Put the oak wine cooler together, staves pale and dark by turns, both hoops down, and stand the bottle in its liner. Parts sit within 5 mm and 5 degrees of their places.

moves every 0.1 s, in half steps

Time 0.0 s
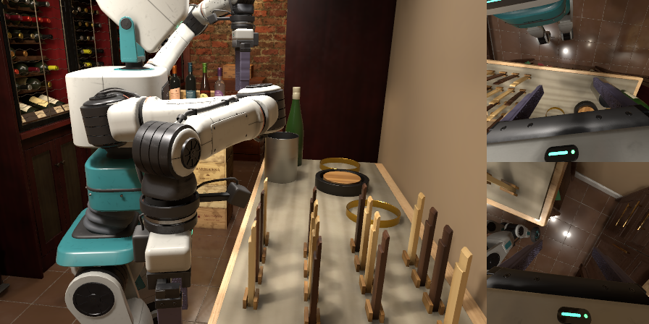C517 R479595356500600500512500401128e509527425 L499533535500600500488500599128e457479596

R500500500500500500460
R504494500500500500460
R508484501500502500460
R518464502500504500460
R530442501500508500460
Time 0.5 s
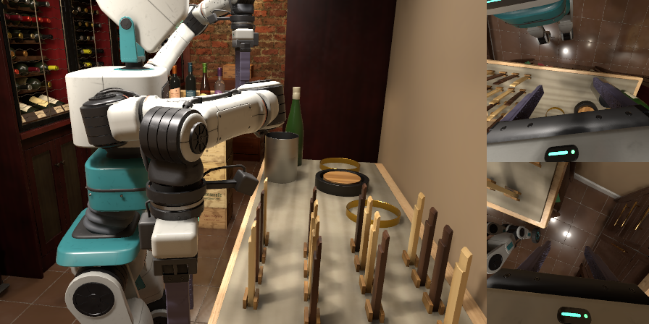C517 R482589357500600500510500400076e509525427 L499533535500600500488500599128e457479596

R540426501500510500460
R546418501500510500463
R553418502500512500500
R559420507500514500500e490450517
R566428515500514500500e486442522
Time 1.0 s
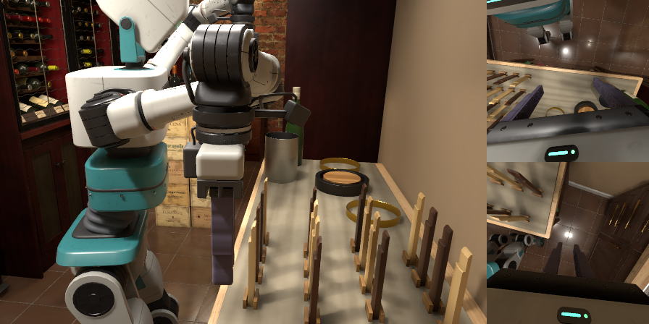C517 R497567358500600500498500400029e507515431 L499533535500600500488500599128e457479596

R575440520500516500500e487450524
R583454525500518498500e491466523
R588466530500518498500e496484521
R590476532500520500500e494482519
R593482536500520498500e496484515
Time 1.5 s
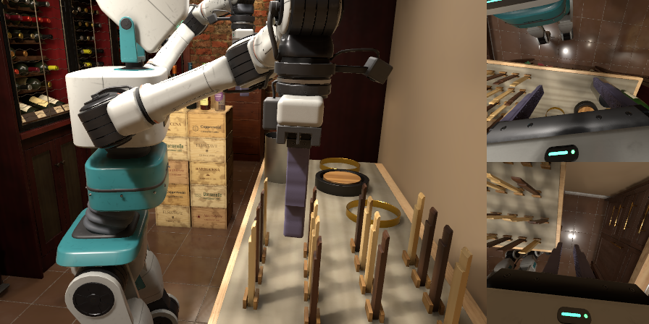C517 R521556366499600500480499402029e505507437 L499533535500600500488500599128e457480596

R593484536500520498500e499494508
R593486536502520498500
R593486536502520498500
R591486536500520498500
R586486534500520498500
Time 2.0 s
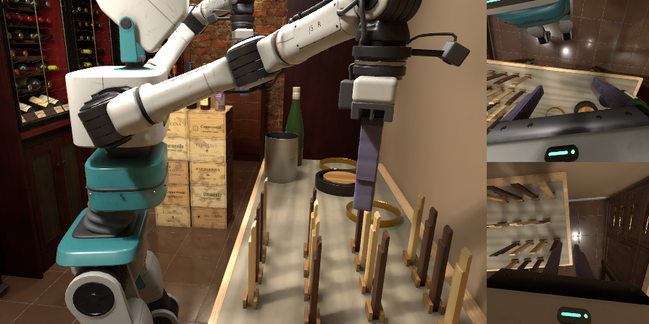C517 R546552377499600499462499407029e505507436 L499533535500600500488500599128e457479596

R580488531502518498500
R563492523502514498500
R542494513500508498500
R523496505500504498500
hold
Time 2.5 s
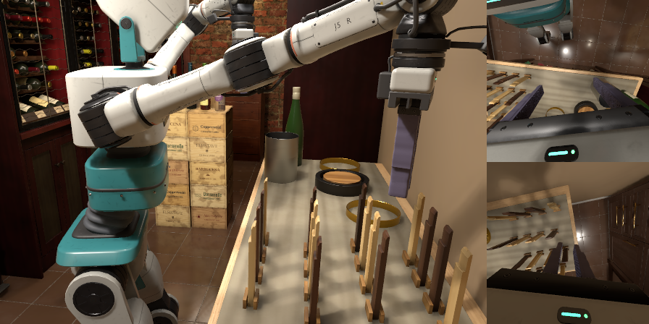C517 R558550382499600499454499411029e504508428 L499533535500600500488500599128e457479596

hold
hold
R500500500
hold
R502498500500502498500
R504496498
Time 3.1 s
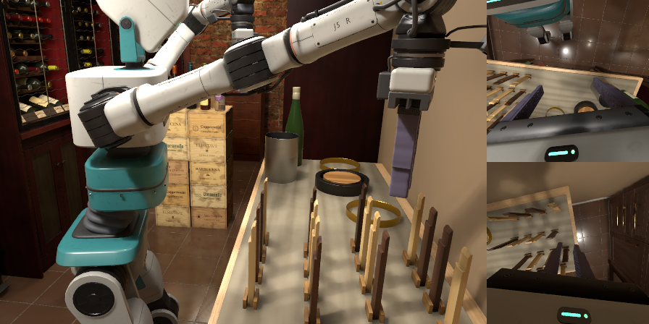C517 R558550382501600500453500412029e504507428 L499533535500600500488500599128e457479596

R506490495500502496500
R506486495497504494500
R507482495497506492500
R511478495497506492500e498502498
R515476494495506491500e504506496
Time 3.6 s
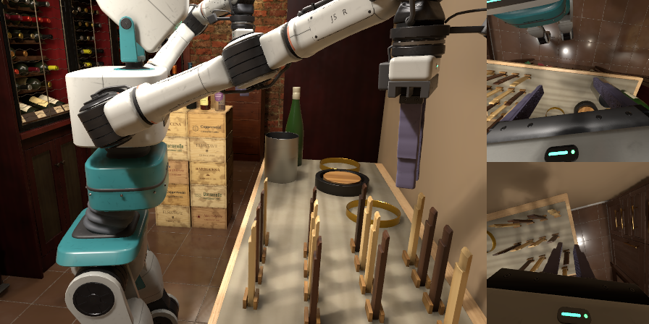C517 R561545381506600498450501414029e504506428 L499533535500600500488500599128e457479596

R517474494495506491500e500502498
R517468494495508489500e500498498
R519462494494508487500e498500498
R522460498494506485500e500500502
R522458501494506485500e500500504
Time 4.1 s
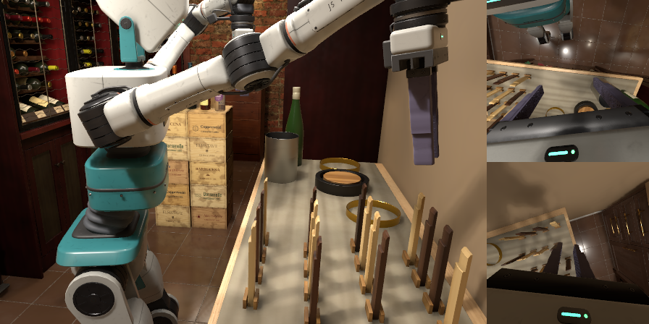C517 R566536379518598492444503417029e504506427 L499533535500600500488500599128e457479596

R525454503492506485500e498500502
R527452507492504483500e500500502
R527450511492502483500e500500502
R528450517492502483500e502500504
R529452521492500485500e500500504
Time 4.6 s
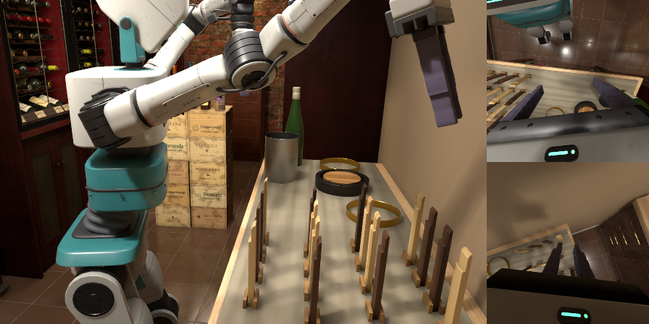C517 R573522382532593483442506419029e504506428 L499533535500600500488500599128e457480596

R529454527492498485500e502500502
R530456535492498487500e500502502
R529460541492496487500e503502506
R529466545493494489500e502504504
R528472549493494491500e502504502
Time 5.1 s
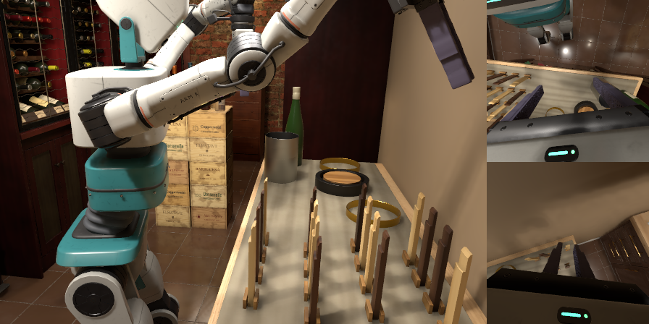C517 R581511392544587477445506417029e504506429 L499533535500600500488500599128e457479596

R526480551493494493500e502504502
R524488554495492494500e502504502
R520492554496492496500e502502500
R518496548496494498500e500500496
R515502543498496498500e501504492
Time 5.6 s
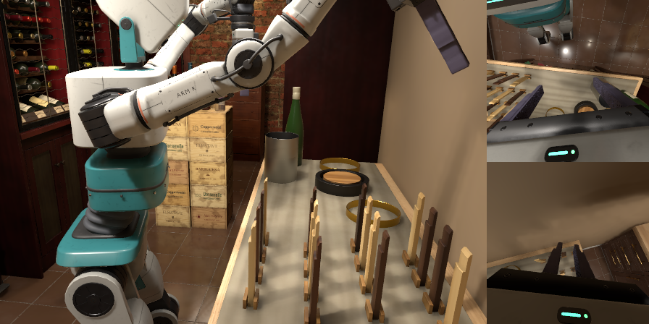C517 R587507407548584474450503414029e504507429 L499533535500600500488500599128e457480596

R510504537500496498500e501506488
R508508531e498504482
R505510528502496500500e496502478
R501514524504494502500e495502472
R498520520504494504500e493502471
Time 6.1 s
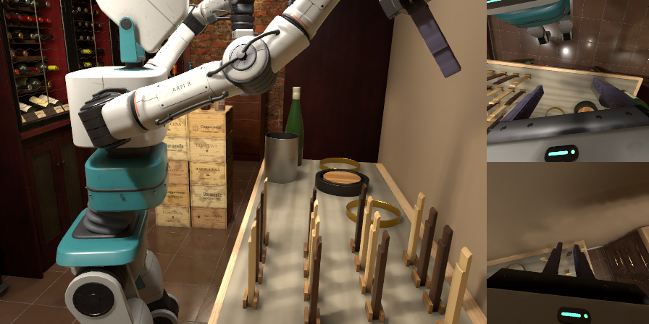C517 R588510415549584476452503412029e504508424 L499533535500600500488500599128e457479596

R494530517505494507500e492502469
R490538515507494509500e492502467
R486544516507496511500e490504465
R481552512508496515500e490504469
R479556510510496517500e490504469
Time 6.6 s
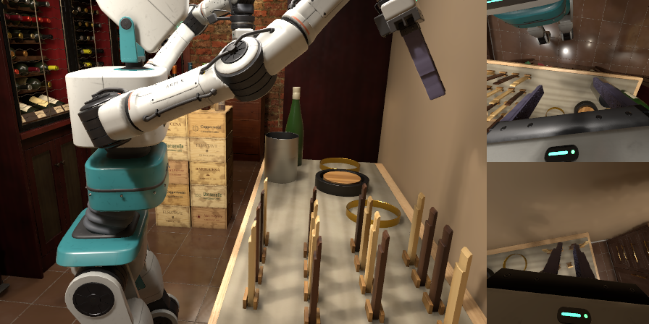C517 R585521419542589482456502410029e502509415 L499533535500600500488500599128e457480596

R475560509510498519500e491504471
R471560507510498521500e487504473
R466560506510500521500e489504475
R466558502510502521500e489506475
R464556500510502521500e491506477
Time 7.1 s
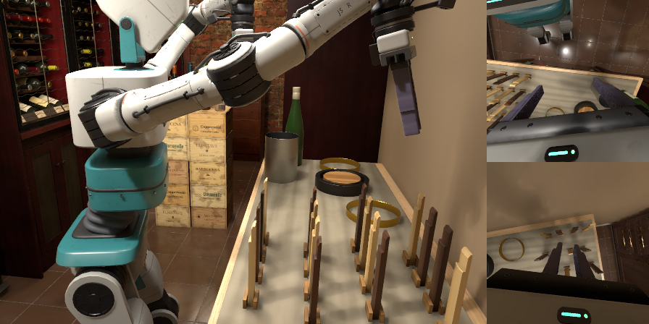C517 R577538420524596490455502411029e499511407 L499533535500600500488500599128e457479596

R464552502510502521500e492504481
R466548500508504519500e492504483
R468542500508504517500e492504485
R472536499508504515500e492504487
R476528501506504513500e493504491
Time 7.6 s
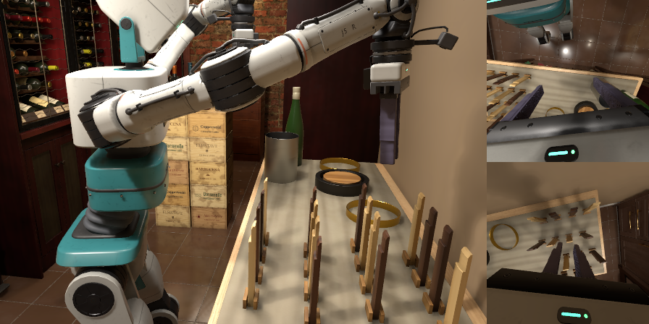C517 R568551420507600497452501412029e497512402 L499533535500600500488500599128e457480596

R478522500505502511500e493502491
R484518500505502507500
R490512499503502506500
R494506499
R498502500
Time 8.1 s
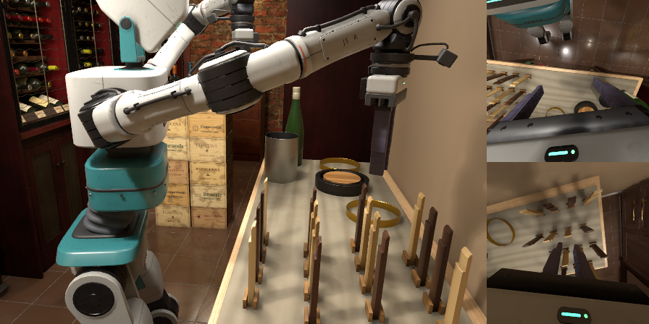C517 R564555420500600500450500413029e496513400 L499533535500600500488500599128e457479596

hold
R500500500
hold
B500500501
B500500506
B500500515
B500500525
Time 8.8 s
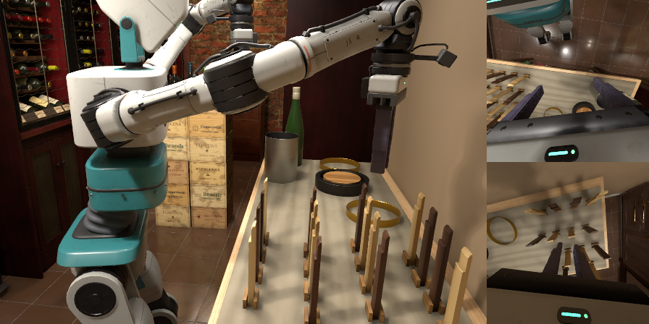C517 R566555425500600500453500412029e498513402 L498533537500600500485500599128e455479597

R500500504 B500500534
L500500502 B500500543
B500500552
L498500502 B500500559
R500500502 B500500564
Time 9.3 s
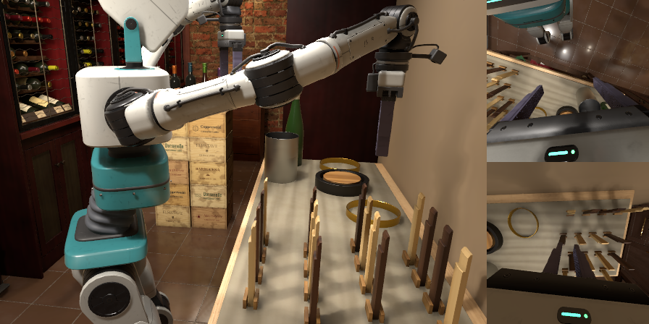C517 R577555456500600500471500404029e514513419 L489533553500600500466500594128e437480603

B500500569
B500500574
R500498502 B500500577
R500498502 B500500578
B500500578
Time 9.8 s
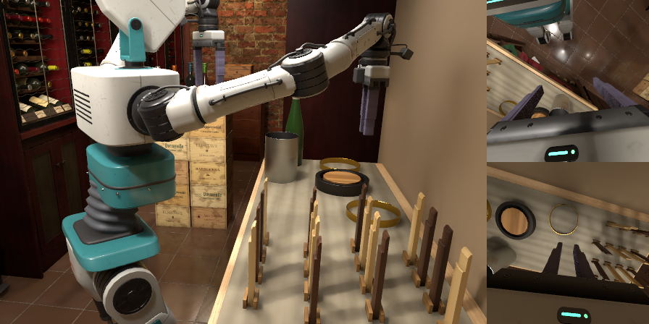C517 R583555506500600500500500400029e532513451 L469533573500600499440501580128e406480605

B500500577
B500500574
B500500570
B500500566
B500500560
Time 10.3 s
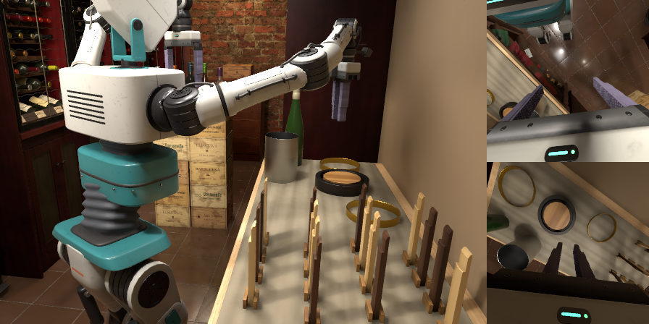C517 R574555551500600500527500404029e541513486 L447533585500600500421501561128e376480599

B500500553
R502500498 B500500545
B500500536
R502500498 B500500527
L502500500 B500500518
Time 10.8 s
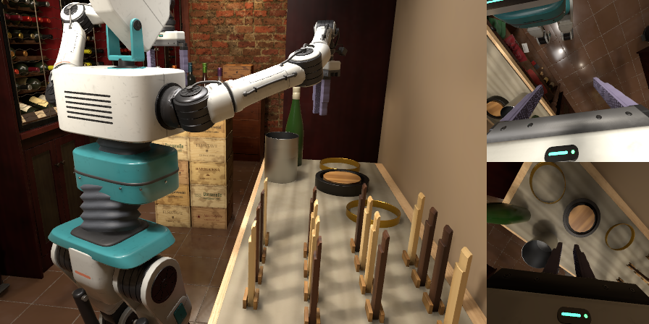C517 R565555574500600500541500409029e541513507 L434533589501600500413501549128e361480592

R502500496 B500500508
L502500500 B505500501
B517500499
B531500500
R503506508 B543500500
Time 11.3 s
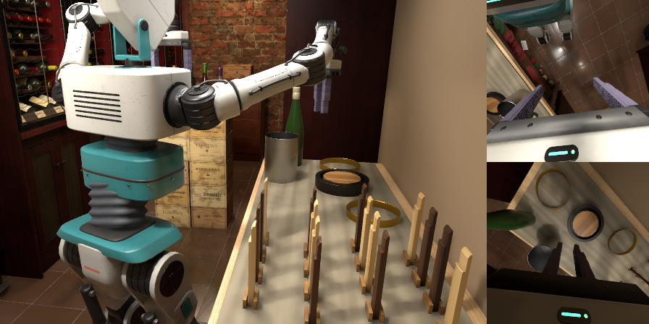C517 R569555583500600500541500409029e545513514 L438533597501600500412500548128e363479597

B552500500
B558500500
B560500500
B558500500
B553500500
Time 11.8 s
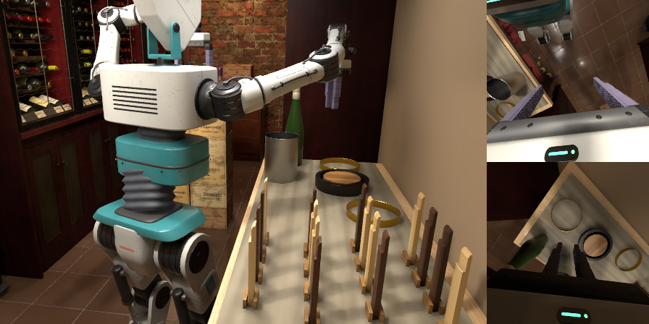C517 R585555611500600500541500409029e560513541 L454533626500600500412500548128e378480624

B545500500
B534500500
B521500500
B508500499
B500500490
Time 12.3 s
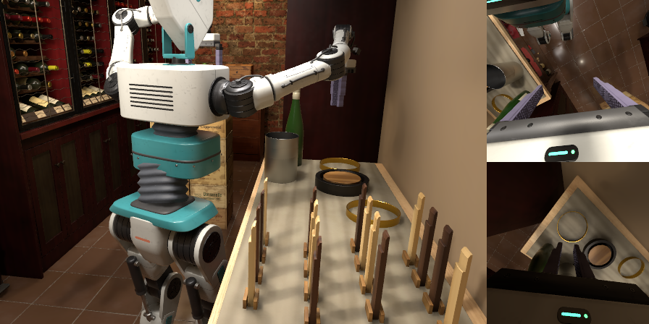C517 R591555622500600500541500409029e568513556 L461533637500600499413500549128e386480639

B498500474
R502500498 L502500498 B499500457
R506502497 B501500445
L504500500 B501500438
B501500438
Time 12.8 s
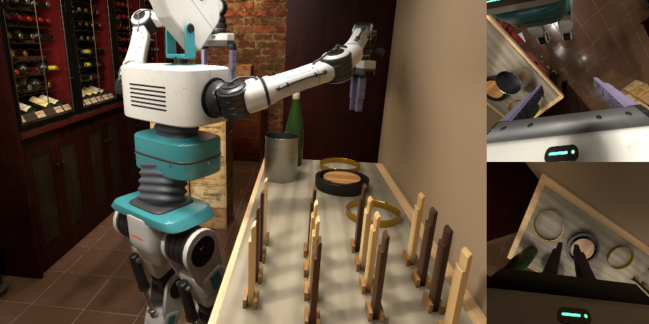C517 R603555591500600500523500403029e567513533 L478533631500600500423500564128e403479646

B500500445
B500500457
B500500472
R498500502 L498500502
R498500504 L496500502
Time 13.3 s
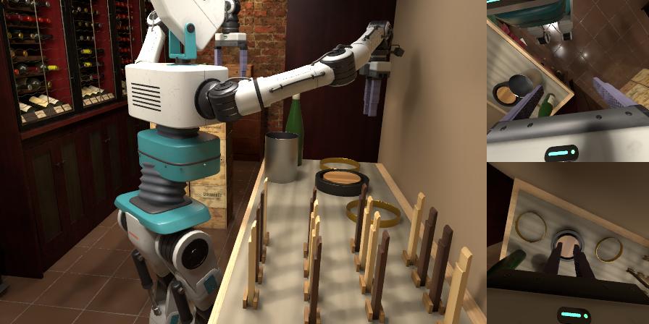C517 R607555572500600500512500401029e564513515 L487533626500600500431500573128e418479650

hold
hold
hold
R499508506
R496518517
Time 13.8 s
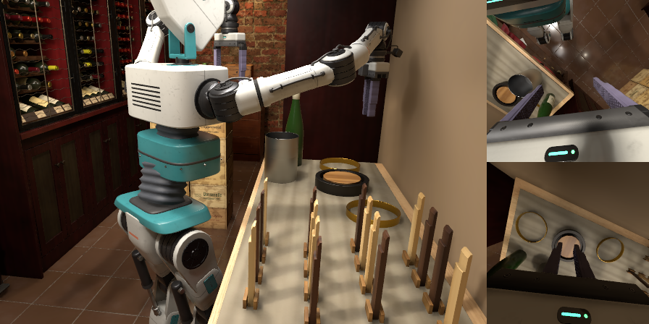C517 R607556574500600500512500401029e564513517 L487533626500600500431500573128e417480651

R493536529
R493552541
R491564549
R490570555
R488574558
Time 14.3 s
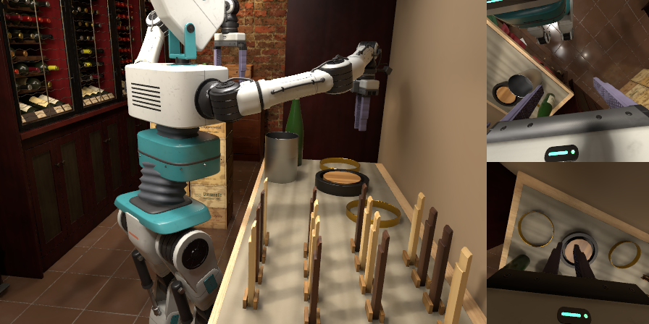C517 R604573586500600500512500401029e565520523 L487533626500600500431500573128e417480651

R489574560
R489574560e495526545
R490572555
R493570541
R495566525
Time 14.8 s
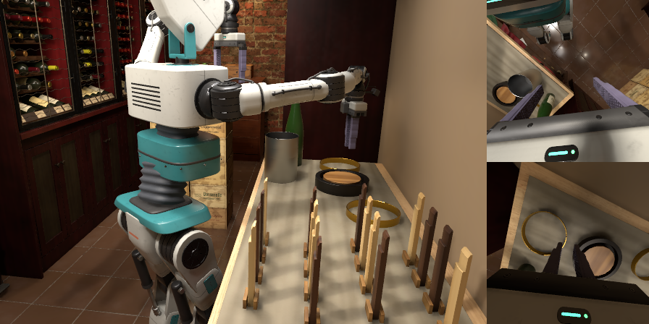C517 R601593600500600499512499401029e564528535 L487533626500600500431500573128e417479651

R499548510
R500528502
R500512500
R500504500
hold
R500500500
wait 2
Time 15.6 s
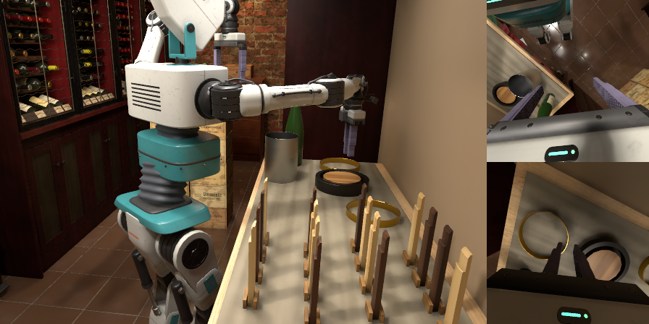C517 R601599601500600500512500401029e564532536 L487533626500600500431500573128e417479651

R500510500
R500522500
R500538500
R500552500
R500554500
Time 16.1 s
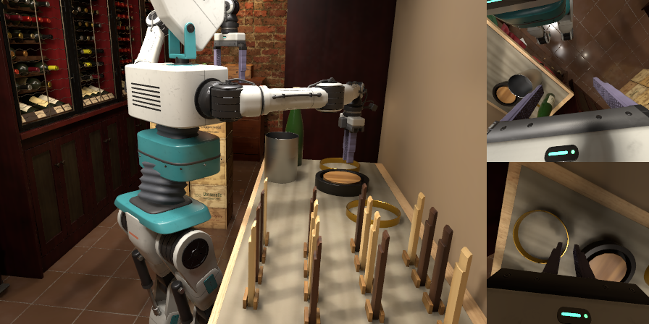C517 R601607601500600500512500401029e564536536 L487533626500600500431500573128e417479651

R500546500e500512504
R500532500e498508498
R500518500500500500471
R500512498
R500508500
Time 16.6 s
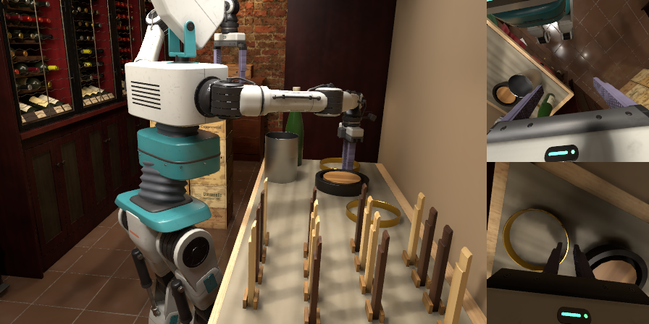C517 R601615601500600500512500401023e564539536 L487533626500600500431500573128e417479651

R500502500
hold
hold
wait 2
R500488500
R500474498
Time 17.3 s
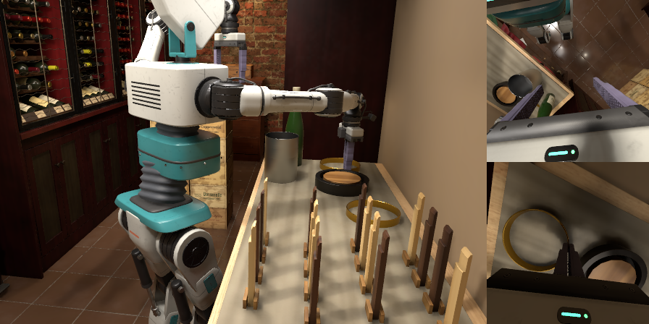C517 R601614600500600499512499401003e564539536 L487533626500600500431500573128e417479651

R499450492
R498432478
R496436450
R493450424
R488460409502500502500
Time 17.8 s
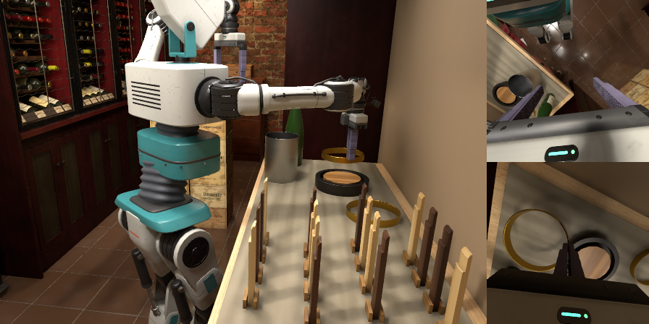C517 R600599587501600500512499401003e567533523 L487533626500600499431500573128e417479651

R483466405e506484397
R479478406e496484396
R473488406
R469494405
R469494405
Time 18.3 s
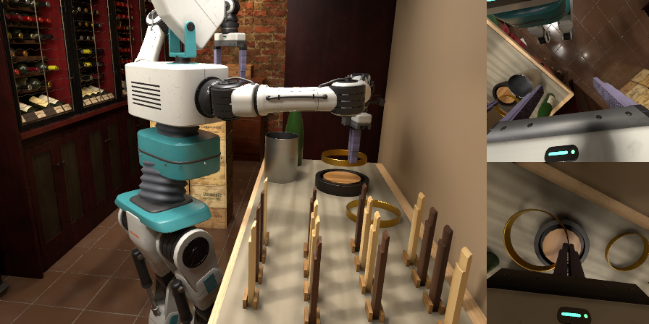C517 R593595561501600500512500401003e566531494 L487533626500600499431501573128e417479651

R474490412
R480490426
R487504453
R494514481
R500512496
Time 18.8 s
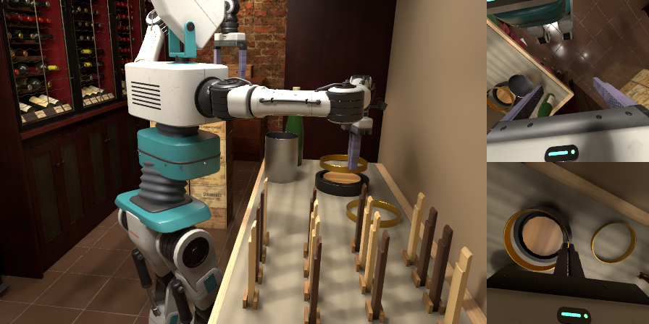C517 R590596547500600500512500401003e561532478 L487533626500600500431500573128e417479651

hold
R500500500
hold
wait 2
R498512502504500500500
R498524502
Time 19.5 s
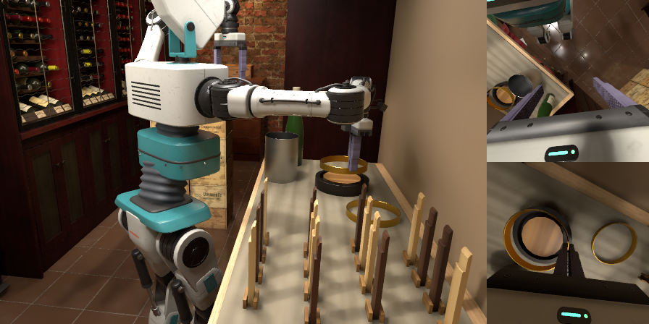C517 R590597547500600500512500401003e561533478 L487533626500600500431500573128e417479651

R498530502
R498532502
R500528502
R500518500504500500500
R500508500
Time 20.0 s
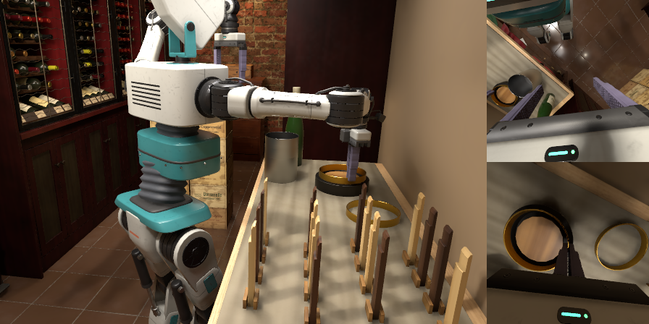C517 R590605547500600501512501401003e561535477 L487533626500600500431500573128e417479651

hold
R500498500500500500500
hold
R500500500500500500515
hold
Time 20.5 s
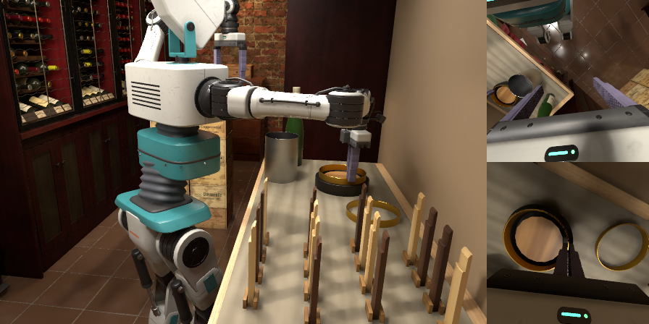C517 R590606547500600502512502401004e561535477 L487533626500600500431500573128e417479651

hold
hold
R500498500
R500488500
R498474502
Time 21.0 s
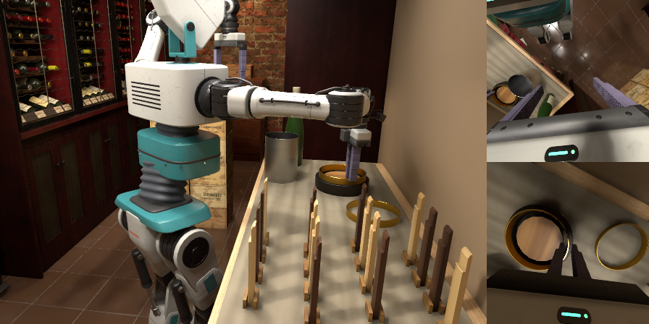C517 R590604547500600502512502401018e560535477 L487533626500600500431500573128e417479651

R493454507500494496500
R485442514499488492500
R472452523501480488500e500482504
R463468532502472486535
R462476537504468485500
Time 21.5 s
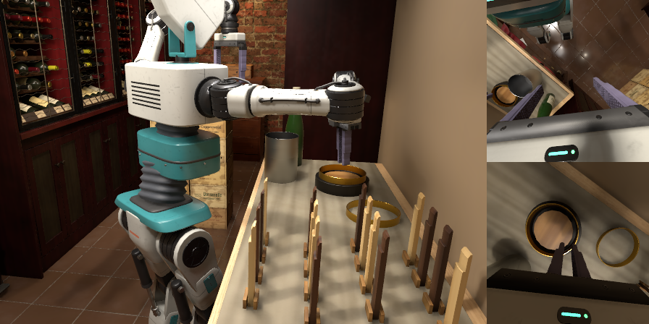C517 R583592553510599504530501405018e561531477 L487533626500600500431500573128e417479651

R462476539504468485500
R464472540506468483500
R464470540508468485500
R466470540508468485500
R466468540509468487500
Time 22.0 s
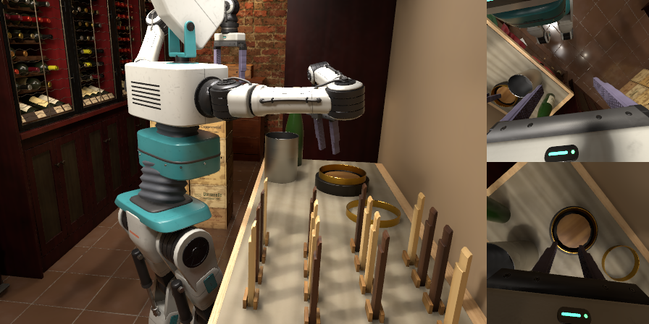C517 R573584564522596516558500418053e561530479 L487533626500600500431500573128e417479651

R466466540511470487500
R467466542511470487500
R469464542511468489500
R469464544513468490500e500488500
R467466542513468490500
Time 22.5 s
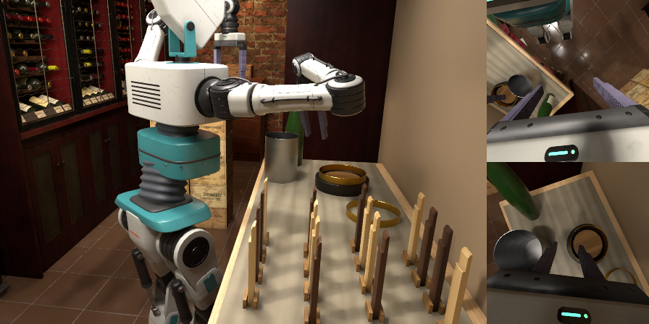C517 R563574576526591534579500439053e562527481 L487533626500600500431500573128e417479651

R465470542515468490500
R463474544515468490500
R461476545515468492500
R459480545515468494500
R457484545517470494500
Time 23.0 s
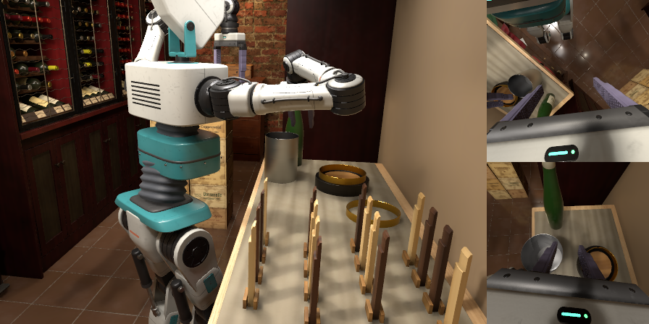C517 R552567588519582554594500466053e562527482 L487533626500600500431500573128e417478651

R455486545517470494500
R453490546518468496500
R453494548518468498500e502506504
R453494546518468498500e503506506
R452496542516470498500e505508507
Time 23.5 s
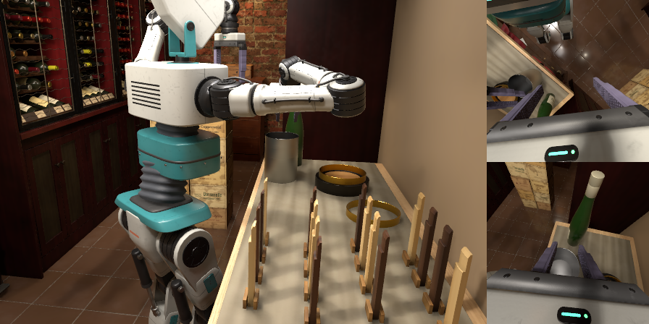C517 R539565601503572570600500496053e563529484 L487533626500600500431500573128e417479651

R458498537514474500500e505510509
R471496527510482501500e505506507
R482498516506488501500
R491498507504494500500
hold
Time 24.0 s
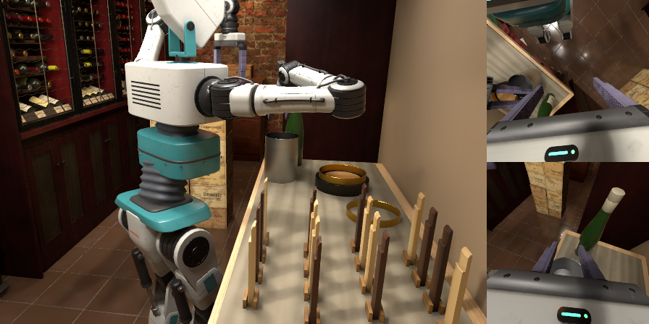C517 R533564606494567574600500509053e564530486 L487533626500600500431500573128e417478651

R500500500
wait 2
B500500497
B500500492
B500500486
B500500479
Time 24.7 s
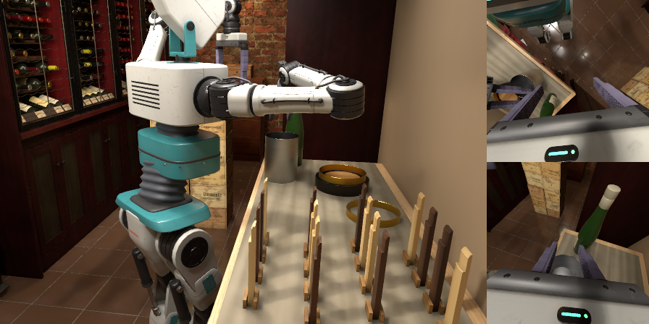C517 R535564603496567575600500506053e563530483 L489533625500600500434500575128e419478651

B500500473
B500500468
B500500463
R500500498 B500500457
B500500452
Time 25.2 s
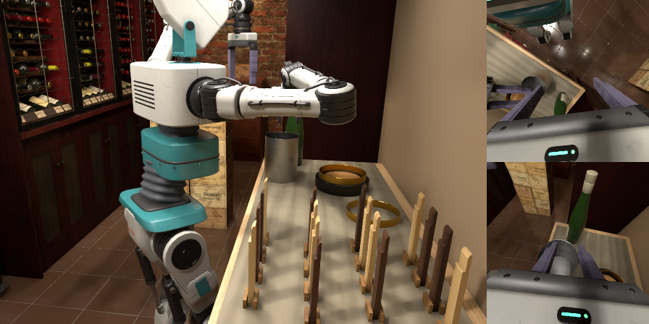C517 R542564589507567574600500491053e553530468 L500533617500600500445500584128e433478653

L502500498 B500500447
B500500443
B500500439
B500500435
B500500431
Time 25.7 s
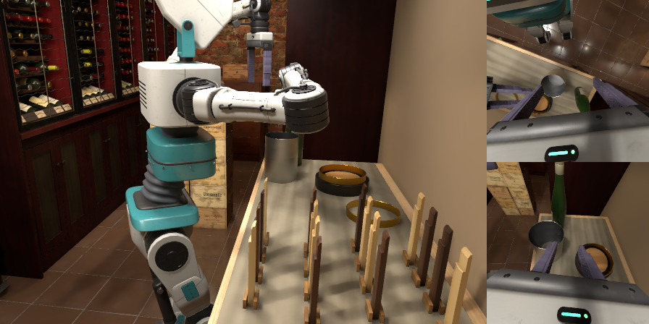C517 R549564564524566571595500468053e533530444 L515533601500600500466500594128e458478652

B500500428
R502500498 B500500425
B500500422
B500500420
B500500419
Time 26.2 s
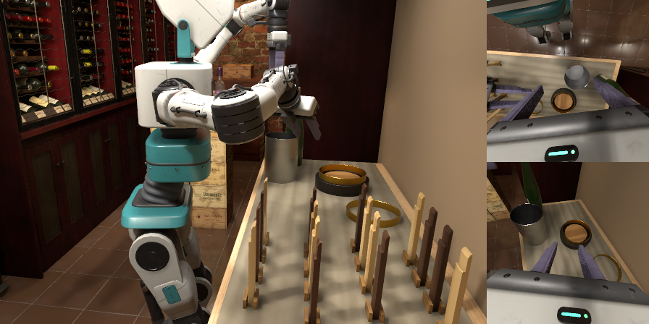C517 R550564530544566561581500442053e498530421 L528533576500600500496500600128e488478642

B500500418
B500500417
B500500417
B500500417
B500500418
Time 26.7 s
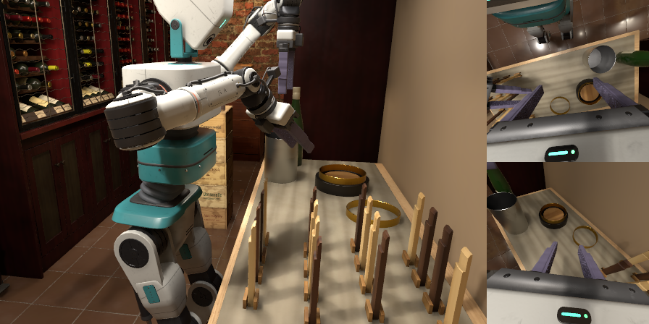C517 R539564496561566543558500419053e456530409 L533533546500600500528500596128e516478621

B500500419
B500500420
B500500421
B500500424
B500500427
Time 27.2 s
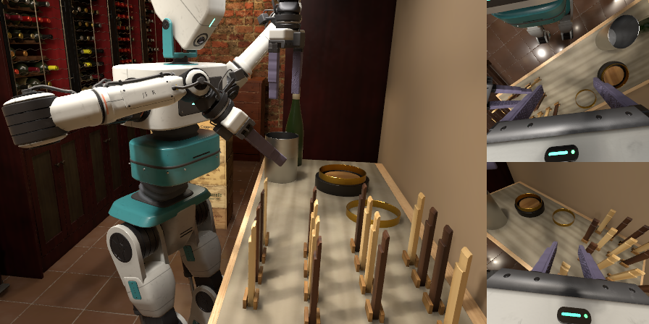C517 R519564468571566523531500405053e413530411 L529533518500600500555500583128e536478594

R500500502 B500500430
B500500433
B500500437
B500500441
B500500445
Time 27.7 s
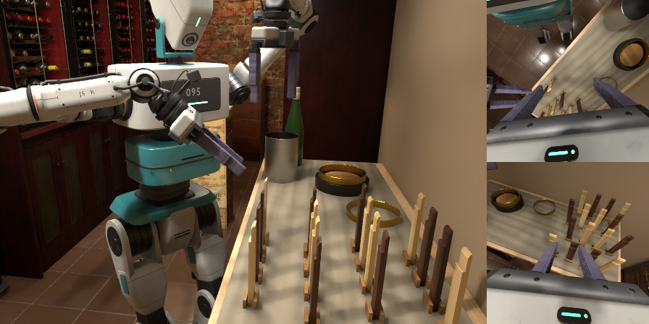C517 R498564451575566505507500400053e380530422 L519533497500600500574500567128e545478569

B500500450
B500500455
B500500460
B500500466
R502500500 B500500472
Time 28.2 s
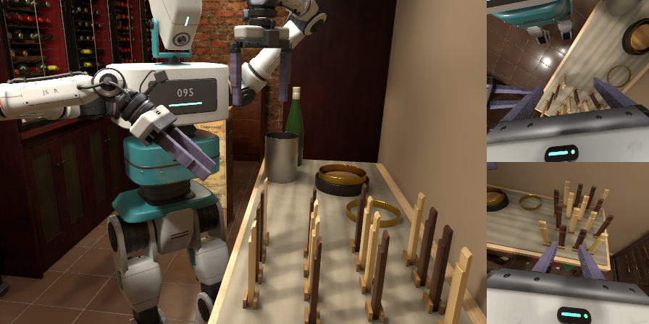C517 R482564443574566493491500400053e360530434 L511533485500600500584500555128e547478551

B500500477
L502500502 B500500482
R502500502 B500500489
B500500495
hold
hold
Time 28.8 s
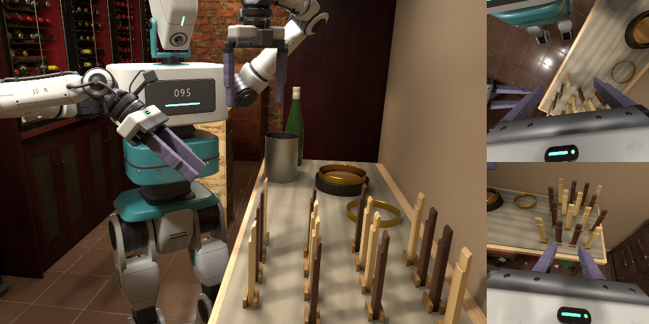C517 R478564442574566489486500401053e354530438 L508533482500600500586500551128e548478545

R509510505
R521522512
R537542524
R550558537
R558568548
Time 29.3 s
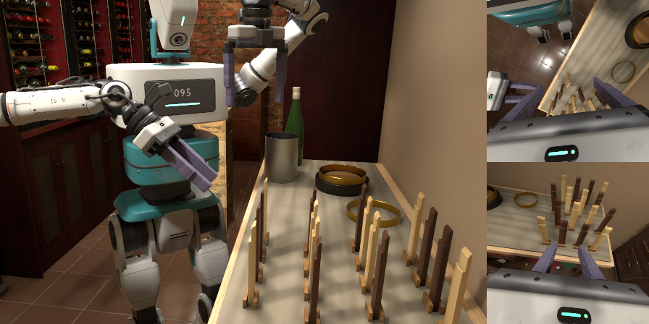C517 R486573447574567490486500401053e364533433 L508533482500600500586500551128e548478545

R558572554
R556566564
R554560568
R551558563e594548493
R548556551e581544501
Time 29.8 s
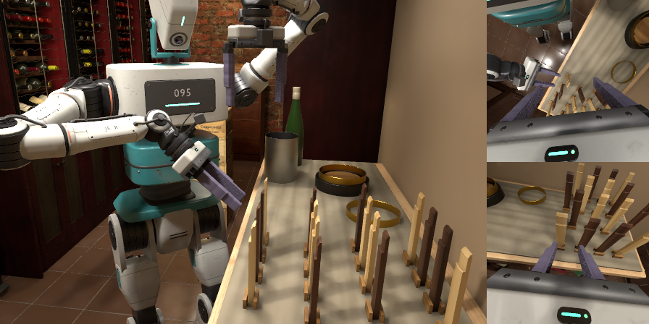C517 R501591464574567489486500401053e390547428 L508533482500600500586500551128e548478545

R533544528
R519530510
R508514501
R504506498
hold
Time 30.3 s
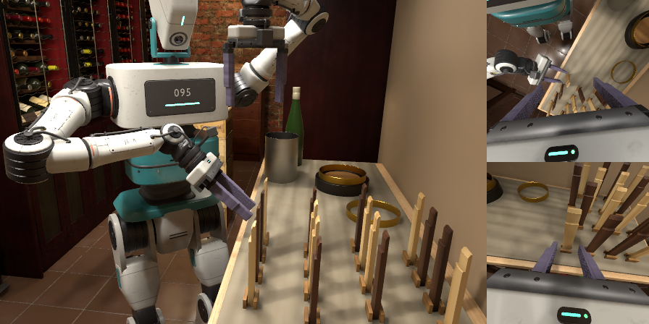C517 R506599468574566489486500401053e397552429 L508533482500600500586500551128e548478545

R500500500
hold
hold
R510504499
R522508498
R538514496
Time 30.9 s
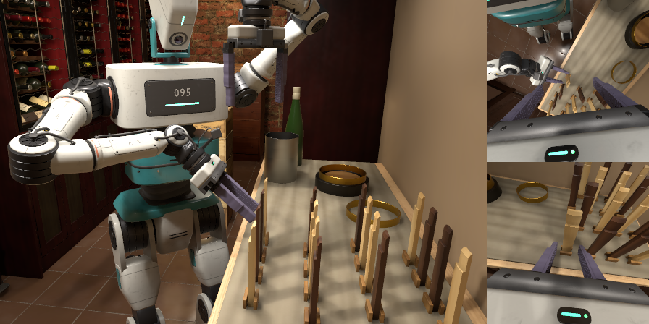C517 R510600468574566489486500401053e399553429 L508533482500600500586500551128e548478545

R547518493
R540512496
R526504497500500500460
R514500498500500500460
R506500499500500500460
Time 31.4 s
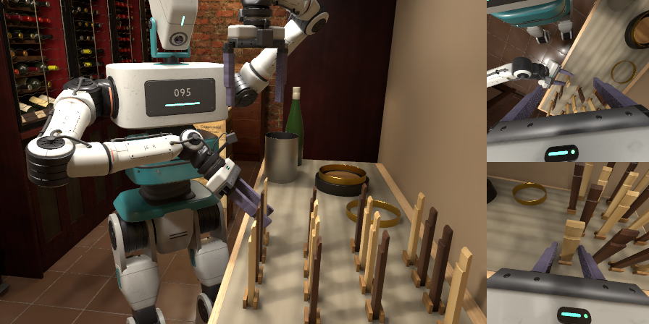C517 R518602467574567490486500401053e407555431 L508533482500600500586500551128e548478545

hold
R500500500500500500460
R500500500500500500470
hold
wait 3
R500498500 L500498498500496500460
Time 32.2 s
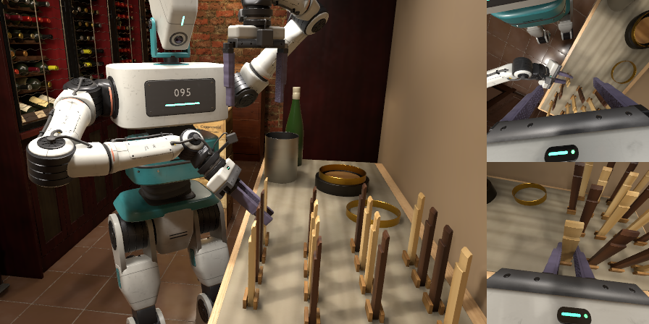C517 R518602467574567490486500401027e407555431 L508533482500600500586500551128e548478545

R500494500 L500496498500490500460
R500488500 L502492496500480500460
R500482500 L501488492500472500460
R500476500 L501488490500468498460
R500470500e501476494 L501486490500464498463
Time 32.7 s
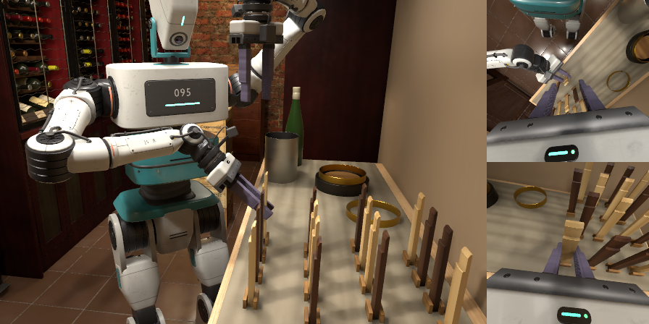C517 R518597467574567489486500401027e407552430 L508530480500600500572500570046e545476544

R500466500500502500500e503474494 L499484490500464500500
R500462498500504500500e506476495 L499486490500464500500
R500458498500508500500e512474497 L501486490500464500500
R500454496500510500500 L501484490500464500500
R500454496500512500500 L501486490500464500500e480486502
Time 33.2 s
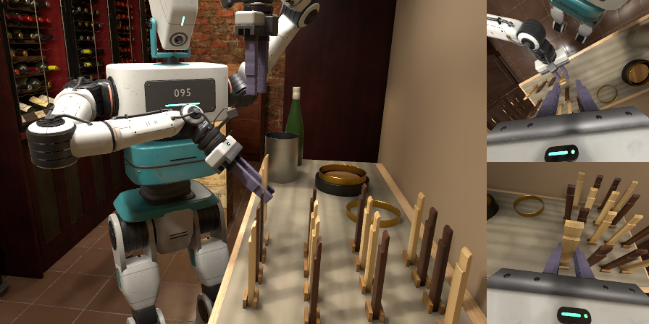C517 R518586466573567485480500402027e410545429 L508526477500600500543500590041e541473543

R500454496500514500500 L501486490500464500500e480486502
R500452496500516500500 L501486490498464500500e482488500
R500454496500516500500 L501486490498464500500e484490500
R500454496500516500500 L501486490500464500500e482490498
R499454494500516500500 L503486490500464500500
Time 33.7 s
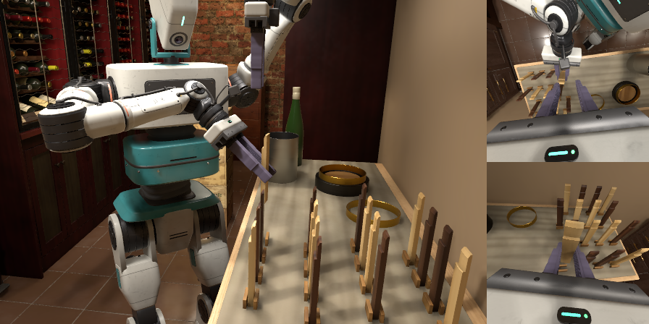C517 R517573465570567474465500406027e416537430 L509522474500600500509500600041e535470543

R500454496500514500500 L503486490500464500500
R500454496500514500500 L505488489500464500500
R500454496500514500500 L509490489500464500500
R500454496500514500500 L509490491500464500500
R503456494500512498500 L509492491500464500500
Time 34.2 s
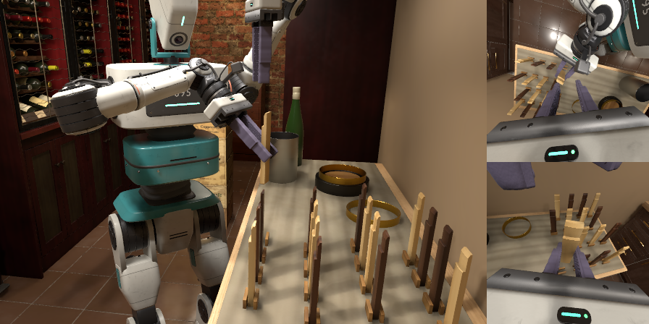C517 R517560464566567465453500412027e423529432 L511519472500600500474500596041e532469542

R505460493500510498500 L511492489498464500500
R507466491500508500500 L511496487500464498500e499504490
R509472493 L511498487500464498500e497504488
R509478493500502500500 L511502487500464500500e493500491
R507484495 L510502485500464500500e491498493
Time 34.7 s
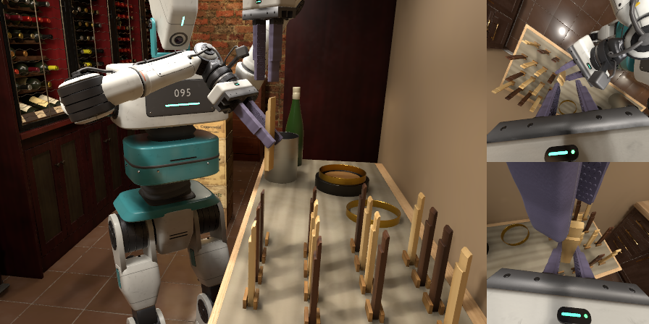C517 R520552462564567462449500414027e426524434 L514518468500600500442500581041e530469539

R506488497 L510502485500464500500e495502491
R504494498 L510502485500464500500e505508487
R504498498 L511506487500464500500e505508487
L509512487498466500500
L507534489500472500500
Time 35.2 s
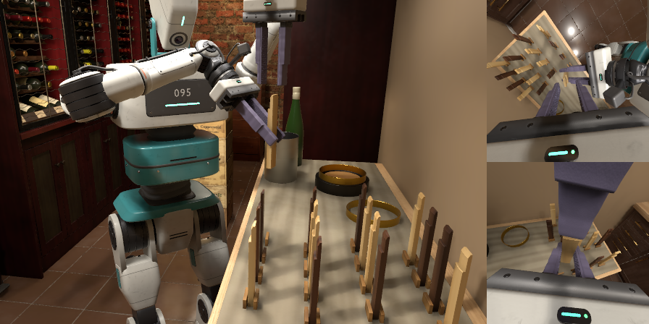C517 R520551461564567462449500414027e426523435 L516521464500600500418500557041e530470536

L505556491500480500500e520512496
L504568496e532518498
R500500500 L502568500e530518501
L500552500
L498532500500500500460
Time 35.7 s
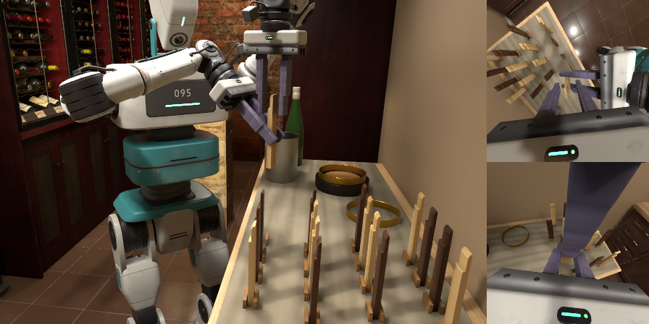C517 R520551461564567462449500414027e426524435 L517537463500600500414500552041e536474536

L500518500
hold
L500502500
hold
hold
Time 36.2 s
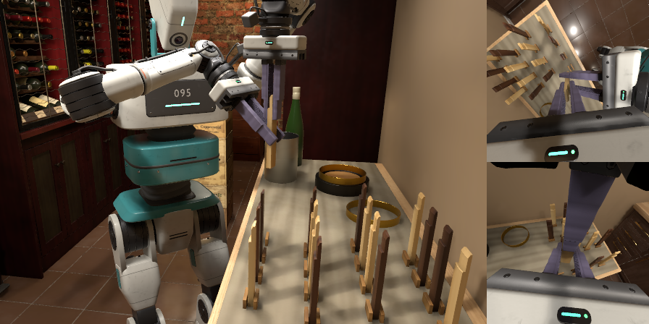C517 R520551461564566462449500414027e426524435 L517539463500600500414500552011e537474536

hold
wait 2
B500500503
B500500514
B500500530
R502500502 L502500502 B500500545
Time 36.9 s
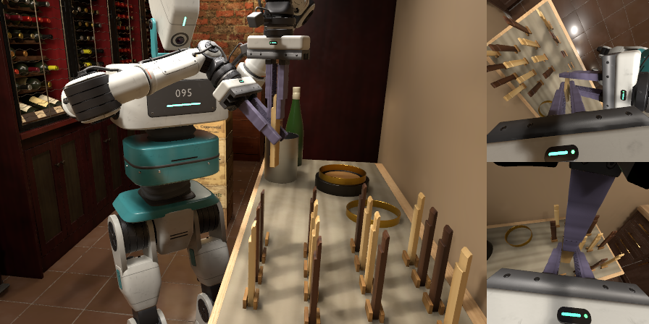C517 R524551465566566465453501412027e431524434 L520539467500600500412500548011e537474540

R502500504 L504500504 B500500556
B500500563
B500500567
R500500500 B500500568
L500500500500498498500 B500500565
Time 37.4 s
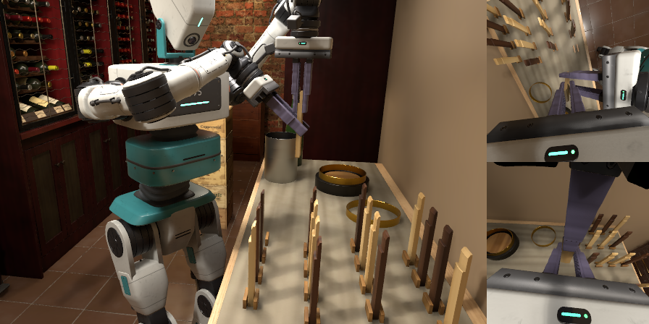C517 R541551488572567482475500403027e459523436 L537539489499600500403499525011e536474564

B500500557
B500500546
B500500532
B500500517
R498500496500502502500 L500500496
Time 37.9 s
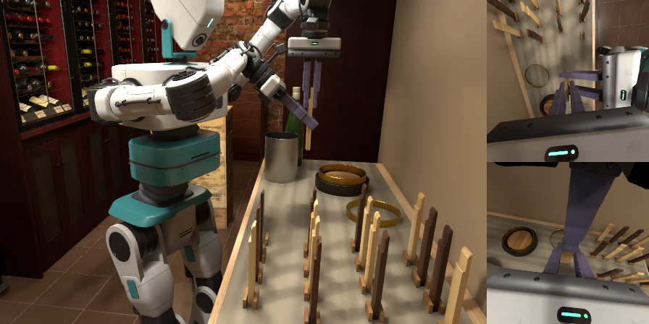C517 R549551505575566493491500400027e475524440 L545539505500600500400500510011e532474579

hold
L500500498500500498500
hold
hold
R500500500500500500539 L500500500500500500500
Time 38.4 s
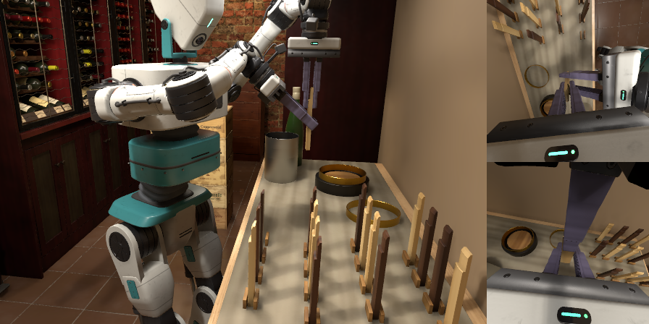C517 R549551504574566493490500400027e475523440 L545539504500600500401500510011e532474578

hold
hold
hold
hold
hold
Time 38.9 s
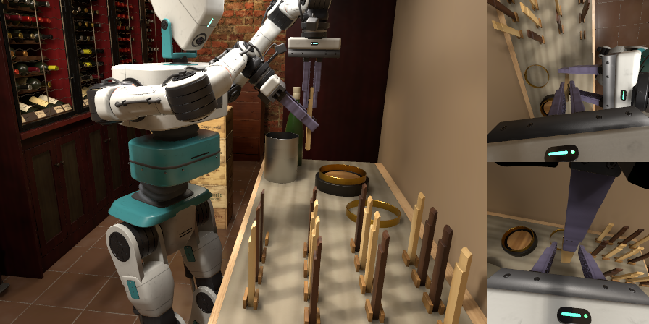C517 R549551504574566493490500400066e475524440 L545539504500600500401500510011e532474578

hold
hold
R494502501 L508498499
R480504502 L522498498
R464512498500504500500 L534500500500494500500
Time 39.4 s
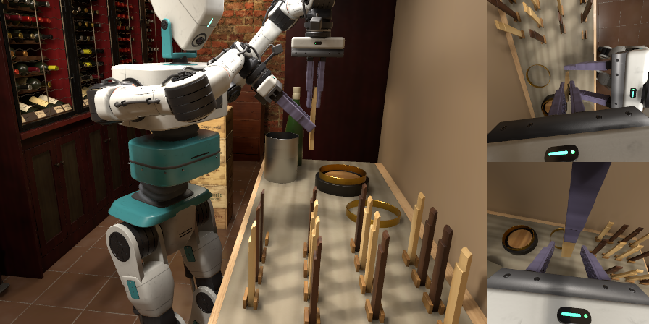C517 R546552504575566493490500401066e475524439 L548538504500600500400500510011e533475578

R447520492500510500500 L545504509500482500500
R452526481500520500500 L546508517500470500500e521516510
R474530467500530500500e505496507 L537510522500464500500e520514516
R489532459500536502500e503474512 L529512523500464500500e510506519
R493528455500538502500e502456514 L525512525500462498500e514510521
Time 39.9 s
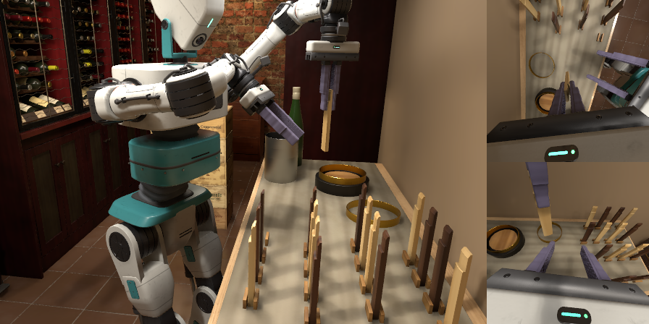C517 R537559496570566474465501406066e475522440 L558541510499600500402499479011e537478581

R491526455500536502500e500452516 L525512525500462498500e517514522
R487526457500536500500e500452518 L527514525500462500500e514512521
R483526458500538500487e500454522 L525514525500462500500e512508521
R477526458500538502500e501456524 L525512525502462500500e516516520
R475528461500536502500e501458526 L525512525500462500500e518518520
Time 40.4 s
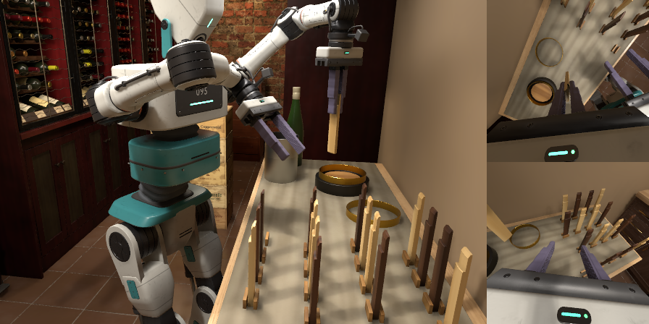C517 R533567484557566451435500424061e475509445 L565545517500600500416500445011e541482587

R475528461500536500500e501460528 L527514523500462500500
R474528463500536500500e501462530 L525512523500464500500e510510517
R474528465500536502500e504466532 L525510525500464500500e514518521
R474532467502538502500e506472534 L527512525500462500500e512514519
R474532469502538500500e509484529 L527514525502462500500e508510517
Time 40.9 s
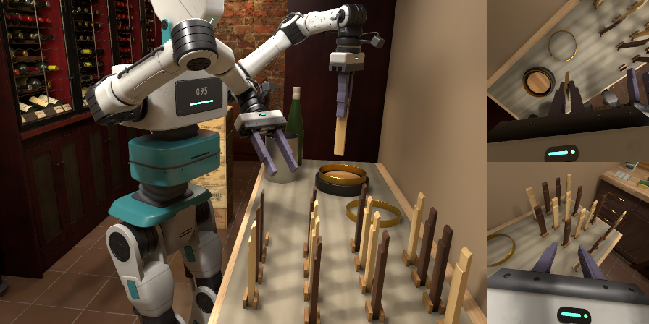C517 R526575474536567435412501452053e476499453 L573548524499600500442499419011e544486593

R472534469500536500500e511490529 L525514525502462500500e512518519
R475534471500536500500e513502523 L525514525500462500500e512518519
R475534473500536500500e515518510 L527512525500462500500e506510517
R473536471500536502500e516526500 L527512523500462498500e510516517
R475536471502536502500e514528498 L525514523500462498500e512520519
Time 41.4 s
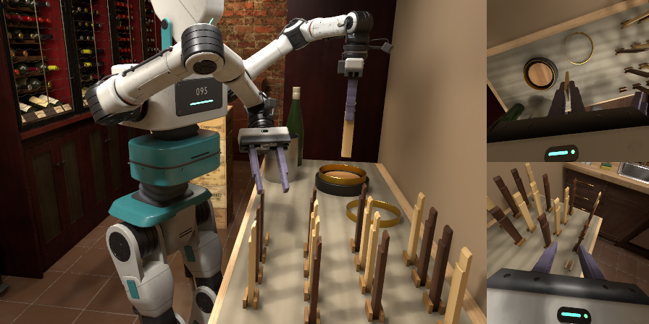C517 R519585465511567426401500486053e480502458 L580552531500600500476500403011e547490598

R475536473500536500500e511516507 L525514525500464500500
R475540471500534500500e509510509 L525512525500464500500
R476548466500532500500e510522497 L525512525500462500500e508516513
R482548468500522500500 L527512523502462500500e512522513
R491538477500510500500 L527514523502462500500
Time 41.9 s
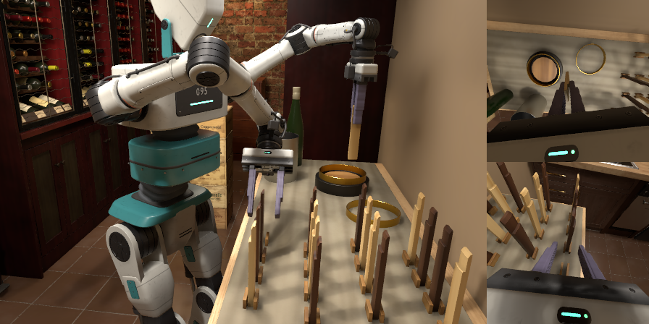C517 R513597457490567426401500513053e482508458 L587556538499600500512500401011e549495602

R496522486 L525512525500462500500
L525512527500462500500
L527512525500462500500e508518513
R500500500 L527514525500462500500e508520513
L525514525500464500500
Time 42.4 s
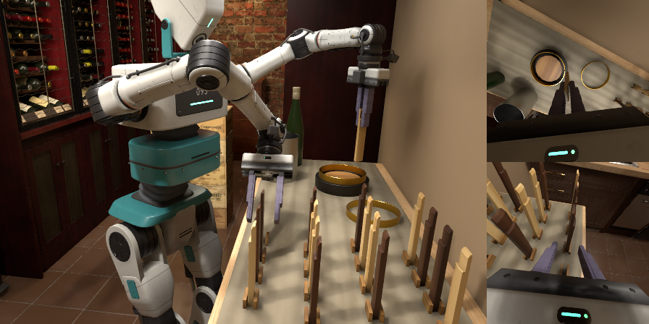C517 R513599456490567426401500513053e483510457 L594559545499600500547500412011e551498606

L525512525502464498500
L525512523502462498500
L527512523500462500500e507516507
L527512525500462500500e509522509
L525514527500462500500
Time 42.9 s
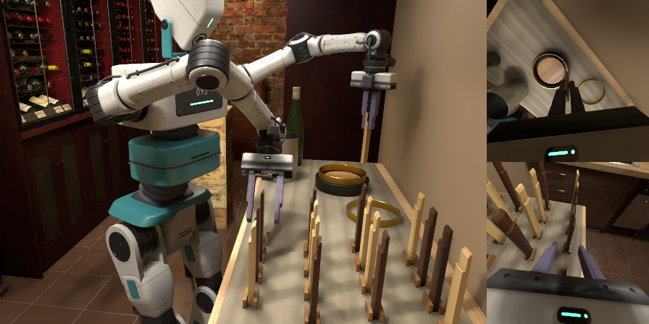C517 R513599456490567426401500513053e483510457 L601563552499600500576501435011e552502608

L525512525500462500500
L525512523500462500500
L527514523500462500500
L527514525502464500500
L525512525502464498500e507518505
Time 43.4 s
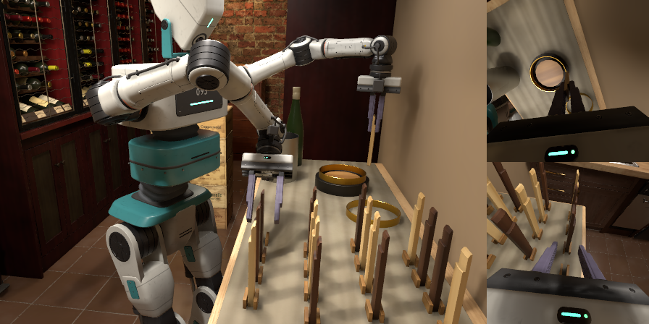C517 R513599456490567426401500513053e483510457 L608567559499600500594501466011e553504609

L523510522500466498500
L518510518500472500500
L513506513500482500500
L507504505500490500500
hold
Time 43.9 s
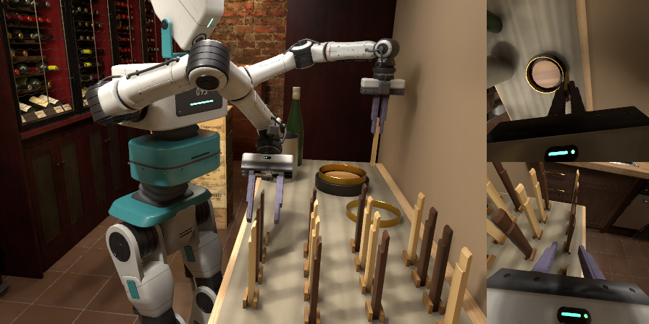C517 R513599456490567426401500513053e483510457 L612569563499600500599501485011e554507609

L500500502
hold
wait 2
R499502494 L488504501
R498506486 L476510505
R495510474 L466518506500498498500
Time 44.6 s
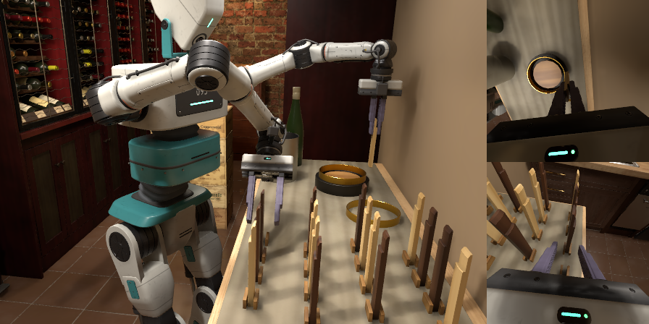C517 R513599454490567426401500513053e482510456 L609570563500600500599500485011e553508612

R494514464502502500500 L464524506
R494514460 L478532504
R494510462 L494536503e505524509
R495506472 L502538500500500502500e508524501
R498502484498500500460 L502536500
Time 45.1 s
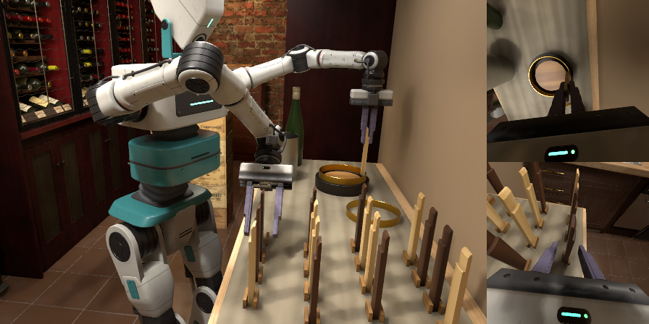C517 R511602445490567427401500514053e479511450 L605579564500600500599500486011e552512618

R499500492498500500460 L502532500
R500500496500500500460 L502532500
R500500498500500500460 L500528500
R500500500500500500478 L500522500
L500512500
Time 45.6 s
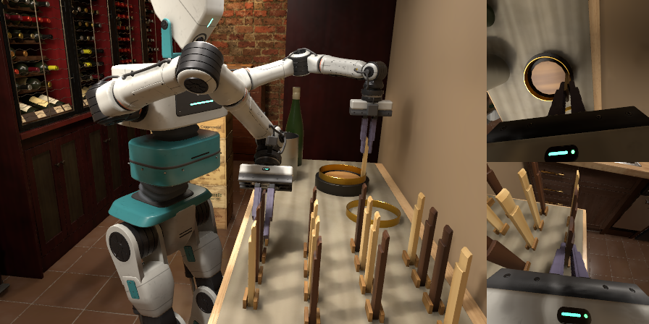C517 R511602444490567426401500514011e479511449 L605586564500600500599500486011e553515618

hold
R502500500
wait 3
L500510500500500500515
hold
hold
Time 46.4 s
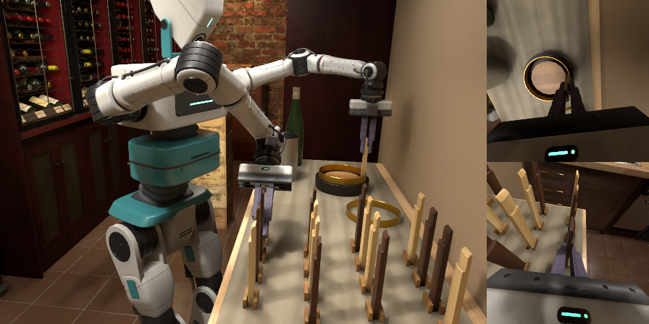C517 R511602444490567426401500514011e479511449 L605586564500600500599500486019e553515618

hold
hold
L500498500
R502492500 L502494500
R502480500 L502482500
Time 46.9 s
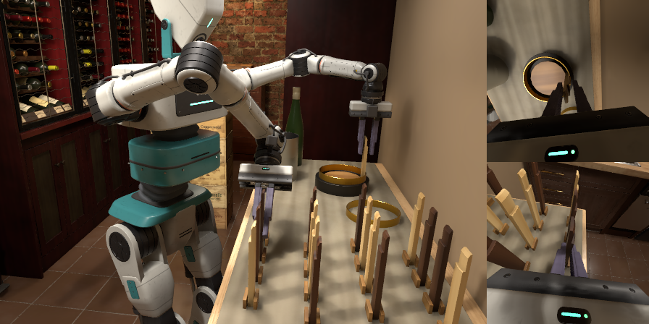C517 R511602444489567427401500514011e478510449 L605587564500600500599500486026e553515618

R504462504500494498500 L500462500
R507444509500486498500e480454504 L500438500
R514442519500478498500 L495422494500502500500
R517458526500470500500 L488416487500508500500
R519474528500466500500 L474432469502516500515
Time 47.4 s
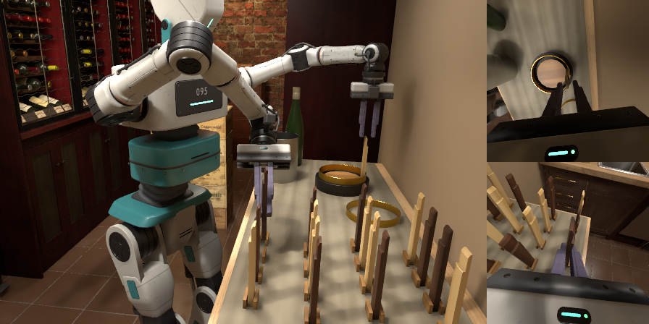C517 R514589447502567426400501498011e474500450 L604569563500600500599500483026e552510617

R519478530498464500500 L456462447502526500500
R522480532500464500500 L446482436500532502500e500478478
R522478532500464500500 L444484434500534502500
R520478532500464500500 L444478434500534500500
R520478532500464500500 L444474436500534500500
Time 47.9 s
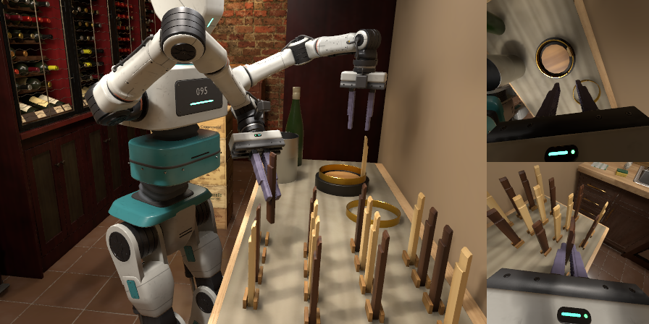C517 R519583456528567431407501464011e470494450 L590562546500600501589500455041e552504610

R520480534500464500500 L447468438498534500500
R520480534500464500500e477478497 L449464439498534502500
R520478534500464500500e475478495 L449460441500534502500
R520478534500464500500e475482489 L449456441500534500500
R518478534500464500500 L449452441500534500500
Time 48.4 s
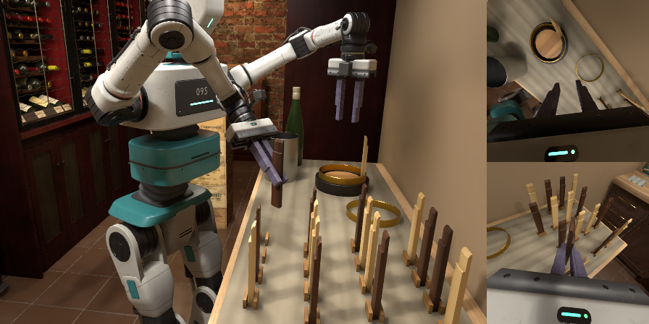C517 R525577466550567444425500434011e464489448 L576551529500600500570500429041e552497598

R518478534500464500500 L449452443500534502500
R518478536500464500500 L449454441498534500500
R518478536500464500500 L449454441498534500500
R516480536500464500500e467492480 L449454443500534500500
R516480536502464500500e467494480 L447456444500534500500
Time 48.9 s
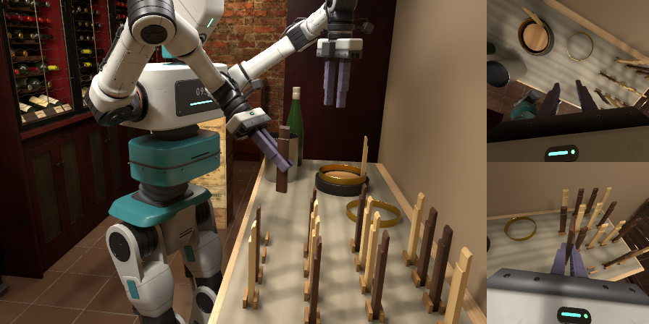C517 R529571476566567465452500412011e456486443 L562538512500600500543500409041e548491583

R516478538502464500500e467498476 L445460444500534500500
R514478539500464500500e469500475 L443464444500534500500
R518474536500464498500e469500479 L442472446500534500500
R524468532500468500500 L438480447500534502500
R525466521500476500500 L432490447500534502500
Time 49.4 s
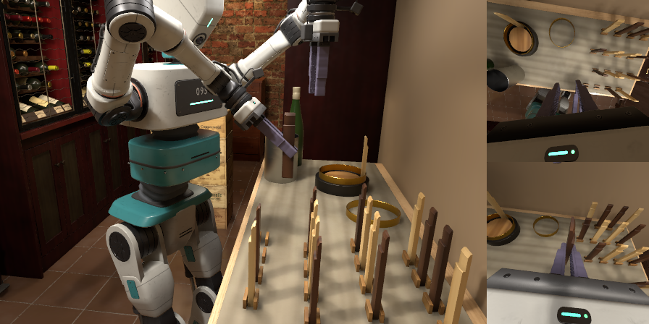C517 R534564486574567488484500401011e448486437 L546529497500600501510501401041e541486567

R523470509500488500500 L430498450498534500500
R516478502500496500500 L443518460498526500500
L467548480500514500500e501510490
L487568491500506500500e515516504
L498570498
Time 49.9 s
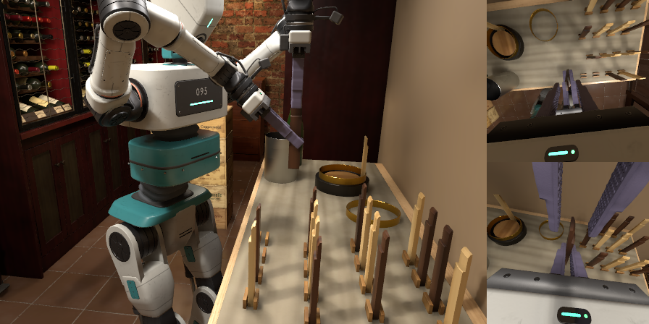C517 R538560488574567493490500400011e446485437 L533537488501600501490501400041e539488560

L500558500
L500538500
L500522500498500500460
L500510500
hold
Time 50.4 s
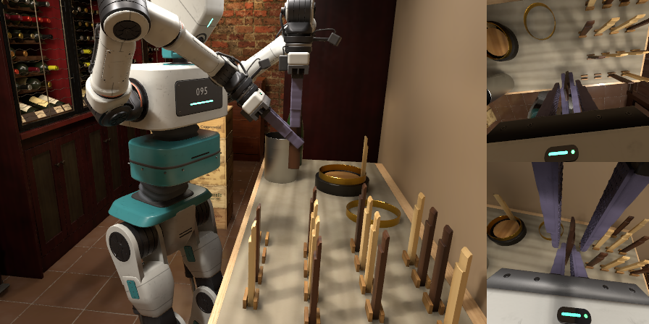C517 R538560487574567493490500400011e446485437 L533547488500600500490500401031e543491562

hold
L500500500
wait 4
R500500500500500500540
R500500500500500500540
R500500500500500500540
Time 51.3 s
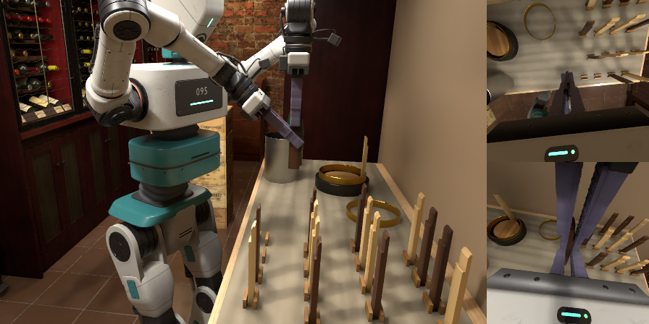C517 R538560487574567493490500401023e446485437 L533547488500600500490500400011e543491562

R500500500500500500540
R500500500500500500533
hold
hold
hold
R492502501 L508500499
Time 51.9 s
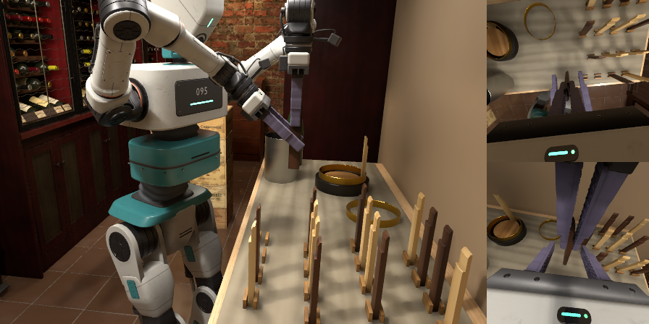C517 R538560487574567493490500401067e446485437 L533547488500600500490500400011e543491562

R480504502 L520498498
R463504496 L535500506500494502500
R444504486500500498500e456498481 L551502522500486500500
R447496462e430506468 L555506540500478500500
R470480429500500498500e410520456 L549510557502470500500
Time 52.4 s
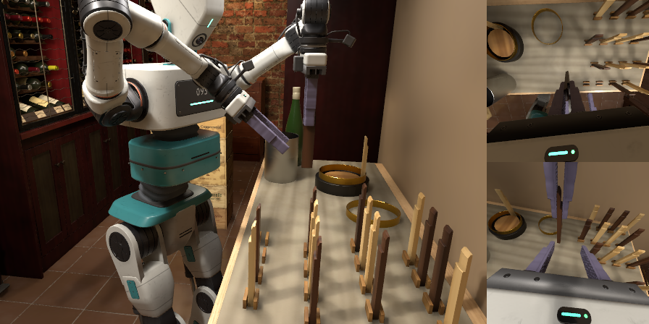C517 R527560483575566493490500401067e436486432 L544548493500600500500500400011e546493567

R481474406500502498500e398532453 L546512565502464500500
R481480400500502498500e397544457 L544514566500464500500
R473490400500502498500e397556463 L542514568500464500500
R465500403498502496500 L542514568502464500500
R457512408498502496487e402594469 L542514566502464500500
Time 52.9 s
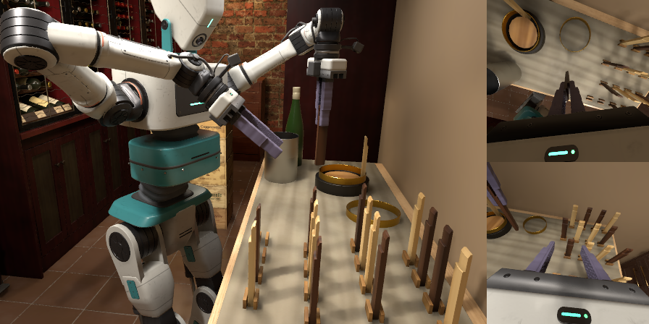C517 R520556457577564492489501401067e407500420 L556552511500600500534500406011e551495586

R452522411e401610477 L544514566502464500500
R446530414500502498500e403610497 L544512566502464500500
R444532416500502496500e403606515 L544512567500466500500
R444538418498504498500 L542512568500466500500
R449542421498504498500 L542512568502464500500
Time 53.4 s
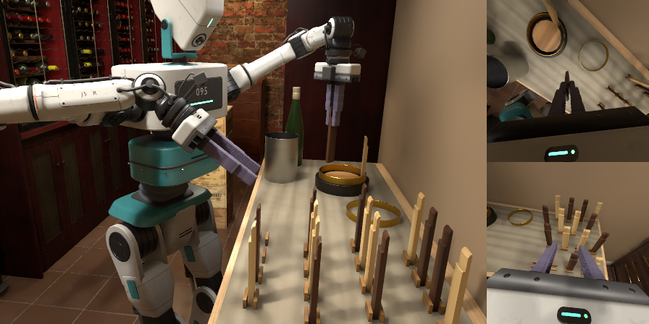C517 R506564433579561491488501401054e380530420 L567556530499600499564500423011e551499603

R453552425498502498500 L546512567502464500500
R458564428498502498500e446550538 L544512566500464500500
R467574437500502496500e460528535 L544512566502464498500e491512547
R474582445e472510523 L544512567502464498500e491512543
R485584455498502498500e491492507 L546510565500464500500e491516541
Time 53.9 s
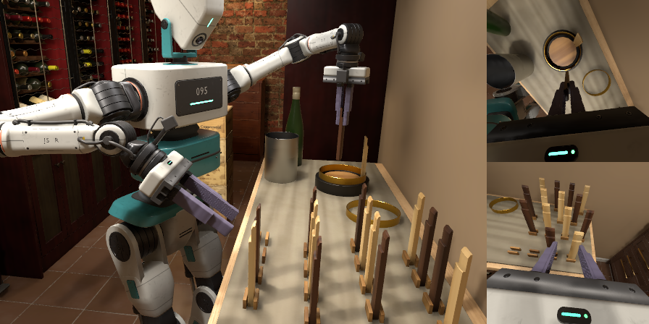C517 R496583414580559490487501401054e367542430 L579559549500600500587500450011e550503617

R498582468e511482489 L546510565500464500500
R510566479e522480479 L546510567502464500500
R513544488e524486479 L544510567502464500500
R510524497e517492486 L544512566502464500500
Re506498495 L546512565500464498500
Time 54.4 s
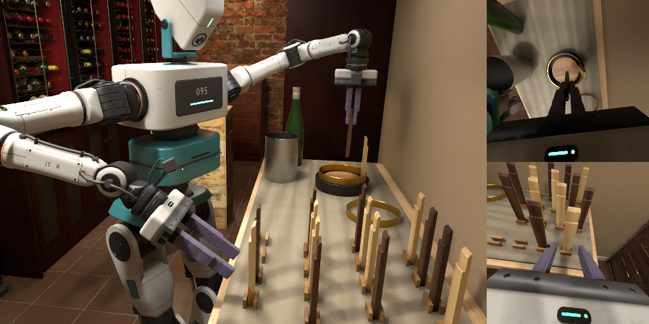C517 R497598409581558489486500401054e371538426 L592562568499600500599501483011e547509626

L547512557500466498500
R500498500500500498500 L549514545500466500500
L554516528502466500500
L555518510502468500500
L546516497502474498500
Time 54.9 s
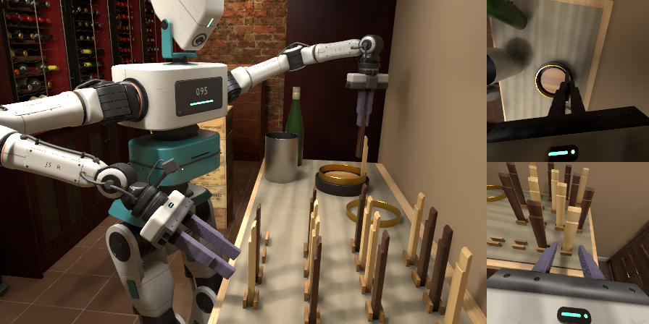C517 R497598409581558489486500401054e371538426 L606566578499600500599501516011e549511625

L531512492500482498500
L517506494500492498500
L506502497
hold
L500500500
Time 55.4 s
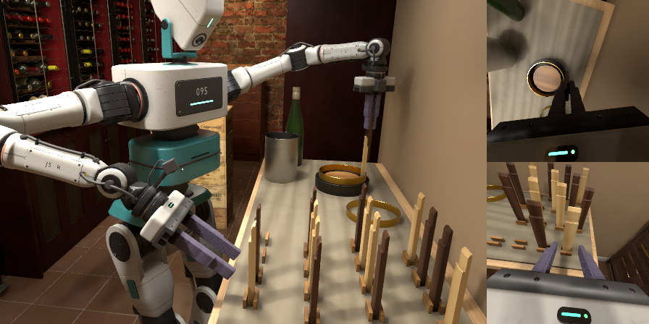C517 R497598409581558489486500401054e371538426 L610568577500600500597500524011e550511621

hold
L500500500500498500500
hold
hold
R506502499 L491504493
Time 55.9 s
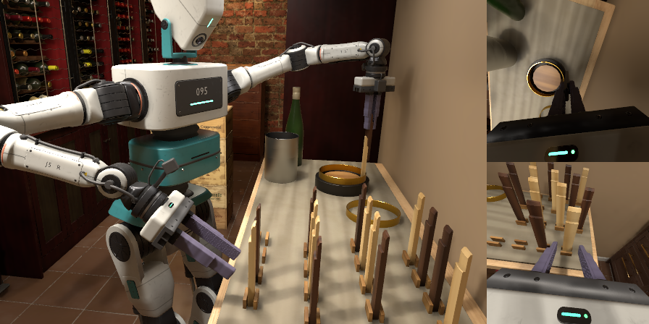C517 R498598409581558489486500401054e371538426 L610568577500600500597500525011e550511621

R514506496 L480510484
R526512495500500502500 L471518477
R536514494 L469526475
R540514494 L482534482
R538510496 L495538491
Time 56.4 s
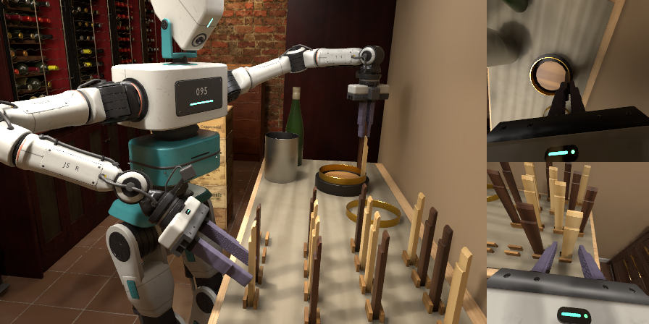C517 R506602408580558489486500401054e381536420 L604575572500600501597500525011e550512623

R528504495 L502538496
R516500496500502500460 L504534498
R508500497500502500460 L502534500
R504500500500500500460 L502532500
R502500500500500500460 L502528500e500502500
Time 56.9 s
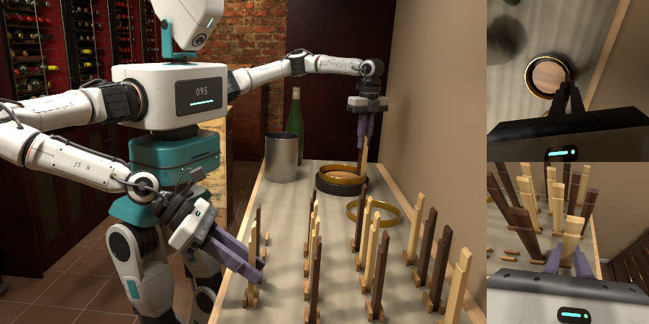C517 R510602407580558489486500401028e386535417 L605585571500600500597500525011e551516623

R500500500500500500490 L502524500
R500500500500500500490
R500500500500500500490 L502510500
L502510500
hold
hold
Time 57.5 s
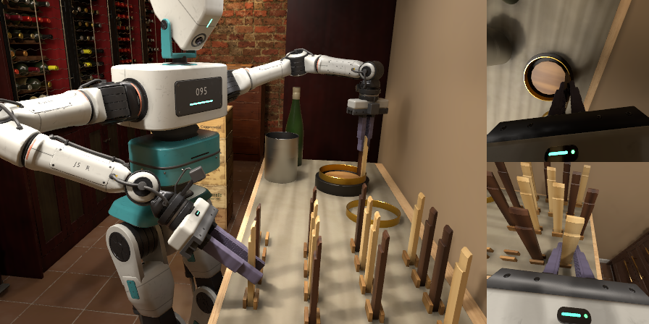C517 R510602407580558488485500401027e386535418 L605586571500600501597500525011e551515623

hold
L502510500498500500515
R502500500
hold
hold
hold
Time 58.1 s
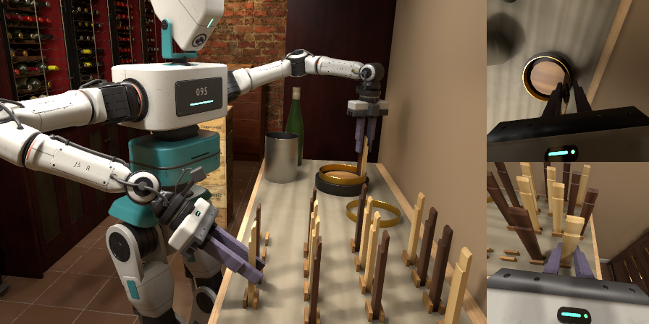C517 R510602407580559488485500401027e386535418 L605588571500600500597500525026e551516623

hold
R500492500 L498492500
R500480500 L500482500
R502458502 L500464500
R508432503500502500500 L500440500
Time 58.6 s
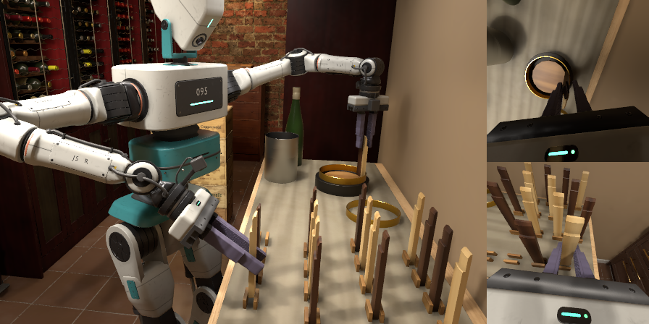C517 R510595407580559488485501401027e384534418 L605581571500600500597500525026e551515623

R521414506500508500500 L498424496500502500500
R535408508500512500500 L493416489500504500500
R546406511500514500500 L482430468500510500515
R548406513500516498500 L469458439502520500500
R545408521498518498500 L459478420502526500500e505470459
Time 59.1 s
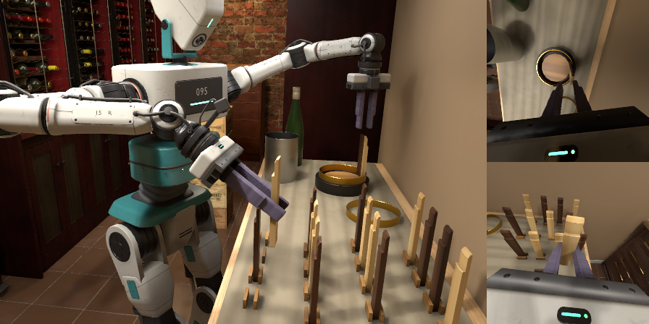C517 R521569410578558478472500404027e392528415 L600564561500600500599500514034e551508618

R542414533500520500500 L454484417500528502500
R536432554500522500500 L454484417498528502500
R529460577500522500500 L454486417500528500500
R517488593500522500500 L454486417500528500500
R501514597500520500500 L454484415498526500500
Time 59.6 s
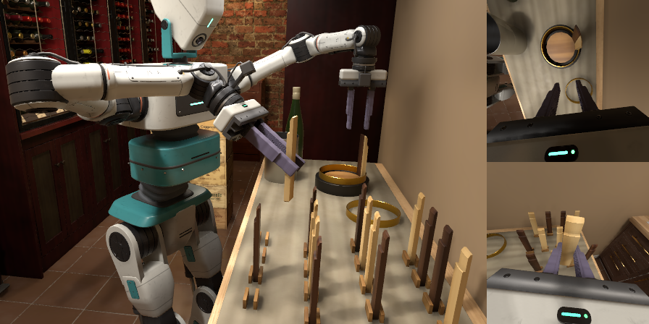C517 R528557430572558462453500412027e414516414 L587560538500600501599500487041e553502605

R497532595500518500500 L454484417498526500500
R500542593500516500500e617478523 L454484417500528500500
R510548591502516500500e633482537 L454484417500528500500
R522548586502518500500e645496554 L454484417498528500500
R537550580500518500500e644510566 L454484417498526502500
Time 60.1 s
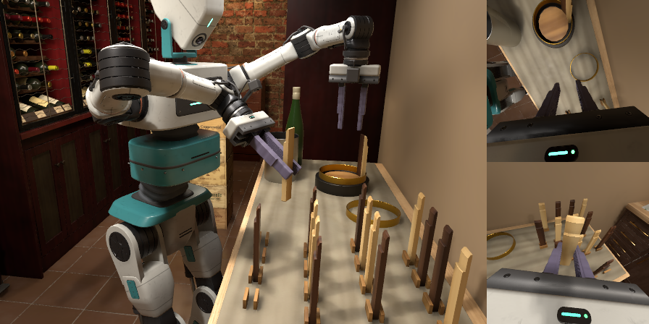C517 R530569455564558450439500421027e449511422 L575555514500600500592500461041e552497587

R552550573500518500500e631522576 L456486416500526502500
R564548563502516500500e612530582 L456486416500528500500
R575546554502514500500e591536578 L454484417498528498500
R579536541500514500500e573534572 L454484417498526500500
R580524529500512500500e556526566 L454484417498526500500
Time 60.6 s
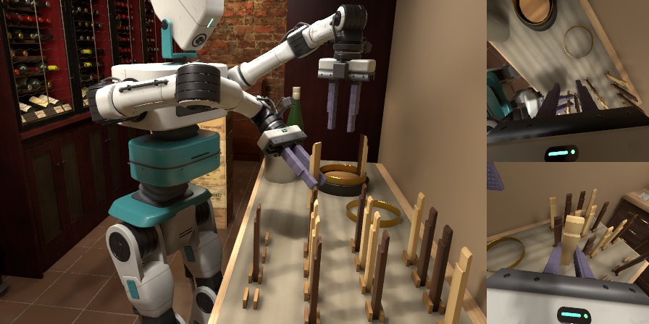C517 R550581470555558440426499432027e478519445 L563551490500600501579501439041e547496564

R564508513502506500500 L454488417498528500500
R538488498502502500500 L455492419500528500500
R517482492 L464512434500520498500
R507490493 L482542464498510498500
L497564488498504500500
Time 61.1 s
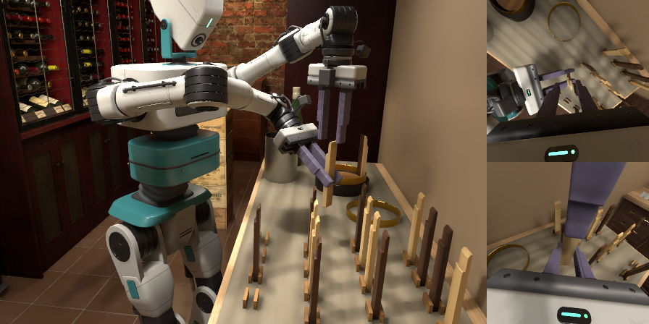C517 R557579470554559440425500434027e482520450 L554556474500600500566500425041e539499547

R502500502498500498500 L502568500
L500556500
R498498498500500500500 L498538500
L500520500500500500460
R500500500 L500508500
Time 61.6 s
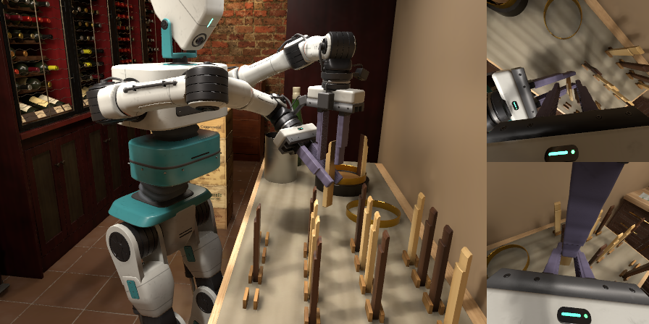C517 R557579470554558439425500434027e482520450 L554567474500600500566500425041e543504548

L500504500
hold
hold
hold
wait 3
R502500498500500500539
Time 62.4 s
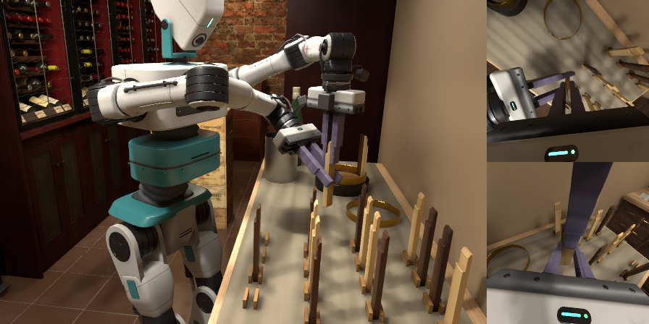C517 R557579471554558439425500434027e482520450 L554567474500600500566500425011e543504548

hold
hold
hold
hold
hold
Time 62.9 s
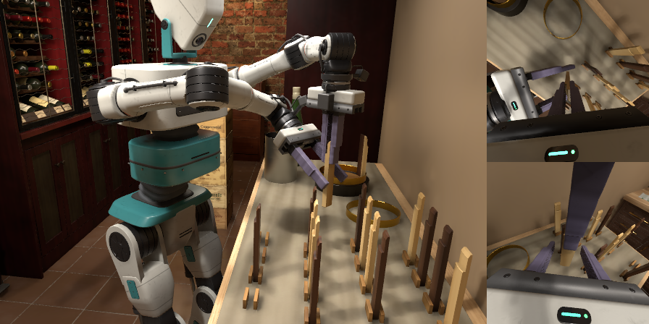C517 R557579470554558439425500434066e482520450 L554567474500600500566500425011e543504548

R495502507 L505498493
R488504515 L512498485
R470510523500502502500 L527492491500506500500
R447516528502508502500e508500513 L543480509500516498500
R433516512502518502500e506484517 L553468538500524500500
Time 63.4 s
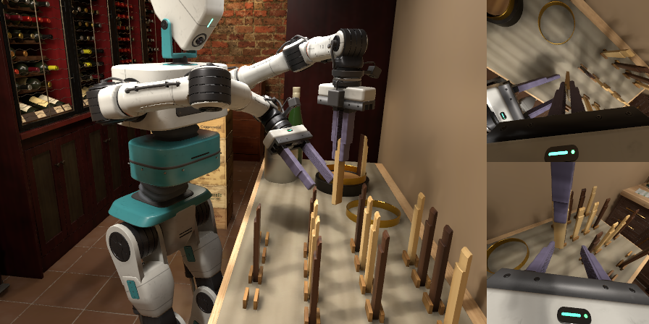C517 R548582475551559437422500437066e483521452 L561564474500600500560500420011e542506546

R429514478502528502500e497468508 L554462566500530500500
R428514452504536504500e490460501 L552462583500534500500
R427514442504538504500e485460496 L548462587500534500500
R429518444504538504500e485464496 L544466590500536500500
R432524447504538504500e488470497 L543472592500536500500
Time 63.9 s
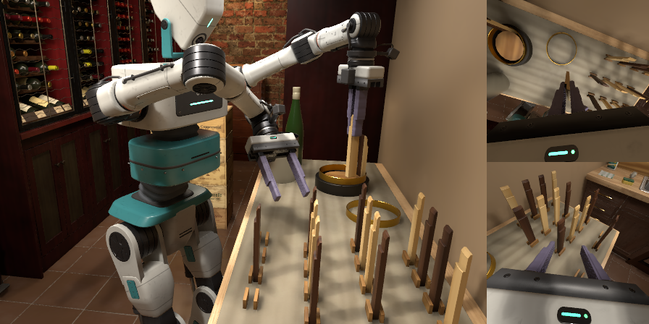C517 R529587462526562426406500466066e481511452 L574554498500600499530499405011e550501566

R434532449504538502487e489486491 L539480594502536500500
R438538451504538502500e492510481 L535486597502536500500
R444534450506536501500e489520471 L531492597502536500500
R450522445506536501500e482516466 L527500600502538502500
R459514438504534502500 L521506600500536502500
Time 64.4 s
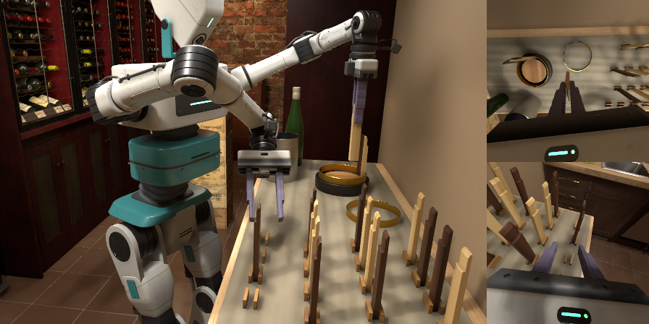C517 R513595447499566425400500501053e477512446 L583552525500600500495500400011e555502590

R470510433504530500500 L517512601500536500500e498516591
R480514444502522500500 L514518603502536500500
R488520463 L512520603502536500500
R496518482500502500500 L512522603502534502500
L512522603502534502500
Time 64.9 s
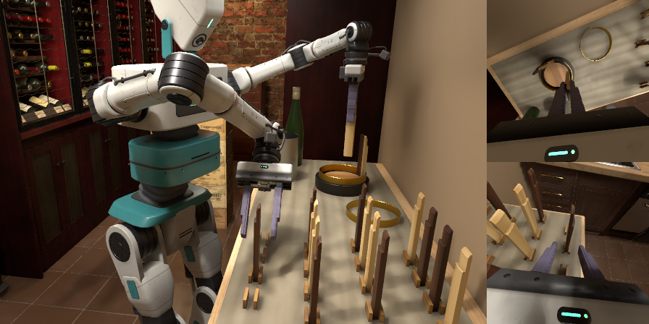C517 R509599436489567427401500515053e472515438 L586557554500600500462500408011e552509615

L512520603500536500500
L513520601500536500500
L523522594502536500500
L536526583502536500500
L550526565502536500500e490512519
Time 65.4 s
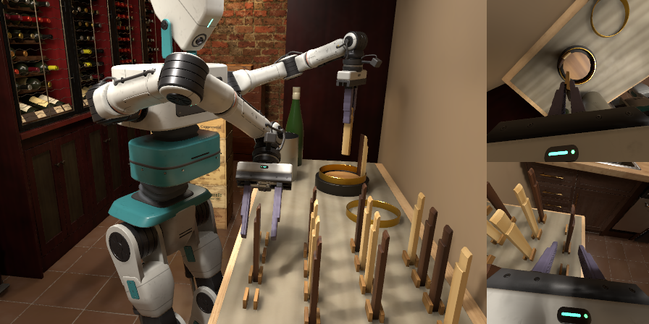C517 R509599436489567427401500514053e472515438 L593564580500600500433500426011e546520633

L562526547502534500500
L559520527500526500500
L544514513500518500500
L525508505502510498500
L510502501
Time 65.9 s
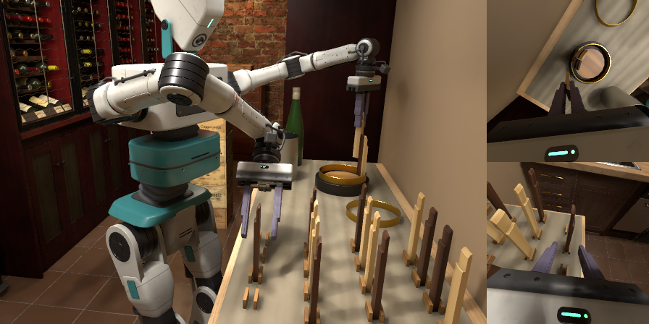C517 R510599436490567427401500514053e472515438 L604568586500600500420500440011e548520631

hold
hold
hold
R499502494 L493506489
R498506486 L487512477
R495512474 L482518468500502500500
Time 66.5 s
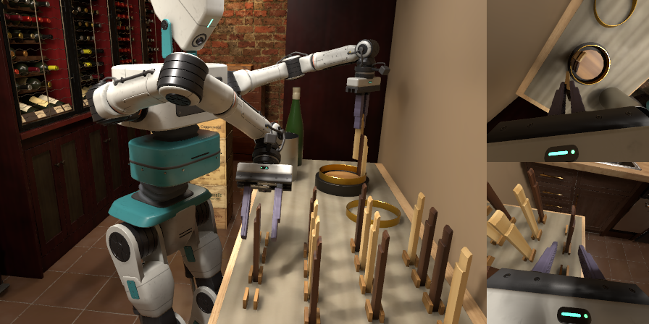C517 R509599435490567426401500514053e471515438 L603569583500600501420500440011e548520630

R494516464 L480524464498502500500
R494514460 L487532475
R494510462e484498486 L499536488
R495506472 L504536496
R498500484500500500460 L506536499
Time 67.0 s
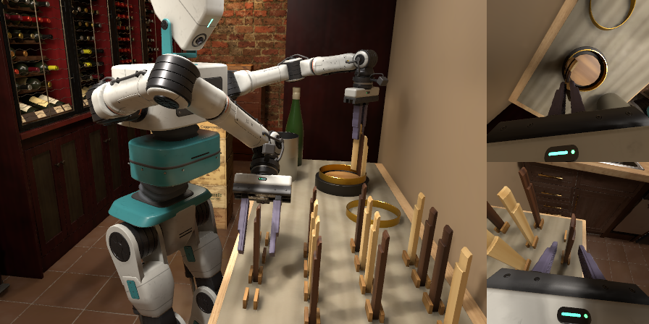C517 R508602425489567427401500514053e467516433 L601578578500600500420500440011e549522630

R499500492500500500460 L504534500
R500500496500500500460 L502532500
R498500498500500500460 L500530500
R500500498500500500474 L500524500
R500500500 L500512500
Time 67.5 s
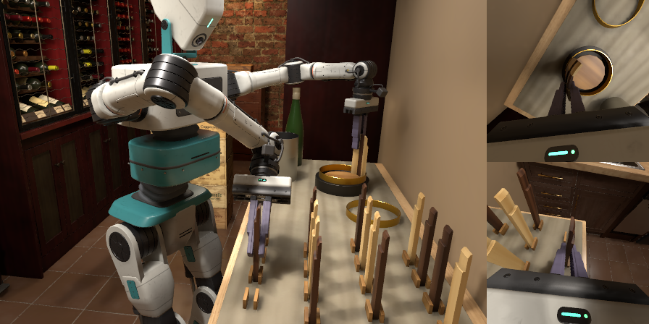C517 R508602424489567427401500514011e467516433 L602586577500600500420500440011e549524630

hold
hold
hold
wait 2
L502510500500500500515
hold
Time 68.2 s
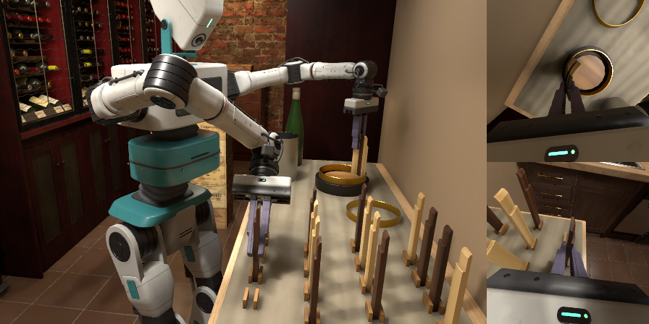C517 R508602424489567427401500514011e467516433 L601586577500600500420500440011e549524630

hold
hold
L500508502
hold
R500492500 L500492500
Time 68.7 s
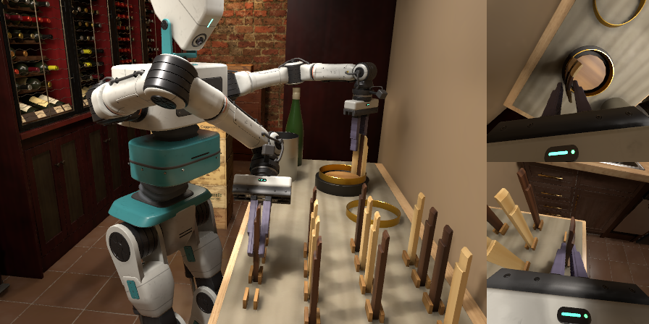C517 R508602424489567427401500514011e467516433 L602587578500600500420500440026e549525631

R500480500 L502482500
R505462507500496500500 L500462500
R512448521500488500500 L500436500e499476494
R524452536498476500500 L495420494e501466488
R532474551498468500500 L488416483500496500500e504466481
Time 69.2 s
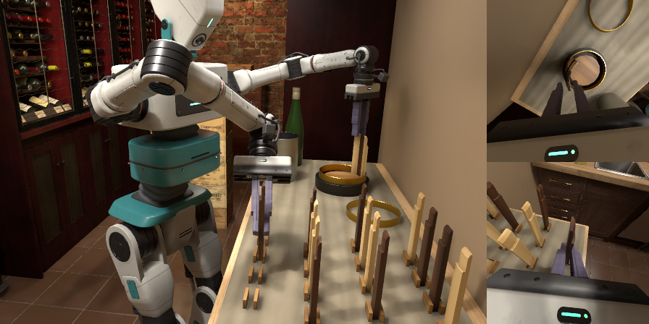C517 R511592430499567425400500501011e465510434 L601572577500600500420500440026e549520629

R537488560500464500500 L474430463500492500515e506474479
R537494562500464500500 L459458438500488500500
R539494562500462500500e514486521 L447478423500486502500
R539494562500462500500e512482521 L445482420500484502500
R537494562502462500500e510486519 L443480420500484500500
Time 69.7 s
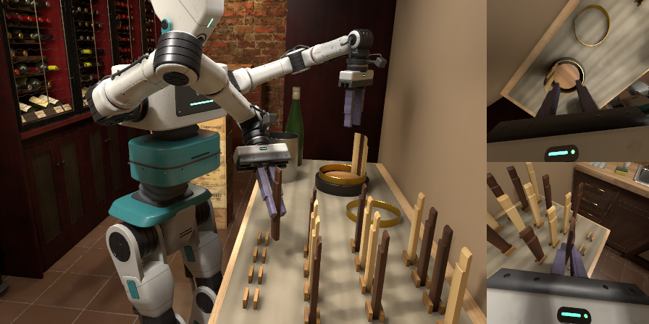C517 R522590447525567430406500466011e470506440 L588561558500600500428500430041e551513622

R535494564502464500500 L443478420500484500500
R535492564500464500500 L444476418498484500500
R537492564500462500500 L447474419498484500500
R537492564500462500500e508490515 L447470421500484500500
R536494566500462500500e506488515 L447466421500486502500
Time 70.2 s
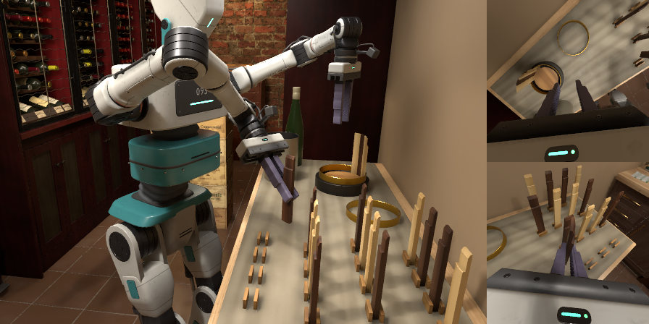C517 R532588466548567443424499435011e472504445 L573554535501600501440501420041e554506607

R534494567502462500500e506492513 L447466421498486502500e495462436
R536492566502462500500e503494510 L447466423498484500500
R536492568500462500500e505496509 L447468423498484500500
R534494569500462500500e505498509 L445478420500484500500
R535488562502464500500e498494504 L445488420500484500500
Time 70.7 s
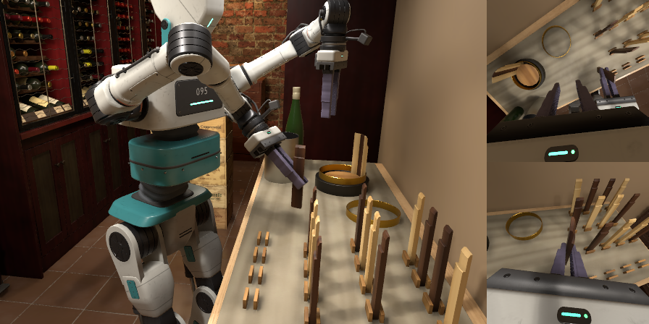C517 R541586485565567464452499412011e474502449 L559546513500600501453501412041e552496588

R539480556502468498500e496492502 L442494418498484500500
R535476540500476498500 L441504420498484500500
R526474517500488500500 L443516424498484500500
R516480500 L455534439498488500500
R508490497502498500500 L474556467500494500500
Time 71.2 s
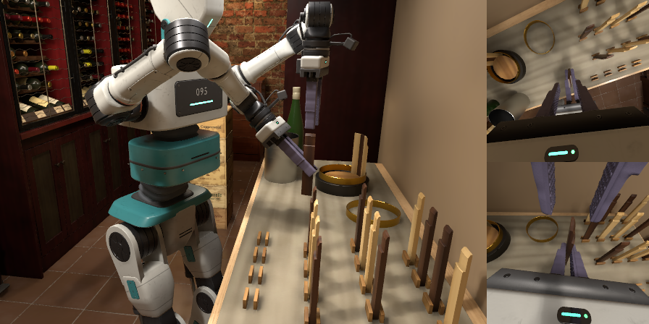C517 R548580491570567475466500406011e473500449 L544551494500600500465500406041e547494569

L490570487
L498572496
L502558500498500500500
L500538502
L500522502500500500460
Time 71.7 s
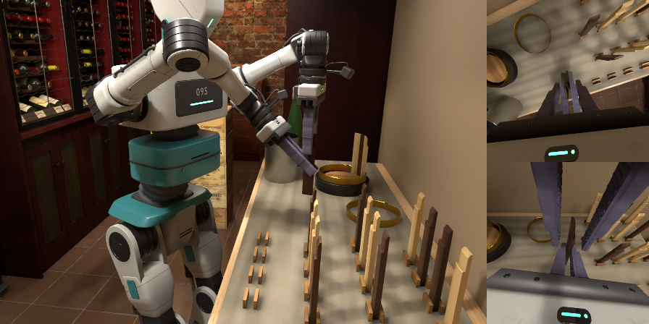C517 R548580491570567475466501406011e472500448 L544566493500600500466500406041e550500568

L500512500
hold
hold
hold
hold
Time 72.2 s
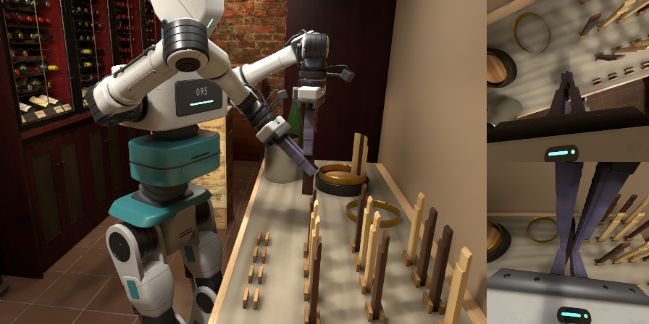C517 R548580491570567475466501406011e472500448 L544567493500600500466500406011e550500567

R500500500498500500500
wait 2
R500500500500500500540
R500500500500500500540
R498502500498500500540
R500502500498500500540
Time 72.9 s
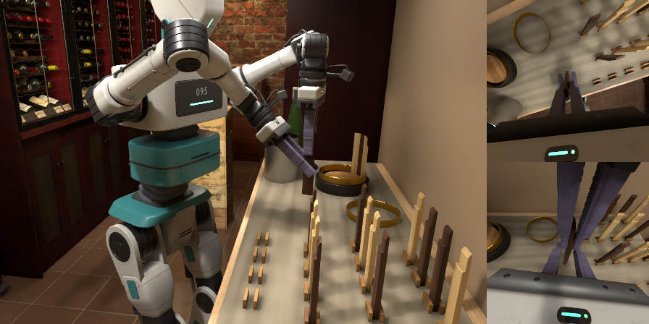C517 R548580491570567475466500406040e472500448 L544567493500600500466500406011e550500567

R500500500500500500537
hold
hold
hold
R494502503 L506500497
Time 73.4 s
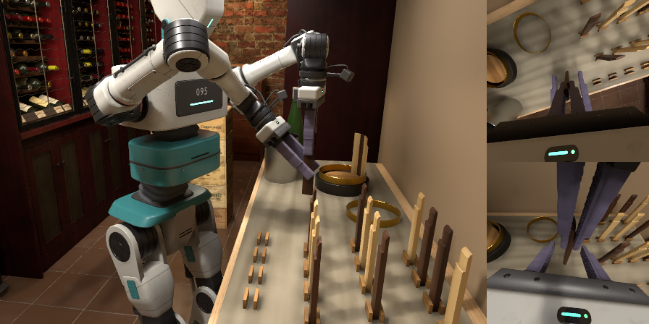C517 R548580491570567475466500406067e472500448 L544567493500600500466500406011e550500567

R481504506 L517498494
R462510504 L536498498500494500500
R443516492500498498500e486496485 L553498510500484500500
R444520464498494498500e467498461 L561498527500476500500
R461518426498492496500e442506434 L557500544500470500500
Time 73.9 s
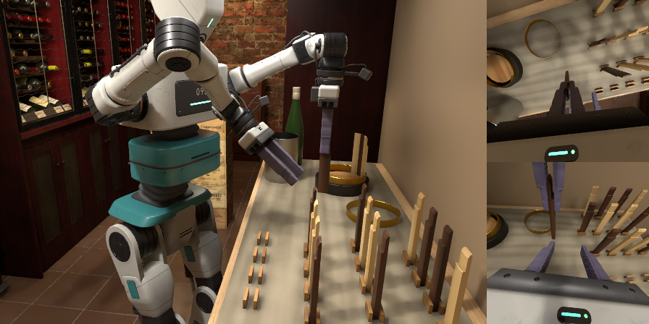C517 R536583486572565476469500405067e469499444 L557567496500600500479500402011e552502570

R475518402500490496500e416514415 L554500550500464498500
R478518396500490496500e402520415 L552500552500464498500
R478516396497490494500e390538416 L550500555500464500500
R478516398497490494500e376564417 L550502555500464500500
R478518398500490496487e361584427 L550502555502464500500
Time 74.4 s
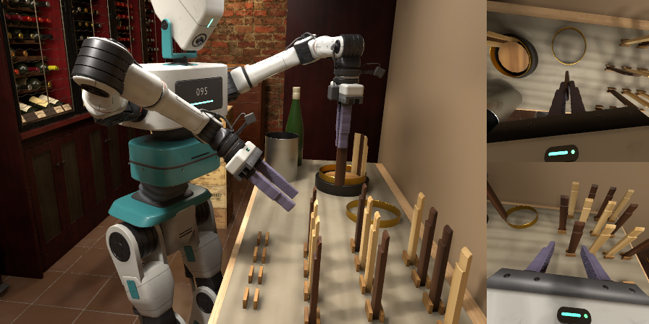C517 R531588458577562484479500402067e440509420 L571567512500600499514499401011e555502584

R480518394500492496500e357586448 L550500555502464500500
R485522399497492494500e374578470 L552500554500464500500
R494530412497492494500e412560488 L552502554500464500500
R503536435 L552502554502462500500
R511532469500498498500 L552502554502462500500
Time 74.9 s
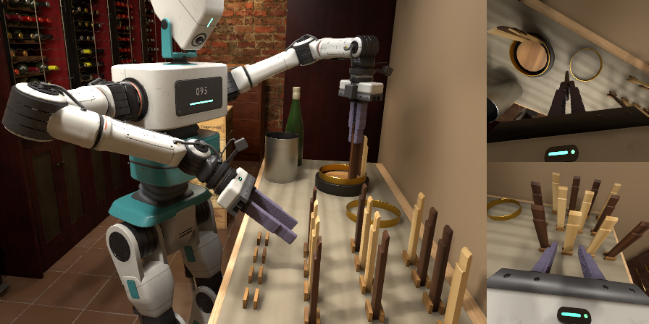C517 R529596435580558488486500401054e413527412 L585567527500600500548500412011e555504595

R511522491 L552502554500464500500
R506508499 L552502554500464500500e497502527
L552500554500464498500
L550500553500464498500
R500500500 L548502553502466500500
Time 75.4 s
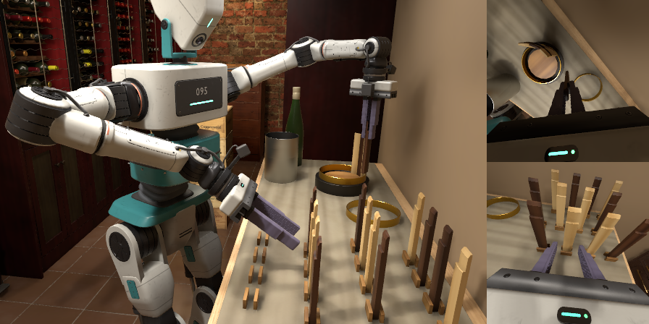C517 R530598435581558489486500401054e414529411 L599568542500600500575500434011e555505603

L548502549502468500500
L539502538500474500500
L523500526500484500500
L512500515500492498500
L505500506500496498500
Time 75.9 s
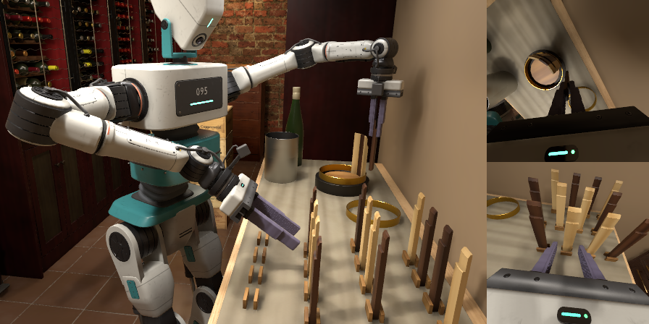C517 R530598435581558489486500401054e414529411 L606568550500600500586499448011e555507605

hold
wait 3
L500498498
hold
hold
hold
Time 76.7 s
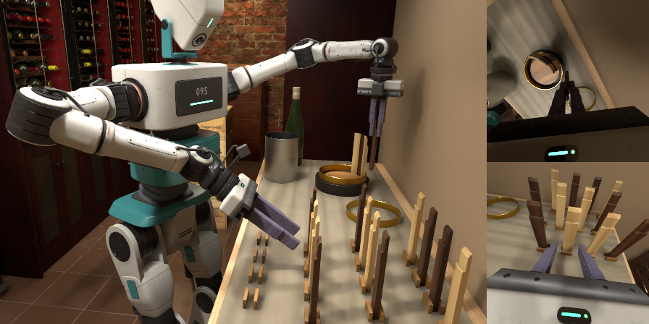C517 R530598435581558489486500401054e414529411 L606568550500600500586499449011e555507605

R506502499 L493506509
R514506496 L484512518500500502500
R526510495 L477518527
R536514494 L475526531
R540514494 L486534522
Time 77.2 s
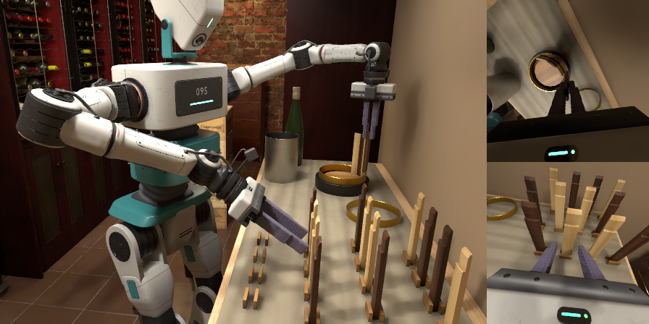C517 R535600434581558489486500401054e420530411 L602572555500600500586500449011e553509613

R538510494 L497538510
R528506495 L502538504
R516500498500500500460 L504534502502500500500
R508498499500500500460 L504532502e502504498
R504500500500500500460 L502532500e500502500
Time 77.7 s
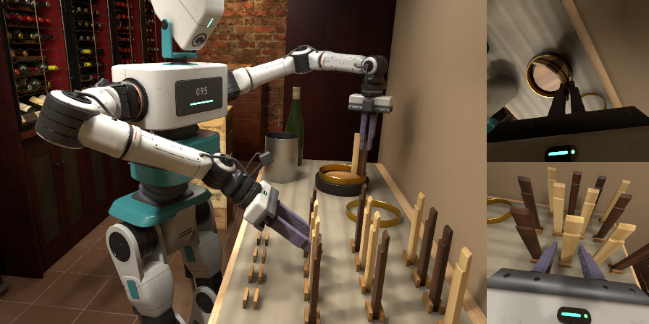C517 R542602433580558489486500401054e426530412 L602582557500600501586501449011e554512614

R502500500 L500528500
R500500500500500500467 L500524500
L502514500
hold
hold
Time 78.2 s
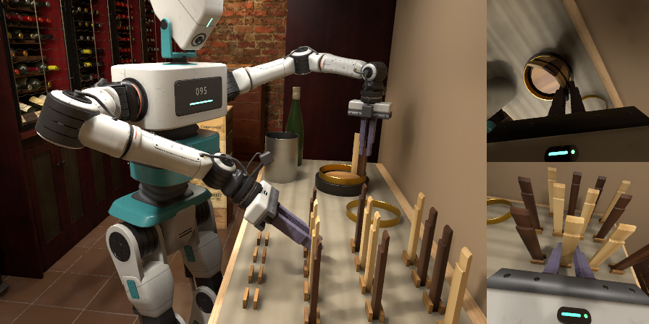C517 R542602433581558489486500401027e426530412 L602586557500600501586501449011e554513614

hold
hold
L500510500498500500515
hold
hold
L500510500500500500500
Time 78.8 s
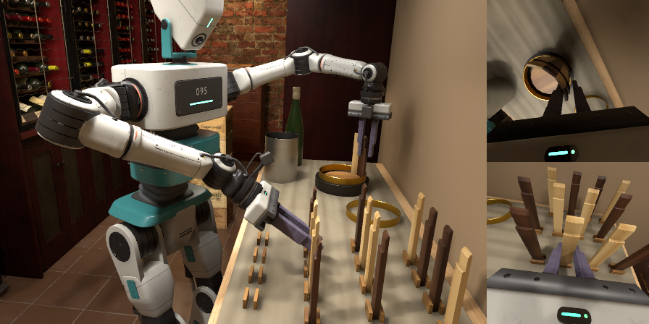C517 R542602433580558489486500401027e426530412 L602587557499600500586501449026e554514614

hold
hold
R500494500 L500490500
R500484500 L502478500
R494466503500502500500e496474502 L500454500
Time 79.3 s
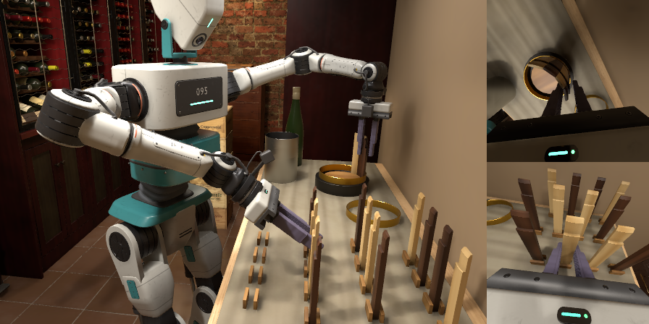C517 R542600433580558489486500401027e426529412 L602585557500600500586500449026e554513614

R487448512498506500500e492466503 L500426498
R471452529500514500500e494476503 L493414489
R451474550500522500500e502496500 L478420468500504500500
R449488566500528500500e537506504 L463440444500506500515
R465492578500532500500e588506514 L451468423502508500500
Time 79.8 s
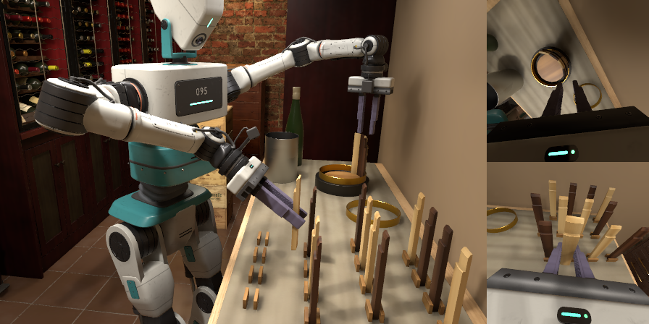C517 R533591443578558476470500405027e428525413 L598565550500600500585500447026e553505610

R489492584500534500500e632502531 L445482410500510500500
R512492585500532500500e655506557 L445486408500510500500
R533490579500532500500e653508575 L445484408500510500500
R550486569500532500500e637508587 L445480406498510500500
R563486559500530500500 L449476405498510500500
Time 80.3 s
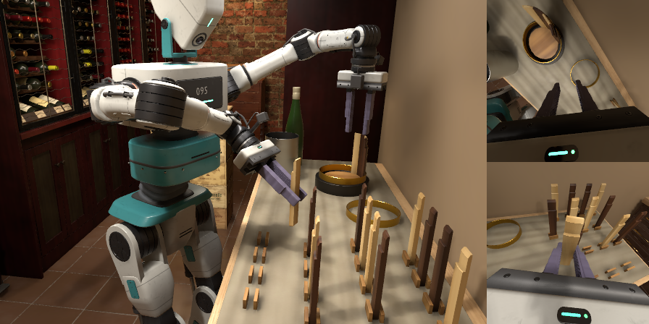C517 R537588465566558453442500419027e466526430 L583560524501600500579500439041e553499593

R576486546500528500500 L451476405500510502500
R576480528500526500500 L451476405500510502500
R568472512500520498500 L449476405498510500500
R552468500500512498500 L449474407498510498500
R531472490 L445476408500510500500
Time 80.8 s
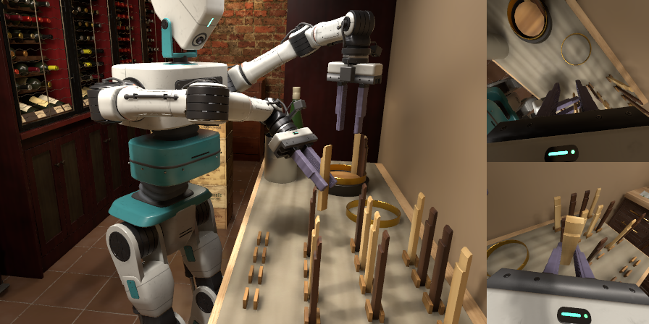C517 R555582472553559439425500434027e483528449 L569553498500600500573500431041e548495569

R513482488e498484500 L443478408500510500500
R503492494 L442482410498510500500
L447498423498508500500
L461530444500506500500
L478556466
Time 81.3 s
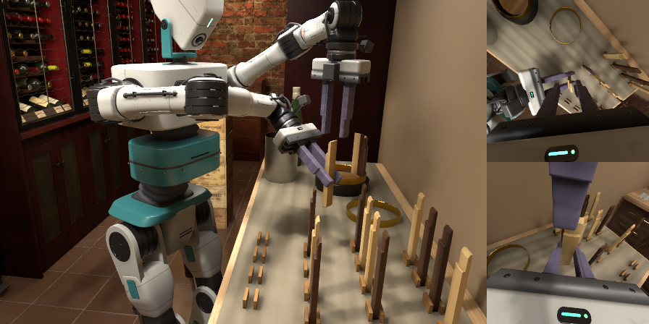C517 R557579471554558439425500434027e482526449 L555552475500600501567501426041e538498547

L492572487498502500500
L500566500
L502546502
L500526500500500498460
L498512500
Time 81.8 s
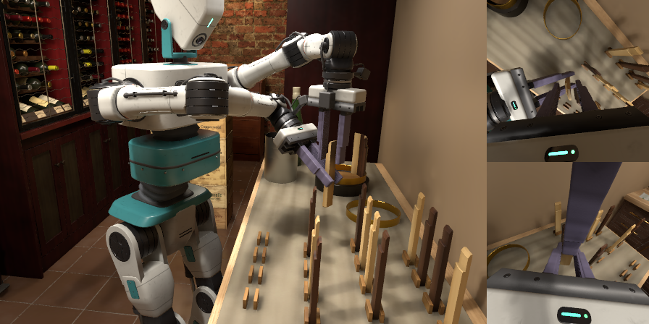C517 R557579471554558439425500434027e482526448 L554567474500600501566500425041e542503547

L500504500
hold
hold
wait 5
L500500502
hold
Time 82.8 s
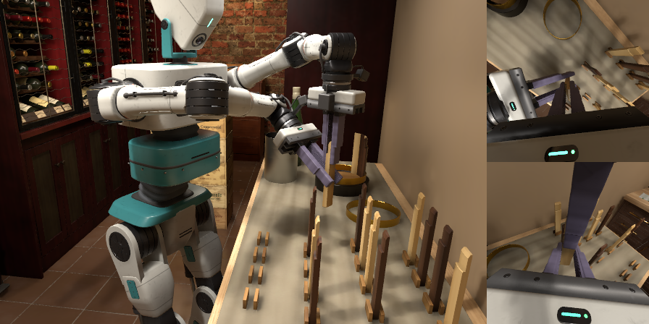C517 R557579471554558439425500434027e482526449 L554567474500600501566500425011e542503548

hold
hold
R502500498500500500539
hold
R500500500
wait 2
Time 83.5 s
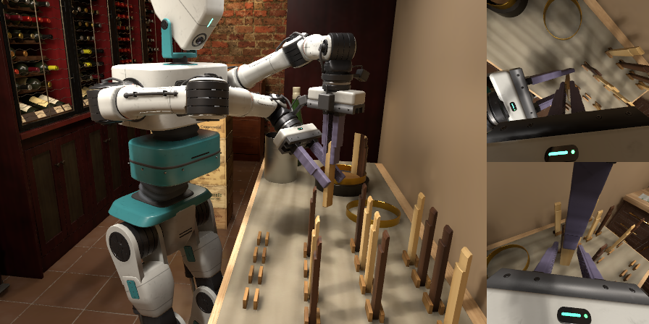C517 R557579471554558439425500434059e482526449 L554567474500600501566500425011e542503548

hold
hold
hold
R496502504 L503498494
R487504513 L512498485
R475512525500498500500 L522498481500506500500
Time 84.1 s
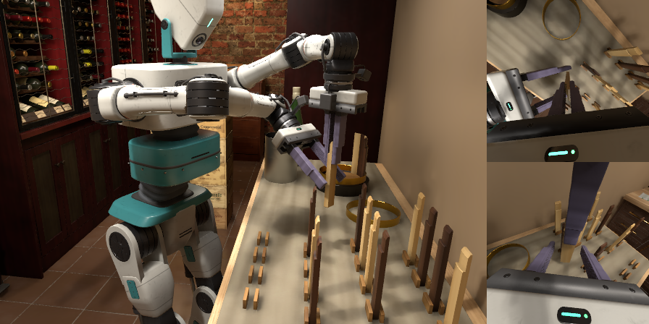C517 R556580472554558439425500434066e483526449 L556567472500600501566500425011e541504546

R457522533502492502500 L533496488500518500500
R452530520502484502500 L532496502498528500500
R459536491502474502500 L526498517498534500500
R461532472502466504500e437496421 L521498526500538500500
R454520469505464506500e423484420 L517498528502538500500
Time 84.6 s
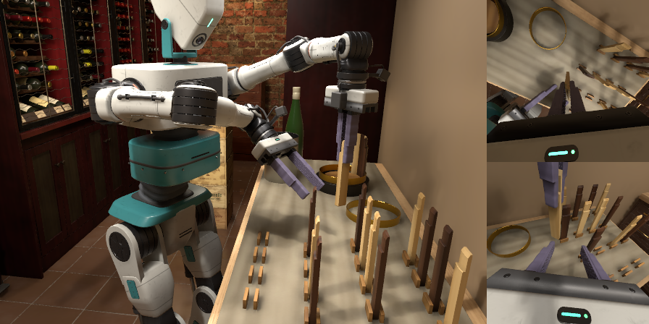C517 R544587473564560452440500420066e475528438 L563567474500600500543500410011e543506546

R450512471505466506500 L518498530500538500500
R452508467503466506500 L520498532500538500500
R459510460501464506487 L519498530500538500500
R468512451503464506500 L517500528500538500500
R478518448503468506500 L518500530502536500500e511494527
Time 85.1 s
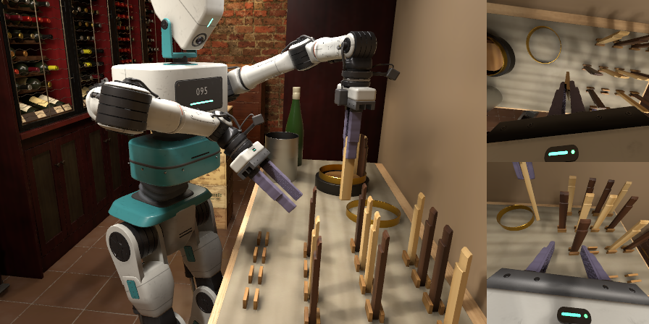C517 R533591462573565477470500405066e444526417 L568566483500600500508500400011e548505555

R490530451501472506500 L518498530502536500500
R502536464500480504500 L519498530500538500500
R510532481500490502500e483510496 L519500530500538502500
R509522495e508502501 L518500530500538502500
R506508499500500500500e508498501 L518500530500538500500
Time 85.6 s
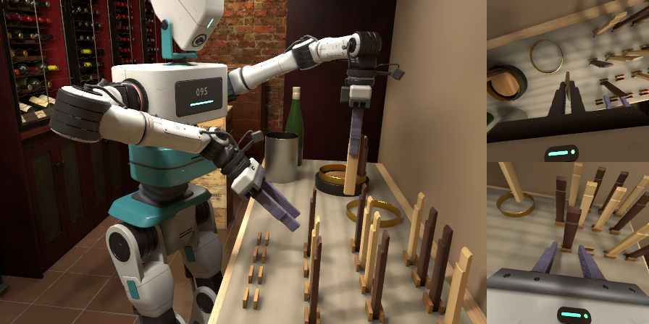C517 R533598454574567489486500401053e432528413 L573566491500600500472500404011e551505563

Re500504500 L518500530500538500500
L516502530500536500500
R500500500 L516500530500536500500
L516498530500538500500
L516500532500538500500
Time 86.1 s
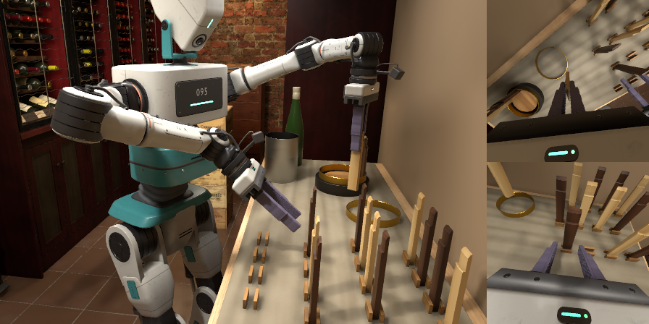C517 R533598454574567489486500401053e432528413 L578566500500600500439500421011e554506571

L516502530500538500500
L516500530502538500500
L516500532502538500500
L516500532500538500500
L516502532500536502500
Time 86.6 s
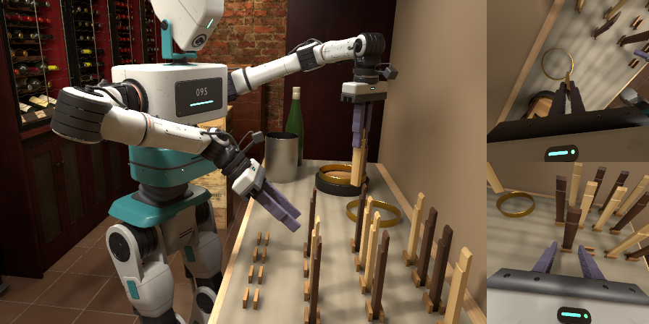C517 R533598454574567489486500401053e432528413 L582566509500600500415500448011e556508579

L514502531500536502500
L514500531500538500500
L516500532500538500500e503498528
L516500532500538500500
L516500530500538500500
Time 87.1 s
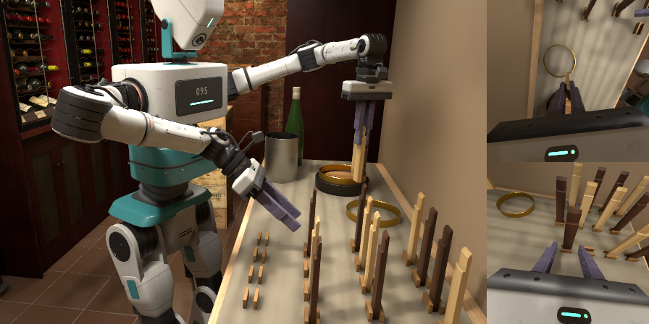C517 R533598454574567489486500401053e432528413 L586566518500600500402500482011e558509586

L514502531500538500500
L516502530502538500500
L516502532502536500500
L516502532500536500500
L516502530500538500500
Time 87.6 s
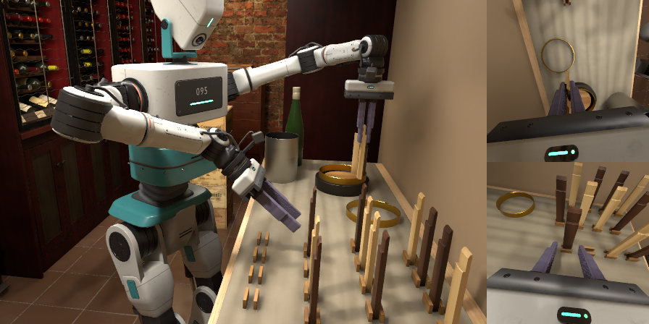C517 R533599454574567489486500401053e432528413 L590567527500600500402500518011e558511593

L516502530500538500500
L516502530500538500500
L516502530500538500500
L516502532500538500500
L516502532502538500500
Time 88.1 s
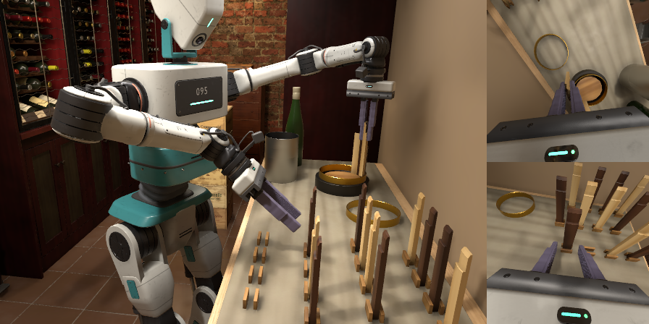C517 R533598454574567489486500401053e432528413 L594568535500600500415500553011e558514600

L516502530502538500500
L515502528500536502500
L515502528500534502500
L511500523500528500500
L506500515500518498500
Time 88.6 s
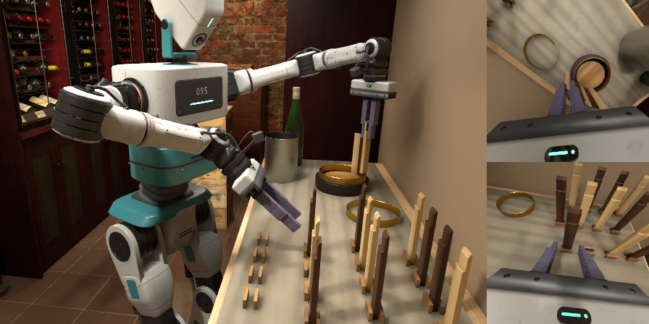C517 R533598454574567489486500401053e432528413 L598568543499600500437500577011e558515604

L503500508500510500500
L502500502
hold
hold
hold
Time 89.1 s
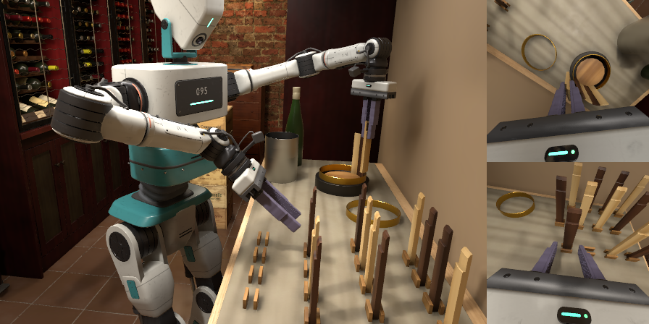C517 R533598454574567489486500401053e432528413 L599568544499600500440500580011e558516605

R506504499 L497504512500500498500
R514506498 L495510525
R524510497 L492516535
R534516494 L490524539e489510544
R537516492 L495534529e491508531
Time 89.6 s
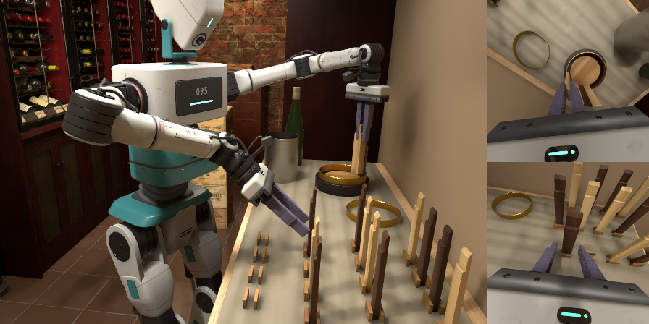C517 R539601453574567489486500401053e436530414 L597573552501600500440501580011e556518613

R536510494 L501538512
R528504495 L504538502
R516502498500500500460 L504534500
R508500499500500500460 L504532500
R504500500500500500460 L502532500
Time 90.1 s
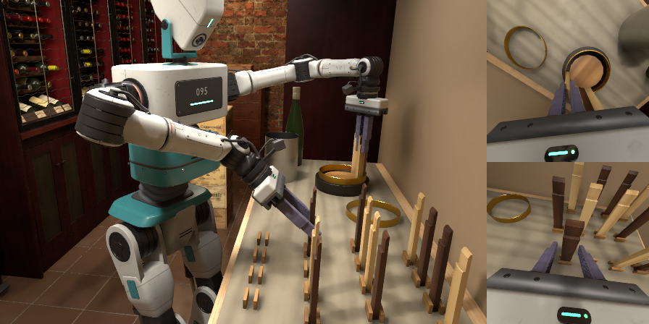C517 R545602453573567489486500401053e441530415 L598583553500600500440500580011e556521615

L500530500
L500524502
R500500498500500500465 L500514502
hold
L502510500
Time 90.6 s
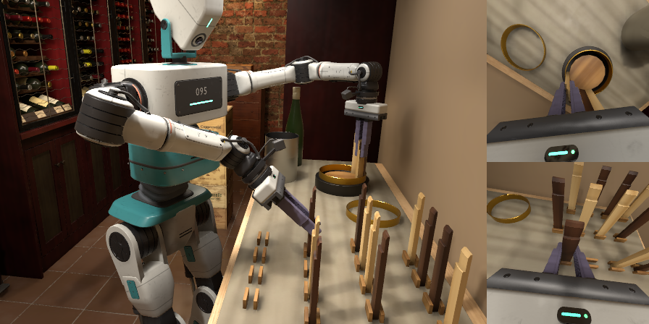C517 R545602453574567489486500401027e441530415 L598586553501600500440501580011e556522615

hold
hold
hold
L500510502500500500515
hold
hold
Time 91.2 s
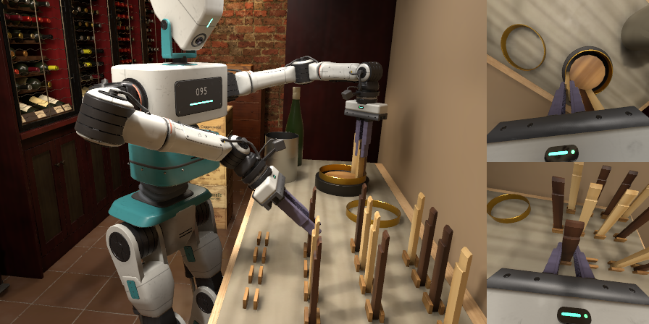C517 R545602452574567489486500401027e441530415 L598586553500600500440500580011e556523615

hold
L502508500
hold
R500492500 L500492498
R500482502e496482498 L500478500
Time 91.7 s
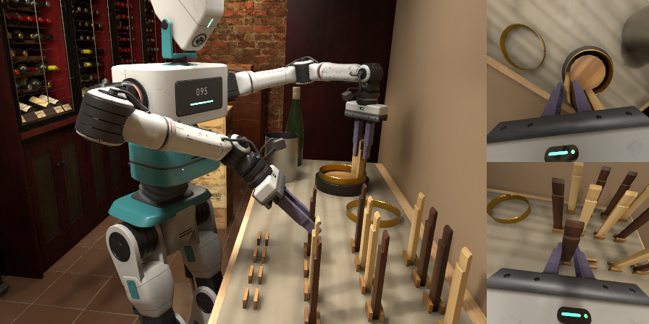C517 R545601452574567489486500401027e441530415 L598586553500600500440500580026e556523615

R503464508e498472500 L500454500
R506448519e509464507 L500428500
R517448542500498500500e530466515 L493414489500496500500
R528464573e557480524 L482416470500488500500
R536478588500498500500e576486536 L470434445500480500515
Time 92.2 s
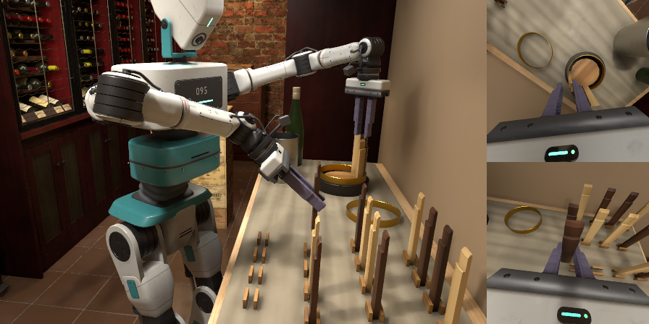C517 R549590465574567490487500401027e448522419 L595566548500600500435501576026e556515612

R539484592500496500500e579490543 L455456425500470500500
R537482592500496498500e574492546 L444470414500466500500
R535482593502496498500e570490552 L436474415500464500500
R538478584 L432476417500464500500
R540472570500498500500 L429476422500464500500
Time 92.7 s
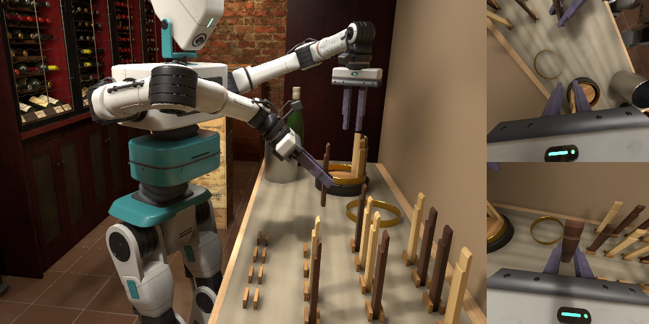C517 R560585489574567492489500401027e468519433 L579558525501600501414500551026e557508596

R533470547500498500500 L429476422498464500500
R522474520 L432474419498464500500e485468435
R514482502 L440472414498464500500e479466424
R506490499 L449470407498464500500e474472414
L461490418498468502500e479486420
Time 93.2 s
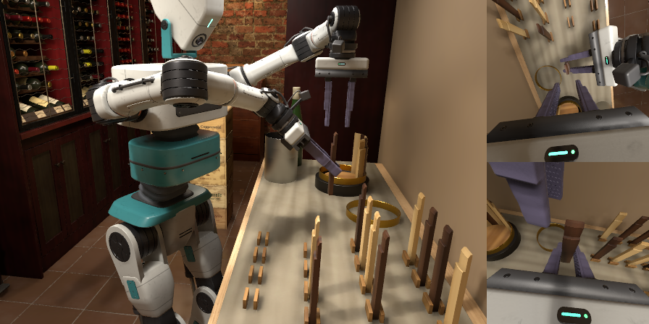C517 R564580494574567493490500400027e473517438 L562550501500600500402500519041e552500575

L475522438500476500500
L490552463500486500500
L498570484498494500500
L500566498
L500544502
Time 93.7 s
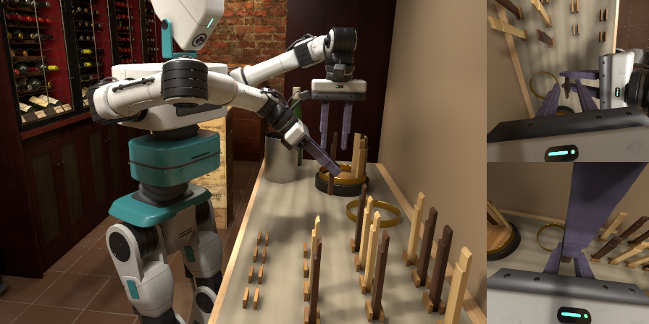C517 R564580494574567493490500400027e473517438 L560565494500600501400500509041e553504568

L500524502500502500460
L500512500
L500506500500500500500
hold
hold
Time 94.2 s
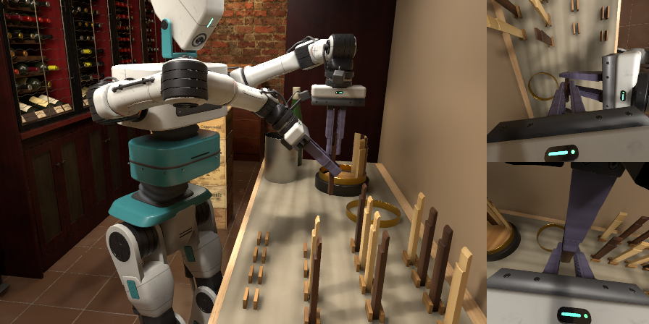C517 R564580494574566493490500400027e473517438 L560567494500600500400500510011e553506568

hold
hold
hold
R500500500500500502539
hold
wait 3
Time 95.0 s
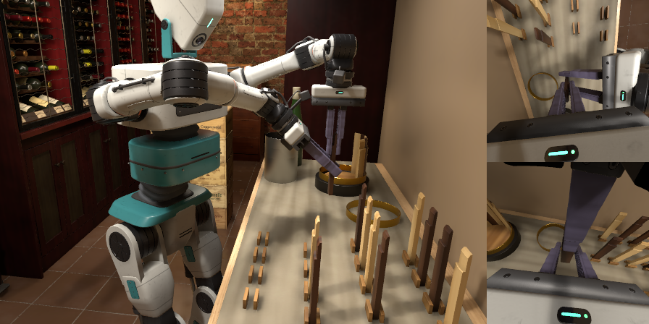C517 R564580494574567493490500400046e473517438 L560567494500600500400500510011e553506568

hold
hold
hold
R494502501 L506498499
R482504502 L518498498
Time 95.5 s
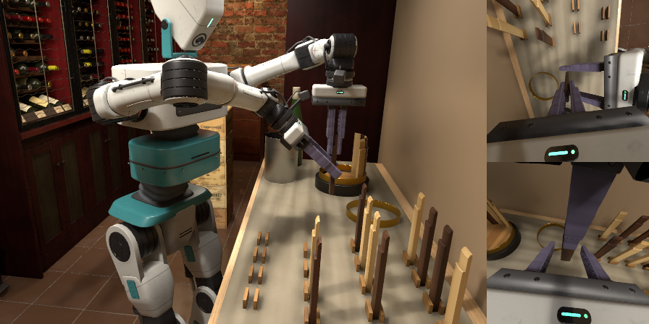C517 R563580494574567493490500400066e473517438 L561567494500600500400500510011e553506568

R466510498 L532498500500494500500
R446516488500500498500e475502475 L541496509500484500500
R450520463500500496500e462504464 L538496518500476500500
R476520430500502496500 L527498525500468498500
R498520408500502496500 L518500530500464498500
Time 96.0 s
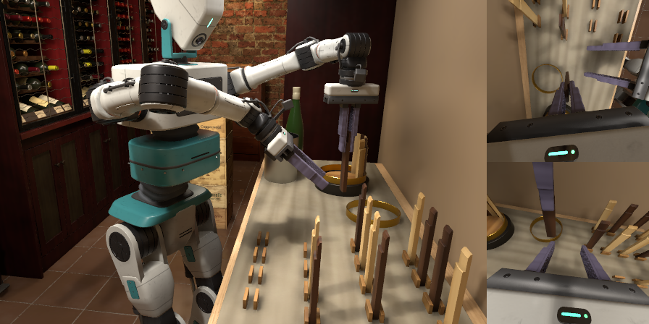C517 R554585483576565492489500401066e464519430 L570567499500600500401501489011e554506571

R505518399499502494500 L514502531500464500500
R505518399499504494500e439518459 L514502533500464500500
R505518401499504494500e444512468 L516500532500464500500
R505518401497502494487 L516500530500466500500
R505518399497502494500 L514500531500466500500e501492528
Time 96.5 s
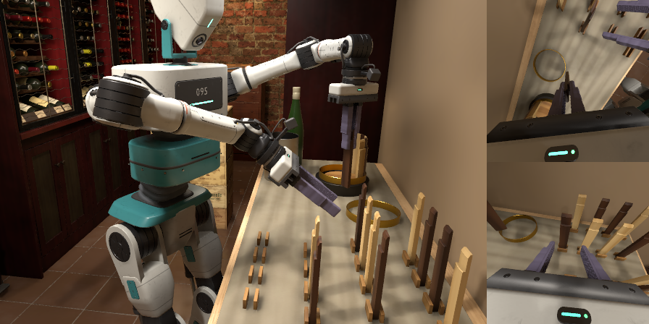C517 R556590455579560490487500401066e447524419 L574567507500600500410500456011e556506579

R508522409500502496500 L514500531500464500500
R516534426500502496500 L514502531500464500500
R521536451 L516502532500464500500
R518530478 L516500532500464500500
R509518495 L514500531500466500500
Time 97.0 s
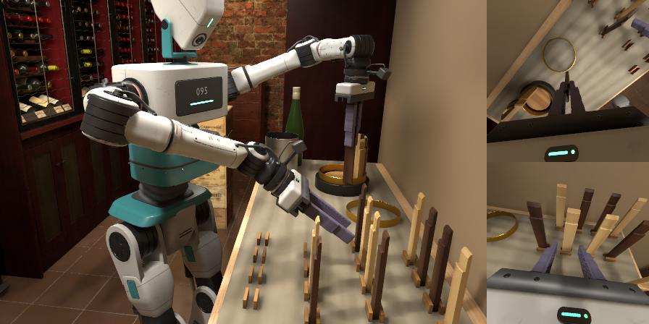C517 R560598440580558489486500401053e443530416 L578567516500600500431500427011e556505587

R504508500 L514502531500466500500
L514500531500464500500
L514500531500464500500
L514500533502464500500
L516502532502464500500
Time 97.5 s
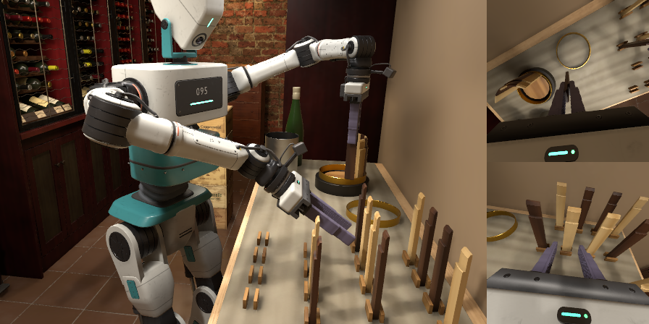C517 R560598440581558489486500401053e443531416 L582567525501600500460501408011e556505594

L516502530500466500500
L514500531500466500500e495496525
L514500531500464500500e495494523
L514500531500464500500
L516500530500464500500
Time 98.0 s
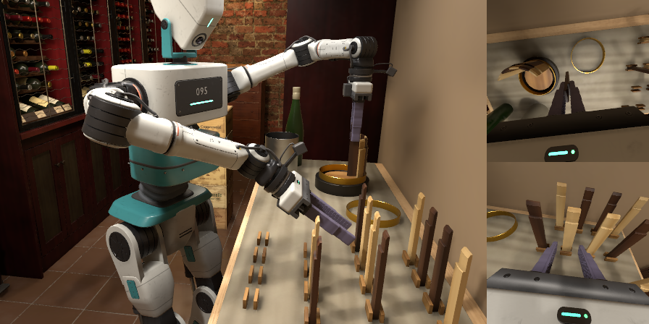C517 R560598440581558489486500401053e443531416 L586568534500600500494500400011e555505601

L516500530500466500500
L514502531500466500500
L513502529500468500500
L511500523500476500500
L508500513500484500500
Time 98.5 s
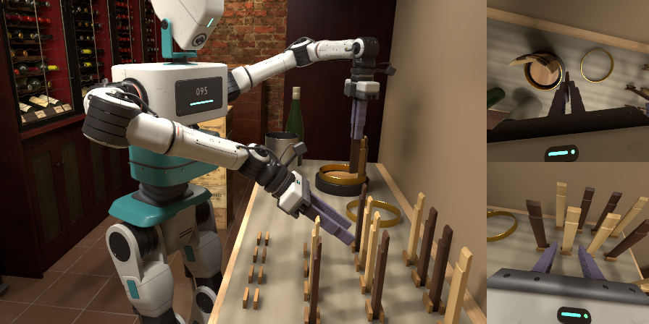C517 R560598440581558489486500401053e443531416 L589568541500600500522500402011e554506607

L503500508502490500500
hold
hold
hold
R506502499 L503504512498500500500
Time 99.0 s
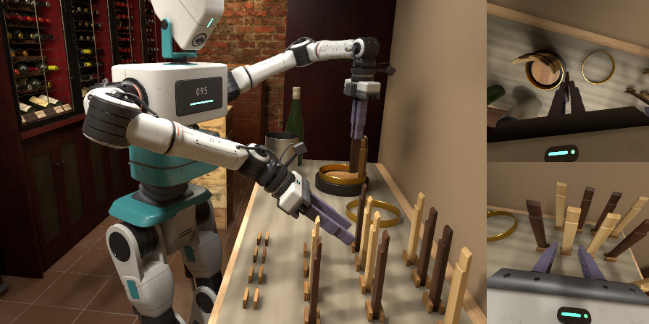C517 R560598440581558489486500401053e443531416 L589568542500600501525501403011e554506607

R514504498 L505510524
R526510497 L506518536
R536514496 L507526542
R540514494500502500500e534506514 L507534529
R538510496e532504515 L505538511
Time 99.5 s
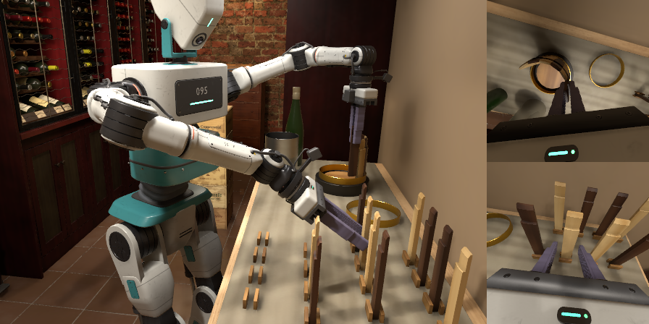C517 R569601439580558488486500401053e450533419 L591575550500600500525500403011e553510615

R528506495e523502511 L504538502
R516502496500500500460e513498507 L504536498
R508498499500500498460e506498503 L504532498
R504498500500500498460e500498500 L502532500
L500532500
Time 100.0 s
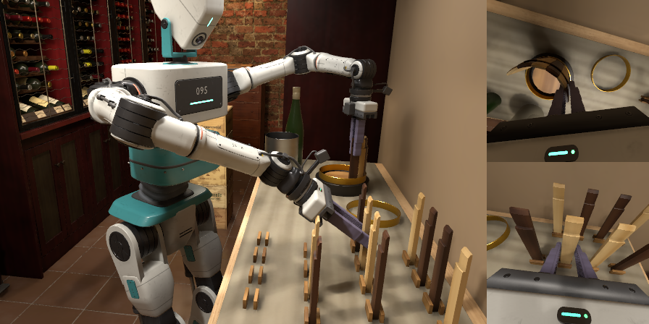C517 R572602439581558488486500401028e454533421 L592585550500600500525500403011e554513615

R500500500500500500465 L500524500
L500514500
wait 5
L500510502500500500515
hold
hold
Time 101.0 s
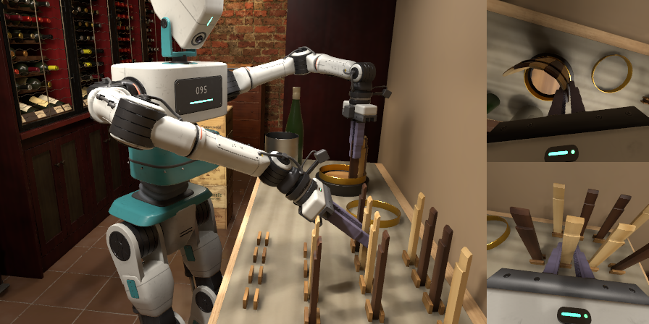C517 R572602439581558488486500401027e454533421 L592586550500600500525500403011e554514615

hold
hold
hold
R500500500 L500490498
R500496500 L502476500
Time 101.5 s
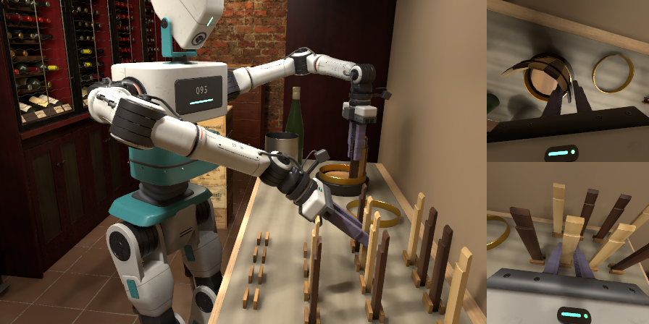C517 R572602439581558488486500401027e454533421 L592587550500600500525500403026e554514615

R500492500 L502454500
R500486500 L500428500
R500480500 L493418491500504500500e491466489
R500476500 L487424475500514500500
R496472500 L479444460500526500515
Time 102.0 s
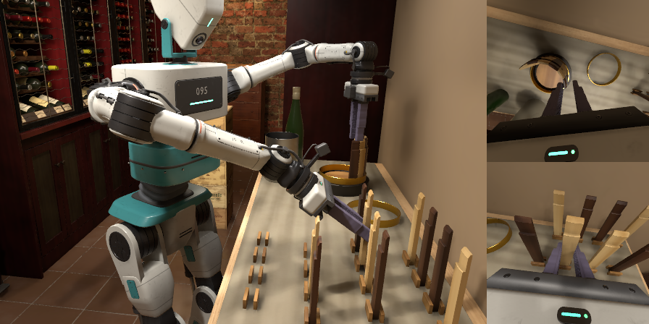C517 R572597439581558488486500401027e453530421 L591569548500600500520499402026e553507613

R493468505 L474474447500534500500
R487468512 L471492441502536500500
R478474519500498500500 L469498439500536500500
R470480523 L469498439500538500500
R469484528e481484494 L469496439500538500500
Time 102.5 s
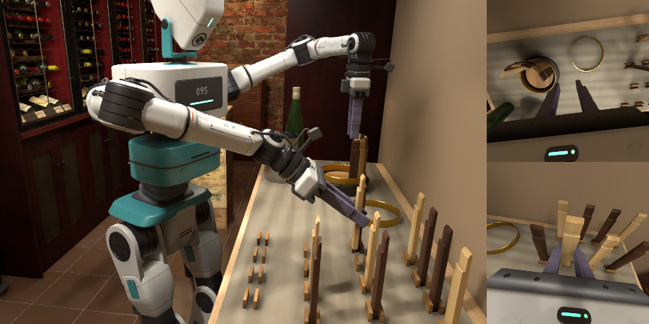C517 R567590442581558489486500401027e449526419 L583565532501600500485500401041e555504601

R469486528 L469496439500538500500
R467486526500498502500 L467494441500538500500e499488454
R467486526 L465492444498538500500e497486456
R467486528500498500500 L464490446498536500500
R471484529 L464488448500536500500
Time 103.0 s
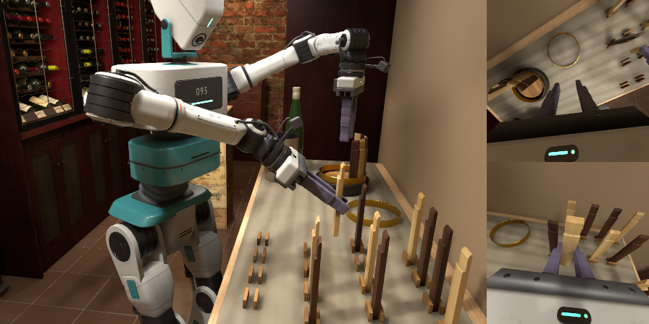C517 R558586450581558490488500401027e444522417 L574563515501600500451500413041e554501588

R478482533500498500500 L462486448500538500500
R482482536 L458486448500538500500
R486486538500498500500 L456482451500536500500
R486494538 L456482453500536500500
R486504536500498500500 L458482452498538500500
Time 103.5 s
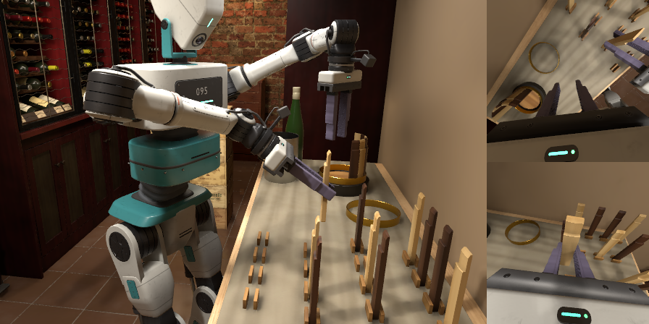C517 R552582460581558491489500401027e444521418 L562558501501600500423501436041e552499575

R489504531e513500505 L462482450500538500500
R499494524e513490507 L466480449500538500500
R506488515 L468482445500538500500
R509486507 L474482445500536500500
R508488501 L477482442500536500500
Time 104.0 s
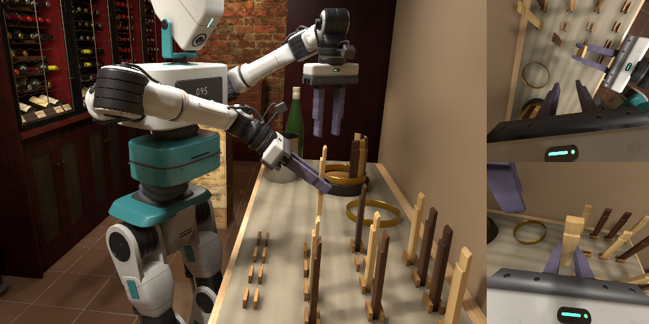C517 R552580465581558491489500401027e447519419 L553553486501600500405501468041e547499560

R506492499 L481484440500538500500
R504496500 L485484435498538500500
L487484435498538500500
L490500443500532500500
L493530457500524498500
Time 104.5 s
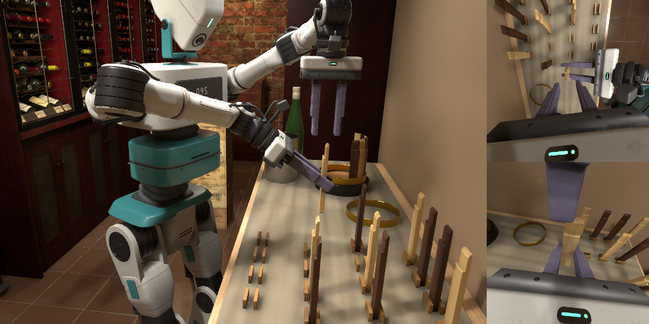C517 R553579465581558491490500401027e448519420 L549550469500600500400500503041e535502540

L497556472500516498500
L501570490
L502566498
L502546500498500500500
L500526500498500500460
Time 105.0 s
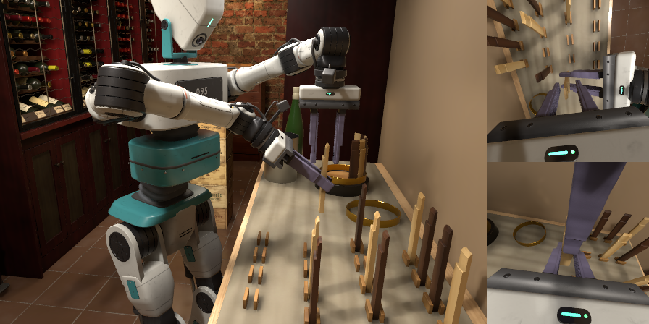C517 R553579465581558492490500401027e448519420 L549566466500600500401500510041e538509539

L500512500
L500504500
hold
hold
R500500500
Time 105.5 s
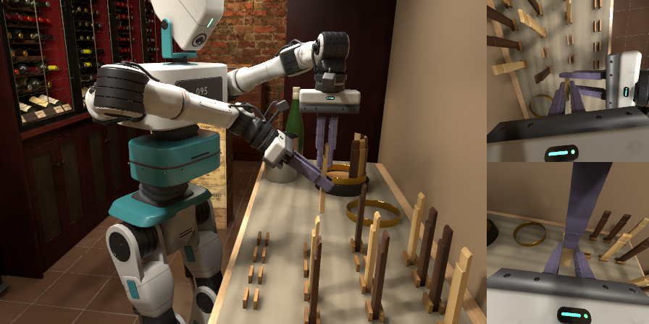C517 R553579465581557492490500401027e448519419 L549567466500600500400500510011e539509540

hold
hold
hold
R500500500500500502539
hold
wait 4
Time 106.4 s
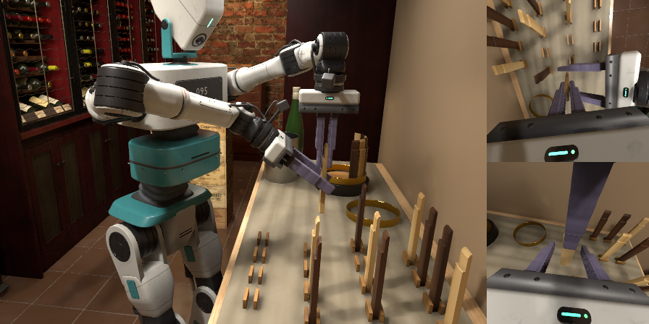C517 R553579465581558492490500401066e448519420 L549567466501600500400501510011e539509540

hold
hold
R492502501 L506498499
R480504502 L520498498
R459510497 L533498506500494500500
R436518483 L543498523500484500500
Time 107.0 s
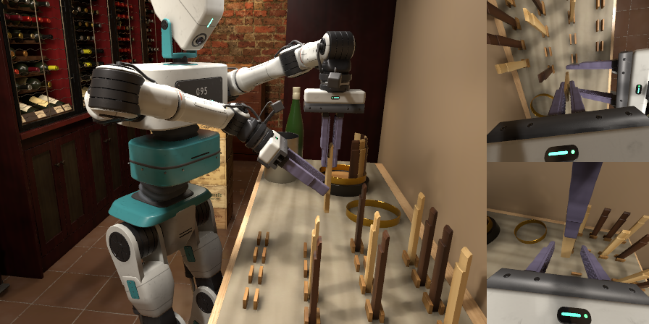C517 R548580465581558492490500401066e444520418 L553567466500600500400500508011e539510539

R431520460e420514473 L541498542500476500500
R445518426e401510475 L531498557500468500500
R457516404500502500500e395512482 L523500564500464500500e538480566
R460518398e400514491 L521502564500464502500
R464518397500502500500e409510498 L519500564500464502500
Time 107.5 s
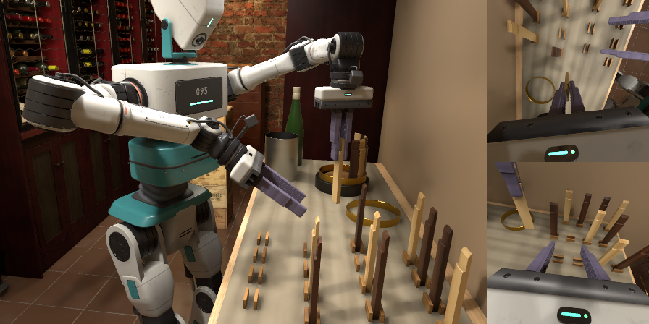C517 R534585444581558491489500401066e418524412 L561567481500600499402500478011e548506555

R466520397 L520500566502464500500
R468520397500502500487 L522500566502464500500
R470518395500504500500e440518507 L519502564500464502500
R472514394e451518508 L519502564500464502500
R474512394500502502500e460518506 L521500564500464500500
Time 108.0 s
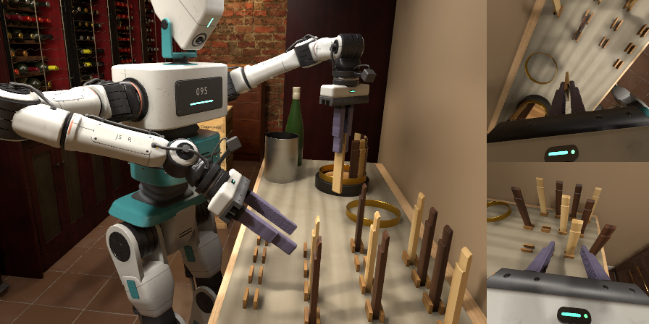C517 R525590415581558490487501401061e400528413 L566567499500600499416500446011e554504574

R481516400e478518504 L521502564502464500500
R490526411498502500500 L521502564502464500500
R501530434 L522502566500464500500
R510530467e519512494 L520500566500464500500
R511522491 L519500564500464502500
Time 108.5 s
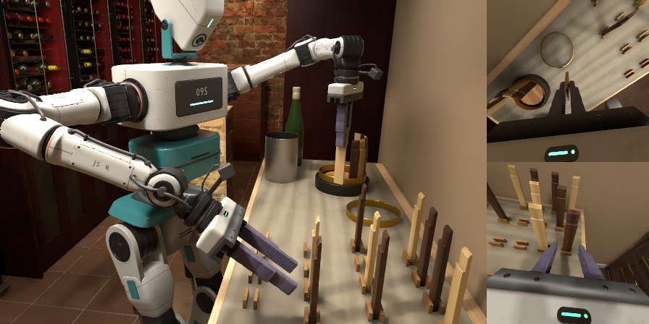C517 R524597395581558489486500401053e400531413 L572568518501600499440500420011e556504592

L521502564502464502500
L521502564502464500500
L519500564500464500500e492500555
L519500562500464500500
L519500558500466500500
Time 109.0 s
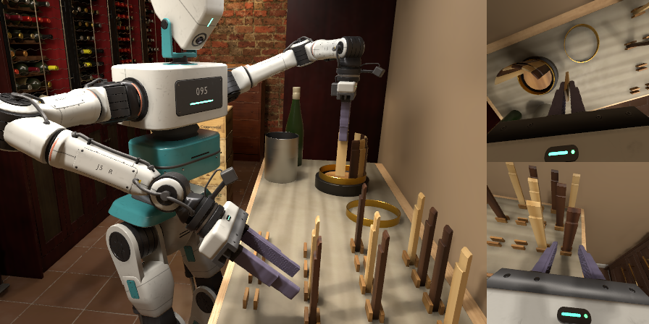C517 R524598395581558489486500401053e401532413 L577568535500600499472499404011e554506607

L515502547502474500500
L509500529502484500500
L504500516500492500500
L503500508500496500500
hold
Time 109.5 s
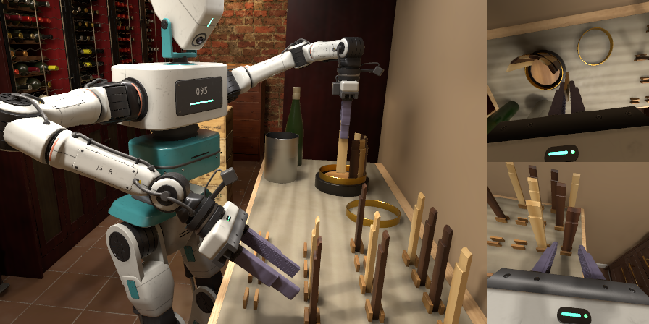C517 R524598395581558489486500401053e401532413 L580568543500600499486500401011e553507613

hold
hold
R506502499 L505504509
R514506498 L512510521
R526512497 L519520530
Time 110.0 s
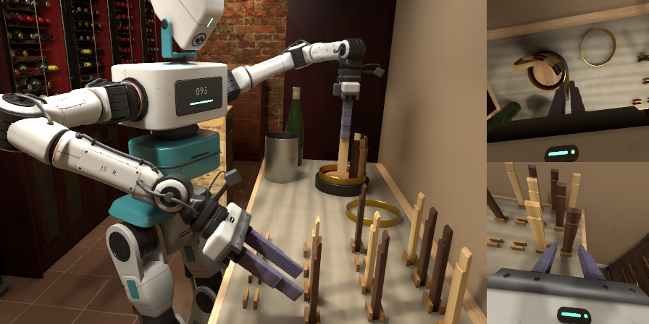C517 R527599395581558489486500401053e402532413 L581570546500600500486500401011e552508615

R536514494 L524526532
R540514494 L518532520
R540510494 L511536505
R528506495 L506536497
R516500496500500500460 L502534496
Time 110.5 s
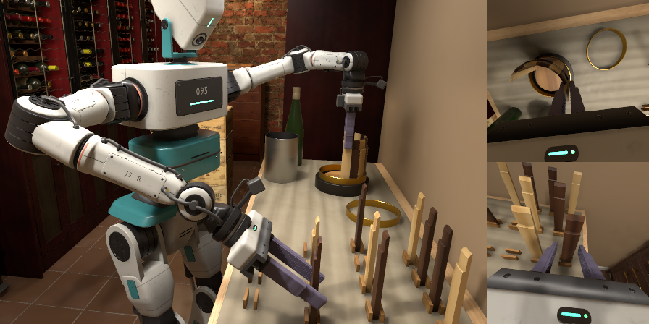C517 R536602393581558489486500401053e413533411 L585579549500600500486500401011e553513618

R508500497500500500460 L500534498
R504500498500500500460 L502532500
L502528498
R500500500500500500460 L500524498e502500496
R500500500500500500472 L500514500
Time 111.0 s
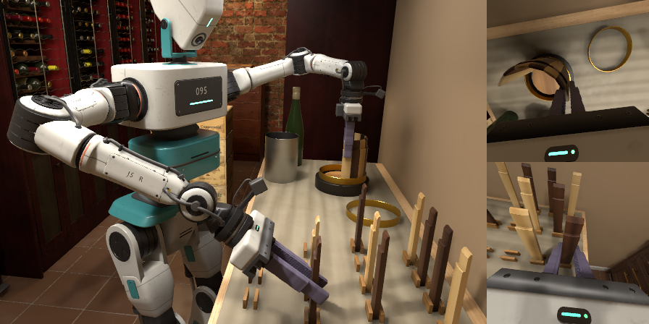C517 R537602393581558489486500401027e414532411 L585585549501600501486501401011e554514617

hold
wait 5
L500510502498502502515
hold
hold
hold
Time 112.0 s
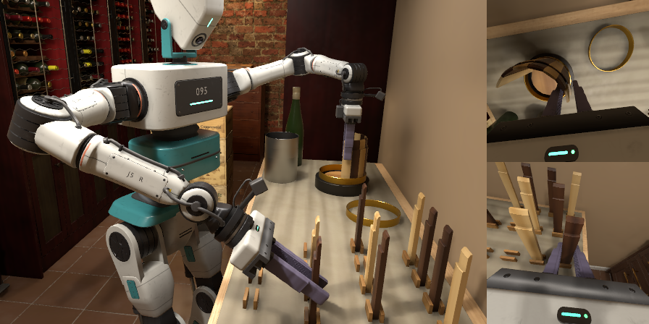C517 R537602393581558489486500401027e414533411 L585587549500600501486501401026e554515617

hold
L500498498
R500496500 L500492500
R500486500 L500480500
R496470502 L500458500
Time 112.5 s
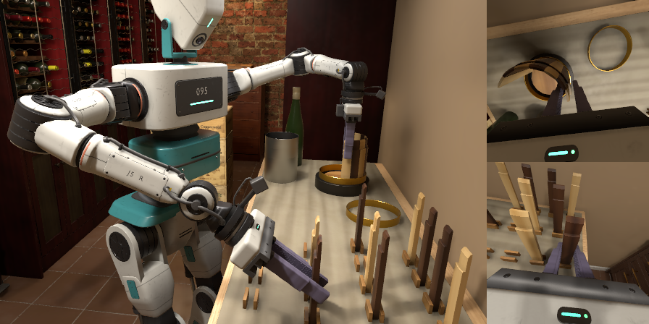C517 R537600393581558489486500401027e414532411 L585585549500600500486500401026e553514617

R493452507 L500434500
R478454521 L497420492500504500500
R458466541 L488418479502510500500
R450480558500498500500 L477436460502520500515
R454488572 L469468443500530500500
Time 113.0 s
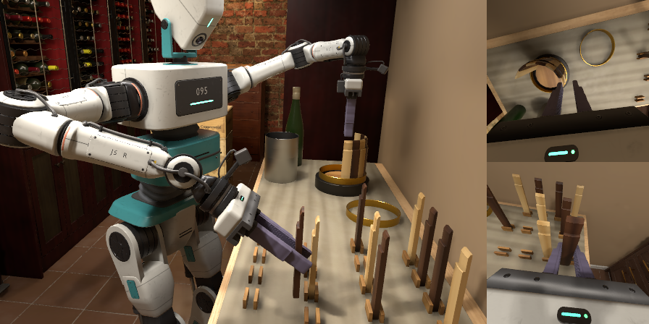C517 R529591401581558489486500401027e402531413 L583565544500600500477500403026e553507613

R471490580 L465488436500536500500e505478451
R490490586500498500500e490500503 L462494434500536500500
R510490585 L462490432500536500500
R526488584502498500500 L462490432500536500500
R535490581502498500500 L460490434500536500500
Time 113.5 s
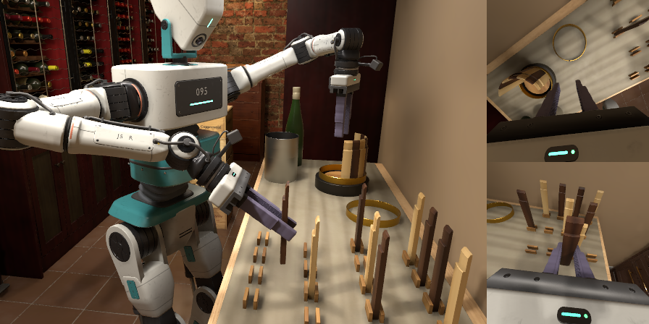C517 R527587424581558490487500401027e401532413 L573562526501600501445501416041e554502598

R539490578500496500500 L461490436498536500500
R539490578 L459488436498536502500
R537490578e574492496 L459486436500536502500
R535492581 L457486438500536500500
R533494581500498500500 L455486441498536500500
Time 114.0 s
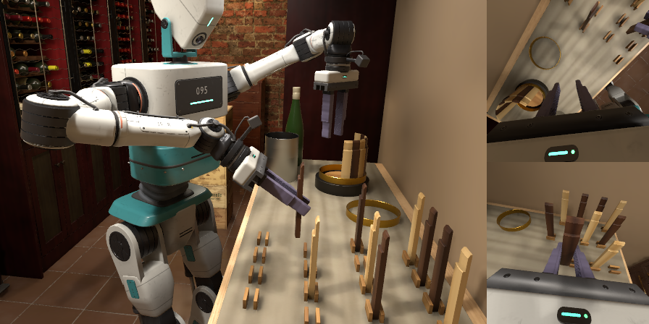C517 R537585446581558491489500401027e421531411 L561559508500600501420500440041e553500582

R532496583 L455484441498536500500
R528498583e584500515 L455482441500536500500
R526492573 L457482438500536500500
R528482555500498500500 L461482436498534500500
R528478533 L465482436498534500500
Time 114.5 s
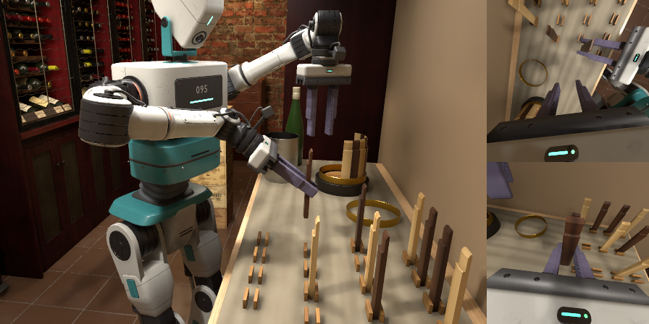C517 R545582467581558492490500401027e442531416 L549554491500600500404500471041e549498564

R520478514 L470482435500536500500
R510486501 L476482432500536500500
R504494500 L482480428500536498500
L489500437498532498500
L493534457498522500500
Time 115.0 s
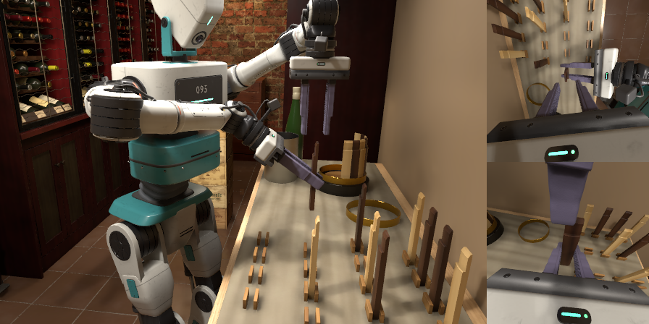C517 R548579468581558492490500400027e445529417 L543550472500600501400500505041e539499545

L499560476498512500500
L501570492
L500562500
L500542500
L500524500500498500460
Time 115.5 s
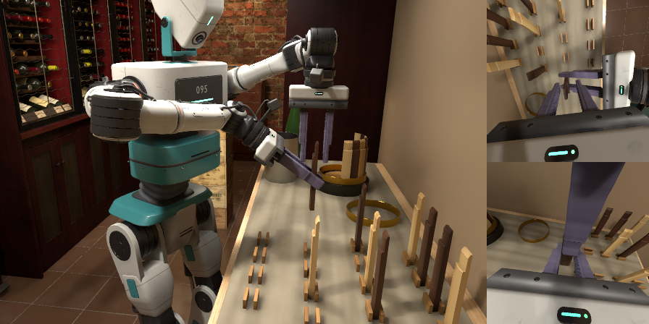C517 R548579469581558492490500400027e445529417 L543566469500600500401500510041e542507544

L500510500
L500504500500500500500
hold
hold
hold
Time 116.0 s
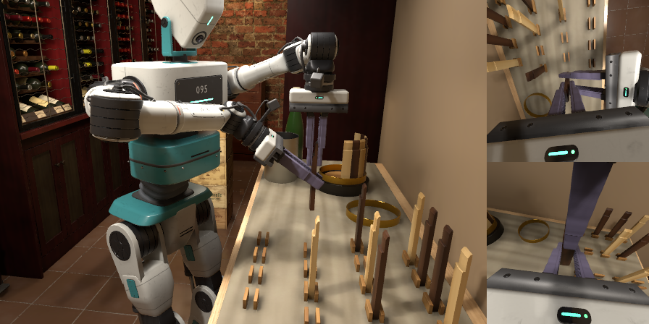C517 R548579469581558492490500400027e445529417 L543567469500600500400500510011e542507544

hold
hold
R502500500500500502539
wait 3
R500500500
R500500500500500500500
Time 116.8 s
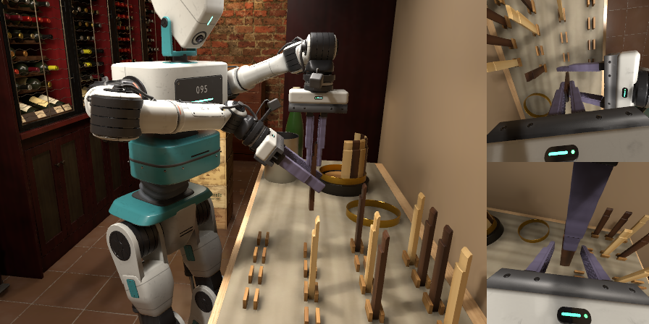C517 R548579468581558492490500400066e445529417 L543567469500600500400500510011e542507544

R492502501 L508498499
R480506502 L522498498
R462510498 L533498510500494500500
R443516490 L544498535500484500500
R440520467 L545496559500474500500
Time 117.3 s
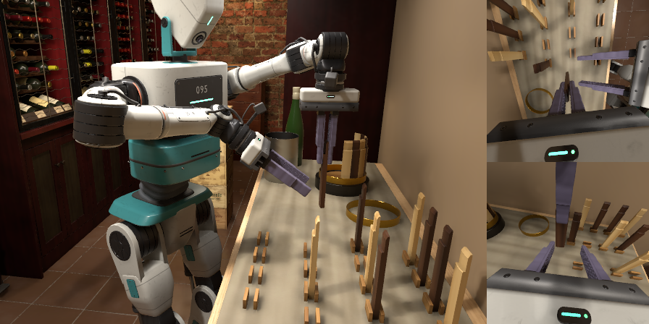C517 R538582467581558492490500400066e439531415 L551567474500600500400500501011e544507547

R456520431500502500500e405506479 L535498579500468500500
R469520407e402500487 L526502590500464500500
R475518400500502500500e407498494 L522502592500462500500
R477518400500504500500 L524500592502462502500
R477518400 L524500592502464502500
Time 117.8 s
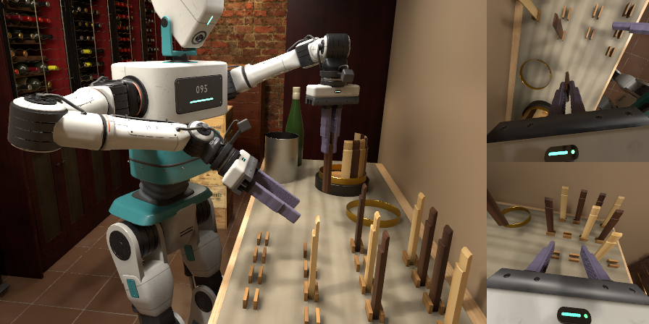C517 R530587441581558490488500401066e413532411 L558567499500600499406500467011e554505571

R475520400500502502487 L524502592502464500500
R475518400500502500500 L524502592502462500500
R482524409500504500500 L524500592502462502500
R493534422 L524502590500462502500e498502585
R506538445 L526502590500464500500
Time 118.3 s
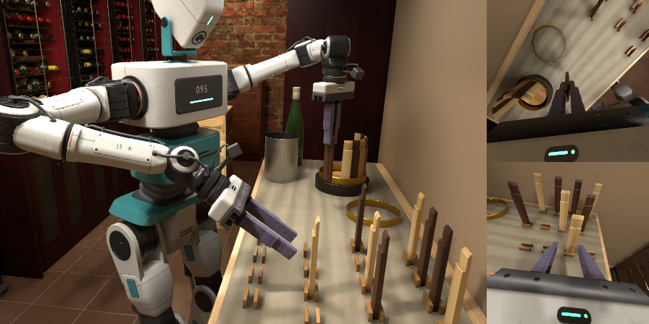C517 R526594416581558489486501401053e400533413 L565568524500600499424500435011e556506597

R511532475 L524502592502464500500
R509520493 L524502588502464500500
L521502582502466500500
L518500566500472500500
R500500500 L511500545500482500500
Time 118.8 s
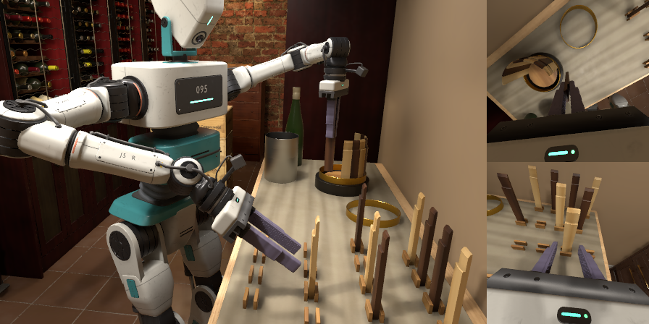C517 R528598414581558489486500401053e403535412 L570568546501600499447499415011e552510618

L507500523502492502500
L503500508502496500500
R500500500
L500500500500500500500
hold
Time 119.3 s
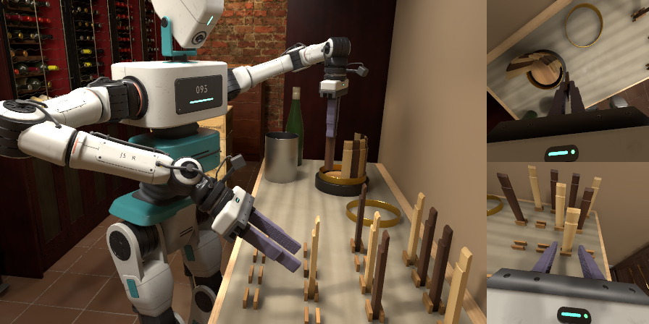C517 R528598414581558489486500401053e403535412 L571568548500600500449500414011e552511620

hold
R506502499 L509504507
R514506498 L520510514
R524512497 L531518521
R534516496e538500494 L535526522
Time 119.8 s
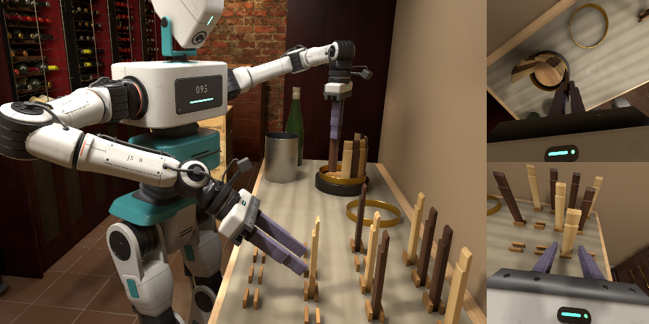C517 R532600414581558489486500401053e406535412 L576571551500600500449500414011e552513621

R538514496 L526534513e499508506
R538508496 L512536503
R526504495 L504534496
R514502496500500500460 L500536496
R508500499500500500460 L500534496
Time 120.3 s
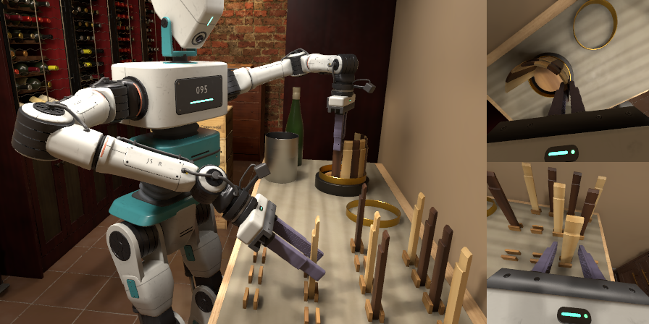C517 R539602413581558489486500401053e415535411 L578581552500600500449500414011e552516622

R504500500500500500460 L502532498
R502500500500500500460 L500530500
R500500500500500500490 L500524500
R500500500500500500490 L500514498
R500502500500500500490
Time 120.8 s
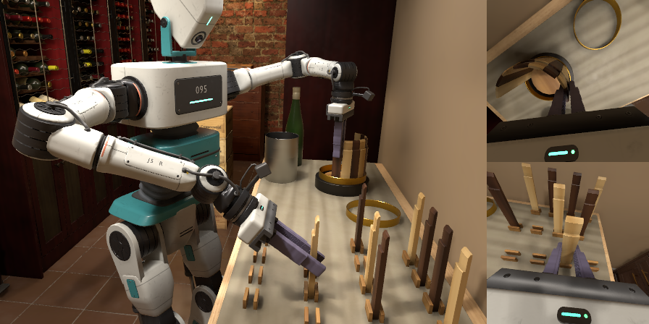C517 R539601413581558489486500401027e416535411 L578586552500600500449501414011e553518622

L502510500
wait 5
R502502500
hold
hold
L502510500500500500515
hold
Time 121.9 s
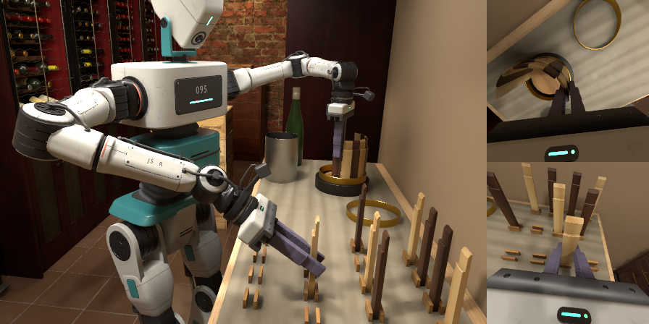C517 R539602413581558489486500401027e416535411 L578586552500600500449500414011e553518622

hold
hold
hold
hold
R502496500 L500492500
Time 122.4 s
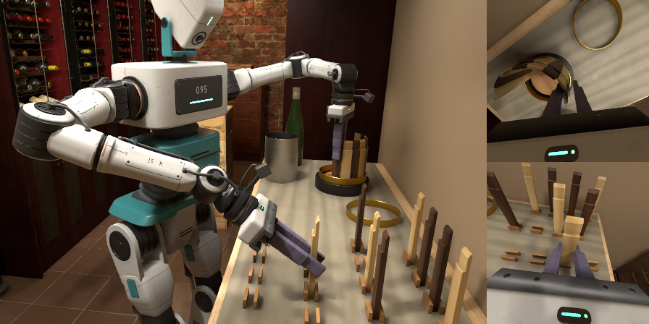C517 R539602413580558489486500401027e416535411 L578587552500600500449500414026e553518622

R502484500 L500480500
R501464510 L500456500
R499444526 L500430500
R500448552 L495418491500506500500
R499470581 L485420476500514500500e499462476
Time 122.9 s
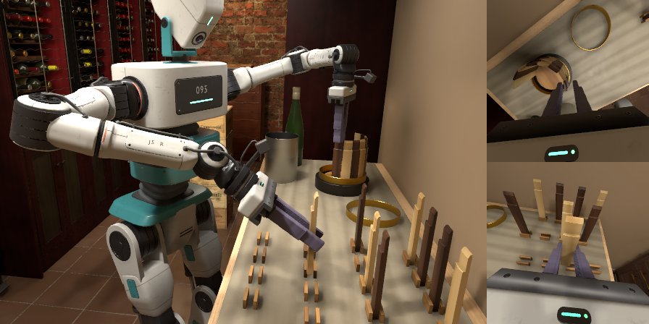C517 R539591422580558489486500401027e415532411 L578571550500600500446500416026e552514621

R499484599500498500500 L475436459500522500515
R500486603 L465462444500530500500
R500486605500498500500e540504499 L459480436502536502500
R500486605e550500500 L457484436500536502500
R500486603500498500500e561502505 L457478436498536500500
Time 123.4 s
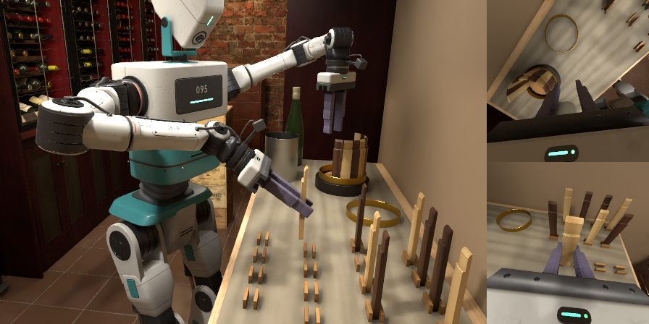C517 R539587451581558490487500401027e425533412 L567561534500600500423500436041e554506608

R500488605e572504510 L455474439500538500500
R502490604500496500500e580504517 L453472441500538500500
R504492602e587506524 L451470443500536500500
R506492604e596506533 L452468445498536500500
R506496604500498500500e599506543 L452468445498536500500
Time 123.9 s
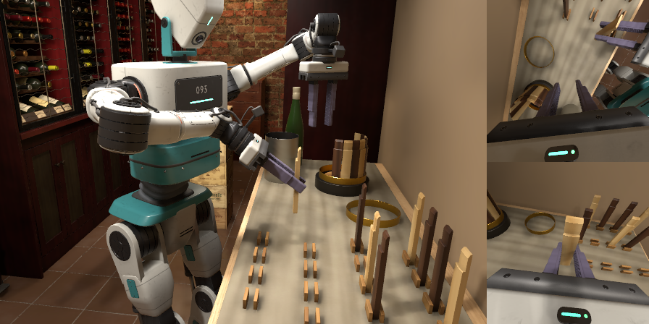C517 R539585480581558491489500401027e448535418 L554553518500600500405500467041e554500593

R509494598e594506550 L454472445500536500500
R518484585502498498500e582496553 L453476441500536502500
R521480560e557490540 L453484439500536502500
R521476526500498500500e529490521 L455490437498536500500
R513482505e505492506 L461512442498532500500
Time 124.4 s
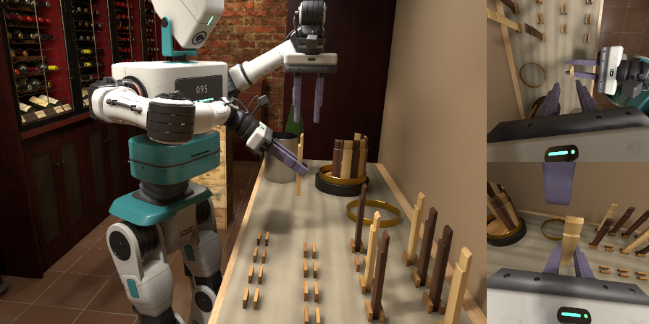C517 R543580496581558492490500401027e467534430 L542548501500600500400500502041e551495575

R504492500 L473542459500522500500
R502498500 L485564478500512500500
L495574493
L500564500
L500544500498500500500
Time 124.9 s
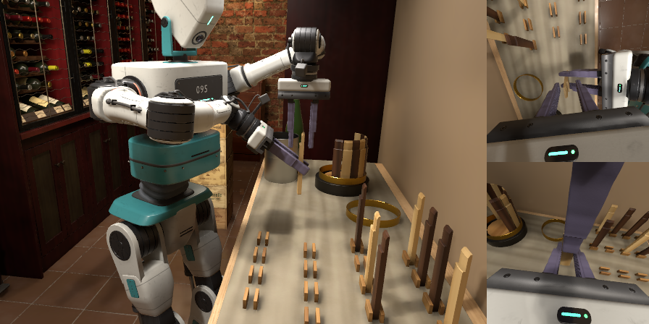C517 R544579496581558492490500400027e467533430 L539565496500600501401500510041e553502569

L500524500498500500460
L502510500
L502504502
hold
hold
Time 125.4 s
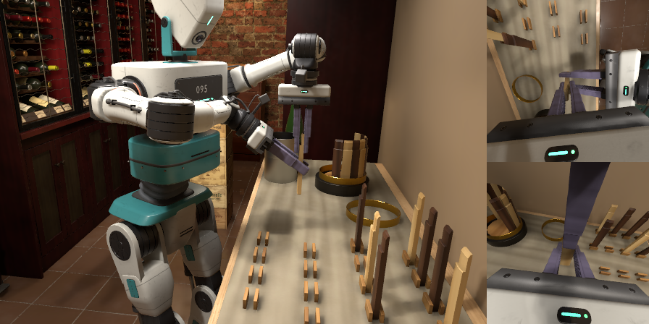C517 R544579496581558492490500400027e466533430 L539567496500600500400500510011e554504570

hold
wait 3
R502500500500500502539
hold
hold
hold
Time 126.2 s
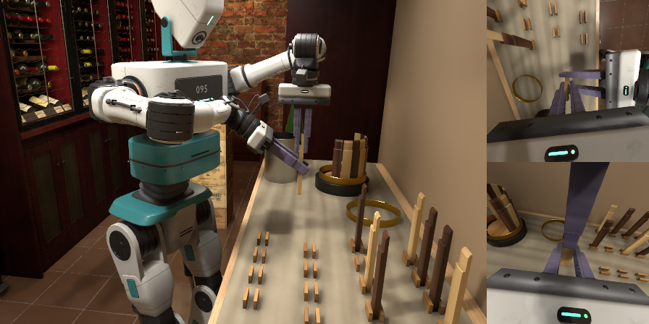C517 R544579496581558492490500400033e466533430 L539567496500600500400500510011e554504570

hold
hold
hold
hold
R492502501 L504500500
R480504502 L510498499
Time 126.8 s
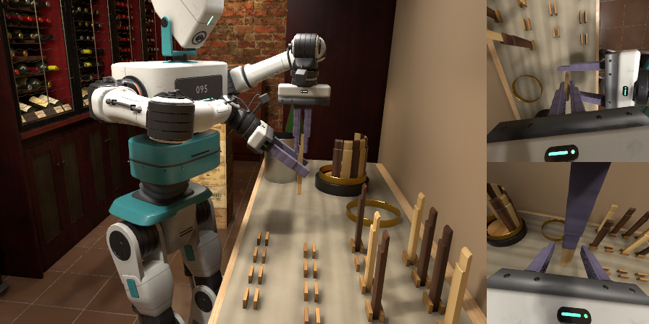C517 R543579496581558492490500400066e466533430 L539567496500600500401500510011e554504570

R463510494 L520498498
R449516480 L532498500
R458518450500502500500e443504460 L538498514502494500500
R491516419e420496453 L535498538500484500500
R513512400e404494451 L531500557500478500500e511498561
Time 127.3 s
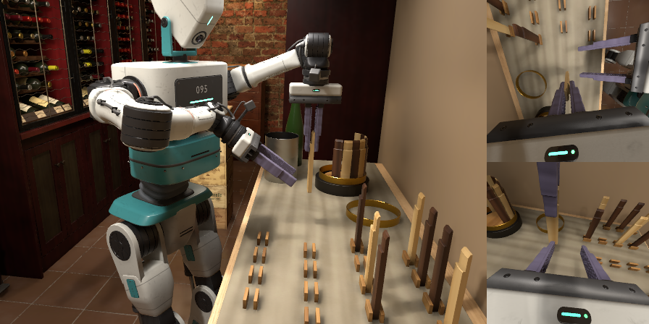C517 R535583485581558492490500401066e454535421 L547567500500600500400500504011e555505575

R518510393e403496459 L526500568500476500500e508494568
R518510393500502500500e414494469 L522500570500476500500
R518512393 L520502570502476500500
R520510393500502500487 L522502570502476500500
R518512393 L522502570502474500500
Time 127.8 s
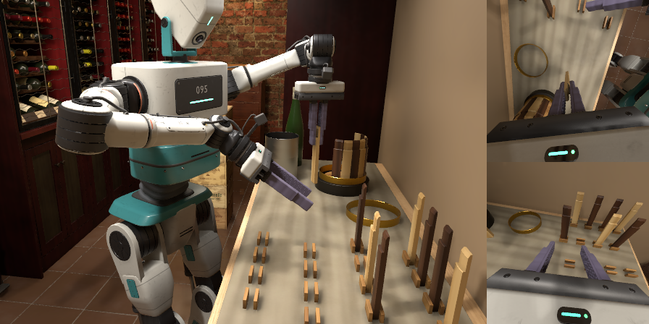C517 R540586455581558491489500401066e431533413 L554567519500600500402500481011e556505595

R518510395 L522502570502474500500
R518510395500502500500e468490498 L524500570500476500500
R518510395e478484499 L524500570500476500500
R518512395498502500500e488488499 L522502570502476502500
R518512393e496486500 L522502568502476500500
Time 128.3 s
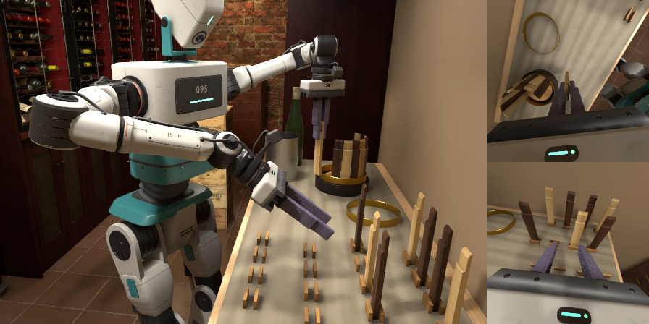C517 R546589426581558490488500401053e422531411 L560567539500600500409500458011e554509613

R518512393500502500500 L522502566502476500500
R521516403 L519502560500478500500
R527526416500502500500 L516500551500482500500
R525532441 L512500537502488500500
R519530472 L509500523502492500500
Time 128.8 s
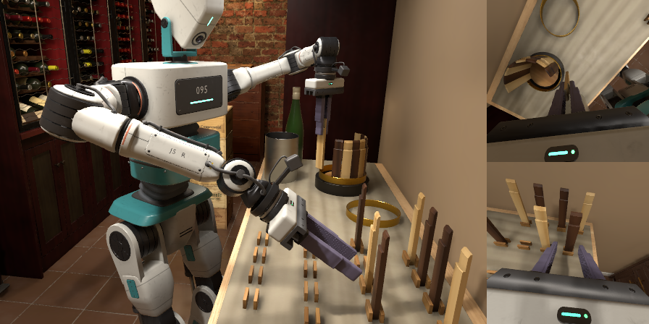C517 R553595402581558489487501401053e429528412 L564568554500600500419500442011e549515626

R511522491 L503500512
R506510497 L500500504
hold
hold
L500500500
hold
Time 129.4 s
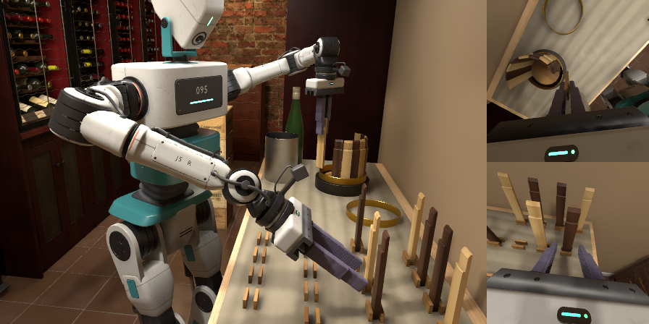C517 R555598401581558489486500401053e431529413 L565568556500600500420500440011e549515628

hold
hold
hold
R498500500
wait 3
R506502499 L512504503
R514506498 L525510505
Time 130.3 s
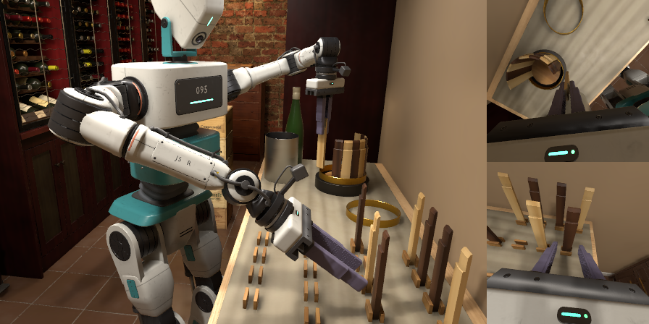C517 R555598401581558489486501401053e431529413 L566568556500600500420500441011e549515628

R526512497e531500507 L535520508500498500500
R536514494e539502510 L539526508
R540512494498502500500e546508511 L525534503
R540508494e538512512 L510538497
R528504495e525516507 L501536494e500504502
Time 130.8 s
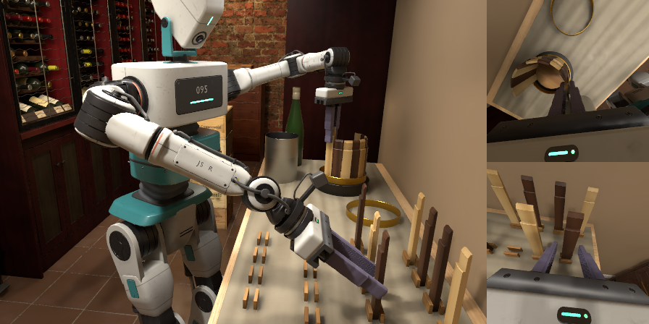C517 R564601400580558488486500401053e442531416 L573576557500600500420500440011e550518628

R516502496500500500460e508514503 L500532496
R508500497500500498460e506508501 L500532496
R504502498500500500460 L500534498
L500528498
R500498500500500500460 L498522500
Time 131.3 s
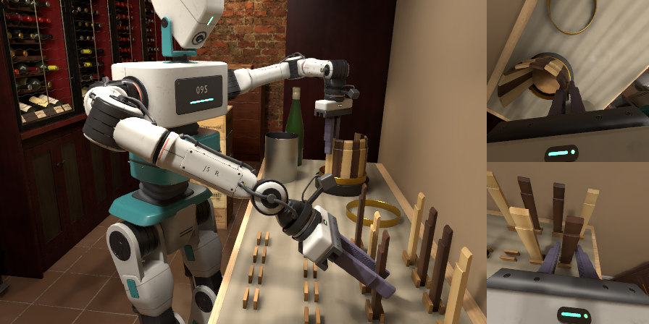C517 R567602399581558488486500401028e444532416 L573585556500600500420500440011e550520627

R498500500500500500471 L498512500
L500512500
hold
hold
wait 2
L500512500498500502515
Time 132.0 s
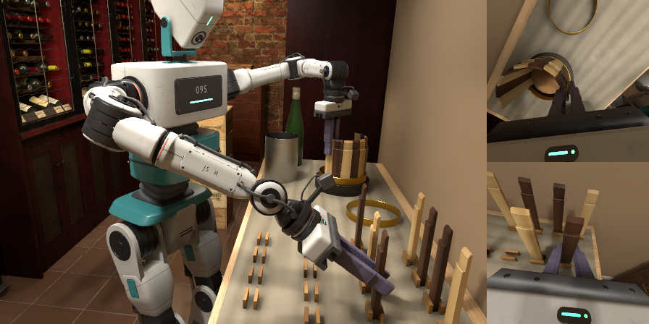C517 R566601399581558488486500401027e444533416 L573585556501600501420501440011e550520627

hold
hold
L498512500500500500500
hold
hold
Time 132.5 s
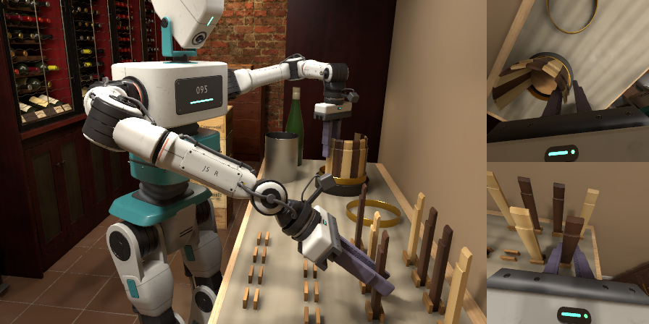C517 R566602399581558488486500401027e444533416 L573587556500600500420500440026e550520628

R500496500 L500492500
R500488500 L502480500
R498472500 L502458500
R496454504 L500432498
R487450512500504500500 L497420492500498500500
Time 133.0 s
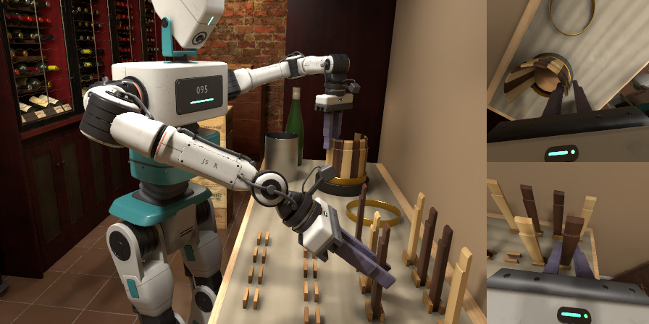C517 R566596399581558488486500401027e442530416 L573578556500600500420500440026e550518627

R470454523500510500500 L492426483500492500500
R462462535500514500500 L489438471500484500515
R459464545502516500500 L482456452500474500500e509462457
R460466555502518500500 L478474434500468500500e512460444
R467468562500520500500 L478480430500464500500
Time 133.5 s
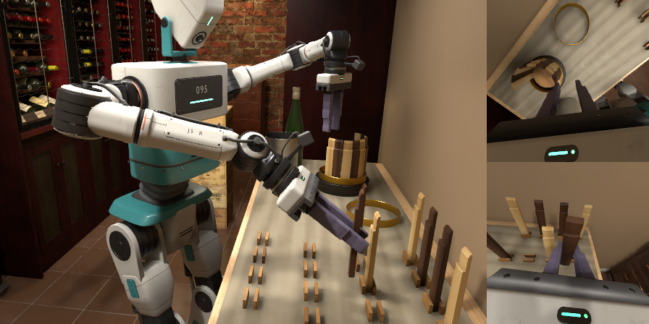C517 R556585410578558478472500404027e431527413 L569563545500600500433500426041e552509617

R473472567500520500500e504490502 L478478432500464500500
R480474573500518500500 L480474434500464500500
R484476574500518500500 L480470434498464500500
R486478576500520500500 L480466434498464500500
R486478574500520500500 L481462436500464500500
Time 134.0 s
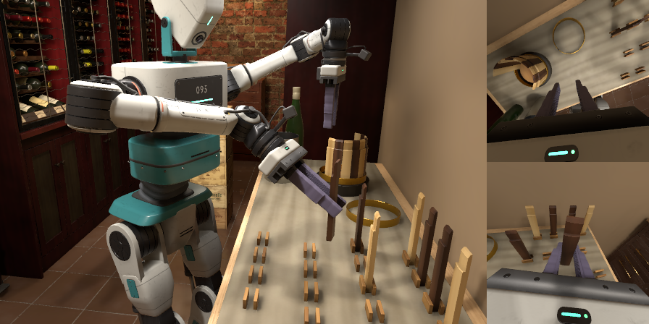C517 R550577429573558463455500411027e438525415 L564555527500600500463500407041e554500600

R484476574500518500500 L481458438500464500500
R482478574500518502500e568476531 L481456440498464500500
R482478574500520502500e573476536 L483456442498464498500
R484476574500520500500e573480542 L483456442500466498500
R482478574500520500500e574480550 L481458440500466500500
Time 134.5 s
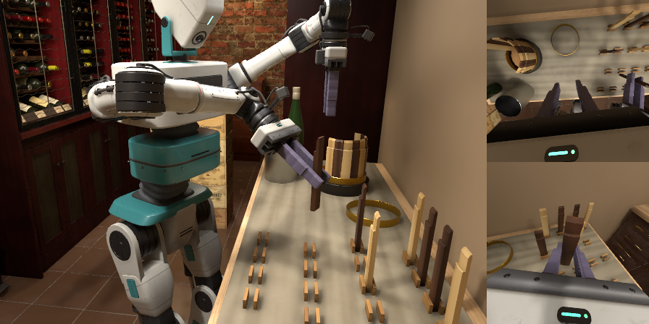C517 R545571450565558450439500421027e457520424 L559543509500600500496500400041e549492582

R482478572500518500500e573482558 L479460438500464500500
R482478574500518500500e570474567 L477464440498464500500
R484476568500518502500e560458572 L471468441498464500500
R491470549500514502500e537446560 L469470441500464498500
R499466528500510500500e515446545 L467474439500464498500
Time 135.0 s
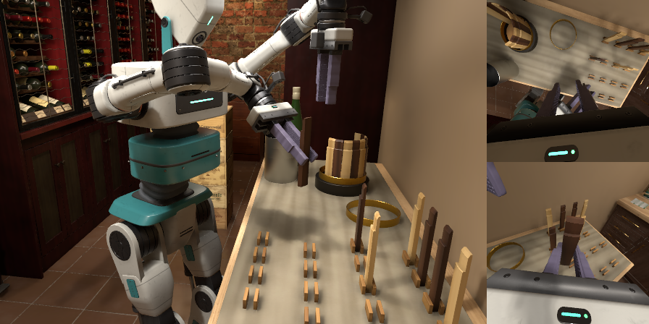C517 R540564469555558440427500432027e473510442 L552533493500600500531500405041e540486563

R503472508e500462522 L461478438498464500500
R506482497502502500500e493476507 L459482440498466500500
R506492495 L457488440500466500500
L457500444500466500500
L469528459500476498500
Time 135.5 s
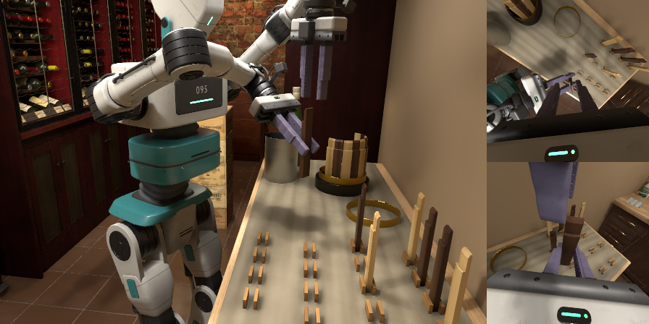C517 R541559469554558439425500434027e473504445 L541529476500600500561501421041e528486546

R500500500 L481556476500486500500
L493570491
L500568498498498500500
L500550500
L500530500500500500460
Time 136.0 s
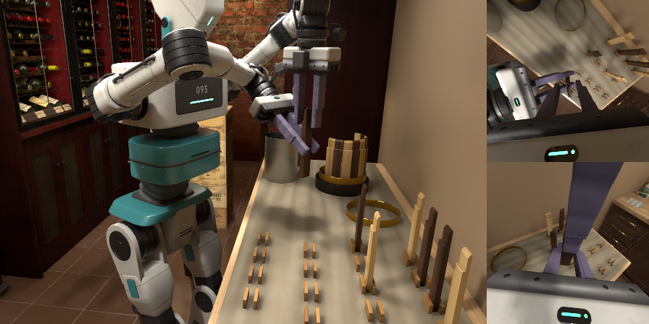C517 R541559469554558439425500434027e473504445 L538545473500600500567500425041e533490546

L500514500
L500506500
L500502500
hold
hold
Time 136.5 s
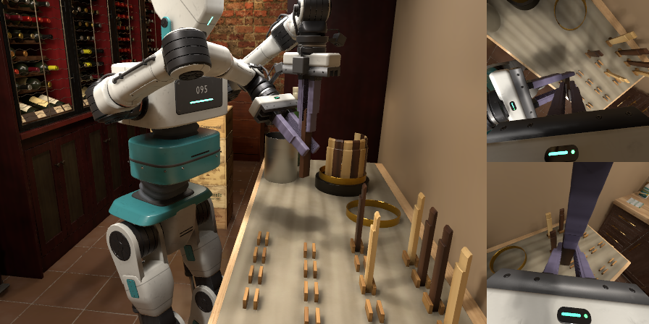C517 R541559469554558439425500434027e473504445 L538547473500600500567500425011e533490547

hold
hold
hold
R500500500500500500539
hold
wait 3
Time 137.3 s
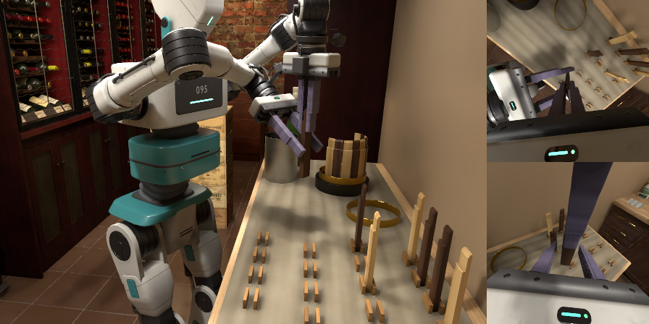C517 R541559469554558439425501434066e473504445 L538547473500600500566500425011e533490546

hold
R498500502 L502500498
R491502511e501486510 L509498489
R480508520e504484516 L521498486500502500500
R465522528500496500500 L539500504500508500500
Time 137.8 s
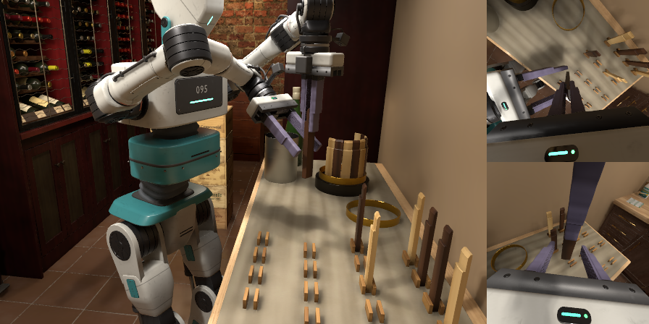C517 R539560472554558439425500434066e473502446 L541547471500600500566500425011e532492544

R456536523500492500500 L554504530500514500500
R461554490500486500500 L559506560498520500500e541490564
R469568455500478500500 L558508582500522500500
R477572438500474502500e437528421 L555508590500522500500
R484568433500472502500e423526422 L553510591502524500500
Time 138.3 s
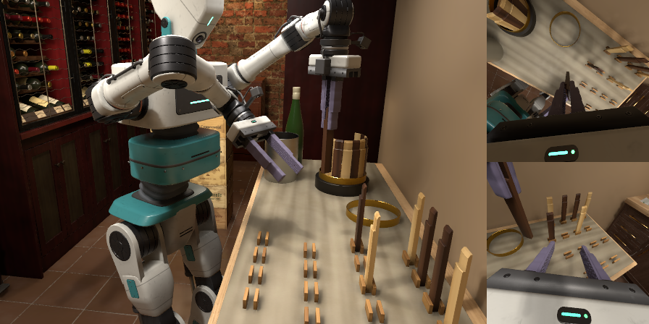C517 R530575466564558449437500422066e466508435 L556549488500600499551499414011e543491562

R504556429500472500500e409524424 L549508593502524500500
R525540423500472500487e402520435 L543506596502524500500
R545524420500472502500e408516450 L534504601502526500500
R557512421500472500500e422510467 L522502604502526502500
R560510423500474500500e437514475 L506498604500526502500
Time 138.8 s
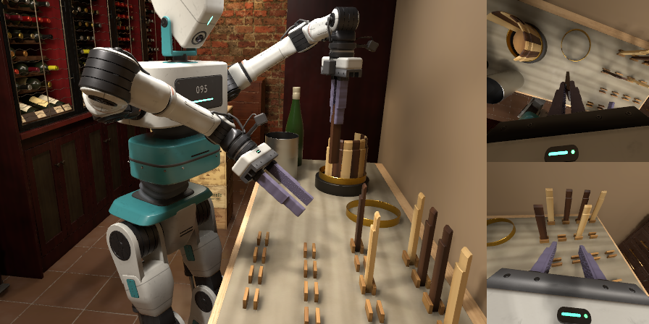C517 R538586445575558468460500408053e441513418 L566551515500600500529500404011e550493589

R557512421500474500500e445530476 L492496606500526500500
R553518418500474500500 L479490603502524500500
R549524420500476498500e481526490 L473490600502524502500
R547532434500480498500e499528494 L473492602502526502500
R543538451502486500500e520528500 L481496603502526500500
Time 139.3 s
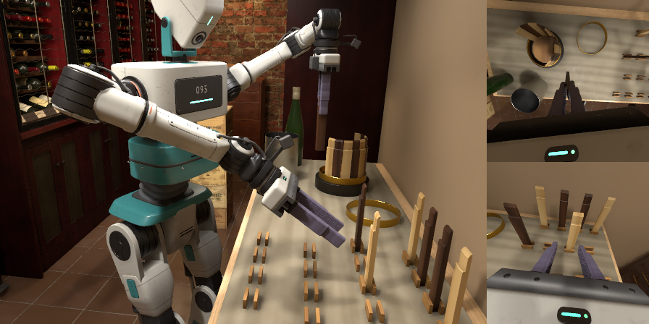C517 R552593424580558486483500402053e433520414 L560549544500600499504499400011e548499617

R533532474e527522503 L500504603502528500500
R521524492 L521514600502530502500
R510512499 L543524592502528502500
L559530580502528500500
L572536566504526500500
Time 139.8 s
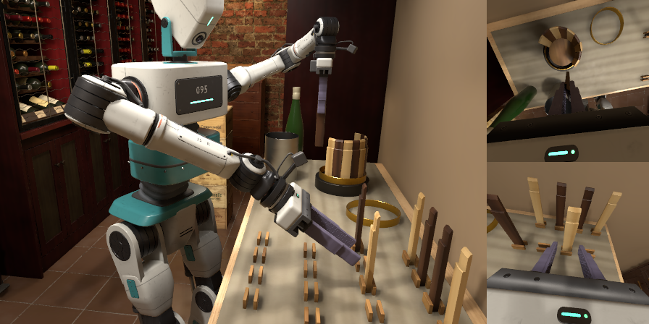C517 R557598421580558488485500401053e438524415 L567554570500600499477499403011e542514636

R500498500500500500500 L579538557502524500500
L583540555502524500500e495520513
L583540555502522498500e497512508
L580536551500520498500
L569532544500518498500
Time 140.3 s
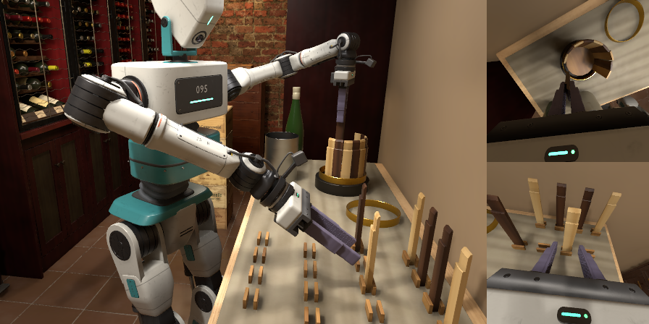C517 R557598421581558488485500401053e438524415 L589565586499600499456499410011e541520639

L550524531502514498500
L530512519502508498500
R500500500 L515504506
hold
L502500500
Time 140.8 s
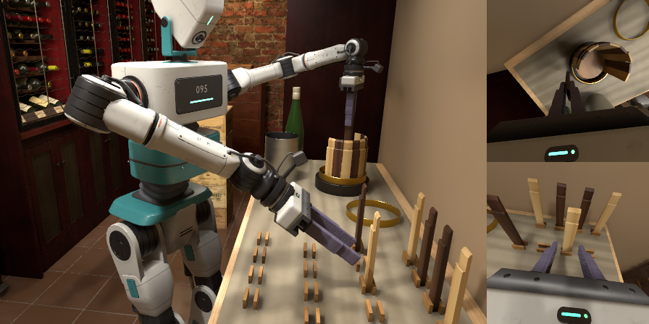C517 R557598421581558488485500401053e438524415 L596568591500600500450500414011e542520639

hold
hold
R502500500 L500500498
R506502499 L499504488500502500500
R512506497 L497508476
R526512495 L494516462
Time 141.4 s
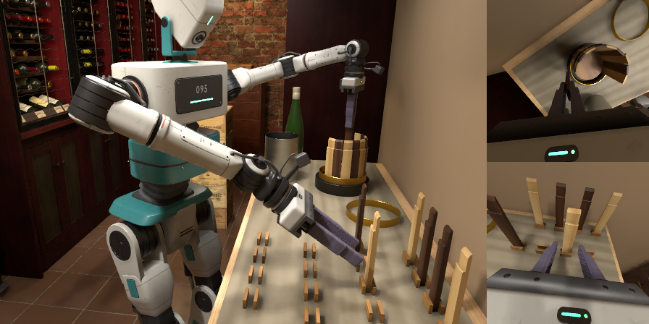C517 R559599420581558488485500401053e439524415 L596570587500600500449500414011e543520638

R536516494 L493522457
R540514494 L499530470
R538510494 L505536487
R528506495 L504538500
R516502498498500498460 L504536502
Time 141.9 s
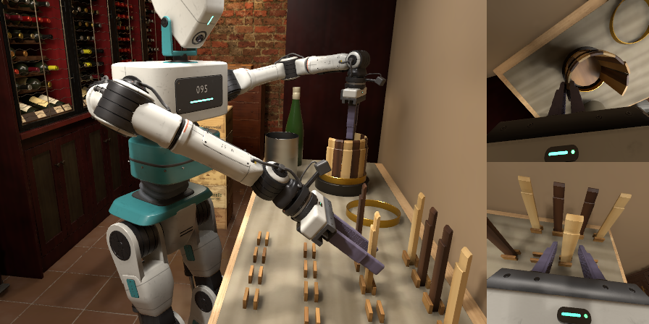C517 R569602419581558488486500401053e449526419 L596579582500600500449500414011e545521636

R508500499500500498460 L504534502
R504500498500500500460 L502532500
R502500500500500500461 L500530500
R500500500500500500500 L500524500
L500512500
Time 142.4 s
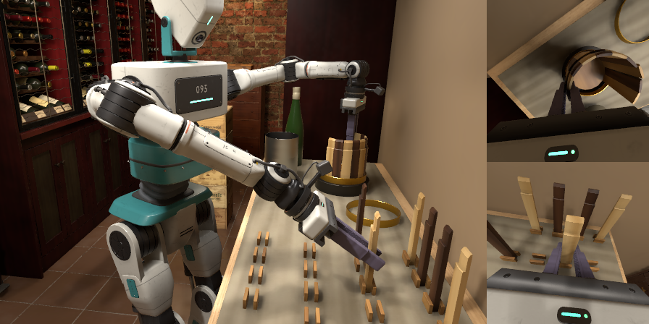C517 R569602419581558488486500401027e449527419 L596586582500600500449500414011e545523636

hold
hold
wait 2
L500508500500500500515
hold
hold
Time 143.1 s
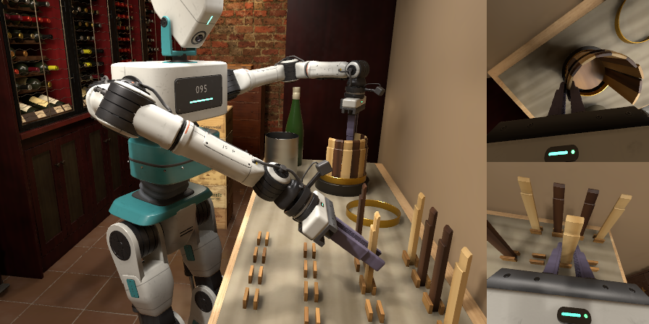C517 R569602419581558488486500401027e449527419 L596586582500600501449501414011e545523636

hold
hold
hold
R500496500 L500490500
R500488500 L502478500e498490500
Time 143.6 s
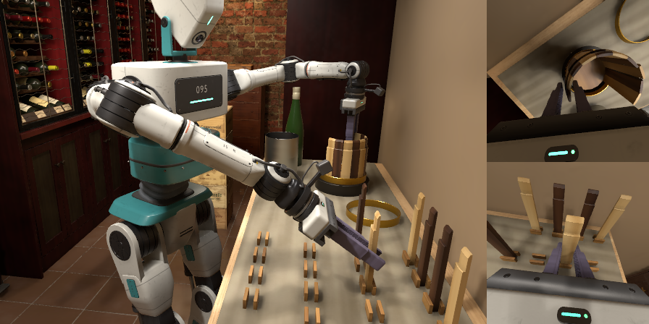C517 R569601419581558488486500401027e449527419 L597586582500600500449500414026e545523636

R500472500 L502458500e498482498
R498454504 L500432500
R494448521500504500500e495452507 L497418492500496500500
R489452542500508500500e493464505 L489416477500490500500
R485456560500512500500 L483428454500482500515
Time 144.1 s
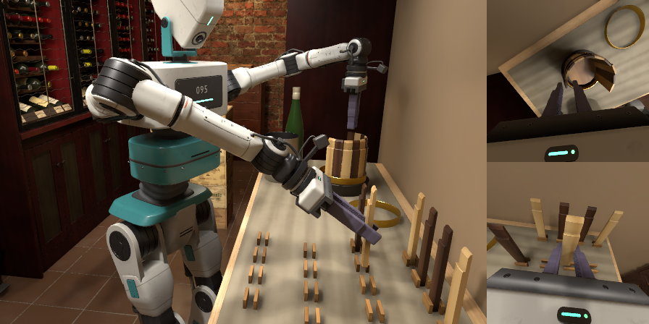C517 R568589425580558485481500402027e448517420 L595566578500600500454500411026e546517633

R481460567500514500500 L476454428500472500500
R484462570500514500500 L470470415500466500500e517460452
R486462570500512500500 L468474413500464500500
R486460570500512502500 L468470415500464500500
R488458570500514500500e531464529 L468470415500464500500
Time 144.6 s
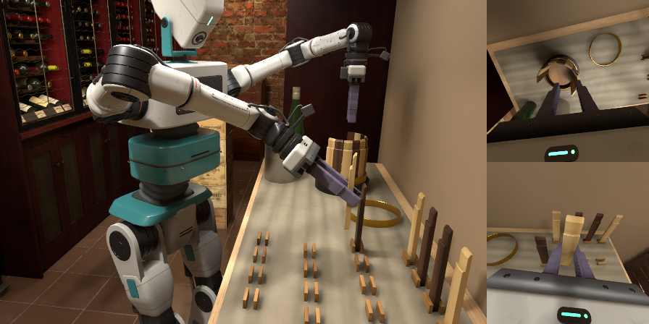C517 R563578445577558474469500405027e451512423 L587557555501600501485501401041e550507620

R488460570500514500500 L468468415498464500500
R488458568500514500500 L468464417498462500500
R488456568500514500500 L467462419498462500500
R488456568500514500500 L467460419498464500500e495460434
R488456568500512500500 L467456421500464500500
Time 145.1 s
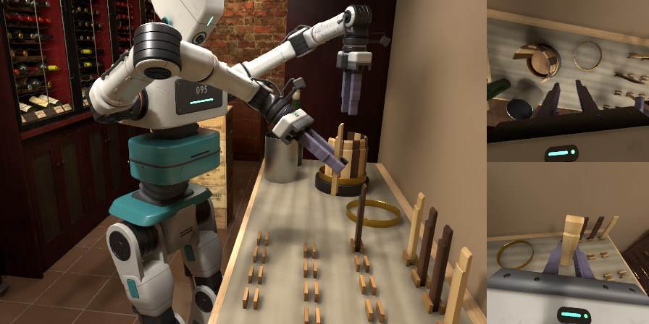C517 R559566464573558464456500410027e461502434 L579546532500600500520500402041e551497602

R488458568500512500500e537462556 L467454423500464500500
R490462570500514500500 L465452423498464500500
R490466574500514500500 L465452425498464500500
R495466563502512500500 L465452425500464500500
R505462542502510500500 L465450423500464500500
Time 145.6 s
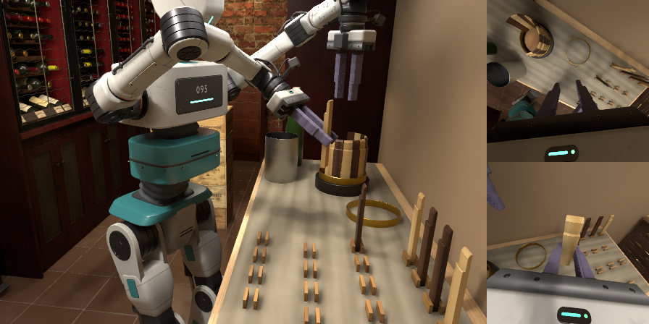C517 R556555482568558455445500416027e471494450 L569532511500600501553501415041e546487580

R510468521 L465450423500464498500
R511476507 L465452423498464498500
R508484497500500500500 L459458426498464500500
L451464427500466500500
L455490439500470500500
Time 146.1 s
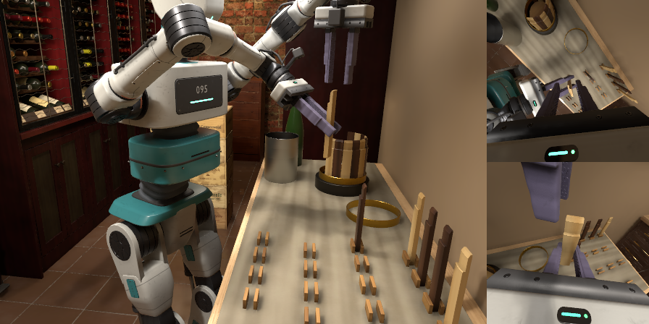C517 R558550483567558454444500417027e472493453 L558521490500600500578500438041e534484555

L467530459500480500500
L486558481500490500500
L497570494498496500500
L500562500
L500542500
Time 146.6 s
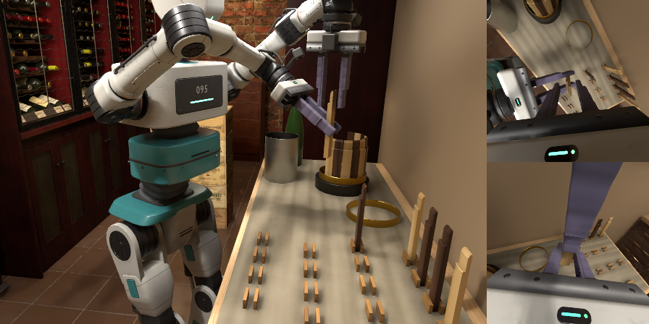C517 R558551483567558455444500417027e472493453 L555536486500600500583500444041e537486556

L500524500500500500460
L500512500
hold
hold
L500500500
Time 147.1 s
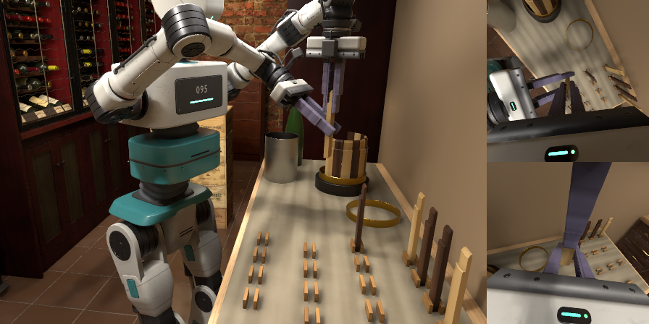C517 R558551483568558454444500417027e472493453 L555538486500600500583500444011e538487557

hold
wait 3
B500500505
B500500519
R502500502 L500500502 B500500536
B500500546
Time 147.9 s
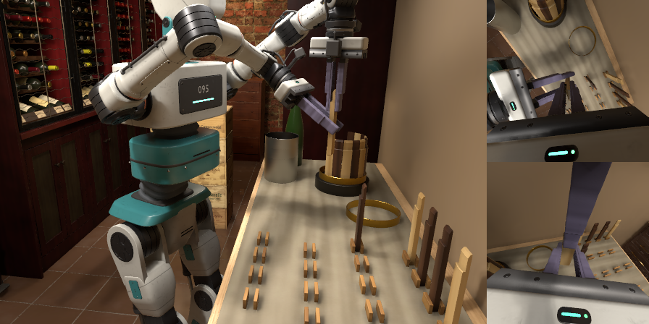C517 R563551492571558460450500413027e477493455 L559538494500600500587500450011e537487562

L500500504 B500500544
B500500532
B500500515
R500500496 L498500496
hold
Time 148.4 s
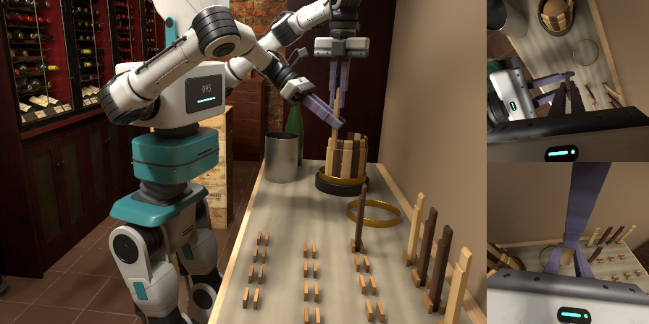C517 R566550502574558465457500410027e486493460 L563538504500600500590500457011e535487572

hold
hold
hold
R500500500500500500539 L500500500
hold
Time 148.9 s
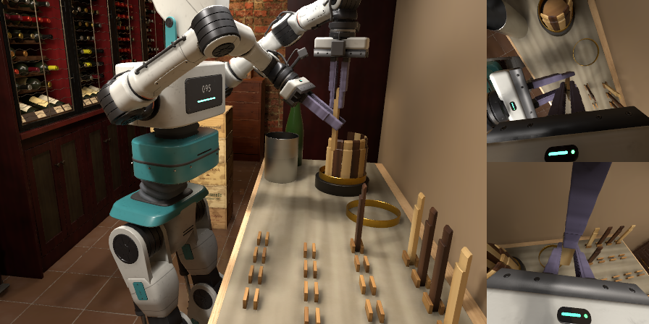C517 R566550502574557465457500410027e486493460 L562538504500600500590500457011e535487572

hold
hold
hold
hold
R492502503 L506498497
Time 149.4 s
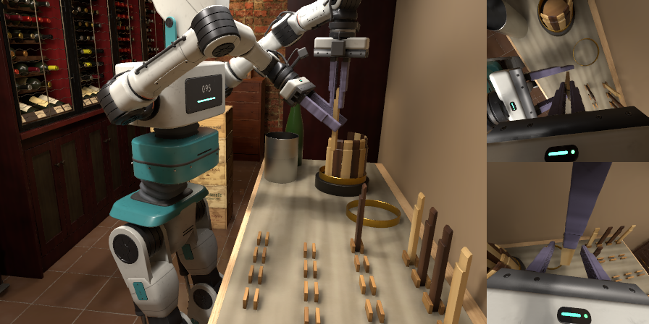C517 R566550502574558465457500410066e486493460 L563538504500600500590500457011e535487572

R481506508 L517498492
R465516508500498500500 L530496499500504500500
R448530504500496500500 L544490517500512500500
R453544479500492500500 L548484547500520500500
R477558442500488500500e474518432 L541482578500528500500
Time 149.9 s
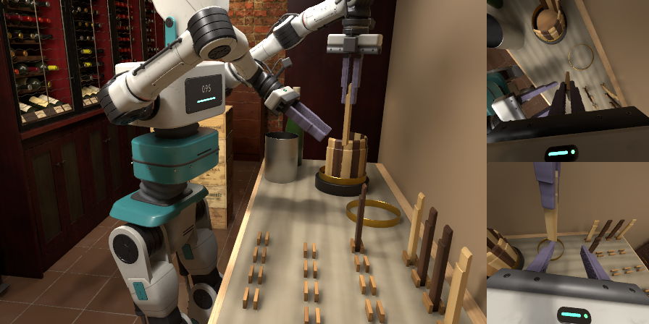C517 R556558500576557469462500408066e485494455 L573536511500600500585500447011e537489571

R495566422500486500500 L527482594500532500500
R501570419500486502500 L517486599502534500500
R505572421500486502500 L509488602502534500500
R509572420500484500500e455546427 L502492602500534500500
R509572420500484500487e450544433 L495496601500532500500
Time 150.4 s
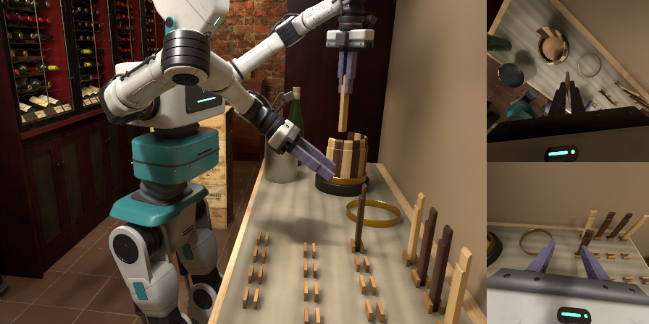C517 R558578477579557481476501403066e474505433 L575533539501600500563499422011e540488598

R507570421500486500500e447548438 L491500602502532502500
R510568424498488500500e452546447 L493508599502534502500
R515568436498488500500e461558456 L499518597502536502500
R519558456500492500500e477562470 L506530592500536502500
R517542476 L512542585500534502500
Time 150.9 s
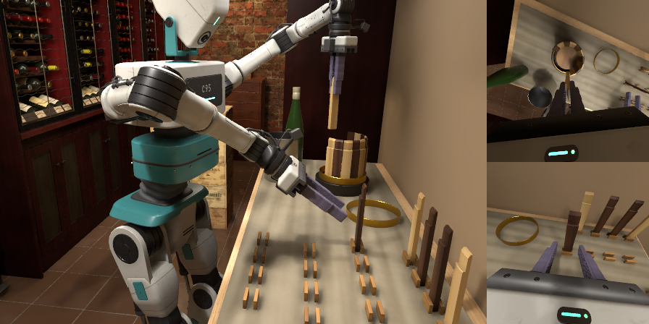C517 R562596461581558489486500401053e463520419 L575538565500600500534500406011e538495624

R513524492 L517554581502534500500
L522562574502534500500
L528570565500534500500
L531576559500534500500
L532574555502532500500e492536533
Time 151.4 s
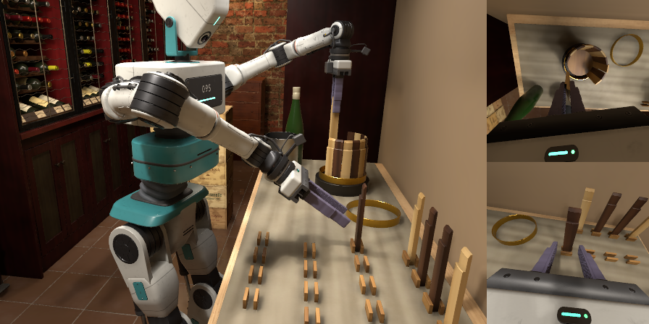C517 R563598461581557489486500401053e464523419 L582557585500600500502500400011e536508639

L530568549502528500500e491530527
L525554539500522500500e492526521
L515536526500516500500
L508518513500508498500
L502506504500504498500
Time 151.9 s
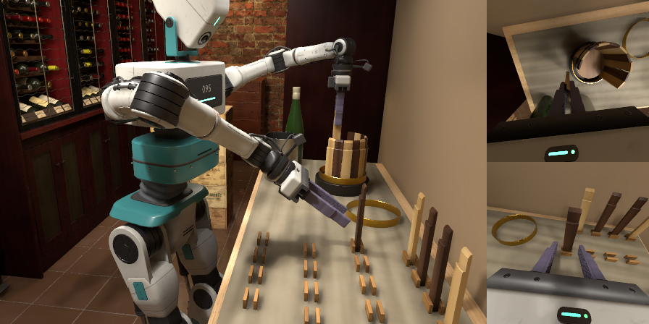C517 R563598461581558488486500401053e464523419 L586568592500600500486500401011e534514644

hold
hold
R508504499 L505504487
R516506496 L509510475
R525512493 L512518464
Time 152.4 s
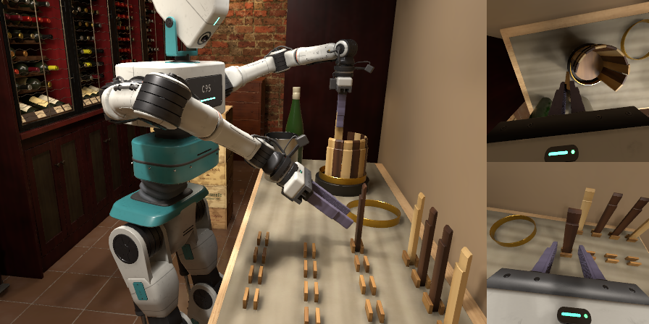C517 R565599460581557488486500401053e465523420 L588569589500600500485500401011e535514642

R533516492 L512526460
R540514494 L511532473
R540510494e524500515 L507538489
R528504497e517496512 L504538500
R516500498500500500460e509496507 L504536504
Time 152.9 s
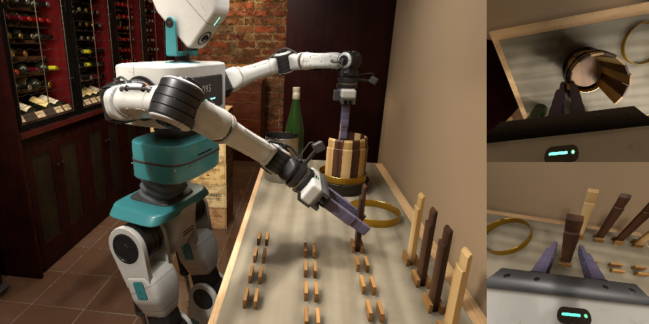C517 R574602459581558489486500401053e471525423 L590579584500600500486500401011e539515639

R508500497500500500460e504498504 L502534502
R504500498500500500460e502498502 L502532500
Re500500500 L502530500
R500500500500500500460 L500524502
R500500500500500500470 L500512502
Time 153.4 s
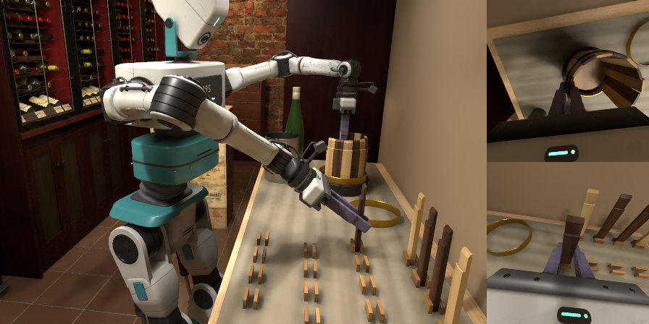C517 R575602458581558489486500401028e471525424 L590586584500600500486500401011e539518639

hold
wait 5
R504500500
hold
R502500502
hold
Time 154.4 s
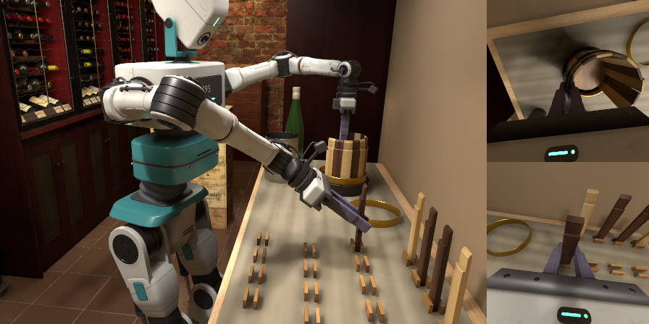C517 R575602458581558489486500401027e472525424 L590586584500600500486500401011e539518639

hold
L500510500500500502515
hold
hold
hold
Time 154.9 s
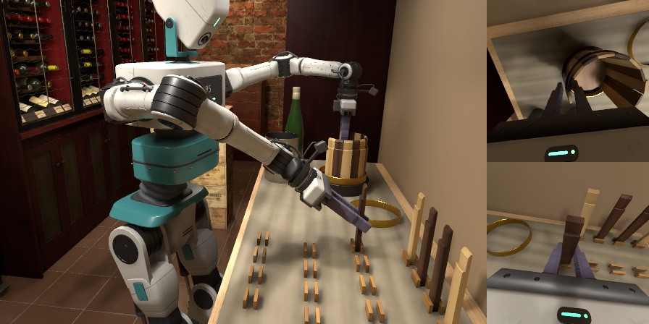C517 R575602458581558489486500401027e471524424 L590587584499600501486501401026e539518639

R500498500 L500498500
R500490500 L500486500
R500480500 L500470500
R500462502 L500442500e496478498
R499448508500502500500 L500420498500498500500e497468492
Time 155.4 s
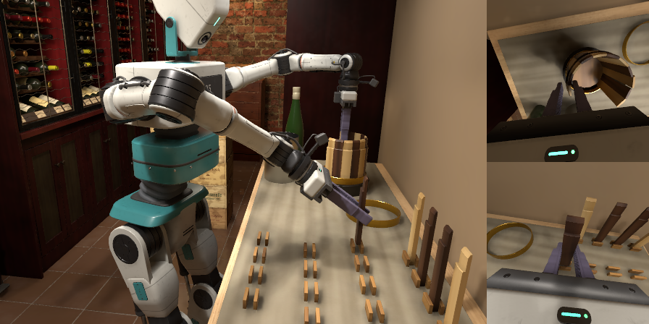C517 R575595459581558489486500401027e471521424 L591578584500600500486500401026e539516639

R493442525500506500500 L498414480500492500500e503462477
R487444546500510500500 L496420460500484500515
R486446558500512500500 L491440435500476500500
R487448562500512500500 L486460415500468500500
R485450564500512500500 L484466409502462500500
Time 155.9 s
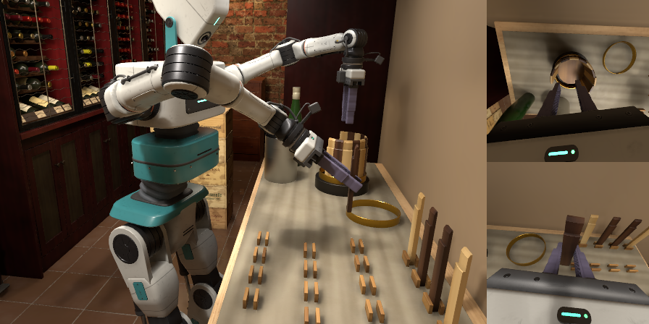C517 R572580473579558481476500403027e475511430 L588560568500600500508500400041e542506628

R485450564500512500500e532460549 L482462411500462500500
R485450564500512500500e530458553 L478458414498464500500
R483448564500512500500 L477454418500464500500
R483450564500512500500 L475450420500462500500
R485450564500512500500 L473446423500462498500
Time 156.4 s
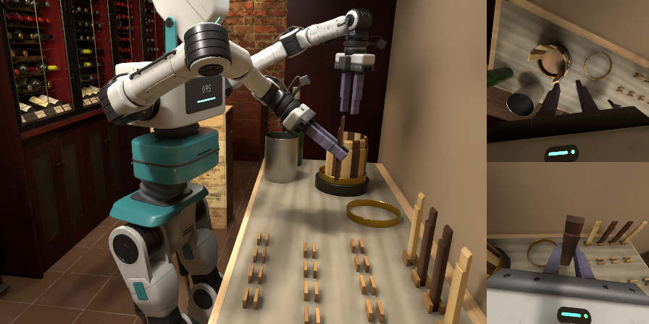C517 R567566491576558472465500406027e483502445 L582547545500600501543501410041e544497609

R485450564500512500500 L469444425500464498500
R487448560500510500500e517466560 L467440425498464500500e482460430
R497448543500508500500e507470547 L468440427498462500500
R507452525500506500500e501478530 L470442427500462500500
R511466509 L467444425500464500500
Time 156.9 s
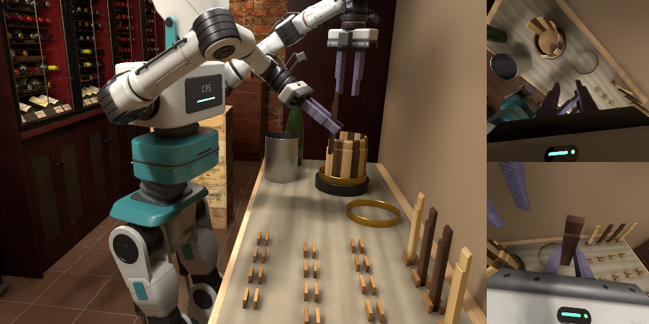C517 R566552503574558465457500410027e487494459 L574531524500600500572501431041e539487588

R512478499 L465446423500464500500
L461450424500464500500
R502496498 L457462426500466498500
L465500442500472498500
L478538462500482500500
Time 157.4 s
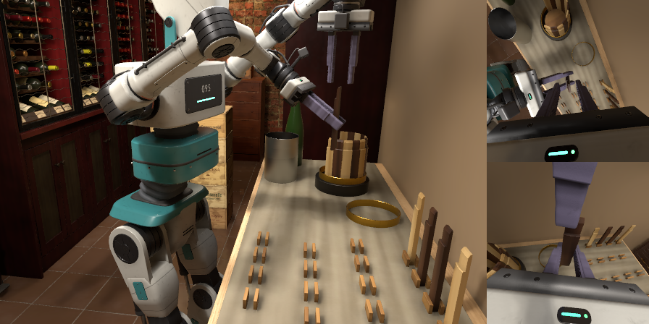C517 R566550502574558465457500410027e486493459 L563524505500600501589500455041e530485566

L492564485498492500500
L500570498498498500500
L500554500
L498534498500500500460
L498518500
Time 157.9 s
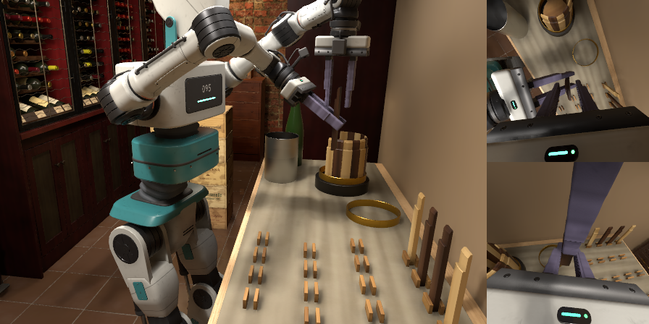C517 R567550502574558465457500410027e486493459 L563538504500600501591500458041e535488571

hold
L502502502
L502500500
hold
hold
hold
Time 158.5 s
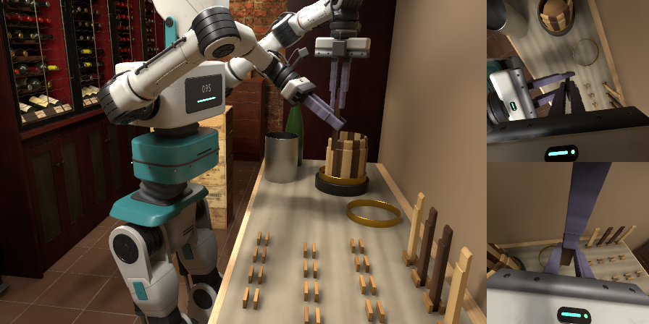C517 R567550502574558465458500409027e486493459 L563538504500600501590501457011e536488571

hold
R498500500500500500539
hold
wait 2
R500500500
hold
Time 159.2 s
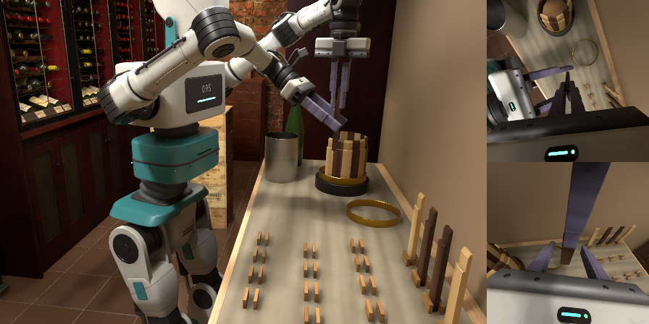C517 R567550502574558465458500409066e486493459 L563538504500600500591500457011e536488572

R494502503 L506500497
R483504510 L517498492
R465512510 L530494503500504502500
R446522502500498500500 L541488528500510500500
R449530476500494500500e480500464 L541482560500516500500
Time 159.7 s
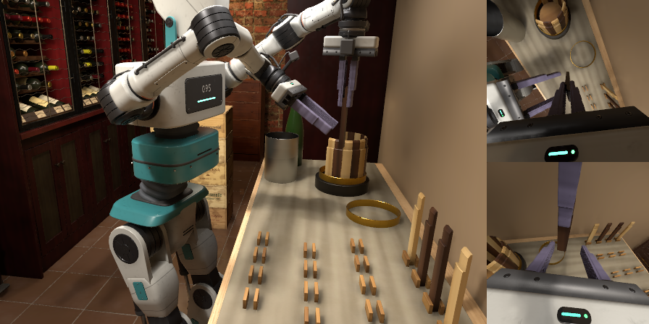C517 R559553503574558466458500409066e486493458 L569537506500600501589501454011e536490570

R471536439500492502500e466508431 L528480587500522500500
R494544414500490502500e460524414 L516484603500524500500
R514554412500488500500e460536414 L510488608500524500500
R531558420500488500500e468542431 L506492608500526500500
R544558431500490502500 L502496608502524502500
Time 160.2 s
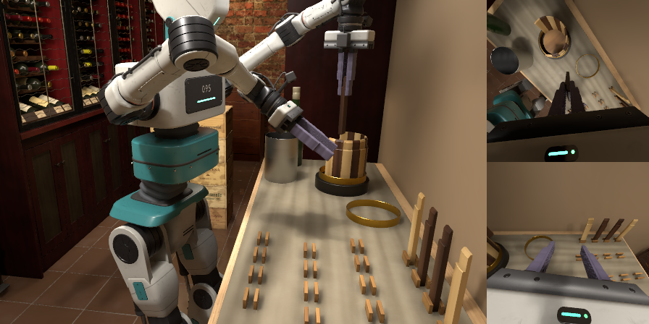C517 R559566483577558474468500405066e476500437 L574533533501600499576499435011e540488597

R553558434500490500487 L498502609502524502500
R557558433500490500500 L498508607502526502500e489514596
R556554429500490500500 L498516605502526500500
R556548427500488500500e485534476 L500526603500526500500
R554546425500488500500e488532479 L503542598500528502500
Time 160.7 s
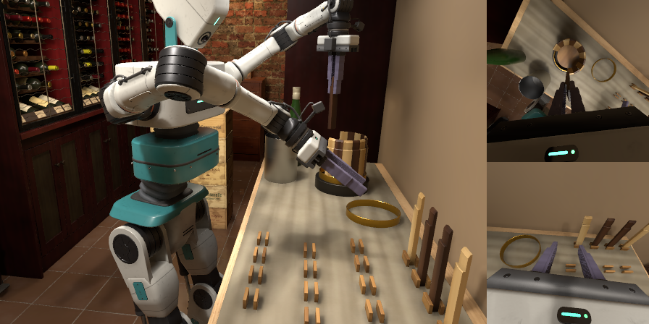C517 R575582464579558482478500403053e472512428 L573537563501600499558499418011e537494625

R554544423500490498500e492534483 L506556592502528502500
R552548428500490498500e501532492 L509568579502528502500
R550550442500492500500 L512578569502526500500
R540546463500496500500 L513584559502524500500
R528534483 L513584547500524500500
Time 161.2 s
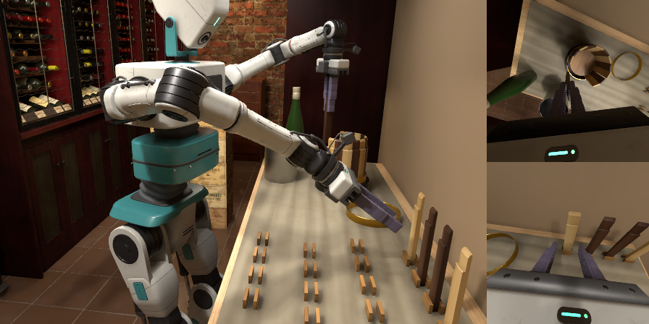C517 R588595447580558488486500401053e473522426 L575557584500600500535500406011e533509643

R516520496 L510568533500518500500
L506544521500512500500
L503524512
L502510504500502500500
hold
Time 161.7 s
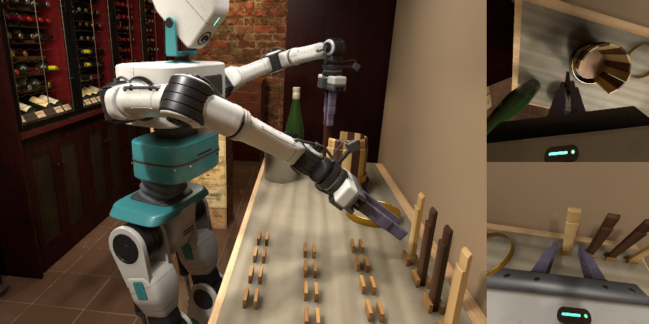C517 R590598446581558488486500401053e475524427 L577568590500600500525500403011e531515647

hold
hold
hold
R508502499 L507504491
R516506498 L514510480
R526514495 L521518469
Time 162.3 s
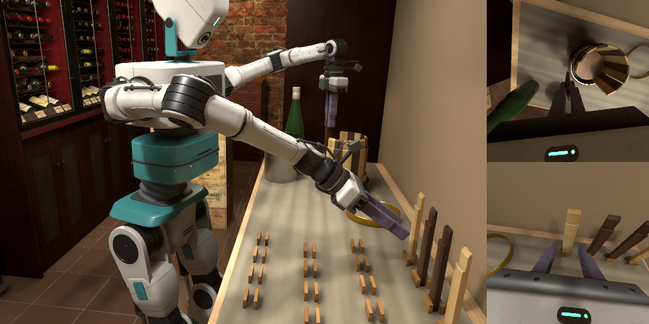C517 R592598446581558488485500401053e476525428 L579569588500600500525500403011e533515645

R534516494500498500500 L524526467e519490474
R538514494 L518532480e510494485
R538510494 L509536495
R528506497 L504536502
R516500498500500500460 L502536504
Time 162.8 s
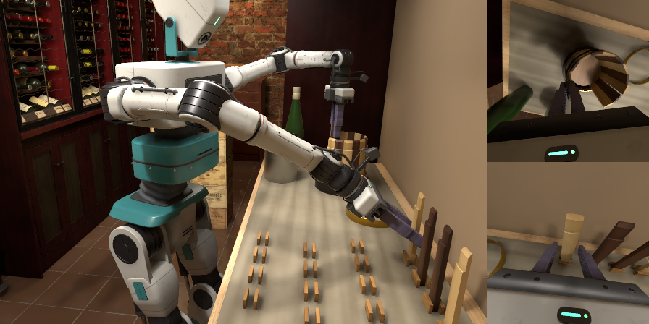C517 R601602445581558489486500401053e483528434 L583578584500600500525500403011e536514642

R508500497500500500460 L500534502
R504498500500500500460 L500532502
R502500500500500500460 L500528502
R500500500500500500470 L500524502
L500512500
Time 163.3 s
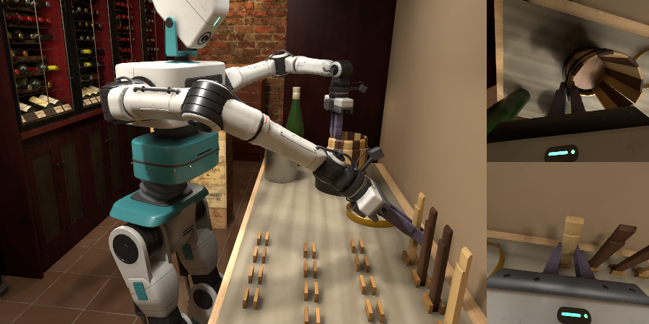C517 R602602445581558489486500401027e484528435 L583586584500600500525500403011e536517643

hold
hold
R502500500
L500508500500500500515
hold
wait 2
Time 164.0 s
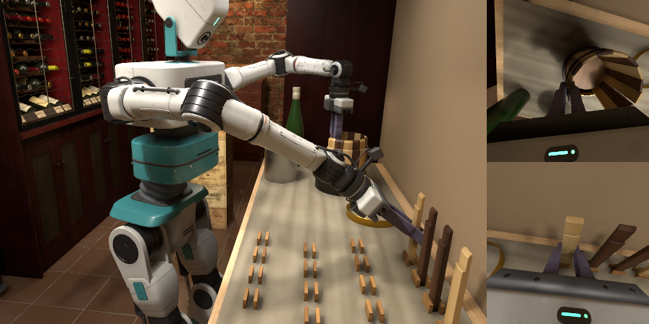C517 R602602444581558489486500401027e484528435 L583586584500600501525501403021e536517642

hold
hold
R500498500 L500496500
R500486500 L502486500
R498470502 L502470500
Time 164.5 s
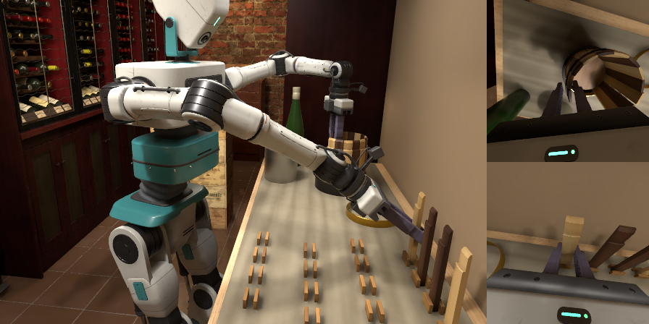C517 R602601444581558489486500401027e483527435 L583586584500600500525500403026e536517642

R491450513 L500442500
R485436530500502500500e483464490 L498420498500498500500
R472438555e483474488 L488414483500492500500
R462448577500502500500e487474493 L480422464500484500515
R459454585e494470503 L473438441500474500500
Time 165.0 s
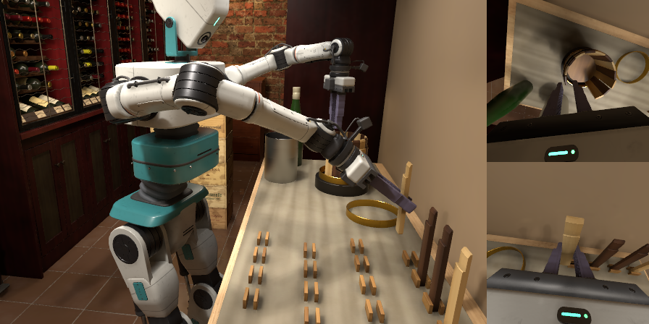C517 R596586456580558488485500401027e480518433 L581566580500600500531500405026e536510639

R460454587500502500500e499466510 L470450427500466500500
R458456587e504464518 L480444426500464500500
R458456587e509464523 L492432430500464500500
R459456585500502500500e511466527 L496428432500464500500
R459454585e514464535 L496426432500464500500
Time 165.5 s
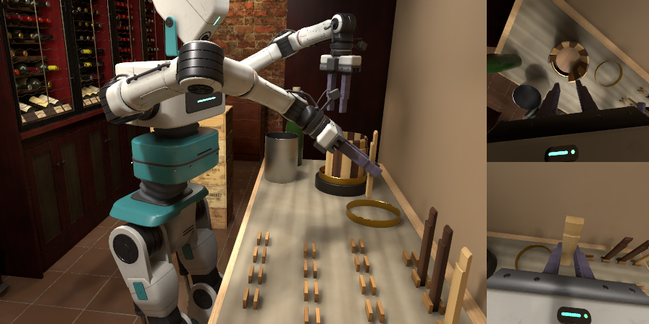C517 R584573480580558487483500401027e481509438 L577549560500600500561500421041e540498623

R457456585500502500500e514464539 L494430430500462500500
R457456585e515464543 L492434426498462500500
R460456587e516464549 L487442421498464500500
R461454585500502500500e514464553 L483446417500464500500
R468452574e512466551 L480450414500464498500
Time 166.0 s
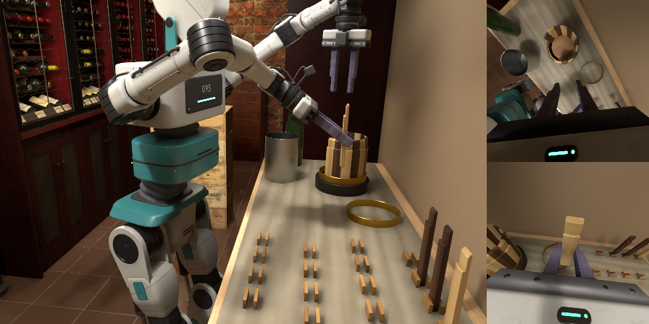C517 R572560504580558485482500402027e485498450 L574531539499600500585501447041e539487601

R481450561e507470543 L478456412500464498500
R498458536 L476460410500464500500
R511470511 L474470412500464500500
R512484499 L480502430498472498500
L487538455498482498500
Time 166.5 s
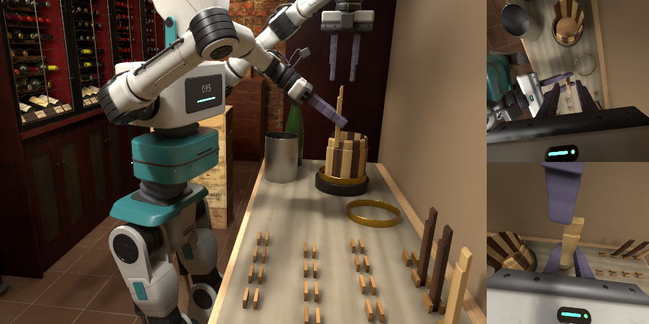C517 R571551512580558485481500402027e485494457 L567523515500600500597500477041e533483576

L496562480
L500570496
L500554500e512508519
L500534500500500502460
L500516500
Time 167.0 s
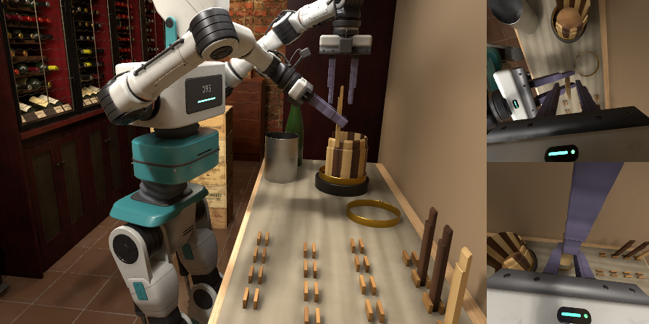C517 R571551512580558485482500402027e485494456 L567537513500600500598500481041e536486579

L500508502
hold
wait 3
L502500500
hold
hold
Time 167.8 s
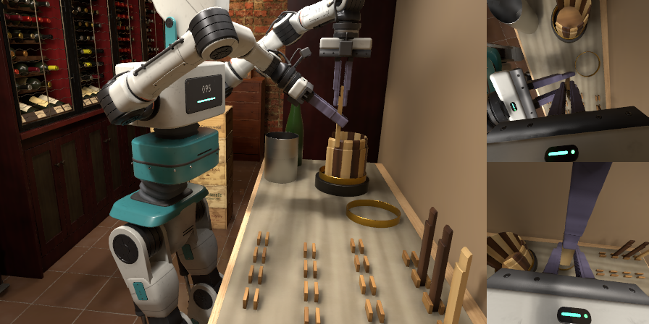C517 R571550512580558485482500402027e485494456 L567539513499600500598501481011e537486580

R498500500500500500539
hold
hold
hold
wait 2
R498500500
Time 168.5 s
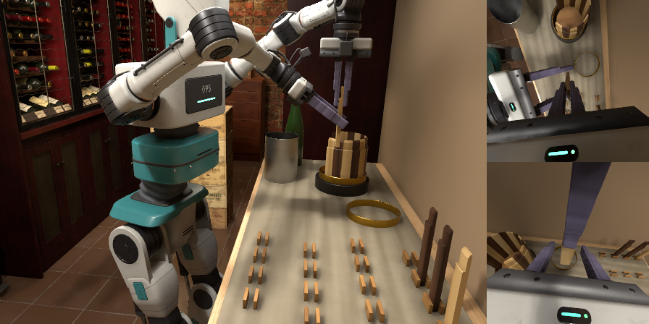C517 R571550512580558485482500402066e485494456 L567539513500600500598500481011e537486580

R486504502 L508498497
R472508503 L518498498
R457516491 L531504509500504500500
R450528471e481496470 L537510524500508500500
R475536440 L520520548500514500500
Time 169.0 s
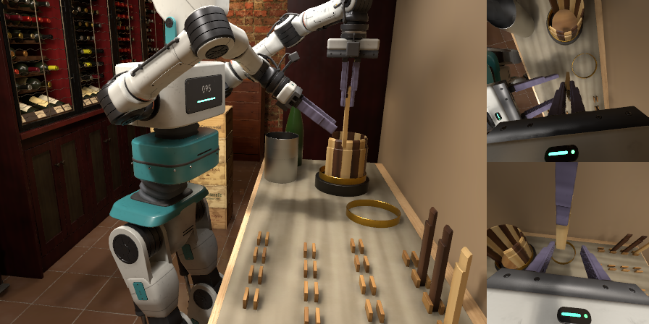C517 R562554509580558485482500402066e483493452 L573539515499600500598501478011e538488580

R504538415 L498528571500520498500
R519542403500498502500 L485528582500522500500
R523544403e462534430 L475524583500522502500
R525546403e465536442 L469522580500520502500
R527546404500500500487e466538448 L463520579502520500500
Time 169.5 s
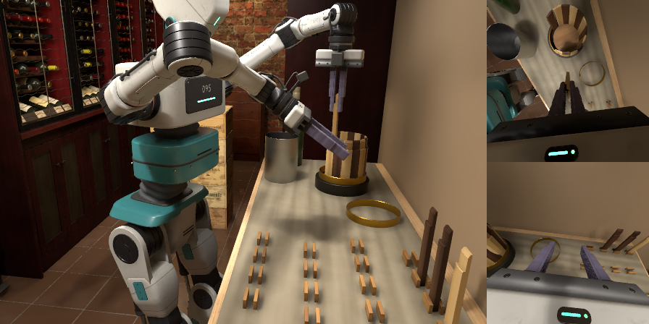C517 R567566484580558486483500401066e474503434 L568547537500600499591499459011e540489606

R530548406500498500500e469538455 L463520581502522500500
R530548406e471536461 L467522580502522502500
R530546406e474536467 L475526581502522504500
R530546406e477534472 L483530582502524502500
R527544404500498500500e477530476 L495534581500524502500
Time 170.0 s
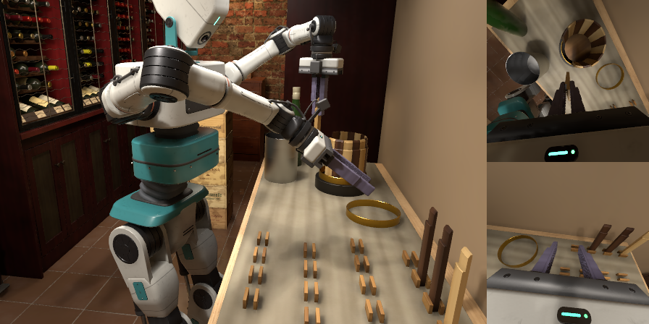C517 R576579458580558487484500401053e466513423 L560554559500600500580500440011e536497630

R525542405e480526480 L505536580500524502500
R523540403e484526484 L517540577502524500500
R523540403500498498500e491524489 L528542571502524500500
R527544414e504528496 L531538561502520500500
R527548433500500500500 L532532549500516500500
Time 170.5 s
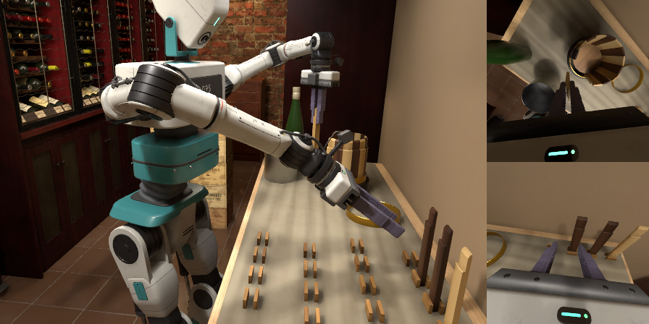C517 R583591432581558489486500401053e463520420 L565564579500600500565500424011e531510645

R524540463 L524522532500512500500
R517528486 L514514519502506500500
R510514497 L507506507
L502502502500502500500
R500500500
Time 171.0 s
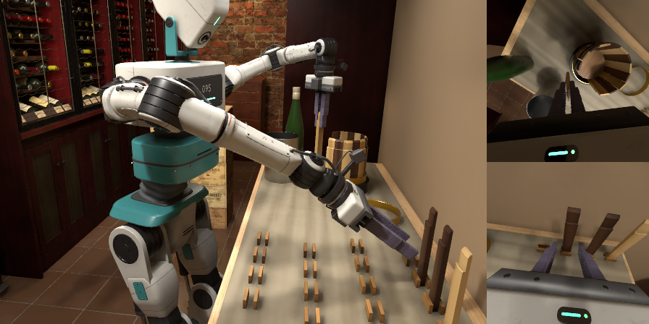C517 R587598426581558489486500401053e467525421 L569568584500600500560500420011e530513647

R500500502
hold
hold
R506502499 L511504493
R514506498 L523510487
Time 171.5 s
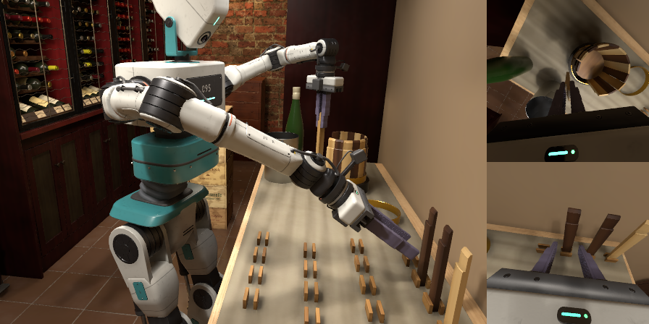C517 R588598426581558489486500401053e468525421 L570569583500600500560500420011e531512647

R526512497 L532518482500498500500
R534516494 L536524480500498498500
R538514494 L527532487
R538510494e533508526 L512536499
R528504497e524514517 L503536506
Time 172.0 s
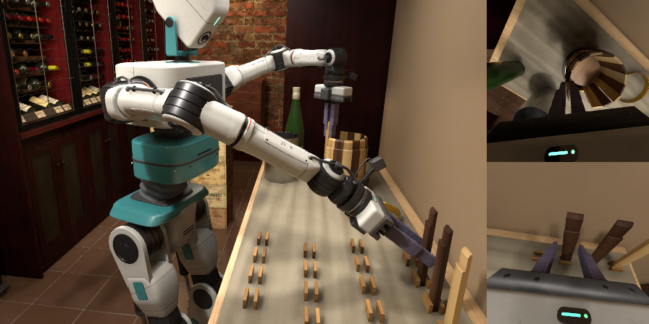C517 R598602425581558489486500401053e476527427 L577577581500600500560500420011e535513642

R516502498500500500460e509508509 L501534506
R508500497500500500460e504506504 L500534502
R506498497500500500460e500508500 L500534500
Re500504500 L500530502
R500500500500500500460 L500522502
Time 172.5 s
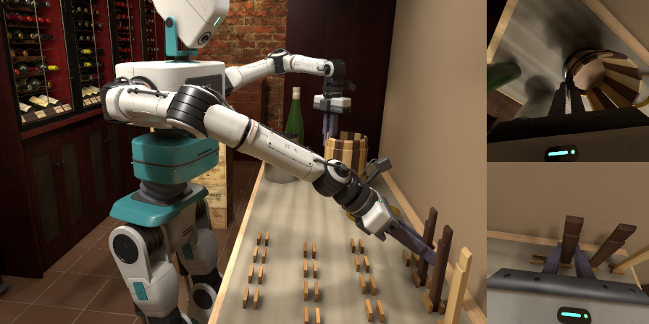C517 R599602425581558489486500401028e478529429 L577586581500600500561500420011e535516644

R500500502498500500470 L500512500
hold
R500502500500500500500
R500500500
hold
hold
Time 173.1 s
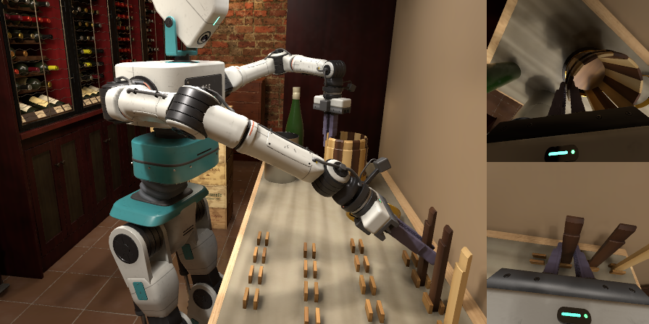C517 R599602425581558489486500401027e478530428 L577586581501600500561500420011e535516643

L500508502500500500515
hold
hold
L500504500
R500492500 L500494500
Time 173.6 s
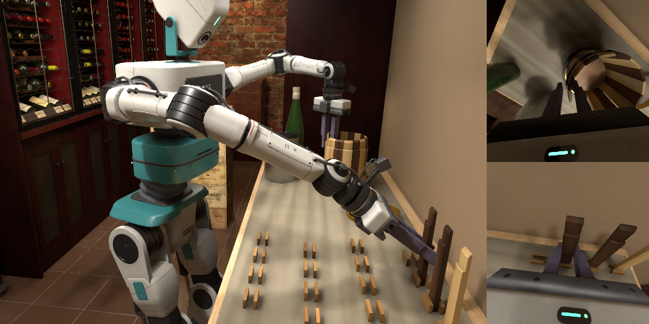C517 R599602425581558488486500401027e477529428 L577587581500600501561500420026e535516644

R500480500e493496495 L500484500
R497460508e487484489 L500466500e496484498
R491440525 L500444498
R480434553 L500424496
R471448578 L499416492500498500500
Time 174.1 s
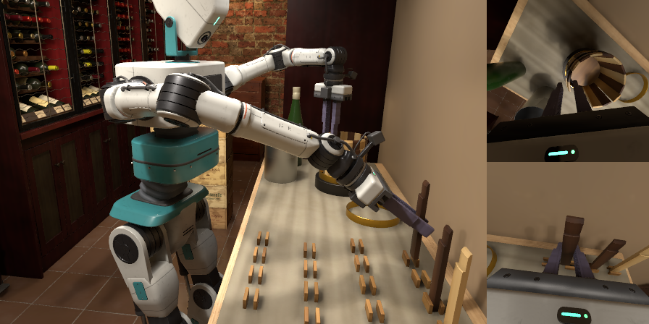C517 R596588433581558488486500401027e474524426 L577572581501600500561500420026e534512643

R470458592500502500500e490474497 L499422474500492500515
R469462596e498474504 L498438444500484502500
R469462596e503476508 L498448426500480502500
R466462594502502502500e508472513 L495450420500478500500
R467460596e514474519 L491450422500476498500
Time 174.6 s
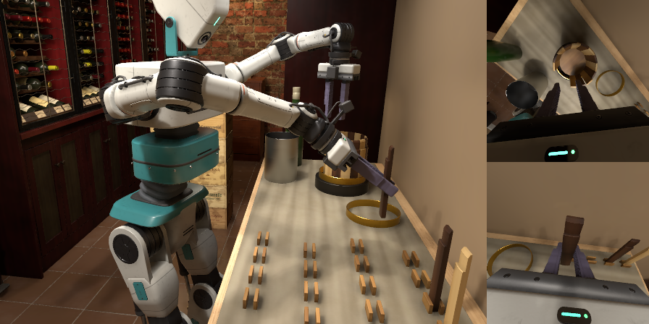C517 R586577460580558487484500401027e473517427 L576556564500600501573500432041e539501629

R467462598500502500500e521472526 L487446425500476498500
R469462596e524470532 L486442427498476500500
R469462596e526468537 L486442427498476500500
R467462596 L486442429500476500500
R467460596500502500500 L486442427500478500500
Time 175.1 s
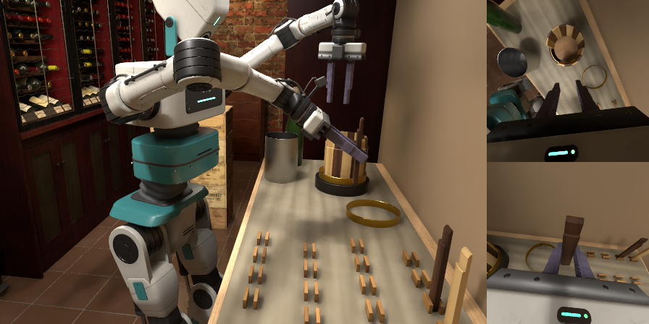C517 R577566486580558486483500402027e479508436 L573540543500600501587500451041e540490610

R468462594 L486442427500478500500
R469462596e529464561 L486442429498476498500
R472458590 L486442429498476498500
R479454581500502500500 L486442429500478500500
R494458557 L485452425500478500500
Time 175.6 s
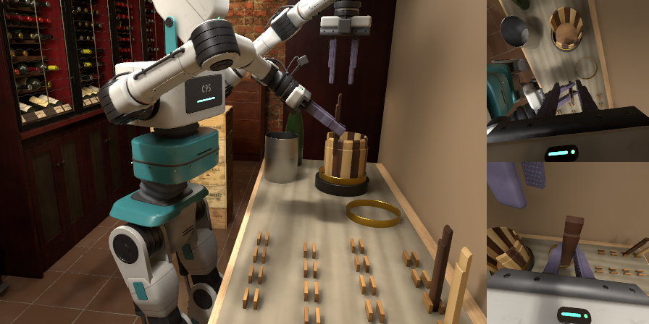C517 R569554511580558484481500402027e487499452 L569523523500600500596500471041e535483587

R509466525 L485472423500478500500
R513476505 L489504441500484498500
L495542472500492498500
L502564496e515508526
L504566504
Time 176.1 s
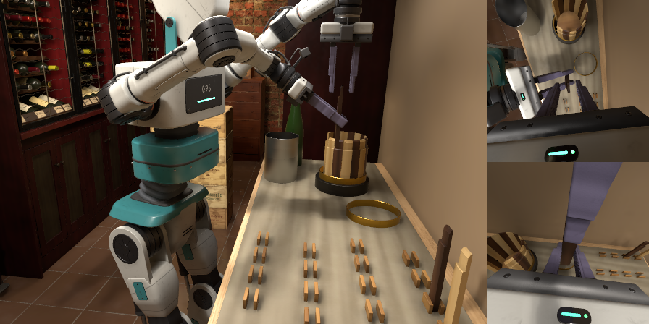C517 R571551512580558485481500402027e487498455 L567531513501600501598500481041e534484576

L500554500
L498536498
L500520500498500500460
hold
L500502500
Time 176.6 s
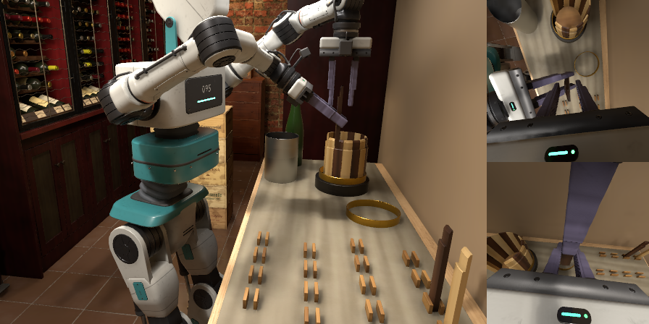C517 R571550512580558485481500402027e487498455 L567538513500600500598499481041e537486580

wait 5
L502500500
hold
hold
R500500500500500500539
hold
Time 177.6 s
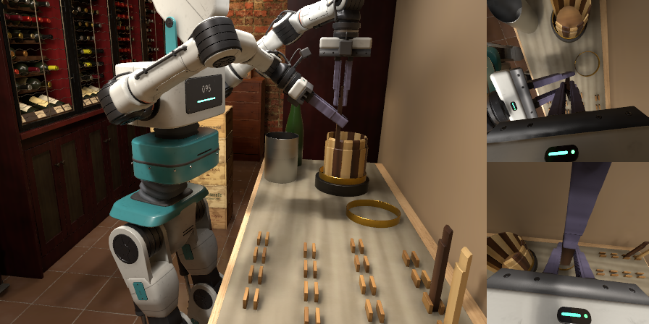C517 R571551512580558485481500402027e487498455 L567538513500600500598500481011e537486580

R498500500
hold
hold
hold
hold
hold
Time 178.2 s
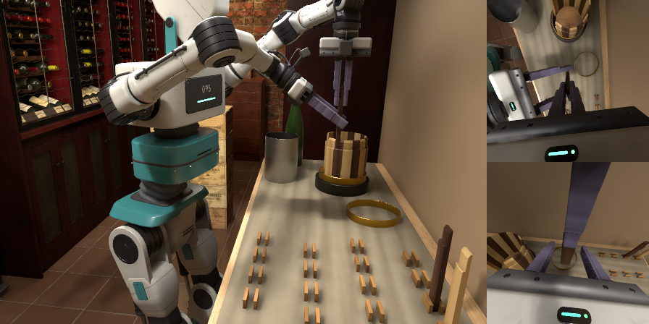C517 R571551512580558485481500402066e487498455 L567538513500600500598499481011e537486580

R494502501 L502500500
R480504504e496492500 L506500499
R464510498e491490493 L516500496
R448520484e483496478 L526498495
R459528456500500498500e477506456 L530504503502502500500
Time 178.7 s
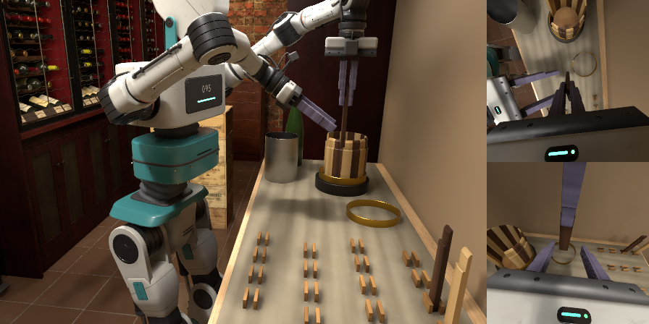C517 R562554510581557485481500402066e485497452 L571538513500600500598500481011e537487578

R489530423500500496500e469520435 L530516519502504500500
R509532402500498496500e459528424 L524526536500506500500
R513532398497498494500e453532423 L511532547500508500500
R513530398497500494500e450534429 L500532554500508500500
R513530398499500494500e446536436 L492530557500508500500
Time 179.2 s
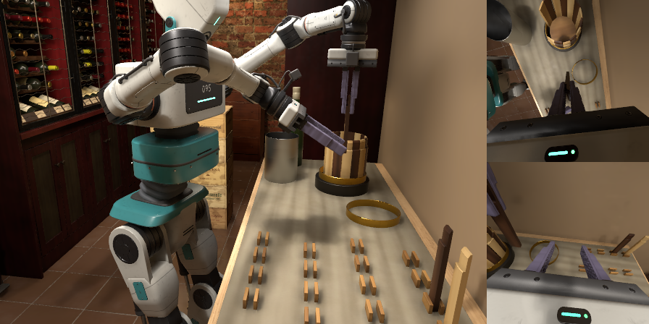C517 R565562483584553485482500402066e474504432 L575546524501600500597500474011e540489588

R513530398499498494487e443538440 L486526558500508500500
R512530396497498494500e442538446 L480524557500508500500
R512530396497500494500e442536454 L474520555500508502500
R515530398499500494500e445534462 L470516556500508502500
R515530398499500494500 L470514556500508502500
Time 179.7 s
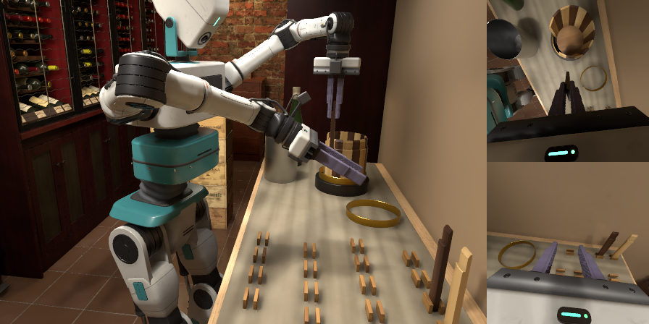C517 R569571454587548486484500401053e458514418 L568552540501600499594499467011e540490608

R513530398499500494500 L468514556502508502500
R512530396499500494500 L470516556502508500500
R512530396499498494500e462528482 L476518557500508500500
R513530398499498494500e470526487 L482520558500510502500
R513530398499500494500e479528490 L487522560502510502500
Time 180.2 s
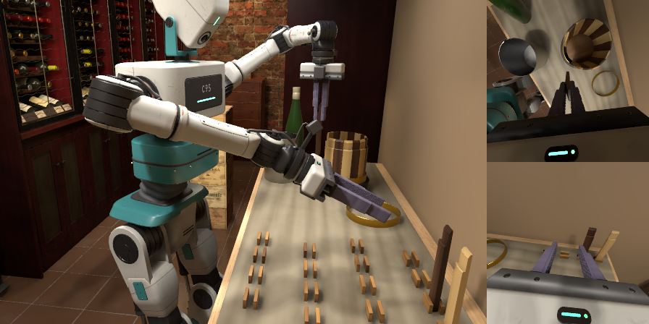C517 R573580425589543487485500401053e446524412 L561557556501600499591499459011e537494625

R513530398497500494500 L493526559502508502500
R513528398497500494500 L498528557500508500500
R515530398499500494500 L504528554500508500500
R515528398499500494500 L510528551502508500500
R515534406499500494500 L513526543502508500500
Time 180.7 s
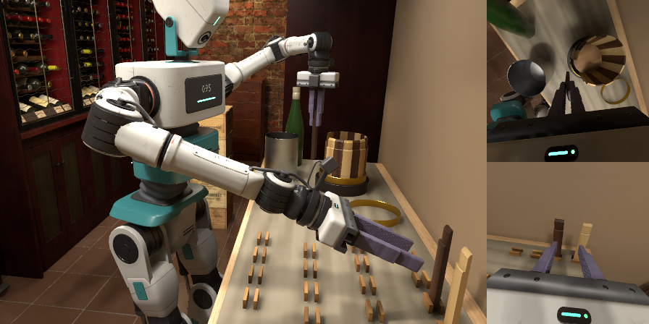C517 R577588397592538487486500401053e445533411 L562565571500600500588499452011e533503639

R521542421 L512520535
R522542445500500498500 L509514525500504500500
R519532474 L506510515
R513522490 L503506508
hold
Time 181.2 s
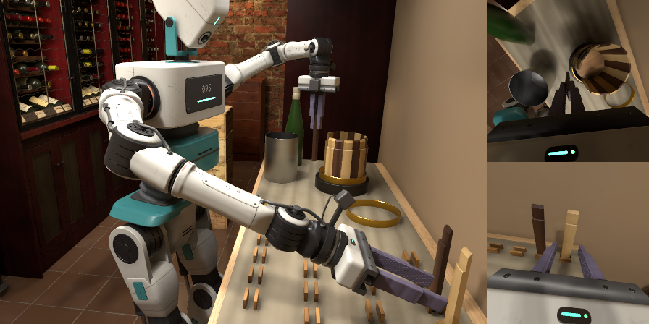C517 R582597387592537487486500401053e452544414 L564568576501600500586499450011e532508644

hold
hold
hold
hold
R506504499 L512504499
R514508498500500498500 L526510497500500502500
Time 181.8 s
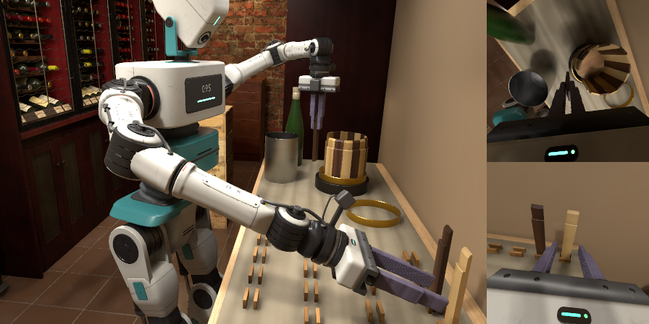C517 R582597387592537487486500401053e453545414 L564568576501600500586499450011e532508643

R526512497 L538518496e512492481
R536516494 L542524495
R542514495 L530530497
R540510494 L512538503
R528504495 L503538506
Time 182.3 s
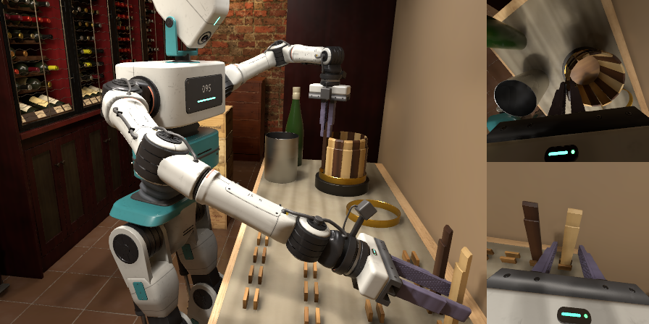C517 R592601385593536487487500401053e464550421 L572576575499600500586501450011e535508640

R516500498500502500460 L498534504
R508500499500502500460 L498532502
R504500498500500500460 L498534502e506526503
R502500500500500500461 L500530502
L500524502
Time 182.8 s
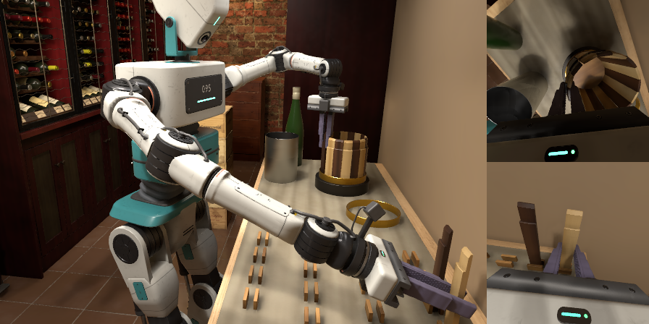C517 R594601385592536487486500401028e468550423 L572585576500600500586500450011e536514641

R500500500 L500512500
hold
hold
hold
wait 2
L500510500500500500515
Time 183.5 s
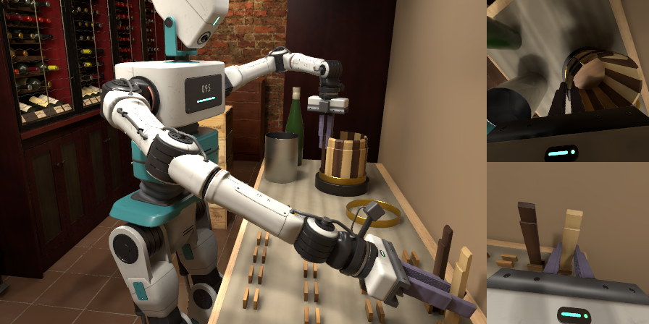C517 R594601385592536487486500401027e468550423 L572586576500600500586500450011e536514641

hold
hold
hold
R500494500 L500496500
R500482500 L500490500
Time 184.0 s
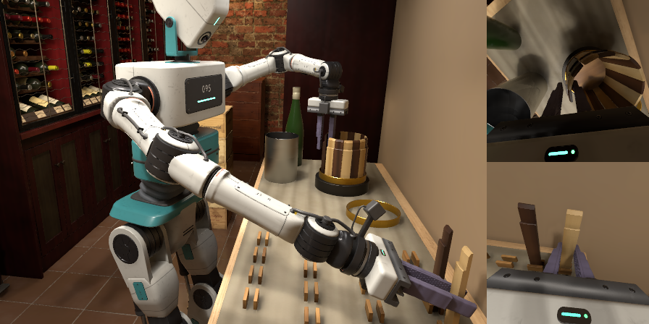C517 R594600385592536487486500401027e468550423 L572587576500600500586500450026e536514642

R492462503 L500482500
R475446509 L500474500
R445454514 L498462500
R418476525 L498448500
R405492533 L500442498502500500515
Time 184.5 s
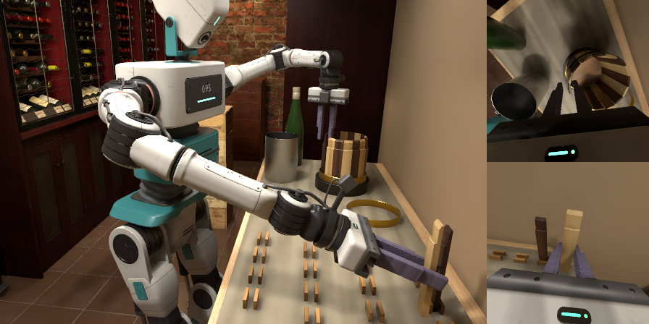C517 R580590389592536486485500401027e452539413 L572576576500600500586500450026e535512642

R403496535500500500500 L500440496
R403496535 L501442488500498500500
R401496535 L499448472500496500500e503466475
R406490537 L497456458500496500500
R410482542 L496464448500494500500
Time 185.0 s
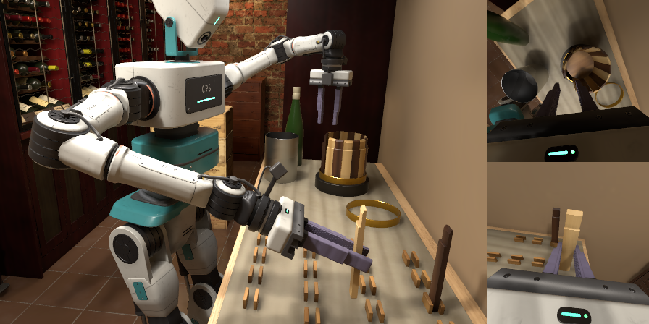C517 R553588399592536485484500401027e423538408 L572562569500600500588500452041e536504636

R426466555500500500500 L498470444500492500500
R445450567 L497472442500492500500
R468440572500500500500 L497472442500492500500
R490432572e488478503 L497470442500492500500e503486473
R507432576500500500500 L497468442498492500500e504474449
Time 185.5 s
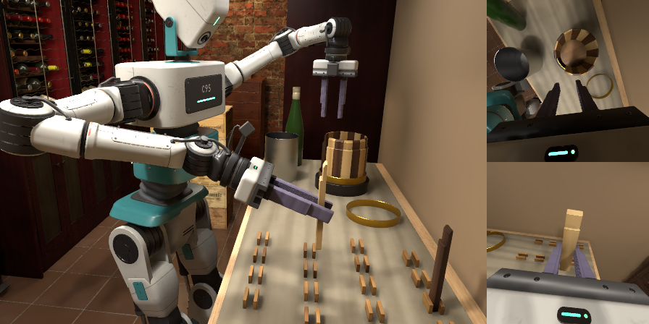C517 R542572417592536484483500401027e408533410 L571553553500600500591500459041e540497622

R517436581 L497470442500492500500
R522446584 L497468442500494500500
R526456590500500500500 L498468444500494500500
R529470595e584478495 L498470444500492500500
R533484597e597476499 L498470444500492498500
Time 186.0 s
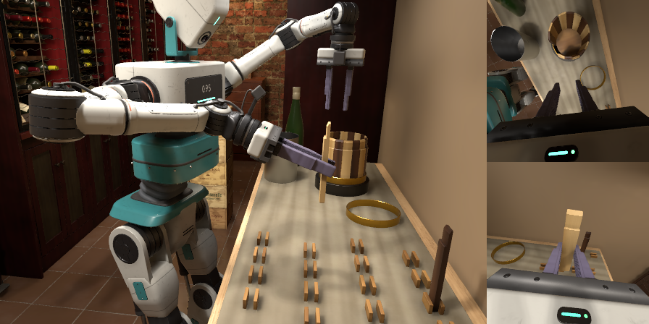C517 R549560442592536484483500401027e424528408 L571544537500600501594501466041e541490605

R535496597e608478508 L498468444498492498500
R535502597 L498468444498492500500
R535506597500502500500 L498468444500492500500
R537508596e621496539 L497470442500494500500
R537506598e617494551 L498470444500494500500
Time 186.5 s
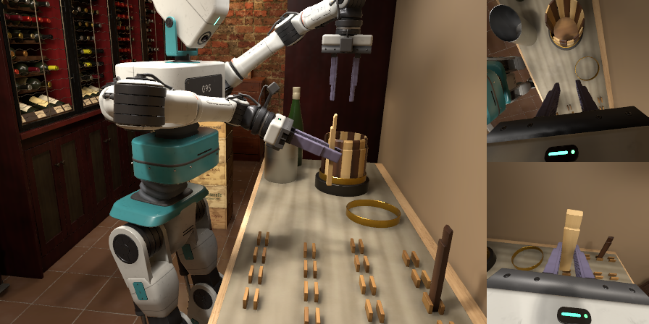C517 R558561469592536483482500402027e456524415 L570535521499600501596501473041e539487588

R535504599e610498562 L498470444500492498500
R535506597e600504567 L495472440500492498500
R535508597e591504572 L493476438500492500500
R536502590500500498500e581504577 L493490442498494500500
R539492578e565496573 L494506450498494498500
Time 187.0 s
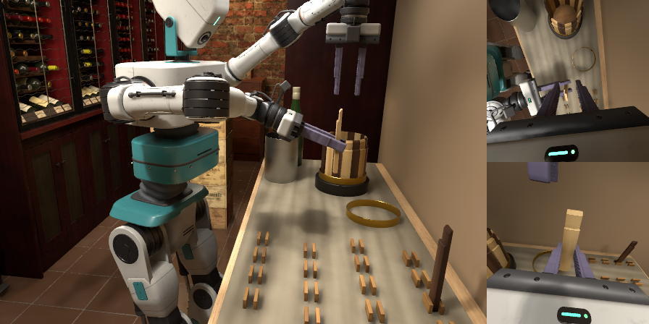C517 R568562495592536482481500402027e483524435 L569530505499600500598501479041e533488567

R534482554e540494552 L496522466
R525478523e515492522 L498538484500498500500
R515482504 L500546496
R508490499 L500548500
L500544502
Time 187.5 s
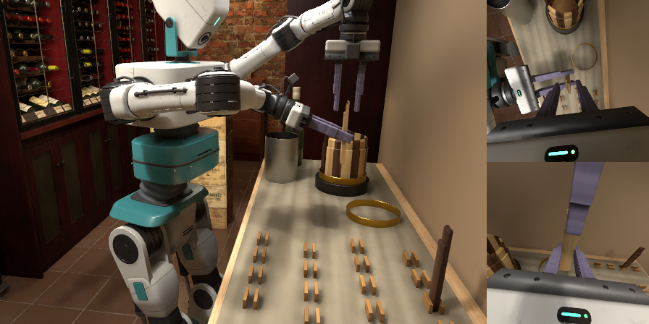C517 R573558501592535482481500402027e488522442 L568541501500600500598500481041e535491566

L500540502
L500530500
L500516500
L500508500500500500460
L500504500
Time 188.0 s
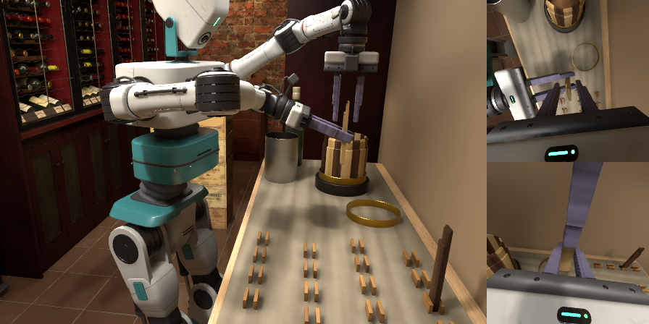C517 R573558500592535482481500402027e488522442 L568547502500600500598500481041e538493569

L500502500
hold
hold
hold
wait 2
R500500500500500502539
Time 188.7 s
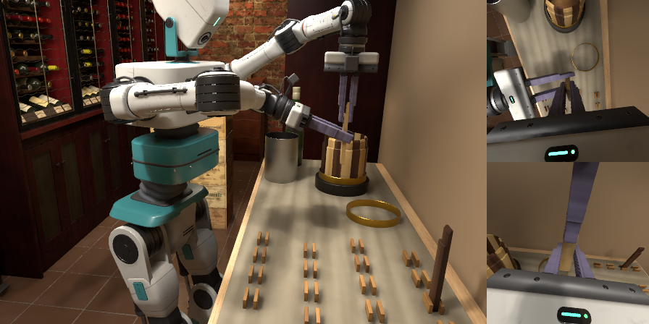C517 R573558500592535482481500402027e488522442 L568547502500600500598500481011e538493569

hold
hold
hold
hold
hold
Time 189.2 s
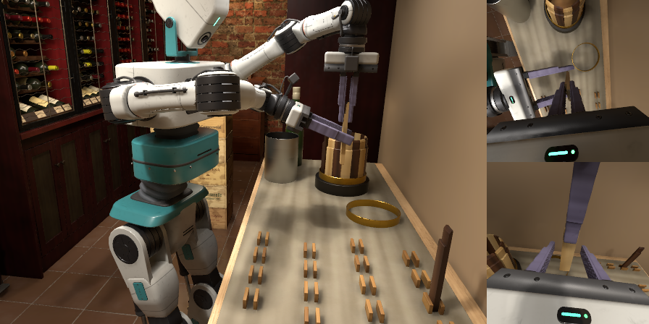C517 R573558500592536482481500402066e488522442 L568547502500600500598500481011e538493569

R494502501 L504500500
R482504504 L510500497
R466510500 L520500498
R449518492 L532498498
R456526467500500502500e474506467 L532502515
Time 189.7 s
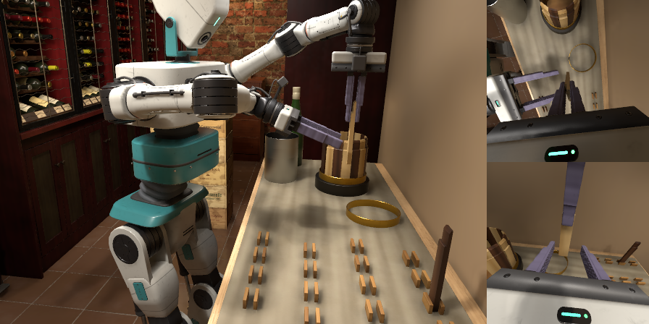C517 R564561499592536483482500402066e487524440 L574547501499600500598501481011e538495565

R486530431501500506500e451508441 L517514540
R508532409503500508500e436506435 L503520562500498498500
R515532404503498508500 L494520569
R517530403501498508500 L490520570500498502500
R517532403501498508500 L488522570
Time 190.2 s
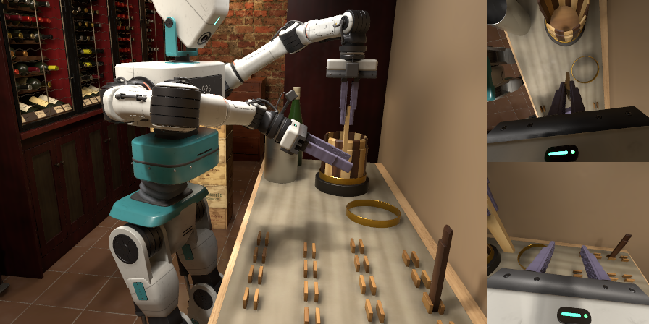C517 R567570474589543484483500402066e470526423 L573553519500600500598500482011e542493585

R517534405501500508487e441506462 L486522570500498502500
R520536407501500506500e448504470 L484522568
R522536407501498506500e455504477 L481520567
R522536407501498508500 L479522567502498500500
R522534407501500508500 L477520567e490502568
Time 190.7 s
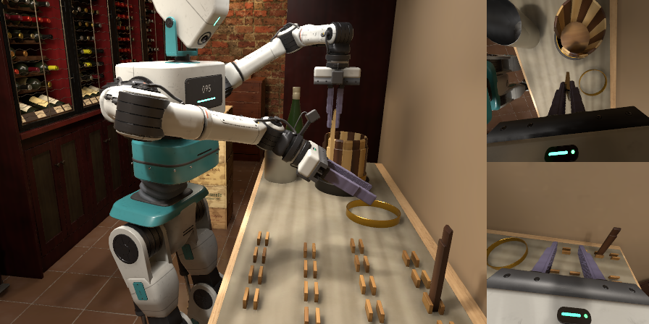C517 R574580448586549486484500401053e457528415 L568559538501600500599499484011e543493606

R522536407503500508500 L473520567e488504568
R520534407503498506500 L475520565500498502500e488510568
R517530405501498506500 L479518567
R515530404501500508500 L484516568
R513528404501500508500 L488514570502498502500
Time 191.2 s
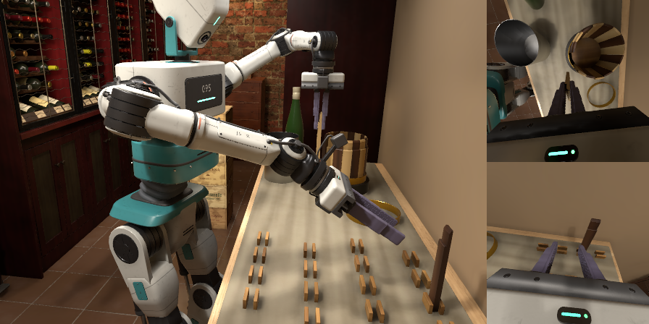C517 R579589421583555488485501401053e454527414 L562564556500600500599500485011e538497626

R514528412501498506500 L493510563
R518534426501498506500 L496506551
R520536449e538502516 L498504538
R517528476e525518509 L501504524500498500500
R509522495e510522503 L499502512
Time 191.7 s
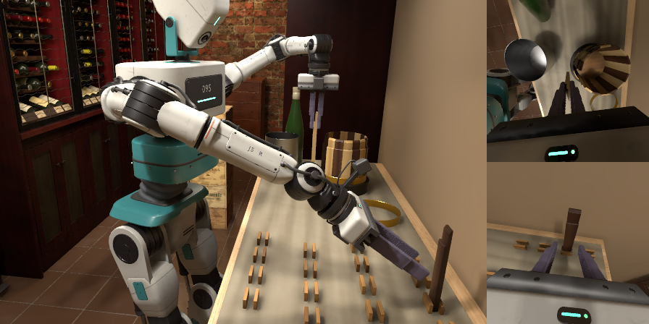C517 R584597407581558489487500401053e461526417 L561566567500600500599500487011e534502637

R506508497e502518500 L501500506
Re498512498 L500498502
hold
hold
hold
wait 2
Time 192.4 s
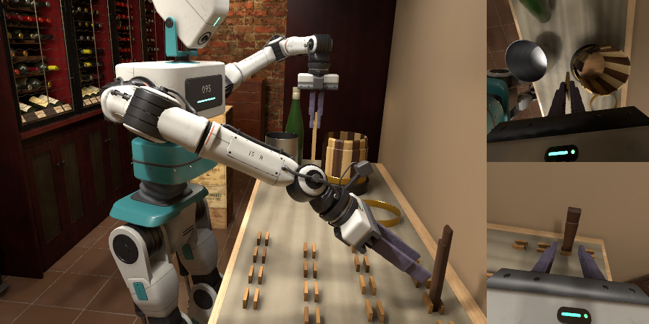C517 R584598407581558489486500401053e461529417 L561566568500600500599500487011e534503638

R498502500
hold
hold
hold
R506502499 L512508501
R514504498 L526516501
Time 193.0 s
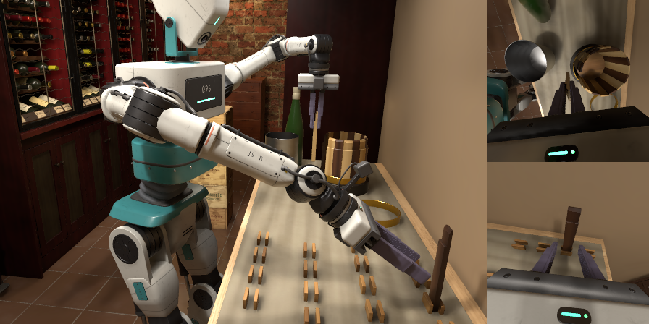C517 R584598407581558489486500401053e461529417 L562566568500600500599500487011e534503637

R526512495e521516512 L538526502
R536516494e532528516 L545532503
R539514492e536532520 L530538503
R540508494e535532522 L515540504e504510502
R528506495e524522517 L503540506
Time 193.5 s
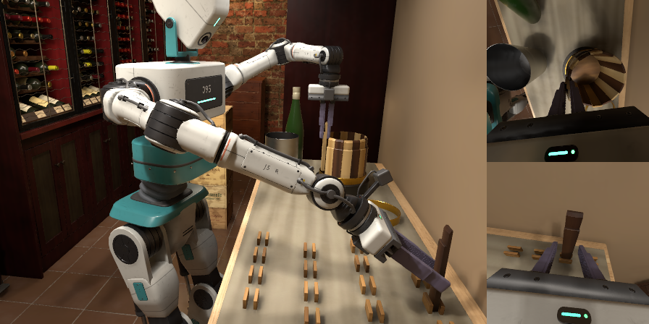C517 R594602405581558489486501401053e469536422 L570576569499600500599501487011e537506636

R516502496498502500460e513514511 L498536504
R510500497498502500460e509508507 L496536504
R506500497500500500460e502504504 L498534502
L500530500
R500498500500500500465 L498526500
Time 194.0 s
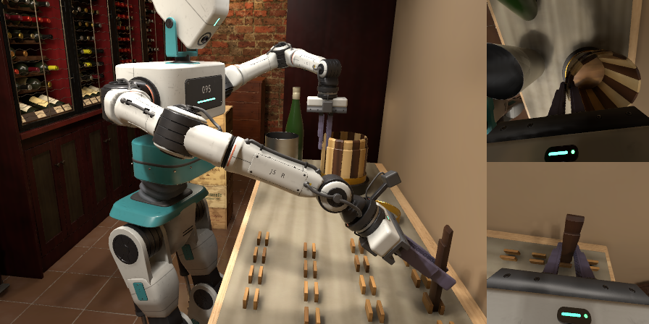C517 R596602405580558489486500401028e472538424 L570585570500600500599500487011e538509637

R500498500 L498514500
hold
L500512502
hold
hold
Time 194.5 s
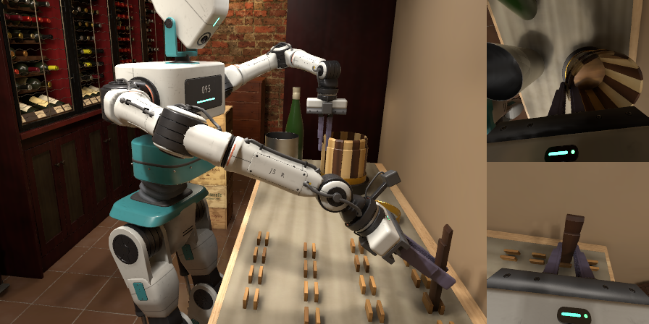C517 R596602405581558488486500401027e472538424 L570586570500600500599500487011e538509637

hold
L500512502500500500515
hold
hold
hold
R500492500 L500492500
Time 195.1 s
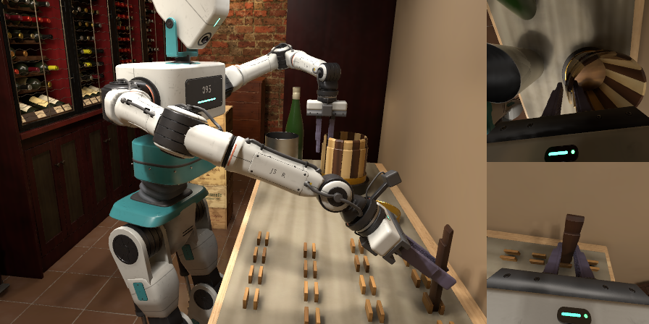C517 R596602405581558488486500401027e472538424 L570587570500600501599500487026e538510637

R500478500 L498480500
R495462509500502500500 L500460500
R483444524500504500500 L500436500
R470450540500508500500 L497426494e493470493
R462470553500510502500 L494432487500502500500e496466484
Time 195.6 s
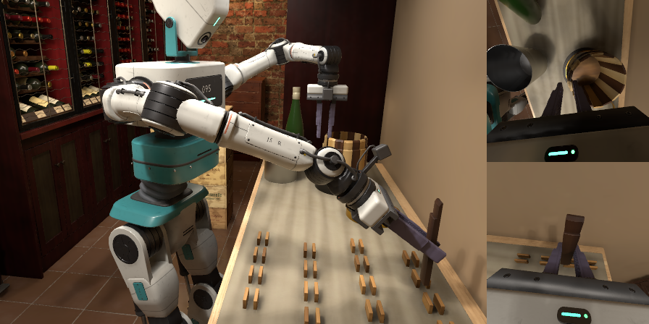C517 R592591411580558485481500402027e468527421 L569572569500600500599500486026e536506637

R460486559502512500500 L494438481500504500515
R455486563502514500500 L489450459500508500500
R448482576500514500500 L478464428500514500500
R443480583500516500500e485490494 L472474411500516500500
R441482585500518500500e498488500 L469476407500516500500
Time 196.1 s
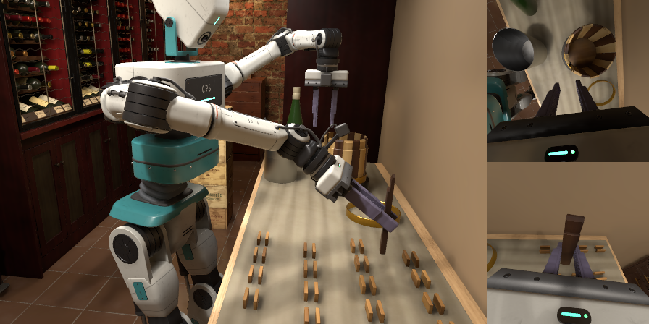C517 R577586431577558473468500405027e461525417 L564561552500600500597500476041e539497625

R441482585500518500500e511490507 L472472409500516500500
R441482585500516500500e522486514 L472468409500516500500
R441484585500516502500 L472466409498518500500
R441484587500518502500 L474464410498518500500
R441484587500518502500 L474464410498516500500
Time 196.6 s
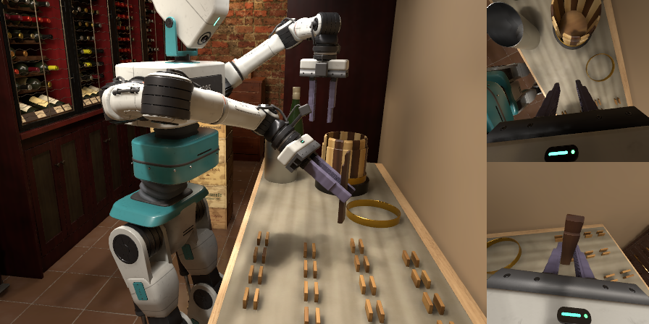C517 R560580455572557461452500412027e467522421 L557552526500600501592500460041e541489601

R439486587500518502500e561488545 L474464410500516500500
R439486587500518502500e567484555 L470466411500516500500
R439484587500518502500e570488567 L466468411498516500500
R445480581500516502500e562476571 L462472414498518500500
R452474572500514502500e553456581 L460474414498518500500
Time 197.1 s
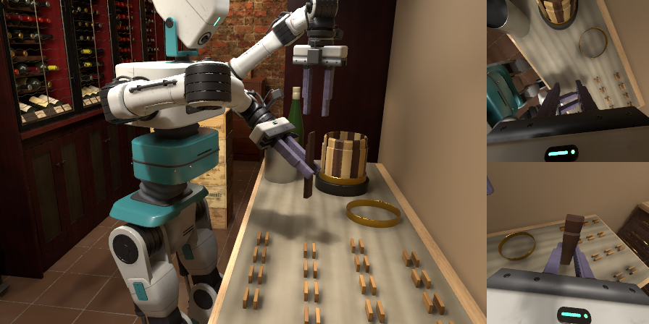C517 R544574477565557451439501421027e484518437 L548543501500600501584501445041e536487576

R471472548500512502500e531442563 L456478412498516498500
R496472515e502442532 L454482413500516498500
R506482497e491464511 L464506430500514500500
R504494498e494486501 L479542458500508500500
L494564483
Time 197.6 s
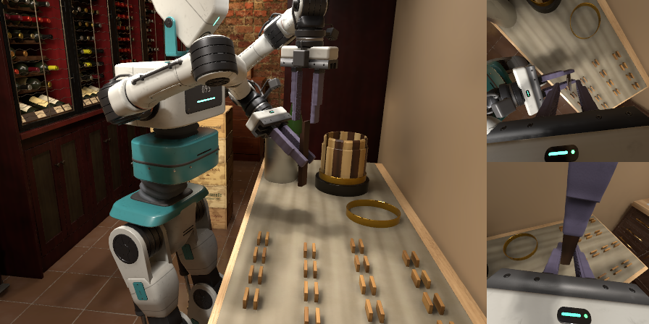C517 R542569481563558448436501423027e486507446 L539546484500600501577501436041e528490556

L500570498
L500556500498500500500
L500538500498500500460
L500522500
L500510502
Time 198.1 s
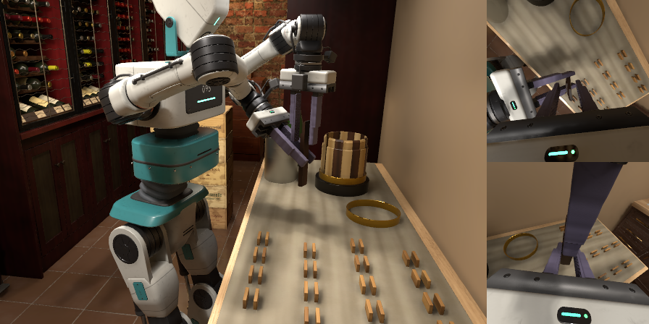C517 R542569481563558448436500423027e486507446 L539557483500600500577500436041e533493558

L500502500
hold
hold
L500500500
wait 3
B500500501
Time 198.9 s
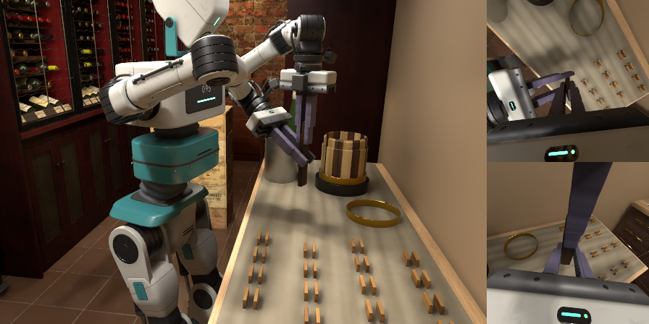C517 R542569481563558448436500423027e486507446 L539557483500600500577500436011e533494558

B500500508
B500500520
B500500533
R502500502 L500500504 B500500545
B500500556
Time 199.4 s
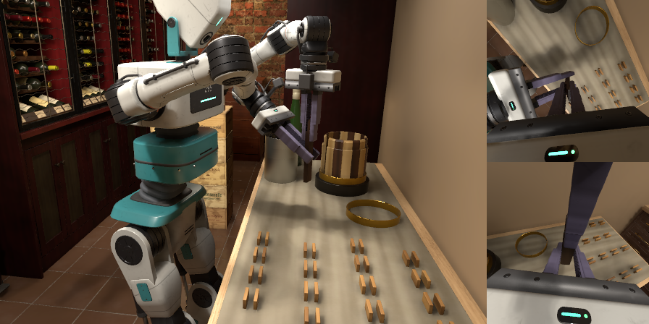C517 R548569491568558454444500417027e496507451 L544557493500600500583500444011e531493567

B500500564
L500500502 B500500569
R502500502 B500500572
B500500573
L498500502 B500500571
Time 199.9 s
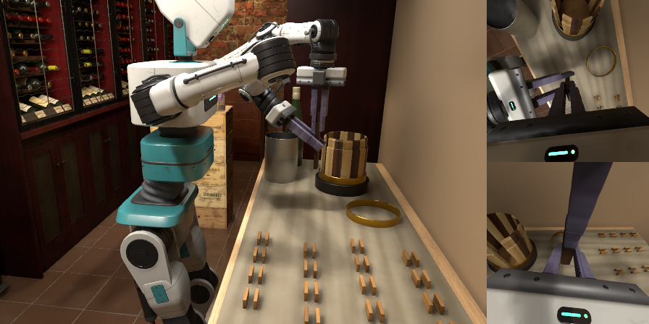C517 R559569522577558474468500405027e519507469 L555557523500600500595500468011e522494591

B500500566
B500500559
L498500498 B500500550
R502500496 B500500539
B500500526
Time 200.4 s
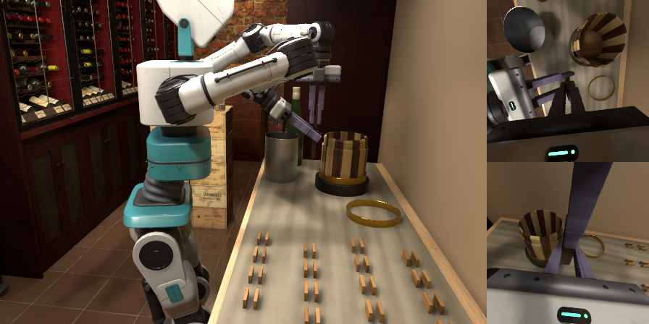C517 R561569548581558491489500401027e533507488 L557557548500600500599500489011e511493607

L500500498 B500500513
R502500496 L500500496
hold
hold
hold
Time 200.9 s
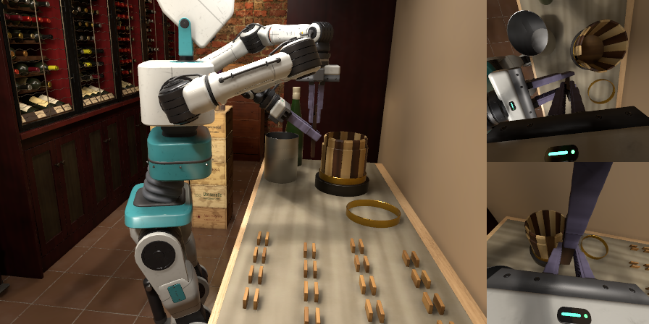C517 R561569550581558493491500400027e535507490 L557557550500600500600500491011e509494608

R500500500500500500539 L500500500
R500500500 L500500500
hold
hold
hold
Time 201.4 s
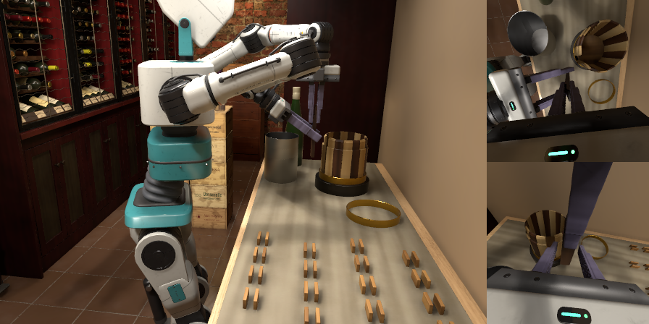C517 R561569550581558493491500400064e535507490 L557558550500600500600500491011e509494608

hold
hold
R492502501 L502500500
R482504502e495488513 L504500500
R462506500500498502500e488470519 L510498499
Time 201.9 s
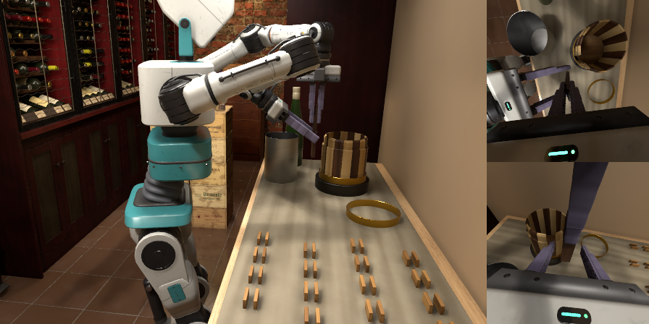C517 R558570550581558493491501400066e534506491 L558558550500600500600500491011e510494608

R441504497501498506500e480456522 L516498498
R446492484502496516500e480456484 L520498498500498500500
R470476465501494526500e484470425 L524500499500496500500
R487466453502492534500e483484387 L514506498500492498500
R491462453502492536500 L496512500500488498500
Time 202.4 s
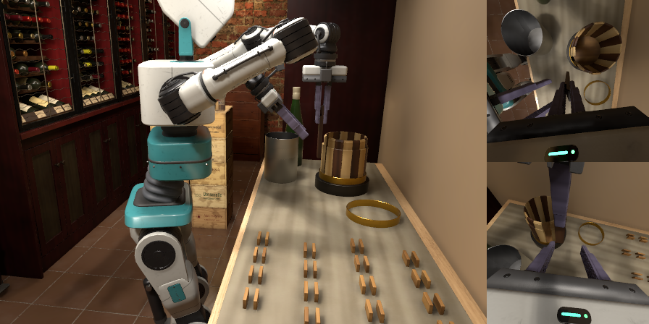C517 R548565542567574498497500400066e530497479 L562558550500600500600500496011e511496605

R489460453502492534500 L487508506500486500500
R489458453500492532487 L487502510500484500500
R491458453500492532500 L495506513500482500500
R491460453500492532500 L502514522500482502500
R490460451498492534500 L505518526500484502500
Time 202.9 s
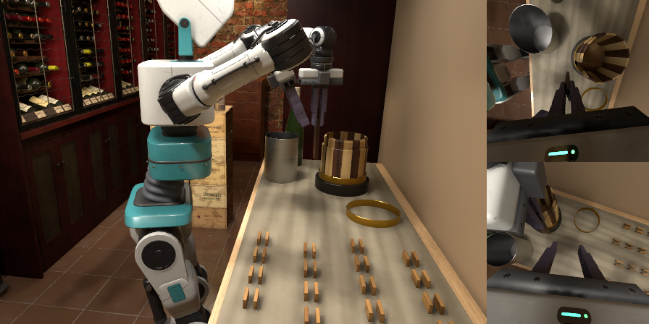C517 R545553529541591503505501400053e523499454 L560561554500600500599500512011e510495609

R488458451496490535500 L507518525500484500500
R488456451496490533500 L507518523500486500500
R488456451495492531500 L504516520500488500500
R489460453495492531500e487494487 L504512516500490500500
R489462457495492529500e483484492 L504508514500492500500
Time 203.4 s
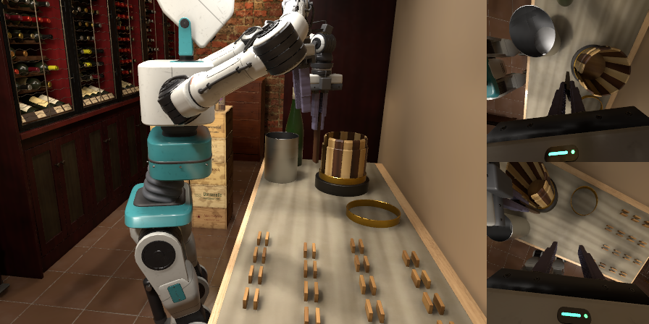C517 R542541516510599502514501401053e518500446 L562565559500600500597500523011e510496614

R492470467497496523500e486482498 L503506510500494500500
R494482481498498514500e490484499 L503504506
R497492490e492486501
R500496496e492488501
R500500498498500500500e496494500
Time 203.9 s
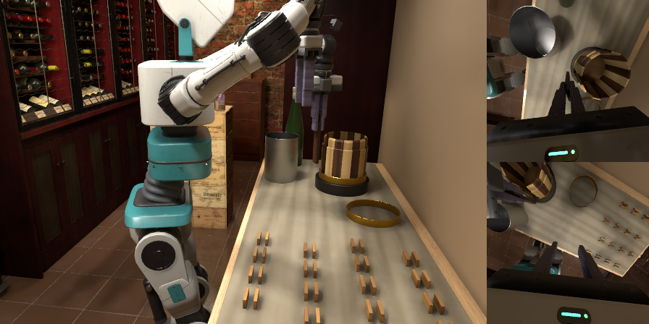C517 R541537511501600501516501401053e515497445 L562566560500600500597500525011e510496615

Re498496502
hold
hold
L500500500
L508506503500498500500
L521514506
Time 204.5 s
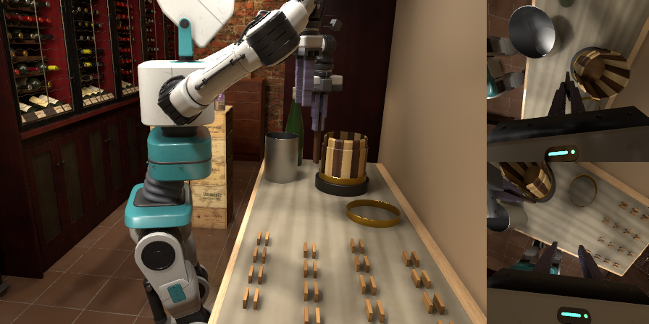C517 R541538511501600500516500401053e515496446 L563566561500600500597500526011e511497615

L529520507
L533522506
L529520505
L523520505502500498500
L512526503
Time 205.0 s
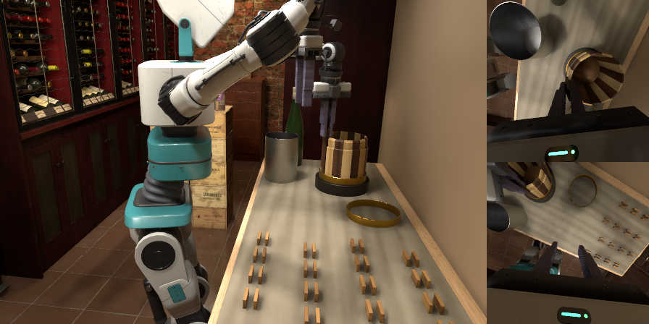C517 R541538511501600500516500401053e515496446 L570572562500600500597500526011e514502611

L502534500
L498536500
L498536500
L498536500
L500532500
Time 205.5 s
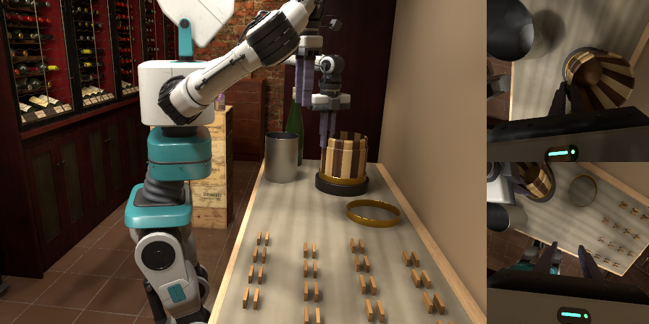C517 R541538511501600500516500401053e515496446 L570582562500600500597500526011e515506612

L500528500
L500524500
L500514500
hold
R502500500
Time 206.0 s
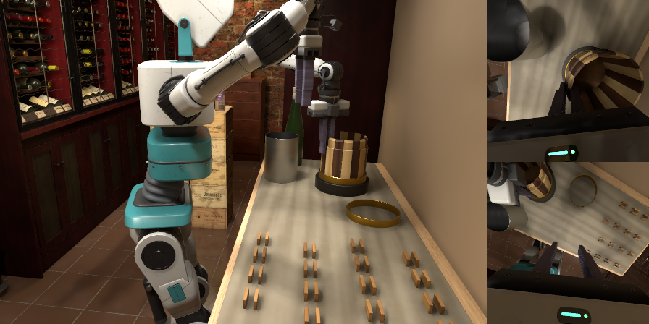C517 R541538511501600500516500401053e515496446 L570586562501600500597499526011e516508613

hold
L500506500500500500515
hold
hold
hold
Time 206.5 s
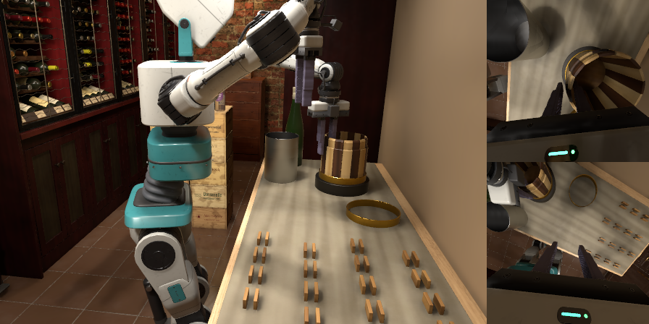C517 R541538511501600500516500401053e515496446 L570587562500600500597500526026e516508613

hold
hold
R500502500500500500475 L500496500
R508512501500496500500 L502486500
R519524504500490500500 L500470500
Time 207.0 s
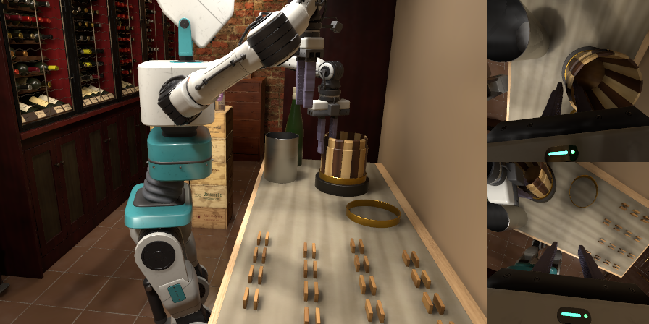C517 R542539512501600500518500402052e515497446 L570585562500600501597499526026e516507613

R535544506500482500500 L500446500
R547564509500474500500 L500424502
R557578510500470500500 L502414514500506500500
R562582511500466498500 L501416530500516502515
R564584513500466498500e528534517 L504436554500524502500
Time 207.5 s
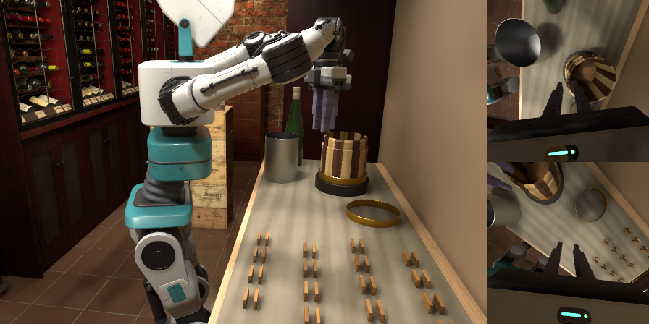C517 R557559514500600500544500410028e522506448 L571564567500600500598500518026e512500613

R564584513500466498500e526532519 L504460572500532500500
R566584513502466498500e527538521 L505470580500536500500
R566584513502466498500e527538525 L505468580500536500500
R564584511500466498500 L505468578500536502500
R562584511500468498500 L505470578502536502500
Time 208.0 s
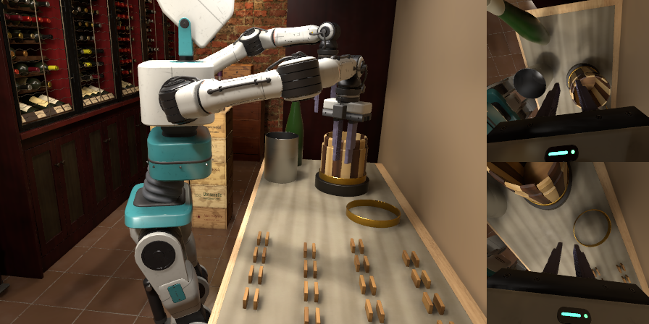C517 R575582518500600500571500429028e530516456 L572555589500600500599500484041e508497627

R551584510500474498500 L504472574502534500500
R539578508500480498500 L503474564500530500500
R521556504 L501480546500522500500
R506534501502498498500 L501488526502512500500
R502516500 L501494512502506500500
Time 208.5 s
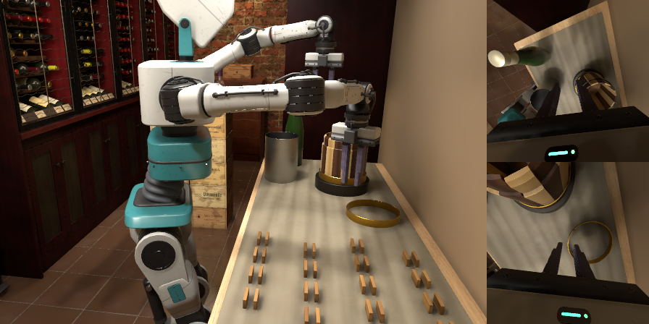C517 R581598519501600500579500438028e534525461 L572549602500600500593500464041e506496634

R500506500
R500502500500500500500
R500500500
L500500500
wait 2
R500508500
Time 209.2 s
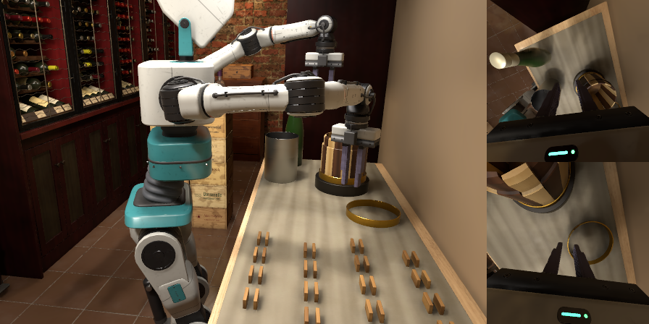C517 R582599519501600500579500438028e534526461 L572549603500600501593500463041e506496634

R500520500e500502500
R500538498e502512502
R500550496e502522500
R502552496e502520502
R502544498
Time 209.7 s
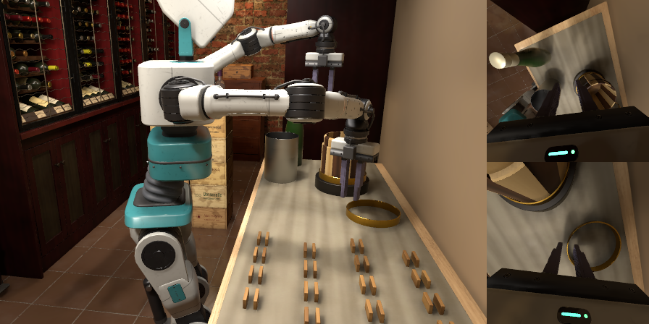C517 R582610519500600500579500438028e534529461 L572549602500600501593500463041e506496634

R500532500
R500520500500500500472
R500510500
R500504500
R500502500
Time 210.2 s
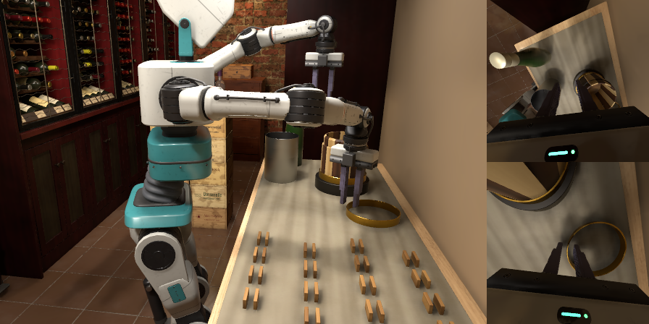C517 R582615519501600500579500438023e535532461 L572549602500600500593500463041e506497634

hold
hold
R500500500
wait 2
R500488500
R500472500
R500446502500498500500
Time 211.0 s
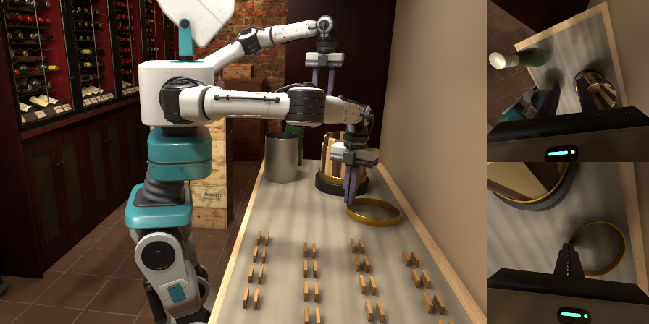C517 R582612519500600501579500438003e535531461 L572549602500600501593500463041e506497634

R498424504498494498500
R497408510498486498500
R498400514500478500500e499454510
R498398516500476500500e497452512
R496400519498474498500e498454518
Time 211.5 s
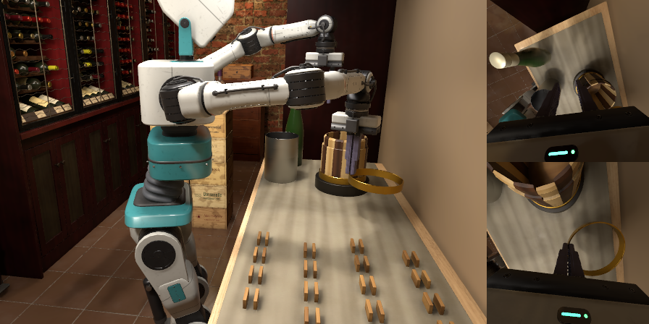C517 R581587521500600501587501450003e534520462 L572549602500600501593500463041e506496634

R495402525498472498500e499456526
R494404535500472498500e500458532
R488414550500468500500e501460544
R483426564498466498500
R481444579500468498500
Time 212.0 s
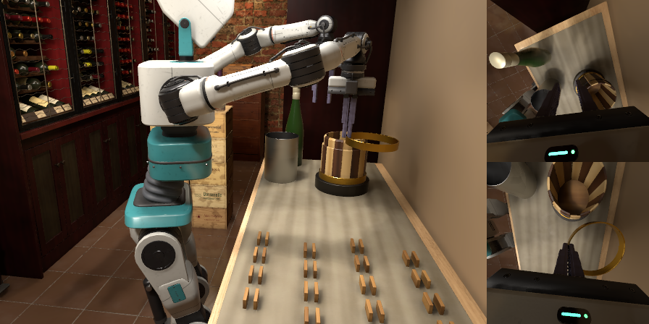C517 R578563533500600500598500478003e534509474 L572549602500600501593500463041e506496634

R478462589500468498500
R475484595500470498500
R475498597500472498500e501494576
R478510589500476498500e498498571
R480516575502480498500e499504559
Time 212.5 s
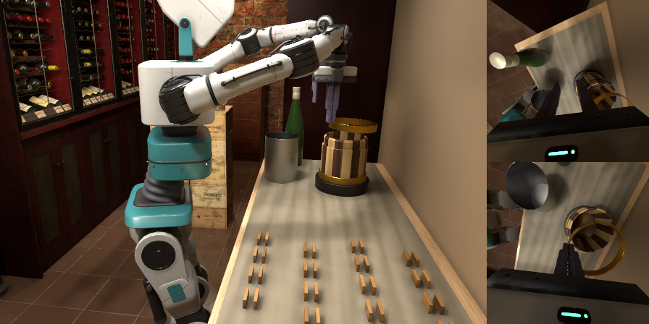C517 R571559559500600499600500506003e535507495 L572549603500600501593500463041e506496634

R487522546502488498500e502510532
R496522519e503510508
R500512504e502504498
hold
hold
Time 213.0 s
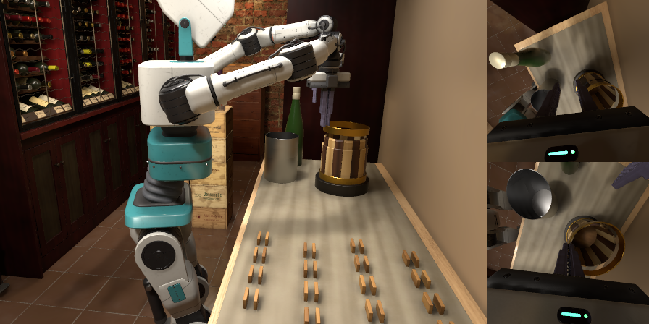C517 R569564565500600500599500512003e535509499 L572549602500600501593500463041e506496634

R500498500
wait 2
R506498499500500504500
R510498501501500508500
R510504501501500506500
R506510501498500502500
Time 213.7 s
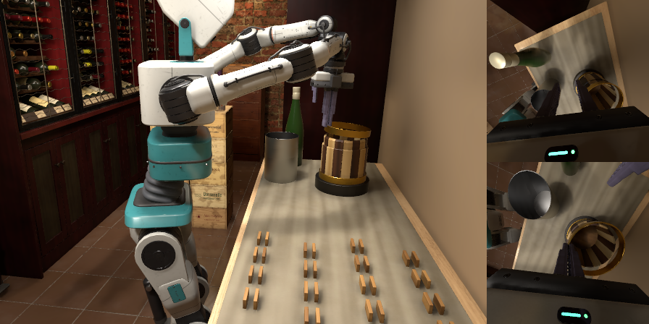C517 R570564565495600500599505512003e535510502 L572549603500600501593500463041e506496634

R498510500
R492508499500500496500
R494510499501500490500
R496514498502500486500
R498514500503500490500
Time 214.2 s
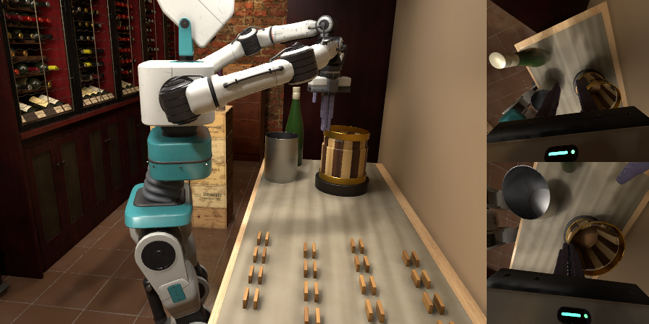C517 R569568565501600500599499512003e536511498 L572549602500600500593500463041e506496634

R500510500501500494500
R498506500
hold
R502500500
hold
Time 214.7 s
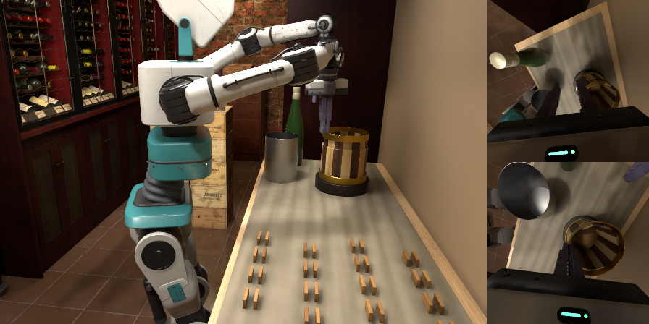C517 R569569565503600501599497512003e536512496 L572549602500600500593500463041e506496634

R502502500500500500515
R500502500
hold
hold
hold
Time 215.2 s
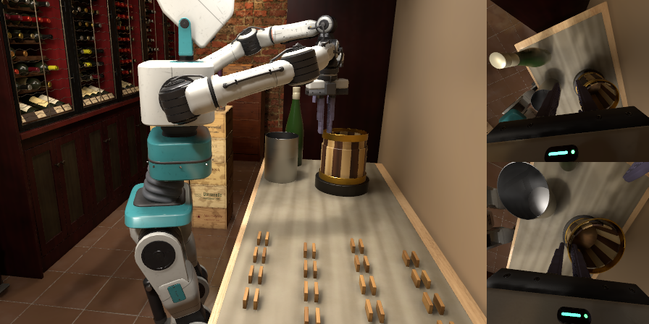C517 R569570565503600500599497512018e536512497 L572549602500600501593500463041e506496634

hold
R500498500 L500500500500500500460
R500488500 L506504495498498498500
R502476500 L515510488497494494500
R507460493500502500500 L528520477497488488500
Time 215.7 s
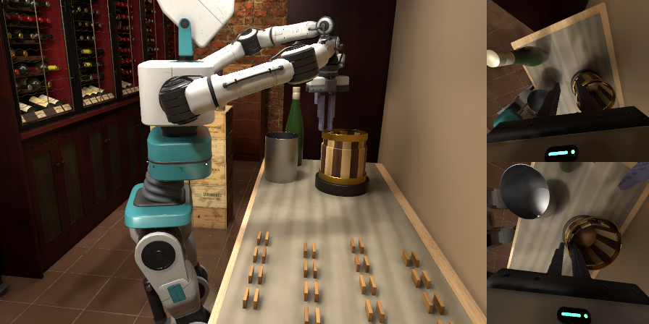C517 R569566565503600501599497511018e536511497 L575551601504600499594496466028e506497634

R516452480500506502500 L541528467494484483500
R535472458500516502500e496486486 L550534460494482479500
R551502438500522502482e503498473 L554538458493480477500
R555514433500524502500 L552534460493480477500
R548514442500522502500 L546528465496484480500
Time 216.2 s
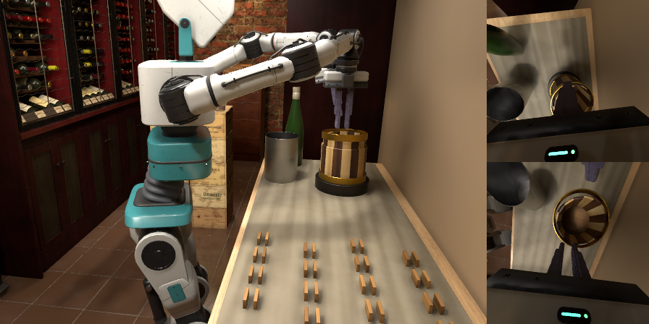C517 R581563551501600501600499494012e535509492 L588560590524597497596476484000e508500632

R534508462498514502500 L531520474496490486500
R520506478498508500500 L519512486499492490500
R509504491500504500500 L507506495
R504500496
L500500500
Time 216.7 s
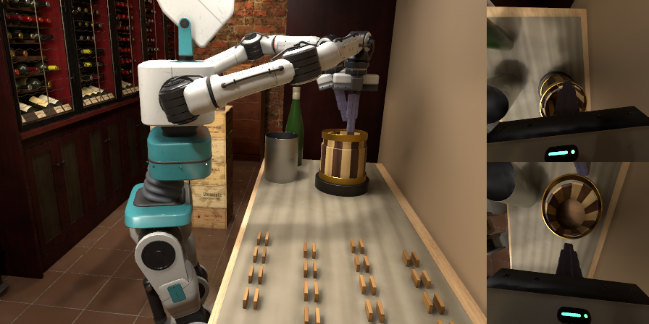C517 R585564546500600501599500488000e536511491 L592563587530596497595470489000e509501630

hold
hold
hold
R499508506 L499508506
R495516513 L499518512498500500500
R495524513 L499524512
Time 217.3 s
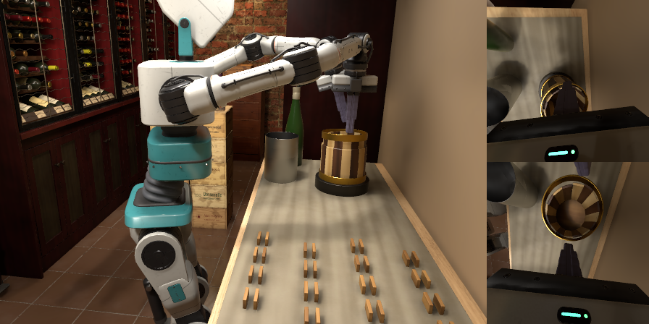C517 R585565548500600500599500488000e536511491 L592565589529596497595470489000e509502632

R499526506 L501524506
R502522496 L502522496
R501518490 L503516490
R501520492 L503514488
R499524494 L503518492
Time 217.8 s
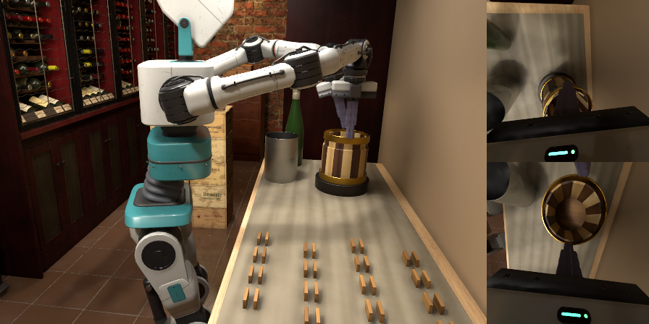C517 R585570546501600500599500488000e537514489 L592570588530595497595470489000e510504632

R502530498 L504522496
R502534502 L502530500e502504498
R506536497498500500500e502508498 L504532496
R504532500 L502530498
R504524504 L502528502
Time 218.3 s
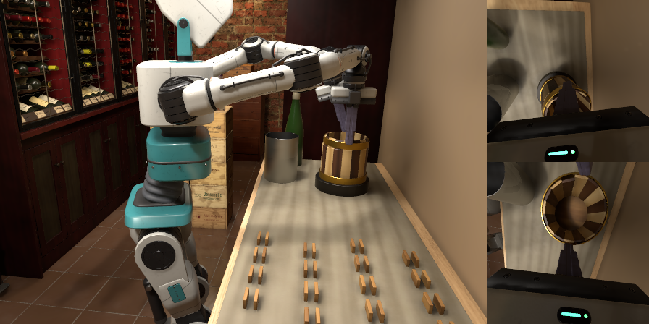C517 R585574546501600501599499488000e537515488 L592572587531595496595469489000e510504632

R504522504 L504526504
R502512502 L504514502
R502502504 L504500504
R502482504 L503482506
R500464504 L503464506
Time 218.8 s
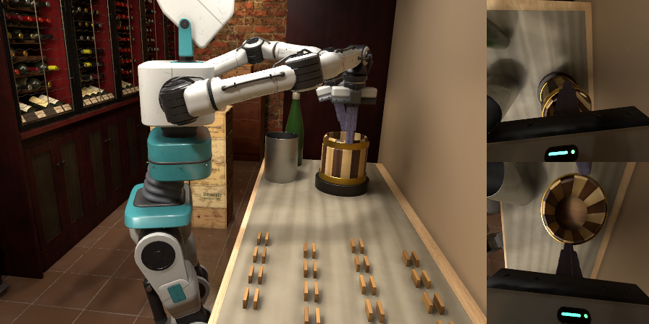C517 R585573546500600500599500489000e537515489 L592572587529596496595471489000e510504632

R498462500 L500462502
R500474498 L498472498
R502488500 L500488498
hold
L500500502
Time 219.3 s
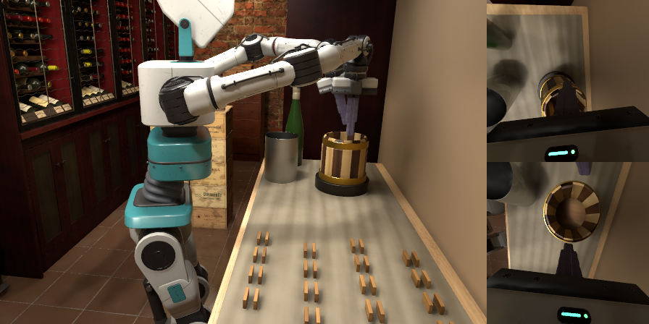C517 R585567546500600500599500488000e536512490 L592566588529596496595470489000e510502631

hold
L500500500
hold
R500500500500500500528 L498500500500500500540
R496498504500502500500 L489498505498500502540
R491498509502502500500 L475496513496500502540
R482496518504504500500 L453492525494498505540
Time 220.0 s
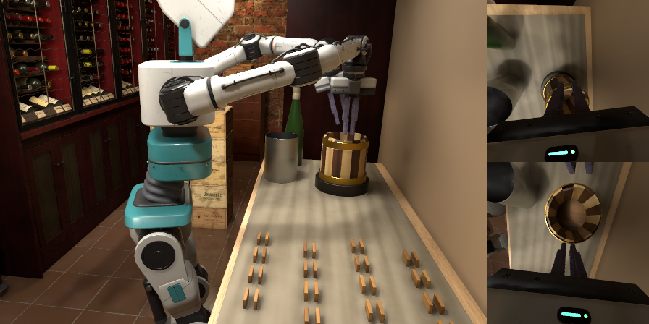C517 R584566548501600501599500487021e536512490 L588565590528596495595471490032e508501634

R475492527506506499500 L432486536491496507520
R466488536508508499500e497488492 L416484544489494509500
R459488543510510499500e497488490 L409482547487494512500
R453488548512510499500e497490490 L406482545487494513500
R452486552512510499500 L408482545485494514500
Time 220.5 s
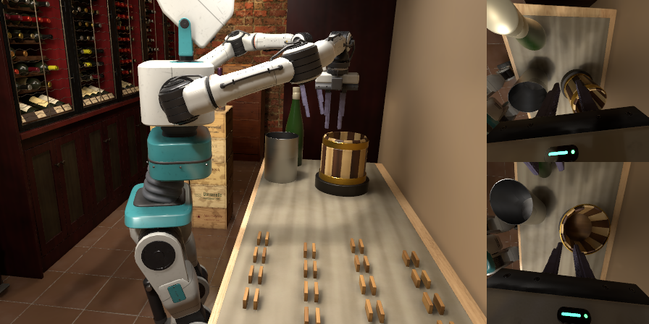C517 R572563559502599510598500479028e536509487 L564560601520597485598479498041e493498655

R453486550512512497500 L409482547485494512500
R454486552512512497500 L407482547487492512500
R453484550512510499500 L407482547487492512500
R453486550512510499500 L409482547485492512500
R454486552512510497500e495484509 L409482547485492510500e415530552
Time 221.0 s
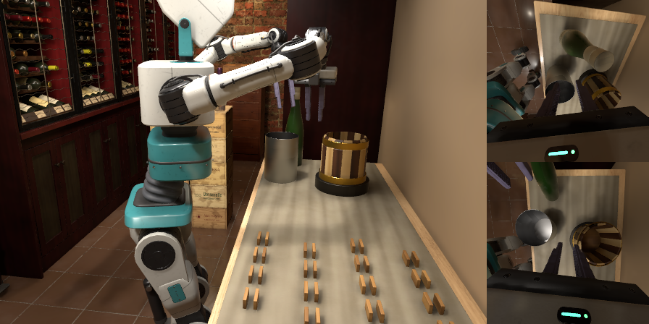C517 R559559573507598520595500468028e535507488 L539555614514595473599488508041e472504673

R454488552512510497500 L409482547485492510500e414534544
R455494547510510497500 L407482547485492512500
R460502541510510497500 L409482547485492512500
R475516527 L416482544487492510500
R489528513502502500500 L426484539489494507500
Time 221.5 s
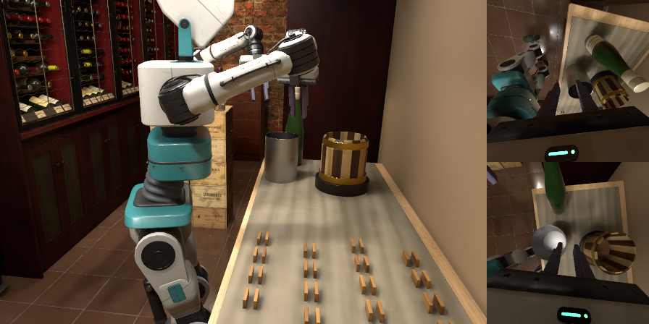C517 R549560583512596527592500461028e534505491 L514550626510592461598496517041e448517683

R498528504 L447488526491496507500
R500518500 L468492516494498505500
R500508498 L485496508
L494498505
L498500502500500502500
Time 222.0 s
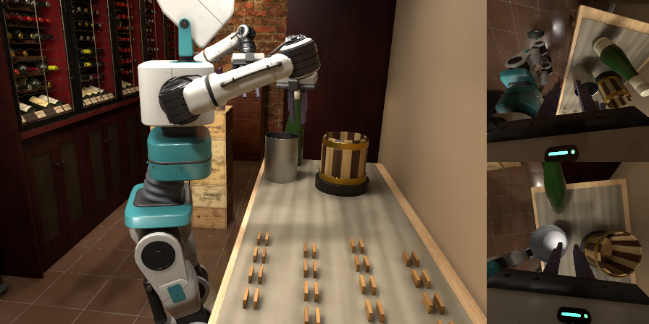C517 R549564583512596527592500461028e535507491 L508549629509590458598499518041e441523684

R502500500
hold
hold
R500510500
R500522500502500500500
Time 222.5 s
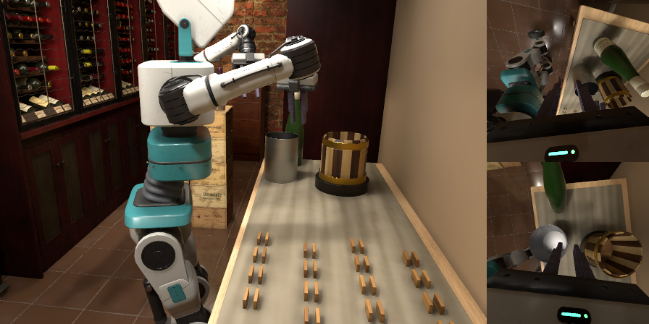C517 R549565583512596527592500461028e535507491 L508549629508590458598500518041e442523684

R500538500e505512493
R502550498e506516495
R502552498
R500546500
R500532500
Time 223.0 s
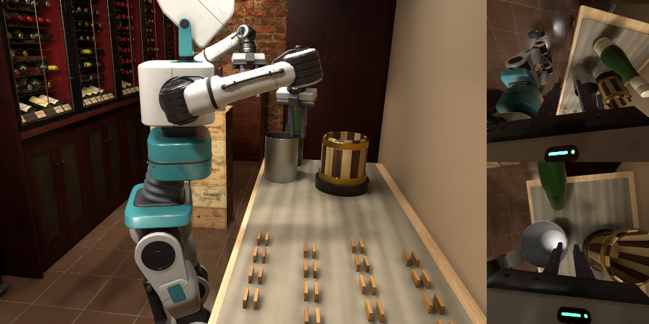C517 R549578583512595527592500461028e537512490 L508549629508590458598500518041e442523684

R500520500500500500472
R500512500
R500506500
hold
hold
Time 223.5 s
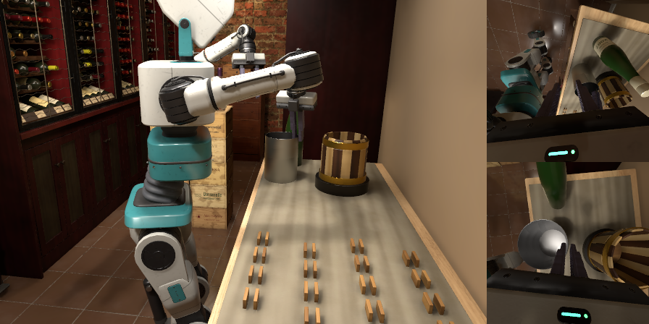C517 R549580583512595528592500461003e537514489 L508549629508590458598500518041e442523684

hold
hold
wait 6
R502488500
R502472498
R502446500502502500500
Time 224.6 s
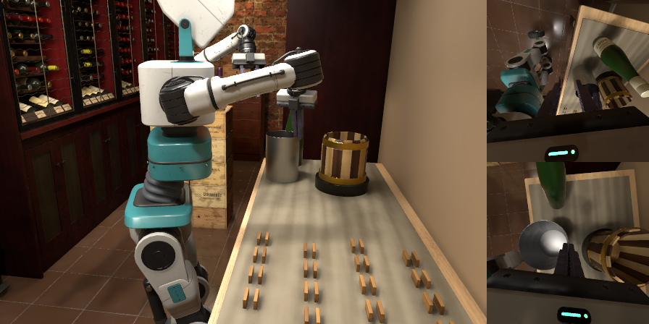C517 R550577583512596527592499461003e537513490 L508549629508590458598500518041e442523684

R504424496502506502500e490464497
R511410489502514502500e485454496
R518406480502524500500e483452494
R521406475502528500500e481454494
R523404475502528500500e479456496
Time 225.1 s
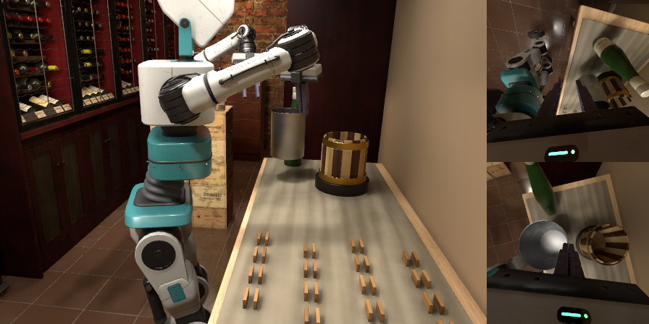C517 R554554579516595525584500446003e532501488 L508549629508590458598500518041e442523684

R525404475502528500500e478456502
R525406475500528500500e477458507
R535412472502530502500e477462509
R549422468502532500500
R568444462502532500500
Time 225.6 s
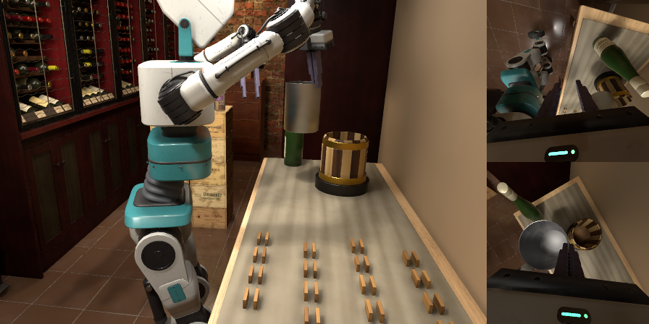C517 R563530571522596519566500425003e526490491 L508549629508590458598500518041e442523684

R582466459502530500500
R587482454502528500500
R587488452502528498500
R579492453502526498500
R566496458500522500500
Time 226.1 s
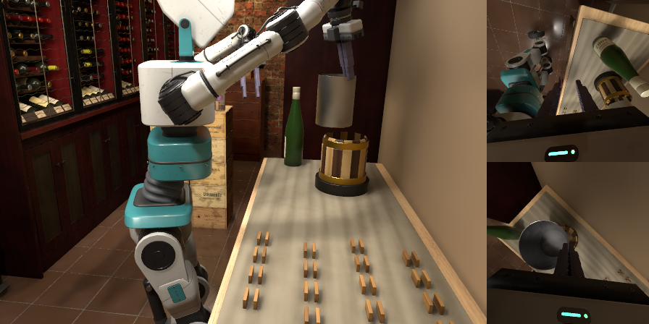C517 R586524559527595513543500410003e527491496 L508549629508590458598500518041e442523684

R539508473500514500500
R515516490e503502488 L500500500
R504510498
R500500500
hold
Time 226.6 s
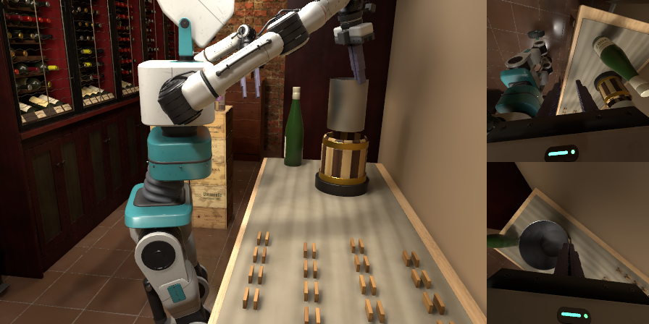C517 R592527555528596511537500407003e527492497 L508549629508590458598500518041e442523684

hold
hold
hold
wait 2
R496498500504500500500
hold
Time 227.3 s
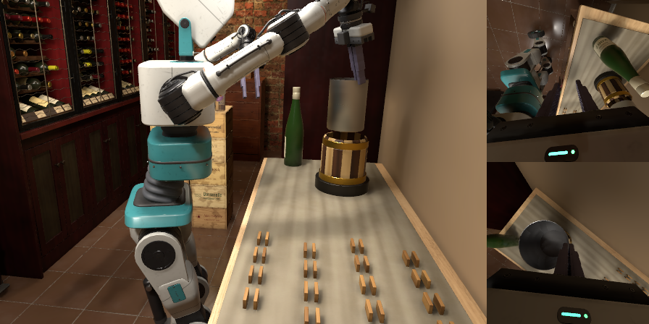C517 R592527555528595511537500407003e527492496 L508549629508590458598500518041e442523684

R498496500
hold
hold
R502504498
R506514495502500502500
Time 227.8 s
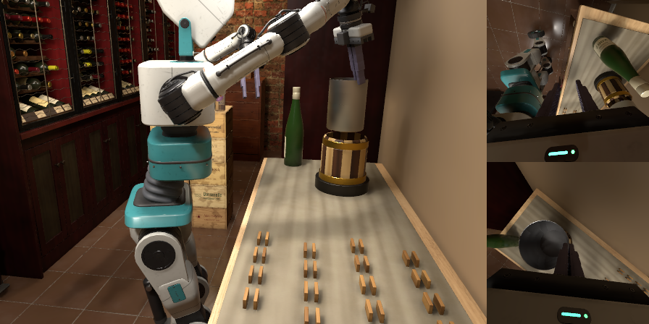C517 R592528555528595512537500407003e528493495 L508549629508590458598500518041e442523684

R507520495
R507520495
R502524498
R498526500
R498532500
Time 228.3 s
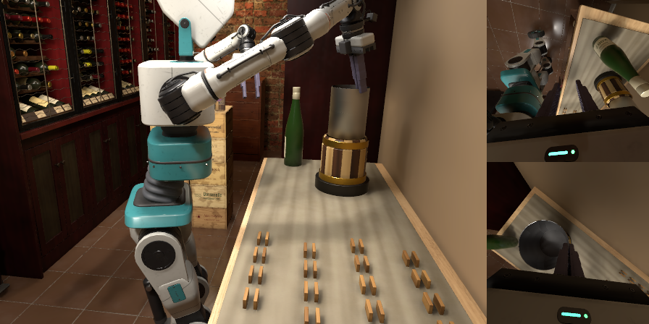C517 R594534554528595513537502407003e530496491 L508549629508590458598500518041e442523684

R498546500
R500566502
R497582506e515526490
R494596519e513528490
R491606531
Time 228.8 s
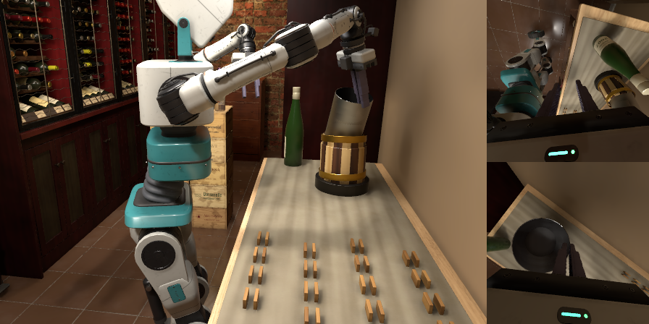C517 R595546549530595512534501406008e532500484 L508548627508590458598500518041e442523684

R487608544 L503504510
R487614532493494507500
R500556504
R497534494
R498526496 L500498496
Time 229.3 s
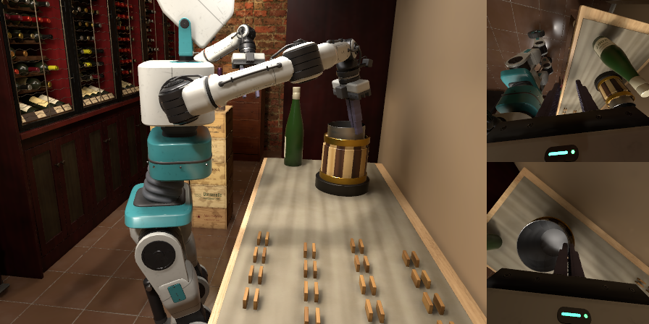C517 R594568554527596511537500407003e536509484 L508549629508590458598500518041e441523684

R500520500502500500500
R500508500
R498500502 L498500500
R498498502
hold
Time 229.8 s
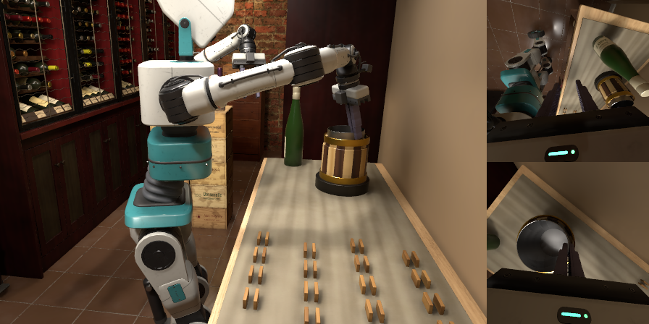C517 R594571554527596511537501407003e536511483 L508549629508590458598500518041e442523684

R500500500500500500514
hold
hold
hold
hold
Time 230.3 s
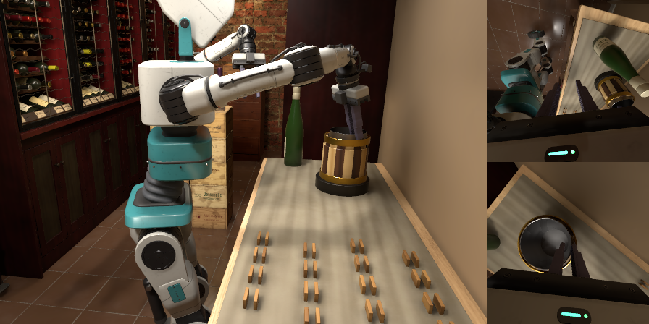C517 R594571555527596511537501407017e536511483 L508549629508590458598500518041e442523684

hold
R500498496 L500500500500498500523
R500494496500500500500 L506498501498496498500
R500488496 L513496505494492499500
R502478496 L523496509490484497500
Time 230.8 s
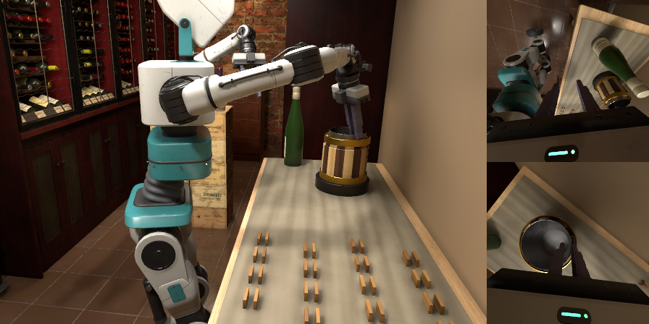C517 R594570555527596512537501407017e536511483 L509549629510589456598500522056e441524684

R500472498 L536494514485476496500
R496464498e492478503 L542492517483472494500
R495456491498500500523e490474497 L546492519481470494500
R489458475e490478481 L548492519483470492500
R485466459e488482461 L550492518483468490500
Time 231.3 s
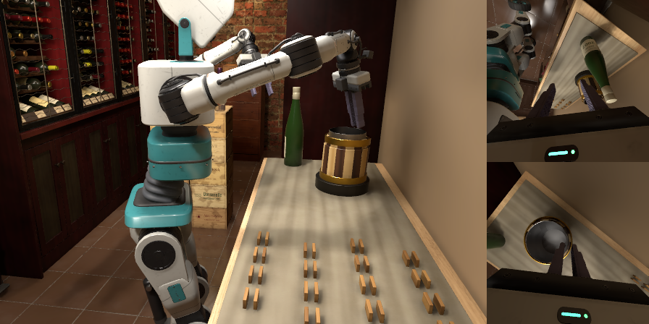C517 R592560552527596511537500407017e534505481 L521547634528580447589500546064e438528685

R482470452 L548490519483468490500
R480470452 L547490521485468488500
R481474454 L549490523486470485500
R483476458 L549492521487470487500
R488480465 L552500514487472487500
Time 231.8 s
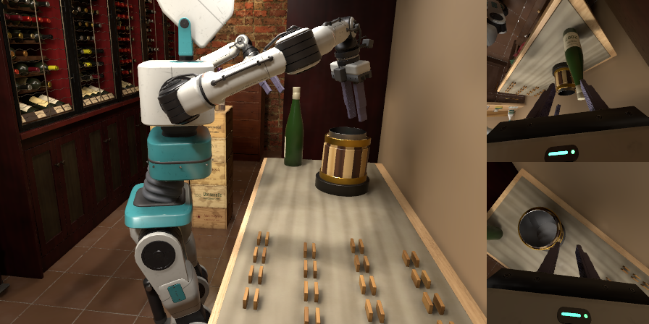C517 R588552539527596511537500407040e530502469 L535544640552568448571500571064e433533684

R491484475 L553510506488476487500
R492490483 L540518497495486493500
R495496489498500500500 L521518492
L509512493500498500500
hold
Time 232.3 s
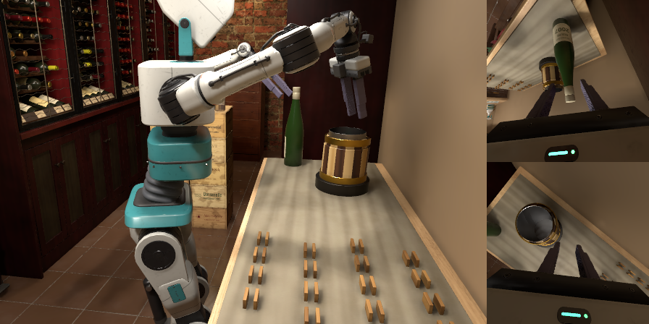C517 R586549534527596511537500407040e529501465 L544548640561562452562500579064e433533684

hold
L500500500
hold
hold
L507506493498500496500
L517512486493500493500
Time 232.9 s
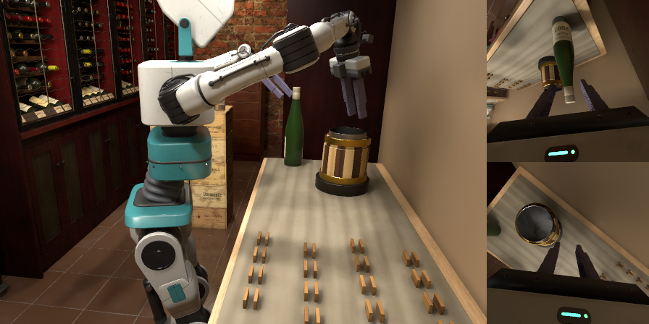C517 R586549534527596511537500407040e529501465 L545549639563560451562500579064e433533684

L529520475488500487500
L540524465488500483500
L541518467490500487500
L537508470495500493500
L530502477
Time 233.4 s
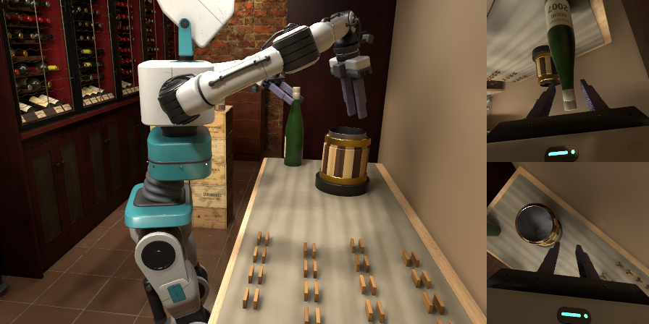C517 R586549534527596510537500407040e529501465 L555553631568550447562499579064e436532685

L520502484500500500460
L511500491500500500460
L504500498498500500460
hold
L500500500500500500500
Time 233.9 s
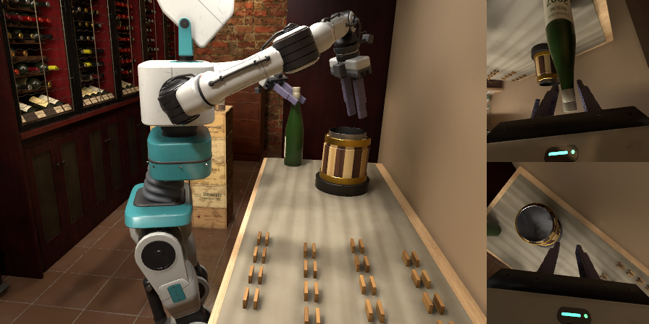C517 R586549534527596511537500407040e529501465 L557553629568549446562500579037e439530685

L500500500502500500460
L500500500500500500470
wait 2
L500492500
L500482500
L502460498
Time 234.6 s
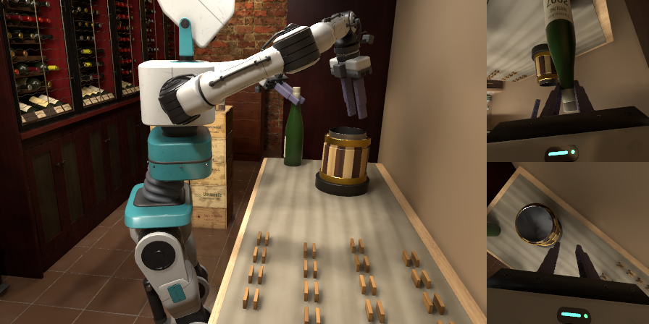C517 R586550535527596510537500407040e529501465 L557553629567551446562501578030e440530685

L503436494
L508422483e518468496
L517426472
L530424458
L536424444
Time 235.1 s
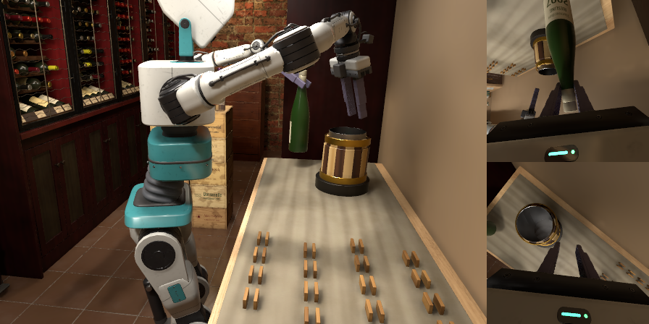C517 R586549535527596510537500407040e529501465 L563534621567551446562501578030e447520684

L539416437
L537416437
L537418439
L537420439
L537418437
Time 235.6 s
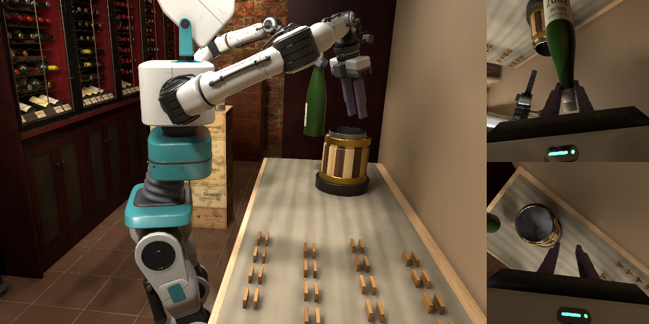C517 R586549535527596510537500407040e529501465 L574513604567550446562501578030e464503676

L537418437e545434449
R498498498 L533418436e535428440
L529424432e529430434
L527436422e526434429
L529450416e526438425
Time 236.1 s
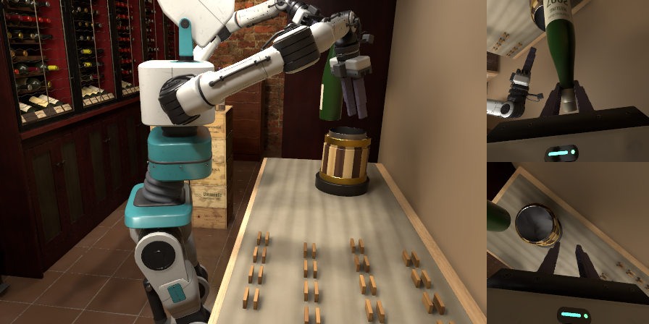C517 R586549534527596510537500407040e529501465 L584495584567550446562501578030e475484658

L529476416e524450425
L527494420e522462431
L523504435e520474441
L516500450e515480454
L509498469e511488469
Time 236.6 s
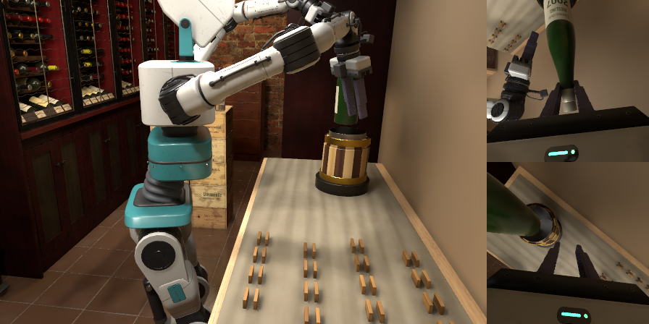C517 R586549534527596510537500407040e529501465 L591496565568550446562500578030e481475641

L504494483e506494481
L502494496e503498492
hold
L496492502500500498500
L496492500
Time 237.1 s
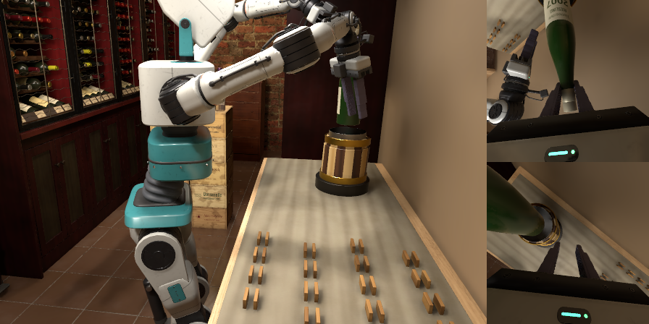C517 R586549534527596510537500407040e529501465 L592496563568550446562500578030e482474638

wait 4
L494492501
hold
hold
L496492500
hold
hold
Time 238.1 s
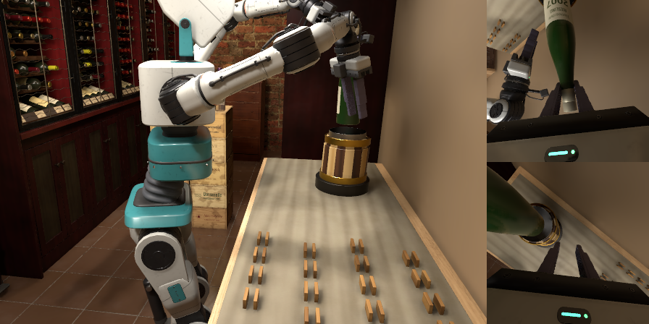C517 R586549534527596511537500407040e529501465 L592495563568550446562500578030e482474638

L496500502
L496510502
L496524504
L494536505
L494550503
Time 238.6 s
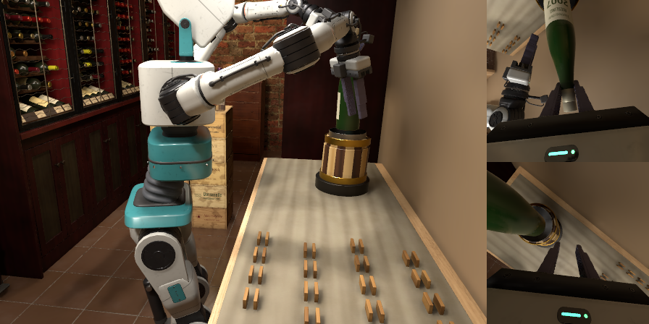C517 R586549534527596511537500407040e529501465 L591502564568549446562500578030e482475640

L496560500
L498564500
L498564500e504498496
L496564500e503496490
L496564500e507498487
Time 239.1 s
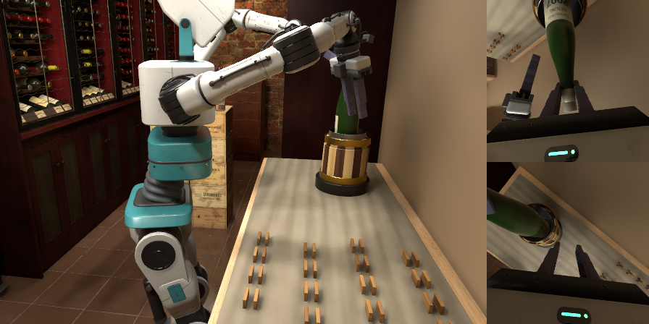C517 R586549534527596511537500407040e529501465 L591521564568549446562500578030e483476640

L496562500e511500489
L498558500e513504490
L498548502e513506492
L498536502
L498522500
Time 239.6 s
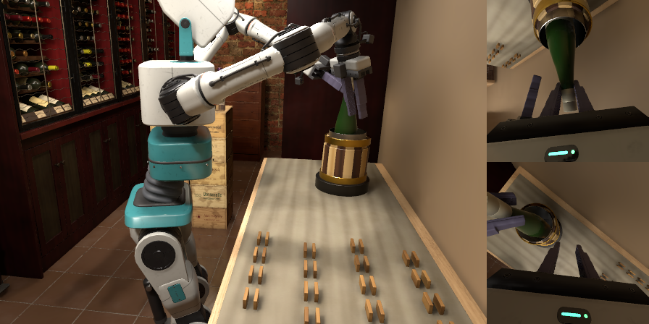C517 R586549534527596510537500407040e529501465 L592538564568549446562500578030e486477638

L496518500
L496512500
L496508500
hold
hold
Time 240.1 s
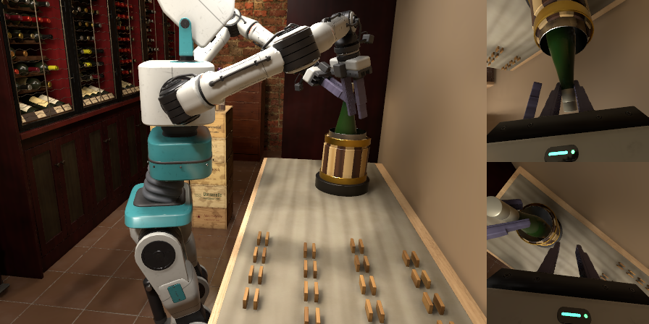C517 R586549534527596511537500407040e529501465 L591542564568549446562500578030e488479638

L498500500500500500534
hold
hold
hold
hold
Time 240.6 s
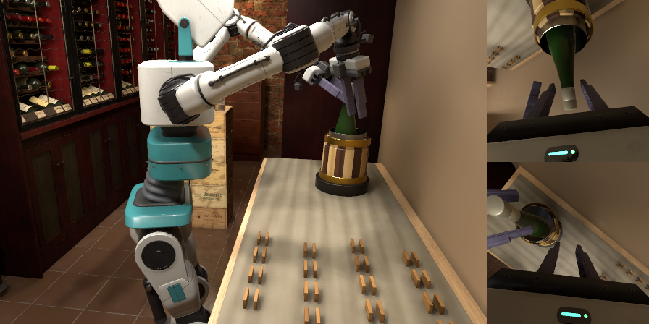C517 R586549534527596511537500407040e529501465 L591542564569549446562500579064e488478638

hold
hold
L491498507
L480492516
L463484530
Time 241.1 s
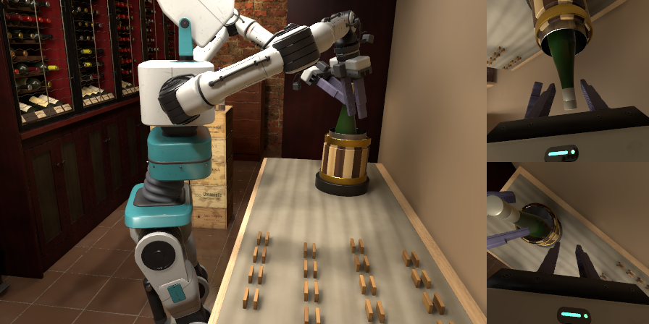C517 R586549534527596511537500407040e529501465 L589542565568549446562500578064e486478640

L448478542
L437472551
L434468554500500500512
L435466552e424504555
L441470547e432520560
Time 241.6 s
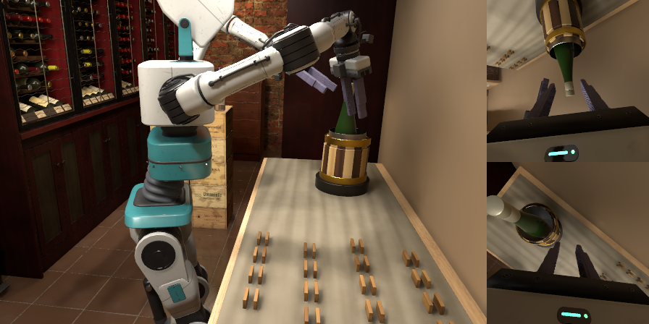C517 R586549534527596511537500407040e529501465 L572534579569549446562500578064e466475653

L460478535e451520546
L476488521e473514525
L491494509
L496498502
hold
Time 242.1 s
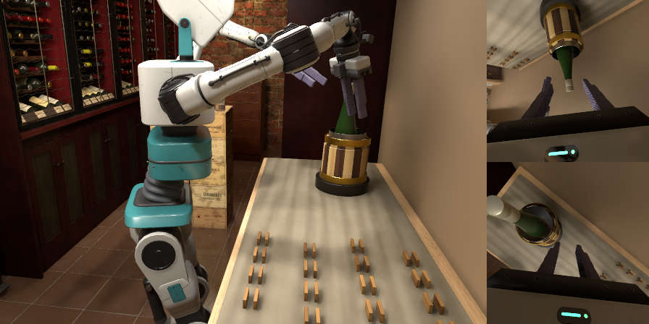C517 R586549534527596511537500407040e529501465 L566530584569549446562500579076e458479660

L500500500
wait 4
L502502500
hold
hold
hold
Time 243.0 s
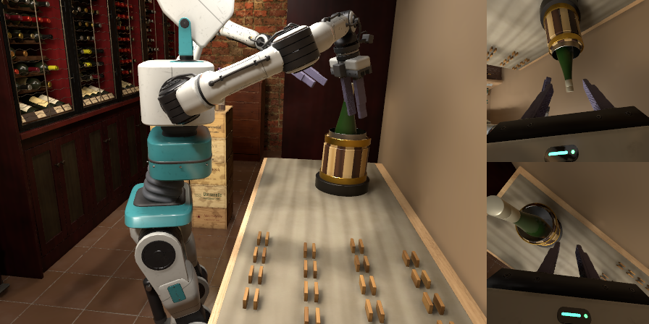C517 R586549534527596511537500407040e529501465 L566530584568549446562500579076e459479660

R505502506502496498475 L504502498500500500481
R510506513503490494500 L509506493
R516510520505484489500 L517510488
R521514530506478485500 L522512483
R526516537510474483500 L528516477e535488470
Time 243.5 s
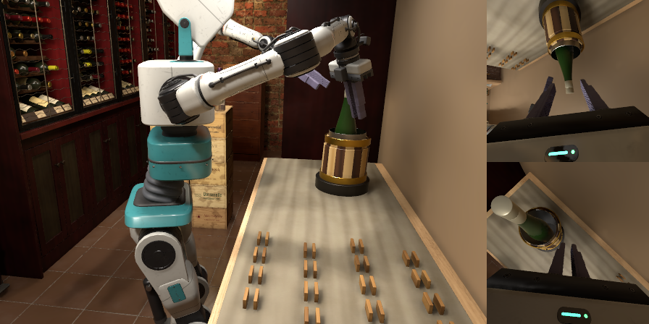C517 R589551539533593517547500412015e530504464 L569532581568549446562500578057e463478657

R529516543512470483500 L533522472e540488463
R529516543512470483500e505522491 L537524470e544492465
R529516543512470483500 L537522470e545498467
R527514543514470482500 L535522472500500500500e545500469
R525516543516470484500 L535522472e543504471
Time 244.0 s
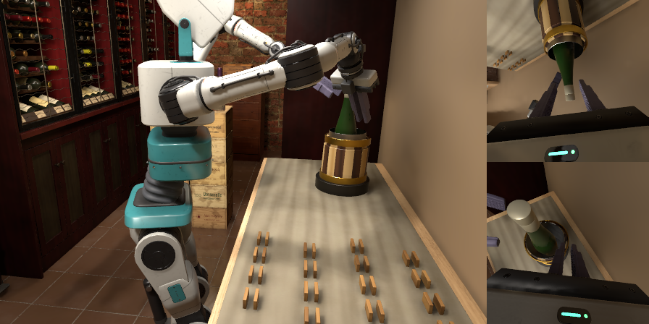C517 R597556551539584538571500429015e532511462 L579539573568550446562500578057e475476648

R525516543517470486500 L535518472e541506471
R523516540517472488500 L531518474
R516524530513480490500 L528512477
R510532521509488493500 L524504479
R505534511 L522500483
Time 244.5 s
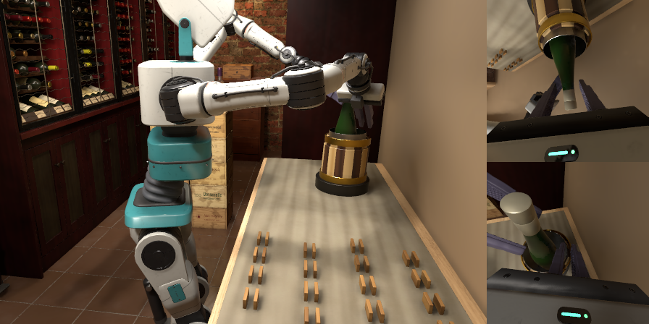C517 R602562561536574557584500446015e534522462 L588542566568550446562500578057e485478641

R502532502502498500500 L519500486
R500528500 L513500488
R500522500500500500485 L509498493500500500460
R500514500 L504500498500500500460
R500506500 L502500498500500500460
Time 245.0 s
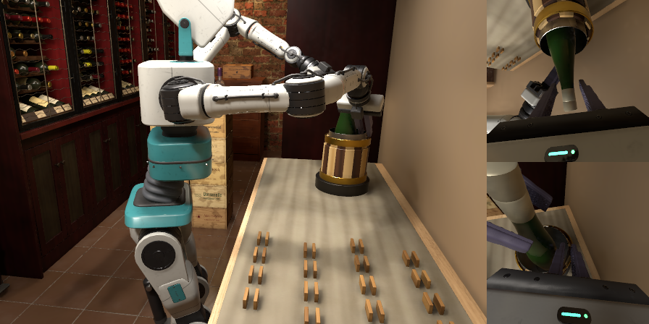C517 R602569561536573558585500447015e534526461 L591542564568550446562500578057e488479639

hold
R500502498 L500500500500500500460
L500502500500500500490
L500502500500500500490
L500502500500500500490
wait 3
L500492500
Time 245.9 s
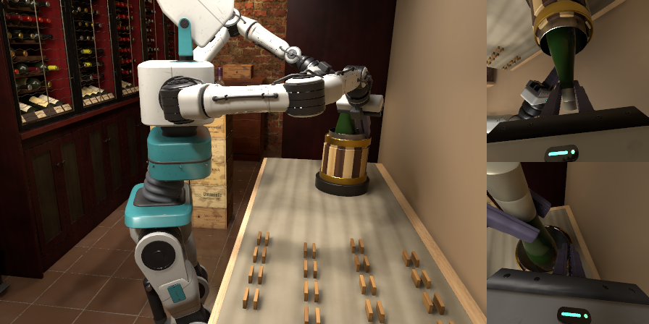C517 R602569561536573558585500447005e534526461 L591542564568549446562500578030e488479638

R502500498 L500484500
R502496498 L500474500
R500492498 L502464500
R496488498 L504464498
R494484499 L502472500
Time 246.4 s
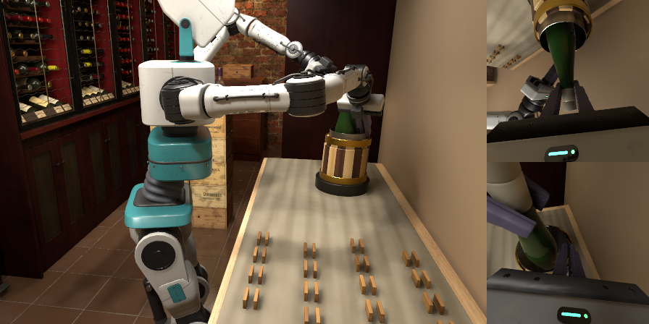C517 R602568561536574557585500447005e534525461 L592538564568550446562500578030e487477638

R492486499 L500482500
R492492499 L500486500
R494500499 L498496498
R496506498 L498502498
R496508500 L496506500
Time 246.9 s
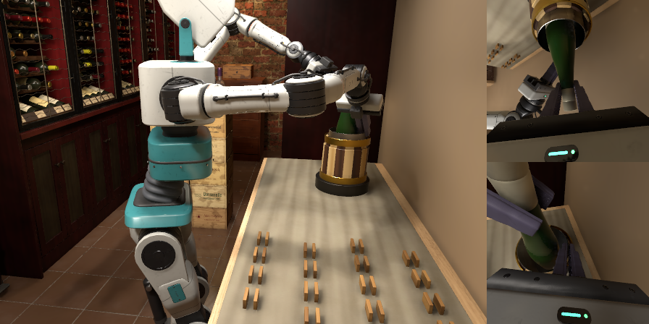C517 R602569561536573558585500447005e534525460 L592539563568550446562500578030e487477638

R496506500 L496508502
R494500499 L496508502
L496508500
L498506500
L496502500
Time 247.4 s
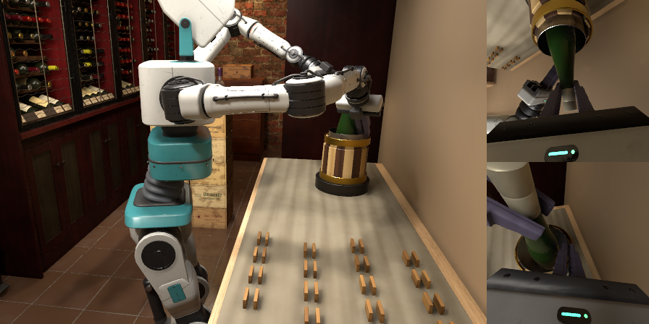C517 R602569561537573558585500447005e534526460 L593542564568549446562500578030e489479638

L496498500
hold
hold
R496502500500498500510 L498502498500500500527
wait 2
L496504500
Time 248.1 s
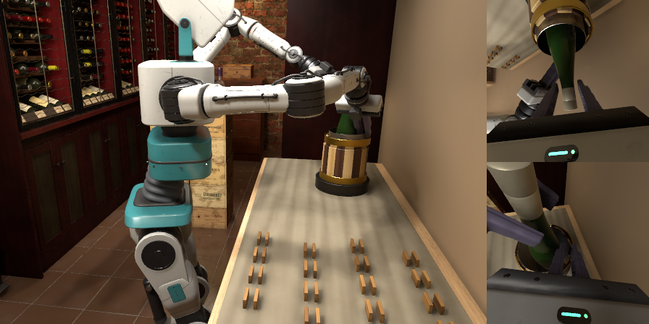C517 R601569561536573558585499447015e534526460 L592542563569549446562500579058e489479638

hold
hold
hold
hold
R500496498e498488498 L493502505502500502500
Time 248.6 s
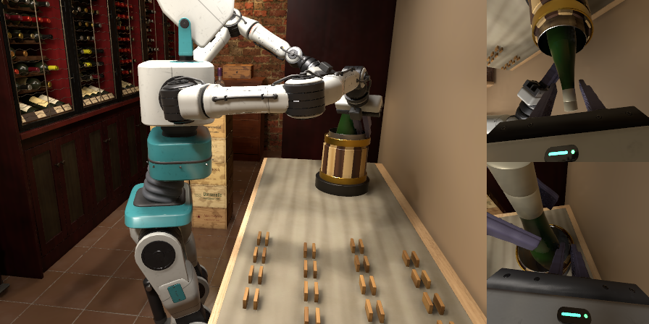C517 R601569561536573558585500448015e534526460 L592543564568550446562500579057e489479638

R500488496e498486498 L483502514505502506500
R495476494 L467502526507504509500
R493468493 L448504542512504513500e457476515
R493466489496498500500 L441506549514506515500e451474516
R492474483488494501500 L445508548518510516500e460484517
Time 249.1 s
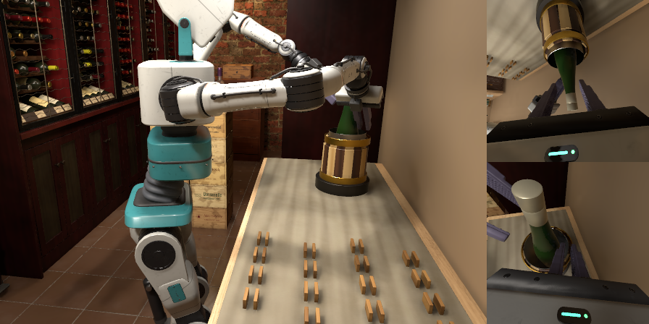C517 R600562558535574557586498449015e533522459 L580544573560561449566499576057e480475642

R492486479482490502485 L465512546522514516460
R493496477480486502500 L493516541524520513460
R493502475478486500500 L510520531525524509460
R493502475476486501500 L519520526527524507460e538522496
R493502475476486499500 L523518524527522505468e542526495
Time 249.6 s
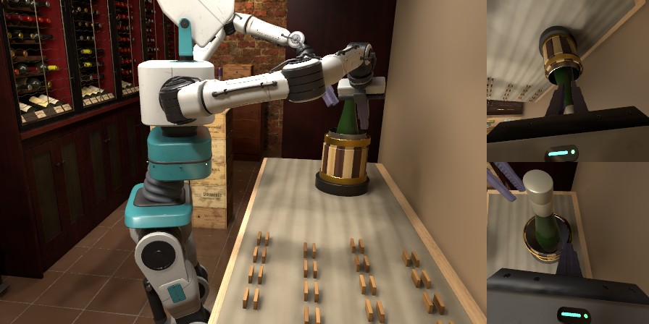C517 R598561551528585544592490461000e533517462 L580548583543578455580490559017e483477643

R493502475476488499500 L523518526527522503500e542528493
R493502477478490499500 L523518526524522501500e539528492
R492500483477488497500 L525518523524520501500e537528490
R492500487477488497500 L523518522526520499500e535526488
R493502491477490497500 L520516520526520497500e531522486
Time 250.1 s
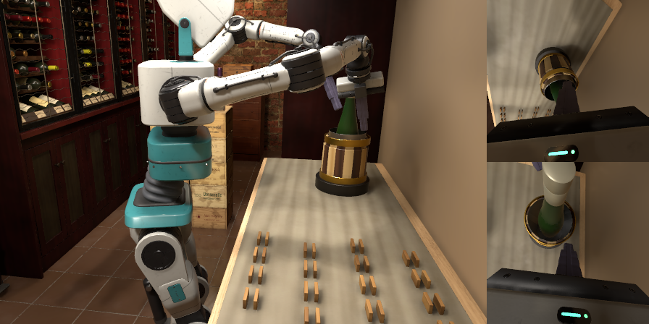C517 R596562546527592528595480475000e534512467 L586553590534588468590479538000e493485641

R491502495477490495500 L520516514524518497500e526518483
R490502499479490494500 L517516508524516497500e524516479
R490504501479492494500 L512518503526516495500e522514479
R490502501479492492500 L510518497526514495500e520510480
R488502503481492492500 L509516493524514495500e517504474
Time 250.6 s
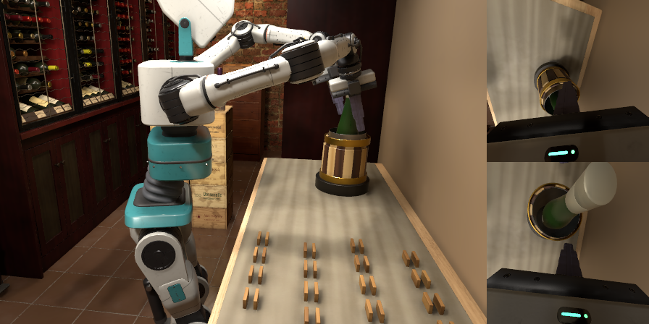C517 R593562546532594511595470489000e534508474 L590558591533593484594470517000e500490636

R490502503481492494500 L507518489523512493500e513498468
R492502501483492494500 L507516489523512493500e509498471
R492502501485494494500 L507514489521512494500e512504479
R494500503489496495500 L505512491515508494500e508504485
R498500502494498497500 L503508494509506495500e505500489
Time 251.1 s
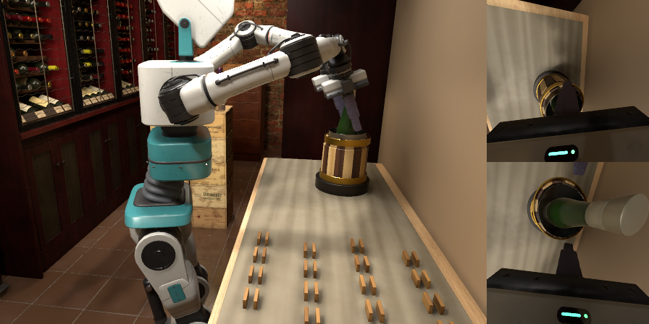C517 R591563547536593501593464499000e534505479 L591562588537593498593463501000e503490629

R498500500496498498500 L502504498506504497500
hold
L500502500
hold
hold
R500512502 L500512500
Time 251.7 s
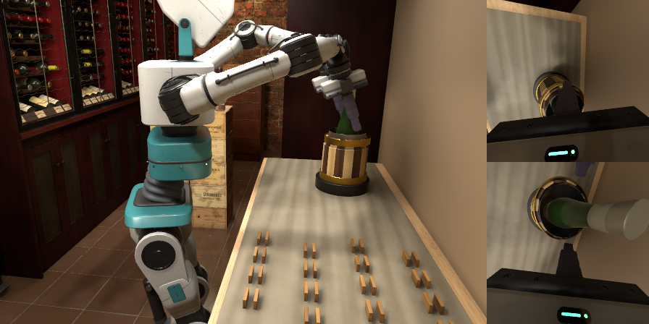C517 R591563547537593500593463500000e533505479 L591563588537593500593463500000e504490629

R502526502 L500526502
R502536502 L500536502
R500538504500500498500 L500538502
R498532502 L498530500
R496520498 L494522499
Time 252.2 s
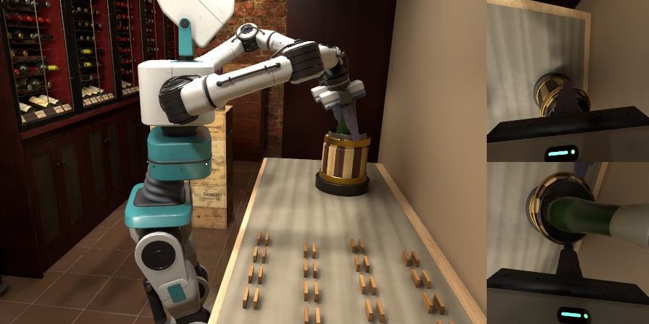C517 R591571547538592500592462500000e535509479 L591571588538593500593462500000e505493629

R492516497 L494514499
R490522497 L492518497502500502500
R492528497 L492526497
R496528496 L492532497500500504500e508516503
R498522502 L494532503e509518505
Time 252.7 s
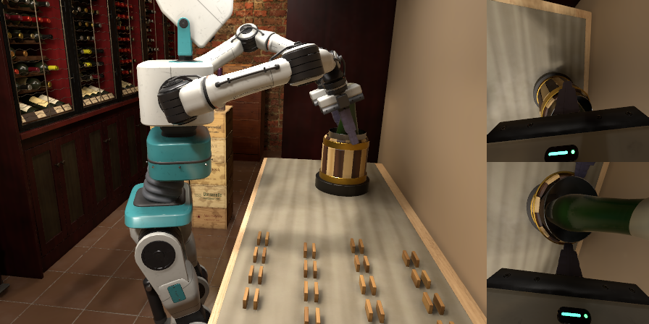C517 R590574546539592500592461499000e535510477 L590573587539592500592461500000e505493630

L498520504
R500508502 L500510504
R500494502e496490504 L501496506e502506504
R502474502e494480503 L501476508e499500506
R502454500 L501456508
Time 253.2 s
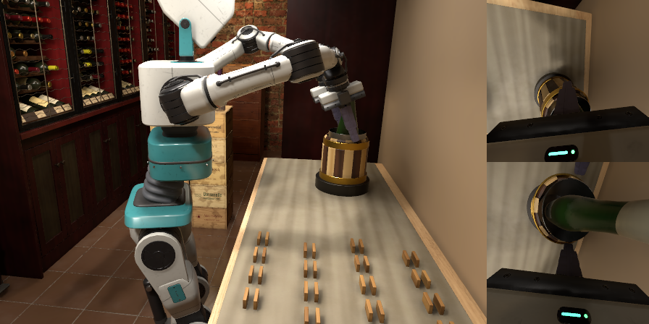C517 R590570547537593500593463500000e534508478 L590570589537593500593463500000e505494631

R498454498 L498452500
R498468496 L498468500
R502484500 L502486502
L502496502
hold
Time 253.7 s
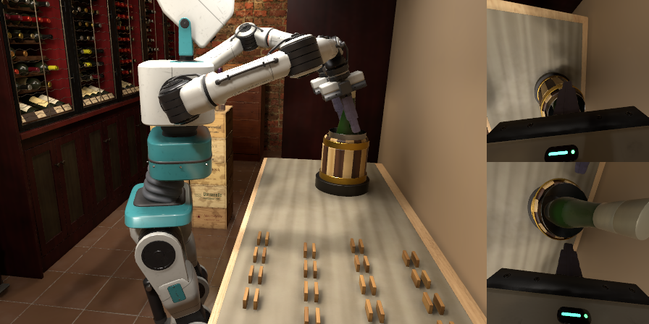C517 R590564546537593500593463500000e533505478 L590564589537593500593463500000e504492631

hold
hold
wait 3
R496498496502502502500 L496498500498498502500
R493496495504502504500 L490496503496496502500
R489492491509504505500 L485492508491492505500
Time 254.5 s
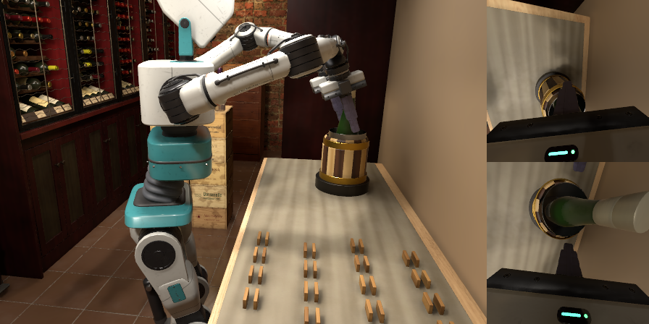C517 R589563545536593502593464498000e533505477 L589563589536593499593464502000e503492632

R481488488513506509510 L477488511487490510510
R476484485517508510500 L471484513483488512500
R476484483519510512531 L469482514481486510531
R474484483521512512500 L469482514479484510500
R474482483521512512522 L467482514479484510540
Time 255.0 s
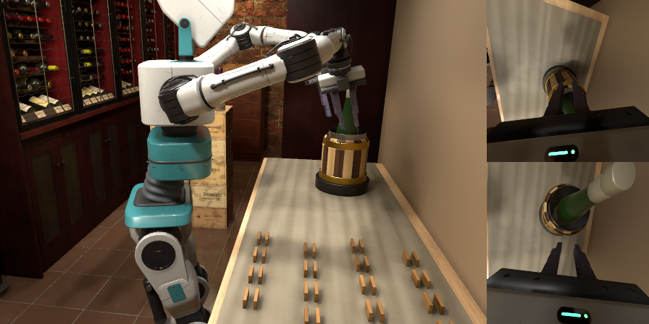C517 R582559541527595516595475483041e531507465 L581559593528595486595475521032e499491641

R474482483521512510500 L467482514479484510530
R474482483521512510520 L469482514479482508531
R474480483523512509500e478508450 L469480514477482507500
R474480483523514509521e474506449 L469480514477482507521
R474478483525514507500 L469480514477480507500
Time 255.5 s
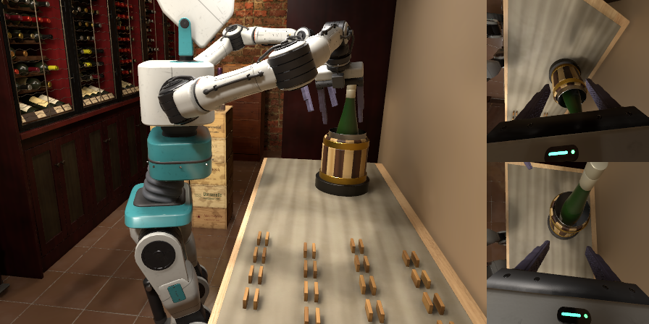C517 R575553536522592533594489467092e526509451 L572553596526592470590488541092e491492653

R476478483525514505510 L471480513474480505511
R478482482521514506500 L473480513476482503500
R480484486519512504500 L475482513480484502500
R487488489514508502500 L483488508486488504500
R493494495508506503500 L491494505492492501500
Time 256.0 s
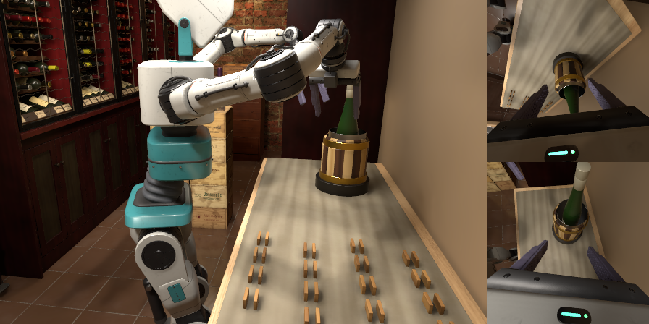C517 R570549532524585546590499456102e518513439 L566549599529586458583499555103e481495663

R498498498 L496498502496496500500
R500500500
hold
hold
L500500500
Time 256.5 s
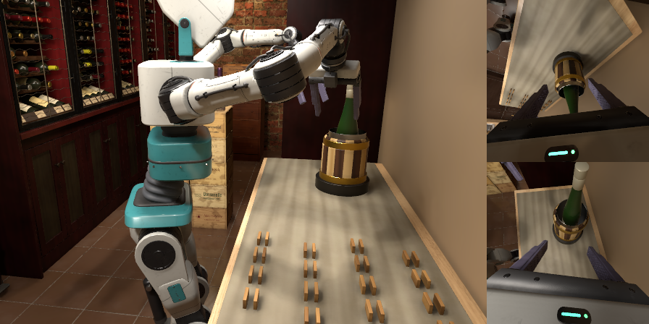C517 R570549532523585547589500455102e518513438 L565548599530585457583500556103e480495664

hold
hold
hold
hold
hold
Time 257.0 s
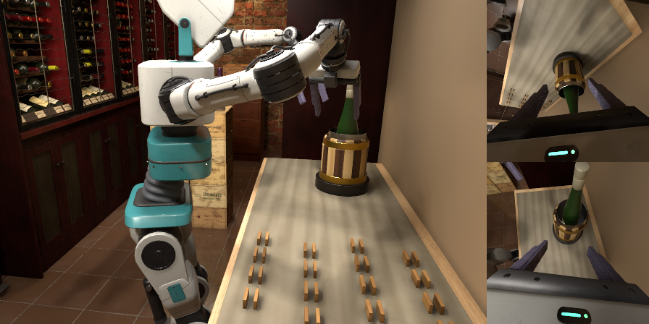C517 R570549532523585547589500455102e518513438 L565548599530585457583500556103e480495664

done
